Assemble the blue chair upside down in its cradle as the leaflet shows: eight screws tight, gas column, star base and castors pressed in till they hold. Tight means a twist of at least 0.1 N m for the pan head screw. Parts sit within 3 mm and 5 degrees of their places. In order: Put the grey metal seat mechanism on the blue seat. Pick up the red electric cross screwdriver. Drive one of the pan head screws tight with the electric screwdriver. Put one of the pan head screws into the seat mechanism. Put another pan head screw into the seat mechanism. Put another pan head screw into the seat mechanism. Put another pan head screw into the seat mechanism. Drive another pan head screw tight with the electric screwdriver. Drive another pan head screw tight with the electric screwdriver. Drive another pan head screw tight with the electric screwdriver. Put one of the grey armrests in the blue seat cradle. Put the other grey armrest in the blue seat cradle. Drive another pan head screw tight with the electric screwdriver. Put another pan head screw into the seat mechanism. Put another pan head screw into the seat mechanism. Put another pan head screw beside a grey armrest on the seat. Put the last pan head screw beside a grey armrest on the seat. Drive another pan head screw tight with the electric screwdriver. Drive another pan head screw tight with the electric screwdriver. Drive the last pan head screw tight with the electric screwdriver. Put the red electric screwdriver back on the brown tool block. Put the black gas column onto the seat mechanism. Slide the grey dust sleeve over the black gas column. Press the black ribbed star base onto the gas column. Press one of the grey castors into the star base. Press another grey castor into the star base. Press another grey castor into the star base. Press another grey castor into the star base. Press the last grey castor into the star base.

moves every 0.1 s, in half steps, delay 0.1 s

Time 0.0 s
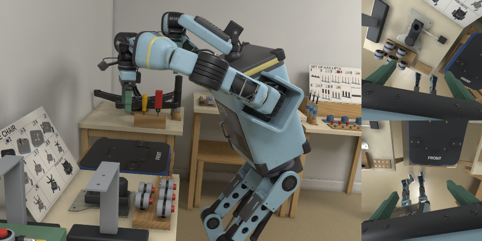C516 R496557645500600500475500597110e493522719 L459577546501600501475500597110e524534506

hold
R502492499e473524488 L500492500e493522498
R503478500501500502500e441556465 L501474502e480544497
R500466500e433562448 L500460500500500503500e476550505
R498464501e464528465 L499460498e479540516
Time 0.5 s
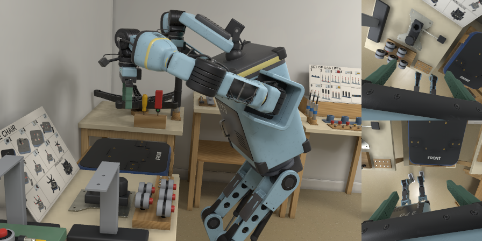C516 R496552645499600500475500597110e484531713 L459572546500600500476500597110e521541506

R498472501e490496487 L500474500500500500500e484530519
R498490501 L500498500500500497500e490520513
R499504498500500497500 L500510500e494514505
hold
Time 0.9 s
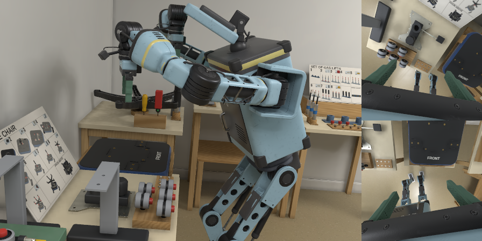C516 R496549645499600500475500597110e482530711 L459569546501600501476500597110e519545509

L500494500500500500500
R501498502
hold
B500496495
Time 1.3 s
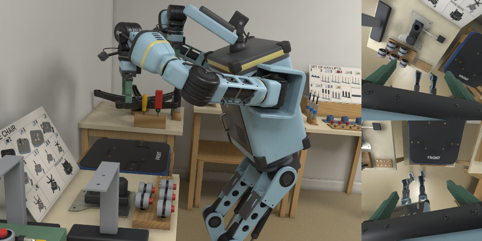C516 R496549645500600500475500597110e482531711 L459569546501600500476500597110e518546509

B501490486
B502482476
B502476468
B502471461
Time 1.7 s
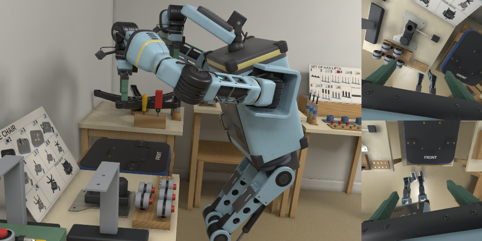C516 R496549653500600500480500598110e484531719 L454569556501600501481499598110e513546515

B502468457
B503467456
B503469459
B502472463
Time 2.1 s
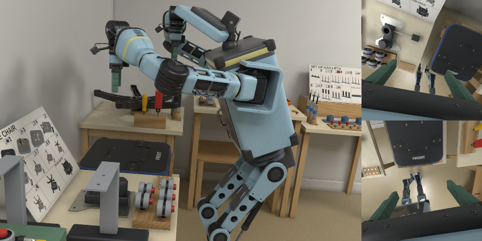C516 R496549678500600500493500600110e493531743 L443569587501600500493500600110e496546537

B501477470
B501484479
B501492489
B502496496
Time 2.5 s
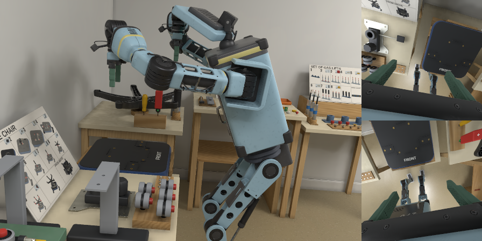C516 R499549694500600500501500600110e502531762 L438569608501600500501500600110e485546557

B507493500
B513484501
B519476501
B523470500
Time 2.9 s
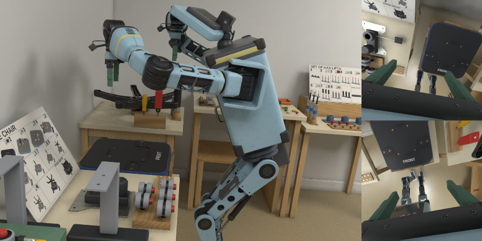C516 R494548699499600500501500600110e497531767 L433569612501600501501499600110e481546563

B524469500
B523470500
B521473500
B517478500
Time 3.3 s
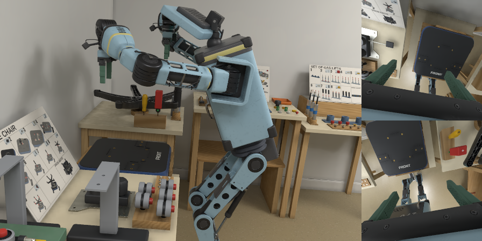C516 R485549711500600500501500600110e490531777 L424569625501600500501500600110e473546573

B511486500
hold
hold
hold
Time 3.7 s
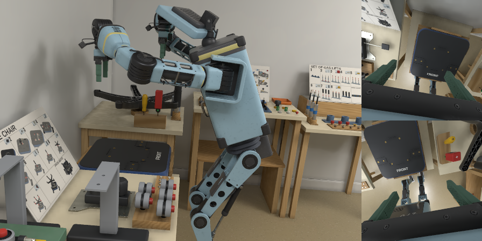C516 R481549716500600500501500600110e485531784 L420569630501600500501500600110e468546579

hold
hold
hold
L500500500
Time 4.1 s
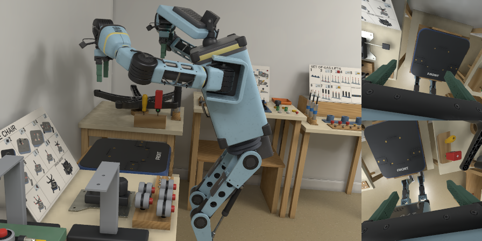C516 R481549716500600500501500600110e485531784 L420569630501600500501500600110e468546579

hold
hold
hold
R498510514500500500460e513500518 L503504488500500500475e506494485
R496522528e532500539 L509510468e518488461
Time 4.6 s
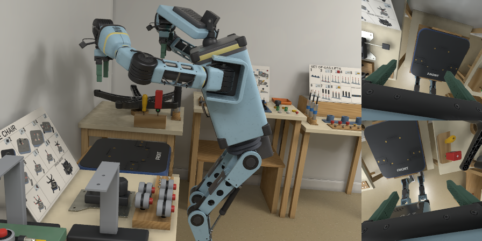C516 R481549716500600500501500600110e486531785 L420569630501600500501500600109e469546578

R494538552e554504562 L515516444e530480440
R490554573e575510576 L521522422e545478421
R487566590e591522584 L525528404e560480410
R486574598500502500500e588546577 L529534393e562498413
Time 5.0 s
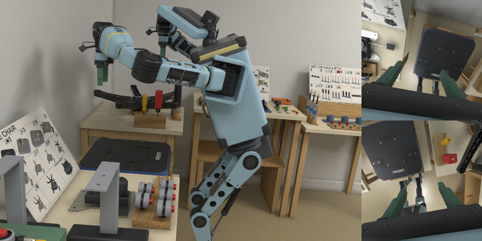C516 R479559729500600500501500600070e501533800 L424574616501600500501500600085e478542562

R486574601e585556566 L530534387
R486578601 L529536386
R488584597 L530536384
R488590587 L530534387498500501500
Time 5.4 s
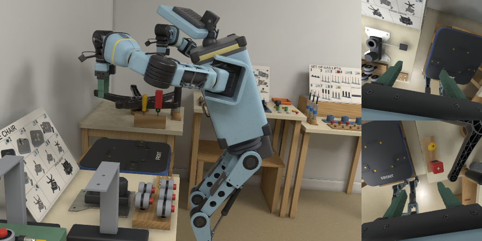C516 R476575750500600500502500600070e520546812 L430581592501600501501499600085e491546546

R492596566502502499500 L532536386
R495590539 L530536387e568516454
R496570518 L529536386e565512461
R498546507 L529536386500502500500e566512465
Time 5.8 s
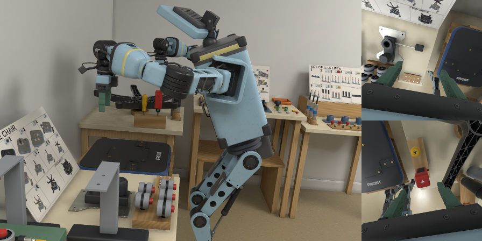C516 R475594762501600500502500600070e529552816 L437589567500600500501500600085e506550535

R501524502 L530540387e561514471
R500508500 L530546390
L529560398
L524578409
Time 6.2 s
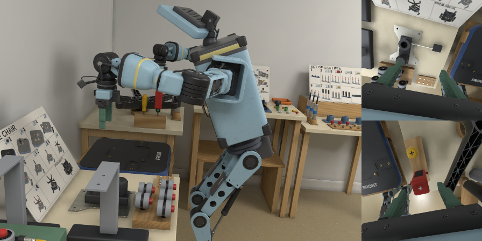C516 R475599763500600500502500600070e530553816 L443598543500600500502500600085e519554529

L519590426
L514600442
L509602463
L504592479
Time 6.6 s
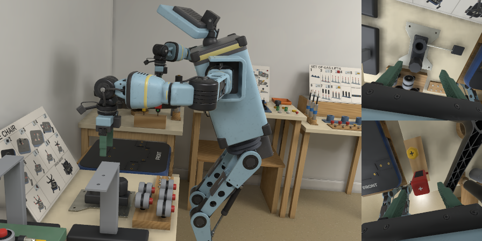C516 R475599763500600500502500600070e530553816 L446615530500600500502500600085e523557528

L501568492
L500544500
L498520501
L500506500
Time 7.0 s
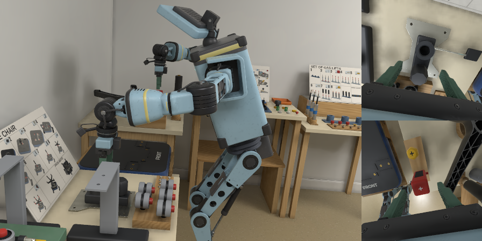C516 R474599763500600500502500600070e530553816 L447631527500600500502500600085e522560529

hold
hold
R502514499500498500500 L500514500
R502530496 L501534502
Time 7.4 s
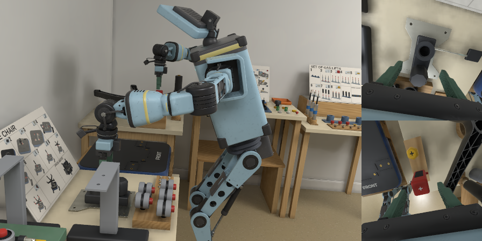C516 R474599763500600500502500600070e530553816 L447631527500600500502500600085e522560529

R504550495 L501560502
R502566496 L501576502
R502570499 L500578503
R500562500 L498570501e479516508
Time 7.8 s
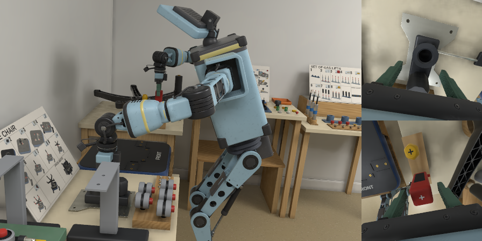C516 R475613762500600500501500600070e530556816 L447647527500600500502500600085e519565530

R501548502 L500556500
R501534502 L500540500
R500518500 L500522500
L500508500
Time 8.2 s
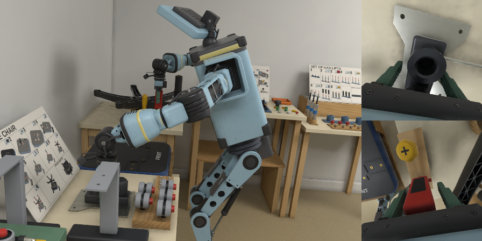C516 R475620762500600500501500600070e530557816 L447656527500600500502500600085e516567531

hold
R500500500500500500460 L500498500500500500461
hold
L500500500
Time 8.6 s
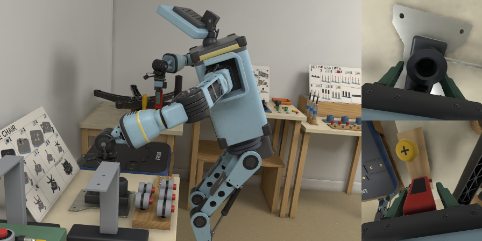C516 R475620762500600500501500600050e530557816 L447656527500600500502500600065e516567531

hold
hold
hold
hold
hold
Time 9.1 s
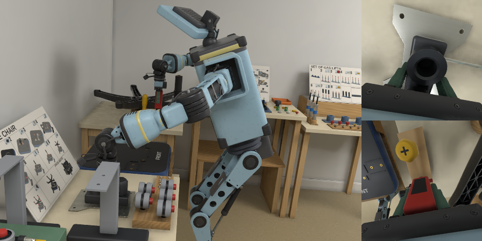C516 R475620762500600499501501600042e530557816 L447656527500600500502500600058e516567531

R501482502 L500484500
R500464500 L500466500
R500444500 L498436504
R503432500500498497500 L497412512
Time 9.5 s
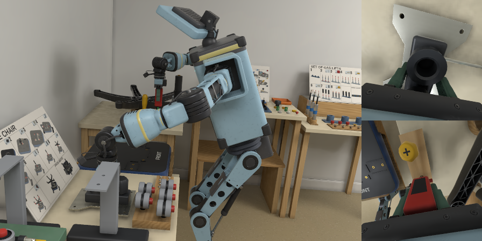C516 R475614761500600500501500600042e530556816 L447651527500600500502500600058e518565530

R503426500 L500382523
R503424500 L502372536
R503410500e493476500 L506382561
R501398494e483470498 L512408586
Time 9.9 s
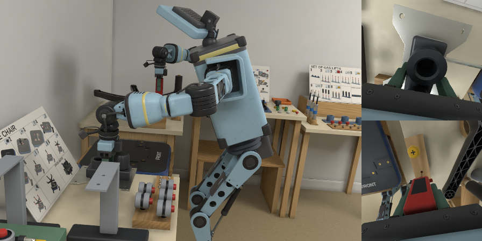C516 R475597761502600500501500600042e529553816 L448629535500600500502500600058e523559528

R502396463 L514436612
R503414430500500500500 L517464622
R503448408 L519484628e479500506
R504478402500500503500 L520490630e466500511
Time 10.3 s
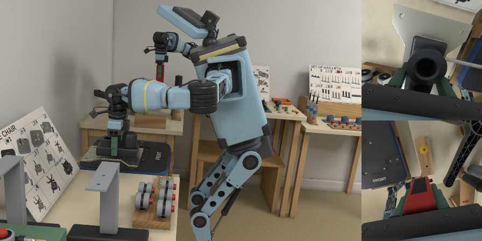C516 R476580752501600500501500600042e521547813 L451622556500600499502501600058e523559528

R505494421 L520492633e452500516
R505500451 L520492633e446508521
R503500478 L516494631e434512529
L514498635e423510538
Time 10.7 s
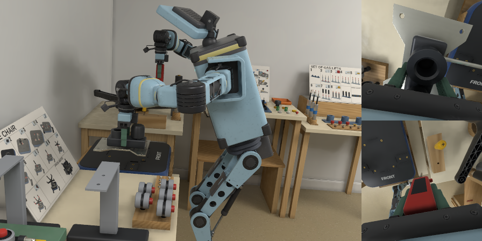C516 R476579736500600500501500600042e506542806 L456622587500600499502501600058e510560533

L510506630e415512547
L503508630e409516559
L495512626e409520571
L491516627e411522582
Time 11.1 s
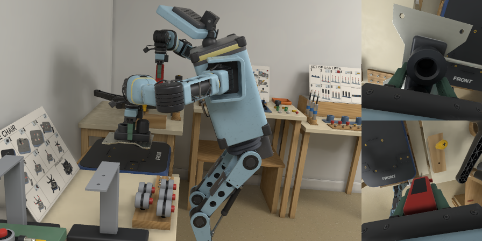C516 R476579737500600500501500600042e506543806 L457626614500600499502501600058e491565546

L487522625e417524590
L484526625e425526597
L480524623e434524602
L480524623e444524608
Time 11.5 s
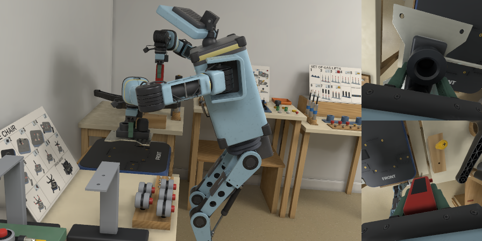C516 R476579737500600500501500600042e506543806 L453634640501600499502501600058e475571567

L480528623e454526612
L481530617e465524609
L485540599e478528594
L488552577e491532577
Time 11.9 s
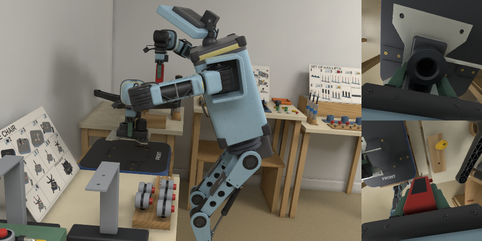C516 R476579737500600500501500600042e506543806 L449643665501600499502501600058e467577591

L492560546e501534552
L494562525e505532534
L497554510e506528518
L500534503e506518508
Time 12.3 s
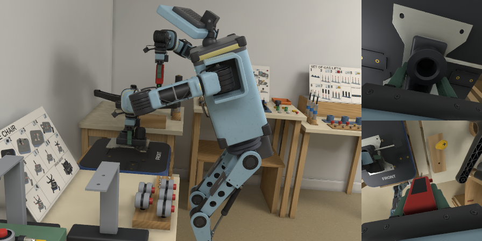C516 R476579737500600500501500600042e506543806 L448656672500600499502501600058e468583599

L500510500e503506500
Le500498500
hold
hold
hold
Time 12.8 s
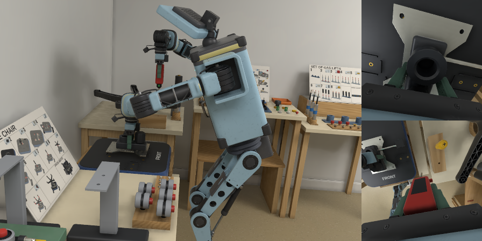C516 R476579737500600500501500600042e506542806 L448660672500600499502501600058e469586601

hold
hold
R504498499 L502488499
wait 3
L502502499503500500500
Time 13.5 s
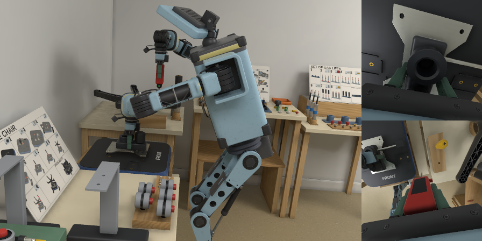C516 R477579737500600500501500600042e506543806 L448660672500600499502501600058e469586600

L502512499
L503516498502500499500
L502512499e501506504
L503508500e501504504
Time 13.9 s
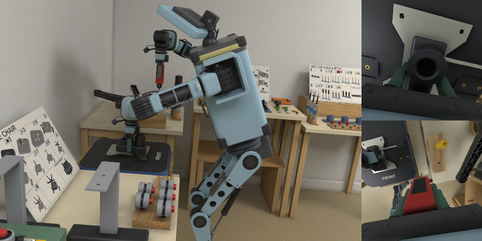C516 R477579737500600500501500600042e506543806 L448665671500600500502500600058e470589600

L501504502e501502504
L501498502e500500503
Le499500498
hold
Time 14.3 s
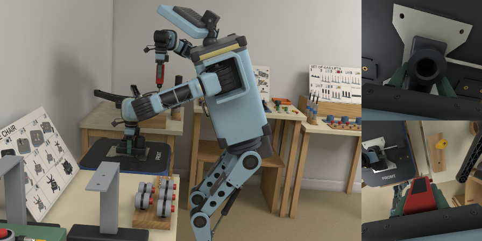C516 R477579737500600500501500600042e506542806 L448666671500600500502500600058e470589601

R500496500
L500490500
hold
hold
hold
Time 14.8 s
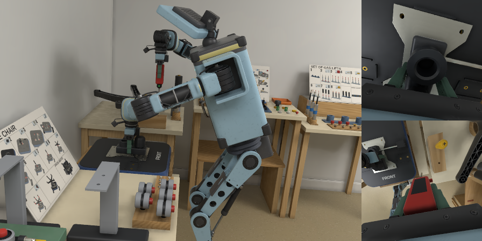C516 R476579737500600500501500600042e506543806 L448666671500600500502500600058e470589601

L502490499
hold
hold
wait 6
L502500499500500500527
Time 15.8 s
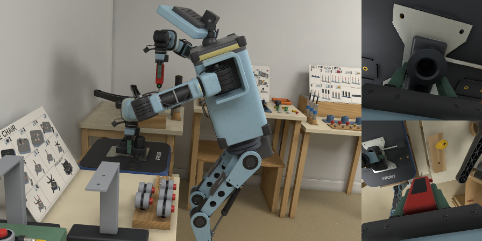C516 R476579737500600500501500600042e506542806 L448666671500600500502500600058e470589601

hold
hold
L502502499
L500496500
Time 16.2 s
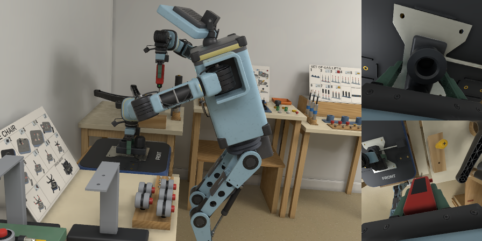C516 R477579737500600500501500600042e506542806 L448666671500600500502500600085e470589601

L501486502
L501464502
L500432500
L502412493501500502500
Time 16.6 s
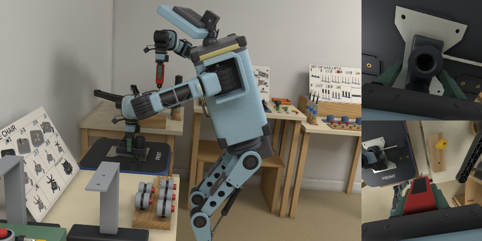C516 R477579737500600500501500600042e506543806 L449661671500600500502500600085e470588600

L512414476500504500500e490454460
L522432456500512500460e496458445
L531466434500526500460e509474428
L539492415499538498460e521484414
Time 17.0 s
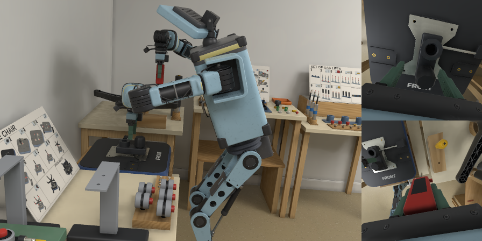C516 R477579737500600500501500600042e506543806 L452644663499600501512499599062e468578588

L544500399499544498460e532486403
L548500391499544498500e542482396
L551502389499544498500e552482396
L551500391499542498500e560480400
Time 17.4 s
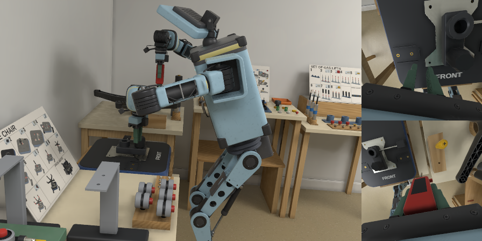C516 R477579737500600500501500600042e506543806 L462644640500600501543499590022e477574566

L552500390499542498500e570478400
L552502390497544500500e577478407
L550502390498544501500e588474411
L550500390499542498500e599470415
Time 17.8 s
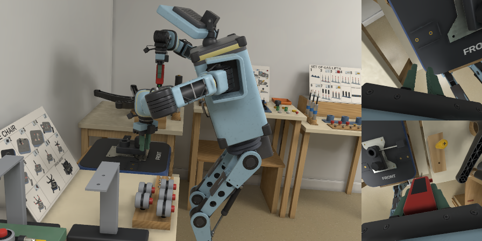C516 R477579737500600500501500600042e506543806 L473644617500600500569500572022e493569545

L551500389499542498500e609470422
L550500390499544498500
L548500388497544500500
L548500388497544500500
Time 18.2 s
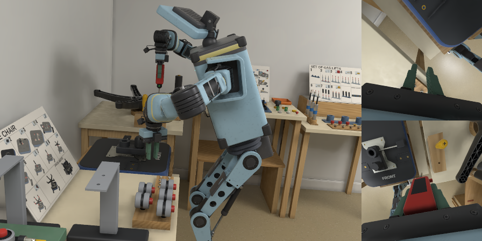C516 R477579737500600500501500600042e506543806 L482644596501600500587499550022e512565533

L550500390499542498500
L552500390500544500500
L553502395498544501500
L549506405497542500500
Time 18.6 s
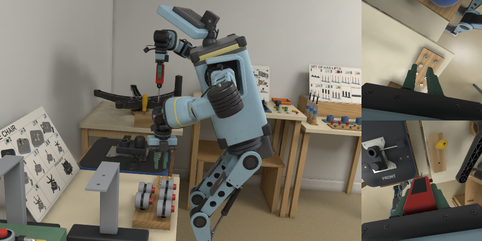C516 R477579737500600500501500600042e506543806 L495644570500600500599500516022e548557525

L538510424499534498500
L525518444499524498500
L515526466e521502502
L507524482e507506500
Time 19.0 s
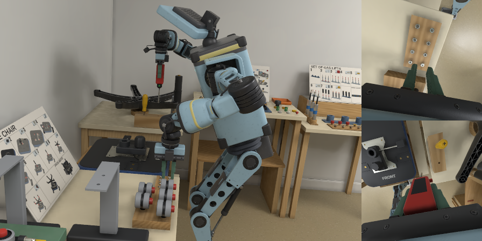C516 R477579737500600500501500600042e506543806 L501648557501600500600499498022e558554526

hold
hold
hold
L500500500
hold
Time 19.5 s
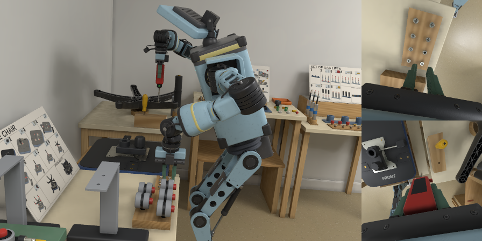C516 R477579737500600500501500600042e506543806 L501649556501600499600499499022e558554526

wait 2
L500510503
L499520506501500502500
L499524506
L501522504
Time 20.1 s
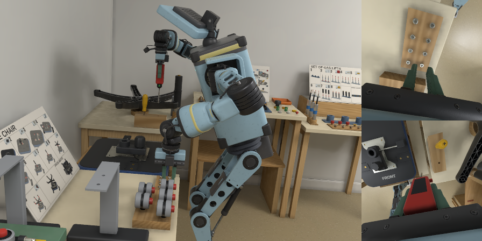C516 R477579737500600500501500600042e506543806 L501652557500600500600500499022e556555525

L500520503
L500518500
L500510500
hold
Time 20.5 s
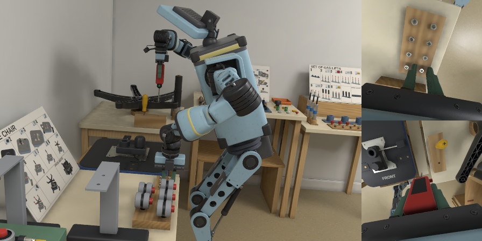C516 R477579737500600500501500600042e506543806 L501656558500600500600500499022e553556525

L500500500
L500500500500500500478
hold
hold
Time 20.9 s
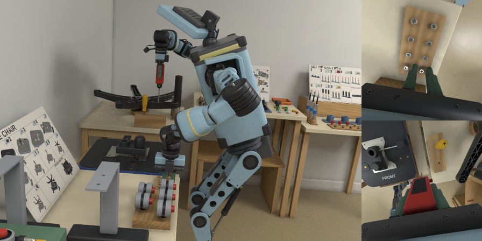C516 R477579737500600500501500600042e506543806 L501656558500600500600500499013e553556525

hold
hold
hold
L500486500
L498472504
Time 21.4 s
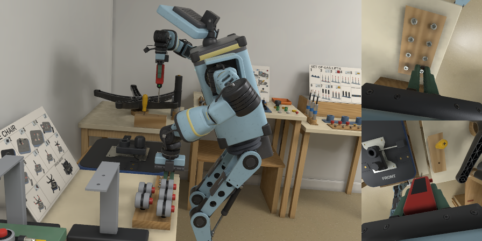C516 R477579737500600500501500600042e506543806 L501656558500600500600500499010e553556525

L491462524
L481464552
L467476582
L457490603
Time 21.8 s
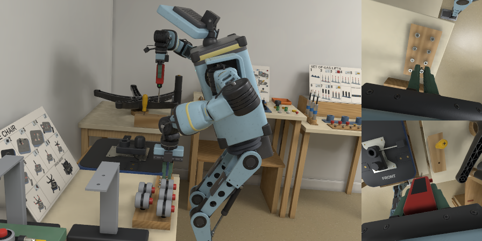C516 R477579737500600500501500600042e506542806 L498649565500600500600500499010e553555525

L453498611
L453500611503500500500
L458498614e368530532
L464498615e365528547
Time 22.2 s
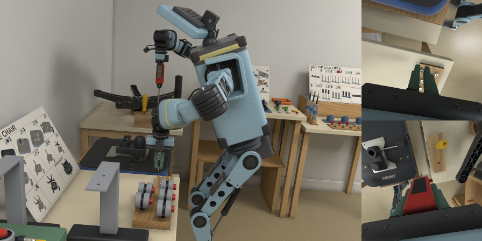C516 R477579737500600500501500600042e506543806 L487648592500600500600500498010e521564529

L466498614e372526556
L467500615e379530572
L462500616e384530582
L461500615e395526589
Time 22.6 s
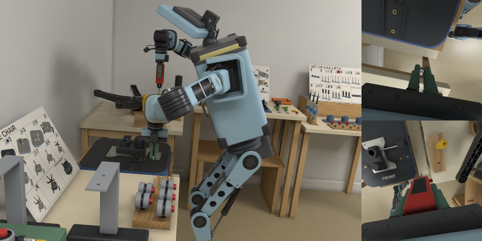C516 R477579737500600500501500600042e506542806 L480648616500600500600500498010e495570544

L461500615e407524595
L460500613e420520600
L460510613e431524602
L462522606e446528598
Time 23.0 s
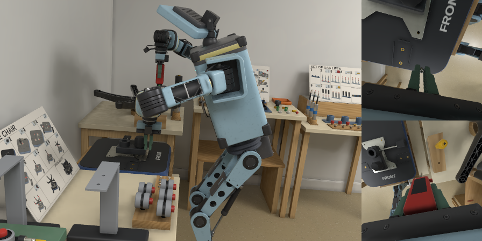C516 R477579737500600500501500600042e506542806 L473648638500600500600500498010e480574560

L472546579e469536578
L482562549e488538554
L491558522e499532528
L496540505
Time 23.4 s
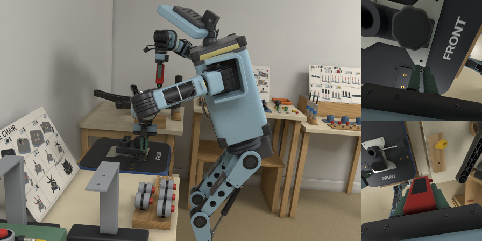C516 R477579737500600500501500600042e506542806 L467659653501600500600499498010e472581579

L500522500
L500508500501502502500
hold
hold
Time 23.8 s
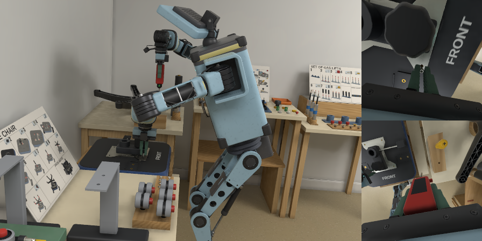C516 R477579737500600500501500600042e506542806 L467662653500600501600500498010e473584580

L500506497
L502514496
L502518496
L500516500
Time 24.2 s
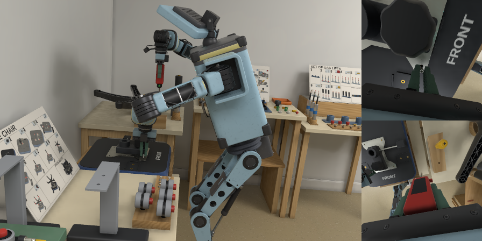C516 R477579737500600500501500600042e506542806 L467665653500600501600500498010e474585580

L498514501
L500512500
L500508500
hold
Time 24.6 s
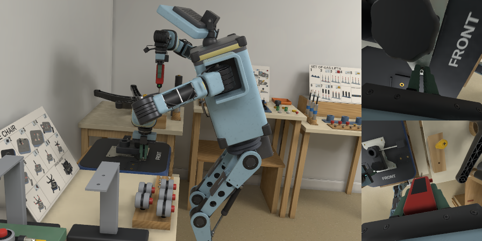C516 R477579737500600500501500600042e506542806 L467667653500600501600500498010e474586580

hold
L500500500
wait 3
L500500500500500500512
hold
hold
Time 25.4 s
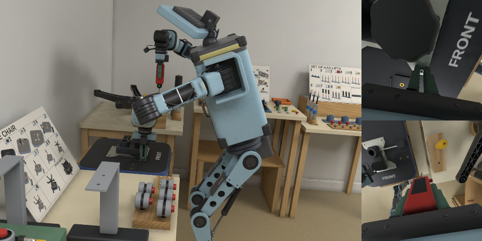C516 R477579737500600500501500600042e506542806 L467667653500600501600500498016e474586580

hold
L500494500
L502482499
L502460496
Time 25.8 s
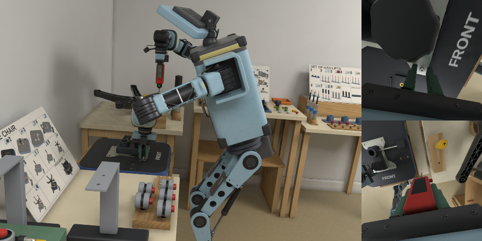C516 R477579737500600500501500600042e506542806 L467666653500600501600500497022e474586580

L505434484
L510422460
L519436426
L527460397e547460399
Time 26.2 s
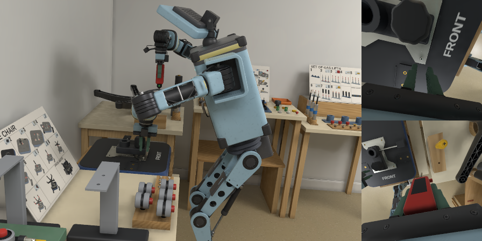C516 R477579737500600500501500600042e506542806 L468654649499600501600501497022e474580574

L532484380e565466393
L533496378e580470394
L534500376499498498500e594472399
L534500376
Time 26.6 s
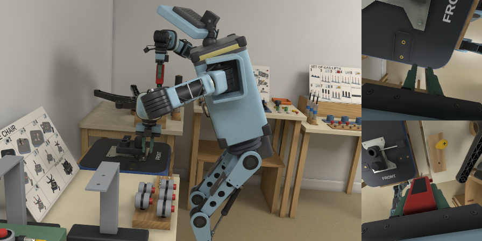C516 R477579737500600500501500600042e506543806 L475649622500600501600500498022e492571546

L534502376
L534500376
L533500378
L534500376
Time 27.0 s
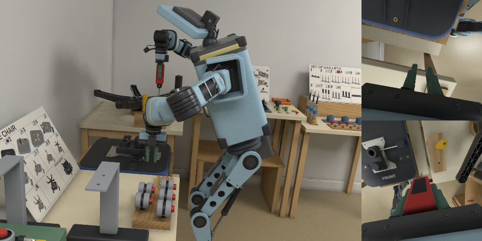C516 R477579737500600500501500600042e506543806 L482649595500600501600500498022e519564530

L534500376
L534500379
L530500390497500500500
L524500409
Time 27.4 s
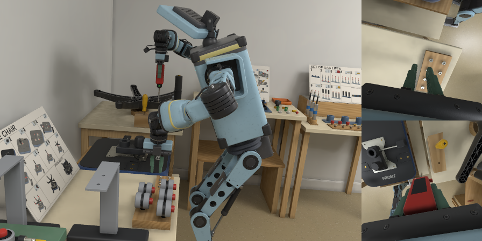C516 R477579737500600500501500600042e506543806 L489649572500600501600500499022e539559525

L517500437
L509500463
L504500482
hold
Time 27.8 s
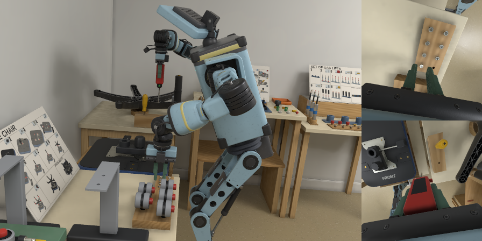C516 R477579737500600500501500600042e506543806 L492649557500600500600500499022e551555525

hold
hold
L500510503
L498520504
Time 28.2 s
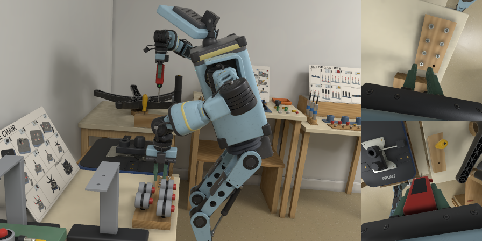C516 R477579737500600500501500600042e506543806 L492649557500600500600500499022e551555525

L500526503502500499500
L500526503
L498522501
L500518500
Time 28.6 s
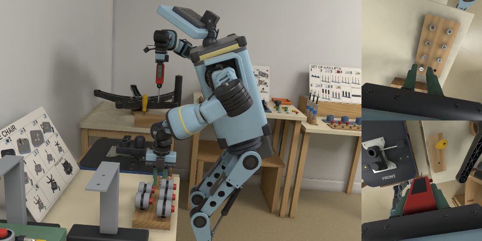C516 R477579737500600500501500600042e506543806 L492655558500600501600500498022e547557525

L502512499
L500504500
hold
L500500500500500500478
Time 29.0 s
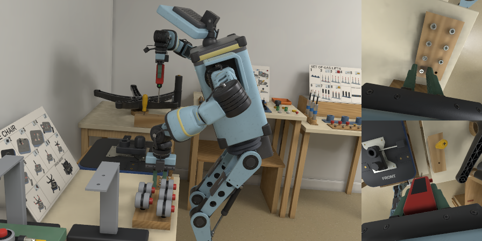C516 R477579737500600500501500600042e506543806 L492656558500600501600500499022e546557525

hold
L500500500
hold
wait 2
L500484500
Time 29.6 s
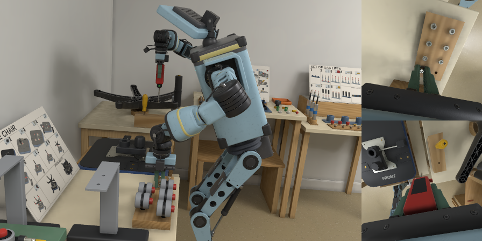C516 R477579737500600500501500600042e506543806 L492656558501600501600499499010e546557525

L500466500498500501500
L498442507e530494500
L490428520e520498500
L471440554
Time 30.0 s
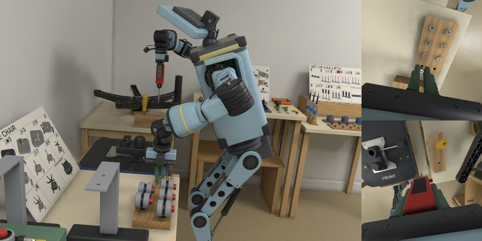C516 R477579737500600500501500600042e506543806 L492647559500600500600500499010e551556525

L453464588
L445488607
L440496610
L443500611e364516530
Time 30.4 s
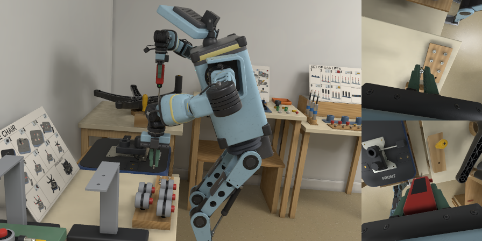C516 R477579737500600500501500600042e506543806 L482640577500600499600500498010e529560527

L443498611e365516544
L440498610e373516554
L443500611e379520566
L443500611e389516572
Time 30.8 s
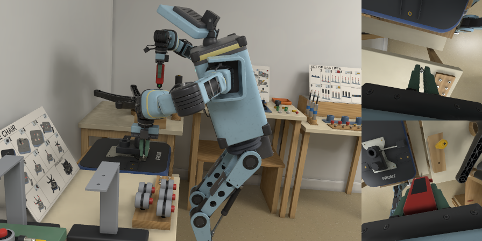C516 R477579737500600500501500600042e506542806 L470641601501600499600499498010e501564538

L443498611e396514581
L443500611e406514588
L443498611e417514593
L442498609e428512597
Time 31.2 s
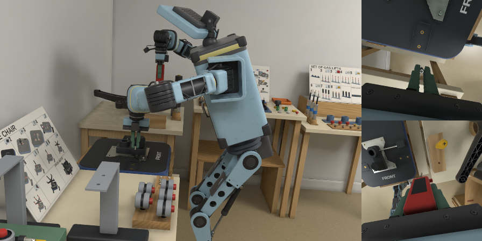C516 R477579737500600500501500600042e506542806 L458640625501600499600499498010e481567558

L444500608e436510601
L445500609e444508602
L445500609e452508606
L444498608e462508609
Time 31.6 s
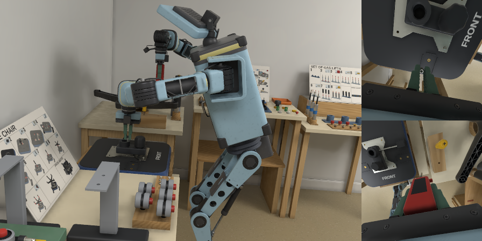C516 R477579737500600500501500600042e506543806 L446641648501600499600499498010e468569581

L444498608e471508614
L444502608e479508618
L444506605e490508623
L448530594e502520619
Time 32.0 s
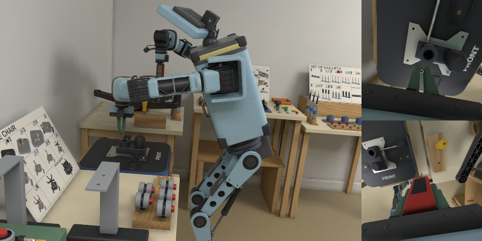C516 R477579737500600500501500600042e506542806 L435641669501600499600499498010e464570600

L456556581e514532615
L473580550e519544586
L484584522e523544553
L494572502
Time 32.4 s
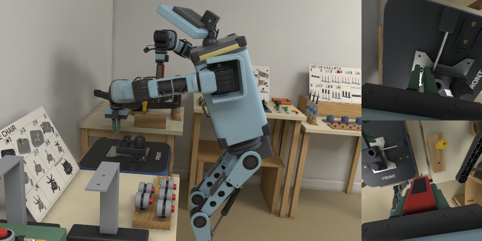C516 R477579737500600500501500600042e506543806 L427651686501600499600499498010e467576624

L496548498
L498526497
hold
hold
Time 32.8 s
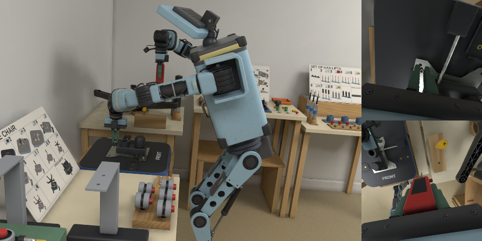C516 R477579737500600500501500600042e506543806 L426662687500600500600500498010e470583629

hold
hold
L499508498
L497516500
L497518500
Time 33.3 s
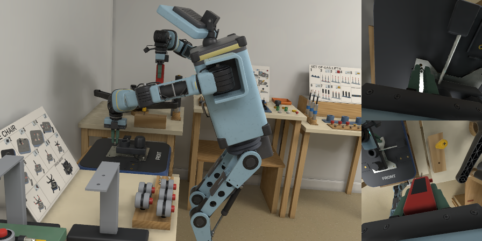C516 R477579737500600500501500600042e506543806 L426663686500600499600500498010e470584630

L498516501
L500518500
L500516500
L500508500
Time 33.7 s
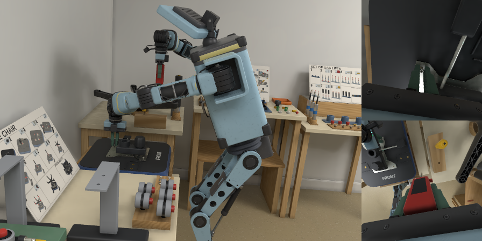C516 R477579737500600500501500600042e506543806 L425667687499600500600501498010e472585631

hold
hold
L502502499502500499512
hold
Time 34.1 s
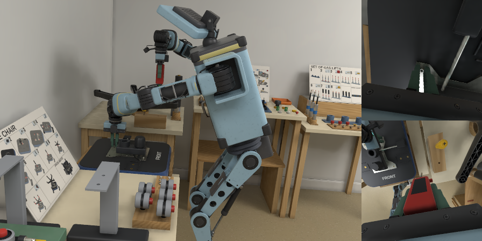C516 R477579737500600500501500600042e506543806 L425668687500600500600500498010e472586631

hold
hold
L500492500
L500476500
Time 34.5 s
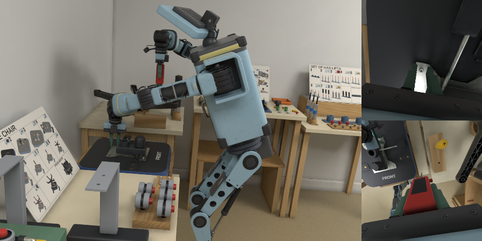C516 R477579737500600500501500600042e506543806 L425667687500600500600500498022e472586631

L500452500
L502426496
L511416482e473450445
L524422459
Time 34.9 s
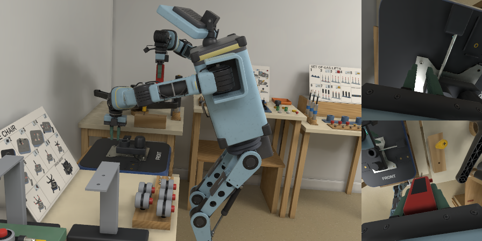C516 R477579737500600500501500600042e506542806 L426654685500600500600500498022e467578623

L539436438
L553464417499500498500
L563486400
L568498391e513490375
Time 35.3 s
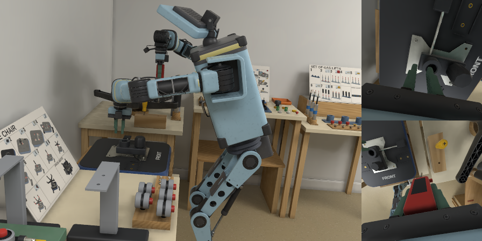C516 R477579737500600500501500600042e506542806 L436644669500600500600500498022e465573599

L568502391e524488379
L569504393e533490385
L569502393
L569504393
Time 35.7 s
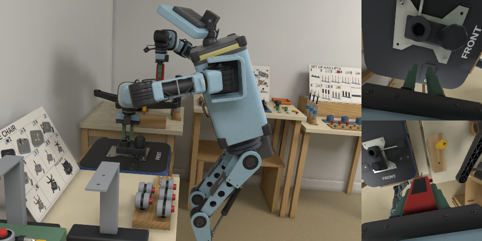C516 R477579737500600500501500600042e506542806 L449644648500600500600500498022e469571580

L568502394
L568504391
L568502394e578484404
L569502393e589480408
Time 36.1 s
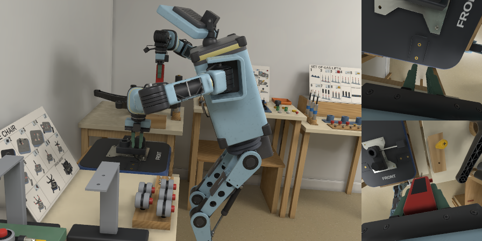C516 R477579737500600500501500600042e506542806 L465644623500600500600500498022e486568552

L568502391e601480411
L569502393
L566500395
L564500392
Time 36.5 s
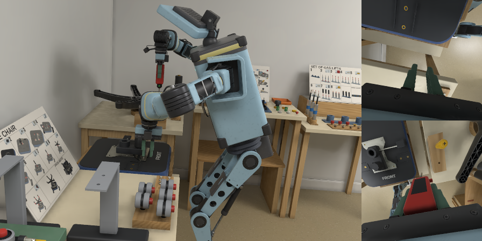C516 R477579737500600500501500600042e506542806 L479644600500600500600500498022e510564534

L562502390
L564502392
L567502397
L564508409
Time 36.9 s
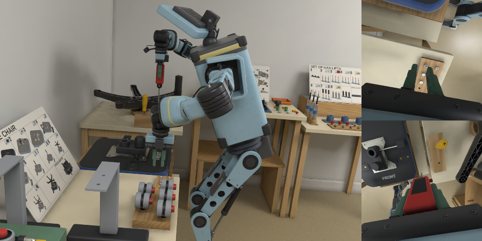C516 R477579737500600500501500600042e506542806 L493645577500600501600500498022e540558525

L554514422e598480501
L534520449e560492503
L517522472
L506514491
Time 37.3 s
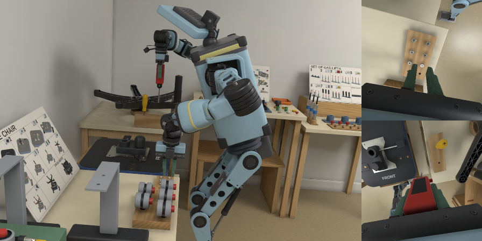C516 R477579737500600500501500600042e506543806 L501648566500600501600500498022e554556525

L502506496
L500500500
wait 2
L500502500
L500510500500502500500
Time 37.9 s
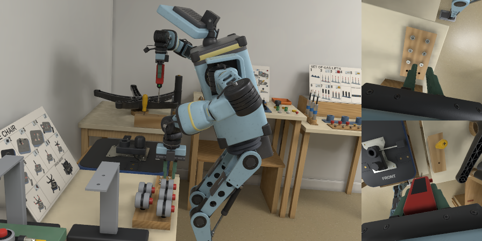C516 R477579737500600500501500600042e506542806 L501649565500600500600500499022e555555525

L500520500
L498524501
L498524501
L500522500
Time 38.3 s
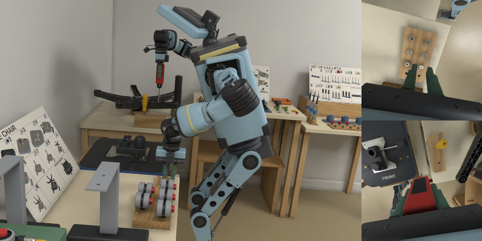C516 R477579737500600500501500600042e506542806 L501653565500600500600500498022e551556525

L500518500
L500510500
hold
hold
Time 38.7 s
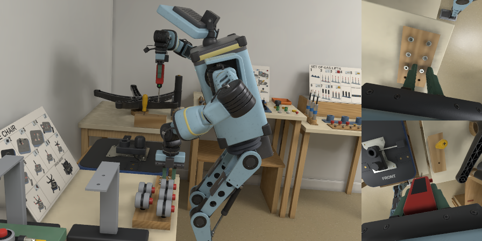C516 R477579737500600500501500600042e506542806 L501656565500600500600500498022e549557525

L500500500502500499478
hold
hold
hold
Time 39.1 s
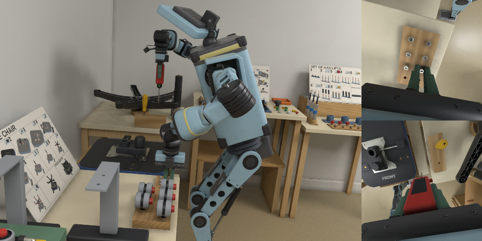C516 R477579737500600500501500600042e506542806 L501656565501600501600499498010e549557525

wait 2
L502486499498500501500
L500466500
L496440505
L488428517
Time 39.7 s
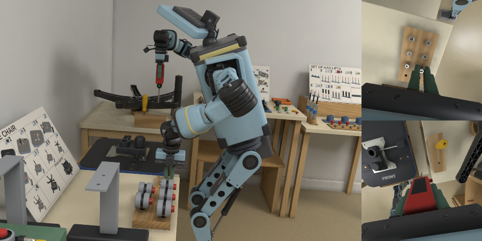C516 R477579737500600500501500600042e506542806 L501653565500600500600500498010e552556525

L459440546
L433466573
L427486595
L441496607
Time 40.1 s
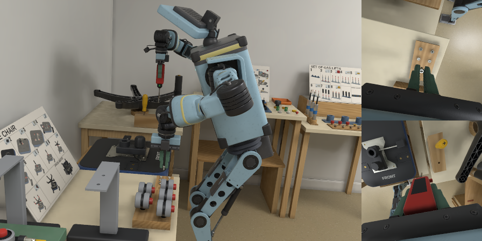C516 R477579737500600500501500600042e506542806 L491641576500600500600500498010e537559525

L456500618e356524531
L469500621e358522547
L482498622e366522561
L494500625501498502500e376528571
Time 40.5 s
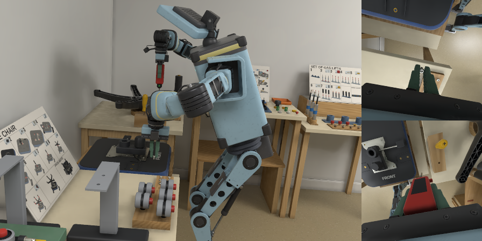C516 R477579737500600500501500600042e506542806 L482640602501600499600499498010e506564535

L504500622e386530581
L508500624e391532595
L498500624e400528606
L483500620e414524612
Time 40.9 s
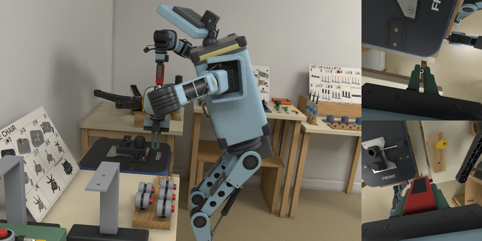C516 R477579737500600500501500600042e506543806 L483640625500600499600500498010e488569550

L473498620e425520617
L470500620e440516616
L469500621e449514619
L469498618e461510615
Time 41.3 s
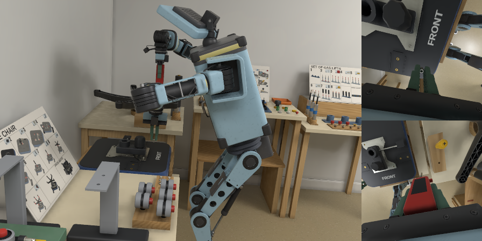C516 R477579737500600500501500600042e506542806 L477640654500600499600500498010e469574582

L469500618e473510613
L468504617e483508610
L471532604e495520604
L475560589
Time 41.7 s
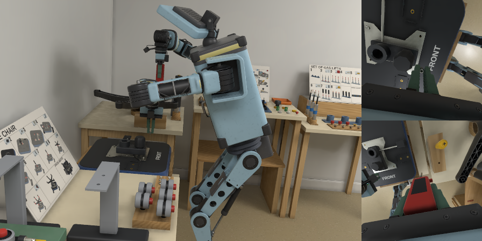C516 R477579737500600500501500600042e506542806 L472641676500600499600500498010e465575601

L484578555
L492586523
L497572502
L498548497
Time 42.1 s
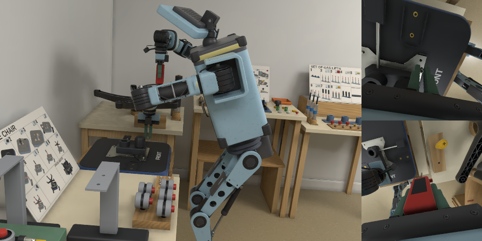C516 R477579737500600500501500600042e506542806 L468658690500600499600500498010e469586615

L499522498
hold
hold
L500502497
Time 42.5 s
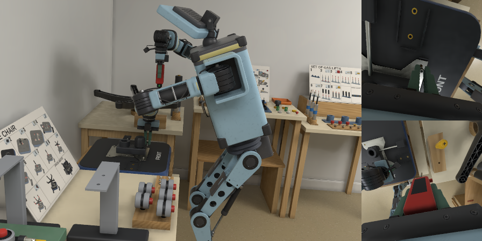C516 R477579737500600500501500600042e506542806 L468662690500600500600500498010e469587615

hold
hold
L499508498
L498516497
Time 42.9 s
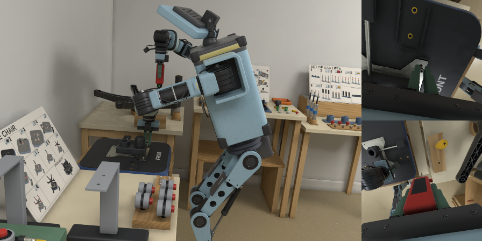C516 R477579737500600500501500600042e506542806 L468663689500600500600500498010e470588615

L498518497
L499516498
L500516500
L500516500
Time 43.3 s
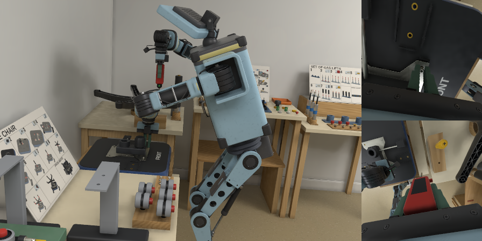C516 R477579737500600500501500600042e506542806 L468667689500600500600500498010e470590615

hold
L500504500
hold
hold
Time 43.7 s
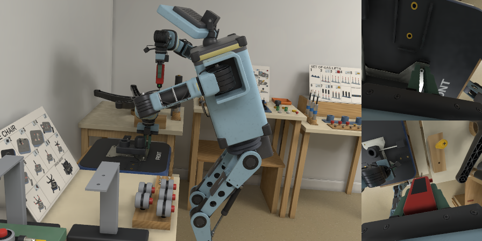C516 R477579737500600500501500600042e506542806 L468668689500600500600500498010e471590616

L500500500
hold
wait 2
L500500500500500500512
hold
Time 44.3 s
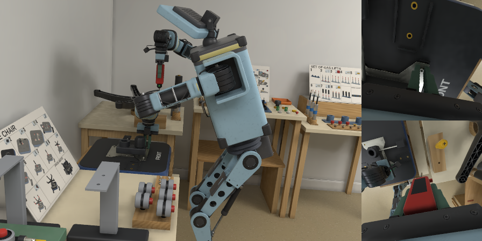C516 R477579737500600500501500600042e506542806 L468668689500600500600500498010e471590616

hold
hold
L500494500
L500484500
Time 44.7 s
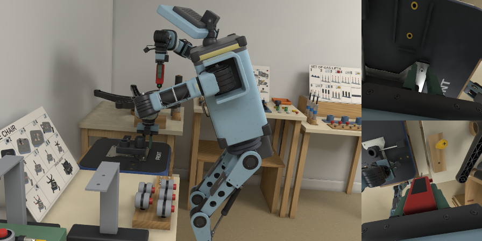C516 R477579737500600500501500600042e506542806 L468667689500600500600500498022e471590616

L502464499
L502436496
L504414485
L509410456
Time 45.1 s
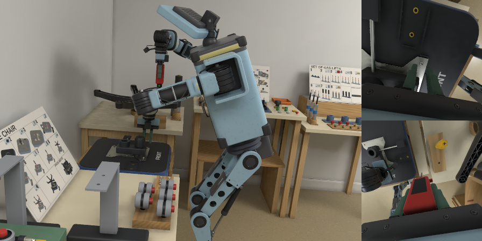C516 R477579737500600500501500600042e506542806 L468657688500600500600500498022e469587614

L516426425e487456420
L521460399e499468398
L523486385e512482386
L524498379e524488382
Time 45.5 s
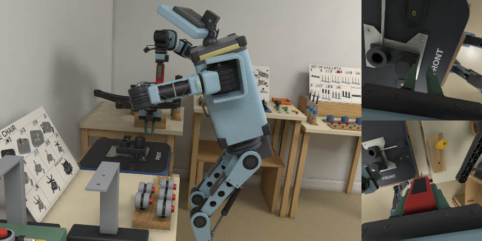C516 R477579737500600500501500600042e506542806 L472644668499600500600501498022e467578592

L524502376e536488378
L526502375e547486379
L527502377e557482379
L527502380e567482387
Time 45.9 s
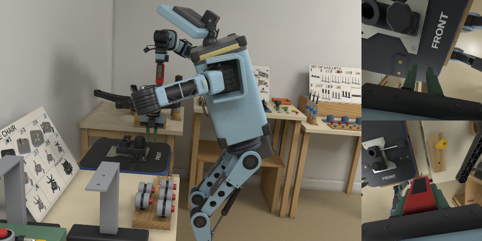C516 R477579737500600500501500600042e506542806 L477644642499600500600501498022e477574566

L526502378e582476386
L524502379e592472393
L521500379e604468399
L517500377
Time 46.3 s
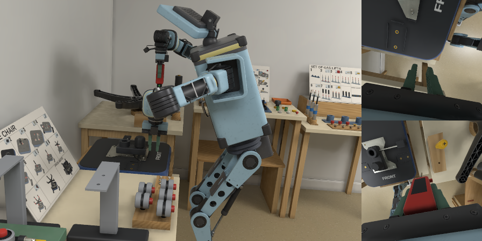C516 R477579737500600500501500600042e506543806 L482644616500600500600500498022e496569543

L514500379
L521502379
L527502380
L532500380
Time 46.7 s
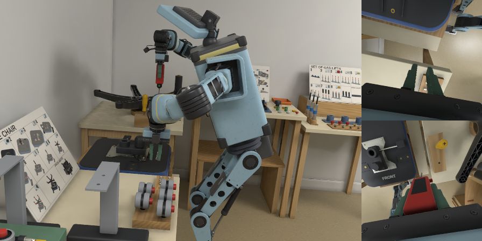C516 R477579737500600500501500600042e506542806 L486644590500600500600500498022e524562528

L533502385
L527508397
L520516417
L511522449
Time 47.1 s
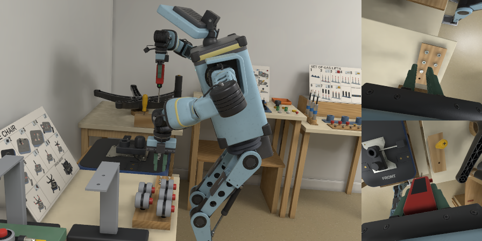C516 R477579737500600500501500600042e506542806 L492646568499600501600501498022e546557525

L507522472
hold
hold
L498500501
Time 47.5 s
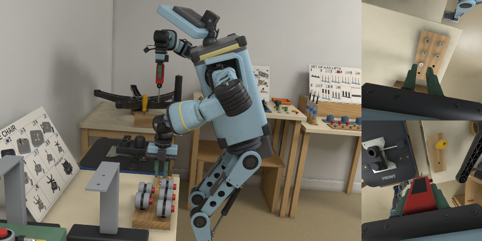C516 R477579737500600500501500600042e506542806 L493649565500600500600500499022e547556525

hold
L500504500
L500514500502500499500
L498522501
L498526501500500497500
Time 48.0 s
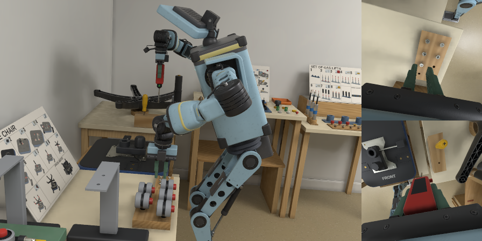C516 R477579737500600500501500600042e506542806 L492651565500600501600500498022e545557525

L498524501
L500522500
L502516499
L500508500
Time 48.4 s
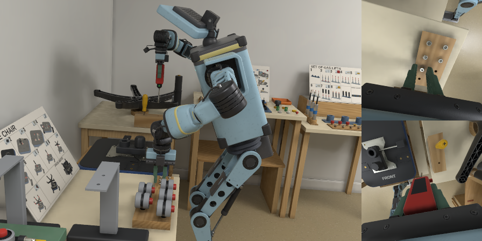C516 R477579737500600500501500600042e506542806 L492655565501600501600499499022e542558525

hold
hold
L500500500500500500478
hold
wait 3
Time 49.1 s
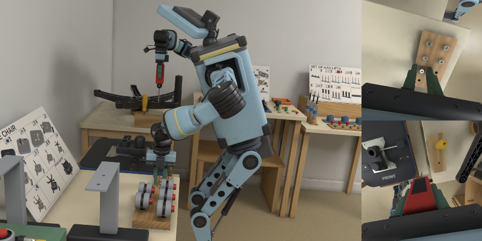C516 R477579737500600500501500600042e506542806 L492656565501600501600499499021e542559525

hold
hold
hold
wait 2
L500484500498500501500
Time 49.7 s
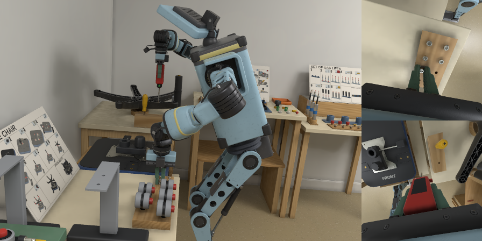C516 R477579737500600500501500600042e506542806 L492656565501600501600499499010e542559525

L498466504
L479460528
L458464557
L437478585500500500500
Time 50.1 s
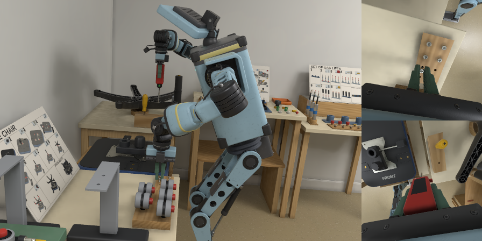C516 R477579737500600500501500600042e506542806 L489650569500600500600500499010e538559525

L426492598e374524525
L422498606e361520538
L421498605
L424500605
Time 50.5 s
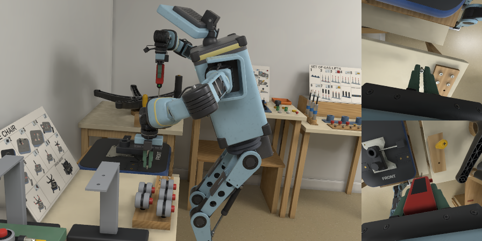C516 R477579737500600500501500600042e506543806 L474648590501600500600499499010e510564533

L424498605501500502500
L424500608
L425500607e402512586
L424500605e411508592
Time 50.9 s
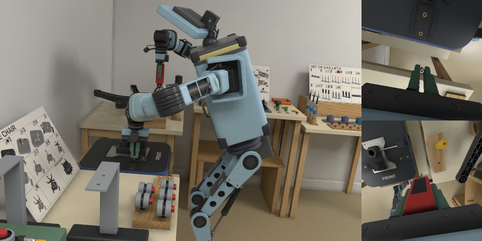C516 R477579737500600500501500600042e506542806 L459648610500600500600500499010e492568546

L422498606e422510599
L422498606e430512603
L422500606e439512609
L424506605e450516613
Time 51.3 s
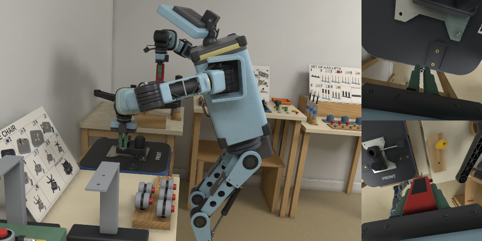C516 R477579737500600500501500600042e506543806 L441648636501600500600499499010e472571573

L425512599e461516615
L442542579e476530601
L459564556e491540582
L478564527e500536550
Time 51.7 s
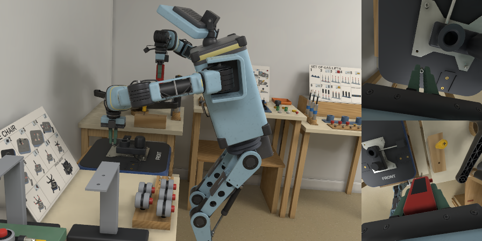C516 R477579737500600500501500600042e506543806 L427654655501600500600499499010e466577596

L490546507
L498526497
hold
hold
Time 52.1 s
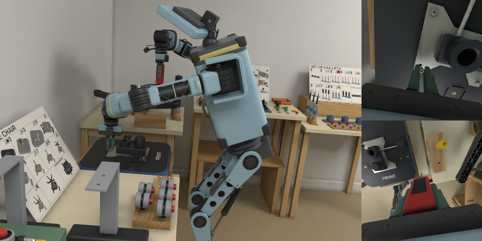C516 R477579737500600500501500600042e506543806 L425662658500600500600500499010e467580599

hold
hold
L499508498
L498516497
L499520498
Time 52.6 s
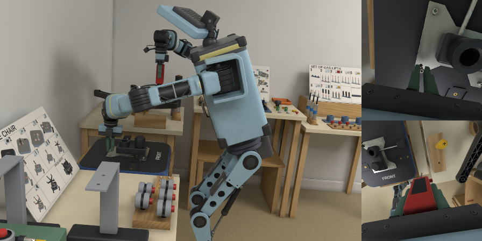C516 R477579737500600500501500600042e506543806 L425664657500600500600500498010e467581599

L497518500
L498516501
L500514500
hold
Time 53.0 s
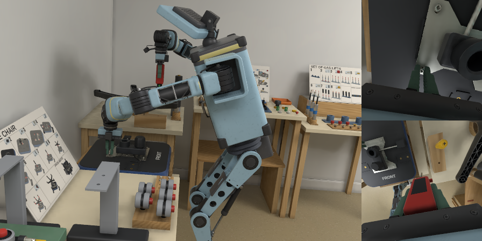C516 R477579737500600500501500600042e506543806 L425668658500600500600500498010e468583600

hold
R498506484 L502502499500500500512
R495514466 L502500499
R489528438 L502488499
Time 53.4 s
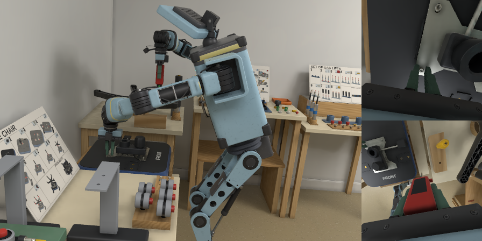C516 R476581733500600500501500600042e503543804 L425668657500600500600500498022e468583600

R483538418 L500466500
R481550399e414502422 L500438500
R478554388500502500500e411506409 L500416497
R480558384e417512403 L504394492
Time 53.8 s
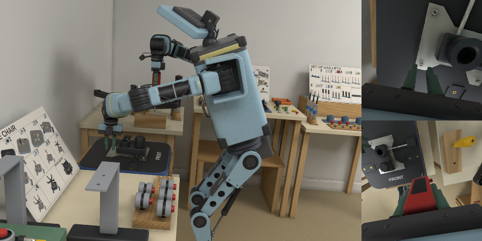C516 R472591713501600500501500600042e485544789 L425656657499600500600501498022e466577596

R480564387e427522400 L510388483499498498500
R482578403e443536411 L520396470499490498500
R485594421499500498500e457550427 L529414456500480500500
R491604449e474556449 L537436442500468500500
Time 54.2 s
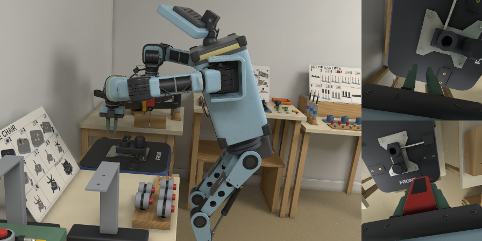C516 R468608692502600500502500600042e472551770 L429635651499600500600501506022e466566585

R495598474 L539446433502460499500
R498576491 L548460424500456497500
R500548500 L551468419500458497500e541478414
R501522502 L552470416500458500500e547476417
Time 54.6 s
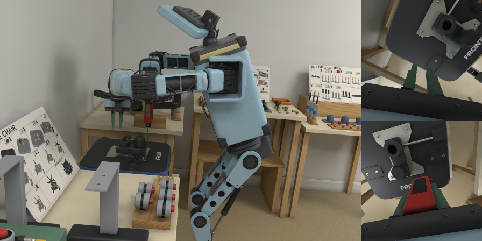C516 R468623689502600500502500600042e470559766 L437626638500600500595500532022e471562572

R501506502 L552470413500456500500
L552468413502456499500
L552472413500456497500
L552470413499458498500
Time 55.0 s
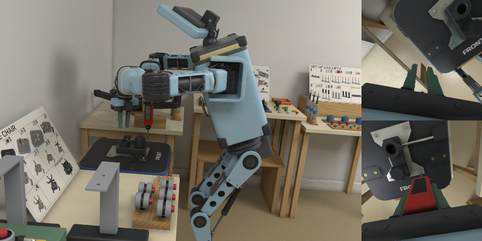C516 R468625689502600499502501600042e471561766 L448619619499600501580500560022e483557554

L553470415499458498500
L552470416502458499500
R500498500501500502500 L551470414502458499500
L552470413499456498500
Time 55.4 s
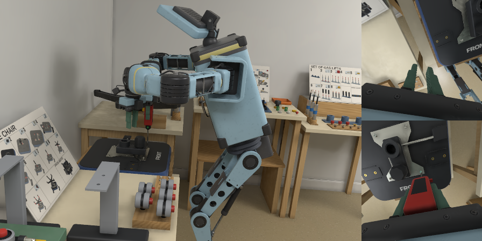C516 R468625689501600500502500600042e471561766 L460611599499600501554500584022e505555536

L553470415499456498500
L552470416500458500500
L552468413500458500500
L552468413500458497500
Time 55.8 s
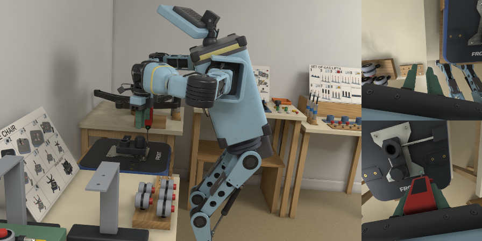C516 R468625689501600500502500600042e471561766 L470606583499600500529500596022e521554529

L553470415500458497500
L552470416500458500500
L552470416500458500500e593510497
L553468415499456498500e587518502
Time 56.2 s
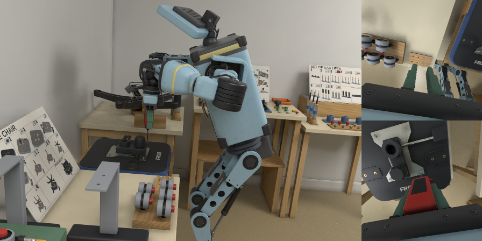C516 R468625689501600500502500600042e470561766 L482598562500600501493499600022e549555525

L552470416499458498500
L547472422500462500500
L541478434500468500500
L529484453499476498500
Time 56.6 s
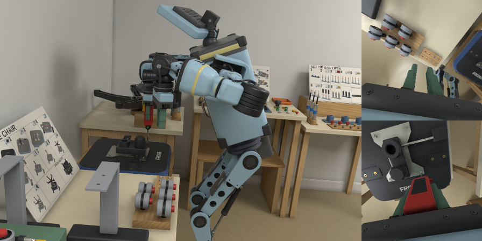C516 R468625689501600500502500600042e471561766 L492592546499600501466499594022e564557527

L519490468499484498500e522490506
L508494484e512486503
L502498496500498500500
hold
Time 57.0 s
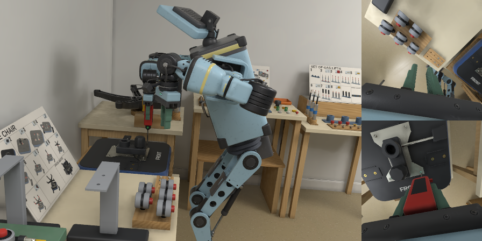C516 R468625689501600500502500600042e470561766 L494590541500600500459500591022e567556528

hold
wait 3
R498498501
hold
hold
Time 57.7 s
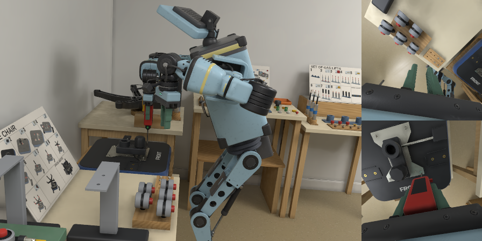C516 R467625689501600500502500600042e471561766 L494591541500600500459500591022e567556528

hold
R501508494
R501518492499500498500
R500520493
R500516497498500501500
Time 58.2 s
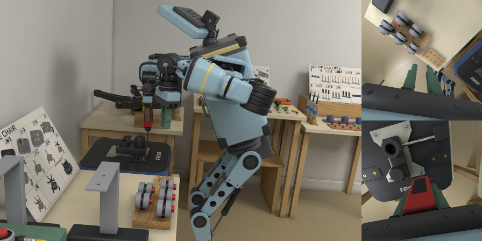C516 R468628688502600500502500600042e470563765 L494591541500600500459500591022e567556528

R500514500
R502514499
R500516500
hold
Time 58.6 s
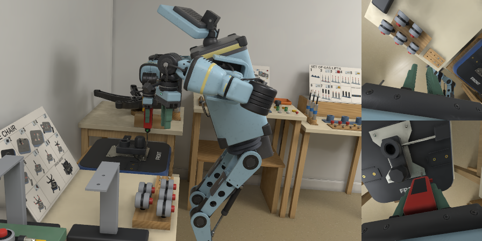C516 R468629688501600500502500600042e470563764 L495591541500600500459500591022e567556528

R500516500
hold
hold
R500516500
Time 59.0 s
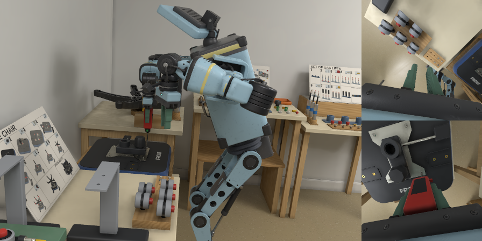C516 R467629688501600500502500600042e470564764 L494591541500600500459500591022e567556528

hold
R500516500
hold
R500516500
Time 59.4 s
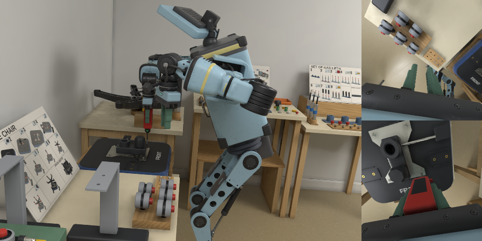C516 R467629688501600500502500600042e470564764 L494591541500600500459500591022e567556528

hold
hold
R502516499
hold
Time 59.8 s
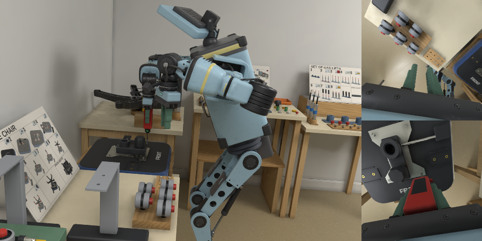C516 R467630688501600500502500600042e470564764 L494591541500600500459500591022e567556528

R500516500
hold
hold
hold
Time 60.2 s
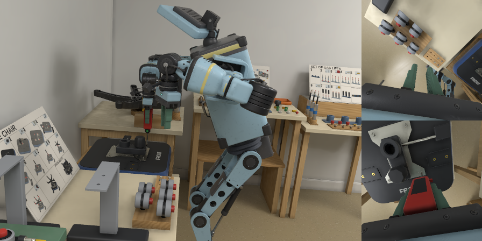C516 R467630688501600500501500600042e470564764 L494591541500600500459500591022e567556528

R500516500
hold
hold
hold
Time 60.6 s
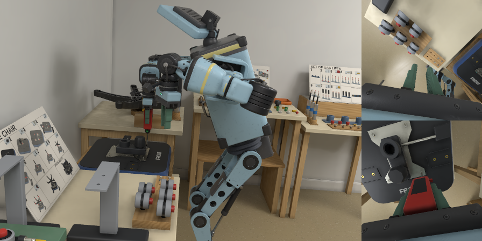C516 R467630688501600500502500600042e470564764 L494591541500600500459500591022e567556528

hold
hold
hold
hold
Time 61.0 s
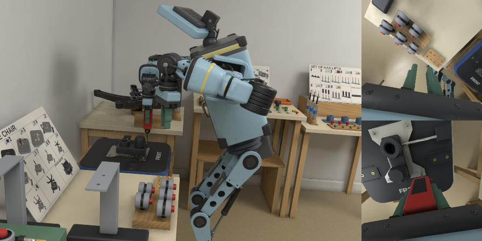C516 R467630688502600500499500600042e470564764 L494591541500600500459500591022e567556528

hold
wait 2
R502514499497498500500
R502510499497494500500
R502500499
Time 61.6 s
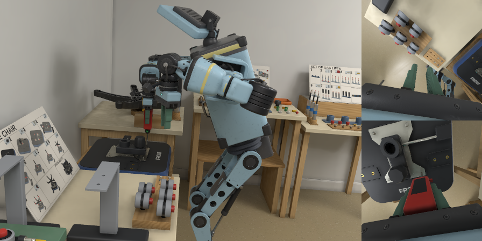C516 R467630688501600500498500600042e470564764 L494591541500600500459500591022e567556528

R502486499
R502464499499498498500
R500442500
R499424498500500500500e498452501 L502500499
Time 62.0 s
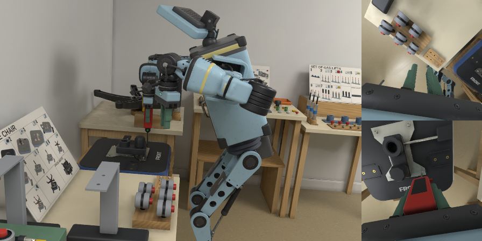C516 R468625688502600499496501600042e470561765 L494591541500600500459500591022e567556528

R492408493
R472412479
R448428461500502500500
R429458446
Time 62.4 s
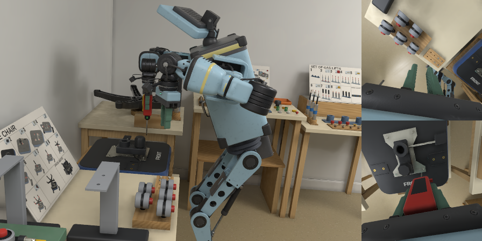C516 R465610686501600499496501600042e469552764 L494590541500600500459500591022e567556528

R417482437500502500500
R415498437500504500500
R413500435
R413502435500502503500
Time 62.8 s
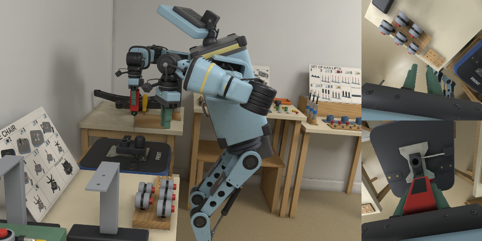C516 R446604672502600499499501600042e465550745 L494591541500600500459500591022e567556528

R415506437500504503500
R421526442
R433550451
R457574470
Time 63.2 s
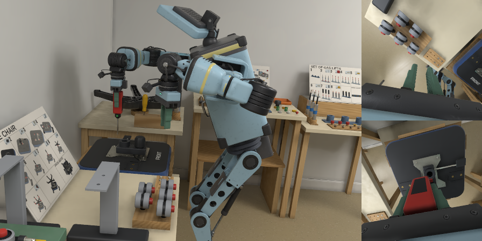C516 R430606660502600499501501600042e464552730 L494590541500600500459500591022e567556528

R480584487
R494572499
R498546501
R501522502
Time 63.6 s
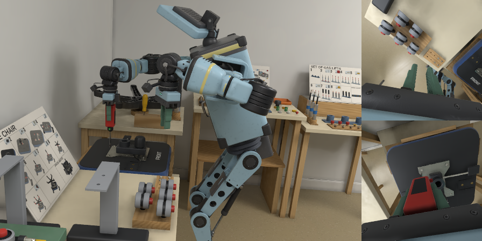C516 R424623656501600499501501600042e465561721 L494591541500600500459500591022e567556528

hold
hold
hold
R498510501500502500500
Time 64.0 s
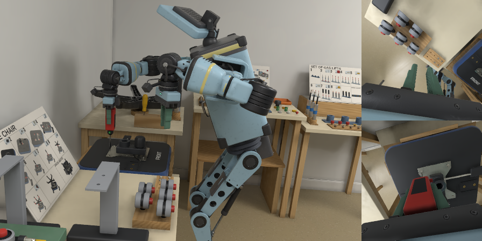C516 R425625656501600499501501600042e466562721 L494591541500600500459500591022e567556528

R497520502
R498522501
R499516498
R502516499
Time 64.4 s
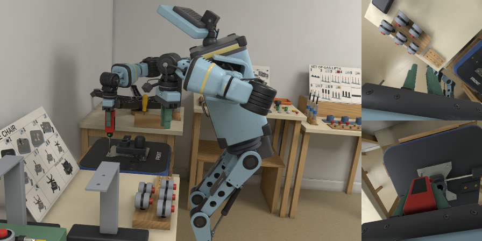C516 R424629656501600499502501600042e466564721 L494591541500600500459500591022e567556528

R500516500
R500518500
hold
hold
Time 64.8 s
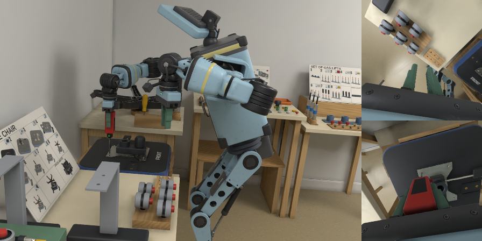C516 R424629656501600499502501600042e466564720 L495591541500600500459500591022e567556528

hold
hold
R500518500
R500520500
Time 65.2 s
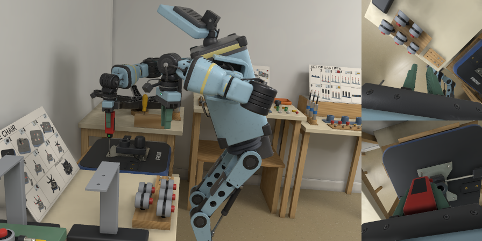C516 R424629656501600499502501600042e466565720 L495591541500600500459500591022e567556528

hold
hold
hold
hold
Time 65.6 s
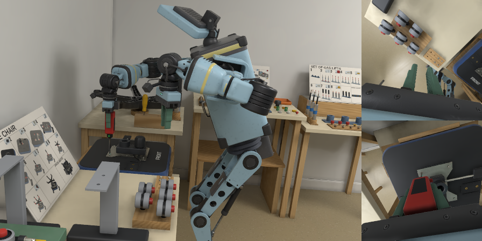C516 R424629656501600499502501600042e466565720 L495591541500600500459500591022e567556528

hold
R500518500
hold
R500518500
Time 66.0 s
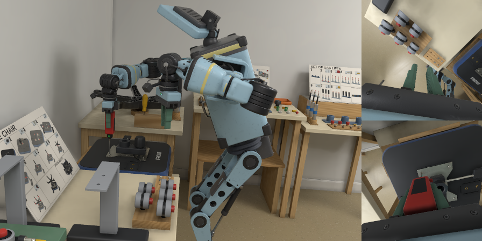C516 R424630656501600499502501600042e466565720 L495591541500600500459500591022e567556528

hold
R501518502
hold
R500518500
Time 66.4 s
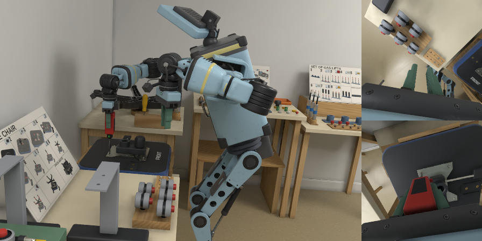C516 R424630656501600499502501600042e466565720 L495591541500600500459500591022e567556528

R500518500
hold
hold
R500518500
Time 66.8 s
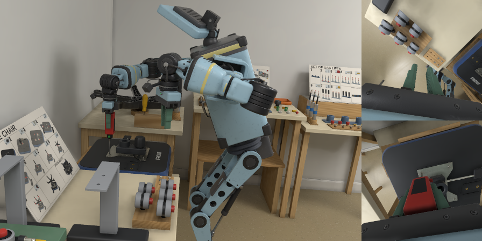C516 R424630656501600499502501600042e466565720 L495591541500600500459500591022e567556528

hold
hold
hold
hold
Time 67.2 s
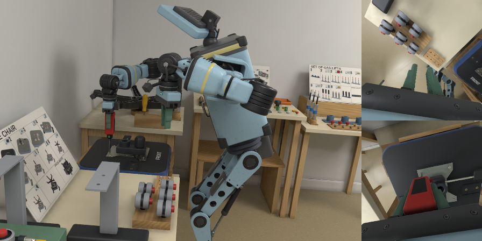C516 R424630656501600499499501600042e466565720 L495590541500600500459500591022e567556528

hold
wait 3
R500516500500500500500
R500514500500494500500
R500504500
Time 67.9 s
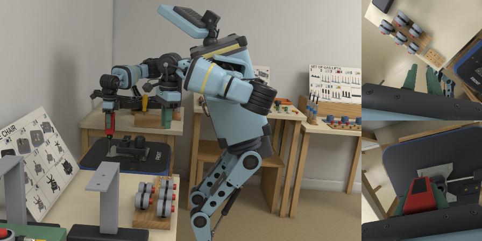C516 R424630656501600499499501600042e466565720 L495590541500600500459500591022e567556528

R501490502
R501472502
R506456501
R535458496
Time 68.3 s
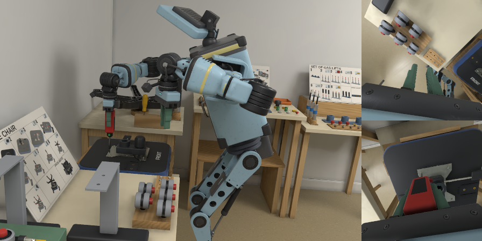C516 R424625656501600499497501600042e465562721 L494590541500600500459500591022e567556528

R567466492500502500500
R588482491500504500500e494482535
R598492491
R603500490502504499500
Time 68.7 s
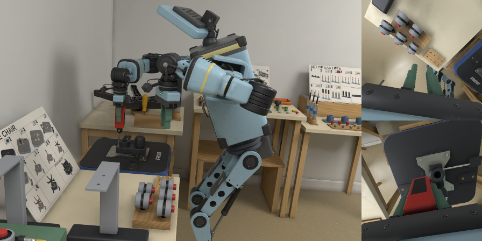C516 R442621654501600499499501600042e464559728 L494591541500600500459500591022e567556528

R604500489
R598506491500504500500
R587510492499504498500
R561518494
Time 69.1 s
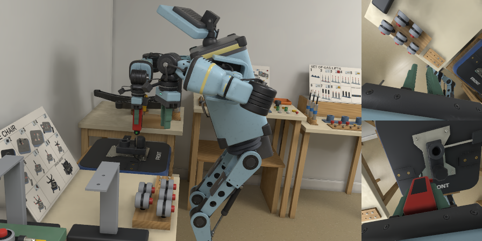C516 R462622652501600499502501600042e464559730 L494590541500600500459500591022e567556528

R532522496
R512516499
hold
hold
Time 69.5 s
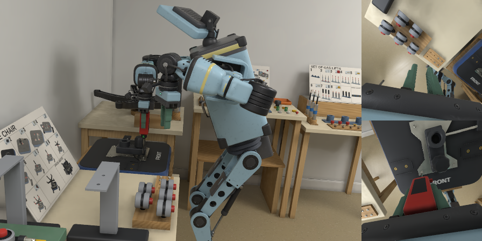C516 R466625652501600499502501600042e464561729 L494591541500600500459500591022e567556528

R501508502
R501518502
R501522502
R501520502
R500516500
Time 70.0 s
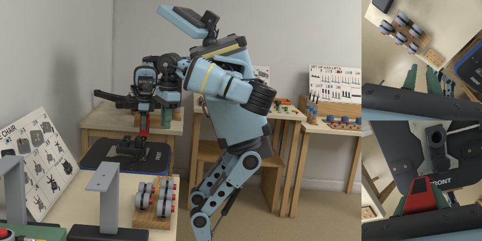C516 R467629652502600499502501600042e465563729 L494591541500600500459500591022e567556528

R500518500
R498520501
hold
hold
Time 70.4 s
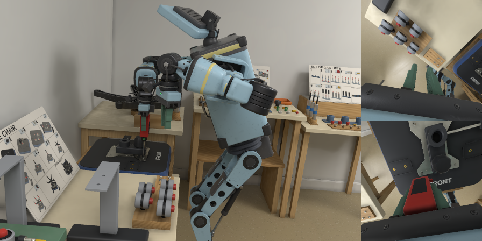C516 R467629652502600499502501600042e465563729 L495591541500600500459500591022e567556528

hold
R500520503
hold
R498520501
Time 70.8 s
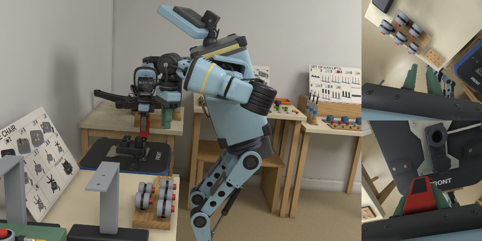C516 R467629652502600499502501600042e465563729 L495591541500600500459500591022e567556528

R498520501
hold
hold
R500520503
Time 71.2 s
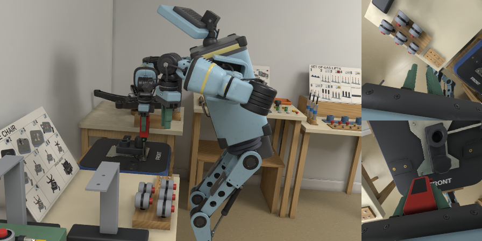C516 R467629652502600499502501600042e465564729 L495591541500600500459500591022e567556528

hold
hold
R498520501
hold
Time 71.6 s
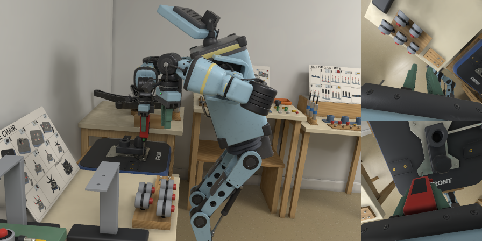C516 R467629652502600499502501600042e465564729 L495591541500600500459500591022e567556528

hold
hold
R500520503
hold
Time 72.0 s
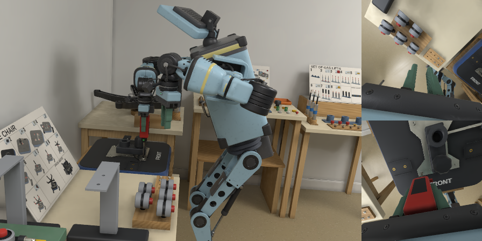C516 R467630652502600499502501600042e465564729 L495591541500600500459500591022e567556528

hold
R498520501
hold
hold
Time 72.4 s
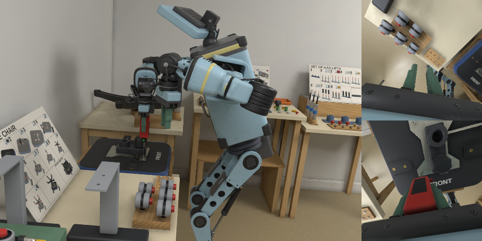C516 R467630652502600499502501600042e465564729 L495590541500600500459500591022e567556528

hold
hold
hold
hold
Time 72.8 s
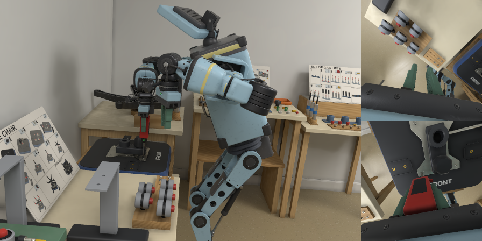C516 R467630652502600499500501600041e465564729 L495590541500600500459500591022e567556528

hold
hold
R500516500500498500500
R500512500500494500500
R501502502
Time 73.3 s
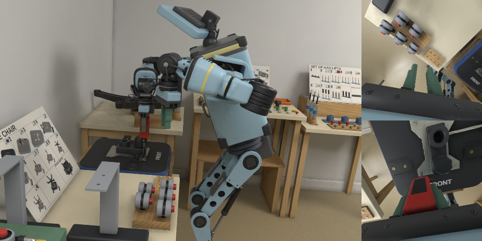C516 R467630652502600499498501600042e465564729 L495590541500600500459500591022e567556528

R501488502
R500468500500498500500
R500444500
R500424500
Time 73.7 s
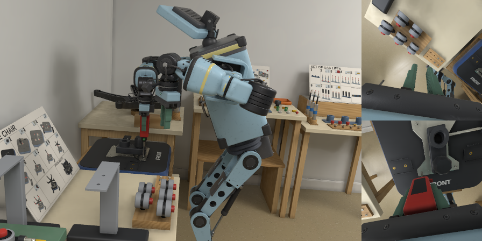C516 R467628652502600499497501600042e465563730 L494591541500600500459500591022e567556528

R494408505
R473410520500502500500
R452428539
R431458555
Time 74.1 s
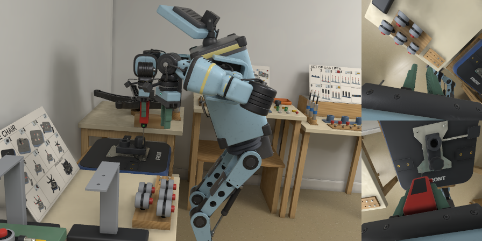C516 R463608655501600499497501600042e464551735 L494591541500600500459500591022e567556528

R420484563500502500500
R415498567500504500500
R415500567500504500500
R415500567500504500500
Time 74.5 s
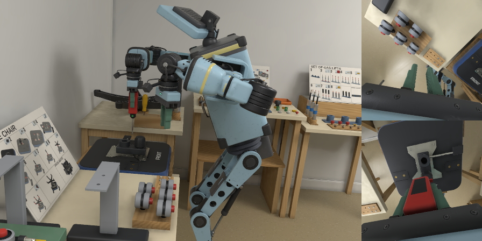C516 R446605669501600499499501600042e465551745 L494591541500600500459500591022e567556528

R418504567e504498532
R424524562500502500500e504508525
R434546552500502500500e503522518
R460572533
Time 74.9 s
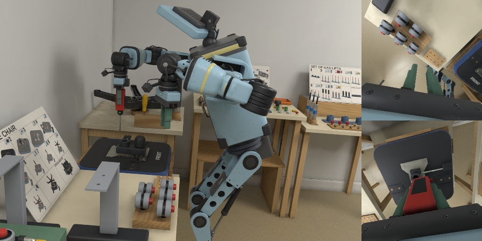C516 R429608682502600499501501600042e466554751 L494590541500600500459500591022e567556528

R481582514501502502500
R497570502
R502544499
R502522499
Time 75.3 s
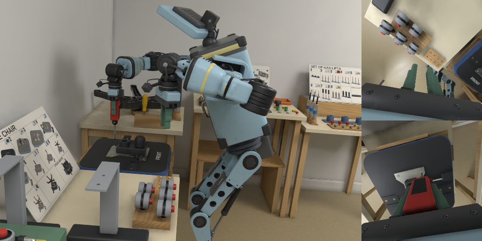C516 R424622685501600499502501600042e466560751 L494591541500600500459500591022e567556528

hold
hold
hold
R502508499
R503518498500498500500
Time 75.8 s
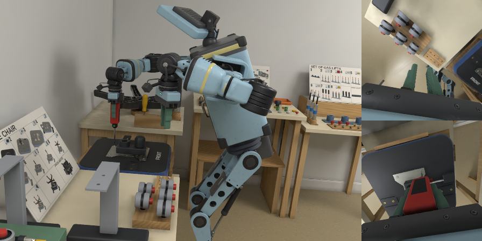C516 R425625685501600499502501600042e466562750 L494591541500600500459500591022e567556528

R502522499
R500516500
R500514500
R503516500
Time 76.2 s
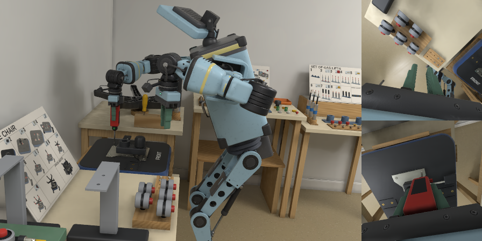C516 R425629685501600499501501600042e466563750 L494591541500600500459500591022e567556528

R503518500
hold
hold
hold
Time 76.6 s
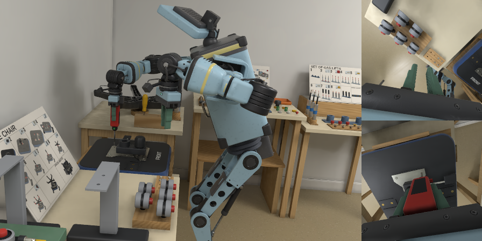C516 R425629685500600500501500600042e466563750 L495591541500600500459500591022e567556528

hold
R503518500
hold
hold
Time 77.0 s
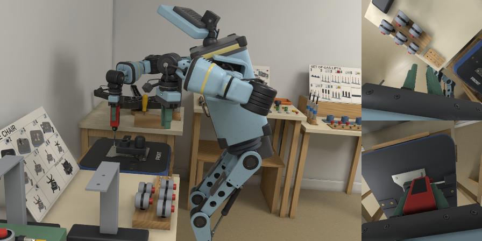C516 R425629685500600500501500600042e466564750 L495591541500600500459500591022e567556528

R501518502
hold
hold
R503518500
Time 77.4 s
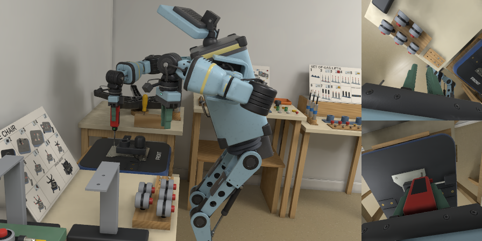C516 R425629685501600499501501600042e466564750 L495591541500600500459500591022e567556528

hold
hold
hold
R503518500
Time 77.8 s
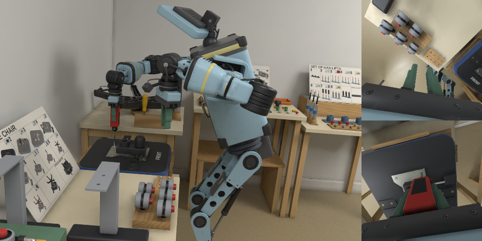C516 R425630685500600500501500600042e466564750 L495591541500600500459500591022e567556528

hold
hold
hold
hold
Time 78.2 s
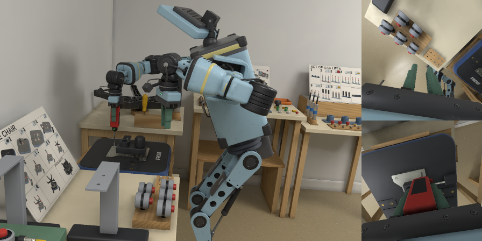C516 R425630685500600500501500600042e466564749 L495591541500600500459500591022e567556528

R501518502
hold
hold
R503516500
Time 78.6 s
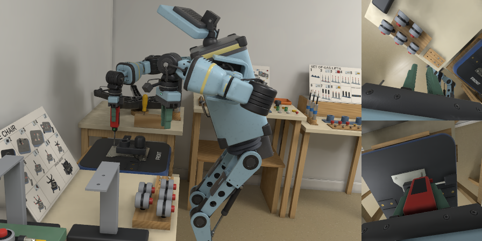C516 R425630685501600499501501600042e466564749 L495591541500600500459500591022e567556528

hold
hold
hold
hold
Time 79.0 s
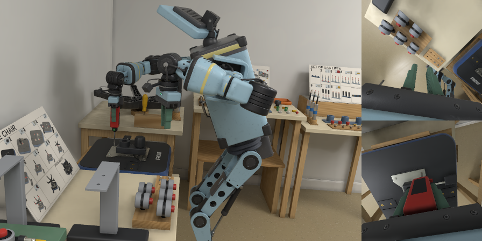C516 R425630685500600500500500600041e466564749 L495591541500600500459500591022e567556528

hold
hold
hold
hold
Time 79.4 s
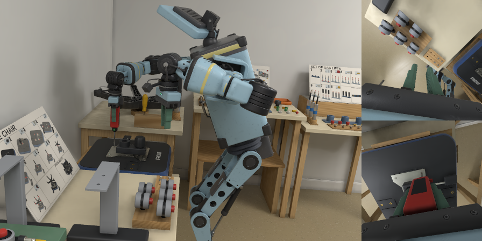C516 R425630685501600500498500600042e466564749 L494591541500600500459500591022e567556528

hold
hold
hold
R501512502499500498500 L498500501500494500540
R501510502499496498500 L498500501500486500540e503492500
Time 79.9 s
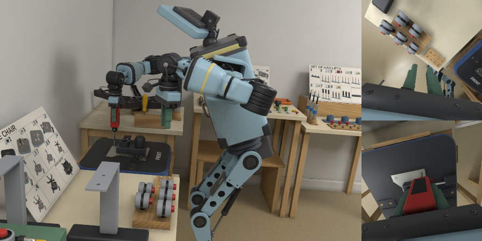C516 R425630685500600500498500600042e466564750 L495590541500600500457500590030e567556528

R503498500499496498500 L497500500500476500540
R502484499 L499500498500466500540
R502462499 L500500500500456500526
R502436499 L501500502500450500500
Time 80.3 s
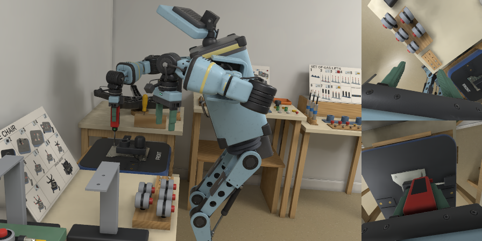C516 R425627685501600499496501600042e466562750 L494590541500600500437500578085e568554528

R500412500 L501500502500448500500
R501392502 L500500500500448500500
R511380512 L500500500500448500500
R528384527 L500500500501448502500
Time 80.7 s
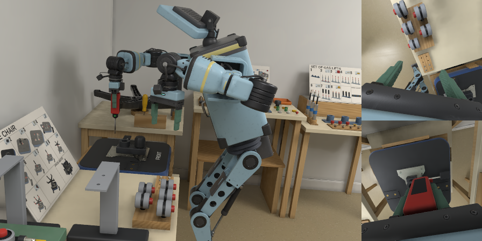C516 R426606686501600499497501600042e466552752 L494590541500600500412500548085e568553528

R550400550 L500500500501448502500
R569426571500502500500e531458584 L500500500500448500500
R581450584 L500500503500448500500
R587466589500502500500 L500500503500448500500e497502500
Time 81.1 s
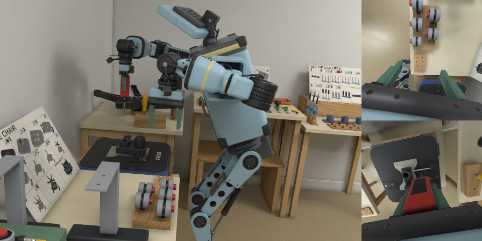C516 R439589700500600499497501600042e473543769 L494590541500600500401500511085e568552528

R591476591 L500500500502448499500
R591476591502504499500 L499500498500450500500
R591474591 L500500500500454500500
R591476591499502498500e586494591 L500500500500460500500
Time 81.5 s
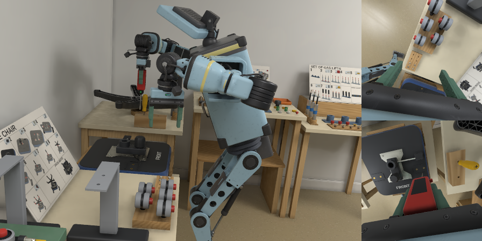C516 R459584719499600500499500600042e487542790 L494590541500600500403500474085e568552528

R585476586499502498500 L500500500500470500500
R574480575500502500500 L500500500500482500500e502506499
R554486555 L500500500500492500500
R536490535502502499500
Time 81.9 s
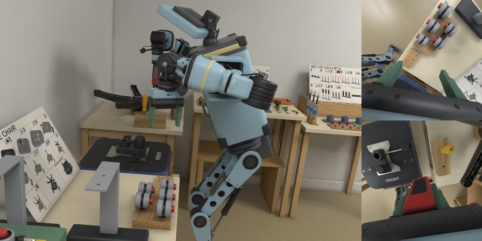C516 R474580735498600499500501600042e504542804 L494590542500600500409500459085e567552528

R518494517
hold
hold
R500500500
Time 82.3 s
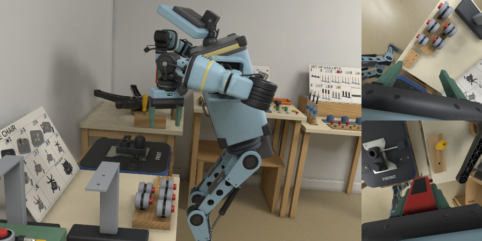C516 R476579737499600500501500600042e506542806 L494590542500600500409500459085e567552528

hold
B498502500
B493508500
B486516500
B480524500
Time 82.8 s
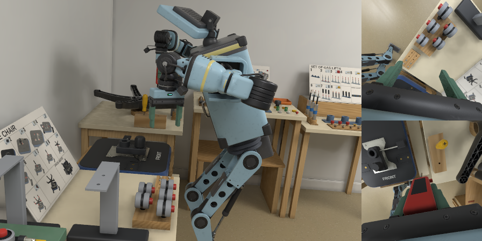C516 R478580735499600499501501600042e509543803 L495590540500600500409500459085e570552524

B476529500
B474531499
B475529499
B479525500
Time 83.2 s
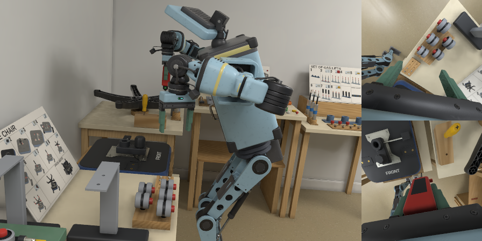C516 R487579724499600500501500600042e517543793 L504590529500600500409500459085e578552515

B485518500
B492510500
B497504499
B500503498
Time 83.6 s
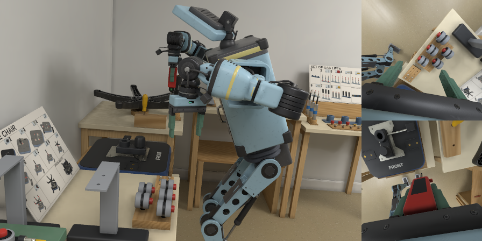C516 R495579715499600500501500600042e524543785 L511590520500600500409500459085e585552506

B499506495
B498510492
R502496496500500500500 B497515489
B496519487
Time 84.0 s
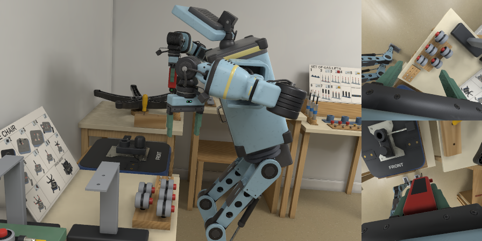C516 R496579714499600500503500600042e528543782 L509590519500600500408500461085e582552502

B495522485
B495524483
B494527480
B494530478
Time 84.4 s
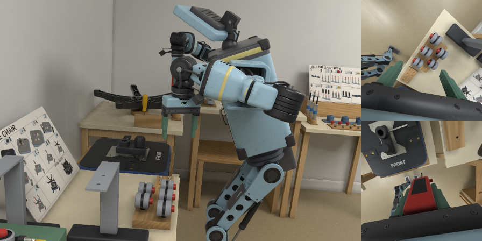C516 R500579709499600499507501600042e534543776 L505590513500600500406500465085e578552495

B493533476
L500502497 B493534475
B493536474
B493537473
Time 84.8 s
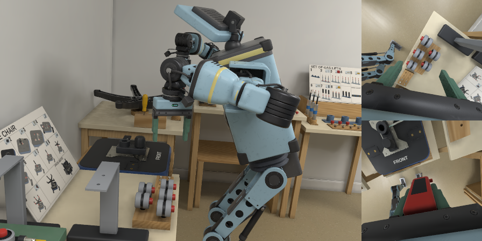C516 R508579699499600500515500599042e549543762 L498590503500600500404500472085e567552478

B493539472
B492540471
B492540471
B492539471
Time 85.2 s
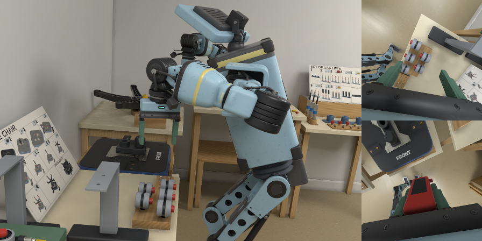C516 R515579688499600500523501597042e561543747 L488590494500600500402500480085e555552462

R500498500 B493539472
B493538472
B493537473
B493535474
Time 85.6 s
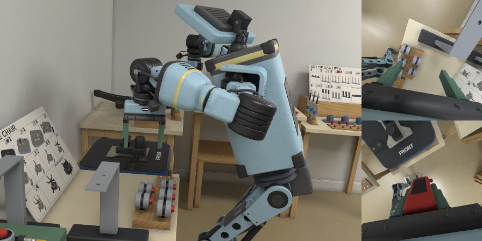C516 R520579678499600500530501595042e569543735 L479590486500600500401500488085e545552451

B493534475
B493532477
B494530479
B495527481
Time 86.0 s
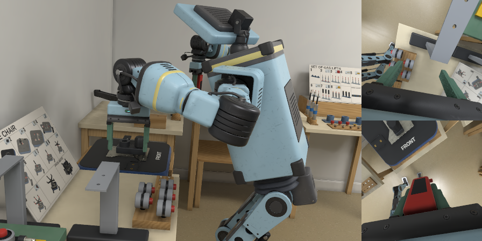C516 R525579666499600500538500592042e580543718 L469590478500600500400500496085e531552437

B495524482
B495520485
B496517487
B497514490
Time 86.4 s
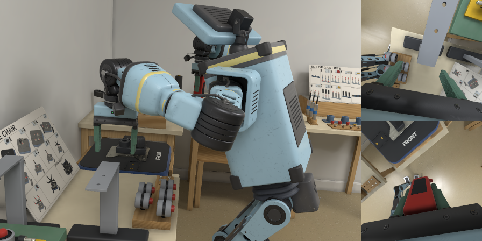C516 R528579659499600500542500591042e584543710 L463590474500600500400500501085e524552432

B498510493
B499506495
B500503498
hold
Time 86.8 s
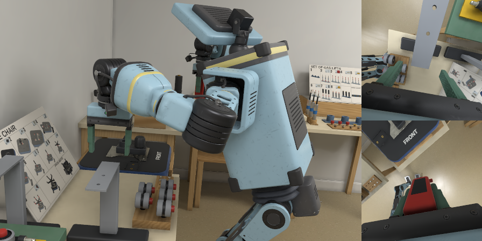C516 R529579656499600500545500590042e586543705 L459590473500600500400500503085e519552428

hold
hold
hold
L502516493
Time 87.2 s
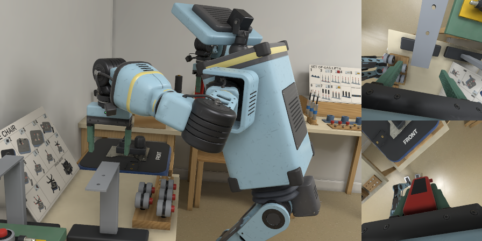C516 R529579656499600500544500590042e586543705 L459590473500600500400500503085e520552428

L506534488500498500500
L506552488
L502562493
L500558497
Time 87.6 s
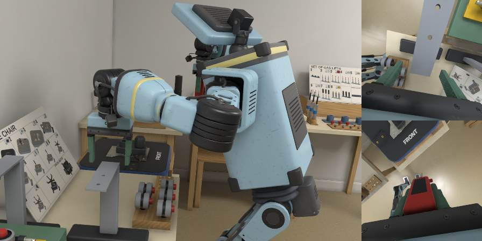C516 R529579656499600500544500590042e586543705 L460600471500600500400500502085e523551427

L500544500e504504499
L500522500
L500506500
hold
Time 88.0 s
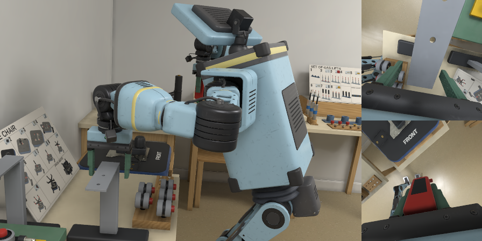C516 R529579656499600500544500590042e586543705 L460606470500600500400500502085e524552427

L500500500500500500460
L500500500500500500460
L500500500500500500461
hold
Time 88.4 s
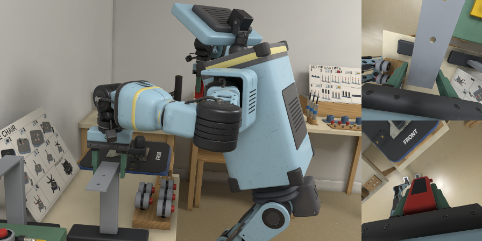C516 R529579656499600500544500590042e586543705 L460606471500600500400500502055e524552427

hold
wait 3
L500484500
L500466500
L500434500
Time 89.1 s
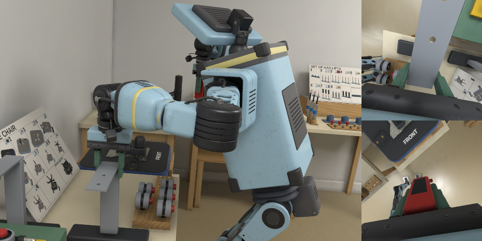C516 R529579656499600500544500590042e586543705 L460604470501600500400501502050e523552427

L501406504
L500396520501506502500
L498404537500516503500e459482509
L496432551500534503500e453482511
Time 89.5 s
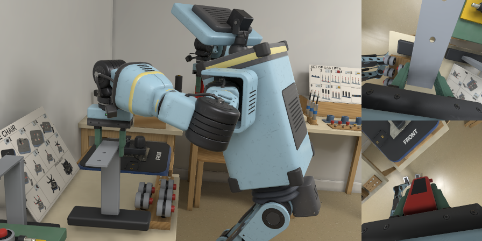C516 R529579656499600500544500590042e586543705 L460588472501600500400501504050e520551428

L496460561501552502500
L495482569501560502500
L494490575501560502500
L495494579500558500500
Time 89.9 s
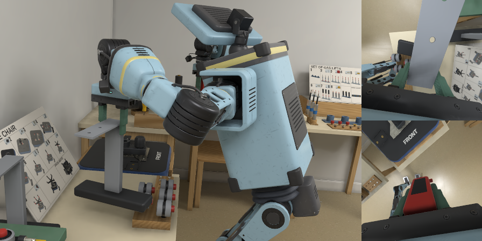C516 R529579656499600500544500590042e586543705 L459579486500600500409500542050e505550433

L494494582500558500500
L495496584500560500500
L495496584500560500500
L495496584500560500500e423506551
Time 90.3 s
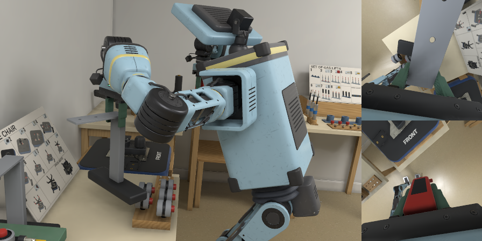C516 R529579656499600500544500590042e586543705 L458578504500600500436500577050e487552442

L495496584502560499500
L496496581503558500500
L496498581500560500500
L496498581500560500500e441496567
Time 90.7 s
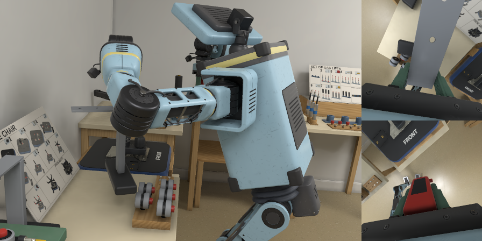C516 R529579656499600500544500590042e586543705 L457578522500600500476500597050e473554455

L497498582500560500500e450480563
L497498582501560502500e459468561
L499498581500560500500e461468565
L500500580500560500500e463476568
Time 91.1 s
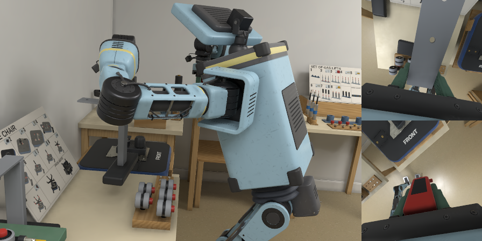C516 R529579656499600500544500590042e586542705 L457579539500600500522500598050e463548469

L500502580500560500500e466482571
L497500580500560500500e472474569
L497500580500558500500e474480572
L499498578498558501500e477488575
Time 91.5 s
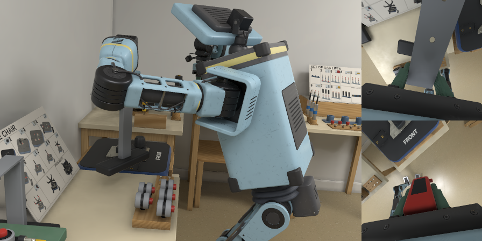C516 R529579656499600500544500590042e586543705 L456580556501600500562500578050e457544484

L500500580500560500500e479496578
L499504578500560500500e484500575
L498510577500560500500e487506575
L498512574500560500500e491506574
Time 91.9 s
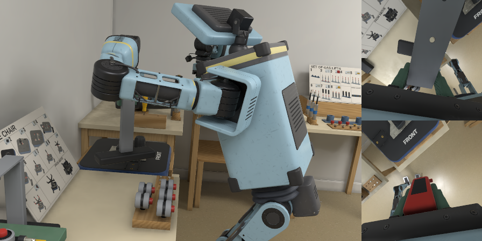C516 R529579656499600500545500590042e586543705 L456581573500600500590500543050e453544501

L500522570500556500500e494512565
L501540577500542500500e497518572
L501560584500528500500e499528578
L500570580499518498500e503532573
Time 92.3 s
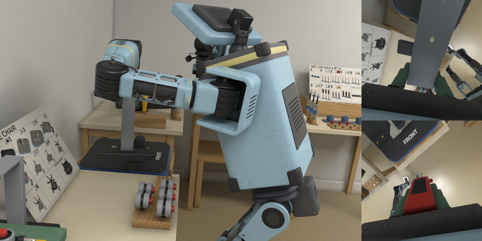C516 R529579656499600500544500590042e586543705 L456589590500600500600500508050e452549517

L500570563499510498500e505534556
L501552542500506500500e506524541
L501534524500504500500e504516525
L500514510e502506513
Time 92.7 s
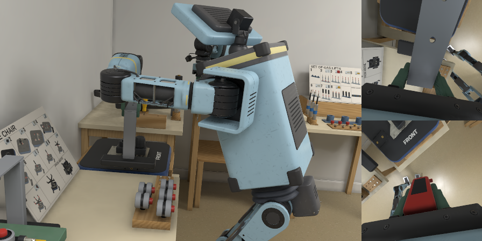C516 R529579656499600500544500590042e586543705 L456603602501600500600499500050e453555526

hold
hold
hold
hold
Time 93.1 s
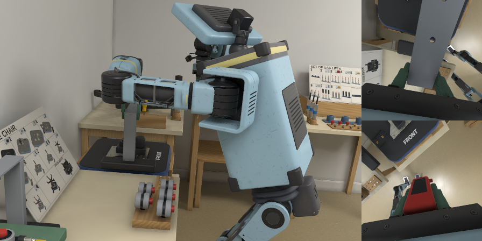C516 R529579656499600500544500590042e586543705 L456604603501600500600499500050e454555527

hold
L500494500
L502494499
hold
hold
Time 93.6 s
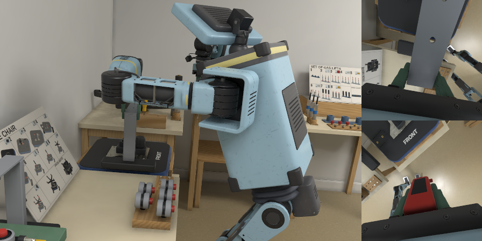C516 R529579656499600500544500590042e586543705 L456604603501600500600499500050e454555526

hold
L500508507
L500524517
L501550522500502500500
L502570519
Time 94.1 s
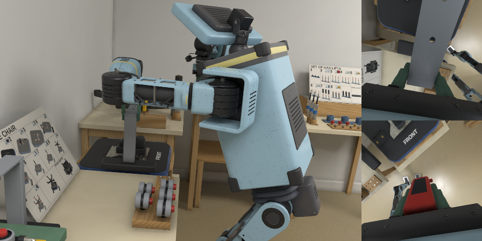C516 R529579656499600500545500590042e586543705 L456608605501600500600499499050e454558529

L500586510
L500590503e506542508
L499594498e506542505
L502592499e509544506
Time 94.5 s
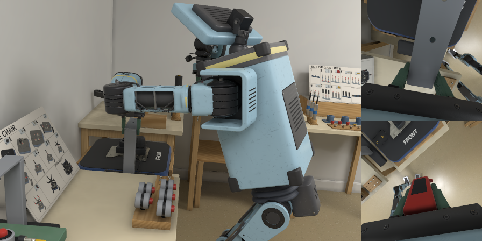C516 R529579656499600500544500590042e586543705 L456627607501600501600499499050e456568530

L502594499e512548509
L500594500e514548512
L500594500e517548512
L500592500e519546516
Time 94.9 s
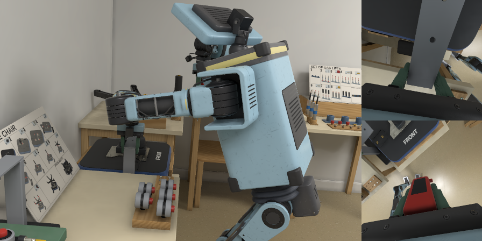C516 R529579656499600500544500590042e586543705 L456649607501600500600499499050e459579532

L502590499e519544516
L502584499e520542517
L502562499e516532515
L500538500e514520512
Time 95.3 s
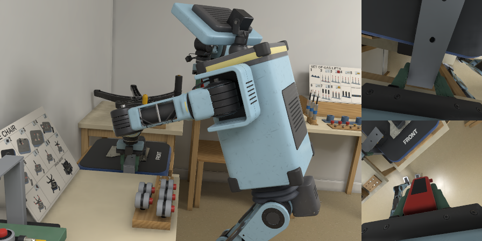C516 R529579656499600500544500590042e586543705 L456668607501600500600499499050e463588535

L500516500e506508508
hold
hold
hold
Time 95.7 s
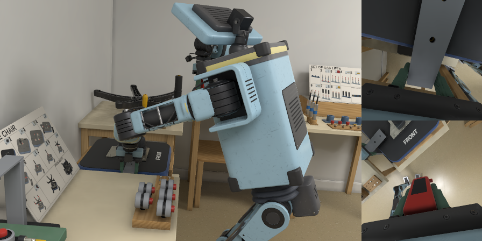C516 R529579656499600500544500590042e586543705 L456672607501600500600499499050e464589536

L505504496
L506512495
L506516495
L502512499
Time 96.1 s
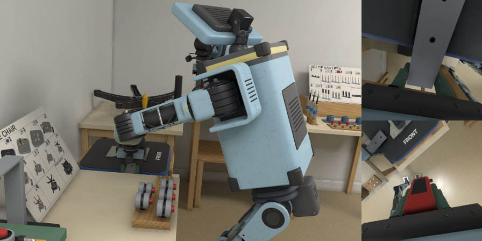C516 R529579656499600500544500590042e586543705 L457675607501600500600499499050e464590536

L497506500
L494502499
L492500499
L492500499497500502500
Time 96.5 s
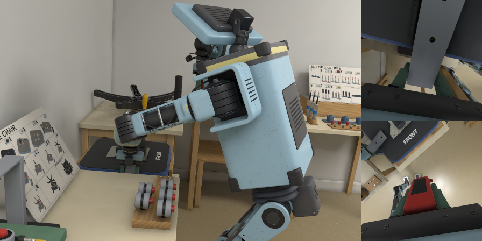C516 R529579656499600500544500590042e586543705 L456676607501600501600499499050e465591536

L492502499
L494498502
hold
L498496504
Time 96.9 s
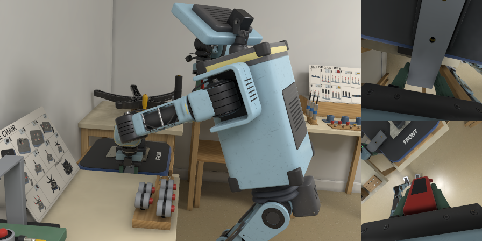C516 R529579656499600500544500590042e586543705 L455677607501600500600499498050e465591537

L501498504
L502500506
hold
hold
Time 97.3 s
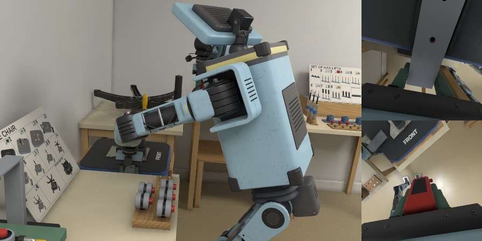C516 R529579656499600500544500590042e586543705 L456677608501600500600499498050e466591538

hold
L500496500500500500500
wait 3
L500500500500500500525
hold
hold
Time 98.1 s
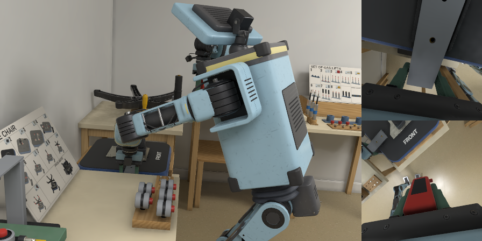C516 R529579656499600500544500590042e586543705 L456677608501600500600499498061e466591538

hold
L502494499
L502480499
L500458500
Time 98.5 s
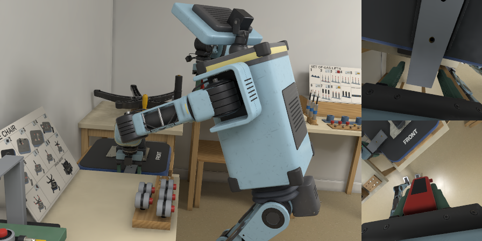C516 R529579656499600500544500590042e586543705 L456675608501600500600499498075e465591537

L500428497
L499402486500500503510
L497390462e462440446
L494390442e463438431
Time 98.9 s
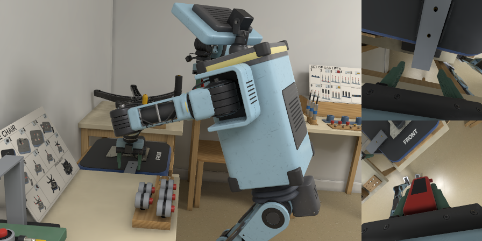C516 R529579656499600500544501590042e586543705 L456656604499600500600501498075e459581530

L493392430e470440420
L493394425e477444417
L494396422e483444418
L493398420e489446416
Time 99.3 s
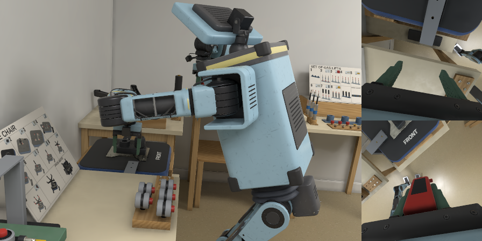C516 R529579656499600500544501590042e586543705 L454633589499600500600501498085e453569512

L489398416e497448412
L484404409e504452409
L479414403e513456405
L475424396e521462402
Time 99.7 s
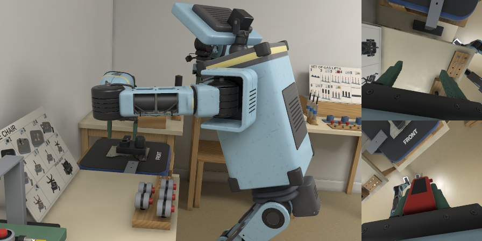C516 R529579656499600500545501590042e586543705 L450613570499600500600501498085e454559493

L469434393500500500500
L464446387
L460452385
L460458380499500498500
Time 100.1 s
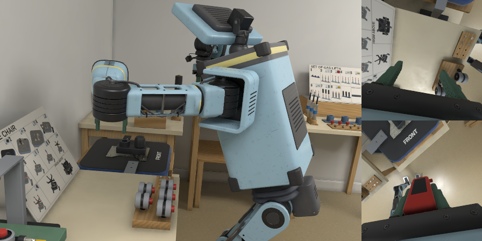C516 R529579656499600500544501590042e586543705 L443600547499600501600501498085e461554472

L460460380
L458460384
L455464384e549490438
L450470385e544488449
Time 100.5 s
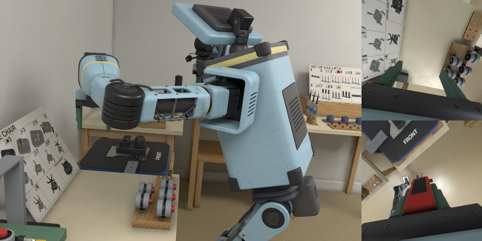C516 R529579656499600500544501590042e586543705 L433592521500600501600500498085e472552456

L442476386
L434482389
L428492391
L420500395
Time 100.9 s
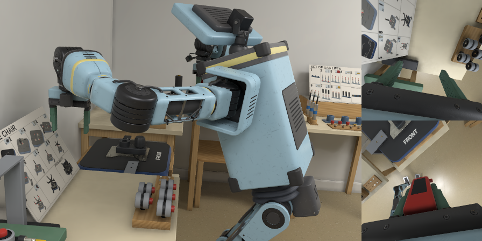C516 R529579656499600500544501590042e586543705 L420588498500600501600500498085e477551450

L415506401
L416512408
L420514417
L431512432e468490534
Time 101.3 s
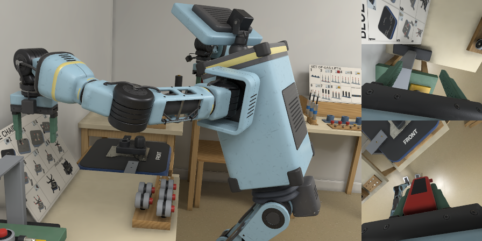C516 R529579656499600500544500590042e586543705 L402590478500600501600500498085e473552454

L450508450
L470504470
L487504490
L494500499
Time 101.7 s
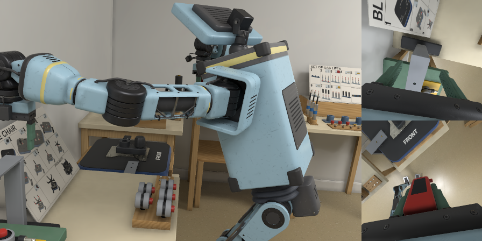C516 R529579656499600500544500590042e586543705 L395591470500600501600500498085e470550458

hold
hold
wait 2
L498502501
hold
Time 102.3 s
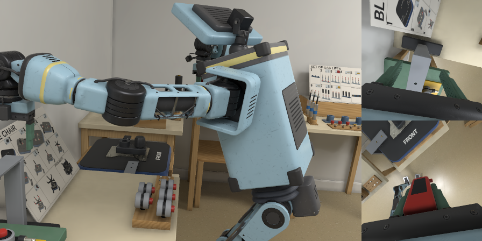C516 R529579656499600500544500590042e586543705 L395591470499600500600501498085e470550459

hold
hold
L498514504499500498500
L498532507
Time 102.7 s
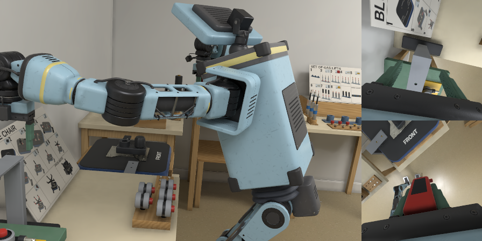C516 R529579656499600500544500590042e586543705 L394592471500600500600500498085e469551459

L496552505
L497562502
L498556501
L500542500
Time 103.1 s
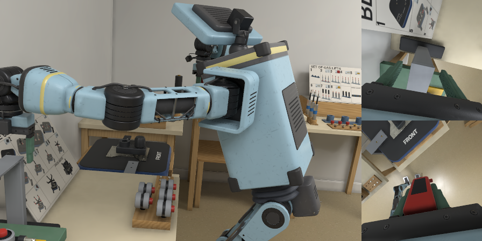C516 R529579656499600500544500590042e586543705 L394602472500600500600500498085e469554459

L500522500500500500500
hold
L500500500
L500500500500500500460
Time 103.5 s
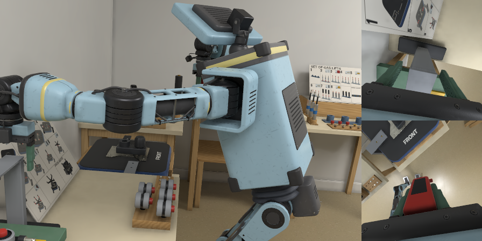C516 R529579656499600500544500590042e586543705 L394607472500600500600500498085e469556459

L500500500500500500460
L500500500500500500460
L502500499500500500473
hold
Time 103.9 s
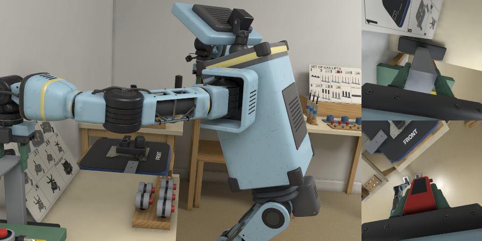C516 R529579656499600500544500590042e586543705 L394607472500600500600500498050e469556459

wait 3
L502484499
L507466500
L523448500500500500500
L546436501
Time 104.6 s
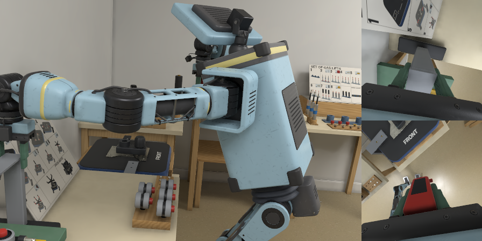C516 R529579656499600500544500590042e586543705 L395603471501600499600499498050e471554457

L576432501
L597434499
L612438498
L612438503
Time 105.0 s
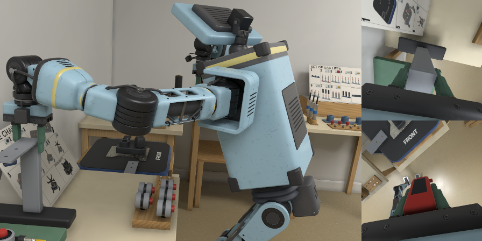C516 R529579656499600500544500590042e586543705 L412589471500600499600500498050e484552444

L611440514
L608442531
L594454562500504500500
L577464589500510500500
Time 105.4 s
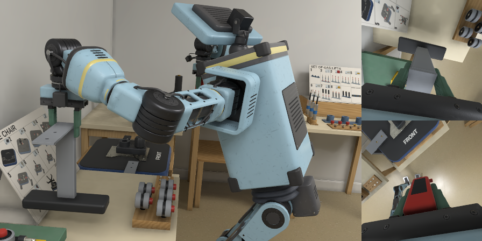C516 R529579656499600500545500590042e586543705 L433579474501600499600499498050e494552438

L553478613500512500500
L533490623500512500500
Re498500501 L522498629500512500500e435484547
L520498630503512500500e428480557
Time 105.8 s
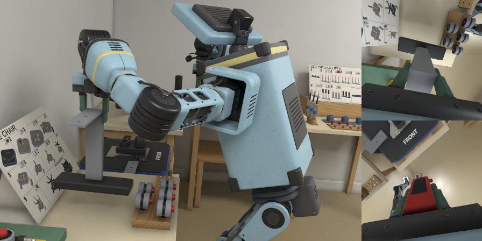C516 R529579656499600500545500590042e586543705 L445575495501600499600499491050e488551441

L520496630501510502500e425478567
L520500630500510500500e422484579
Re503494500 L519498631500512500500e425482587
L520500630500512500500e431478595
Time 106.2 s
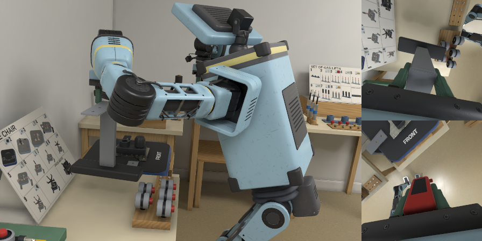C516 R529579656499600500544500590042e586543705 L450575526500600499599500483050e469546460

L524502625500510500500
L530504626500510500500
L533506623
L534506622e463486611
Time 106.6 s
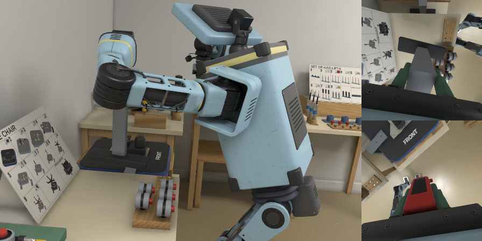C516 R529579656499600500544500590042e586543705 L456576553500600499597500475050e457543483

L539508621e473484613
L543510620e481488617
L545510619e489492618
L544510617e498496617
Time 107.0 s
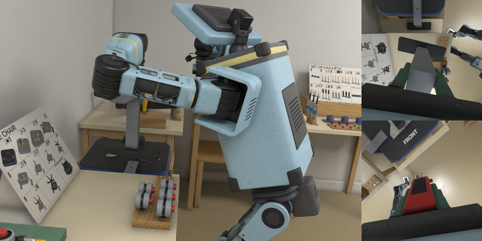C516 R529579656499600500545500590042e586543705 L464579579500600499597499475050e453541508

L544510617e508494617
L545510619e518494617
L545512619e528494620
L544510617e536498613
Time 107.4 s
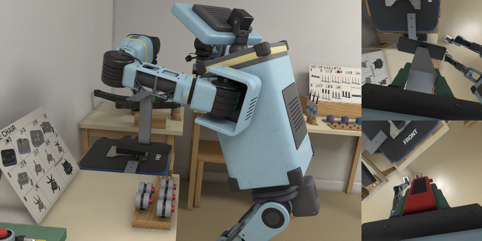C516 R529579656499600500545500590042e586543705 L474582604500600499597499475050e457540534

L538510607e540502603
L535506593e542498586
L525504566
L515500544
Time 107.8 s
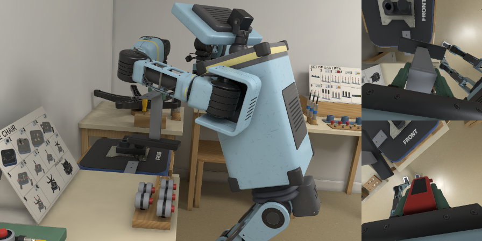C516 R529579656499600500545500590042e586542705 L482585626500600499597499475050e466540553

L504500519
hold
hold
hold
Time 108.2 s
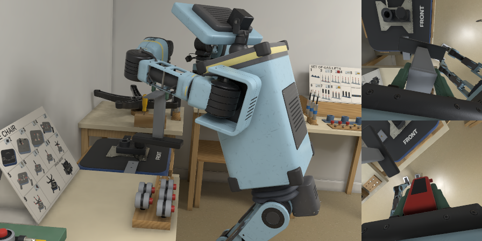C516 R529579656499600500544500590042e586543705 L484586630500600499597500475050e467540556

hold
hold
hold
L500494497
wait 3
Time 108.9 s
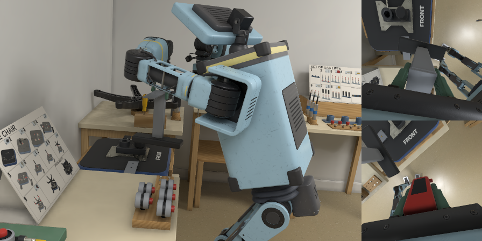C516 R529579656499600500544500590042e586543705 L484585629500600499597500475050e467540556

B500499500
B501497501
B503493503
B504489505
B505485506
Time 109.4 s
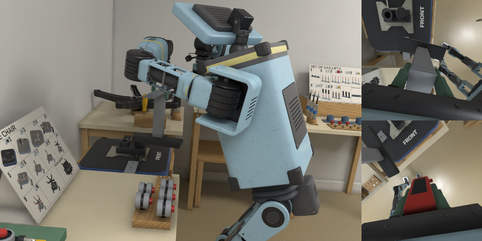C516 R528579658499600500544500590042e585543708 L483585631500600499597500476050e467540557

B506481507
B507477509
L501496502 B508475510
B510472511
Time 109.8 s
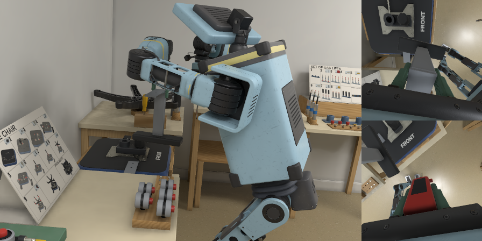C516 R527579667499600500541500591042e583543718 L483585639500600499598500479050e469540564

B511469512
B511467514
B512465514
B512464514
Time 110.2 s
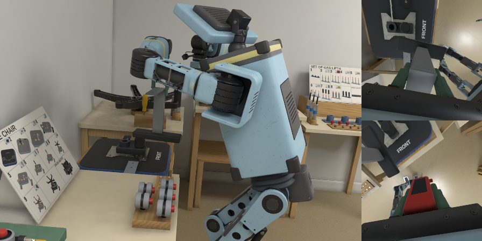C516 R525579679499600500538500593042e579543733 L482585650500600499598500482050e471540575

B513462515
B513461516
B513461516
B513461515
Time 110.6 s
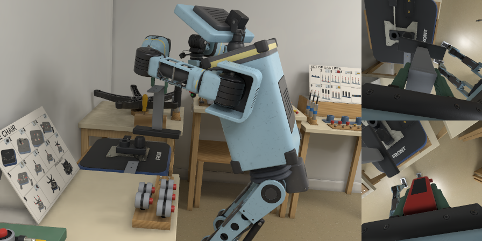C516 R522579694499600500534500594042e573543750 L480585663500600499599500487050e472540587

B513462515
B513463515
B513464515
B512465514
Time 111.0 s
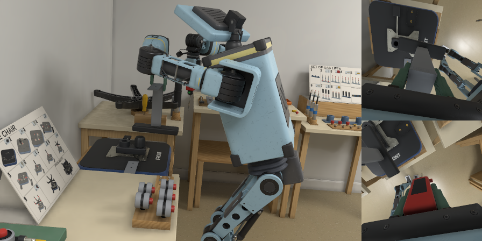C516 R519579707499600500530500595042e568543763 L478585674500600499600500491050e473540597

B511467513
B510470512
B509472511
B508475510
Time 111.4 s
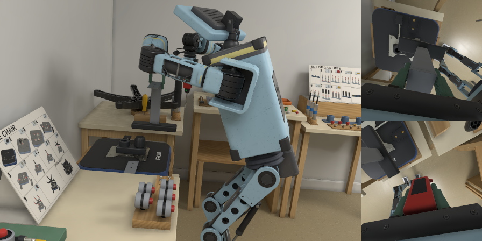C516 R514579720499600500526501597042e561543780 L476585686500600499600500495050e474540610

B508478509
B507481507
B505485506
B503488505
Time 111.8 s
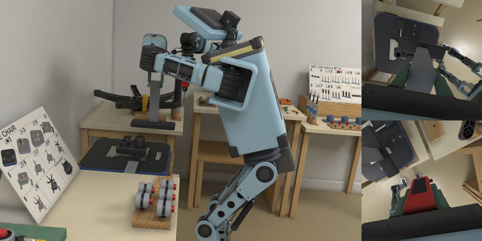C516 R512579727499600500524501597042e558543787 L474585692500600499600500497050e474540615

B502492503
hold
B502497500
B505493500
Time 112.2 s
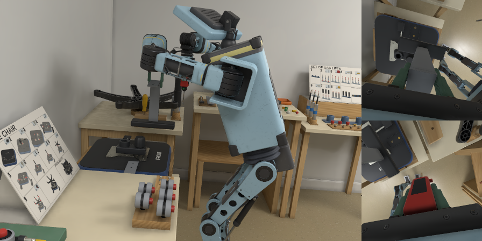C516 R511579730499600500523500597042e556543791 L473585694500600499600500498050e474540618

B510486500
B514479500
B518473500
B520469501
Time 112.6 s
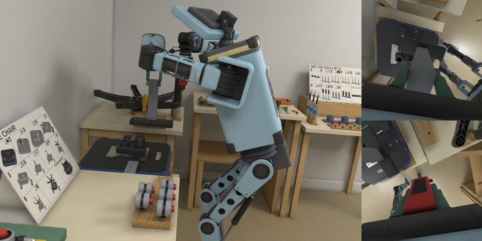C516 R508579739499600500523500597042e553543800 L470585703500600499600500498050e470540627

B522467501
B522466500
B522466500
B521468500
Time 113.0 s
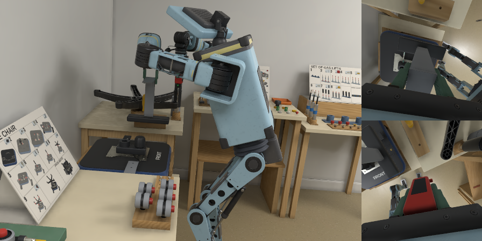C516 R503579753499600500523500597042e548543812 L465585717500600499600500498050e466540639

B519471500
B516476500
B513481500
B509487500
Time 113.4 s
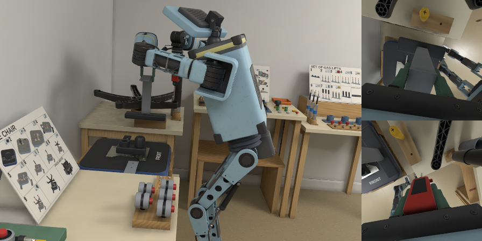C516 R497579768499600500523501597042e542543828 L459586732500600499600500498050e460540656

hold
hold
hold
hold
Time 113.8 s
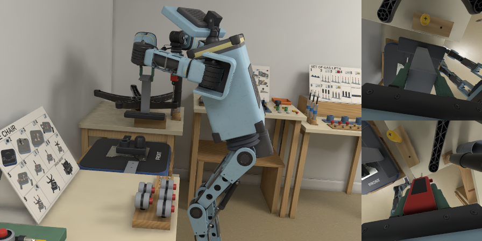C516 R497579769499600500523500597042e541543830 L459585733500600499600500498050e460540657

hold
hold
hold
hold
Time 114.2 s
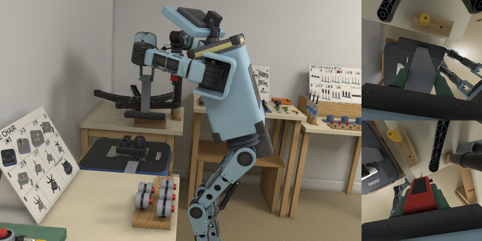C516 R497579769499600500523501597042e541543830 L459585733500600499600500498050e460540657

hold
hold
L500512503
L501530504
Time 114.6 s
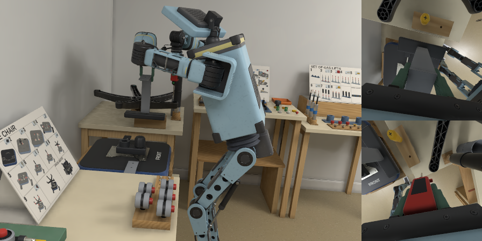C516 R497579769499600500523500597042e541543830 L459586733500600499600500498050e460540657

L502552509
L501566512
L501574512
L500576510
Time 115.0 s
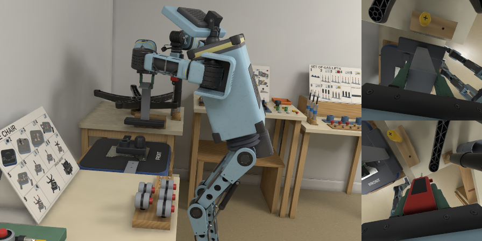C516 R497579769499600500523500597042e541543830 L459600735500600499600500498050e459549659

L500578510500500500500e503538510
L500580507e503538508
L501586504e503544508
L500594500e505550506
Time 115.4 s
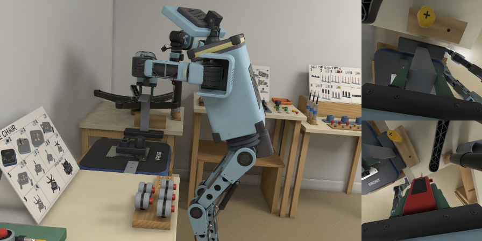C516 R497579769499600500523500597042e541543830 L459619737500600500600500498050e460558661

L500594500e508550507
L500592500e510550507
L502594499e512550509
L502594499e516550511
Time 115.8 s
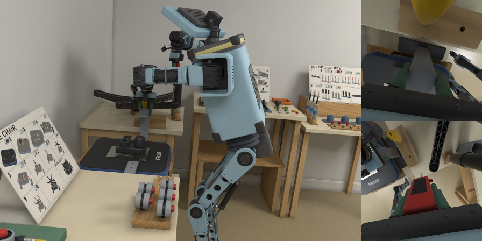C516 R497579769499600500523500597042e541543830 L459641737500600500600500498050e462570662

L502594499e520552513
L500592500e524550515
L500592497e525550516
L500584500e526546518
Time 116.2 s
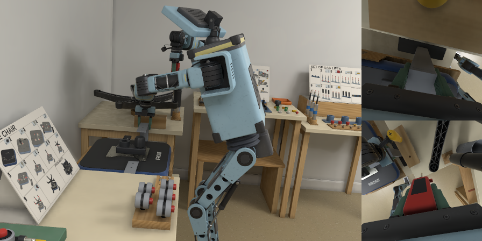C516 R497579769499600500523500597042e541542830 L459662737500600500600500498050e467581665

L500564500e522536516
L502540499e516522511
L500514500
L502502499
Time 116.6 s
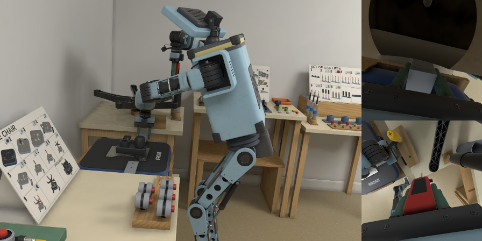C516 R497579769499600500523500597042e541542830 L459672737500600499600500498050e470587667

hold
hold
L494504499
L489512498500498503500
L493516500
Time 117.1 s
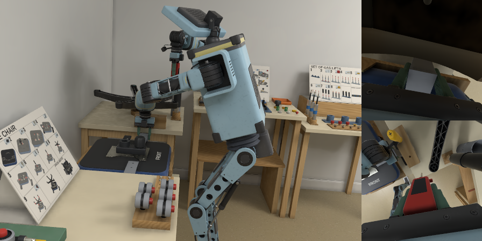C516 R497579769499600500523500597042e541542830 L459673737500600499600500498050e471587668

L498512501500500500500
L504506499
L504502499
L507502500
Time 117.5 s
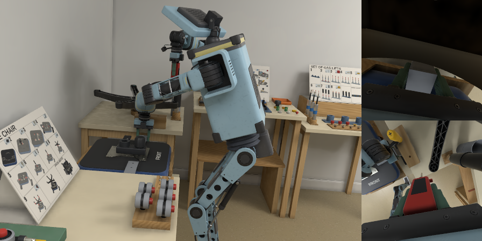C516 R497579769499600500523500597042e542542830 L458676737499600498600501498050e473589669

L510502500
L510502500
L506500501
L504500499
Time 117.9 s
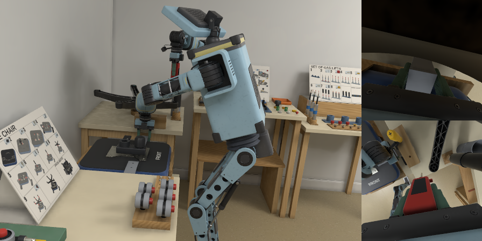C516 R497579769499600500523500597042e541543830 L459677737500600499600500498050e472590668

L500500497
L498502494
L496502495
L496502495
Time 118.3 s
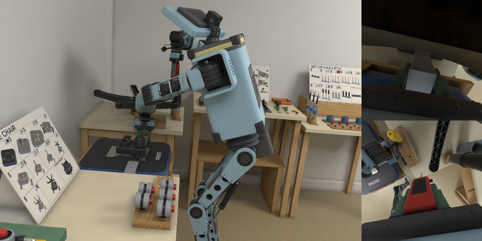C516 R497579769499600500523500597042e542542830 L459677736501600500600499498050e472590668

hold
hold
L498498497
L496500495501500502525
hold
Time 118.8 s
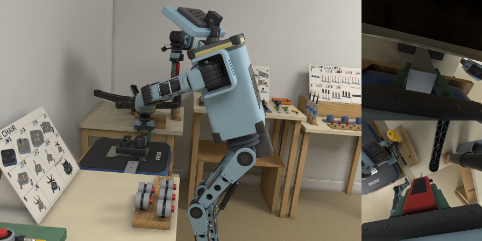C516 R497579769499600500523500597042e541543830 L459677736501600500600499498051e471590667

hold
hold
L500496500
L500482500
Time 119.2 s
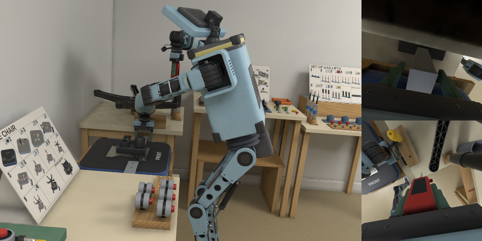C516 R497579769499600500523500597042e541542830 L459677736500600500600500498075e471590667

L500466500
L500438500e474462489
L500414500e469448486
L502392499e467438480
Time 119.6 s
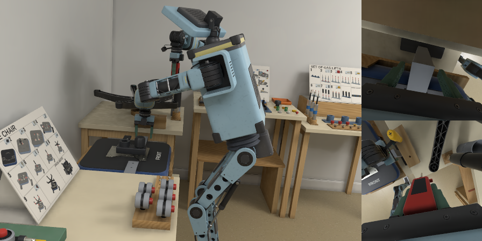C516 R497579769499600500523501597042e542542830 L458664736500600500600500498075e466582664

L507388490e467438472
L517410452
L525444411499500498460
L530476384499498498460
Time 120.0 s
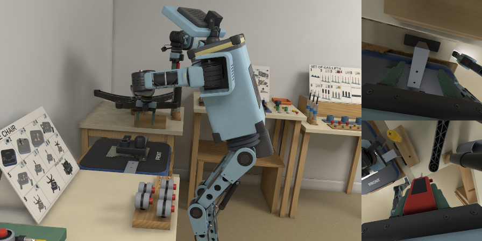C516 R497579769499600500523501597042e542543830 L461646729499600500600501498075e460573657

L533494378499498498460e476486388
L533502375
L534502376
L533502375
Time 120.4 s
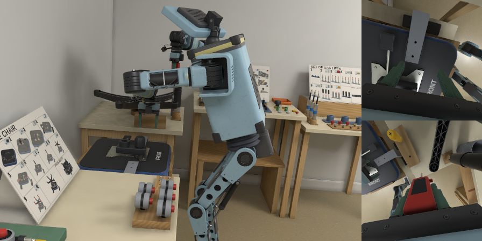C516 R497579769499600500523501597042e541543830 L468644700500600500600500499061e454569627

L533502378500500500461e512490386
L534504376e520486387
L534504376
L532502376
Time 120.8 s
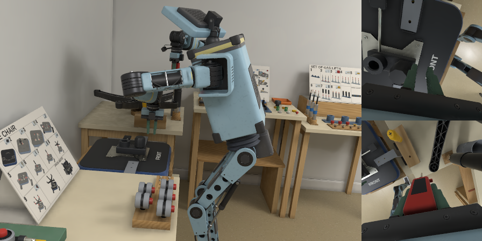C516 R497579769499600500523501597042e541543830 L475644674499600501600501499022e458567602

L527502377
L512502376497500500500
L493500375e585476383
L482500376e597470387
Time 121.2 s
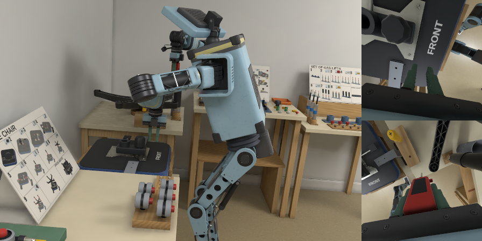C516 R497579769499600500523501597042e541543830 L478644651499600500600501499022e469565581

L482502376e610474397
L493502375
L505500374
L520500374
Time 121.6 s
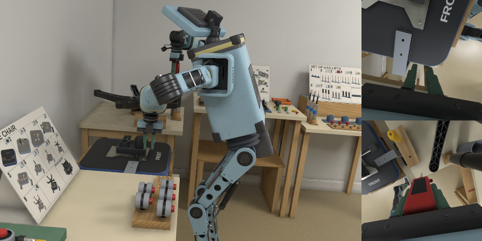C516 R497579769499600500523501597042e542542830 L475644624500600501600500499022e492560558

L533500378
L545500383e652492463
L558500388e657490482
L578500404e654484499
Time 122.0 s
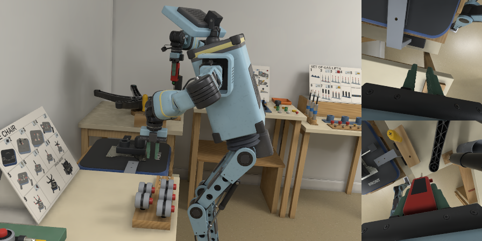C516 R497579769499600500523501597042e542543830 L483644599500600501600500499022e524557546

L589502415497502500500e646474510
L575508421e616472518
L553514420e584474519
L528520441
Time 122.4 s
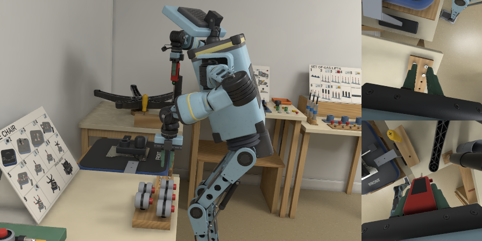C516 R497579769499600500523501597042e542542830 L499645580499600500600501498022e555553547

L512522466
L502516486
hold
hold
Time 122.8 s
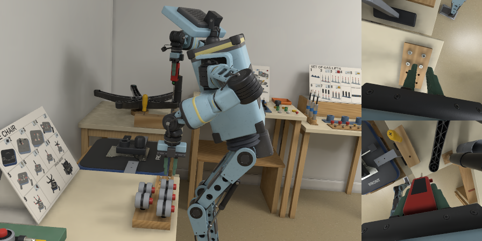C516 R497579769499600500523500597042e541543830 L501649574499600500600501498022e560551548

hold
L500508497502500499500
L498518494
L498524494502498499500
L499524496
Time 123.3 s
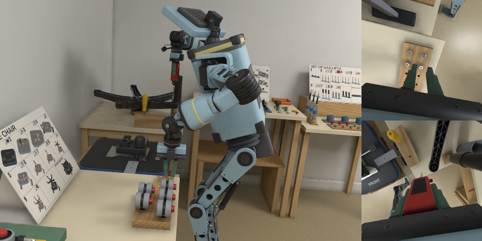C516 R497579769499600500523500597042e541543830 L501651573500600501600500498022e558551548

L500522497e490510497
L499518498e493510498
L500510500
hold
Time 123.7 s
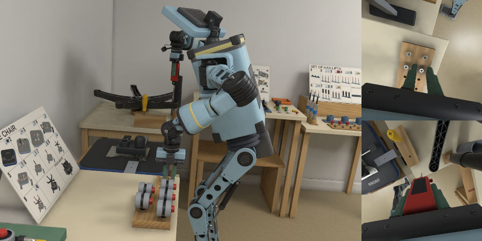C516 R497579769499600500523500597042e541543830 L501656572500600501600500499022e556553547

hold
L500500500500500500478
hold
hold
hold
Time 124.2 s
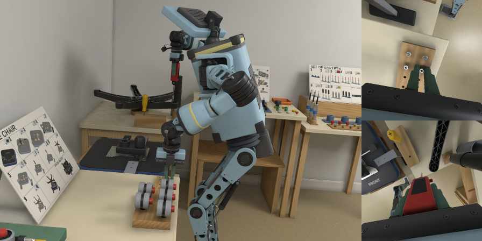C516 R497579769499600500523500597042e541543830 L501656572500600501600500499010e555553547

hold
hold
L500486500
L500466503
L497442510498500501500e532486509
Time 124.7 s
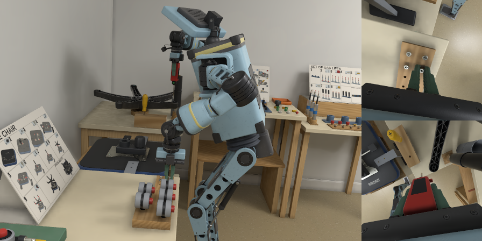C516 R497579769499600500523500597042e541543830 L501654572500600501600500499010e557552548

L488430521e528488507
L459444546e474504492
L430468570e416522478
L415486587e373530478
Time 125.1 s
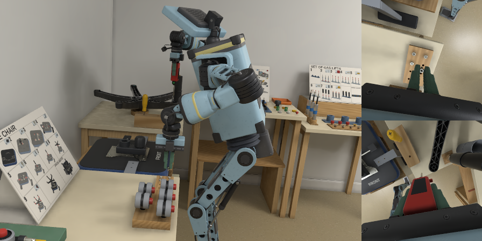C516 R497579769499600500523500597042e542542830 L495642580499600500600501499010e552552546

L418496594e358528487
L430500603e352522499
L442500609
L452500616501502502500
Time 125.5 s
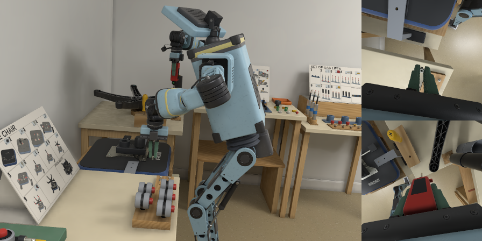C516 R497579769499600500523500597042e541543830 L480641600500600500600500499010e521557547

L462498619
L478500620
L490500623e365510574
L504500625e374512585
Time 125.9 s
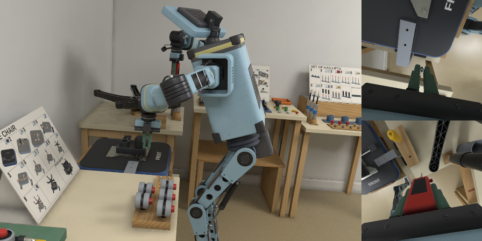C516 R497579769499600500523500597042e541543830 L473641626500600500600500498010e490560559

L512498622e387514596
L509500621e397514603
L499500621502500499500
L483500620
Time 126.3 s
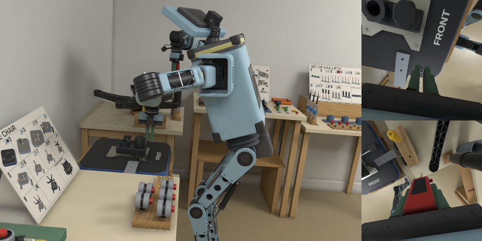C516 R497579769499600500523500597042e541543830 L474641652500600499600500498010e468563582

L470498620
L462498619
L464500618e462504612
L462500616e472504612
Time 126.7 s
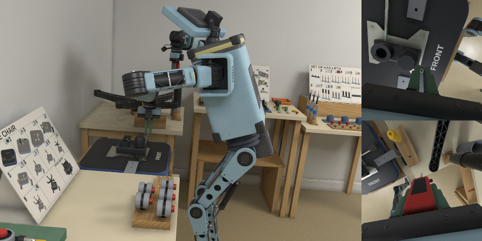C516 R497579769499600500523500597042e541543830 L469641675500600499600500498010e458566601

L462504616e481508607
L467532605e491524602
L472558589
L481580554
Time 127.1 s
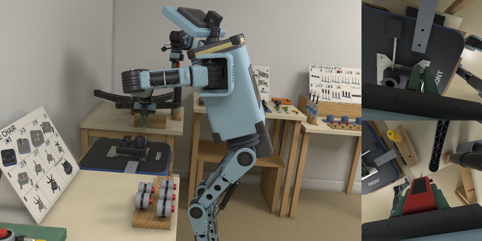C516 R497579769499600500523500597042e541543830 L461645702501600499600499498010e455571630

L490586523
L497572502
L499546498
L499522498
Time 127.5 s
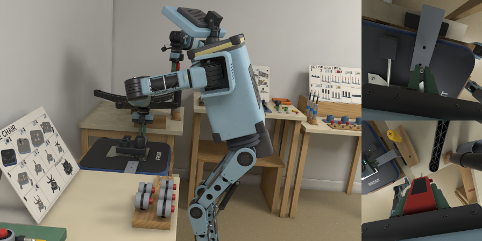C516 R497579769499600500523500597042e541543830 L459661707500600500600500498010e457579635

hold
L500502497
hold
hold
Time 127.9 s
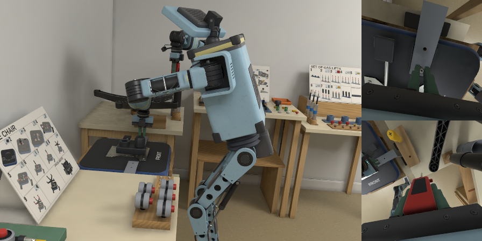C516 R497579769499600500523500597042e541543830 L459663707500600500600500498010e457580635

hold
L498506494
L494512489
L496516491
L498516494
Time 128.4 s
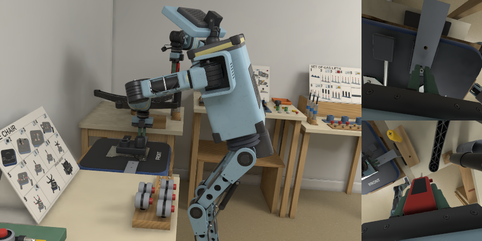C516 R497579769499600500523500597042e541543830 L458664705500600500600500498010e458581634

L499516498
L500514500
L500508500e500498503
hold
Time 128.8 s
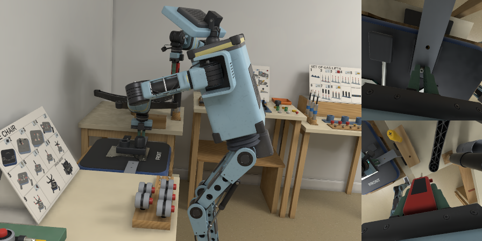C516 R497579769499600500523500597042e541543830 L458667705500600500600500498010e458582634

hold
L500502500500500500512
hold
hold
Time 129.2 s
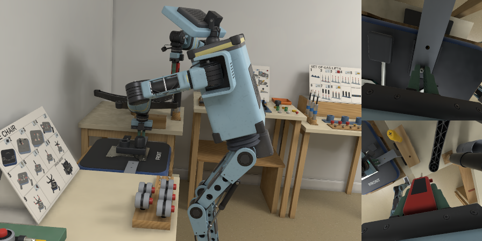C516 R497579769499600500523500597042e541543830 L458667705500600500600500498020e458582634

hold
L500498500
L500484500
L499464498
L501434494
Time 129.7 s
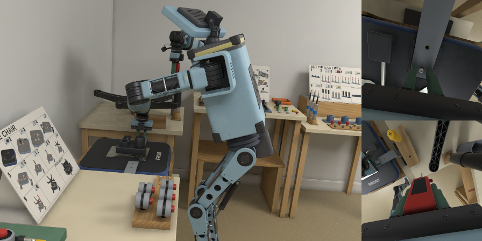C516 R497579769499600500523500597042e541543830 L458665705500600500600500498022e457580634

L505412486
L512410453e487444442
L522428416e494448412
L530460390e505466391
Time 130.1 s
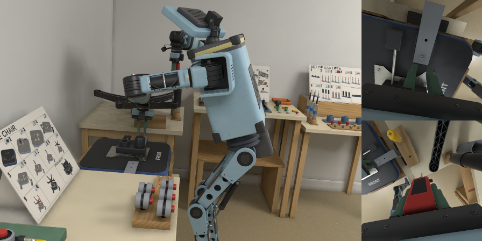C516 R497579769499600500523501597042e542543830 L460648698500600500600500498022e455569622

L533486378e518482381
L534502372e532488376
L534502372e543486375
L535502374e556488378
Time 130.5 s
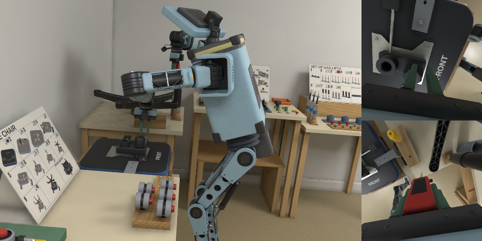C516 R497579769499600500523501597042e542542830 L466644672500600500600500498022e461566596

L535502371e570488377
L531502372e584484379
L528502371e599482383
L518500371e614480392
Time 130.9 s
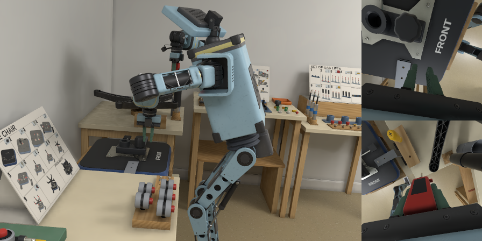C516 R497579769499600500523501597042e542543830 L473645645500600501600500498022e478563569

L511500369
L511500369
L521502372
L535502374
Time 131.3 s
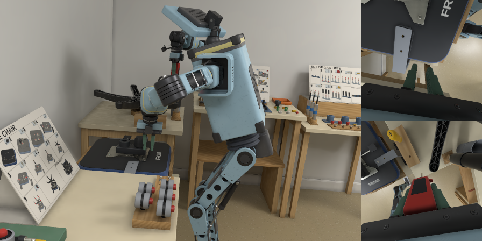C516 R497579769499600500523501597042e542542830 L476644617500600501600500498022e508559550

L546500378e655486463
L555500381e657486482
L557502387
L549506393
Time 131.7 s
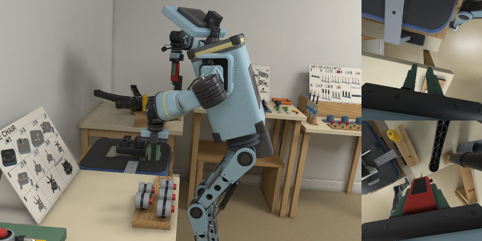C516 R497579769499600500523501597042e541543830 L486645591500600501600500498022e541555545

L534510402e580480510
L518516431e540492507
L510520460e512498503
L505516484499500498500
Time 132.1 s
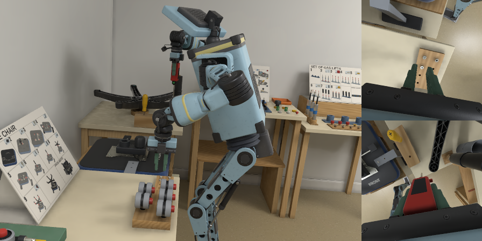C516 R497579769499600500523500597042e542543830 L492647574500600501600500498022e552552546

hold
L500500500
hold
L500502500
L500510500
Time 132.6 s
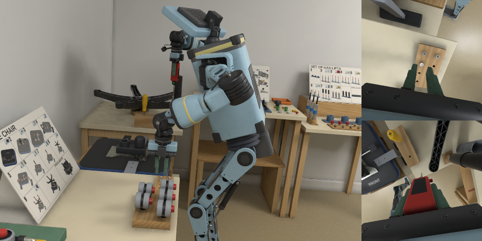C516 R497579769499600500523500597042e541542830 L493648572500600500600500498022e552552546

L500520500
L500526500
L500526500
L500522500
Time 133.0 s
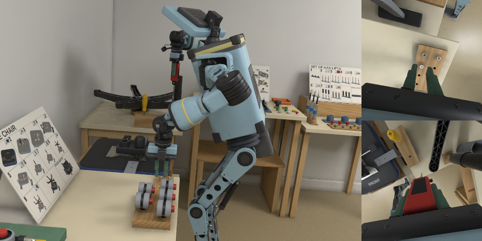C516 R497579769499600500523500597042e541542830 L493652572500600500600500498022e549552546

L500518500e492510499
L500510500
L500504500
hold
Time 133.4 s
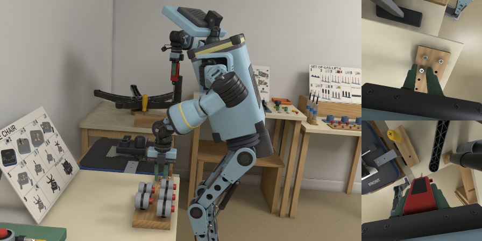C516 R497579769499600500523500597042e542542830 L492656572500600500600500498022e547554546

L500500500500500500478
hold
hold
hold
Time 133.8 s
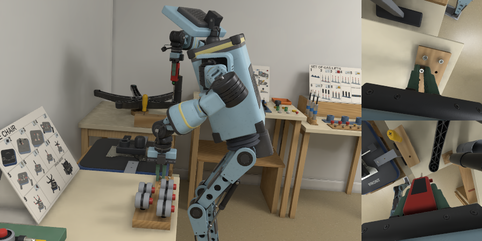C516 R497579769499600500523500597042e542542830 L492656572500600500600500498010e547554546

hold
hold
L500484500
L498466501498500501500
L498442511
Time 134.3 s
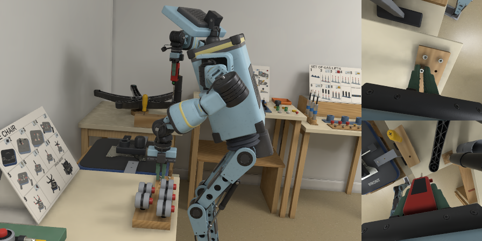C516 R497579769499600500523500597042e542542830 L492654572500600500600500498010e548554546

L492428529e528492504
L477442565e480508497
L459468599e426520488
L442488612
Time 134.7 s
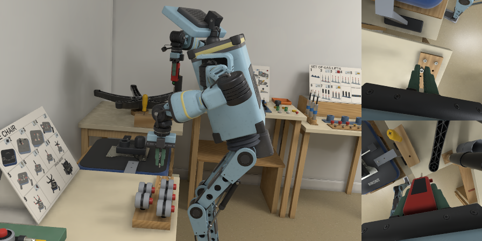C516 R497579769499600500523500597042e541543830 L489641582500600500600500498010e550553546

L436498611
L440500613
L451498617
L464498622503500500500
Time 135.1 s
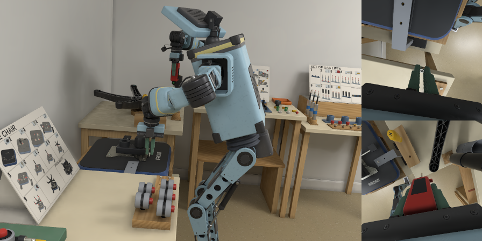C516 R497579769499600500523500597042e541543830 L476641610500600499600500498010e513558549

L478500627e359512559
L492500626e365512574
L501500627e370514590
L505500626e383518601
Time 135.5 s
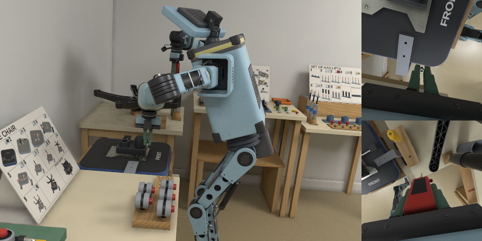C516 R497579769499600500523500597042e541543830 L473641633500600500600500498010e490560560

L501498627e394518612
L490500626e409518619
L477500625e423514621
L472498626e439512621
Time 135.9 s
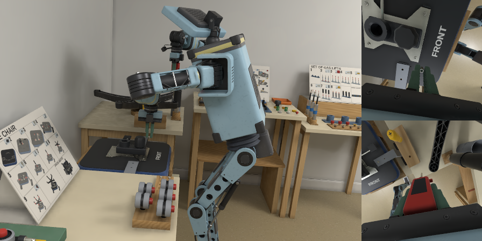C516 R497579769499600500523500597042e541543830 L471641663500600499600500498010e463565590

L471500624e452512622
L471498624e464510618
L473500623503500500500e475510616
L471500624e485508616
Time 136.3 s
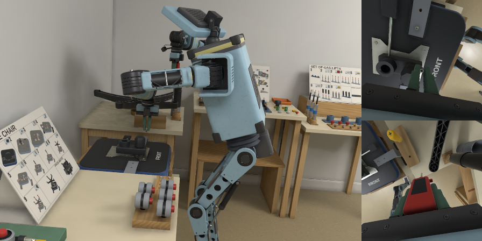C516 R497579769499600500523500597042e541543830 L465641690501600499600499498010e455567617

L472504622
L474528612
L475554596
L483580560
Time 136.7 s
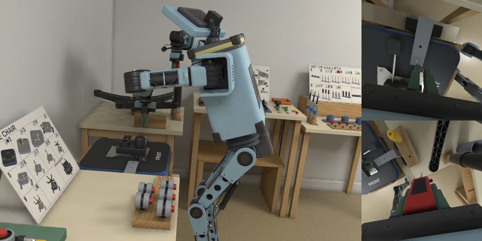C516 R497579769499600500523500597042e541542830 L460647715501600500600499498010e456572640

L490590527
L495574506e513536518
L499548498
L498524497
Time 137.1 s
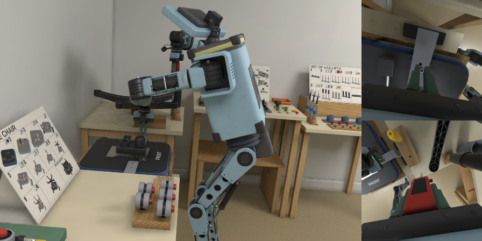C516 R497579769499600500523500597042e541543830 L459661719500600500600500498010e459579646

hold
hold
hold
L498506497
L496514495
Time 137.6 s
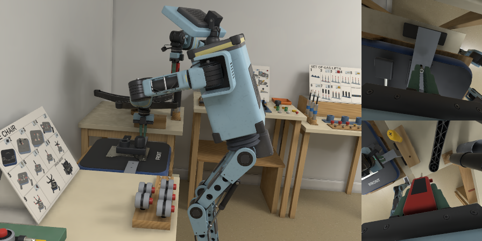C516 R497579769499600500523500597042e541542830 L459663718500600500600500498010e459581646

L498518494
L499516498
L500516500
L500514500
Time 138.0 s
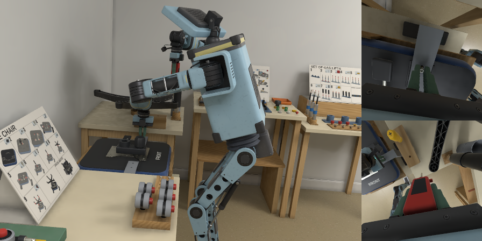C516 R497579769499600500523500597042e541543830 L458666717500600500600500498010e460583646

L499508498
hold
hold
L500502500500500500512
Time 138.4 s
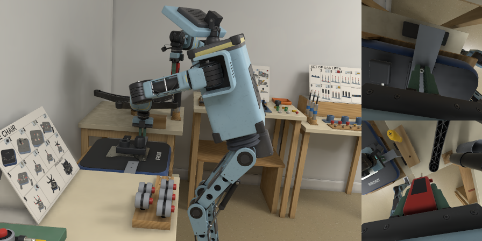C516 R497579769499600500523500597042e541543830 L458667717500600500600500498010e460584646

hold
L500502500
hold
L500492500
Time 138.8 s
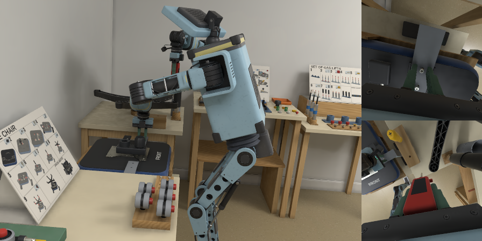C516 R497579769499600500523500597042e541543830 L458668717500600500600500498022e460584646

L500476500
L500448497
L502420493e481452484
L508410471
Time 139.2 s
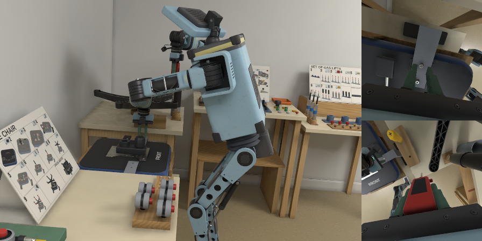C516 R497579769499600500523501597042e541543830 L459658717500600501600500498022e458578643

L520416437
L529440406
L534472386
L539494375e504484386
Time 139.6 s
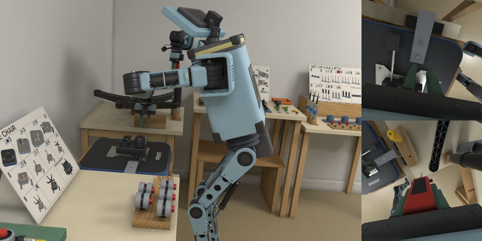C516 R497579769499600500523501597042e542543830 L464644699500600501600500498022e455570625

L542502373e514486386
L540502374e525490384
L540502374e537492379
L539502375497500500500e546490382
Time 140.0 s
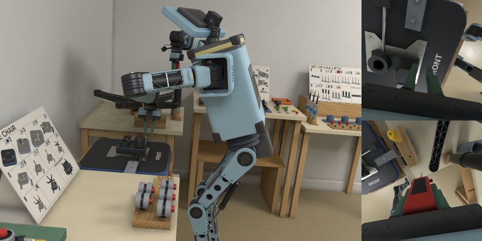C516 R497579769499600500523501597042e541543830 L472644672500600501600500498022e459568599

L538502374e560486380
L525502374e574482379
L502502370e591476379
L488502368
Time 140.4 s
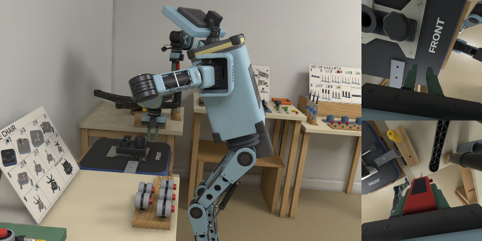C516 R497579769499600500523501597042e542543830 L477644649500600500600500498022e470565580

L488500368
L497500370
L511500372
L526502372
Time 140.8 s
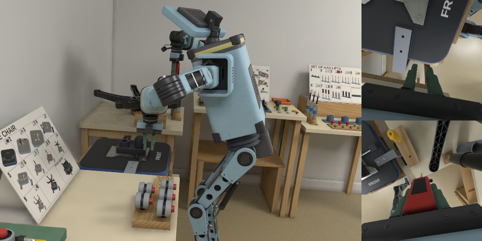C516 R497579769499600500523501597042e542543830 L475644621500600501600500498022e495560556

L540502374
L560500387e658484471
L586500408e657480489
L591504421e648474504
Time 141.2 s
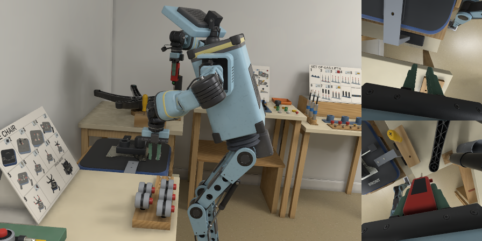C516 R497579769499600500523500597042e542542830 L488644594500600501600500498022e537555545

L581508424e624468514
L556514435e585476516
L529520456499500498500
L510520477
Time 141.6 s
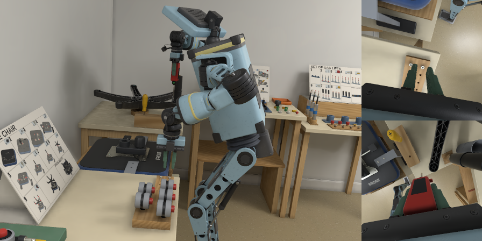C516 R497579769499600500523501597042e542543830 L501647581500600500600500498022e556550547

L501510492
hold
hold
L500510500
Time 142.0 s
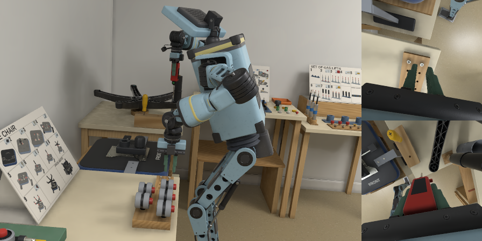C516 R497579769499600500523500597042e541543830 L501648580500600500600500498022e556550547

L500522500
L500526500
L500526500
L500522500e489514498
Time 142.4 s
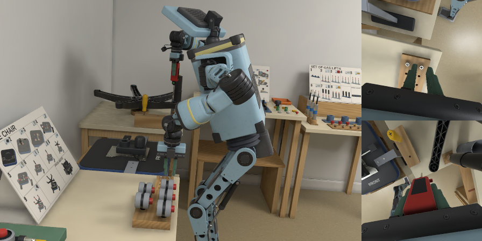C516 R497579769499600500523500597042e541543830 L501654580500600500600500498022e552552546

L500518500e493510498
L500510500
hold
hold
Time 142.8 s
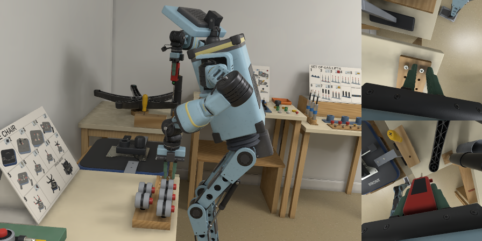C516 R497579769499600500523500597042e542542830 L501656580500600500600500498022e551553546

L500500500500498500478
hold
hold
hold
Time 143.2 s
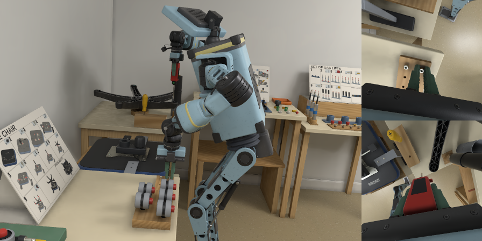C516 R497579769499600500523500597042e542542830 L501656580500600500600500499010e551553546

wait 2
L500486500
L497472502
L484466519
L465466539
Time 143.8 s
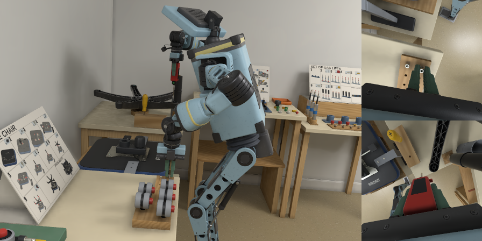C516 R497579769499600500523500597042e542542830 L500652580500600500600500499010e552552546

L440478560e429526489
L425490577
L425498589
L431500597501502502500
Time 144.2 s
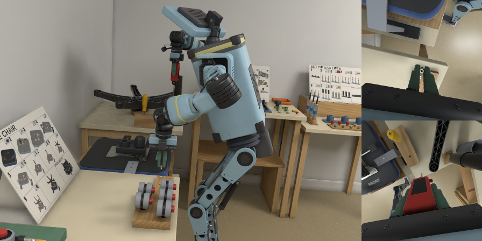C516 R497579769499600500523500597042e541542830 L488648594501600500600499499010e529557545

L436500598
L438498597
L435498597
L431500595e372506566
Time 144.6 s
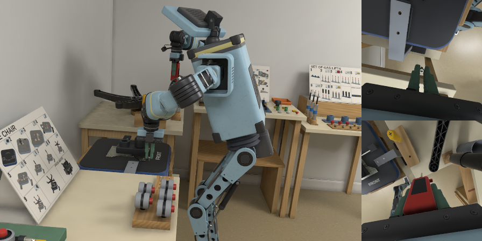C516 R497579769499600500523500597042e541542830 L474648615500600500600500498010e499560554

L431510592e383504574
L435524587e398510577
L452546566e425522569
L470562540e453528551
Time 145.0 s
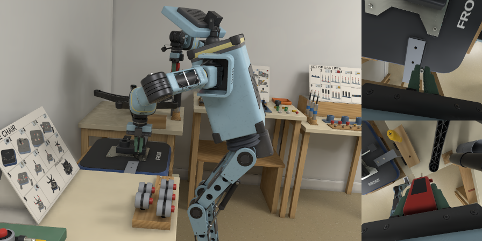C516 R497579769499600500523500597042e541543830 L460652634500600500600500498010e477562570

L486556518e476524528
L496538505
L499518498501500502500
hold
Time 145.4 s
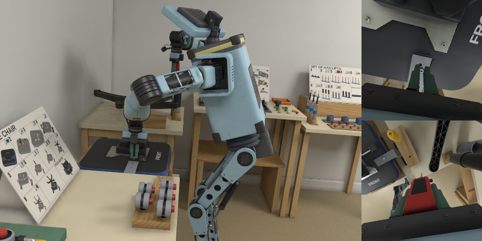C516 R497579769499600500523500597042e541543830 L458662638500600500600500498010e474566575

L502502499
hold
hold
hold
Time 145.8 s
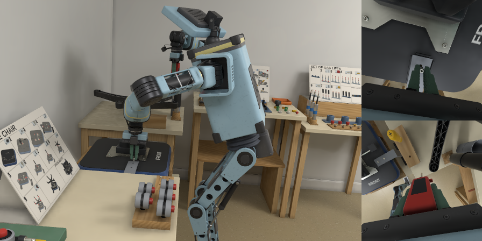C516 R497579769499600500523500597042e541543830 L458663638500600500600500498010e474567575

L499508498
L496516498
L496522498
L499520498
L502512499
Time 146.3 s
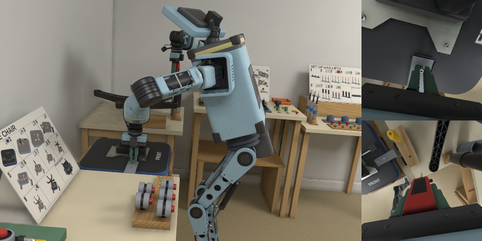C516 R497579769499600500523500597042e541543830 L457666638500600500600500498010e473568576

hold
hold
L500500500500500500512
hold
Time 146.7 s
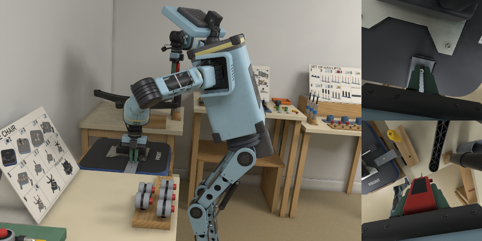C516 R497579769499600500523500597042e541543830 L457667638500600500600500498010e473569576

hold
hold
L500492500
L500478500
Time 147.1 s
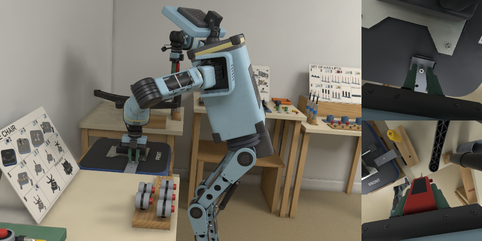C516 R497579769499600500523500597042e541543830 L457667638500600500600500498022e473569576

L504456495
L511434484
L524428462
L542440433
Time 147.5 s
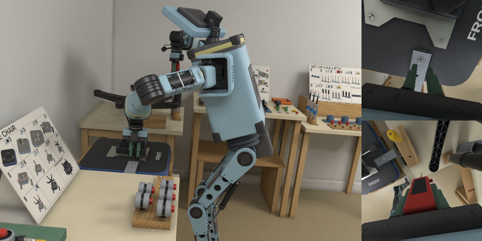C516 R497579769499600500523501597042e541543830 L459654634499600500600501498022e479563568

L557464409
L564486399
L565496393499500498500
L565500396
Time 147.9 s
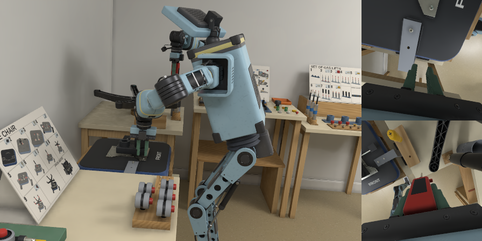C516 R497579769499600500523501597042e541543830 L470649616499600501600501498022e497560555

L566500395
L567500397e652490468
L562498403
L557500412
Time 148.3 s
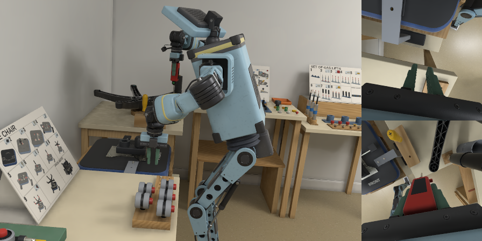C516 R497579769499600500523501597042e541543830 L486649592500600501600500498022e535557545

L544500429
L530500450
L516500471
L506500488
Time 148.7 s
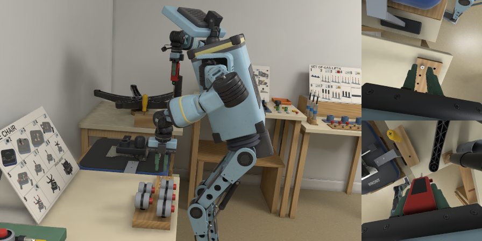C516 R497579769499600500523500597042e541543830 L493649580500600501600500498022e549554546

Le506506501
hold
hold
hold
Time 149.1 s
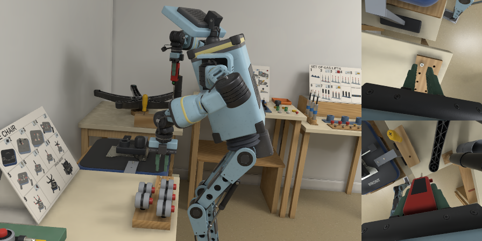C516 R497579769499600500523500597042e541543830 L493649580500600500600500498022e549554546

hold
hold
L500502500
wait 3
L500510500499500498500
L500520500
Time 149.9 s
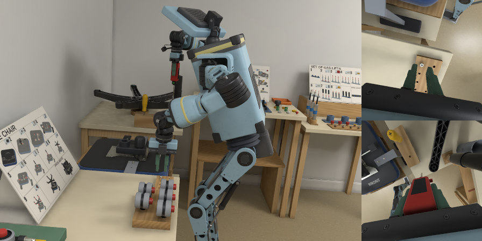C516 R497579769499600500523500597042e541543830 L493649580500600500600500498022e548554546

L500524500
L500524500
L500522500
L500518500
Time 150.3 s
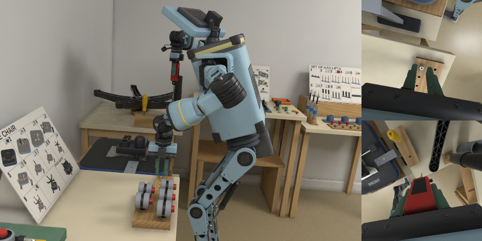C516 R497579769499600500523500597042e541543830 L493654580501600500600499498022e544555545

hold
hold
L500500500
L500500500502500499478
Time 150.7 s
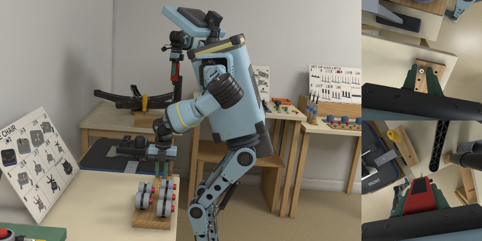C516 R497579769499600500523500597042e541543830 L493656580501600500600499498022e543555545

hold
L500500500
hold
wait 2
L500484500498498501500
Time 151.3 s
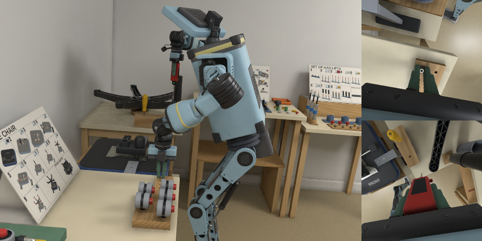C516 R497579769499600500523500597042e541543830 L493656580501600501600499498010e543555545

L496468505e521498502
L479464528498500501500e494508499
L455468557
L433480581
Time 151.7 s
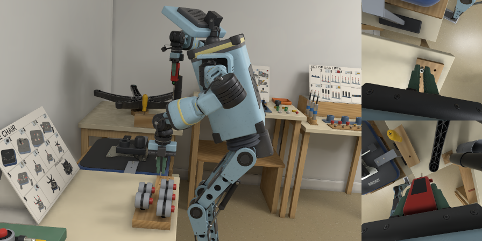C516 R497579769499600500523500597042e541543830 L490650584500600500600500499010e540556545

L422494596
L418500604
L420500603501500502500
L420504603e353504554
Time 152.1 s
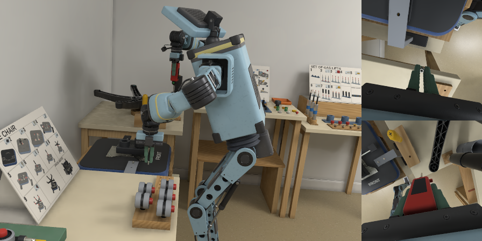C516 R497579769499600500523500597042e541543830 L473649605501600499600499499010e508559550

L423514598
L438538577
L458562557
L479562528
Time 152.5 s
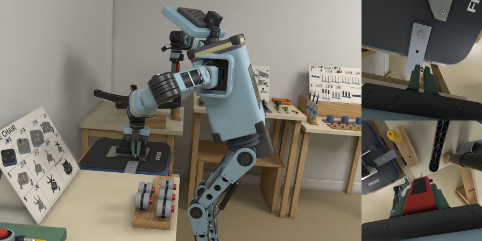C516 R497579769499600500523500597042e541543830 L459654623500600499600500499010e484562564

L492546509
L500524500
L502508499
hold
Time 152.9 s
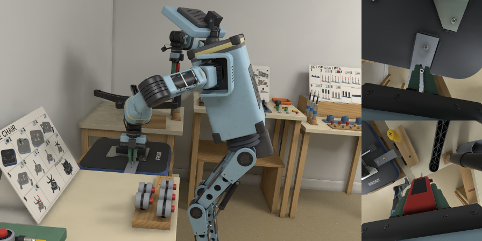C516 R497579769499600500523500597042e541543830 L457663626500600499600500499010e481565567

hold
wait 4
L498506497
L496512495
L498516497
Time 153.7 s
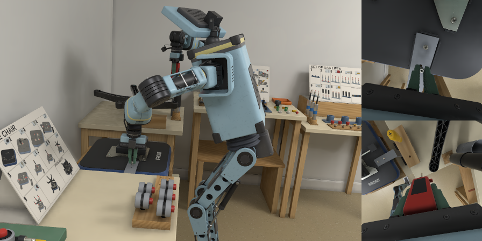C516 R497579769499600500523500597042e541543830 L457663625500600499600500499010e481565567

L500516500
L501514502
L500512500
L500508500
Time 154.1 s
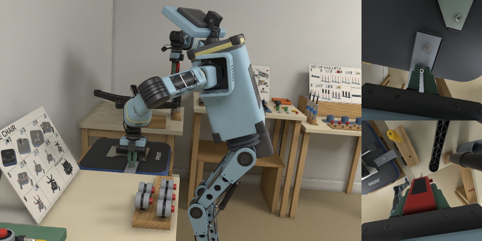C516 R497579769499600500523500597042e541543830 L457666625500600499600500499010e480566568

L500504500502500499500
hold
hold
R490502487 L500502500500500500512
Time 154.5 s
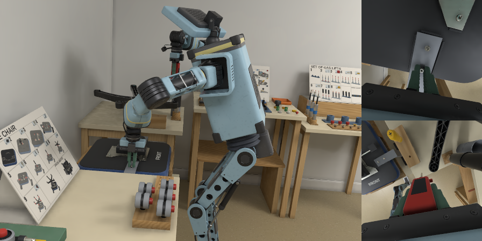C516 R497579769499600500523500597042e541543830 L457667625500600500600500499010e480566568

R480506473 L502500499
R464514449 L500486500
R450520430500502500500 L499466498e507480490
R439524413e399492443 L499436498e517468480
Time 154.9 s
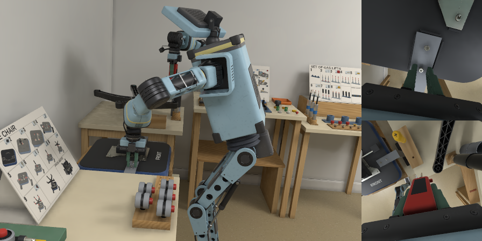C516 R491582761499600500523500597042e529542825 L457665625500600500600500499022e481565567

R432528403500502500500e395494431 L500410497e527460472
R430530400500502500500e398500421 L504388492500502500500
R430532400500504500500e406504415 L510378487500504500500
R429530399e414506409 L513374480500510500500
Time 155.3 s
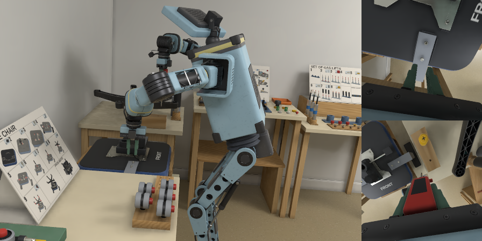C516 R477588741500600500525500597042e507542809 L457645624499600500600501498022e489556560

R429530399500502500500e422508403 L518376474499514498500
R429530399e431510399 L522376469499518498500
R427528400498502501500 L520380467499518498500
R428530401 L520388470499516498500
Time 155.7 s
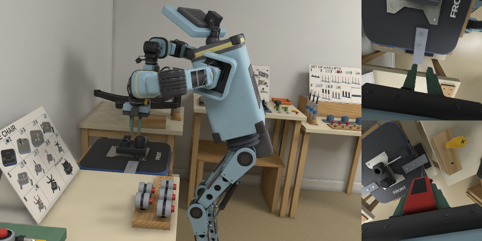C516 R462595720501600500526500596042e491544787 L461618619499600500599501487022e502552552

R429530403500502500500 L518402474499514498500
R436526408500502500500 L513428480499512498500
R443520421498502501500 L509454486
R458516444 L504478492502502499500
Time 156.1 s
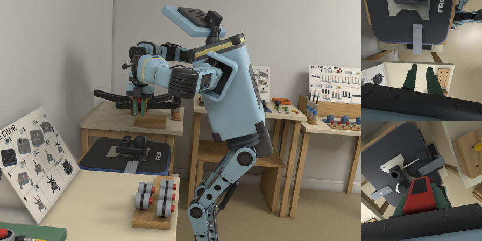C516 R449600702502600500528499596042e485547770 L464601614500600500598500478022e507552550

R473510465 L502492499
R487502482
hold
R498498501
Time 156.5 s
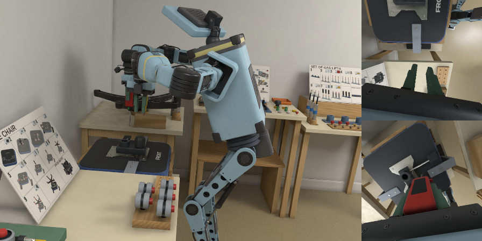C516 R442603693502600499528500596042e483549759 L464598613500600501597500477022e508552550

hold
hold
B498504504
B495510511
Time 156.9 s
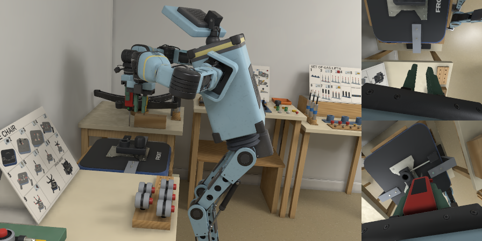C516 R442603692501600499528500596042e483549758 L464598613500600501597500477022e508552549

B492517520
B489523527
B486528533
B484532536
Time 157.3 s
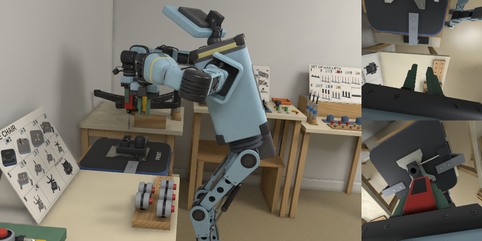C516 R444603673502600499520500598042e480549742 L473598595500600501599500485022e521552536

B483534539
B483533539
B484532537
B486529534
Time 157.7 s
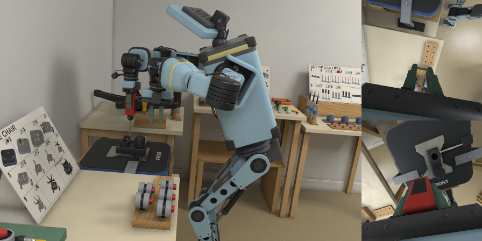C516 R451603644502600500509500600042e478549716 L488598570500600501600500496022e543552516

B488525529
B491519523
B494513515
B497506508
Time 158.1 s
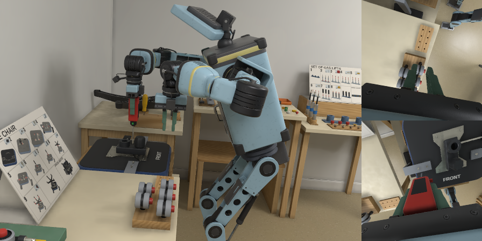C516 R457603626501600500502500600042e479549700 L499598555500600501600500503022e557552506

hold
hold
hold
hold
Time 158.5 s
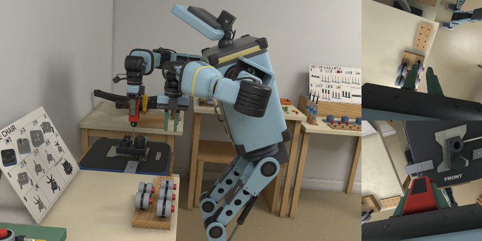C516 R457603626502600500502500600042e479549700 L499598555500600501600500504022e558552505

hold
hold
hold
R496508495
R494520489
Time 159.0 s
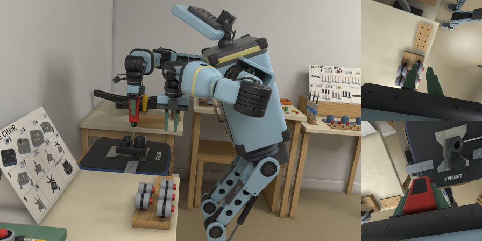C516 R457603626502600500502500600042e479549700 L499598555500600501600500504022e558552505

R496544488
R497564492
R499576498
R500574500
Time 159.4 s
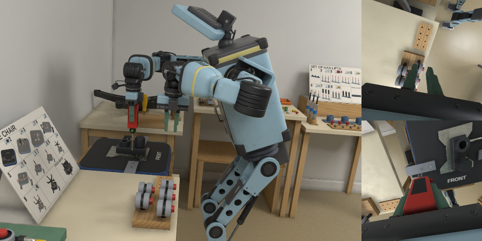C516 R456614624502600500502500600042e479557697 L499598555500600501600500504022e558552505

R500554500
R500534500
R500516500
hold
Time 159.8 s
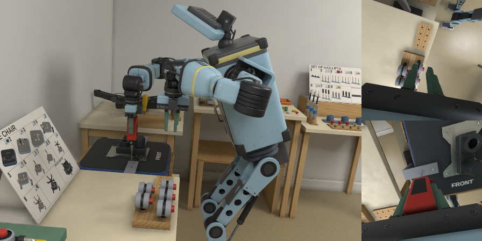C516 R456625624502600500502500600042e479561697 L499598555500600501600500504022e558552505

hold
hold
R503506500
R504516502
R502520503
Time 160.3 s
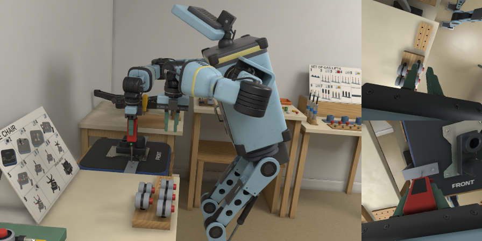C516 R456626624502600499502500600042e479562697 L499598555500600501600500504022e558552505

R501516502498500501500
R500514500
R500514500
R500516500
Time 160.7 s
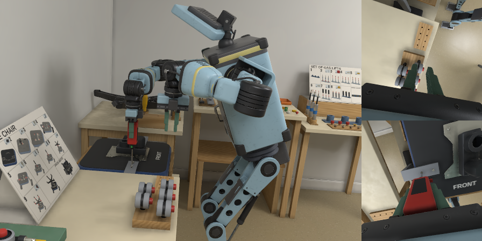C516 R456629624501600499502501600042e480563697 L499598555500600501600500504022e558552505

hold
hold
R500516500500500500500
hold
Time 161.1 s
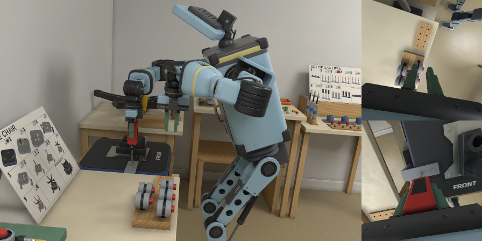C516 R456629624501600499502501600042e480563697 L499598555500600501600500504022e558552505

hold
hold
R500516500
hold
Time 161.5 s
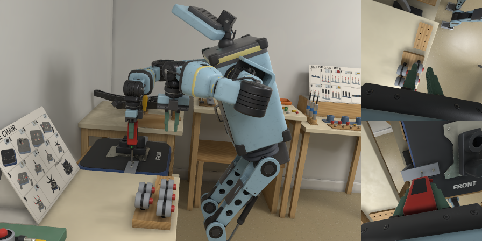C516 R456629624501600499502501600042e480564697 L499598555500600501600500504022e558552505

R500516500
hold
hold
R501516502
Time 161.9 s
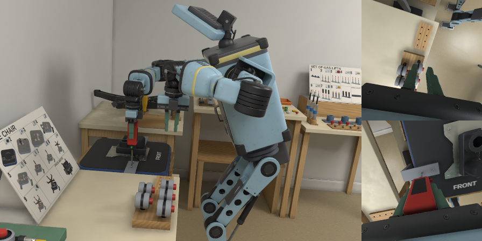C516 R456630624501600499502500600042e480564697 L499598555500600501600500504022e558552505

hold
hold
R498516501
hold
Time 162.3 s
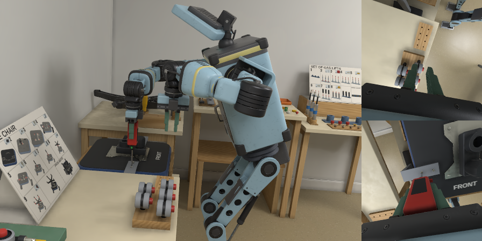C516 R456630624501600499502501600042e480564697 L499598555500600501600500504022e558552505

hold
R500516500
hold
hold
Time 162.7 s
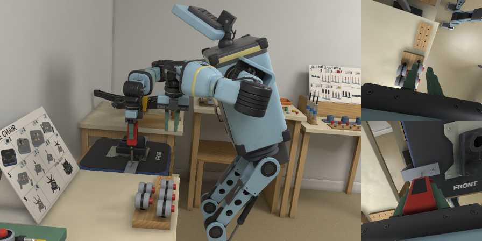C516 R456630624501600499502501600042e480564697 L499598555500600501600500504022e558552505

hold
hold
hold
hold
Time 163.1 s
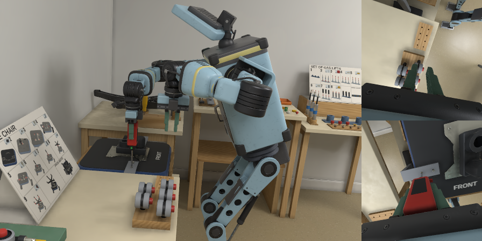C516 R456630624501600499502501600042e480564697 L499598555500600501600500504022e558552505

hold
hold
hold
hold
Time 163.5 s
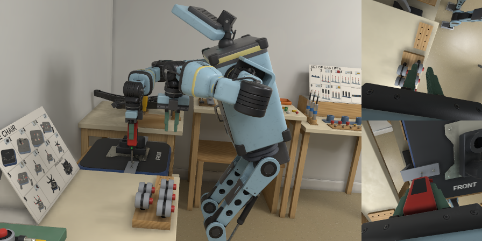C516 R456630624501600499500501600042e480564697 L499598555500600501600500504022e558552505

hold
hold
hold
hold
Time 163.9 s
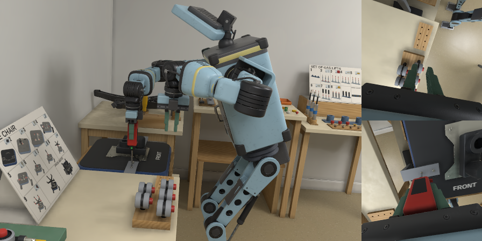C516 R456630624501600499500501600042e480564697 L499598555500600501600500504022e558552505

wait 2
R500512500500498500500
R500510500500494500500
R501502502
R501492502
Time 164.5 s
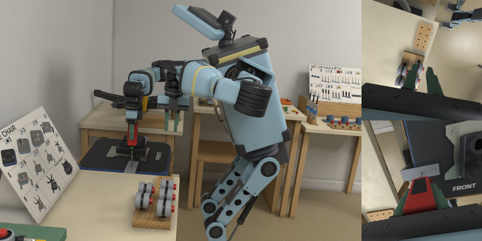C516 R456630624501600500497501600042e480564696 L499598555500600501600500504022e558552505

R498478501
R500462503
R500456517
R501458534500504500500
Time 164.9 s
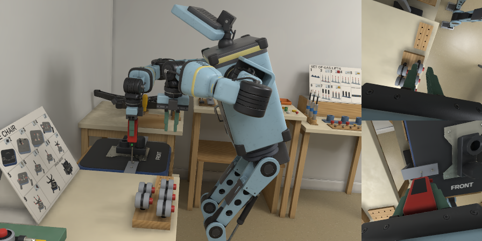C516 R456624625501600499497501600042e479561699 L499598555500600501600500504022e558552505

R501478552500506500500
R502500559500508500500
R500518543
R500522520
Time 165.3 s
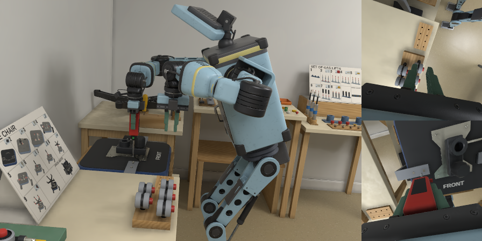C516 R456622635501600499502501600042e478559708 L499598555500600501600500504022e558552505

R501514504
hold
hold
hold
R500510500
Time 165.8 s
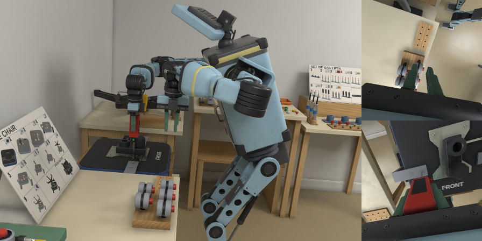C516 R456625636501600499501501600042e477561711 L499598555500600501600500504022e558552505

R500520500
R498524501
R498518501
R501516502
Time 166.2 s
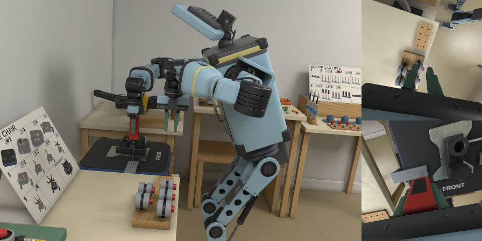C516 R456629636501600499501501600042e478563710 L499598555500600501600500504022e558552505

R498516501500502500500
R498518501
hold
R501520502
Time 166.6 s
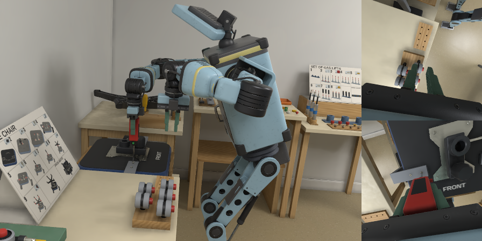C516 R456629636502600499502501600042e478563710 L499598555500600501600500504022e558552505

hold
hold
hold
hold
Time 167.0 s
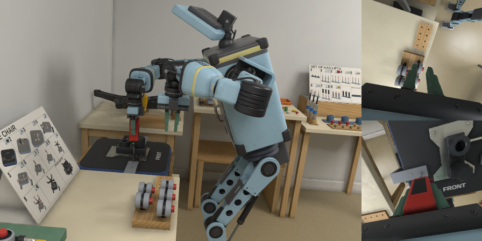C516 R456629636502600499502501600042e478563710 L499598555500600501600500504022e558552505

hold
hold
R498520501
hold
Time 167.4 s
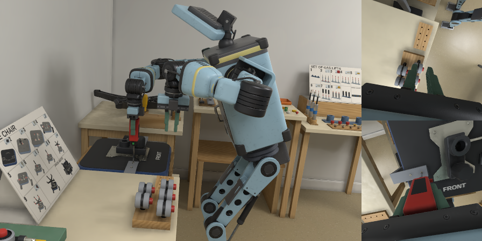C516 R456630636502600499502501600042e478563710 L499598555500600501600500504022e558552505

hold
hold
R501518502
R501518502
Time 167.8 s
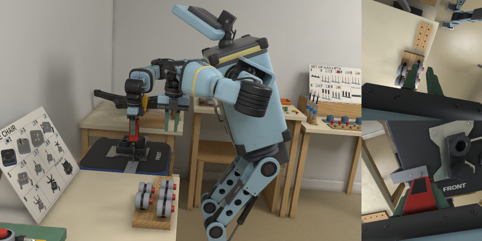C516 R456630636502600499502501600042e478564710 L499598555500600501600500504022e558552505

hold
hold
R500518503
hold
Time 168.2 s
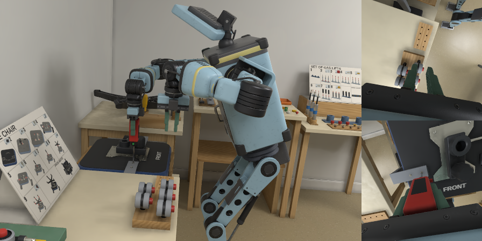C516 R456630636502600499502501600042e478564710 L499598555500600501600500504022e558552505

R501518502
R500518500
hold
hold
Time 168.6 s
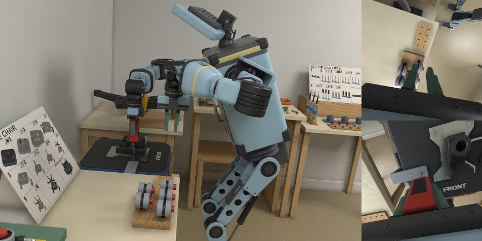C516 R456630636502600499502501600042e478564710 L499598555500600501600500504022e558552505

R501518502
hold
hold
hold
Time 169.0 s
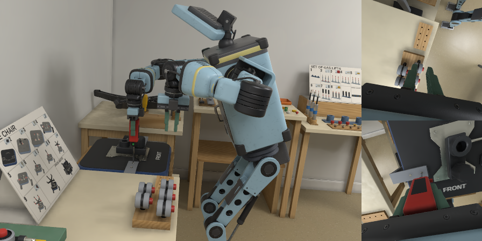C516 R456630636502600499501501600042e478564710 L499598555500600501600500504022e558552505

hold
hold
hold
hold
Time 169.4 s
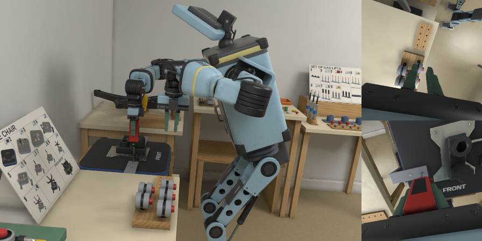C516 R456630636502600499500501600042e478564710 L499598555500600501600500504022e558552505

hold
R498516501500500500500
R498514501500494500500
R501504502
R501490502
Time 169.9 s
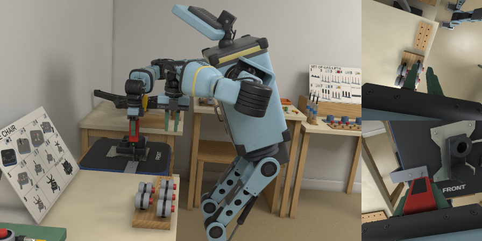C516 R456630636502600499498501600042e478564710 L499598555500600501600500504022e558552505

R500468500
R500444500
R501420502
R500406510
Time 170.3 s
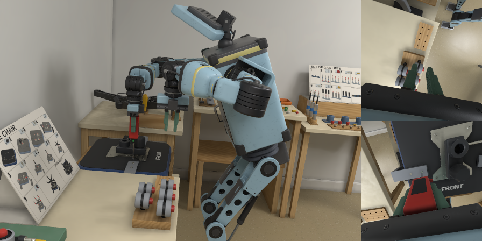C516 R456623637501600499497501600042e477558711 L499598555500600501600500504022e558552505

R499410536
R502430566
R501460592
R501486604500502500500e513488600
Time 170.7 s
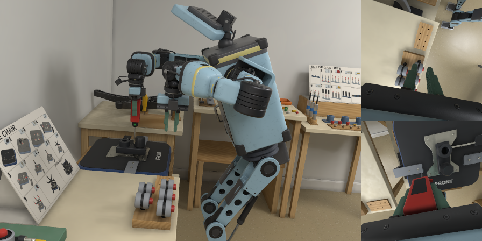C516 R456606646501600499497501600042e478550724 L499598555500600501600500504022e558552505

R502498612500504497500e521494607
R502500612e526498601
R502500612502502499500e532502599
R502498612e539500595
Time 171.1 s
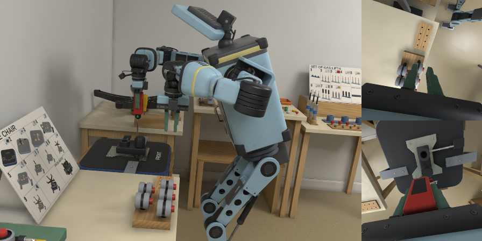C516 R457605670502600499499501600042e483550746 L499598555500600501600500504022e558552505

R503500613500502500500e545502593
R502502609500504500500e549502585
R503526603e548514574
R502544589502502499500e544520562
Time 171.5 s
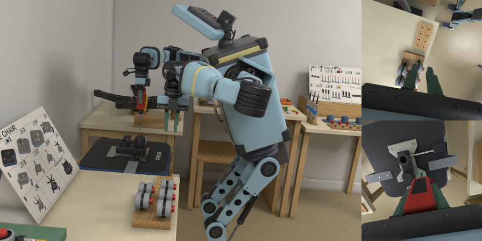C516 R457606694501600499501501600042e494551765 L499598555500600501600500504022e558552505

R502572556e528532537
R501582524e511536514
R500570507e504530502
R501548502e500522500
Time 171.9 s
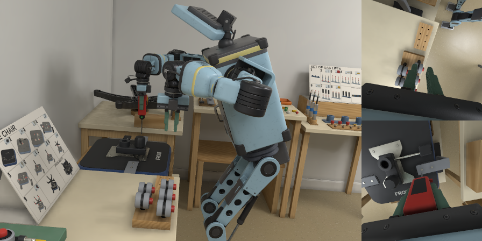C516 R457621704502600499502501600042e498558769 L499598555500600501600500504022e558552505

R499518498e500506500
hold
hold
hold
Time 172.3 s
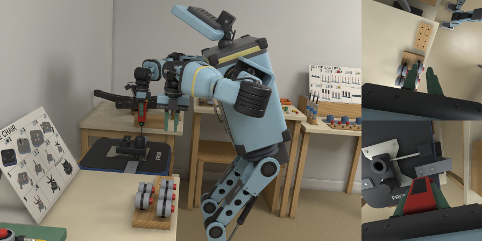C516 R457625704501600499502501600042e498559769 L499598555500600501600500504022e558552505

R499508498
R499518498
R500520500501500502500
R500518500
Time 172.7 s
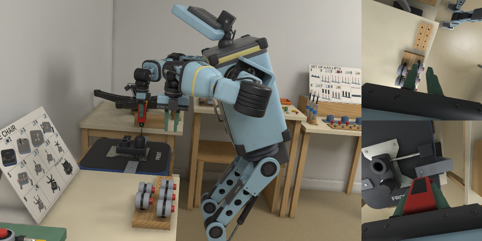C516 R457628704501600499502501600042e497561769 L499598555500600501600500504022e558552505

R500514500
R500514500500500500500
R501516502
hold
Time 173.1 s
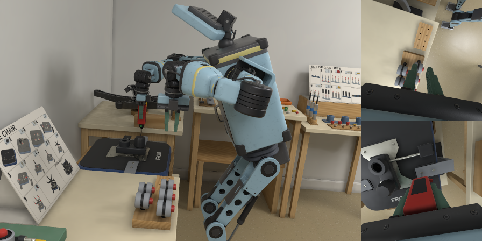C516 R457629704501600500502500600042e497561768 L499598555500600501600500504022e558552505

hold
hold
R500516503
hold
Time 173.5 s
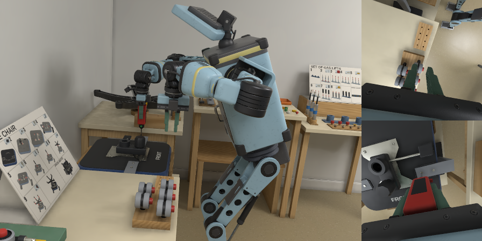C516 R457629704501600499502501600042e497561768 L499598555500600501600500504022e558552505

R501516502
hold
R500516500
hold
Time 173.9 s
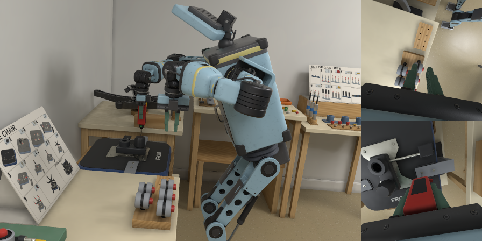C516 R457630704501600499502501600042e497561768 L499598555500600501600500504022e558552505

R501516502
R501516502
hold
hold
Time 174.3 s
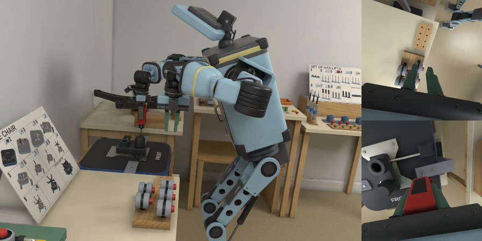C516 R457630704501600499502501600042e497561768 L499598555500600501600500504022e558552505

R501516502
hold
hold
hold
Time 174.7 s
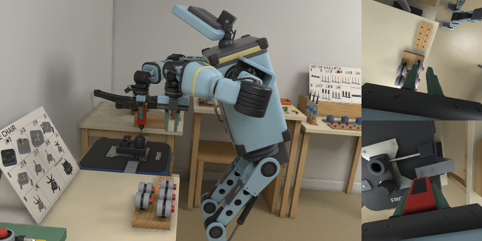C516 R457630704501600499502501600042e497562768 L499598555500600501600500504022e558552505

R501516502
hold
hold
hold
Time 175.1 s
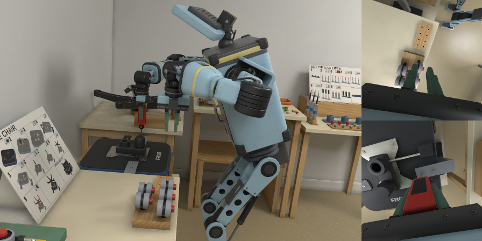C516 R457630704501600499502501600042e497562768 L499598555500600501600500504022e558552505

hold
hold
hold
hold
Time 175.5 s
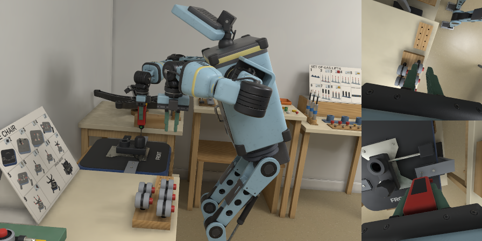C516 R457630704501600499501501600042e497562768 L499598555500600501600500504022e558552505

hold
hold
hold
hold
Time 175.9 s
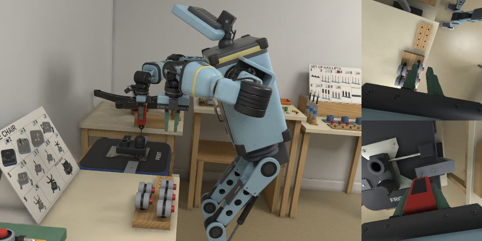C516 R457630704501600499500501600042e497562768 L499598555500600501600500504022e558552505

hold
hold
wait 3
R500514503500500500500
R500510503500494500500
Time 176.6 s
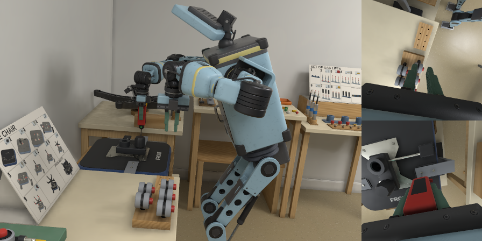C516 R457630704501600499499501600042e497562768 L499598555500600501600500504022e558552505

R501500502
R501486502
R500462503
R500446510
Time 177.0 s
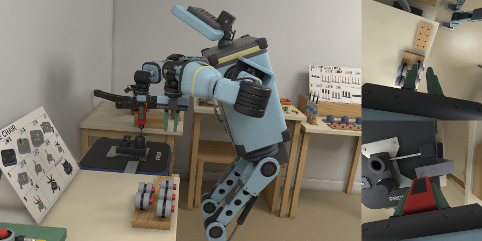C516 R457627704501600499497501600042e498560769 L499598555500600501600500504022e558552505

R500458540500504500500
R502482569500510500500
R501508562
R501522534
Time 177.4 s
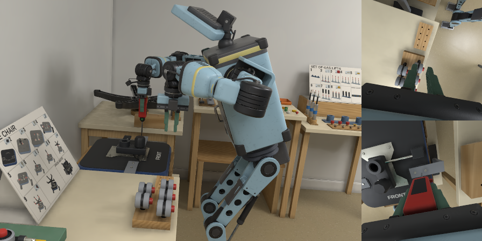C516 R457623715500600499502501600042e504558776 L499598555500600501600500504022e558552505

R501518512
hold
hold
hold
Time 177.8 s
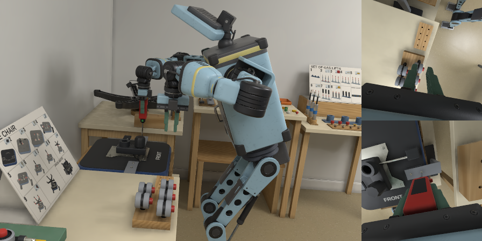C516 R457625716501600499502500600042e505559777 L499598555500600501600500504022e558552505

R500508500e499496498
R500518500
R500520500500502500500
R502520499
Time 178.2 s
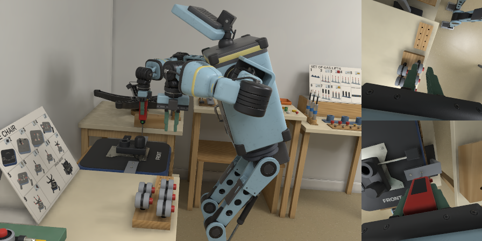C516 R457628716501600499502500600042e505559776 L499598555500600501600500504022e558552505

R500514500
R500512500
R500514500
hold
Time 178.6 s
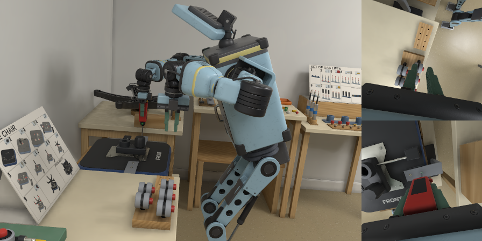C516 R457629716501600499502501600042e505560776 L499598555500600501600500504022e558552505

R500514503
hold
hold
R501514502
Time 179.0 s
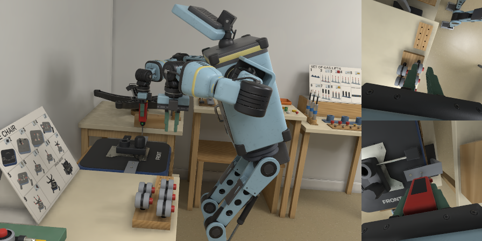C516 R457629716501600499502501600042e504560776 L499598555500600501600500504022e558552505

hold
R501514502
hold
R500514503
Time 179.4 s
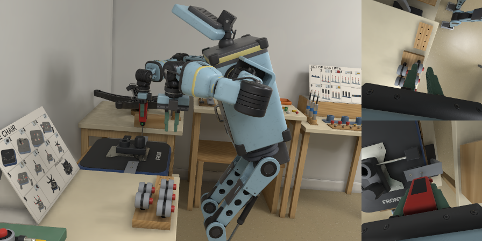C516 R457630716501600499502501600042e504560776 L499598555500600501600500504022e558552505

hold
R501514502
R501514502
hold
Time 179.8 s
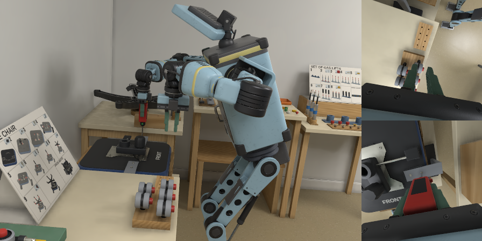C516 R457630716501600499502501600042e504561776 L499598555500600501600500504022e558552505

hold
R500514503
hold
R501514502
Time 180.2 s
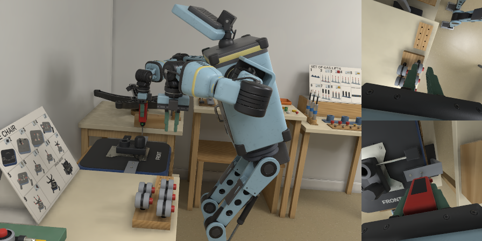C516 R457630716501600499502501600042e504561776 L499598555500600501600500504022e558552505

hold
R501514502
hold
hold
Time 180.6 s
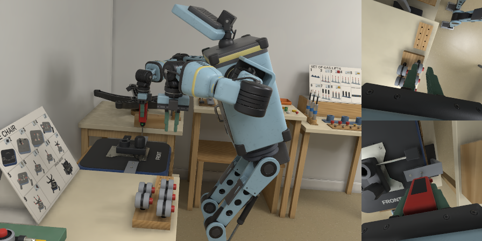C516 R457630716501600499502501600042e504561776 L499598555500600501600500504022e558552505

hold
hold
hold
hold
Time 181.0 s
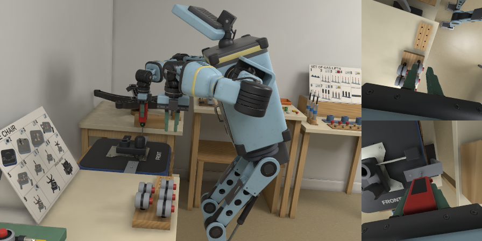C516 R457630716501600499502501600042e504561776 L499598555500600501600500504022e558552505

hold
hold
hold
hold
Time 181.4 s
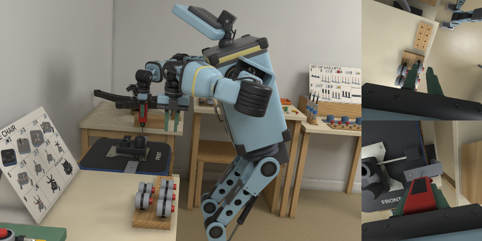C516 R457630716501600499501501600042e504561776 L499598555500600501600500504022e558552505

hold
R500512503500504500500
hold
hold
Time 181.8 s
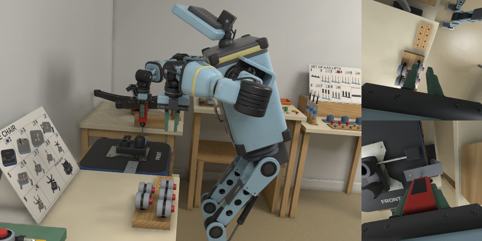C516 R457630716501600499500501600042e504561776 L499598555500600501600500504022e558552505

hold
R501512502500500500500
R501508502500494500500
R501498502
R500484500
R500460500
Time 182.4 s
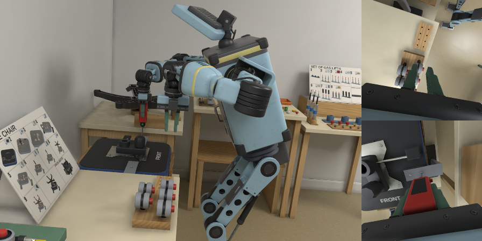C516 R457630716501600499498501600042e505561776 L499598555500600501600500504022e558552505

R500436500
R500414500
R500400500e504456505
R502390506e508452507
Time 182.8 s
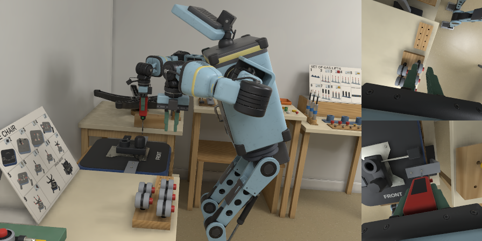C516 R457616717500600499498501600042e506554777 L499598555500600501600500504022e558552505

R508394517e513460510
R521418547499500498500e536476528
R532448579499502498500e562488546
R536472598
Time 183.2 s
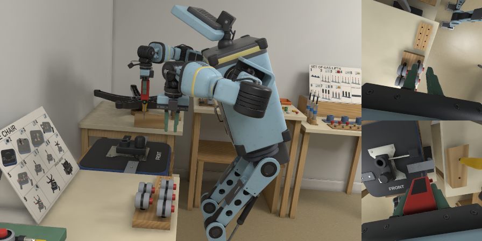C516 R460596724501600499498501600042e514548783 L499598554500600501600500504022e558552505

R540494603500504500500
R541500604500504500500
R540500603
R538508597502504499500
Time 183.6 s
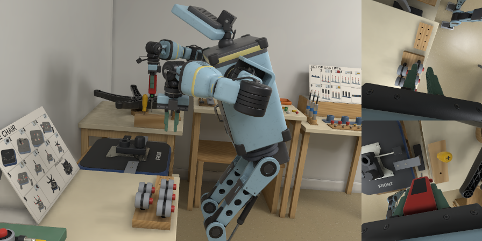C516 R469594746500600499500501600042e532550793 L499598555500600501600500504022e558552505

R533518588
R523526558
R512528529
R503520508
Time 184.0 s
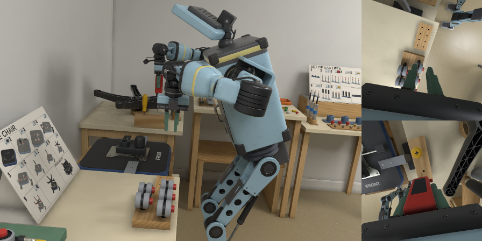C516 R474598760501600499502501600042e542552796 L499598555500600501600500504022e558552505

hold
hold
hold
R498508501
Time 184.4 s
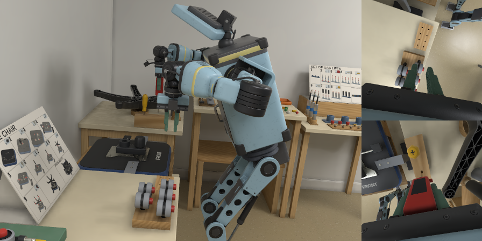C516 R475601761501600499502501600042e543553796 L499598555500600501600500504022e558552505

R497518500499498498500
R497524500
R498524501
R500532500
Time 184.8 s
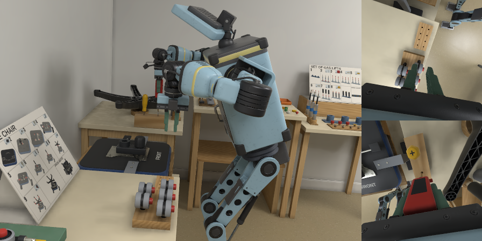C516 R474606762502600499501501600042e543554796 L499598555500600501600500504022e558552505

R502542499
R502548499
R500548500501500502500
R500538500
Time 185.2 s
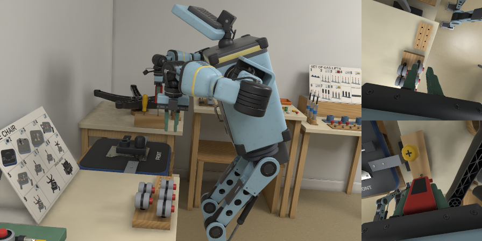C516 R474616762501600499501501600042e543555796 L499598555500600501600500504022e558552505

R500524500
R500516500
R500512500
R500506500
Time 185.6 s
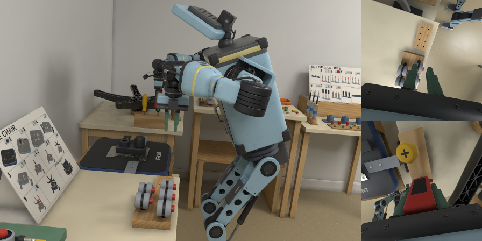C516 R475621762501600499501501600042e543556796 L499598555500600501600500504022e558552505

hold
R500500500
hold
R500502500500500500528
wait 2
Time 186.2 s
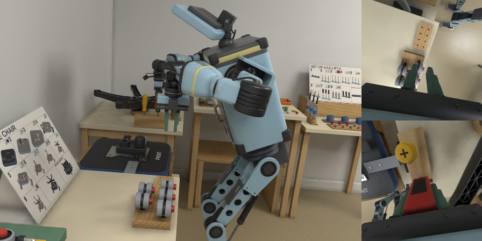C516 R474621762501600499501501600055e543556796 L499598555500600501600500504022e558552505

hold
hold
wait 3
R497492500 L500494500
R497474500501500502500e502486499 L500478500500500503500e503486500
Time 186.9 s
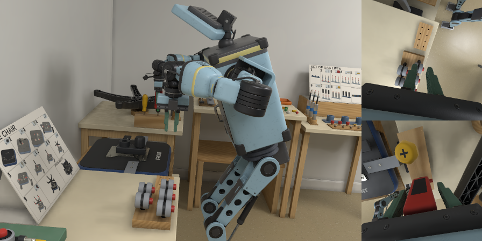C516 R475621762501600499501501600070e543556796 L499598555500600501600500504022e558552505

R497456500500500503500e506476498 L500458500e504468502
R498446501500500503500e509472498 L500446500500500503500e507456502
R500458500e505476496 L500458500e504458502
R498464501e504476495 L500466500e504464502
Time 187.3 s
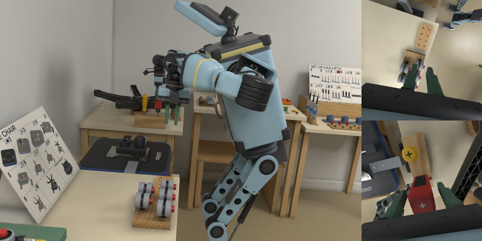C516 R474611761499600499501501600070e544551796 L499589555497600501600502504022e559544506

R500468500500500500500e504476495 L500468500500500500500e504470502
R500470500e505478494 L501468502e502474503
R503472500e504482492 L501470502e501484504
R503480500500500497500e502486489 L500482500500500497500e496494508
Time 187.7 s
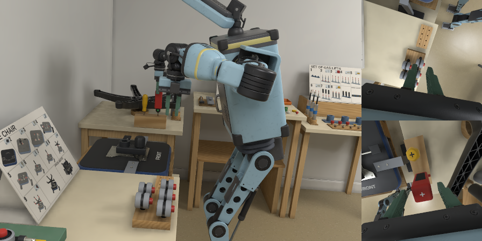C516 R474604762499600499501501600070e545546795 L499580555496600500600504504022e560538506

R504500499501500494500e499500488 L500508500501500492500e490512507
R502510499e497508492 L498526501
hold
L500500500500500500500
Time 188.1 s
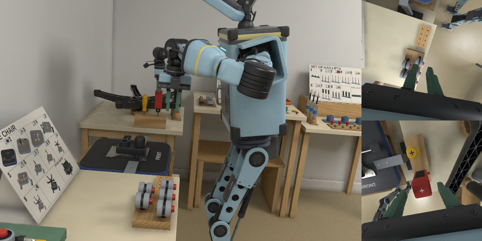C516 R474604761502600499501501600070e544546793 L499580555500600501600500503022e559539507

hold
L502498499
R500486500
R500470500
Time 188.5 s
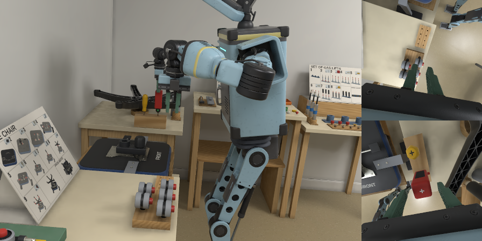C516 R474603761501600499501501600070e545546793 L499581555500600501600500503022e559539507

R504444505
R508424511
R516418528498508501500
R525430544500520500510
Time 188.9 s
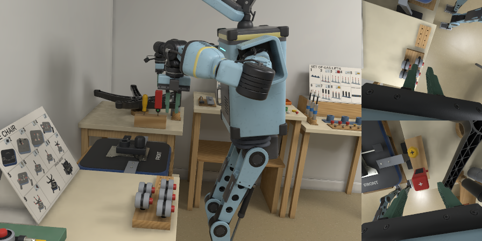C516 R476590763501600499502501600070e547542794 L499581555500600501600500504022e559539507

R533450558500532500500
R538468567501540502500
R541484574501542502500
R543492580500542500500
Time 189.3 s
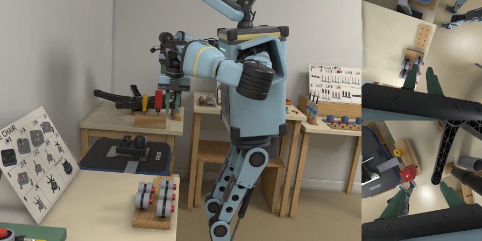C516 R483581776500600499526501597080e559536797 L499581555500600501600500504022e559539507

R545494583500542500500
R547496582502542499500
R545496583503542500500
R545494583501542502500
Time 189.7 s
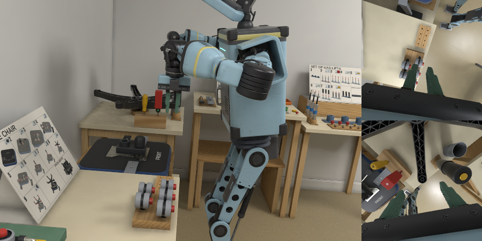C516 R493580794500600500555500584080e571529798 L499581555500600501600500504022e559539507

R543494577500538500500
R538496567502534499500
R529498551502526499500e523494498
R518498534501518502500e514500499
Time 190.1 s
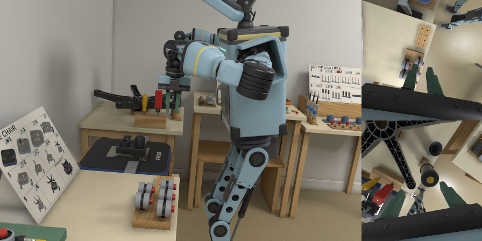C516 R501579809500600500575500566080e578525798 L499581555500600501600500504022e559539507

R509498518
hold
hold
L500500500
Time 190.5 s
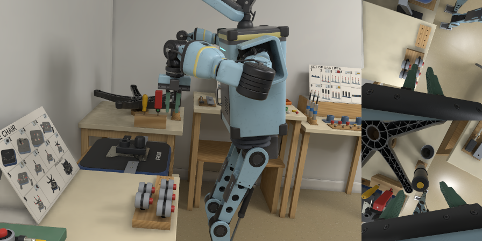C516 R503579813499600500579500561080e579526798 L499581555500600501600500504022e559539507

hold
hold
R497514500499502498500
R492530499
R490552500
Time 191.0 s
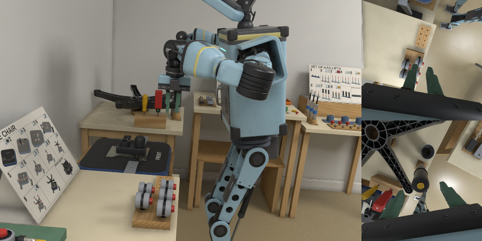C516 R502582813500600500579500561080e578526798 L499580555500600501600500503022e559539507

R493568500
R497572500
R498564501
R501550502502502499500
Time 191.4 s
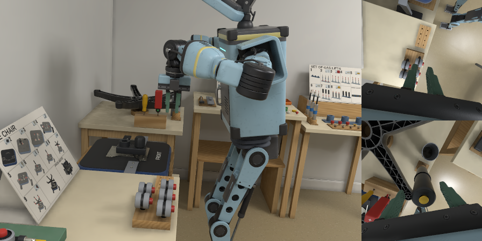C516 R501596813500600499579500561080e576527798 L499580555500600501600500504022e559539507

R500536500
R500520500500500500500
hold
hold
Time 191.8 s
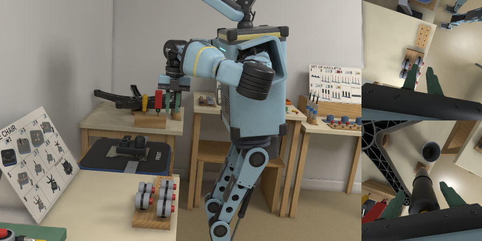C516 R501601813501600500580499560080e575528798 L499580555500600501600500504022e559539507

R499500498500500500460
R499500498500500500460
R500500500500500500460
R500500500500500500472
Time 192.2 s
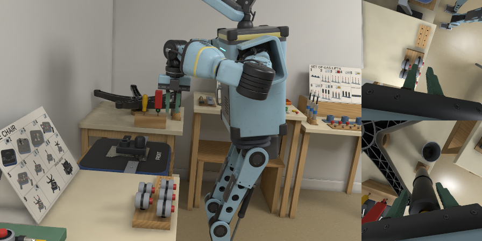C516 R501601813501600500580499560048e575528798 L499580555500600501600500504022e559539507

R500500500
hold
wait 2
R500484500
R500466500
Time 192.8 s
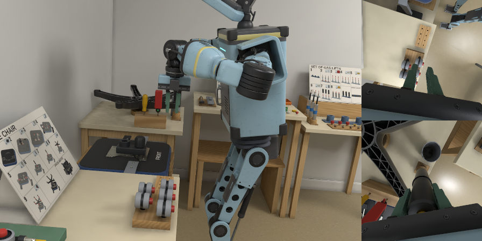C516 R501601813500600500580500560047e575528798 L499580555500600501600500504022e559539507

R500442500
R500428497
R500412497500502500500
R500402497
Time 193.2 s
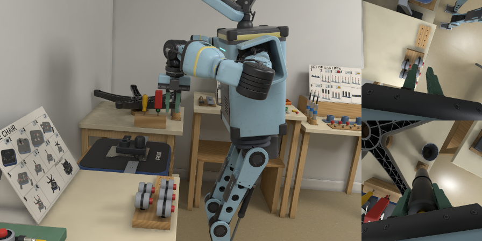C516 R501590812501600500580499560047e576526798 L499580555500600501600500503022e559539507

R499388496e500502500
R498382484e493506500
R493400448498506501500e488510501
R491432409498512501500
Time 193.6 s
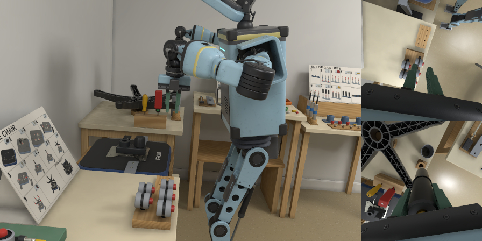C516 R501566810501600500581499559047e575527798 L499580555500600501600500503022e559539507

R489466383500516500500
R490490374500518500500
R488500368500518500500
R490500370500518500500
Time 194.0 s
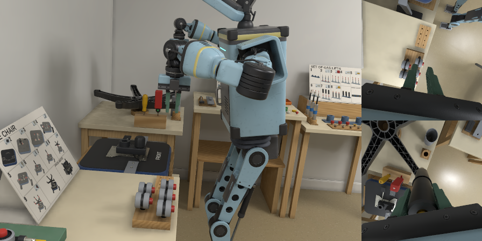C516 R499561786501600500587499549047e571529798 L499581555500600501600500504022e559539507

R484502369497518500500
R478502371497518500500
R466504372499516498500
R454504377500516500500e378540467
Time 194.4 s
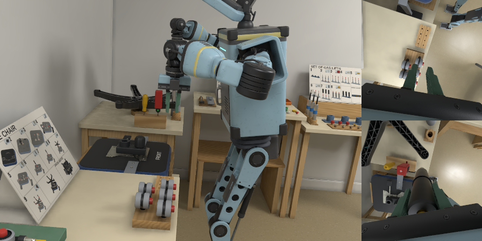C516 R496561759501600499593499537047e552536796 L499580555500600501600500503022e559539507

R442506381498516501500e380520458
R434506387498516501500e391494452
R431506392497514500500e399474446
R428504391500514500500e404460439
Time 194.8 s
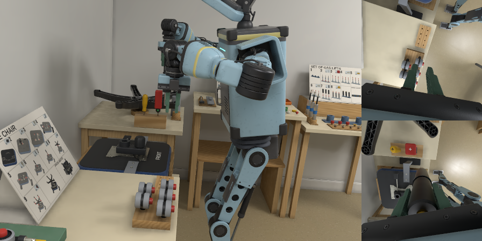C516 R485563737501600499596499527047e534538789 L499580555500600501600500503022e559539507

R426506393500516500500e410456430
R426504393498516501500e414468422
R426504393498514501500e418484414
R428508394500514500500e422494406
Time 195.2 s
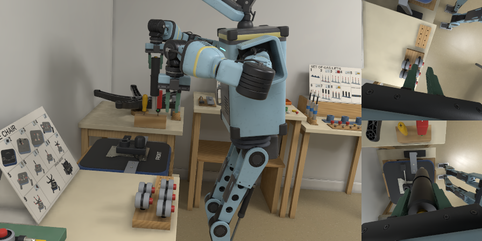C516 R467565711501600498599499515047e509530770 L499580555500600501600500504022e559539507

R426506393498516501500e429494399
R428508394498516501500e439496396
R429514393498516501500e447500390
R431524399498514501500e457504390
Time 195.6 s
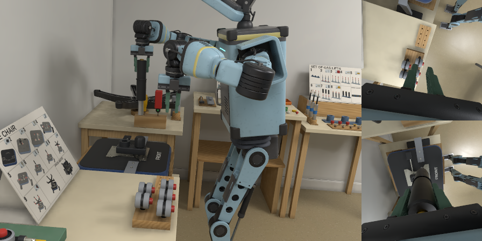C516 R452567689502600498600498503047e495529747 L499580555500600501600500503022e559539507

R445546417500512500500e469514406
R458564441500508500500
R473574465
R486576481498502501500
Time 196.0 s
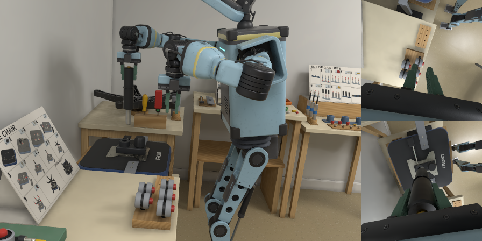C516 R441578673501600498600499495047e490534731 L499581555500600501600500503022e559539507

R494566495
R499546498
R500520500
hold
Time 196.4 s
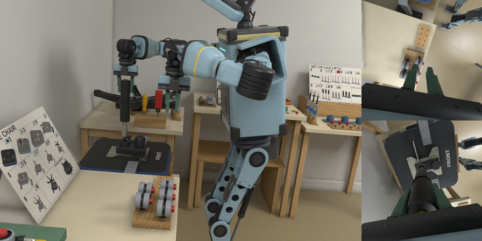C516 R439590671501600498600499495047e490539730 L499580555500600501600500503022e559539507

hold
R502506503
R505520504500498503500
R505530504
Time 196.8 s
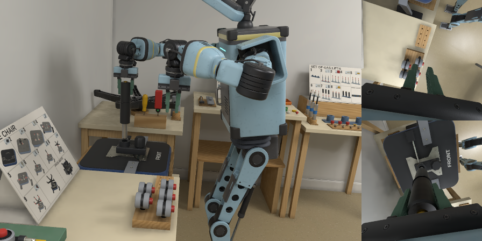C516 R440594671500600498600500495047e490541731 L499580555500600501600500504022e559539507

R504532502
R501528502
R500526500
R500522500
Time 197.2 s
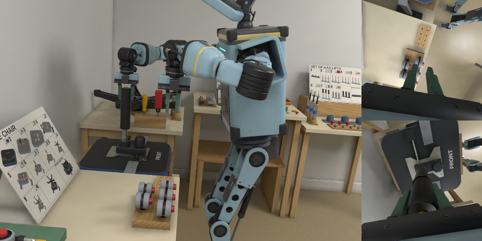C516 R440601672500600498600500496047e491545732 L499580555500600501600500504022e559539507

R502518499
R502516499
R502524499
R500526500
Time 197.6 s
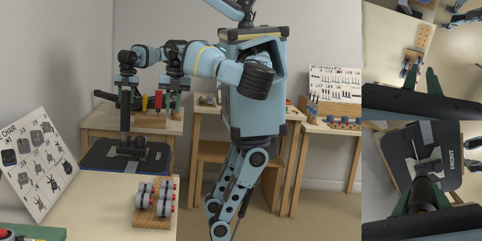C516 R440602671499600498600501496047e491545731 L500580555500600501600500504022e559539507

hold
hold
hold
R501514502
R501506502
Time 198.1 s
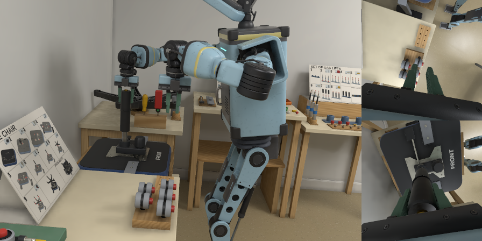C516 R440602671499600497600501496047e491545731 L500581555500600501600500503022e559539507

R500498500
R500490500
R500488500
hold
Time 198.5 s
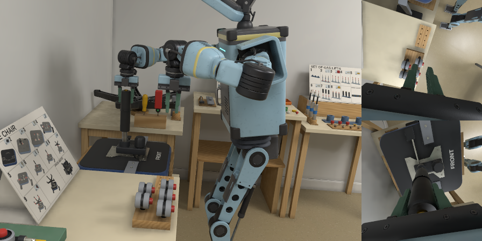C516 R440602671499600497600501496047e491545732 L499581555500600501600500503022e559539507

hold
hold
R502496499500500500500
hold
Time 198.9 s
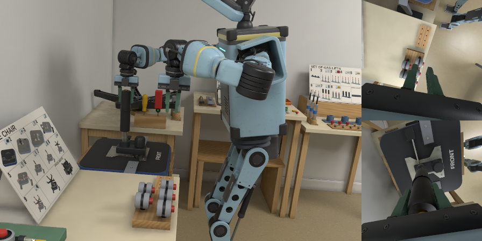C516 R440602671499600497600501496047e491545732 L499580555499600501600501503022e559539507

hold
hold
hold
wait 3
R500496500500500500538
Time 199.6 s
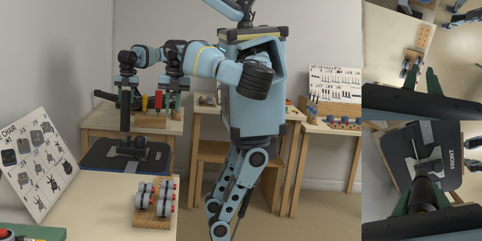C516 R440602671499600497600501496047e491545732 L499580555500600501600500504022e559539507

R500500500
R503504500
hold
hold
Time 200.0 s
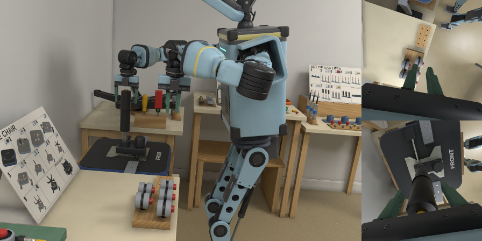C516 R440602671499600497600501496085e491545732 L499581555500600501600500504022e559539507

R500488503
R500470503502500499500
R498444501
R500422500500500500500
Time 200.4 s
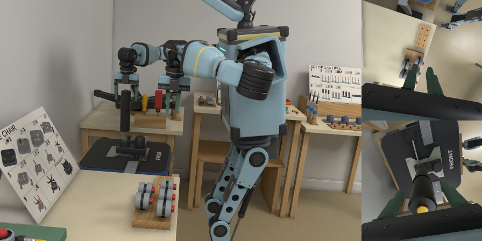C516 R440596672500600498600500496085e490542732 L499580555500600501600500503022e559539507

R508416524500498500500
R520422560503492500500
R530444590504488502500
R536474608506488501500
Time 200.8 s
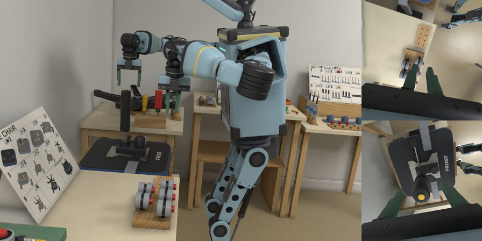C516 R443581680499600499600501500085e492536738 L499581554500600501600500504022e559539507

R540496620507486500500
R540500620507486502500
R539498618507486502500
R540498620507486500500
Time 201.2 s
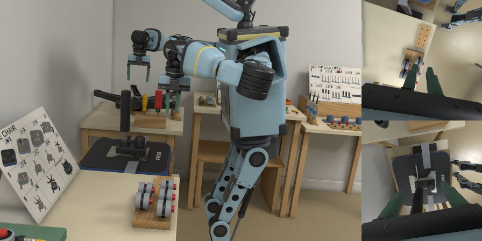C516 R453579708496600504599503511085e504535764 L499581555500600501600500503022e559539507

R542500619507486500500
R541500617508486501500
R541500617508486501500
R542504619508486501500
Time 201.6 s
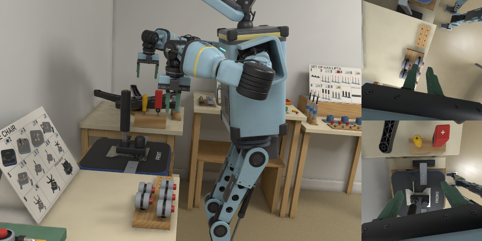C516 R460579730494599509598504521085e516535777 L499580555500600501600500504022e559539507

R542506619507488502500
R542508616507488502500
R544510615508486501500
R545514616508484501500
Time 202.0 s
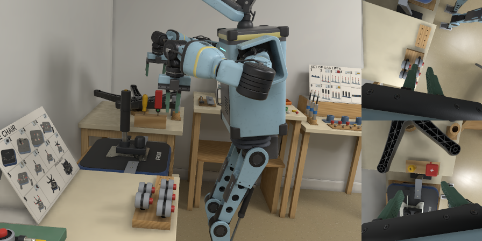C516 R471581759491599514595504532085e540535792 L499580555500600501600500504022e559539507

R545516616508484501500
R545516616508484501500
R546520613510484503500
R547522612508484504500
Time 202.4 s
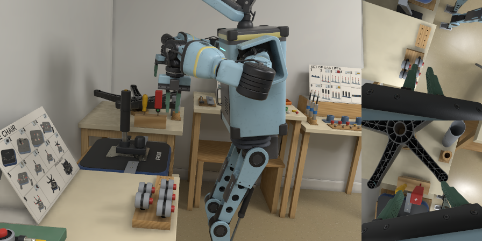C516 R480585783487597519590503543085e561535798 L499580555500600501600500504022e559539507

R547524612507484502500
R548524614508484501500e575502503
R546528611510484503500e564502499
R545532609508484504500e558498497
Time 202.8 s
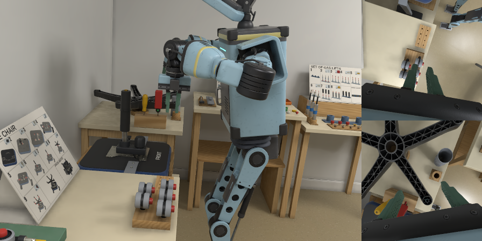C516 R490590807483596523584502554085e577534798 L499580555499600501600500504022e559539507

R544548605508486501500e549496495
R539562598507488502500
R531572584504492502500
R522576566503498500500
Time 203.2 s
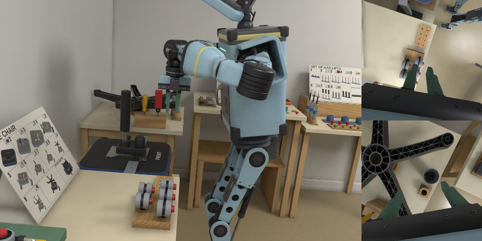C516 R499603828480595526579500561085e584534798 L499580555500600501600500504022e559539507

R513564543
R506546525
R502526513
R501510504
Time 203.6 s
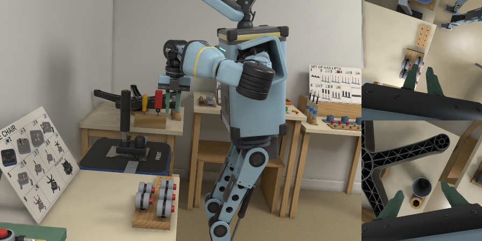C516 R501613835480594526579500561085e581534798 L499580555500600501600500504022e559539507

hold
hold
R500502500
R496512498
R492526496501500502500
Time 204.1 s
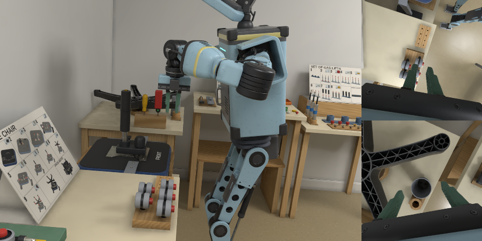C516 R501614835480594526579500561085e580534798 L499580555500600501600500503022e559539507

R490546497
R492560499503500500500
R494562499
R499558498
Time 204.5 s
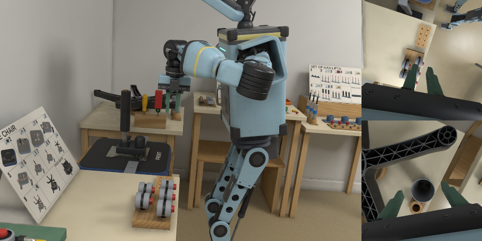C516 R499625834479594527579500561085e574536798 L499580555500600501600500504022e559539507

R500544500
R500532500
R500516500
R500506500
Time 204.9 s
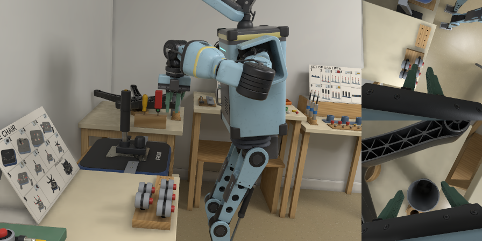C516 R499633834479594527579500561085e570537798 L499580555500600501600500503022e559539507

hold
R500500500500498500471
hold
hold
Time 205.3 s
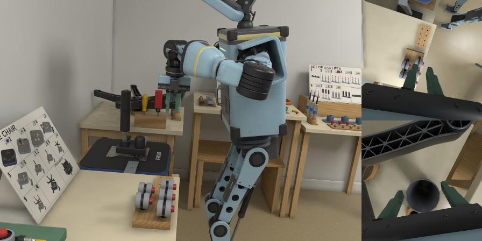C516 R499634834479594527579500562070e570537798 L499580555500600501600500504022e559539507

hold
hold
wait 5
R500484500
R500464500
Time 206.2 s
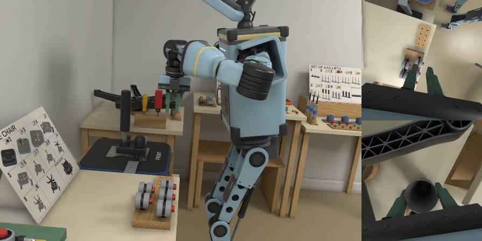C516 R499634834479594527579500562060e570537798 L499580555500600501600500504022e559539507

R502436499e536492501
R502412499e549490498
R500390497498502501500e550490497
R498382494e540494497
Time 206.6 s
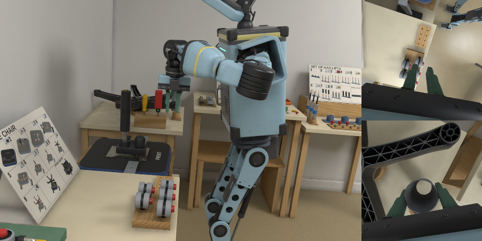C516 R499618834479594528579500562060e580535798 L499580555500600501600500503022e559539507

R493378480
R486382465499502498500
R479392443499508498500
R475404426500514500500
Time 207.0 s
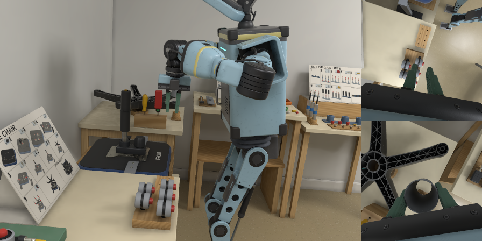C516 R497592829479594527580500560060e584533798 L499580555500600501600500504022e559539507

R470416410500518500500
R465428401500518500500
R462438393499516498500
R461446392499516498500
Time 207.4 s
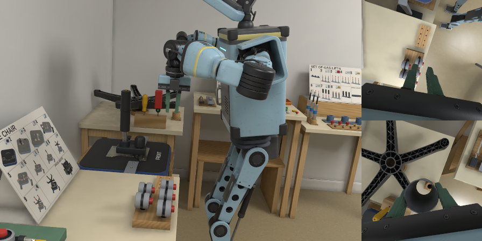C516 R491575810482594530587500550060e576533798 L499580555500600501600500504022e559539507

R460456387500516500500
R459462383500516500500
R458470381500516500500
R456476383499514498500
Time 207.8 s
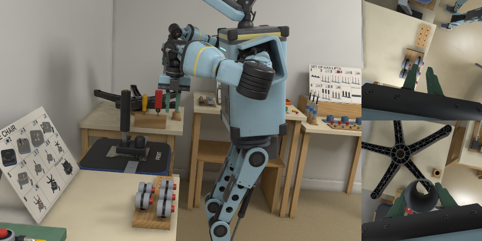C516 R483565786486594532592500539060e557533797 L499580555500600501600500503022e559539507

R455482381500514497500e389490469
R456484383502514499500e393482461
R457484380500514500500e395472451
R457484380498514501500e405454444
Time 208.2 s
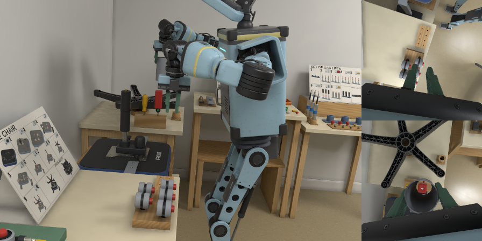C516 R474561761491594533596499529060e533530789 L499580555500600501600500503022e559539507

R457486380500514500500e411436435
R458486381500514500500e418428424
R458486381498514501500e428418414
R458486381498514501500e437414403
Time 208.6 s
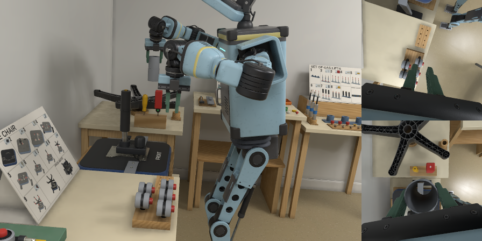C516 R466559738494594534598499520060e519519778 L499580555500600501600500503022e559539507

R456488383500514500500e445418391
R455490381500514503500e446440383
R455494384500512503500e447476387
R455498381500510500500e448498384
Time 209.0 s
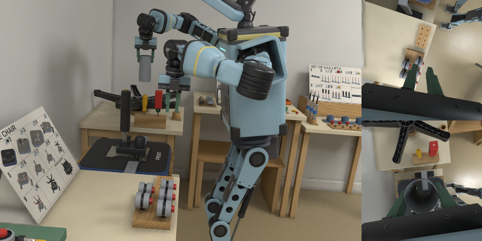C516 R455556710498594534600499508060e503502749 L499580555500600501600500504022e559539507

R455500381500510500500e454506377
R455498381498510501500e465510374
R458500391498510501500
R466504408500508500500
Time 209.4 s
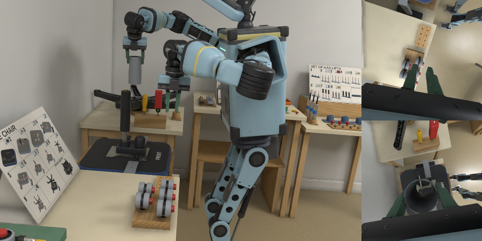C516 R445556685501594534600499500060e495504721 L499580555500600501600500504022e559539507

R473502435500506500500
R481500459498504501500
R491500482
R498500494
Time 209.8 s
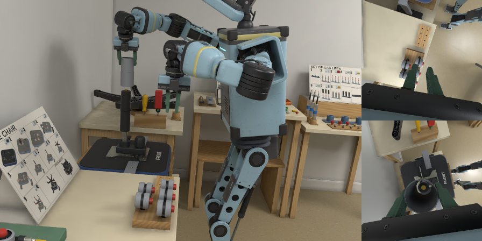C516 R440556672503594534600499495060e493508708 L499580555500600501600500503022e559539507

hold
hold
R500514503
R500528507
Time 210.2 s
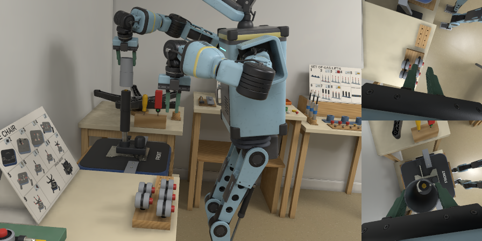C516 R440557672503594534600499495060e493508708 L499580555500600501600500503022e559539507

R500540507498500501500
R500544503
R500558500
R499568498
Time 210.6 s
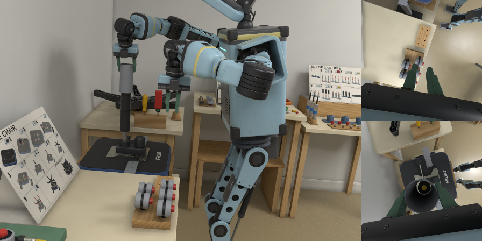C516 R440567673502594533600499495060e492512711 L499580555500600501600500504022e559539507

R499562498486500501500
R499546498468500501500
R499526498448500501500
R501516494432500503506
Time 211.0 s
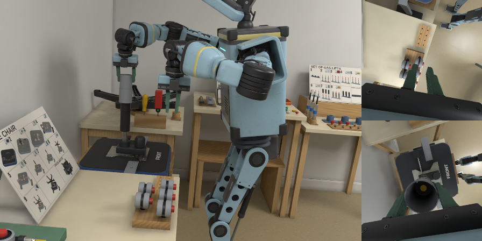C516 R440578672501599513600499496060e491518723 L499580555500600501600500503022e559539507

R501510492425500504500
R500508490424500502500e524550618
R500508490424500502500
R500504490424502502500
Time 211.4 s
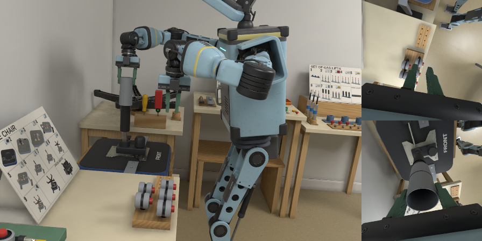C516 R440580670499592460600499496059e495528747 L499580555500600501600500503022e559539507

R500504490424502502500
R500504493424500502500
R500504493430500503500
R500504493437500503500
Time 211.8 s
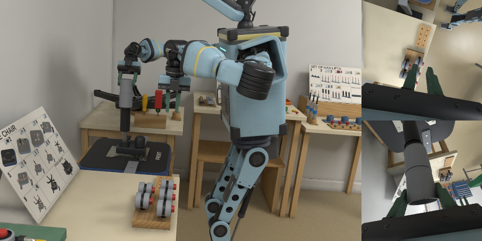C516 R440580669497559419600499495059e503547761 L499580555500600501600500503022e559539507

R500502493454500502500
R500502497471500502500
R500500497490500500500
R500502497504500499500
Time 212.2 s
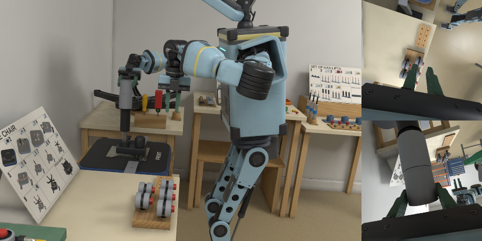C516 R440580669496539408600500495059e507556762 L499580555500600501600500503022e559539507

R500500497514500499500
R502502499514500499500
R501500502510500500500
R501502502
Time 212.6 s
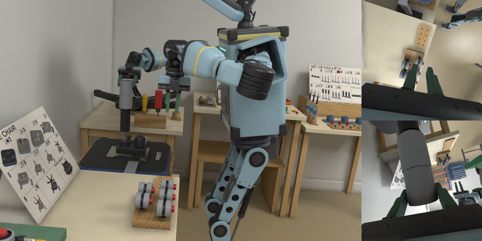C516 R440580668496547412600499495059e505553762 L499580555500600501600500504022e559539507

hold
hold
R500506497
R501514494498498501500
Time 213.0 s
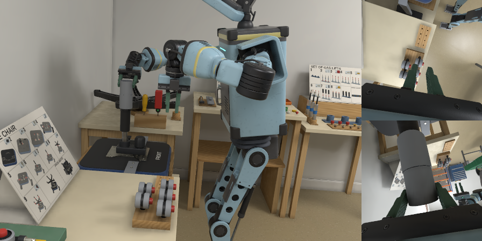C516 R440581668496547412600500495059e505553762 L499580555500600501600500503022e559539507

R501522494
R499526498
R498534501
R501544502
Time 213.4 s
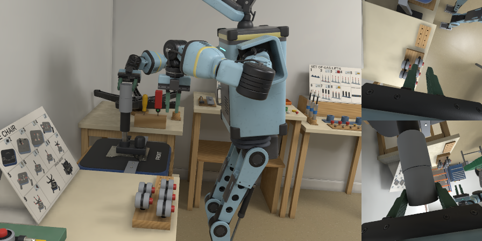C516 R440585668497547412600500496059e505556761 L499580555500600501600500503022e559539507

R501556502e504520495
R500564500
R502568499
R502570499
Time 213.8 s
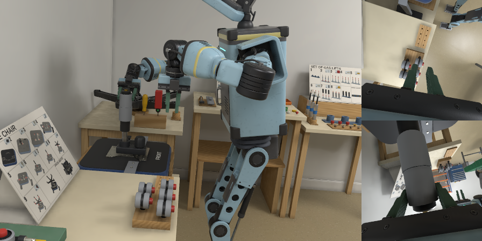C516 R440598668497546411600500496059e506561759 L499580555500600501600500503022e559539507

R501568502
R500566500
R500566500
R500566500
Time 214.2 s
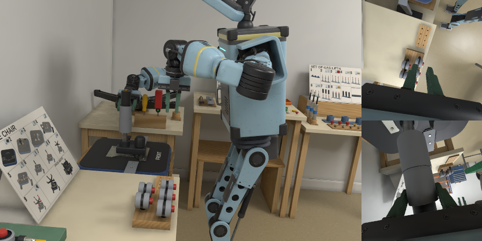C516 R440614668496546411600500496059e507570754 L499580555500600501600500503022e559539507

R501556502
R503542500
R500530500
R500526500
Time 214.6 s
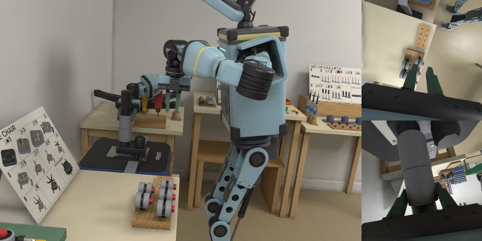C516 R440624668496546411600500496059e508575750 L499580555500600501600500503022e559539507

R501528502
R501524502
R502524499
R502522499
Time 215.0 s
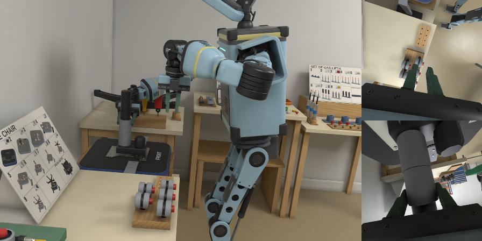C516 R440629668496546411600501496059e508577749 L499580555500600501600500504022e559539507

hold
R501508502
hold
hold
R500500500500500500500
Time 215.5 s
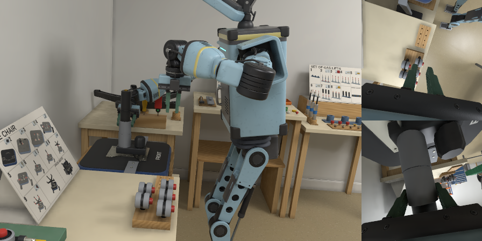C516 R440630668496546411600500496059e508578747 L499581555500600501600500504022e559539507

hold
hold
hold
hold
hold
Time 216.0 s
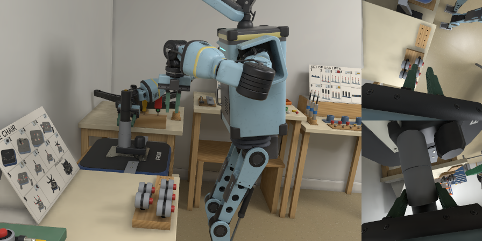C516 R440630668496546411600500496059e508578747 L499580555500600501600500503022e559539507

hold
hold
R500500500500500500525
hold
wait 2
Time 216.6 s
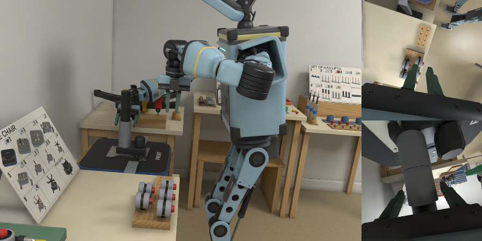C516 R440630668496546411600500496084e508578747 L499580555500600501600500504022e559539507

R500498500
R500488500
R501474502
R500446503
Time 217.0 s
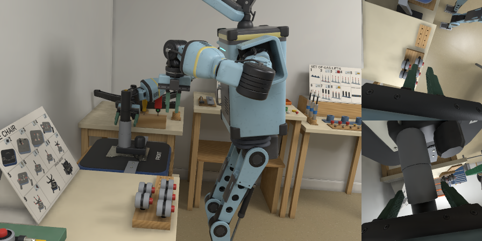C516 R440628668496546411600500496084e508578748 L499580555500600501600500504022e559539507

R499420506 L497500502500500500540
R497400522502500499500 L486500511500498500540
R495398544508502497500 L470498523500498500540
R494410572516508495500 L446496541500498500540
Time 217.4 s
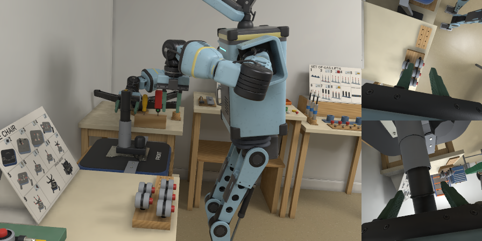C516 R440608673496548413600500495084e508566759 L496580557500600501600500504051e554541509

R494426592525510494500 L423494558500496500534
R491438604528512491500 L407494570499494498500
R487444602531512492500 L398494574499494498500e384502562
R484446582537514489500 L395494577500494500500e392476566
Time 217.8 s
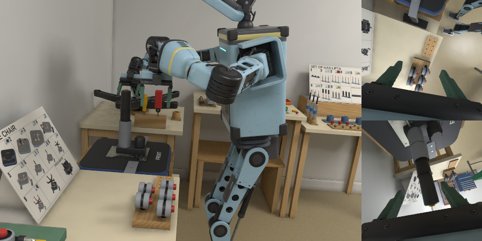C516 R438594693491565425599496485084e512551770 L477579571501600501600499508085e530545520

R481442554544516489500e484420499 L397492575500494503500e403472573
R478444527549518488500 L395494577500494503500e405484584
R476446501547520489500 L394492575501494502500e414488592
R479458478546518488500 L397496575500494500500
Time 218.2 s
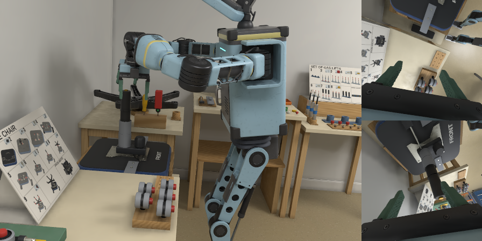C516 R434582701490587451596495471084e506535767 L455578587501600500599499513085e510541538

R483462458543516490500 L398492574
R492476426532514493500 L406494568500496503500
R500488397522510496500 L419494559500494503500
R505498384516506495500 L440496543
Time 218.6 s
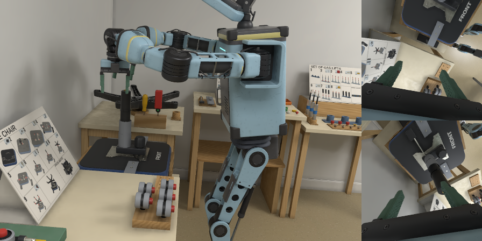C516 R432577686491596475592498460084e496526749 L435577603501600500599499516085e497537561

R505504384515504496500 L461498525
R506504392513504498500 L480500510
R505504411512504499500
R505502436509504498500
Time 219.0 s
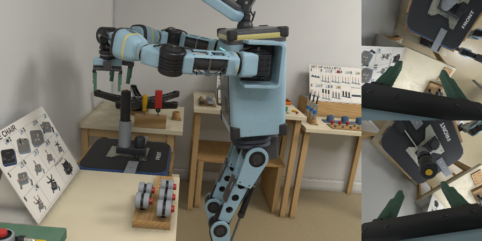C516 R433578663493599485590500457084e490524728 L430576606500600500599500517085e495535568

R504502462
R501502482
R499502496500500500500
R500500500
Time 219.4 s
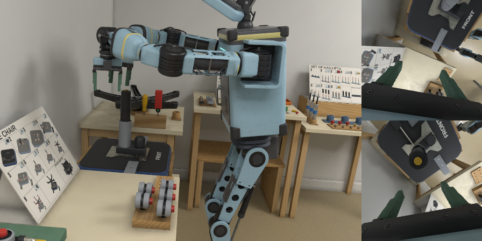C516 R433578658494599487590500456084e489524722 L430576606500600500599500517085e495535568

hold
hold
hold
L498500501
hold
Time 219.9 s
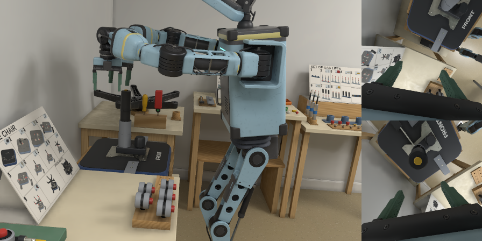C516 R433578658494599487590500456084e489524722 L430576606500600500599500517085e495535568

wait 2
B500499499
B500495497
B499489493
B499484490
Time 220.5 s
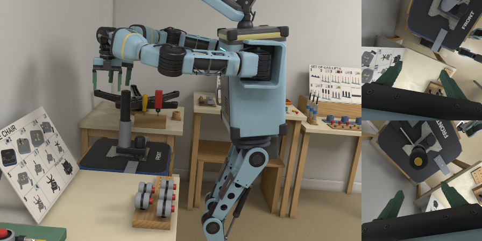C516 R433578660494599488590500456084e490524725 L430576608500600500599500516085e495535571

B499479487
L500500503 B499475484
B498472482
B498469480
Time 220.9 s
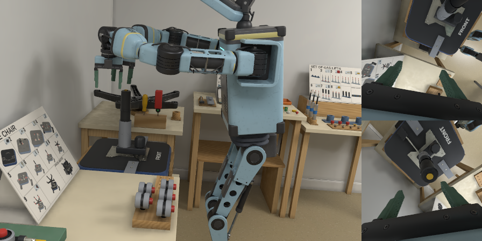C516 R434578676493599488588500452084e494524739 L428576624500600500599500512085e491535585

B498466478
B497464477
B497463477
B497463476
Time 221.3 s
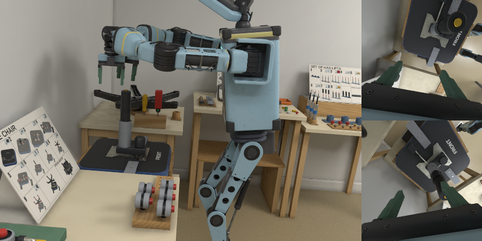C516 R436578700492599488584500446084e501524760 L427576649500600500600500505085e488535606

B498463476
B498464477
B498467479
B498470480
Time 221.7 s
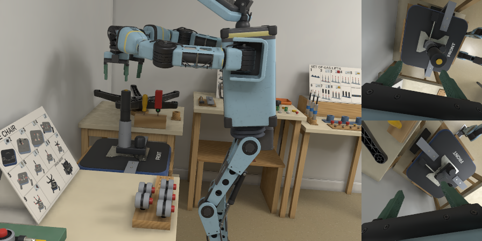C516 R441578726492599488580500440084e509524780 L428576675500600500600500498085e485535628

B498472482
B498476485
B498480488
B499485490
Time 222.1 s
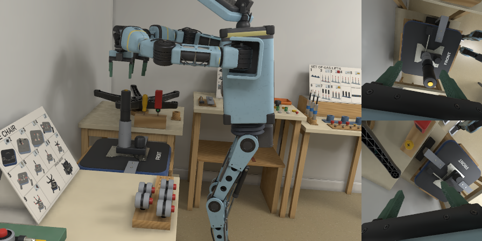C516 R445578744491599489577500436084e516524793 L430576694500600500600500493085e485535643

B500491494
B500496497
B501497498
B503494495
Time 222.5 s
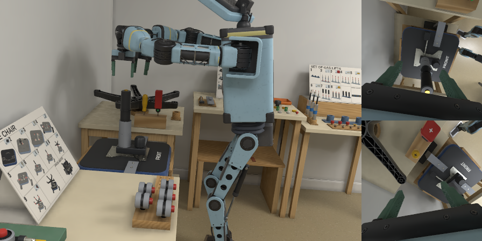C516 R447578749491599489576500435084e517524797 L431576700500600500600500492085e485535646

B506488492
B508482488
B510477484
B512472481
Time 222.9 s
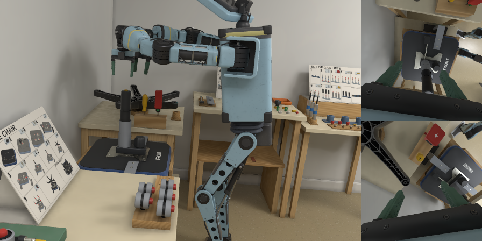C516 R447578756491599490575500433084e518524803 L430576707500600500599500490085e482535653

B514469479
B515466477
B516465475
B516463474
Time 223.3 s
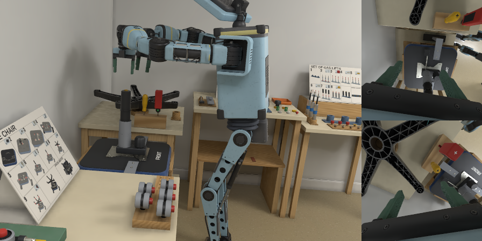C516 R448578782490599490570500428084e523524826 L427576734500600500598500482085e475535680

B516463474
B516463475
B515465476
B514468478
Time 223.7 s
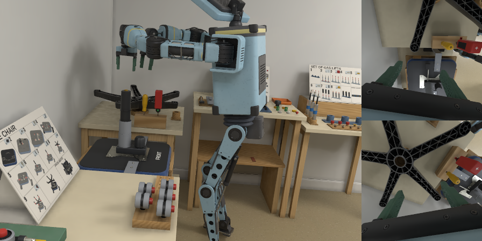C516 R451578810489599491564500423084e529524847 L427576764500600500597500475085e470535705

B513471480
B512474482
B510479485
B507484489
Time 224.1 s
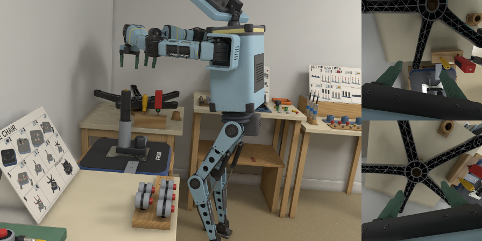C516 R454578831489599491559500420084e534524862 L427576786500600500595500469085e468535724

B505490493
B503495496
hold
hold
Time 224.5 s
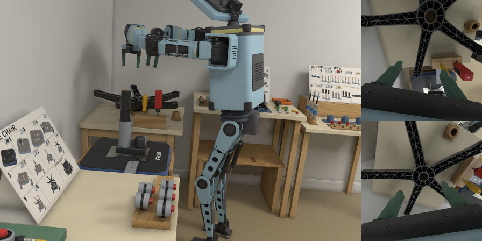C516 R456578837488599492558500418084e535524866 L428576793500600500595500468085e467535728

hold
hold
hold
hold
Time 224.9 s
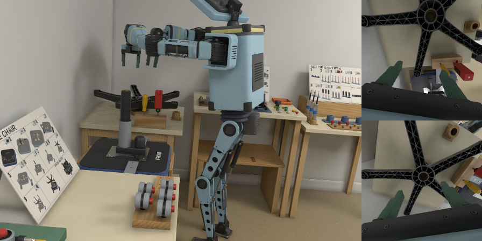C516 R456578837488599492558500418084e535524866 L428576793500600500595500468085e467535728

hold
R500512500 L500512500
R501528502 L501528502
R501552502 L502554503
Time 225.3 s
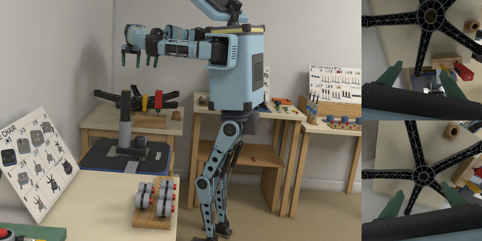C516 R456580837488599492558500418084e535526866 L428578793500600500595500467085e467537728

R501570502 L504574505
R504592502 L504594505
R504604502 L504604505
R504610502 L505612506
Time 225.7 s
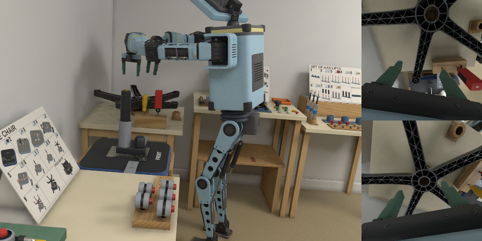C516 R456593837489599492558500418084e535532867 L429592793500600500595500468085e468544728

R506608501 L506610508
R504596502 L505598506e512540509
R504580502 L504582505
R504558502 L502558503
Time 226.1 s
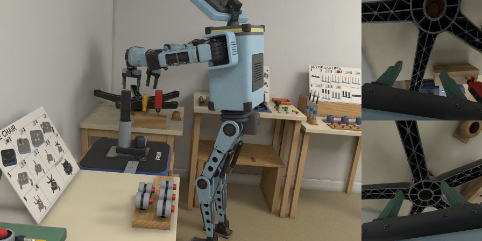C516 R457618837489599491558500418084e535546865 L430617795500600500595500468085e470556730

R503538500502500499500 L503540500
R500516500 L501518502
hold
hold
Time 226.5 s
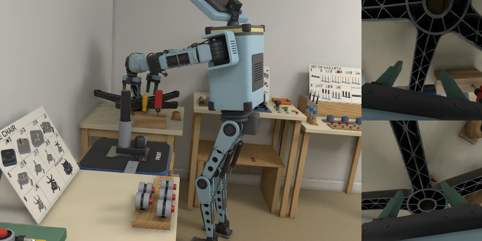C516 R457625838489599492558500418084e535549864 L430624795500600500595500468085e472559731

hold
R500512500498500501500 L500512500
R500528500 L499526498502502499500
R501548502 L499548498
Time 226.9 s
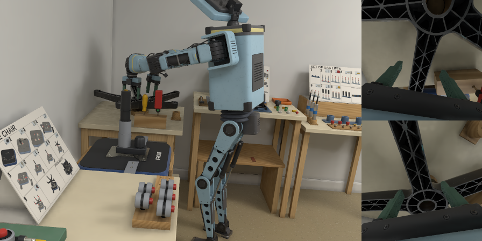C516 R457626838489599491558500418084e535549864 L430626795500600500595500467085e472559731

R501560502500500503500 L499560498
R503564500 L499564498
R500558500 L500556500
R500544500 L500544500
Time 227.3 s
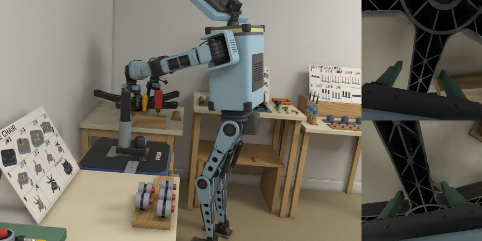C516 R458640838488599491558500418084e535558860 L430639795501600500594500467085e475566735

R500532500 L500534500
R500518500 L500518500
hold
hold
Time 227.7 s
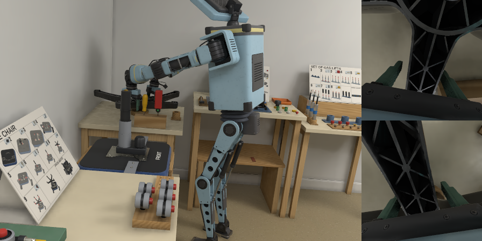C516 R458645838487599491558500418084e534561858 L430644795501600501594500467085e477567738

R500500500500500500460 L499500498500500500460
R500500500500500500460 L500500500500500500460
R500500500500500500462 L500500500500500500460
L500500500500500500466
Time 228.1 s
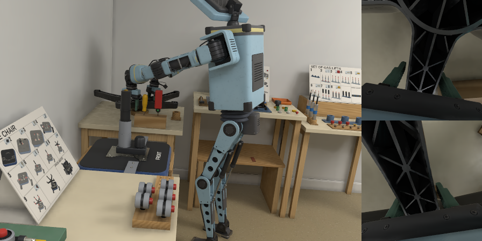C516 R458645838487599491558500418052e534561858 L430644795500600501594500467056e477567737

hold
hold
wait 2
R500484500 L500486500
R500468500 L500468500
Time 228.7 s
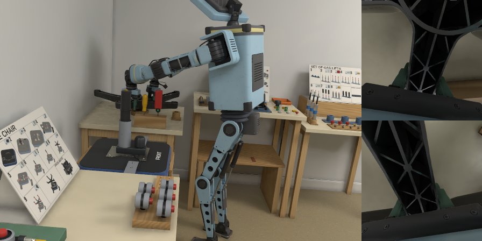C516 R458645838488599491558500419052e535561858 L430644795501600500594500467048e477567737

R497446500 L498446501
R498432501 L498430501
R502416499 L503420500e479462476
R500406500 L503410500e479458476
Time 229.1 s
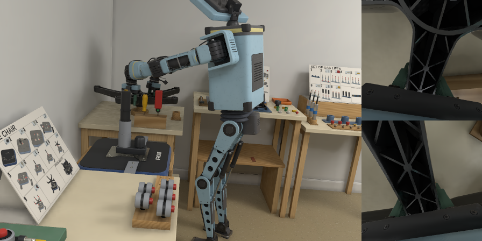C516 R458634838488599491558499418052e535553864 L430633795501600500594499467048e473562732

R497396500 L500400500e480456477
R499394498 L502398499e481456482
R499392498 L502394499e484452485
R499388498 L503392500e487450490
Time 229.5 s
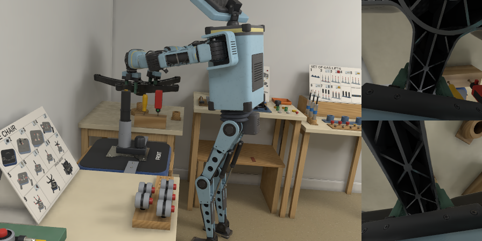C516 R458613838488599491558500419052e536541868 L430612795501600500594499467048e469552728

R500388500 L501392502e492450496
R497392502 L502396503502498499500e493452500
R492398509500492500500 L508404501500490500500e494456499
R486414515500484500500 L517418500501482502500e495464494
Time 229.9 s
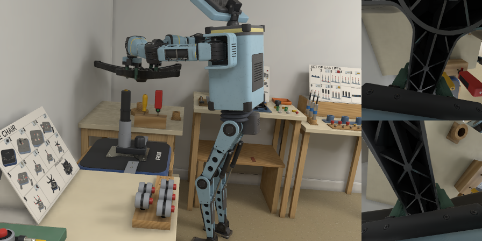C516 R457590838488599491559499419052e537530869 L430589795501600500595499468048e467542728

R480426520501476502500 L523432500501474502500e497472490
R477440520501472502500 L527444502501472502500e500480490
R484458515500478500500 L524464502501476502500e498490491
R489470508500486500500 L516476501501484502500e498492494
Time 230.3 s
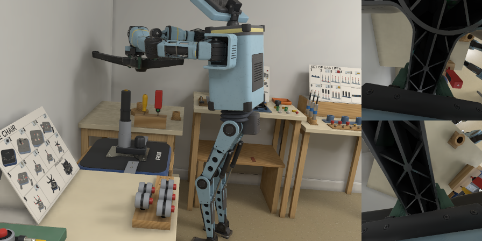C516 R454578842490599489572499430052e535526865 L435577795502600500599498484048e467538727

R494484505501494502500 L507488502501492502500e499496496
R498490501500498503500 Le500498497
hold
hold
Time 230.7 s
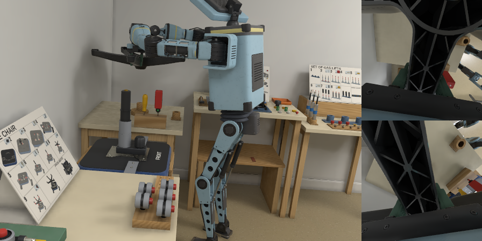C516 R452575844491599489577500436052e534525863 L436574795502600501600498491048e467537727

hold
B499502502
B497505504
B496509507
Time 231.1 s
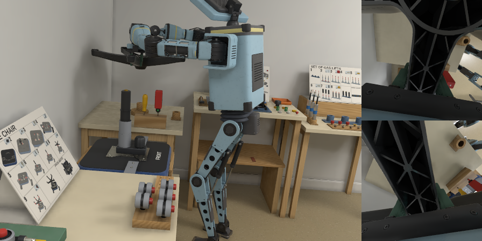C516 R452575843491599488577499436052e533525862 L436574794502600501600498492048e467537725

R501492494 L502496496 B494514511
B492518514
B490520516
B489523519
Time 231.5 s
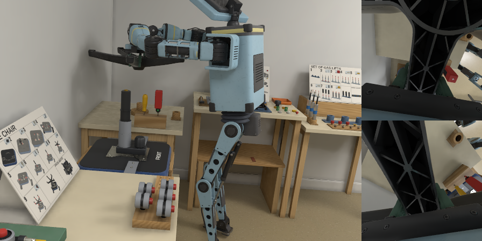C516 R449575830492599488579499439052e529525853 L435574780502600501600498496048e468537713

B487527521
B486529523
B485532526
B484533528
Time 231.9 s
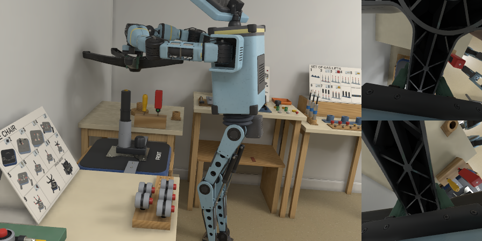C516 R444575807492599487583499445052e523525835 L434574757502600501600498503048e472537692

B483536529
B482537529
B481538530
B481538531
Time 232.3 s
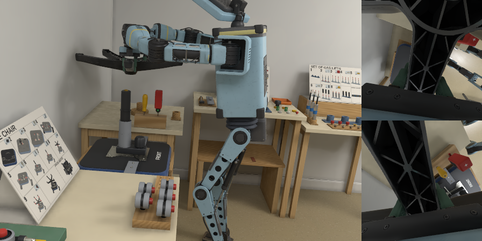C516 R441575777494599487588499452052e517525813 L435574727502600501599498511048e479537666

B481539532
B482538531
B482538531
B482536530
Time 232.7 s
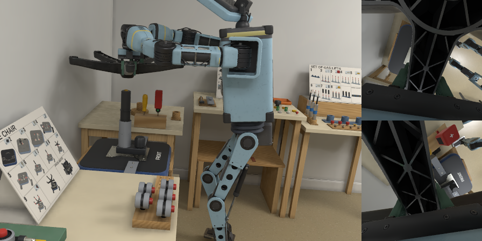C516 R440575746495599486592499461052e513525788 L439574695502600502598498521048e488537638

B482536529
B483534527
B485532525
B486529524
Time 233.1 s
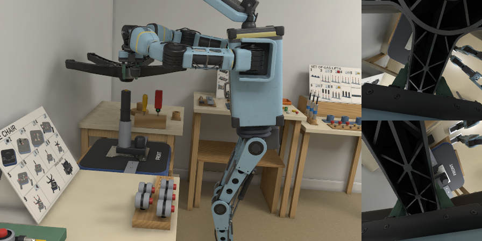C516 R443575718496599486595500468052e511525767 L446574667502600502596498529048e499537615

B487526522
B489524519
B491521516
B492518514
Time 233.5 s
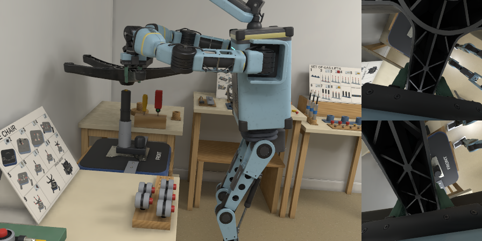C516 R445575699497599486597500474052e511525751 L452574648501600502594498534048e508537599

B493514511
B495510508
B497506505
hold
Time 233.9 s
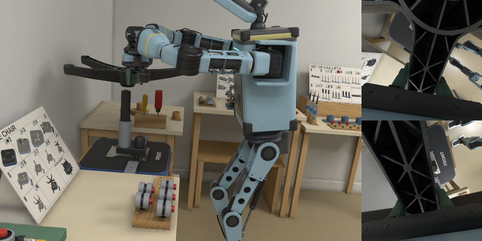C516 R447575691497599486597499476052e511525745 L454574640501600502593498537048e512537593

hold
R500496503500500500500 L498498501500500500500
R497504500500502500500 L493504498500502500500
R492512496 L488512494
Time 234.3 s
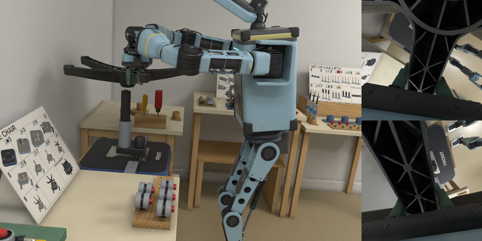C516 R447576691498599486597499476052e511526743 L454575640502600502593497536048e512537593

R492520496 L489522496
R496526498 L494528499500500503500
R500534500500500503500 L500536500
R501542502 L501542502500500503500
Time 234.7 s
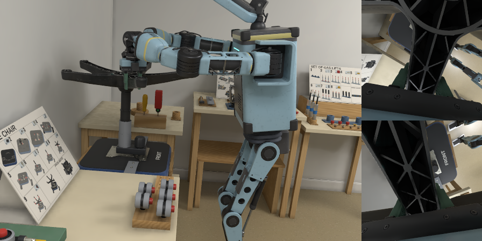C516 R445581690498599485597499475052e510528742 L452581639502600502593497536048e512539593

R503550500 L500550500
R501554502 L500556500
R501558502501500502500 L500560500
R501556502 L500558500
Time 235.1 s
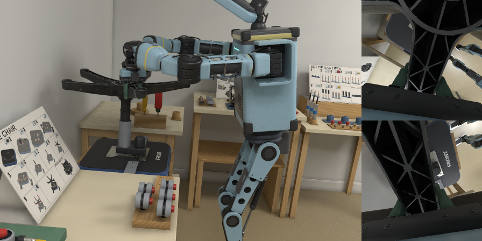C516 R445595690497599485597499475052e510536742 L452595639502600502594498535048e513547592

R500542503 L500544500
R500526503 L498528501
R500518503 L498520501
R500518503 L498520501
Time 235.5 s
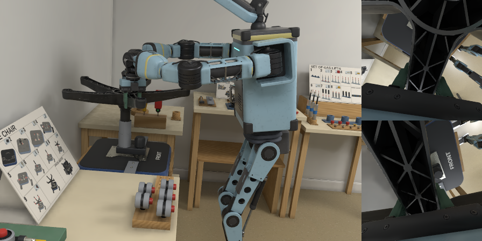C516 R446603690497599486597499475052e510540742 L452603639501600502594498535048e514551593

R500516503 L498518501
R500516503 L500518503
R500518503
L500518503
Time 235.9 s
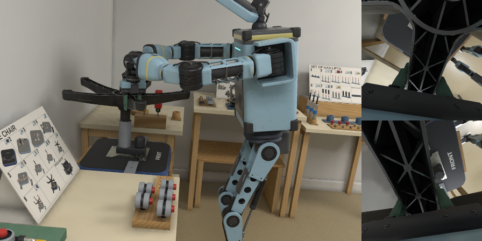C516 R446604690496599485597501475052e511541741 L452604639499600503594500535048e514552593

hold
hold
R498510504 L498510501
R498502504 L498504501
R498496504 L500496503
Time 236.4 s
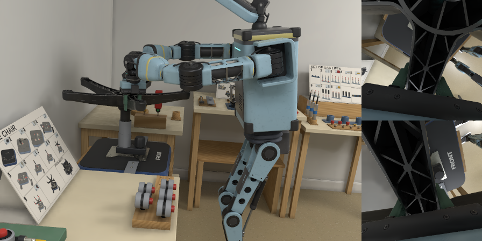C516 R446604689496599485597501475052e510541742 L452604639500600503594500535048e514552592

R499490506 L500490503
Le498486507
hold
hold
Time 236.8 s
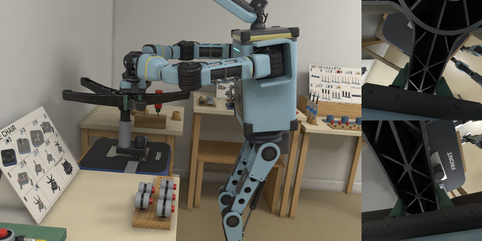C516 R446604690496599486597501475052e510541743 L452604639500600501594499535048e514551592

hold
R501496502500500500500 L501496502500500500500
hold
hold
hold
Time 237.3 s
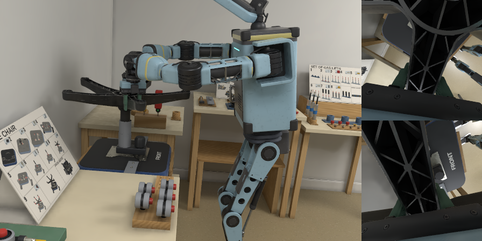C516 R446604690496599486597501475052e510540742 L452604639500600501594499535048e514551592

R501494502 L501496502
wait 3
R501494502500500500523 L501496502500500500527
R501500502 L501500502
hold
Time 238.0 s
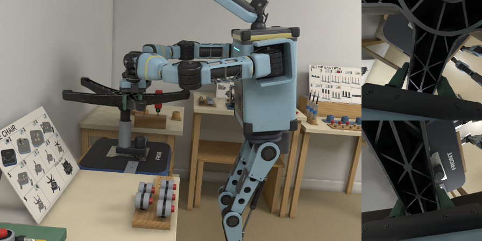C516 R445603690495599486597501475067e511540742 L452603639499600502594500535071e514551592

R504510499 L503508498
hold
R499486498499500498500 L499486498500500497500
R500470500 L498468501
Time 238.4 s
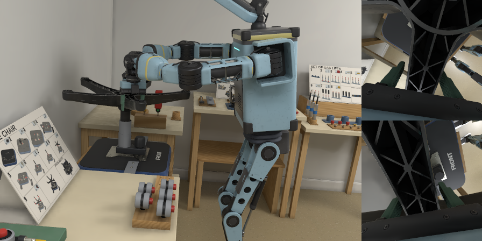C516 R446604690496599486597500475075e510540742 L453603639501600501594499535075e514551592

R498442501 L500442503
R500418503 L502418499499498498500
R504396505500498500500 L506400485
R508384511 L512390466500496500500
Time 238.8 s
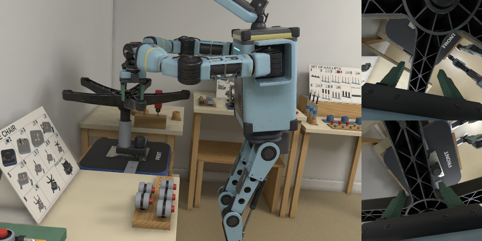C516 R446587690497599486597500475075e510532744 L453587638502600501593498536075e513543592

R519390536502496499500 L519404436500488503500e515456441
R534408565504488499535 L526430408502478506500e531458409
R546440591506482498500 L530458390505474506500e545474393
R554470607506478498500 L532470383506474505500e555490393
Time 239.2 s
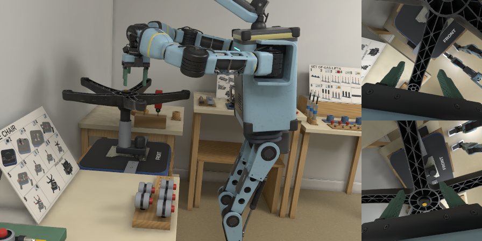C516 R452568703497599488599500483093e514521757 L458571620497600503588501548075e519535574

R558492617504478499500 L534480382506474505500e559500403
R558500617504480499500 L532480380505474506500
R558498617506480498500 L534478379504474505500
R559500618506478498500 L534482379504474505500
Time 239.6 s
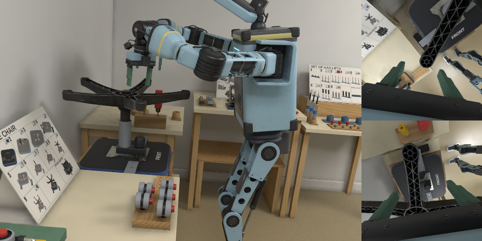C516 R465566727499600492600501498110e524521781 L465566594492600506577502564075e532535555

R558500617505478496500 L534488379505474506500
R558502617505478496500 L534494379505474506500
R558502617506480498500e575504576 L537506379505472506500e579498445
R558500617504480499500e579504571 L537516379505472506488
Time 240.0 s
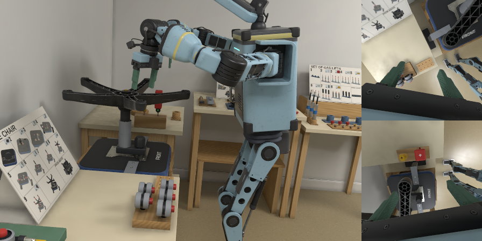C516 R477567752501600496599500514110e539523799 L472566568486599507562503578075e548536541

R560498615504480499500e580508563 L538524384503474508500
R558504617506480498500 L539538385504474505500
R553498610504480499500 L538544388505472506500
R549500598504482499500 L539556393505472506500
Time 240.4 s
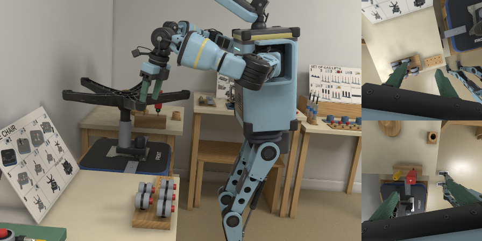C516 R489566777501600499596499529110e557526812 L480573543480598507545502589063e565537533

R538500577504486499500 L540560397503474508500
R527500552503490498500 L539564398503474508500
R514500529 L539566398505474506500
L539566398505474506500
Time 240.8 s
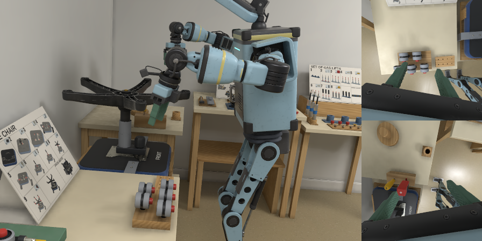C516 R496566789501600501593498536110e565528815 L487585524475597506529502596063e576537530

L537566399503474508500
L537572402503474508500
L534584412504476505500
L529598428504480505500
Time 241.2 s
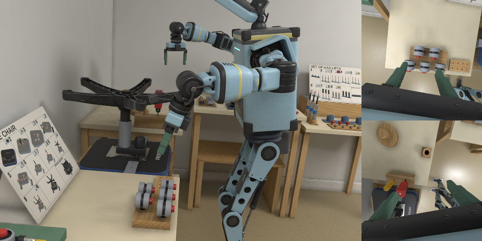C516 R496566789502600501593498536110e565528816 L496602501469595503508499600063e583538529

L518604451501486504500
L512602469
L505584486
L500558497
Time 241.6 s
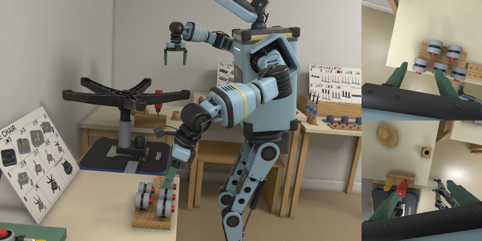C516 R496566789502600502593498536110e565528816 L499623493467594502501498600063e578544530

L501532502500500500500
L501514502
hold
hold
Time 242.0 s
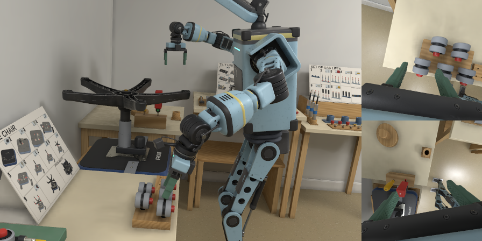C516 R496566789502600502593498536110e565528816 L499627493467594502501498600063e577546530

L498500501
L495510504
L491522504498502501500e488504504
L491542504497502502500
L491556504
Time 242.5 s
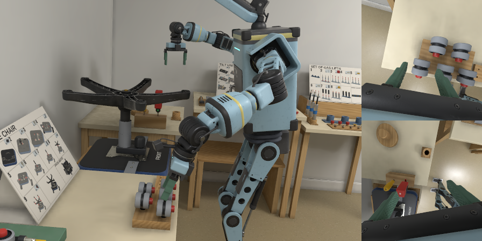C516 R496566789502600502593498536110e565528816 L498630493466594501502499600063e575548531

L495562504
L498556501
L500542500
L501532502
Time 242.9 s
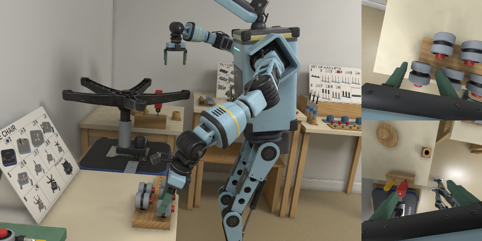C516 R496566789502600502593498536110e565528816 L497643494466594501502500600063e570555534

L500516500
hold
hold
L500500500500500500474
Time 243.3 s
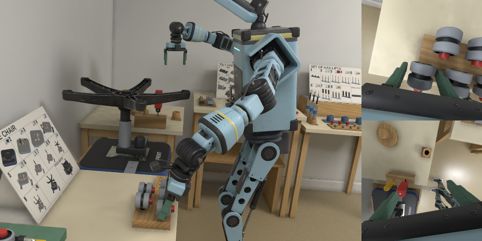C516 R496566789502600502593498536110e565528816 L497646494466594501502500600063e569556534

hold
hold
hold
hold
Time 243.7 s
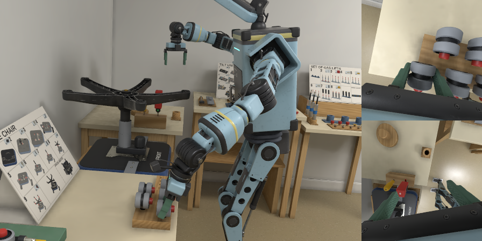C516 R496566789502600502593498536110e565528816 L497646494466594501502500600049e569556534

hold
L500484500
L500466500
L500442500
L501422502
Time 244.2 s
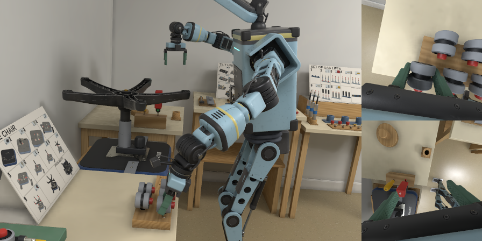C516 R496566789502600502593498536110e565528816 L497641494466594501502500600049e570554533

L500398500
L499384506
L494378522
L488384544500500500500
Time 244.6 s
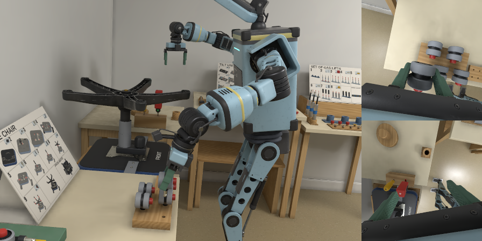C516 R496566789502600502593498536110e565528816 L497616496466594501502500600049e581541529

L482394566
L476406581
L473418593500500500500
L470426600
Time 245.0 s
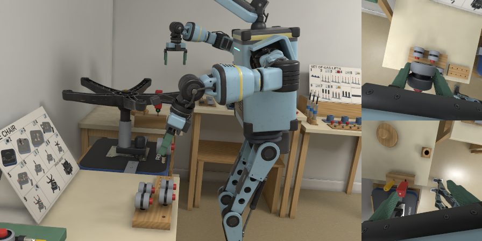C516 R496566789502600502593498536110e565528816 L492595512466594500502501600049e586536528

L471428604500500500500
L470430603
L470432603
L471432604500500500500
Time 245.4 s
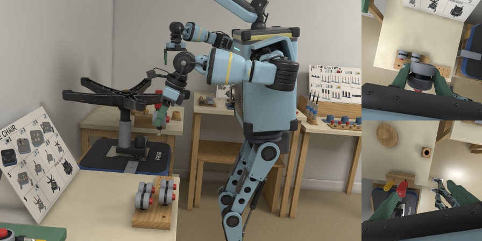C516 R496566789502600502593498536110e565528816 L486581534466594500502501600049e581536529

L475436609e447500510
L476444611e440496513
L480450616498502501500e435498517
L483462620e428502521
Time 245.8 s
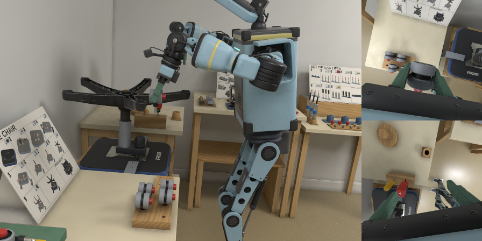C516 R496567789502600502593498536110e565528816 L481568558466594499502502600049e569536532

L489468621500500500500e429500526
L493478623e426500531
L495488626500500500500e423500538
L501498627e421502542
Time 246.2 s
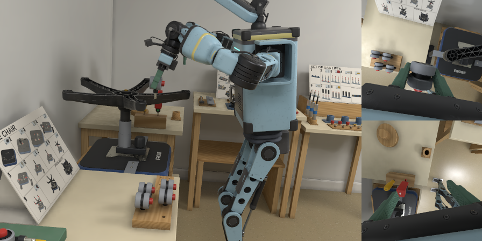C516 R496566789502600502593498536110e565528816 L480563581466594498502502600049e558536536

L508498627e425500547
L518502627499500498500e423500553
L524498625e427496560
L532504622e431494565
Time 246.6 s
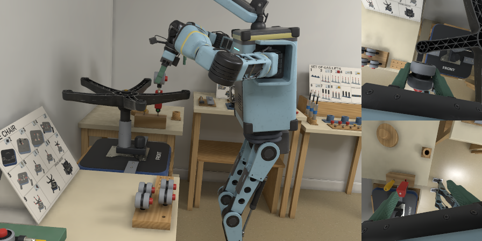C516 R496566789502600502593498536110e565528816 L483563612466594497501504600049e537536550

L539502621e437476565
L546504618500500500500e441460567
L552502616e445446574
L558504614e451444582
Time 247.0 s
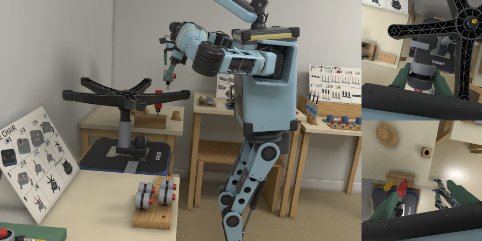C516 R495566789502600502593498536110e565528816 L493564637466594497501504600049e524529565

L563504613e454448592
L560504610500502500500e460448600
L555506599e466462601
L549504588499500498500e474478595
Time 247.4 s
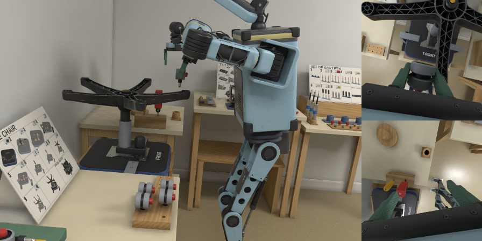C516 R496566789502600502593498536110e565528816 L504565657465594496502505600049e517520580

L538502564
L524500542
L512502519
hold
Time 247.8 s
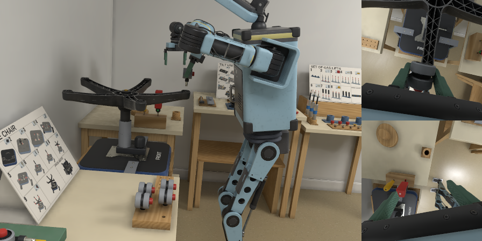C516 R496566789502600502593498536110e565528816 L512566670466594495501505600049e513517598

hold
hold
L496510501
L493518500500502500500
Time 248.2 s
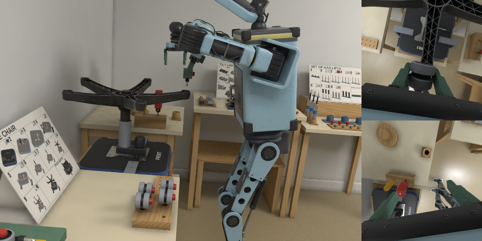C516 R496566789502600502593498536110e565528816 L511566670466594496501505600049e513517597

L494520499
L497518500
L500516500
L500516500
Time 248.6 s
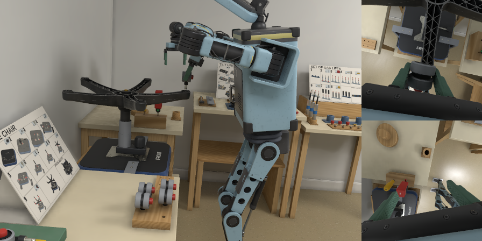C516 R496566789502600502593498536110e565528816 L511570670466594496502505600049e513520597

L500520500
L500524500
L498528501
L498526501
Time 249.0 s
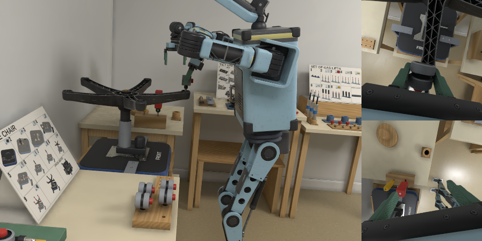C516 R496566789502600502593498536110e565528816 L511575670467594496502505600049e512523597

L498524501
L498526501
L498528501
hold
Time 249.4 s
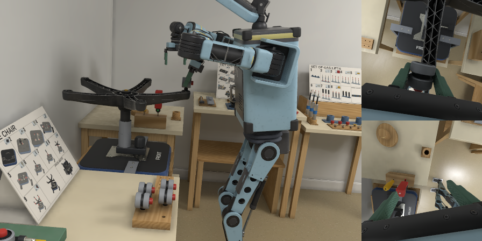C516 R496566789502600502593498536110e565528816 L511577670465594496502505600049e512524597

hold
hold
L497518502
L497508502
L497500502
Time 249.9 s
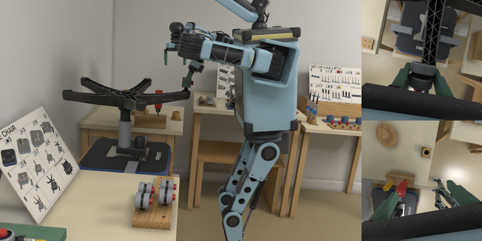C516 R496567789502600502593498536110e565528816 L511577670466594496502505600049e512524597

L498494501
L498492501
hold
hold
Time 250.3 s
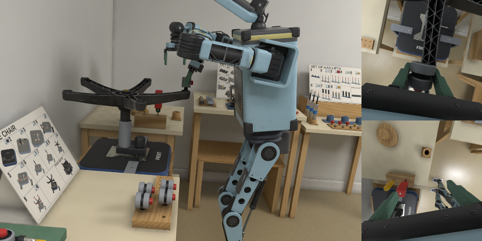C516 R496566789502600502593498536110e565528816 L511576670466594496502505600049e512524597

hold
L500500500
hold
hold
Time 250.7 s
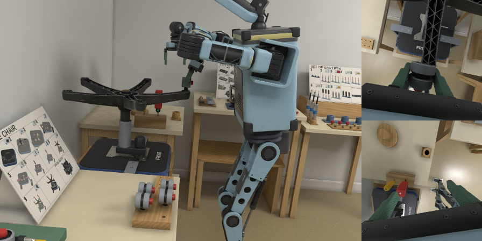C516 R496566789502600502593498536110e565528816 L511576670466594496502505600049e512524597

hold
L500500500500500500500
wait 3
L500500500500500500521
hold
hold
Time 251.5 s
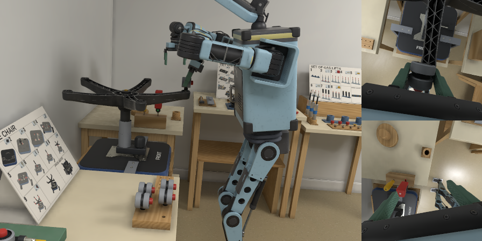C516 R496566789502600502593498536110e565528816 L511576670466594496502505600061e512524597

hold
hold
L500488500
L498470501
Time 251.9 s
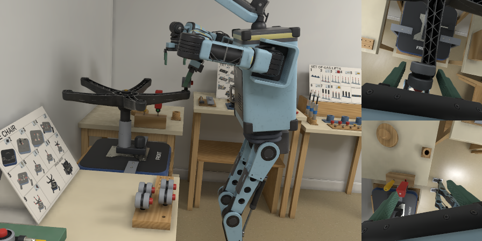C516 R496566789502600502593498536110e565528816 L511576670466594496502505600070e512524597

L495446494
L490428483e518442477
L474438452e528442444
L454466419e533476408
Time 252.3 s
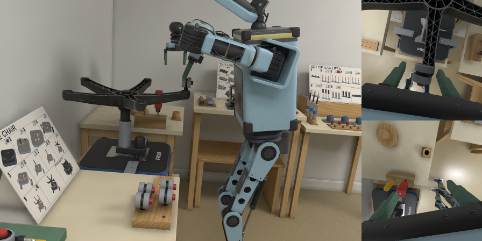C516 R496566789501600501593498536110e565527816 L508562665466594496503505600070e516513591

L440492395502500499500e535512391
L437500390e542524390
L438502389e549526398
L440500390e554522409
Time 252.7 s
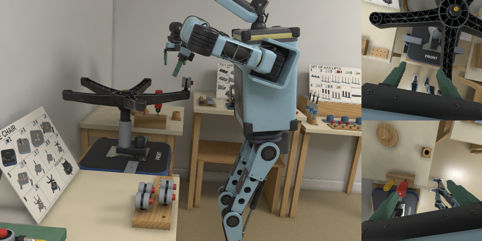C516 R495566789502600502593498536110e565528816 L495562643466594497503504600070e524517568

L444502387500500500500e556524418
L448500384e559522423
L455502381
L462502381
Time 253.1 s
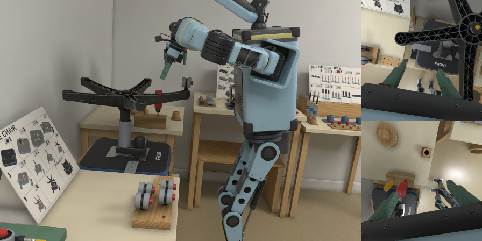C516 R496566789502600502593498536110e565528816 L483562618466594498503503600070e537522552

L470500377
L477500377500500500500
L486500375
L494504376
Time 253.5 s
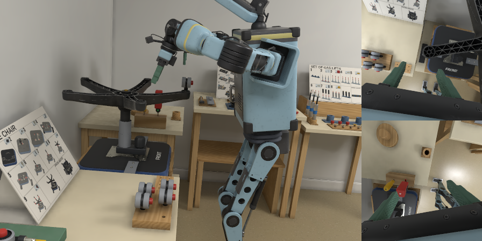C516 R496566789502600501593498536110e565528816 L478562592466594498503503600070e551527540

L496510375501498502500
L496516375503498500493
L498528378
L500538380
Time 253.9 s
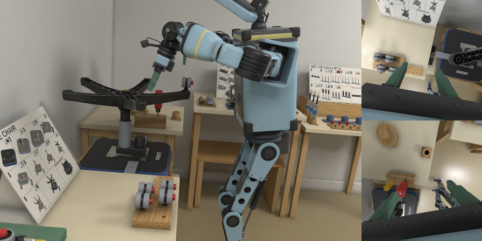C516 R496566789502600501593498536110e565528816 L477566565466594500503501600063e564531534

L499550386
L498558388500500500500
L499566393
L500572400
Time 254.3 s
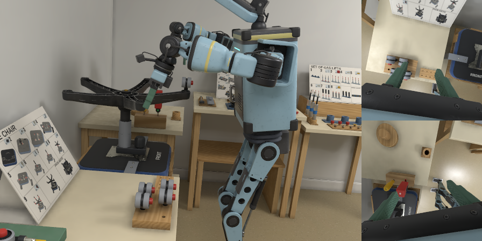C516 R496566789502600501593498536110e565528816 L477578541466594500503501600063e571534531

L499576403500500500500
L500578400e496508501
L498582404501500502500e490508503
L497584410501500502500
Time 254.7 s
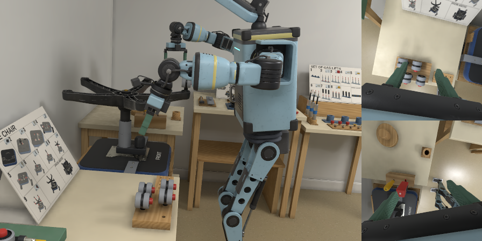C516 R496566789502600501593498536110e565528816 L477594520466594501503500600063e571536531

L499598423
L497602437
L499608456
L499604476
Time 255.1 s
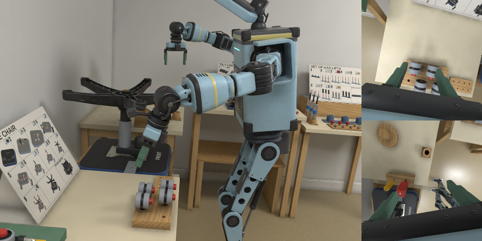C516 R496566789502600502593498536110e565528816 L477613506466594501503500600063e565541533

L497584490
L497558500
L498530501
L501512502
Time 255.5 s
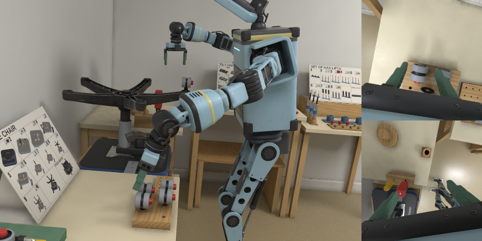C516 R496566789502600502593498536110e565528816 L477629504466594501503500600063e559550537

hold
hold
L500502500
L503510500
L508520501
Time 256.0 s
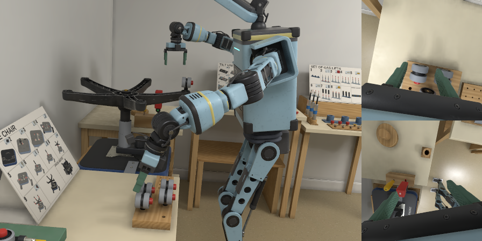C516 R496566789502600502593498536110e565528816 L477630504466594501503500600063e559550537

L513534500503498500500
L514548499
L507554500
L502550499
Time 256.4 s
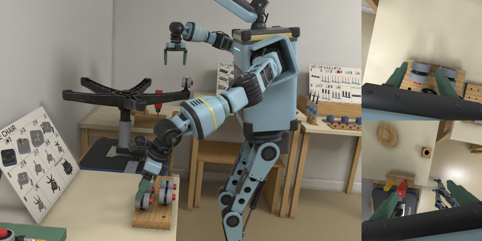C516 R496566789502600502593498536110e565528816 L479637504466594502502499600063e559553538

L500540500
L500528500
L500514500
hold
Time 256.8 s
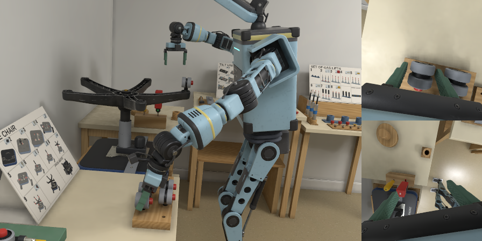C516 R496566789502600502593498536110e565528816 L479645504466594502502499600063e555559541

hold
L500500500500500500474
hold
hold
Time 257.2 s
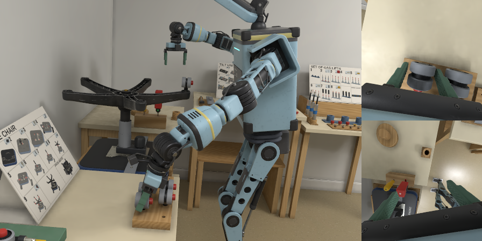C516 R496566789502600502593498536110e565528816 L479646504466594501502499600053e555560541

L501502502
hold
hold
L500486500
L498468501e507472490
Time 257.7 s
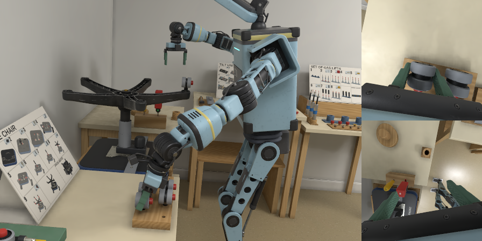C516 R496566789502600502593498536110e565528816 L479646504466594501502499600049e555559541

L497444500e516458481
L498426501
L501408502
L498386501
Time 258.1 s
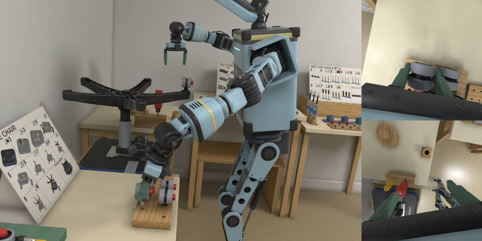C516 R496567789502600502593498536110e565528816 L479636504466594501502499600049e559552537

L498380514
L495384534
L489392556
L487402572500500500500
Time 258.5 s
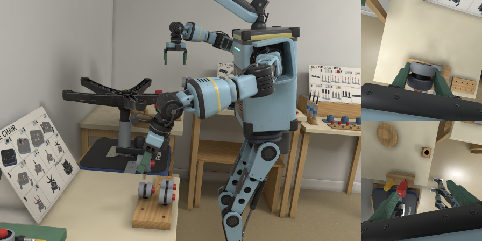C516 R496566789502600502593498536110e565528816 L479612507466594501502499600049e567542532

L484412585
L483418590497500500500
L481424594e490478503
L481424597
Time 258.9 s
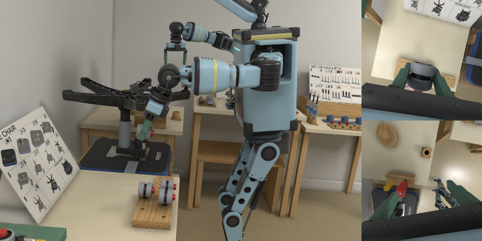C516 R496566789502600502593498536110e565528816 L475590527466594500502501600049e570536531

L482426599
L484436602499500498500
L481440607
L480448610498502501500
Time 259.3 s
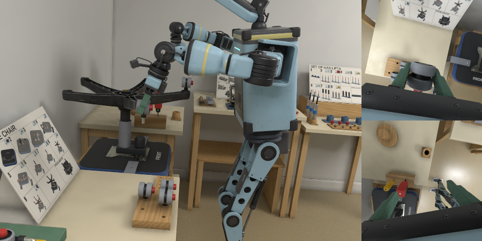C516 R496566789502600502593498536110e565528816 L472576548466594499502502600049e564532534

L480458613
L480468616499500498500e442480529
L479478618499500498500e434478535
L479488618e436484538
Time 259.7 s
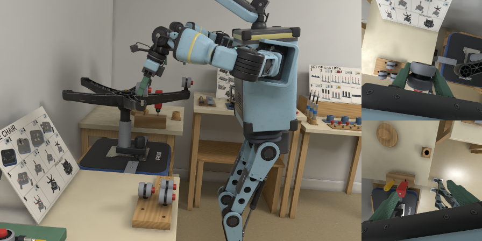C516 R496566789502600502593498536110e565528816 L468568570466594498502503600049e555530538

L482500609e440492540
L484498595498500501500
L491504567
L494504542
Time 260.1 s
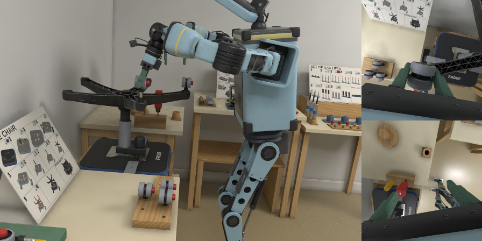C516 R496566789502600502593498536110e565527816 L464566593466594497502504600049e542527546

L496500521
hold
hold
hold
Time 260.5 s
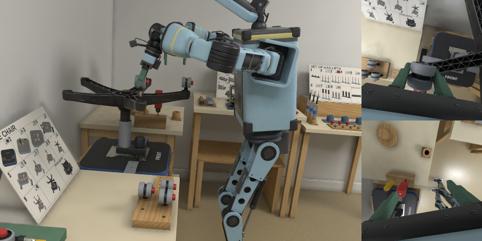C516 R496566789502600502593498536110e565528816 L463567599466594497502504600049e538527549

L502508499498502501500
L503518500
L503522500497500500500
L500520500
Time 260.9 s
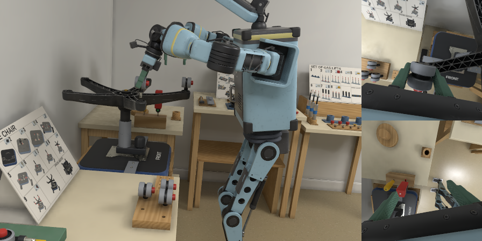C516 R496566789502600502593498536110e565528816 L464569599465594497503505600049e539528549

L500520500
L500522500
L500528500
L500530500
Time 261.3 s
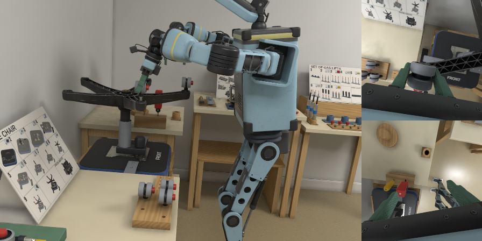C516 R496566789502600501593498536110e565528816 L464573599466594496503506600049e538530549

L499528498
L500526500
L499528498
hold
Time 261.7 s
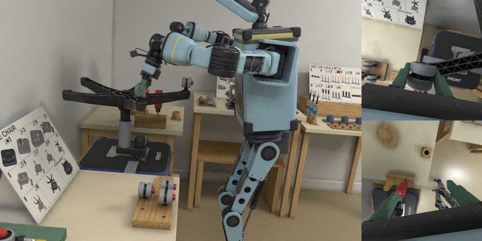C516 R496566789502600501593498536110e565527815 L464577599465594496503505600049e539532549

hold
L500526500
L500524500
L500518500
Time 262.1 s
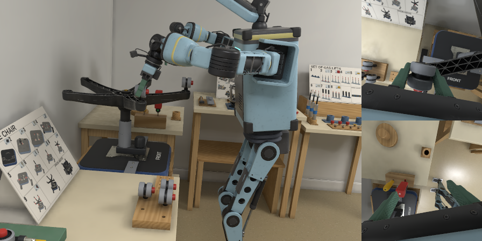C516 R496567789502600501593498536110e565528816 L464577599465594497503505600049e539532548

L500508500
L500500500e498490501
L500492500
hold
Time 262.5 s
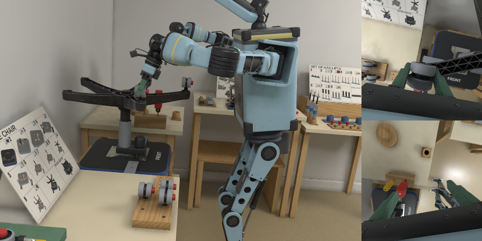C516 R496567789502600502593498536110e565528816 L464577599465594496503505600049e539531548

L500492500
hold
hold
L501498502500500500500
hold
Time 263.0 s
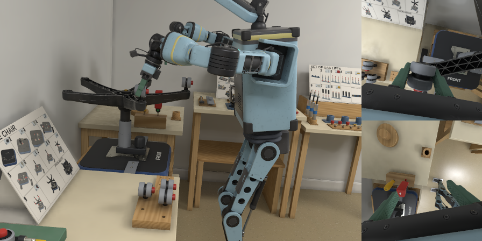C516 R496566789501600502593498536110e565528816 L464577599465594496503505600049e539531548

hold
hold
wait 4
L500498500500500500521
L500500500
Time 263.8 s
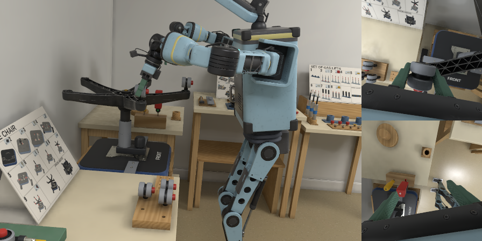C516 R496566789502600502593498536110e565528816 L463576599465594497503505600056e539531548

hold
hold
L500502500
L502490499
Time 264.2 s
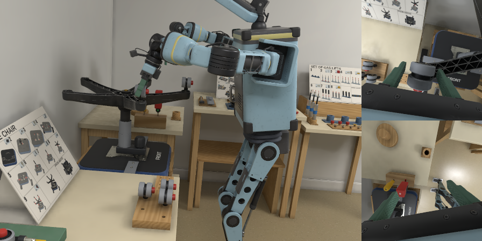C516 R496566789502600502593498536110e565528816 L464577599465594496503505600070e539531549

L502470499499500498500
L503446490
L503428478500500500500
L508436444
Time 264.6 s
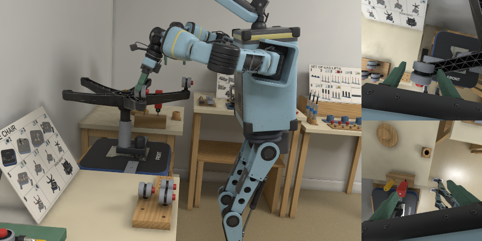C516 R496566789502600501593498536110e565528816 L464566596465594496503505600070e540527548

L516468405503500500500
L522498380e573506450
L525512374
L530522380502500499500
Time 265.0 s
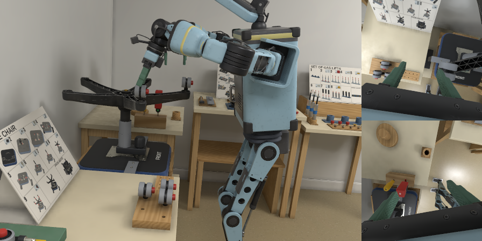C516 R496566789501600501593498536110e565527816 L468563573465594497503504600070e553528539

L536538388502500499493
L541550391
L545560396502500499500
L546568405
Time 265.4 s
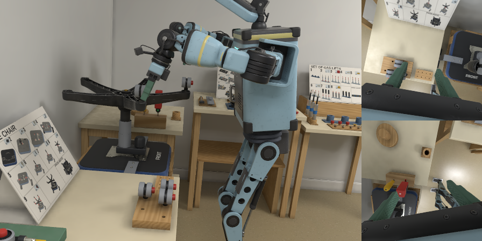C516 R496566789502600501593498536110e565527816 L476573550466594499503502600063e569533532

L548572411
L551578411503500500500
L552578416
L549580418
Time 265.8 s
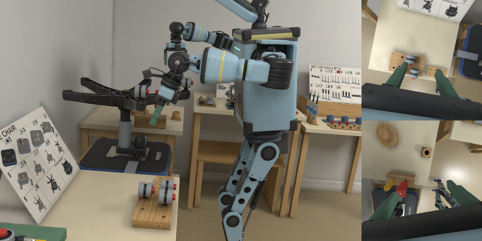C516 R496566789502600501593498536110e565527816 L487589531466594501503501600063e582535529

L548586421502500499500
L543594430
L534604442
L523608460
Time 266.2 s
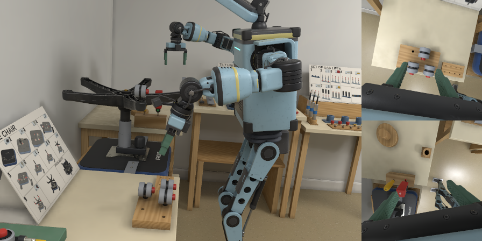C516 R496566789502600501593498536110e565527816 L496609516466594501503500600063e587537528

L513604478
L504582489
L502556496
L502530499
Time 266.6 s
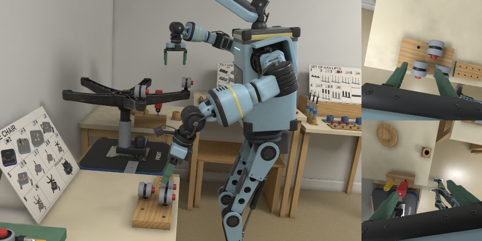C516 R495566789502600502593498536110e565527816 L498627512466594501503500600063e582540529

hold
L500502500
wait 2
L500506500
L501516502
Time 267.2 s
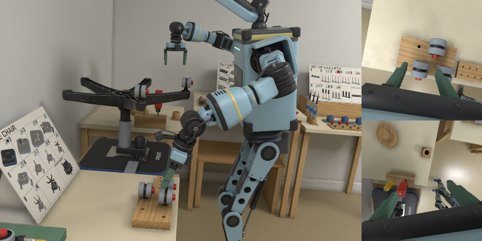C516 R496566789502600502593498536110e565527816 L498629512466594501503500600063e582541529

L500532503500498500500
L498548501
L498556501
L500552500
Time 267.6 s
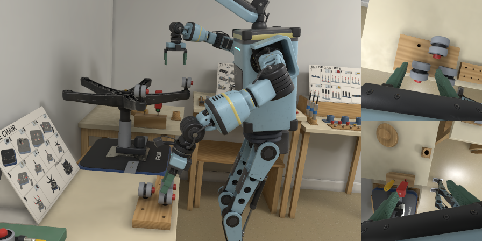C516 R496566789502600502593498536110e565527816 L498637513466594501502500600063e578544530

L500542500
L502532499
L500520500501498502500
hold
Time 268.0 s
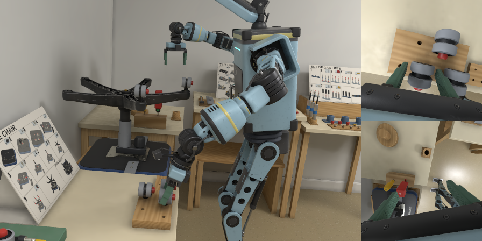C516 R496566789502600502593498536110e565527816 L498645513466594501502500600063e575547531

L498502501500500500500
L501500502500500500474
hold
hold
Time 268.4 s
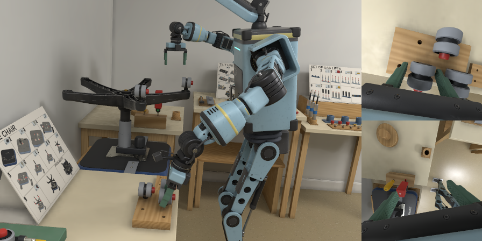C516 R496566789502600502593498536110e565527816 L498646513466594501502500600061e574547531

hold
hold
hold
L500486500
L500468500
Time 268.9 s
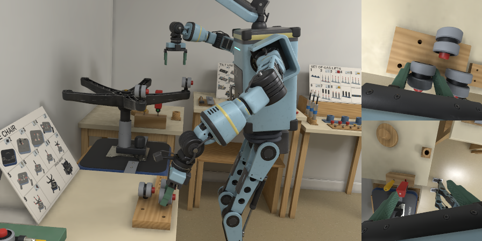C516 R496566789502600502593498536110e565527816 L498646513466594501501500600049e575547531

L500444500
L500426500
L500404500
L497388502
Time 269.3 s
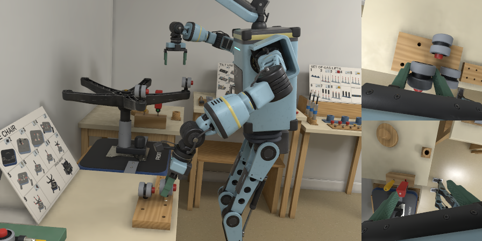C516 R496566789502600502593498536110e565527816 L498635513465594501501500600049e579543529

L482382513
L465388527500498500500
L443402541499490498500
L429418551499482498500
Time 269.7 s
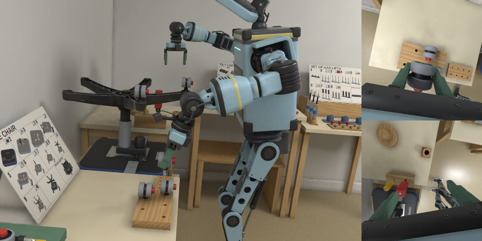C516 R496566789502600502593498536110e565527816 L493608517465594500500500600049e584537529

L417430560497478500500
L414438562497480500500e422498516
L411442565497482500500
L411442565497482500500
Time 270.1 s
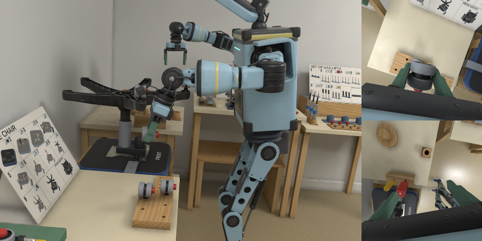C516 R496566789502600502593498536110e565527816 L475594529467594494485501599049e568537532

L412446566499480498500
L412444566498480501500
L412444566498482501500
L412444566497482500500e402474566
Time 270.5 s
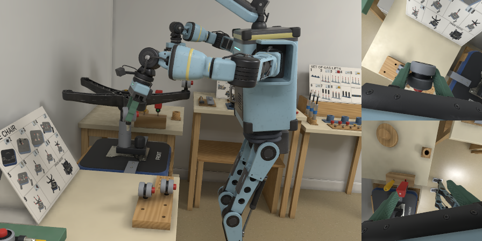C516 R496566789502600502593498536110e565527816 L456582543469594488471503596049e547535542

L412444566497482500500e403468578
L414444565497482500500e407468590
L423450561497482500500e417470595
L434458552497486500500e429472596
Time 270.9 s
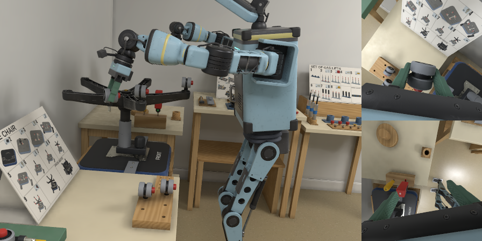C516 R496566789502600502593498536110e565528816 L440572556471594483460504592049e532530556

L451468537498490501500e449478581
L470478523498494501500
L486490508498496501500
L496498501
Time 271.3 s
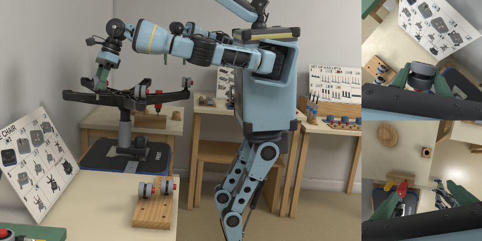C516 R495566789502600502593498536110e565527816 L429565565473594480453505588049e520525573

hold
hold
L501500502
B503497493
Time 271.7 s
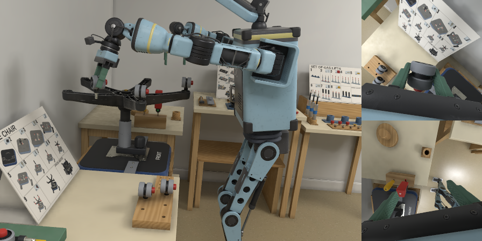C516 R496566789502600502593498536110e565527816 L428565565473594479452506588049e520525574

B507491481
B512483468
L496500508 B517477456
B521471446
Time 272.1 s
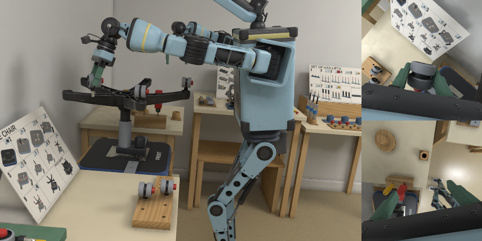C516 R500566800502600502595498530110e573527824 L418565580471594481458505591049e507525588

B523468439
B524465433
B525464431
B525464431
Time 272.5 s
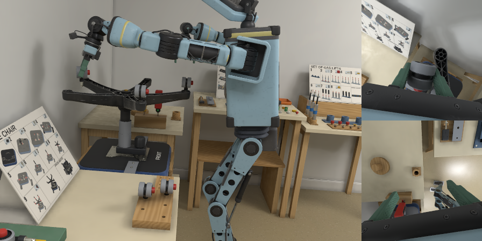C516 R516566830502600501599498511110e593527840 L394565630468594487476506597049e482525622

B524465435
B521468440
B518474449
B515480459
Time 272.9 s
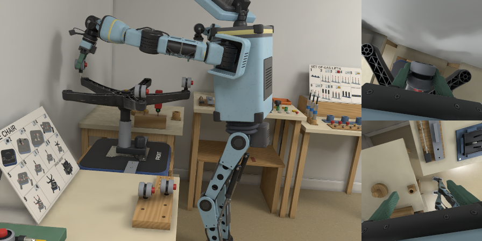C516 R537567858502600500600498493110e614527852 L380565685466594492495506600049e465525657

B511485471
B506492485
hold
hold
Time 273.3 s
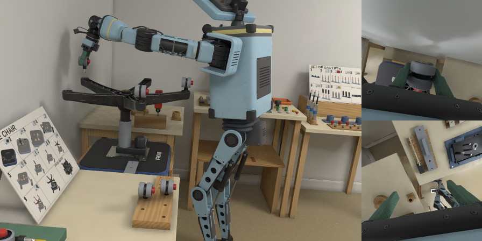C516 R547567867502600500599498485110e621527855 L377565706466594495502506600049e461525668

hold
hold
hold
L500510510
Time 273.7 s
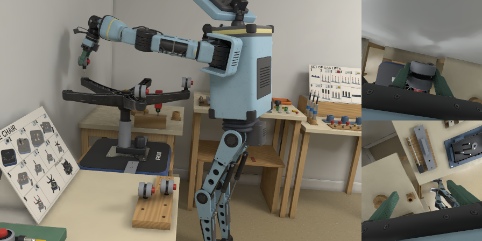C516 R547566866502600501599498485110e620527855 L378565704466594495502506600049e462525668

L500518513
L500524513
L498520511501502502500
L500520507
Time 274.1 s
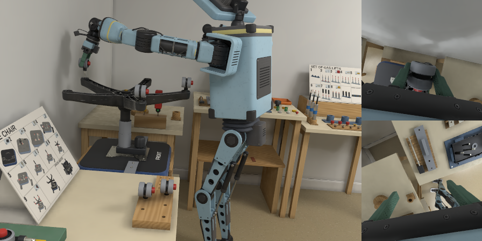C516 R547566866502600500599498485110e620527855 L377569707466594495502506600049e461527669

L501518502
L500520500
L500522500
L498534501
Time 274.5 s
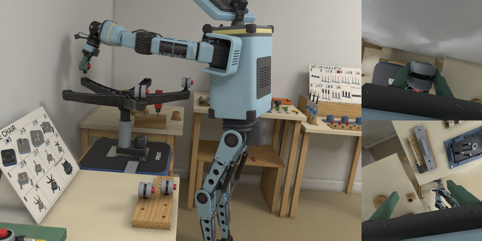C516 R547566866502600501599498485110e621527855 L378572707465594496502505600049e461529668

L497546500
L497556500
L497564502
L497564502
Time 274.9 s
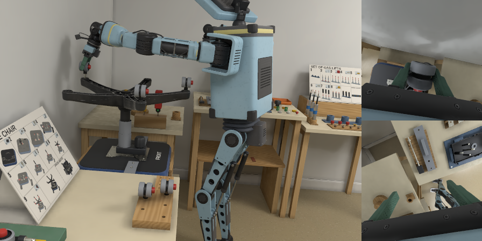C516 R548567866502600500599498485110e620527855 L378572707463593498502503600049e461530667

hold
L495560506
hold
L496552508
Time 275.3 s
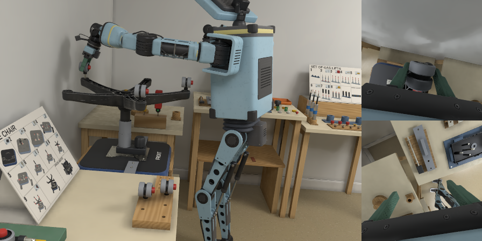C516 R548567866502600500599498485110e620528855 L378573706463593498502503600053e461531666

L496544508
L498532507
L498518507
L498504507
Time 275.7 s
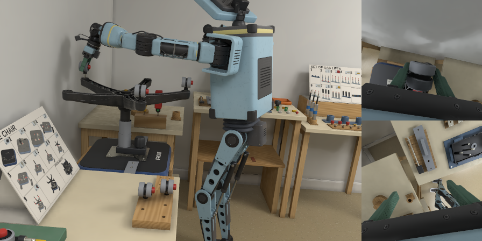C516 R547567866502600500599498485110e620528855 L378573707464593497502504600052e461530667

L498492507
L498484501
L499474498
L502472499
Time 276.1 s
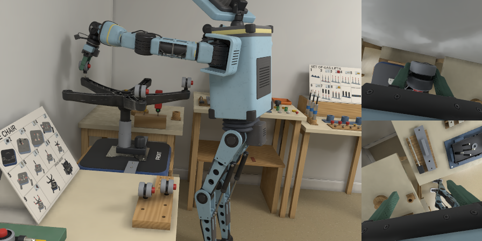C516 R547566867502600501599498485110e621528855 L377570708465594496503505600049e461528669

L503486500
hold
hold
hold
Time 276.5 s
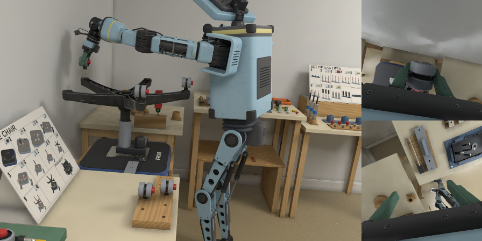C516 R547566867502600501599498485110e621527855 L377567708465594496503505600049e461527670

hold
hold
L502506499
L502508499
L500508497
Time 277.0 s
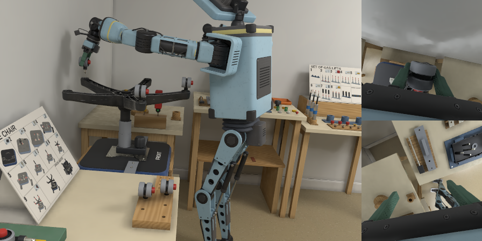C516 R547566867502600501599498485110e621527855 L378567707465594496503505600049e461527669

hold
hold
L501504502
L500512500
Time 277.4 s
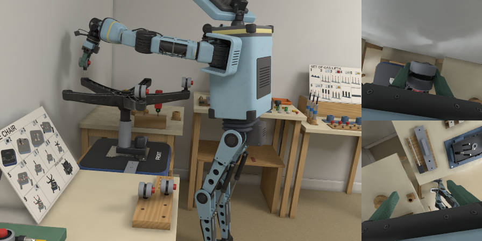C516 R547566867502600501599498485110e621527855 L378568707465594496503505600049e461527669

L500520497498500501500
L500524497
L499522498
L499524498
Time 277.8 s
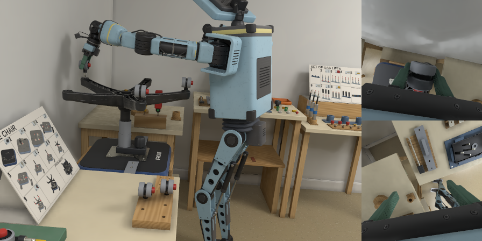C516 R547566866502600501599498485110e621527855 L378571707464593495503506600049e461529668

L500526500
L500528500e499506498
L501530502
L500530500
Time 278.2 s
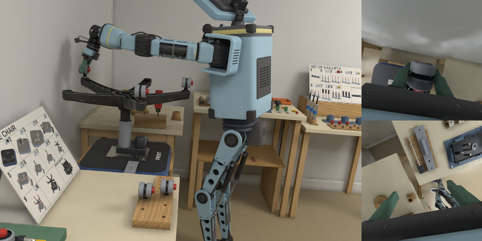C516 R547566867502600501599498485110e621527855 L377577707465593495503506600049e461531667

L500530500
L500532500
hold
hold
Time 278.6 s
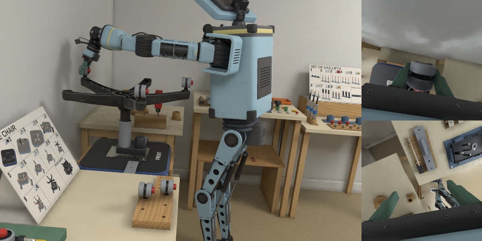C516 R547566866502600500599498485110e621527855 L378578707464593496502505600049e461532667

hold
L498522501
L498512501
L500504500
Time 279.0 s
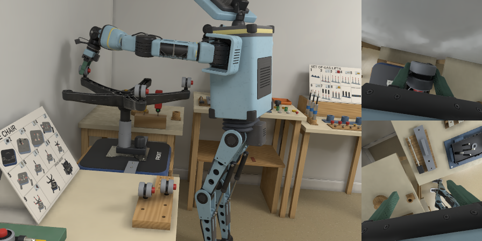C516 R547567866502600500599498485110e620527855 L378578707464593497502505600049e461532667

L500496500
hold
hold
L501496502
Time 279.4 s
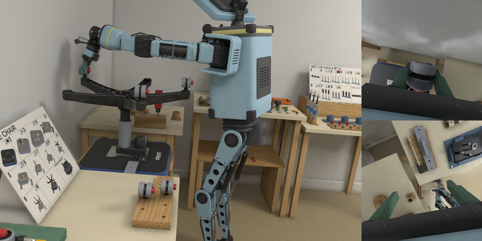C516 R547566866502600501599498485110e620528855 L378578707465593497502505600049e461532666

hold
L500500500500500500500
hold
hold
hold
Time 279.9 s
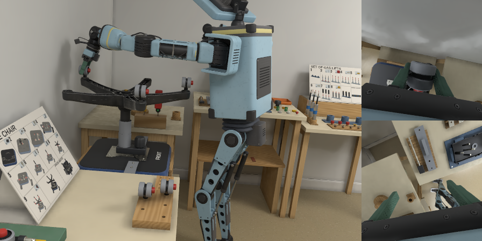C516 R547566867502600501599498485110e621527855 L378578707465593497502504600049e461532666

hold
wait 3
L500500500500500500521
hold
hold
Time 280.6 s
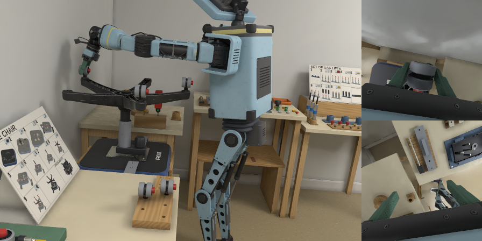C516 R547566867502600501599498485110e621527855 L377577707464593497502504600070e461532666

hold
hold
L502492499497500500500
L502478499
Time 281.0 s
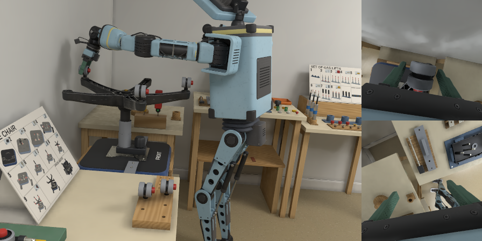C516 R547566867502600500599498485110e620527855 L378577706465593496502505600070e461532666

L500458500
L500444500
R500500500 L501442502
L500456500
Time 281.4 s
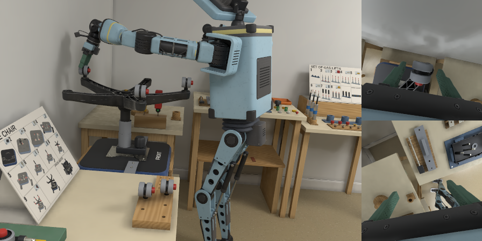C516 R547566867502600501599498485110e621527855 L378566707465593496503505600070e461526668

L500476500502500499500
L500492500
hold
hold
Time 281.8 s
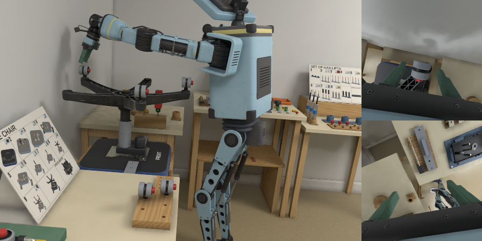C516 R547566866502600500599498485110e620527855 L378563707465594497503505600070e462525669

hold
hold
L500500500
L500496503
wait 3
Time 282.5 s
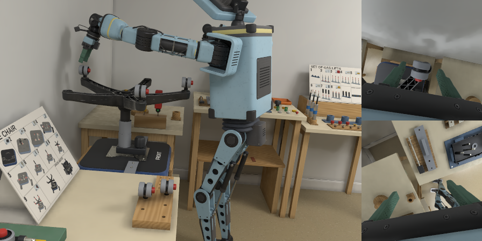C516 R547566866502600500599498485110e621527855 L378562707465594497503505600070e462525670

hold
B499503502
B497508506
B494515511
B490522515
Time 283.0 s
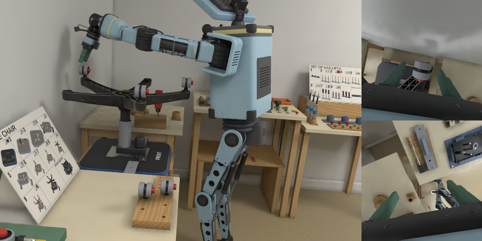C516 R546567865502600500599498486110e619527854 L378562705465594496502505600070e462525668

B488528519
B487532522
B486533524
B485533524
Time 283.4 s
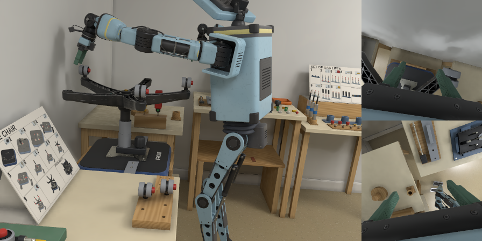C516 R535566848502600501600498492110e608527841 L377562677465594494495505600070e464525643

B486532523
B487530521
B489526519
B491521515
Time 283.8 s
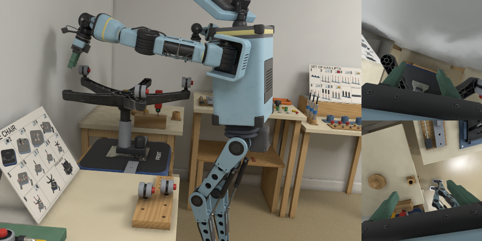C516 R525566831502600501600498499110e598527828 L379562649466594492489504599070e468525622

B494514510
B497507505
hold
hold
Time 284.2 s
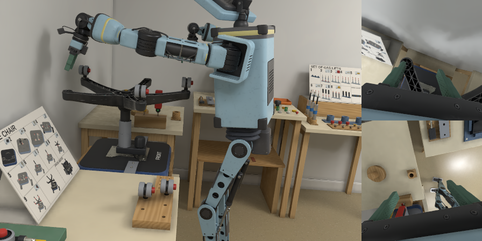C516 R521566823502600501600498502110e596527824 L380562638466594491486504599070e469525616

hold
hold
hold
hold
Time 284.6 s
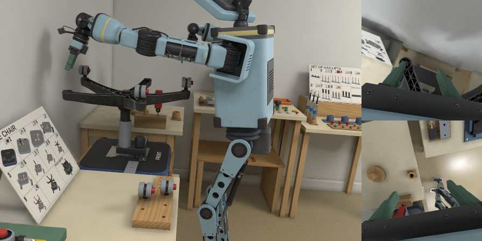C516 R521566824502600501600498502110e596527825 L380562639466594491486505599070e469525616

hold
L502500499
L509500486
L520500470
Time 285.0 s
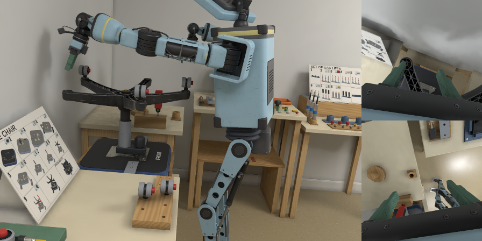C516 R521566824502600501600498502110e596527824 L380562639466594491486505599070e469525614

L535500446500502500500
L548500424502504499500
L561500404
L569502395502504499500
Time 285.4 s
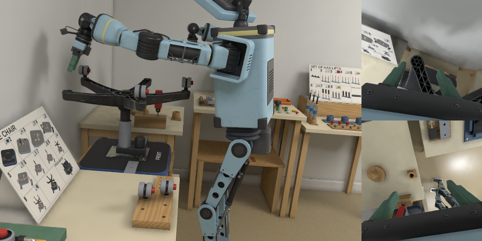C516 R521566824502600501600498502110e596527824 L389562626466594492488504599070e475528591

L570502394e566510382
L569502393502504499500e572506393
L571500391502504499500
L571502391502504499500
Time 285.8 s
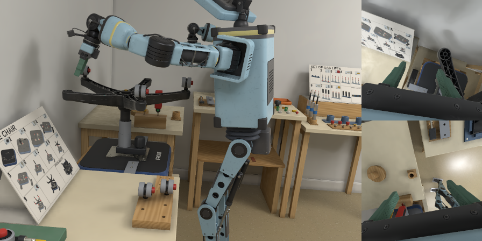C516 R521566824502600501600498502110e596527824 L403562603466594493490504599070e489530568

L572500390
L572502393502504499500
L573506397
L577510397502504499500
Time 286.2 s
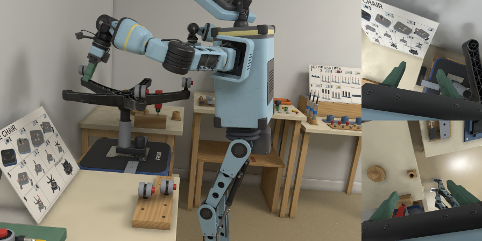C516 R521566824502600501600498502110e596527824 L417562583465594495493503600070e503532555

L582518403
L587528409500504500493
L591538421500504500500e609514465
L597544429502504499500e611514474
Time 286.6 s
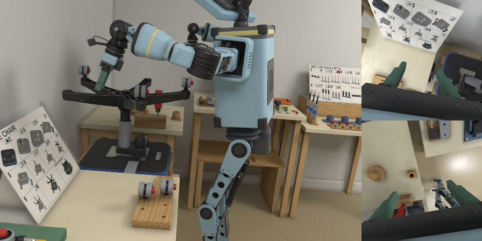C516 R521566824502600501600498502110e596527824 L436567559465594496496502600063e531534542

L598554441502504499500e617512482
L600562447500504497500e611508491
L599564455502504499500e610510500
L600568460e608512506
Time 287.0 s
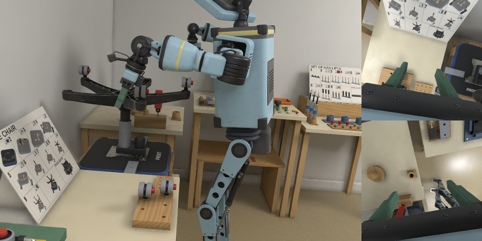C516 R521566824502600501600498502110e596527824 L458579547466594498499501600063e555536540

L603570460502502499500e606514515
L601568461502504499500e598514521
L598574464502504499500e592516526
L592578466500504500500e582520529
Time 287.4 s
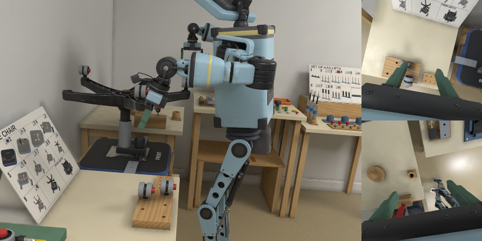C516 R521566824502600501600498502110e596527824 L479594538466594500501500600063e577539544

L582592469e563524527
L566602475502502499500e541524521
L542604483502502499500e511500504
L521596492e484478489
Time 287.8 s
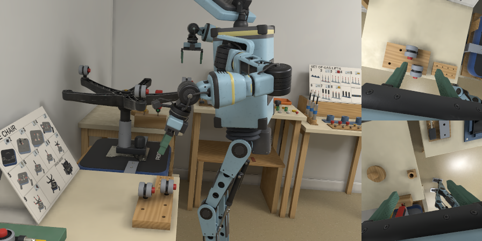C516 R521566824502600501600498502110e596528825 L494611533466594501503500600063e586543548

L509574496e478486487
L503548498
L500522500
hold
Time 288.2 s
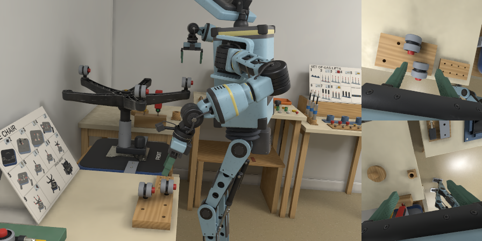C516 R521566824502600501600498502110e596527824 L497628531466594502503500600063e583541546

hold
hold
L503510500e496496498
L504524502500498500500e489490496
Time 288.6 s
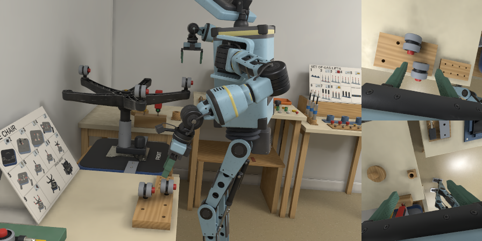C516 R521566824502600501600498502110e596527824 L497628531466594501503500600063e583542546

L504540502e480492493
L503550500498498501500
L501552502
L500548500
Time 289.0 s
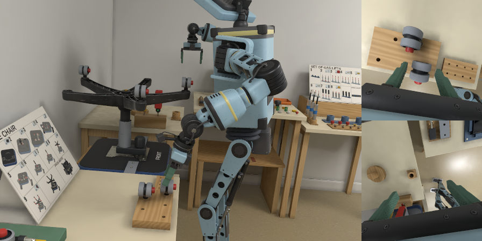C516 R521566824502600501600498502110e596527825 L498639532465594500502500600063e578542544

L500540500
L500528500
L500514500
hold
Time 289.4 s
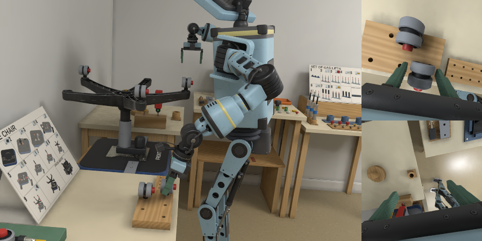C516 R521566824502600501600498502110e596527824 L498645532465594500502500600063e576545544

L500500500
L500500500500500500474
hold
hold
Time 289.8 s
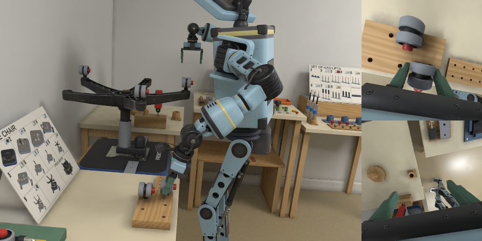C516 R521566824502600501600498502110e596527825 L498645532465594500502500600049e575545544

hold
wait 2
L500484500
L500464500e514484502
L501440502e524474505
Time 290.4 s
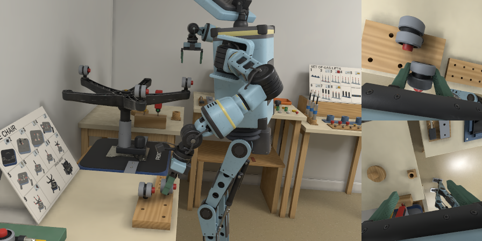C516 R521566824502600501600498502110e596527824 L498643532466594500502500600049e577544544

L501420502e528464507
L500398500e532454509
L492382503e528450511
L474380512e511454504
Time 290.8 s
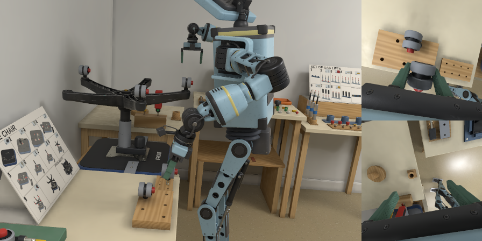C516 R521566824502600501600498502110e596527824 L498624532465594500502500600049e583534546

L451386522e488462497
L428398531e462474486
L413416538e440484480
L401424542500500500500e423490478
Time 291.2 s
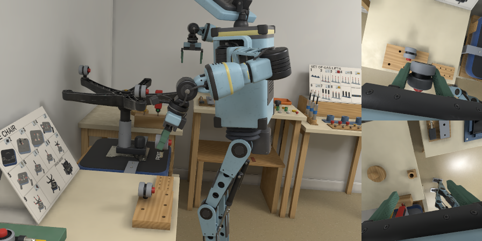C516 R521566824502600501600498502110e596527824 L489603536466594500502501600049e580529545

L398432544e412496479
L397434545e404500482
L395432547498500501500e400504487
L395432547e395506494
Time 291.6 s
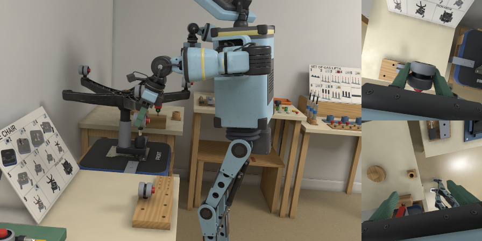C516 R521566824502600501600498502110e596527824 L468588545466594500502501600049e562527541

L399436549e393510501
L403438561
L411444575
L425454589
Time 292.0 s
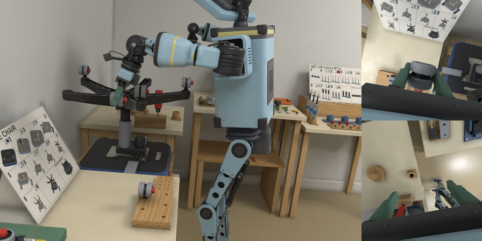C516 R521566824502600501600498502110e596527824 L443573559466594500502501600049e534530542

L434460602
L448472614498500501500
L463482623
L476490628
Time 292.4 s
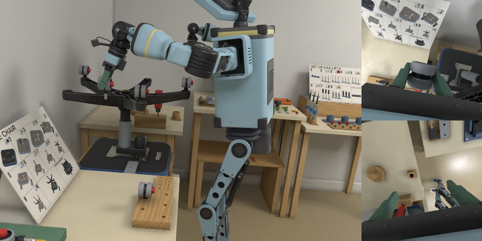C516 R521566824502600501600498502110e596527824 L431566582466594499502502600049e513533549

L486496628
L490500630e424506552
L490498630500502500500e423502561
L489498631e422504569
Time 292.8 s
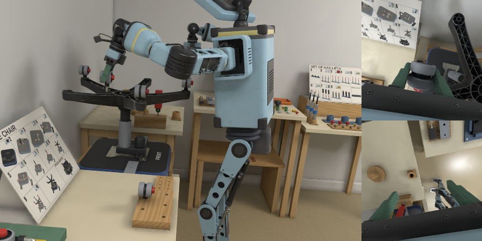C516 R521566824502600501600498502110e596527824 L428565605466594498502502600049e501535557

L490502630e422506576
L495500629500500500500e427504583
L499498631e433502591
L506498631e441500595
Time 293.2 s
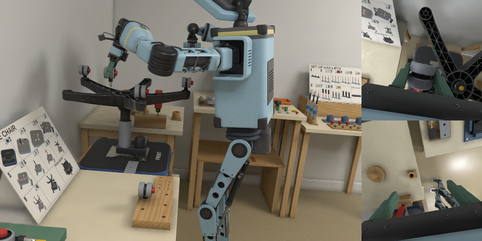C516 R521566824502600501600498502110e596528825 L426565633466594498503503600049e485536573

L512500629e448498597
L519504628e455498599
L525502626e461498602
L536500623498502501500e469488601
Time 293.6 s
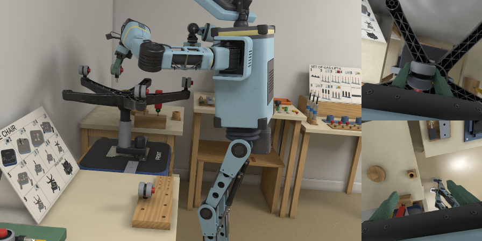C516 R521566824502600501600498502110e596527824 L430566665466594498503503600049e472536599

L543502623e477474600
L546502621500500500500e484474602
L548502619e493468603
L549506621e499472608
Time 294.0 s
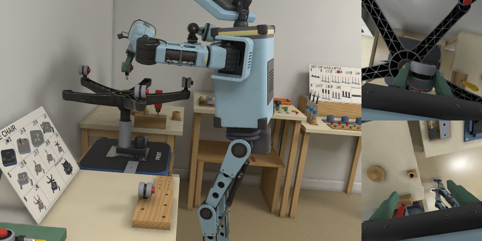C516 R521566824502600501600498502110e596527824 L437566688466594497503504600049e469532616

L548500619e508482610
L550504620500502500500e515492616
L550504620e524494618
L546502611e531494607
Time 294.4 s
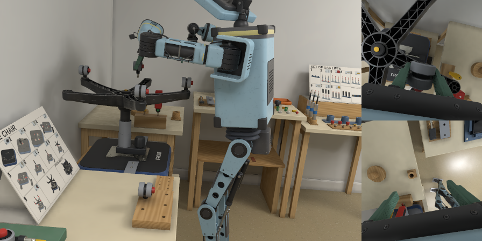C516 R521566824502600501600498502110e596527824 L448567714466594497503504600049e470528640

L539500595e534496595
L530500570e529496568
L519502546
L508500521500500500500
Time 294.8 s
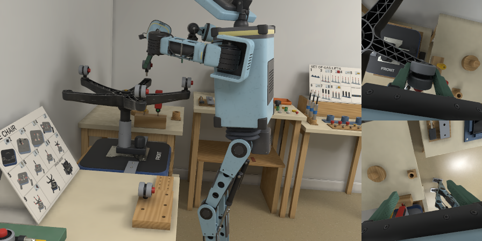C516 R521566824502600501600498502110e596527824 L457568735466594497503505600049e478527662

hold
hold
hold
L497506500496500501500
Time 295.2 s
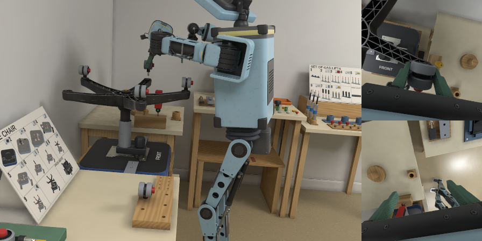C516 R521566824502600501600498502110e596527824 L458567737466594497503505600049e479527663

L497514500494500502500
L497518500496498501500
L499518498
L500520500
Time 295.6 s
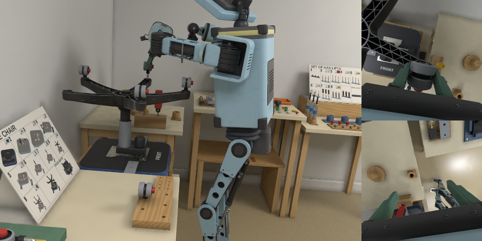C516 R521566824502600501600498502110e596527824 L457570737466594493502508600049e479528664

L500524500
L500528500
L500528500
L500526500
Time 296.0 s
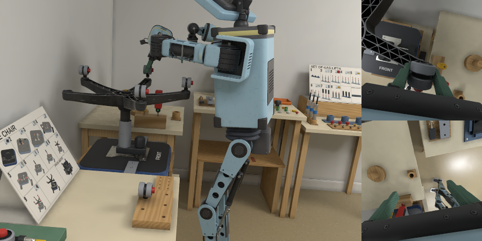C516 R521566824502600501600498502110e596527824 L457575737466594494502508600049e479531664

L499526498
L499528498
hold
hold
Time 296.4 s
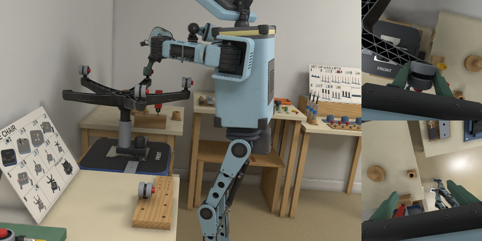C516 R521566824502600501600498502110e596527824 L457577737465594495502507600049e479532663

hold
L499516498
L499508498
L499500498
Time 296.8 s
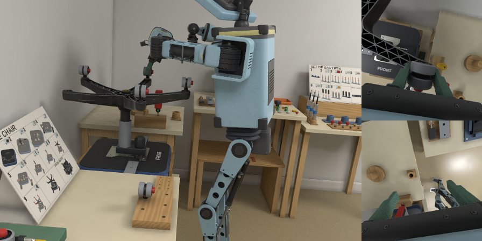C516 R521567824502600501600498502110e596527824 L457577737465594495502507600049e479532663

L500492500
L500492500
L500492500
hold
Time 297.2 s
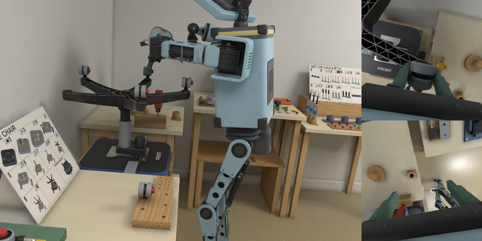C516 R521566824502600501600498502110e596527824 L457576737465594495502507600049e478532663

hold
L500500500500500500500
hold
hold
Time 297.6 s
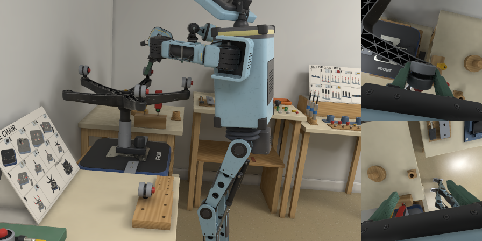C516 R521566824502600501600498502110e596527824 L457576737465594495502507600049e479532663

hold
L500500500500500500521
hold
hold
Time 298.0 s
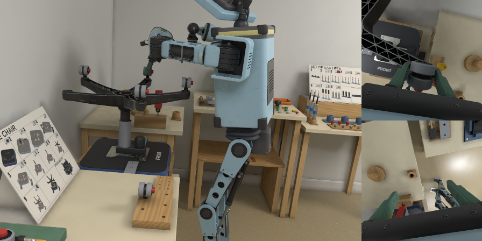C516 R521566824502600501600498502110e596527824 L457576737465594495502506600063e479532663

hold
L500500500
L500484500497500500500
L500464500
L496440488
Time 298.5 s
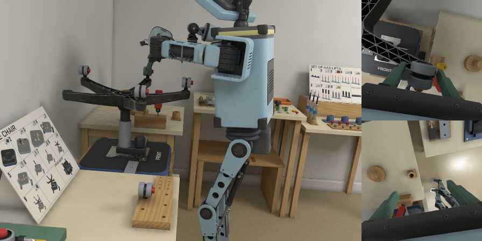C516 R521566824502600501600498502110e596527824 L457575736465594494502507600070e479531663

L488426471503500500500e488454471
L473444435e474452432
L460476400e461474399
L450496380e461498382
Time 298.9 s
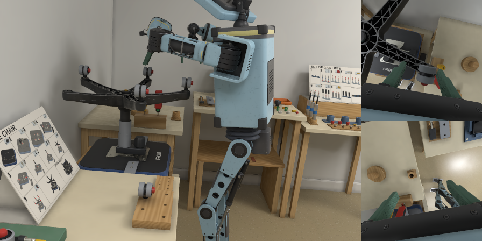C516 R521566824502600501600498502110e596527824 L454562727465593495502506600070e474522651

L450502377502500499500e470510380
L451500379e481508379
L453502378e492508383
L452506376e499512386
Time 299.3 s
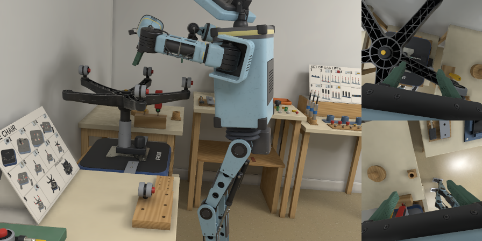C516 R521566824502600501600498502110e596527824 L444561704465594496503505600070e469523631

L451502379e505510391
L454504379e514510392
L460500377500500500500
L466498375
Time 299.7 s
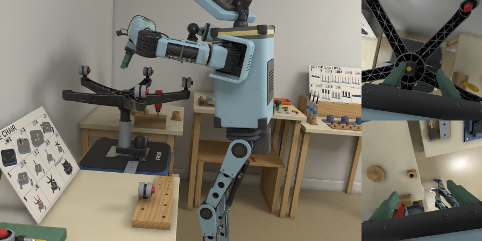C516 R521566824502600501600498502110e596527824 L433562675465594496503505600070e472526601

L471502372502500499500
L480502370
L488502371e552506406
L495502371e559504408
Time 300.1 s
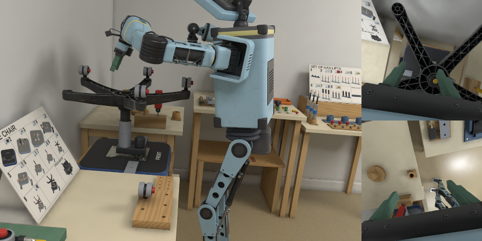C516 R521566824502600501600498502110e596527824 L427562651465594497503504600070e478528585

L501500372e565506413
L507502370
L510498370
L511502372502498499500
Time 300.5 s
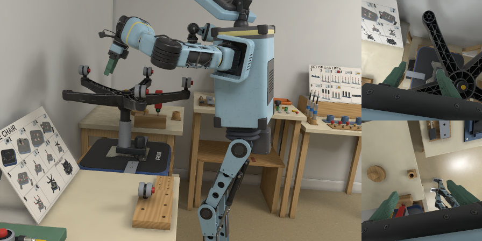C516 R521566824502600501600498502110e596527824 L427562620465594498503504600070e496530562

L511500372
L512502370
L514502369
L519508373500500500500
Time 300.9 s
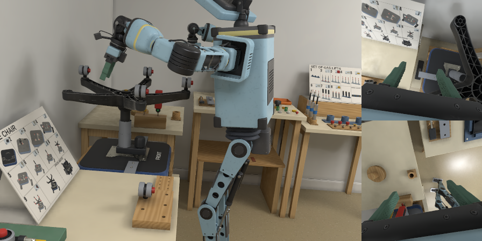C516 R521566824502600501600498502110e596527824 L429563595466594498502503600070e508532552

L528516374502500499493
L538528381
L548536388
L559548398e588510477
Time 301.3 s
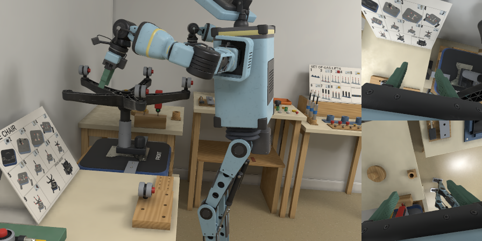C516 R521566824502600501600498502110e596527824 L436567565466594499503502600063e529533543

L569556408500500500500
L577564419
L580568427
L584574432502500499500e589508498
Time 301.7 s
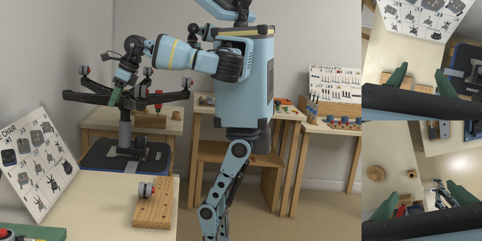C516 R521566824502600501600498502110e596527824 L451579546466594499503502600063e549534540

L585576433e585514503
L583578437e578514507
L580580440e567514509
L570590447e550518510
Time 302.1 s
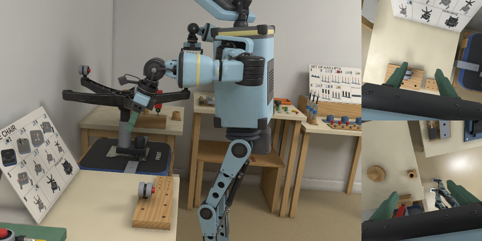C516 R521566824502600501600498502110e596527824 L469596532466594500503501600063e565537541

L559604455502500499500e530522507
L538606471e510526503
L523604480e496528501
L508582491
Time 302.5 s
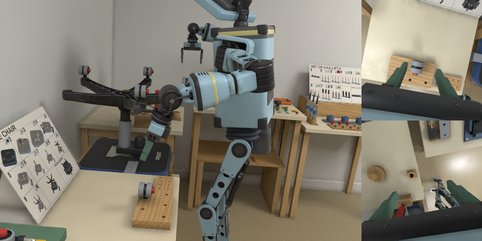C516 R521566824502600501600498502110e596527824 L480617524466594501503500600063e568542542

L503554498
L501524502
hold
L500500500
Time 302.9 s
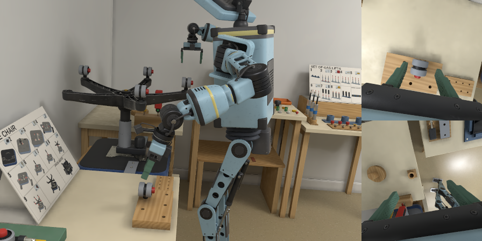C516 R521566824502600501600498502110e596527824 L481628523466594501503500600063e567544541

hold
hold
L497508500
L496520498
L495538496
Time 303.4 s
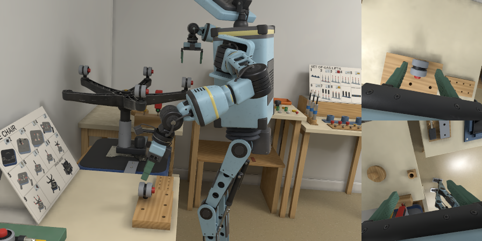C516 R521566824502600501600498502110e596527824 L480630523466594501502500600063e565545541

L495552496498500501500
L496558498e481526502
L499554498
L500542500
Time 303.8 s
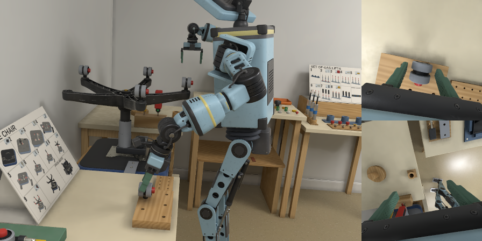C516 R521566824502600501600498502110e596528825 L480641522466594500502500600063e561549541

L500532500
L500518500
L500506500
hold
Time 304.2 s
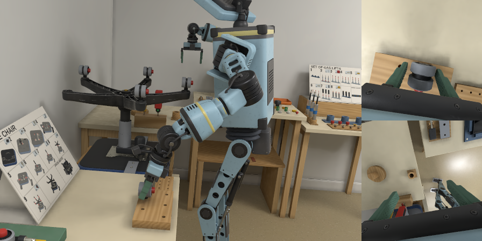C516 R521566824502600501600498502110e596527825 L480646523466594500502501600063e559551542

L501500502500500500474
hold
hold
hold
hold
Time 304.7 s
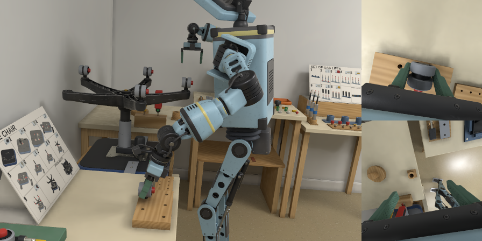C516 R521566824502600501600498502110e596528825 L480646523466594500502501600049e559551542

hold
L500486500
L500468500
L502444499
L502426499
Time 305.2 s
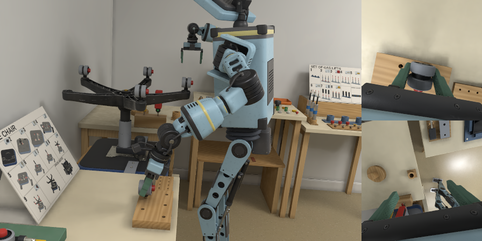C516 R521566824502600501600498502110e596528825 L480641523466594500502501600049e562548541

L498404501e533470500
L495388504e534470502
L484382512e520468500
L470384523e502468499
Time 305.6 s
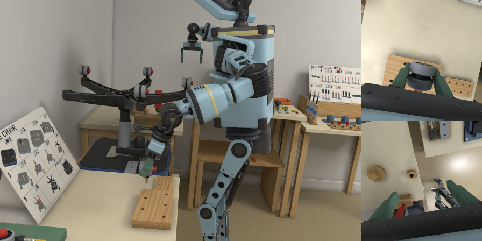C516 R521566824502600501600498502110e596527824 L479620523466594500502501600049e568541541

L449392536e481474494
L437404545500500500500e461480492
L427412553e448484491
L422420556497500500500e432486493
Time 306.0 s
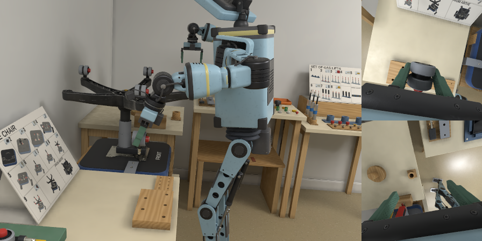C516 R521566824502600501600498502110e596527824 L468597531466594500502501600049e561536540

L419422559e426490495
L419424559e419492499
L419428561498500501500e412494503
L416434568
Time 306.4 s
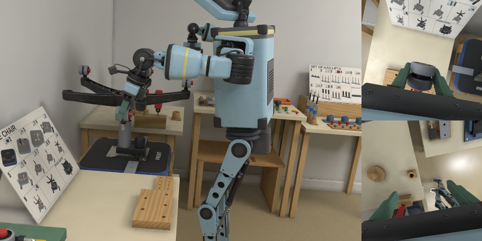C516 R521566824502600501600498502110e596527824 L453583542466594499502502600049e549535540

L414442572
L413450578498500501500
L415462584497500500500
L417470585
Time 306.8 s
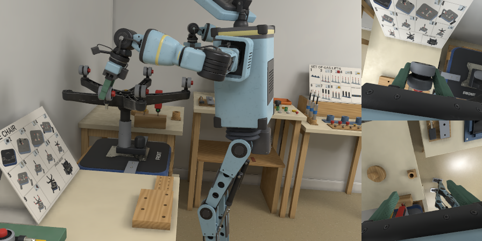C516 R521566824502600501600498502110e596527824 L433569560466594497502504600049e522533545

L417480590498500501500
L418490594498500501500
L419498596
L421500595497500500500e413492568
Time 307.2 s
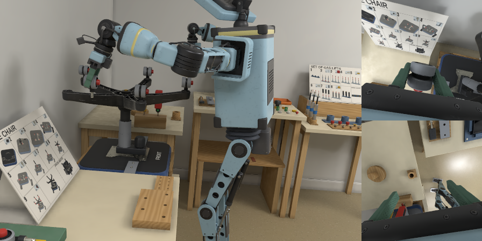C516 R521566824502600501600498502110e596527824 L417566577466594496503505600049e506533553

L421500595e417488575
L421500595497500502500e420490583
L421504597e423494593
L422502596e430492603
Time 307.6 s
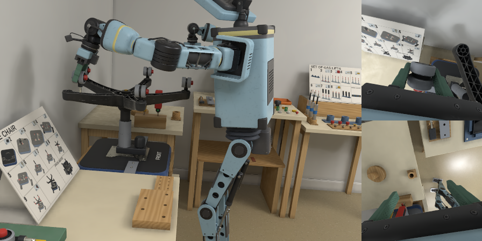C516 R521566824502600501600498502110e596527824 L400567598467594495503506600049e487531570

L428500587498500501500e440490606
L438500574
L455504554
L471500534498502501500
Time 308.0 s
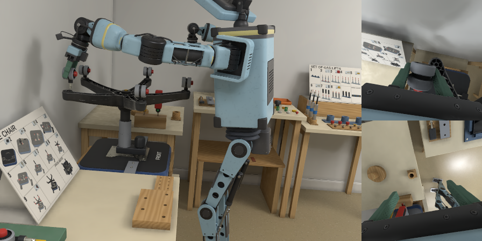C516 R521566824502600501600498502110e596527824 L384567618467594494502507600049e473529596

L486498515
hold
hold
hold
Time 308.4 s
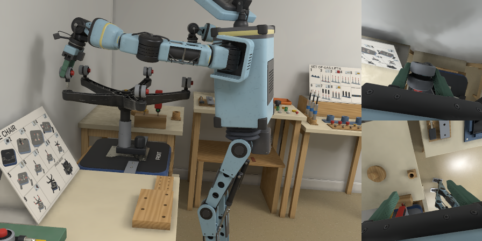C516 R521566824502600501600498502110e596527824 L381567621466594493503508600049e472529600

hold
L498508501
L497516502
L497520502
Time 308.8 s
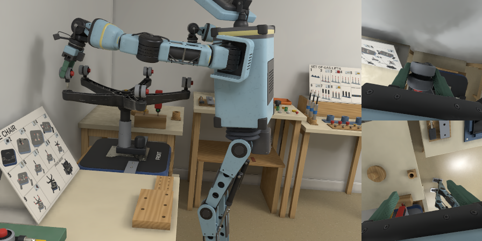C516 R521566824502600501600498502110e596527824 L381568621466594494503508600049e472529600

L498520501
L500520500500500503500
L500522500
L500528500
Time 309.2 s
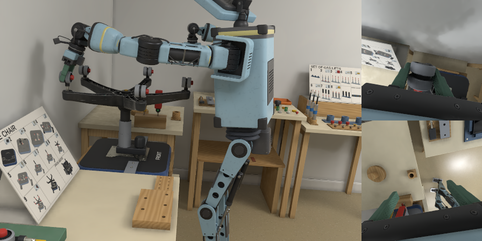C516 R521566824502600501600498502110e596527824 L381573621465593493503508600049e472532599

L500530500
L500528500
L500528500
L498530501
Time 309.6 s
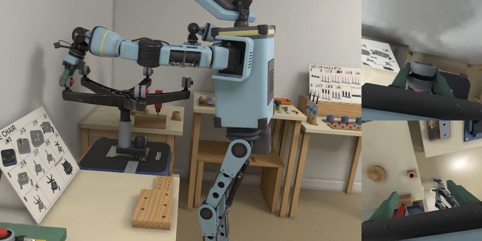C516 R522566824502600501600498502110e596527824 L381577621464593494503508600049e472534598

hold
L498528501
L498528501498500497500
hold
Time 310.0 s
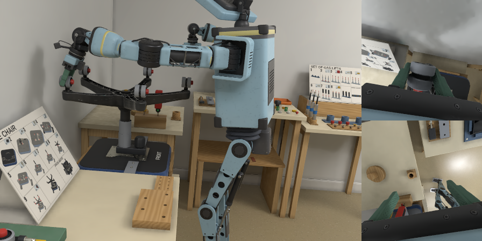C516 R522567824502600501600498502110e596527824 L381577621464593494503507600049e472534599

hold
L498518501
L498510501
L498502501
L501494502
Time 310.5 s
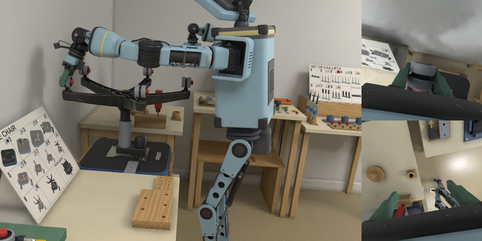C516 R521567824502600501600498502110e596527825 L381577621464593494503507600049e472534598

L500492500
hold
hold
hold
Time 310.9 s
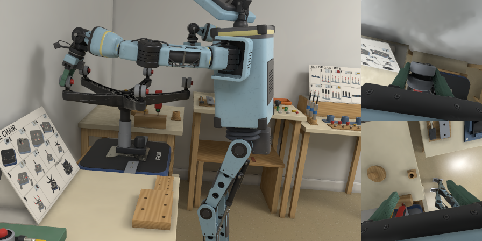C516 R521566824502600501600498502110e596527825 L381577621465593494503507600049e472534598

L500500500500500500500
hold
hold
hold
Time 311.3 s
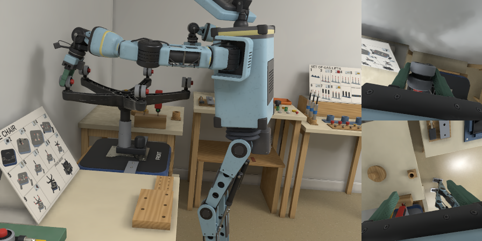C516 R521566824502600501600498502110e596527824 L381577621465593494503507600049e472534598

hold
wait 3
L500500500500500500521
hold
hold
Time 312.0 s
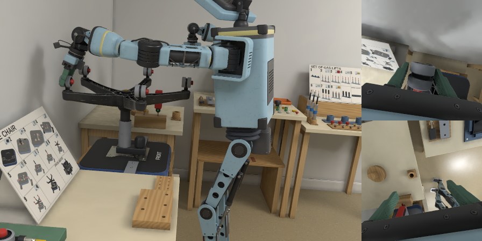C516 R521566824502600501600498502110e596527824 L381576621465593494503507600070e472534598

hold
hold
L500490500499500498500
L500470500
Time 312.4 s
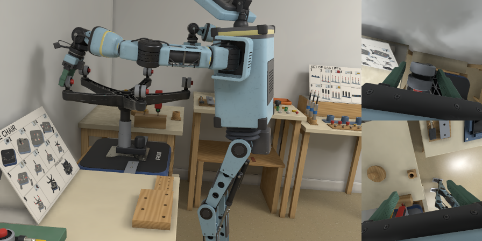C516 R521566824502600501600498502110e596527824 L381576621465593494503507600070e472534598

L501442502
L503420500
L522408496501504502500
L552412489501508502540
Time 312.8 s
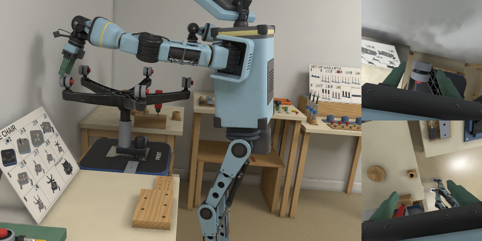C516 R521566824502600501600498502110e596527824 L383560621465593495504507600070e472527599

L580438480503510500500
L596472478503514498500e549502398
L604498475503516498500e557510397
L614504474503518498500
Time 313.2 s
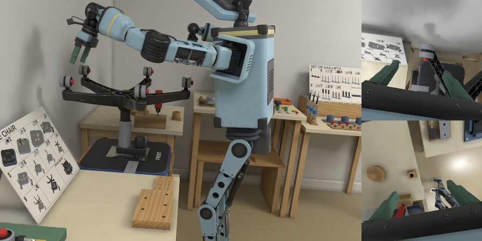C516 R521566824502600501600498502110e596527824 L399552617464593499512506599107e479526584

L624504474505518496500
L628506474505518496500
L624506474505518496500
L613506477505518496500
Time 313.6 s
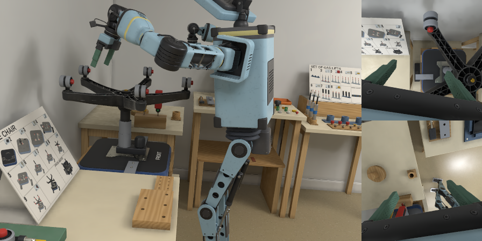C516 R521566824502600501600498502110e596527824 L424552612465594506525503597110e494529563

L596504481505516496500
L569504485503510498500
L544504492502506499500
L520504497
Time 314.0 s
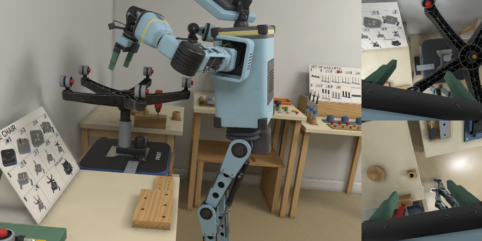C516 R521566824502600501600498502110e596527824 L442552608467594511534500594110e509531552

hold
hold
hold
hold
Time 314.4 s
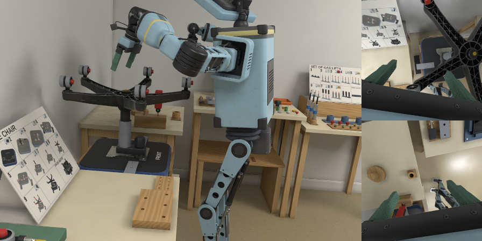C516 R521566824502600501600498502110e596527824 L443553608467594512534500594110e511531550

hold
hold
hold
hold
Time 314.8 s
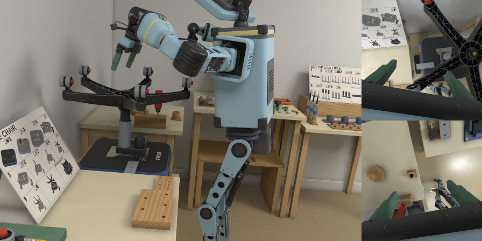C516 R521566824502600501600498502110e596527824 L443553608467594512534500594110e511531550

hold
hold
hold
hold
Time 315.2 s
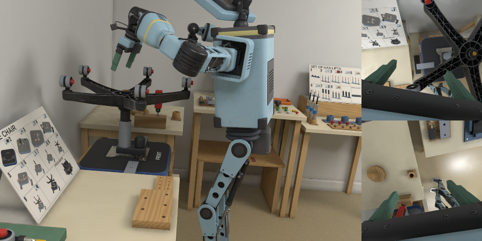C516 R521566824502600501600498502110e596527824 L443553608467594512534500594110e511531550

done
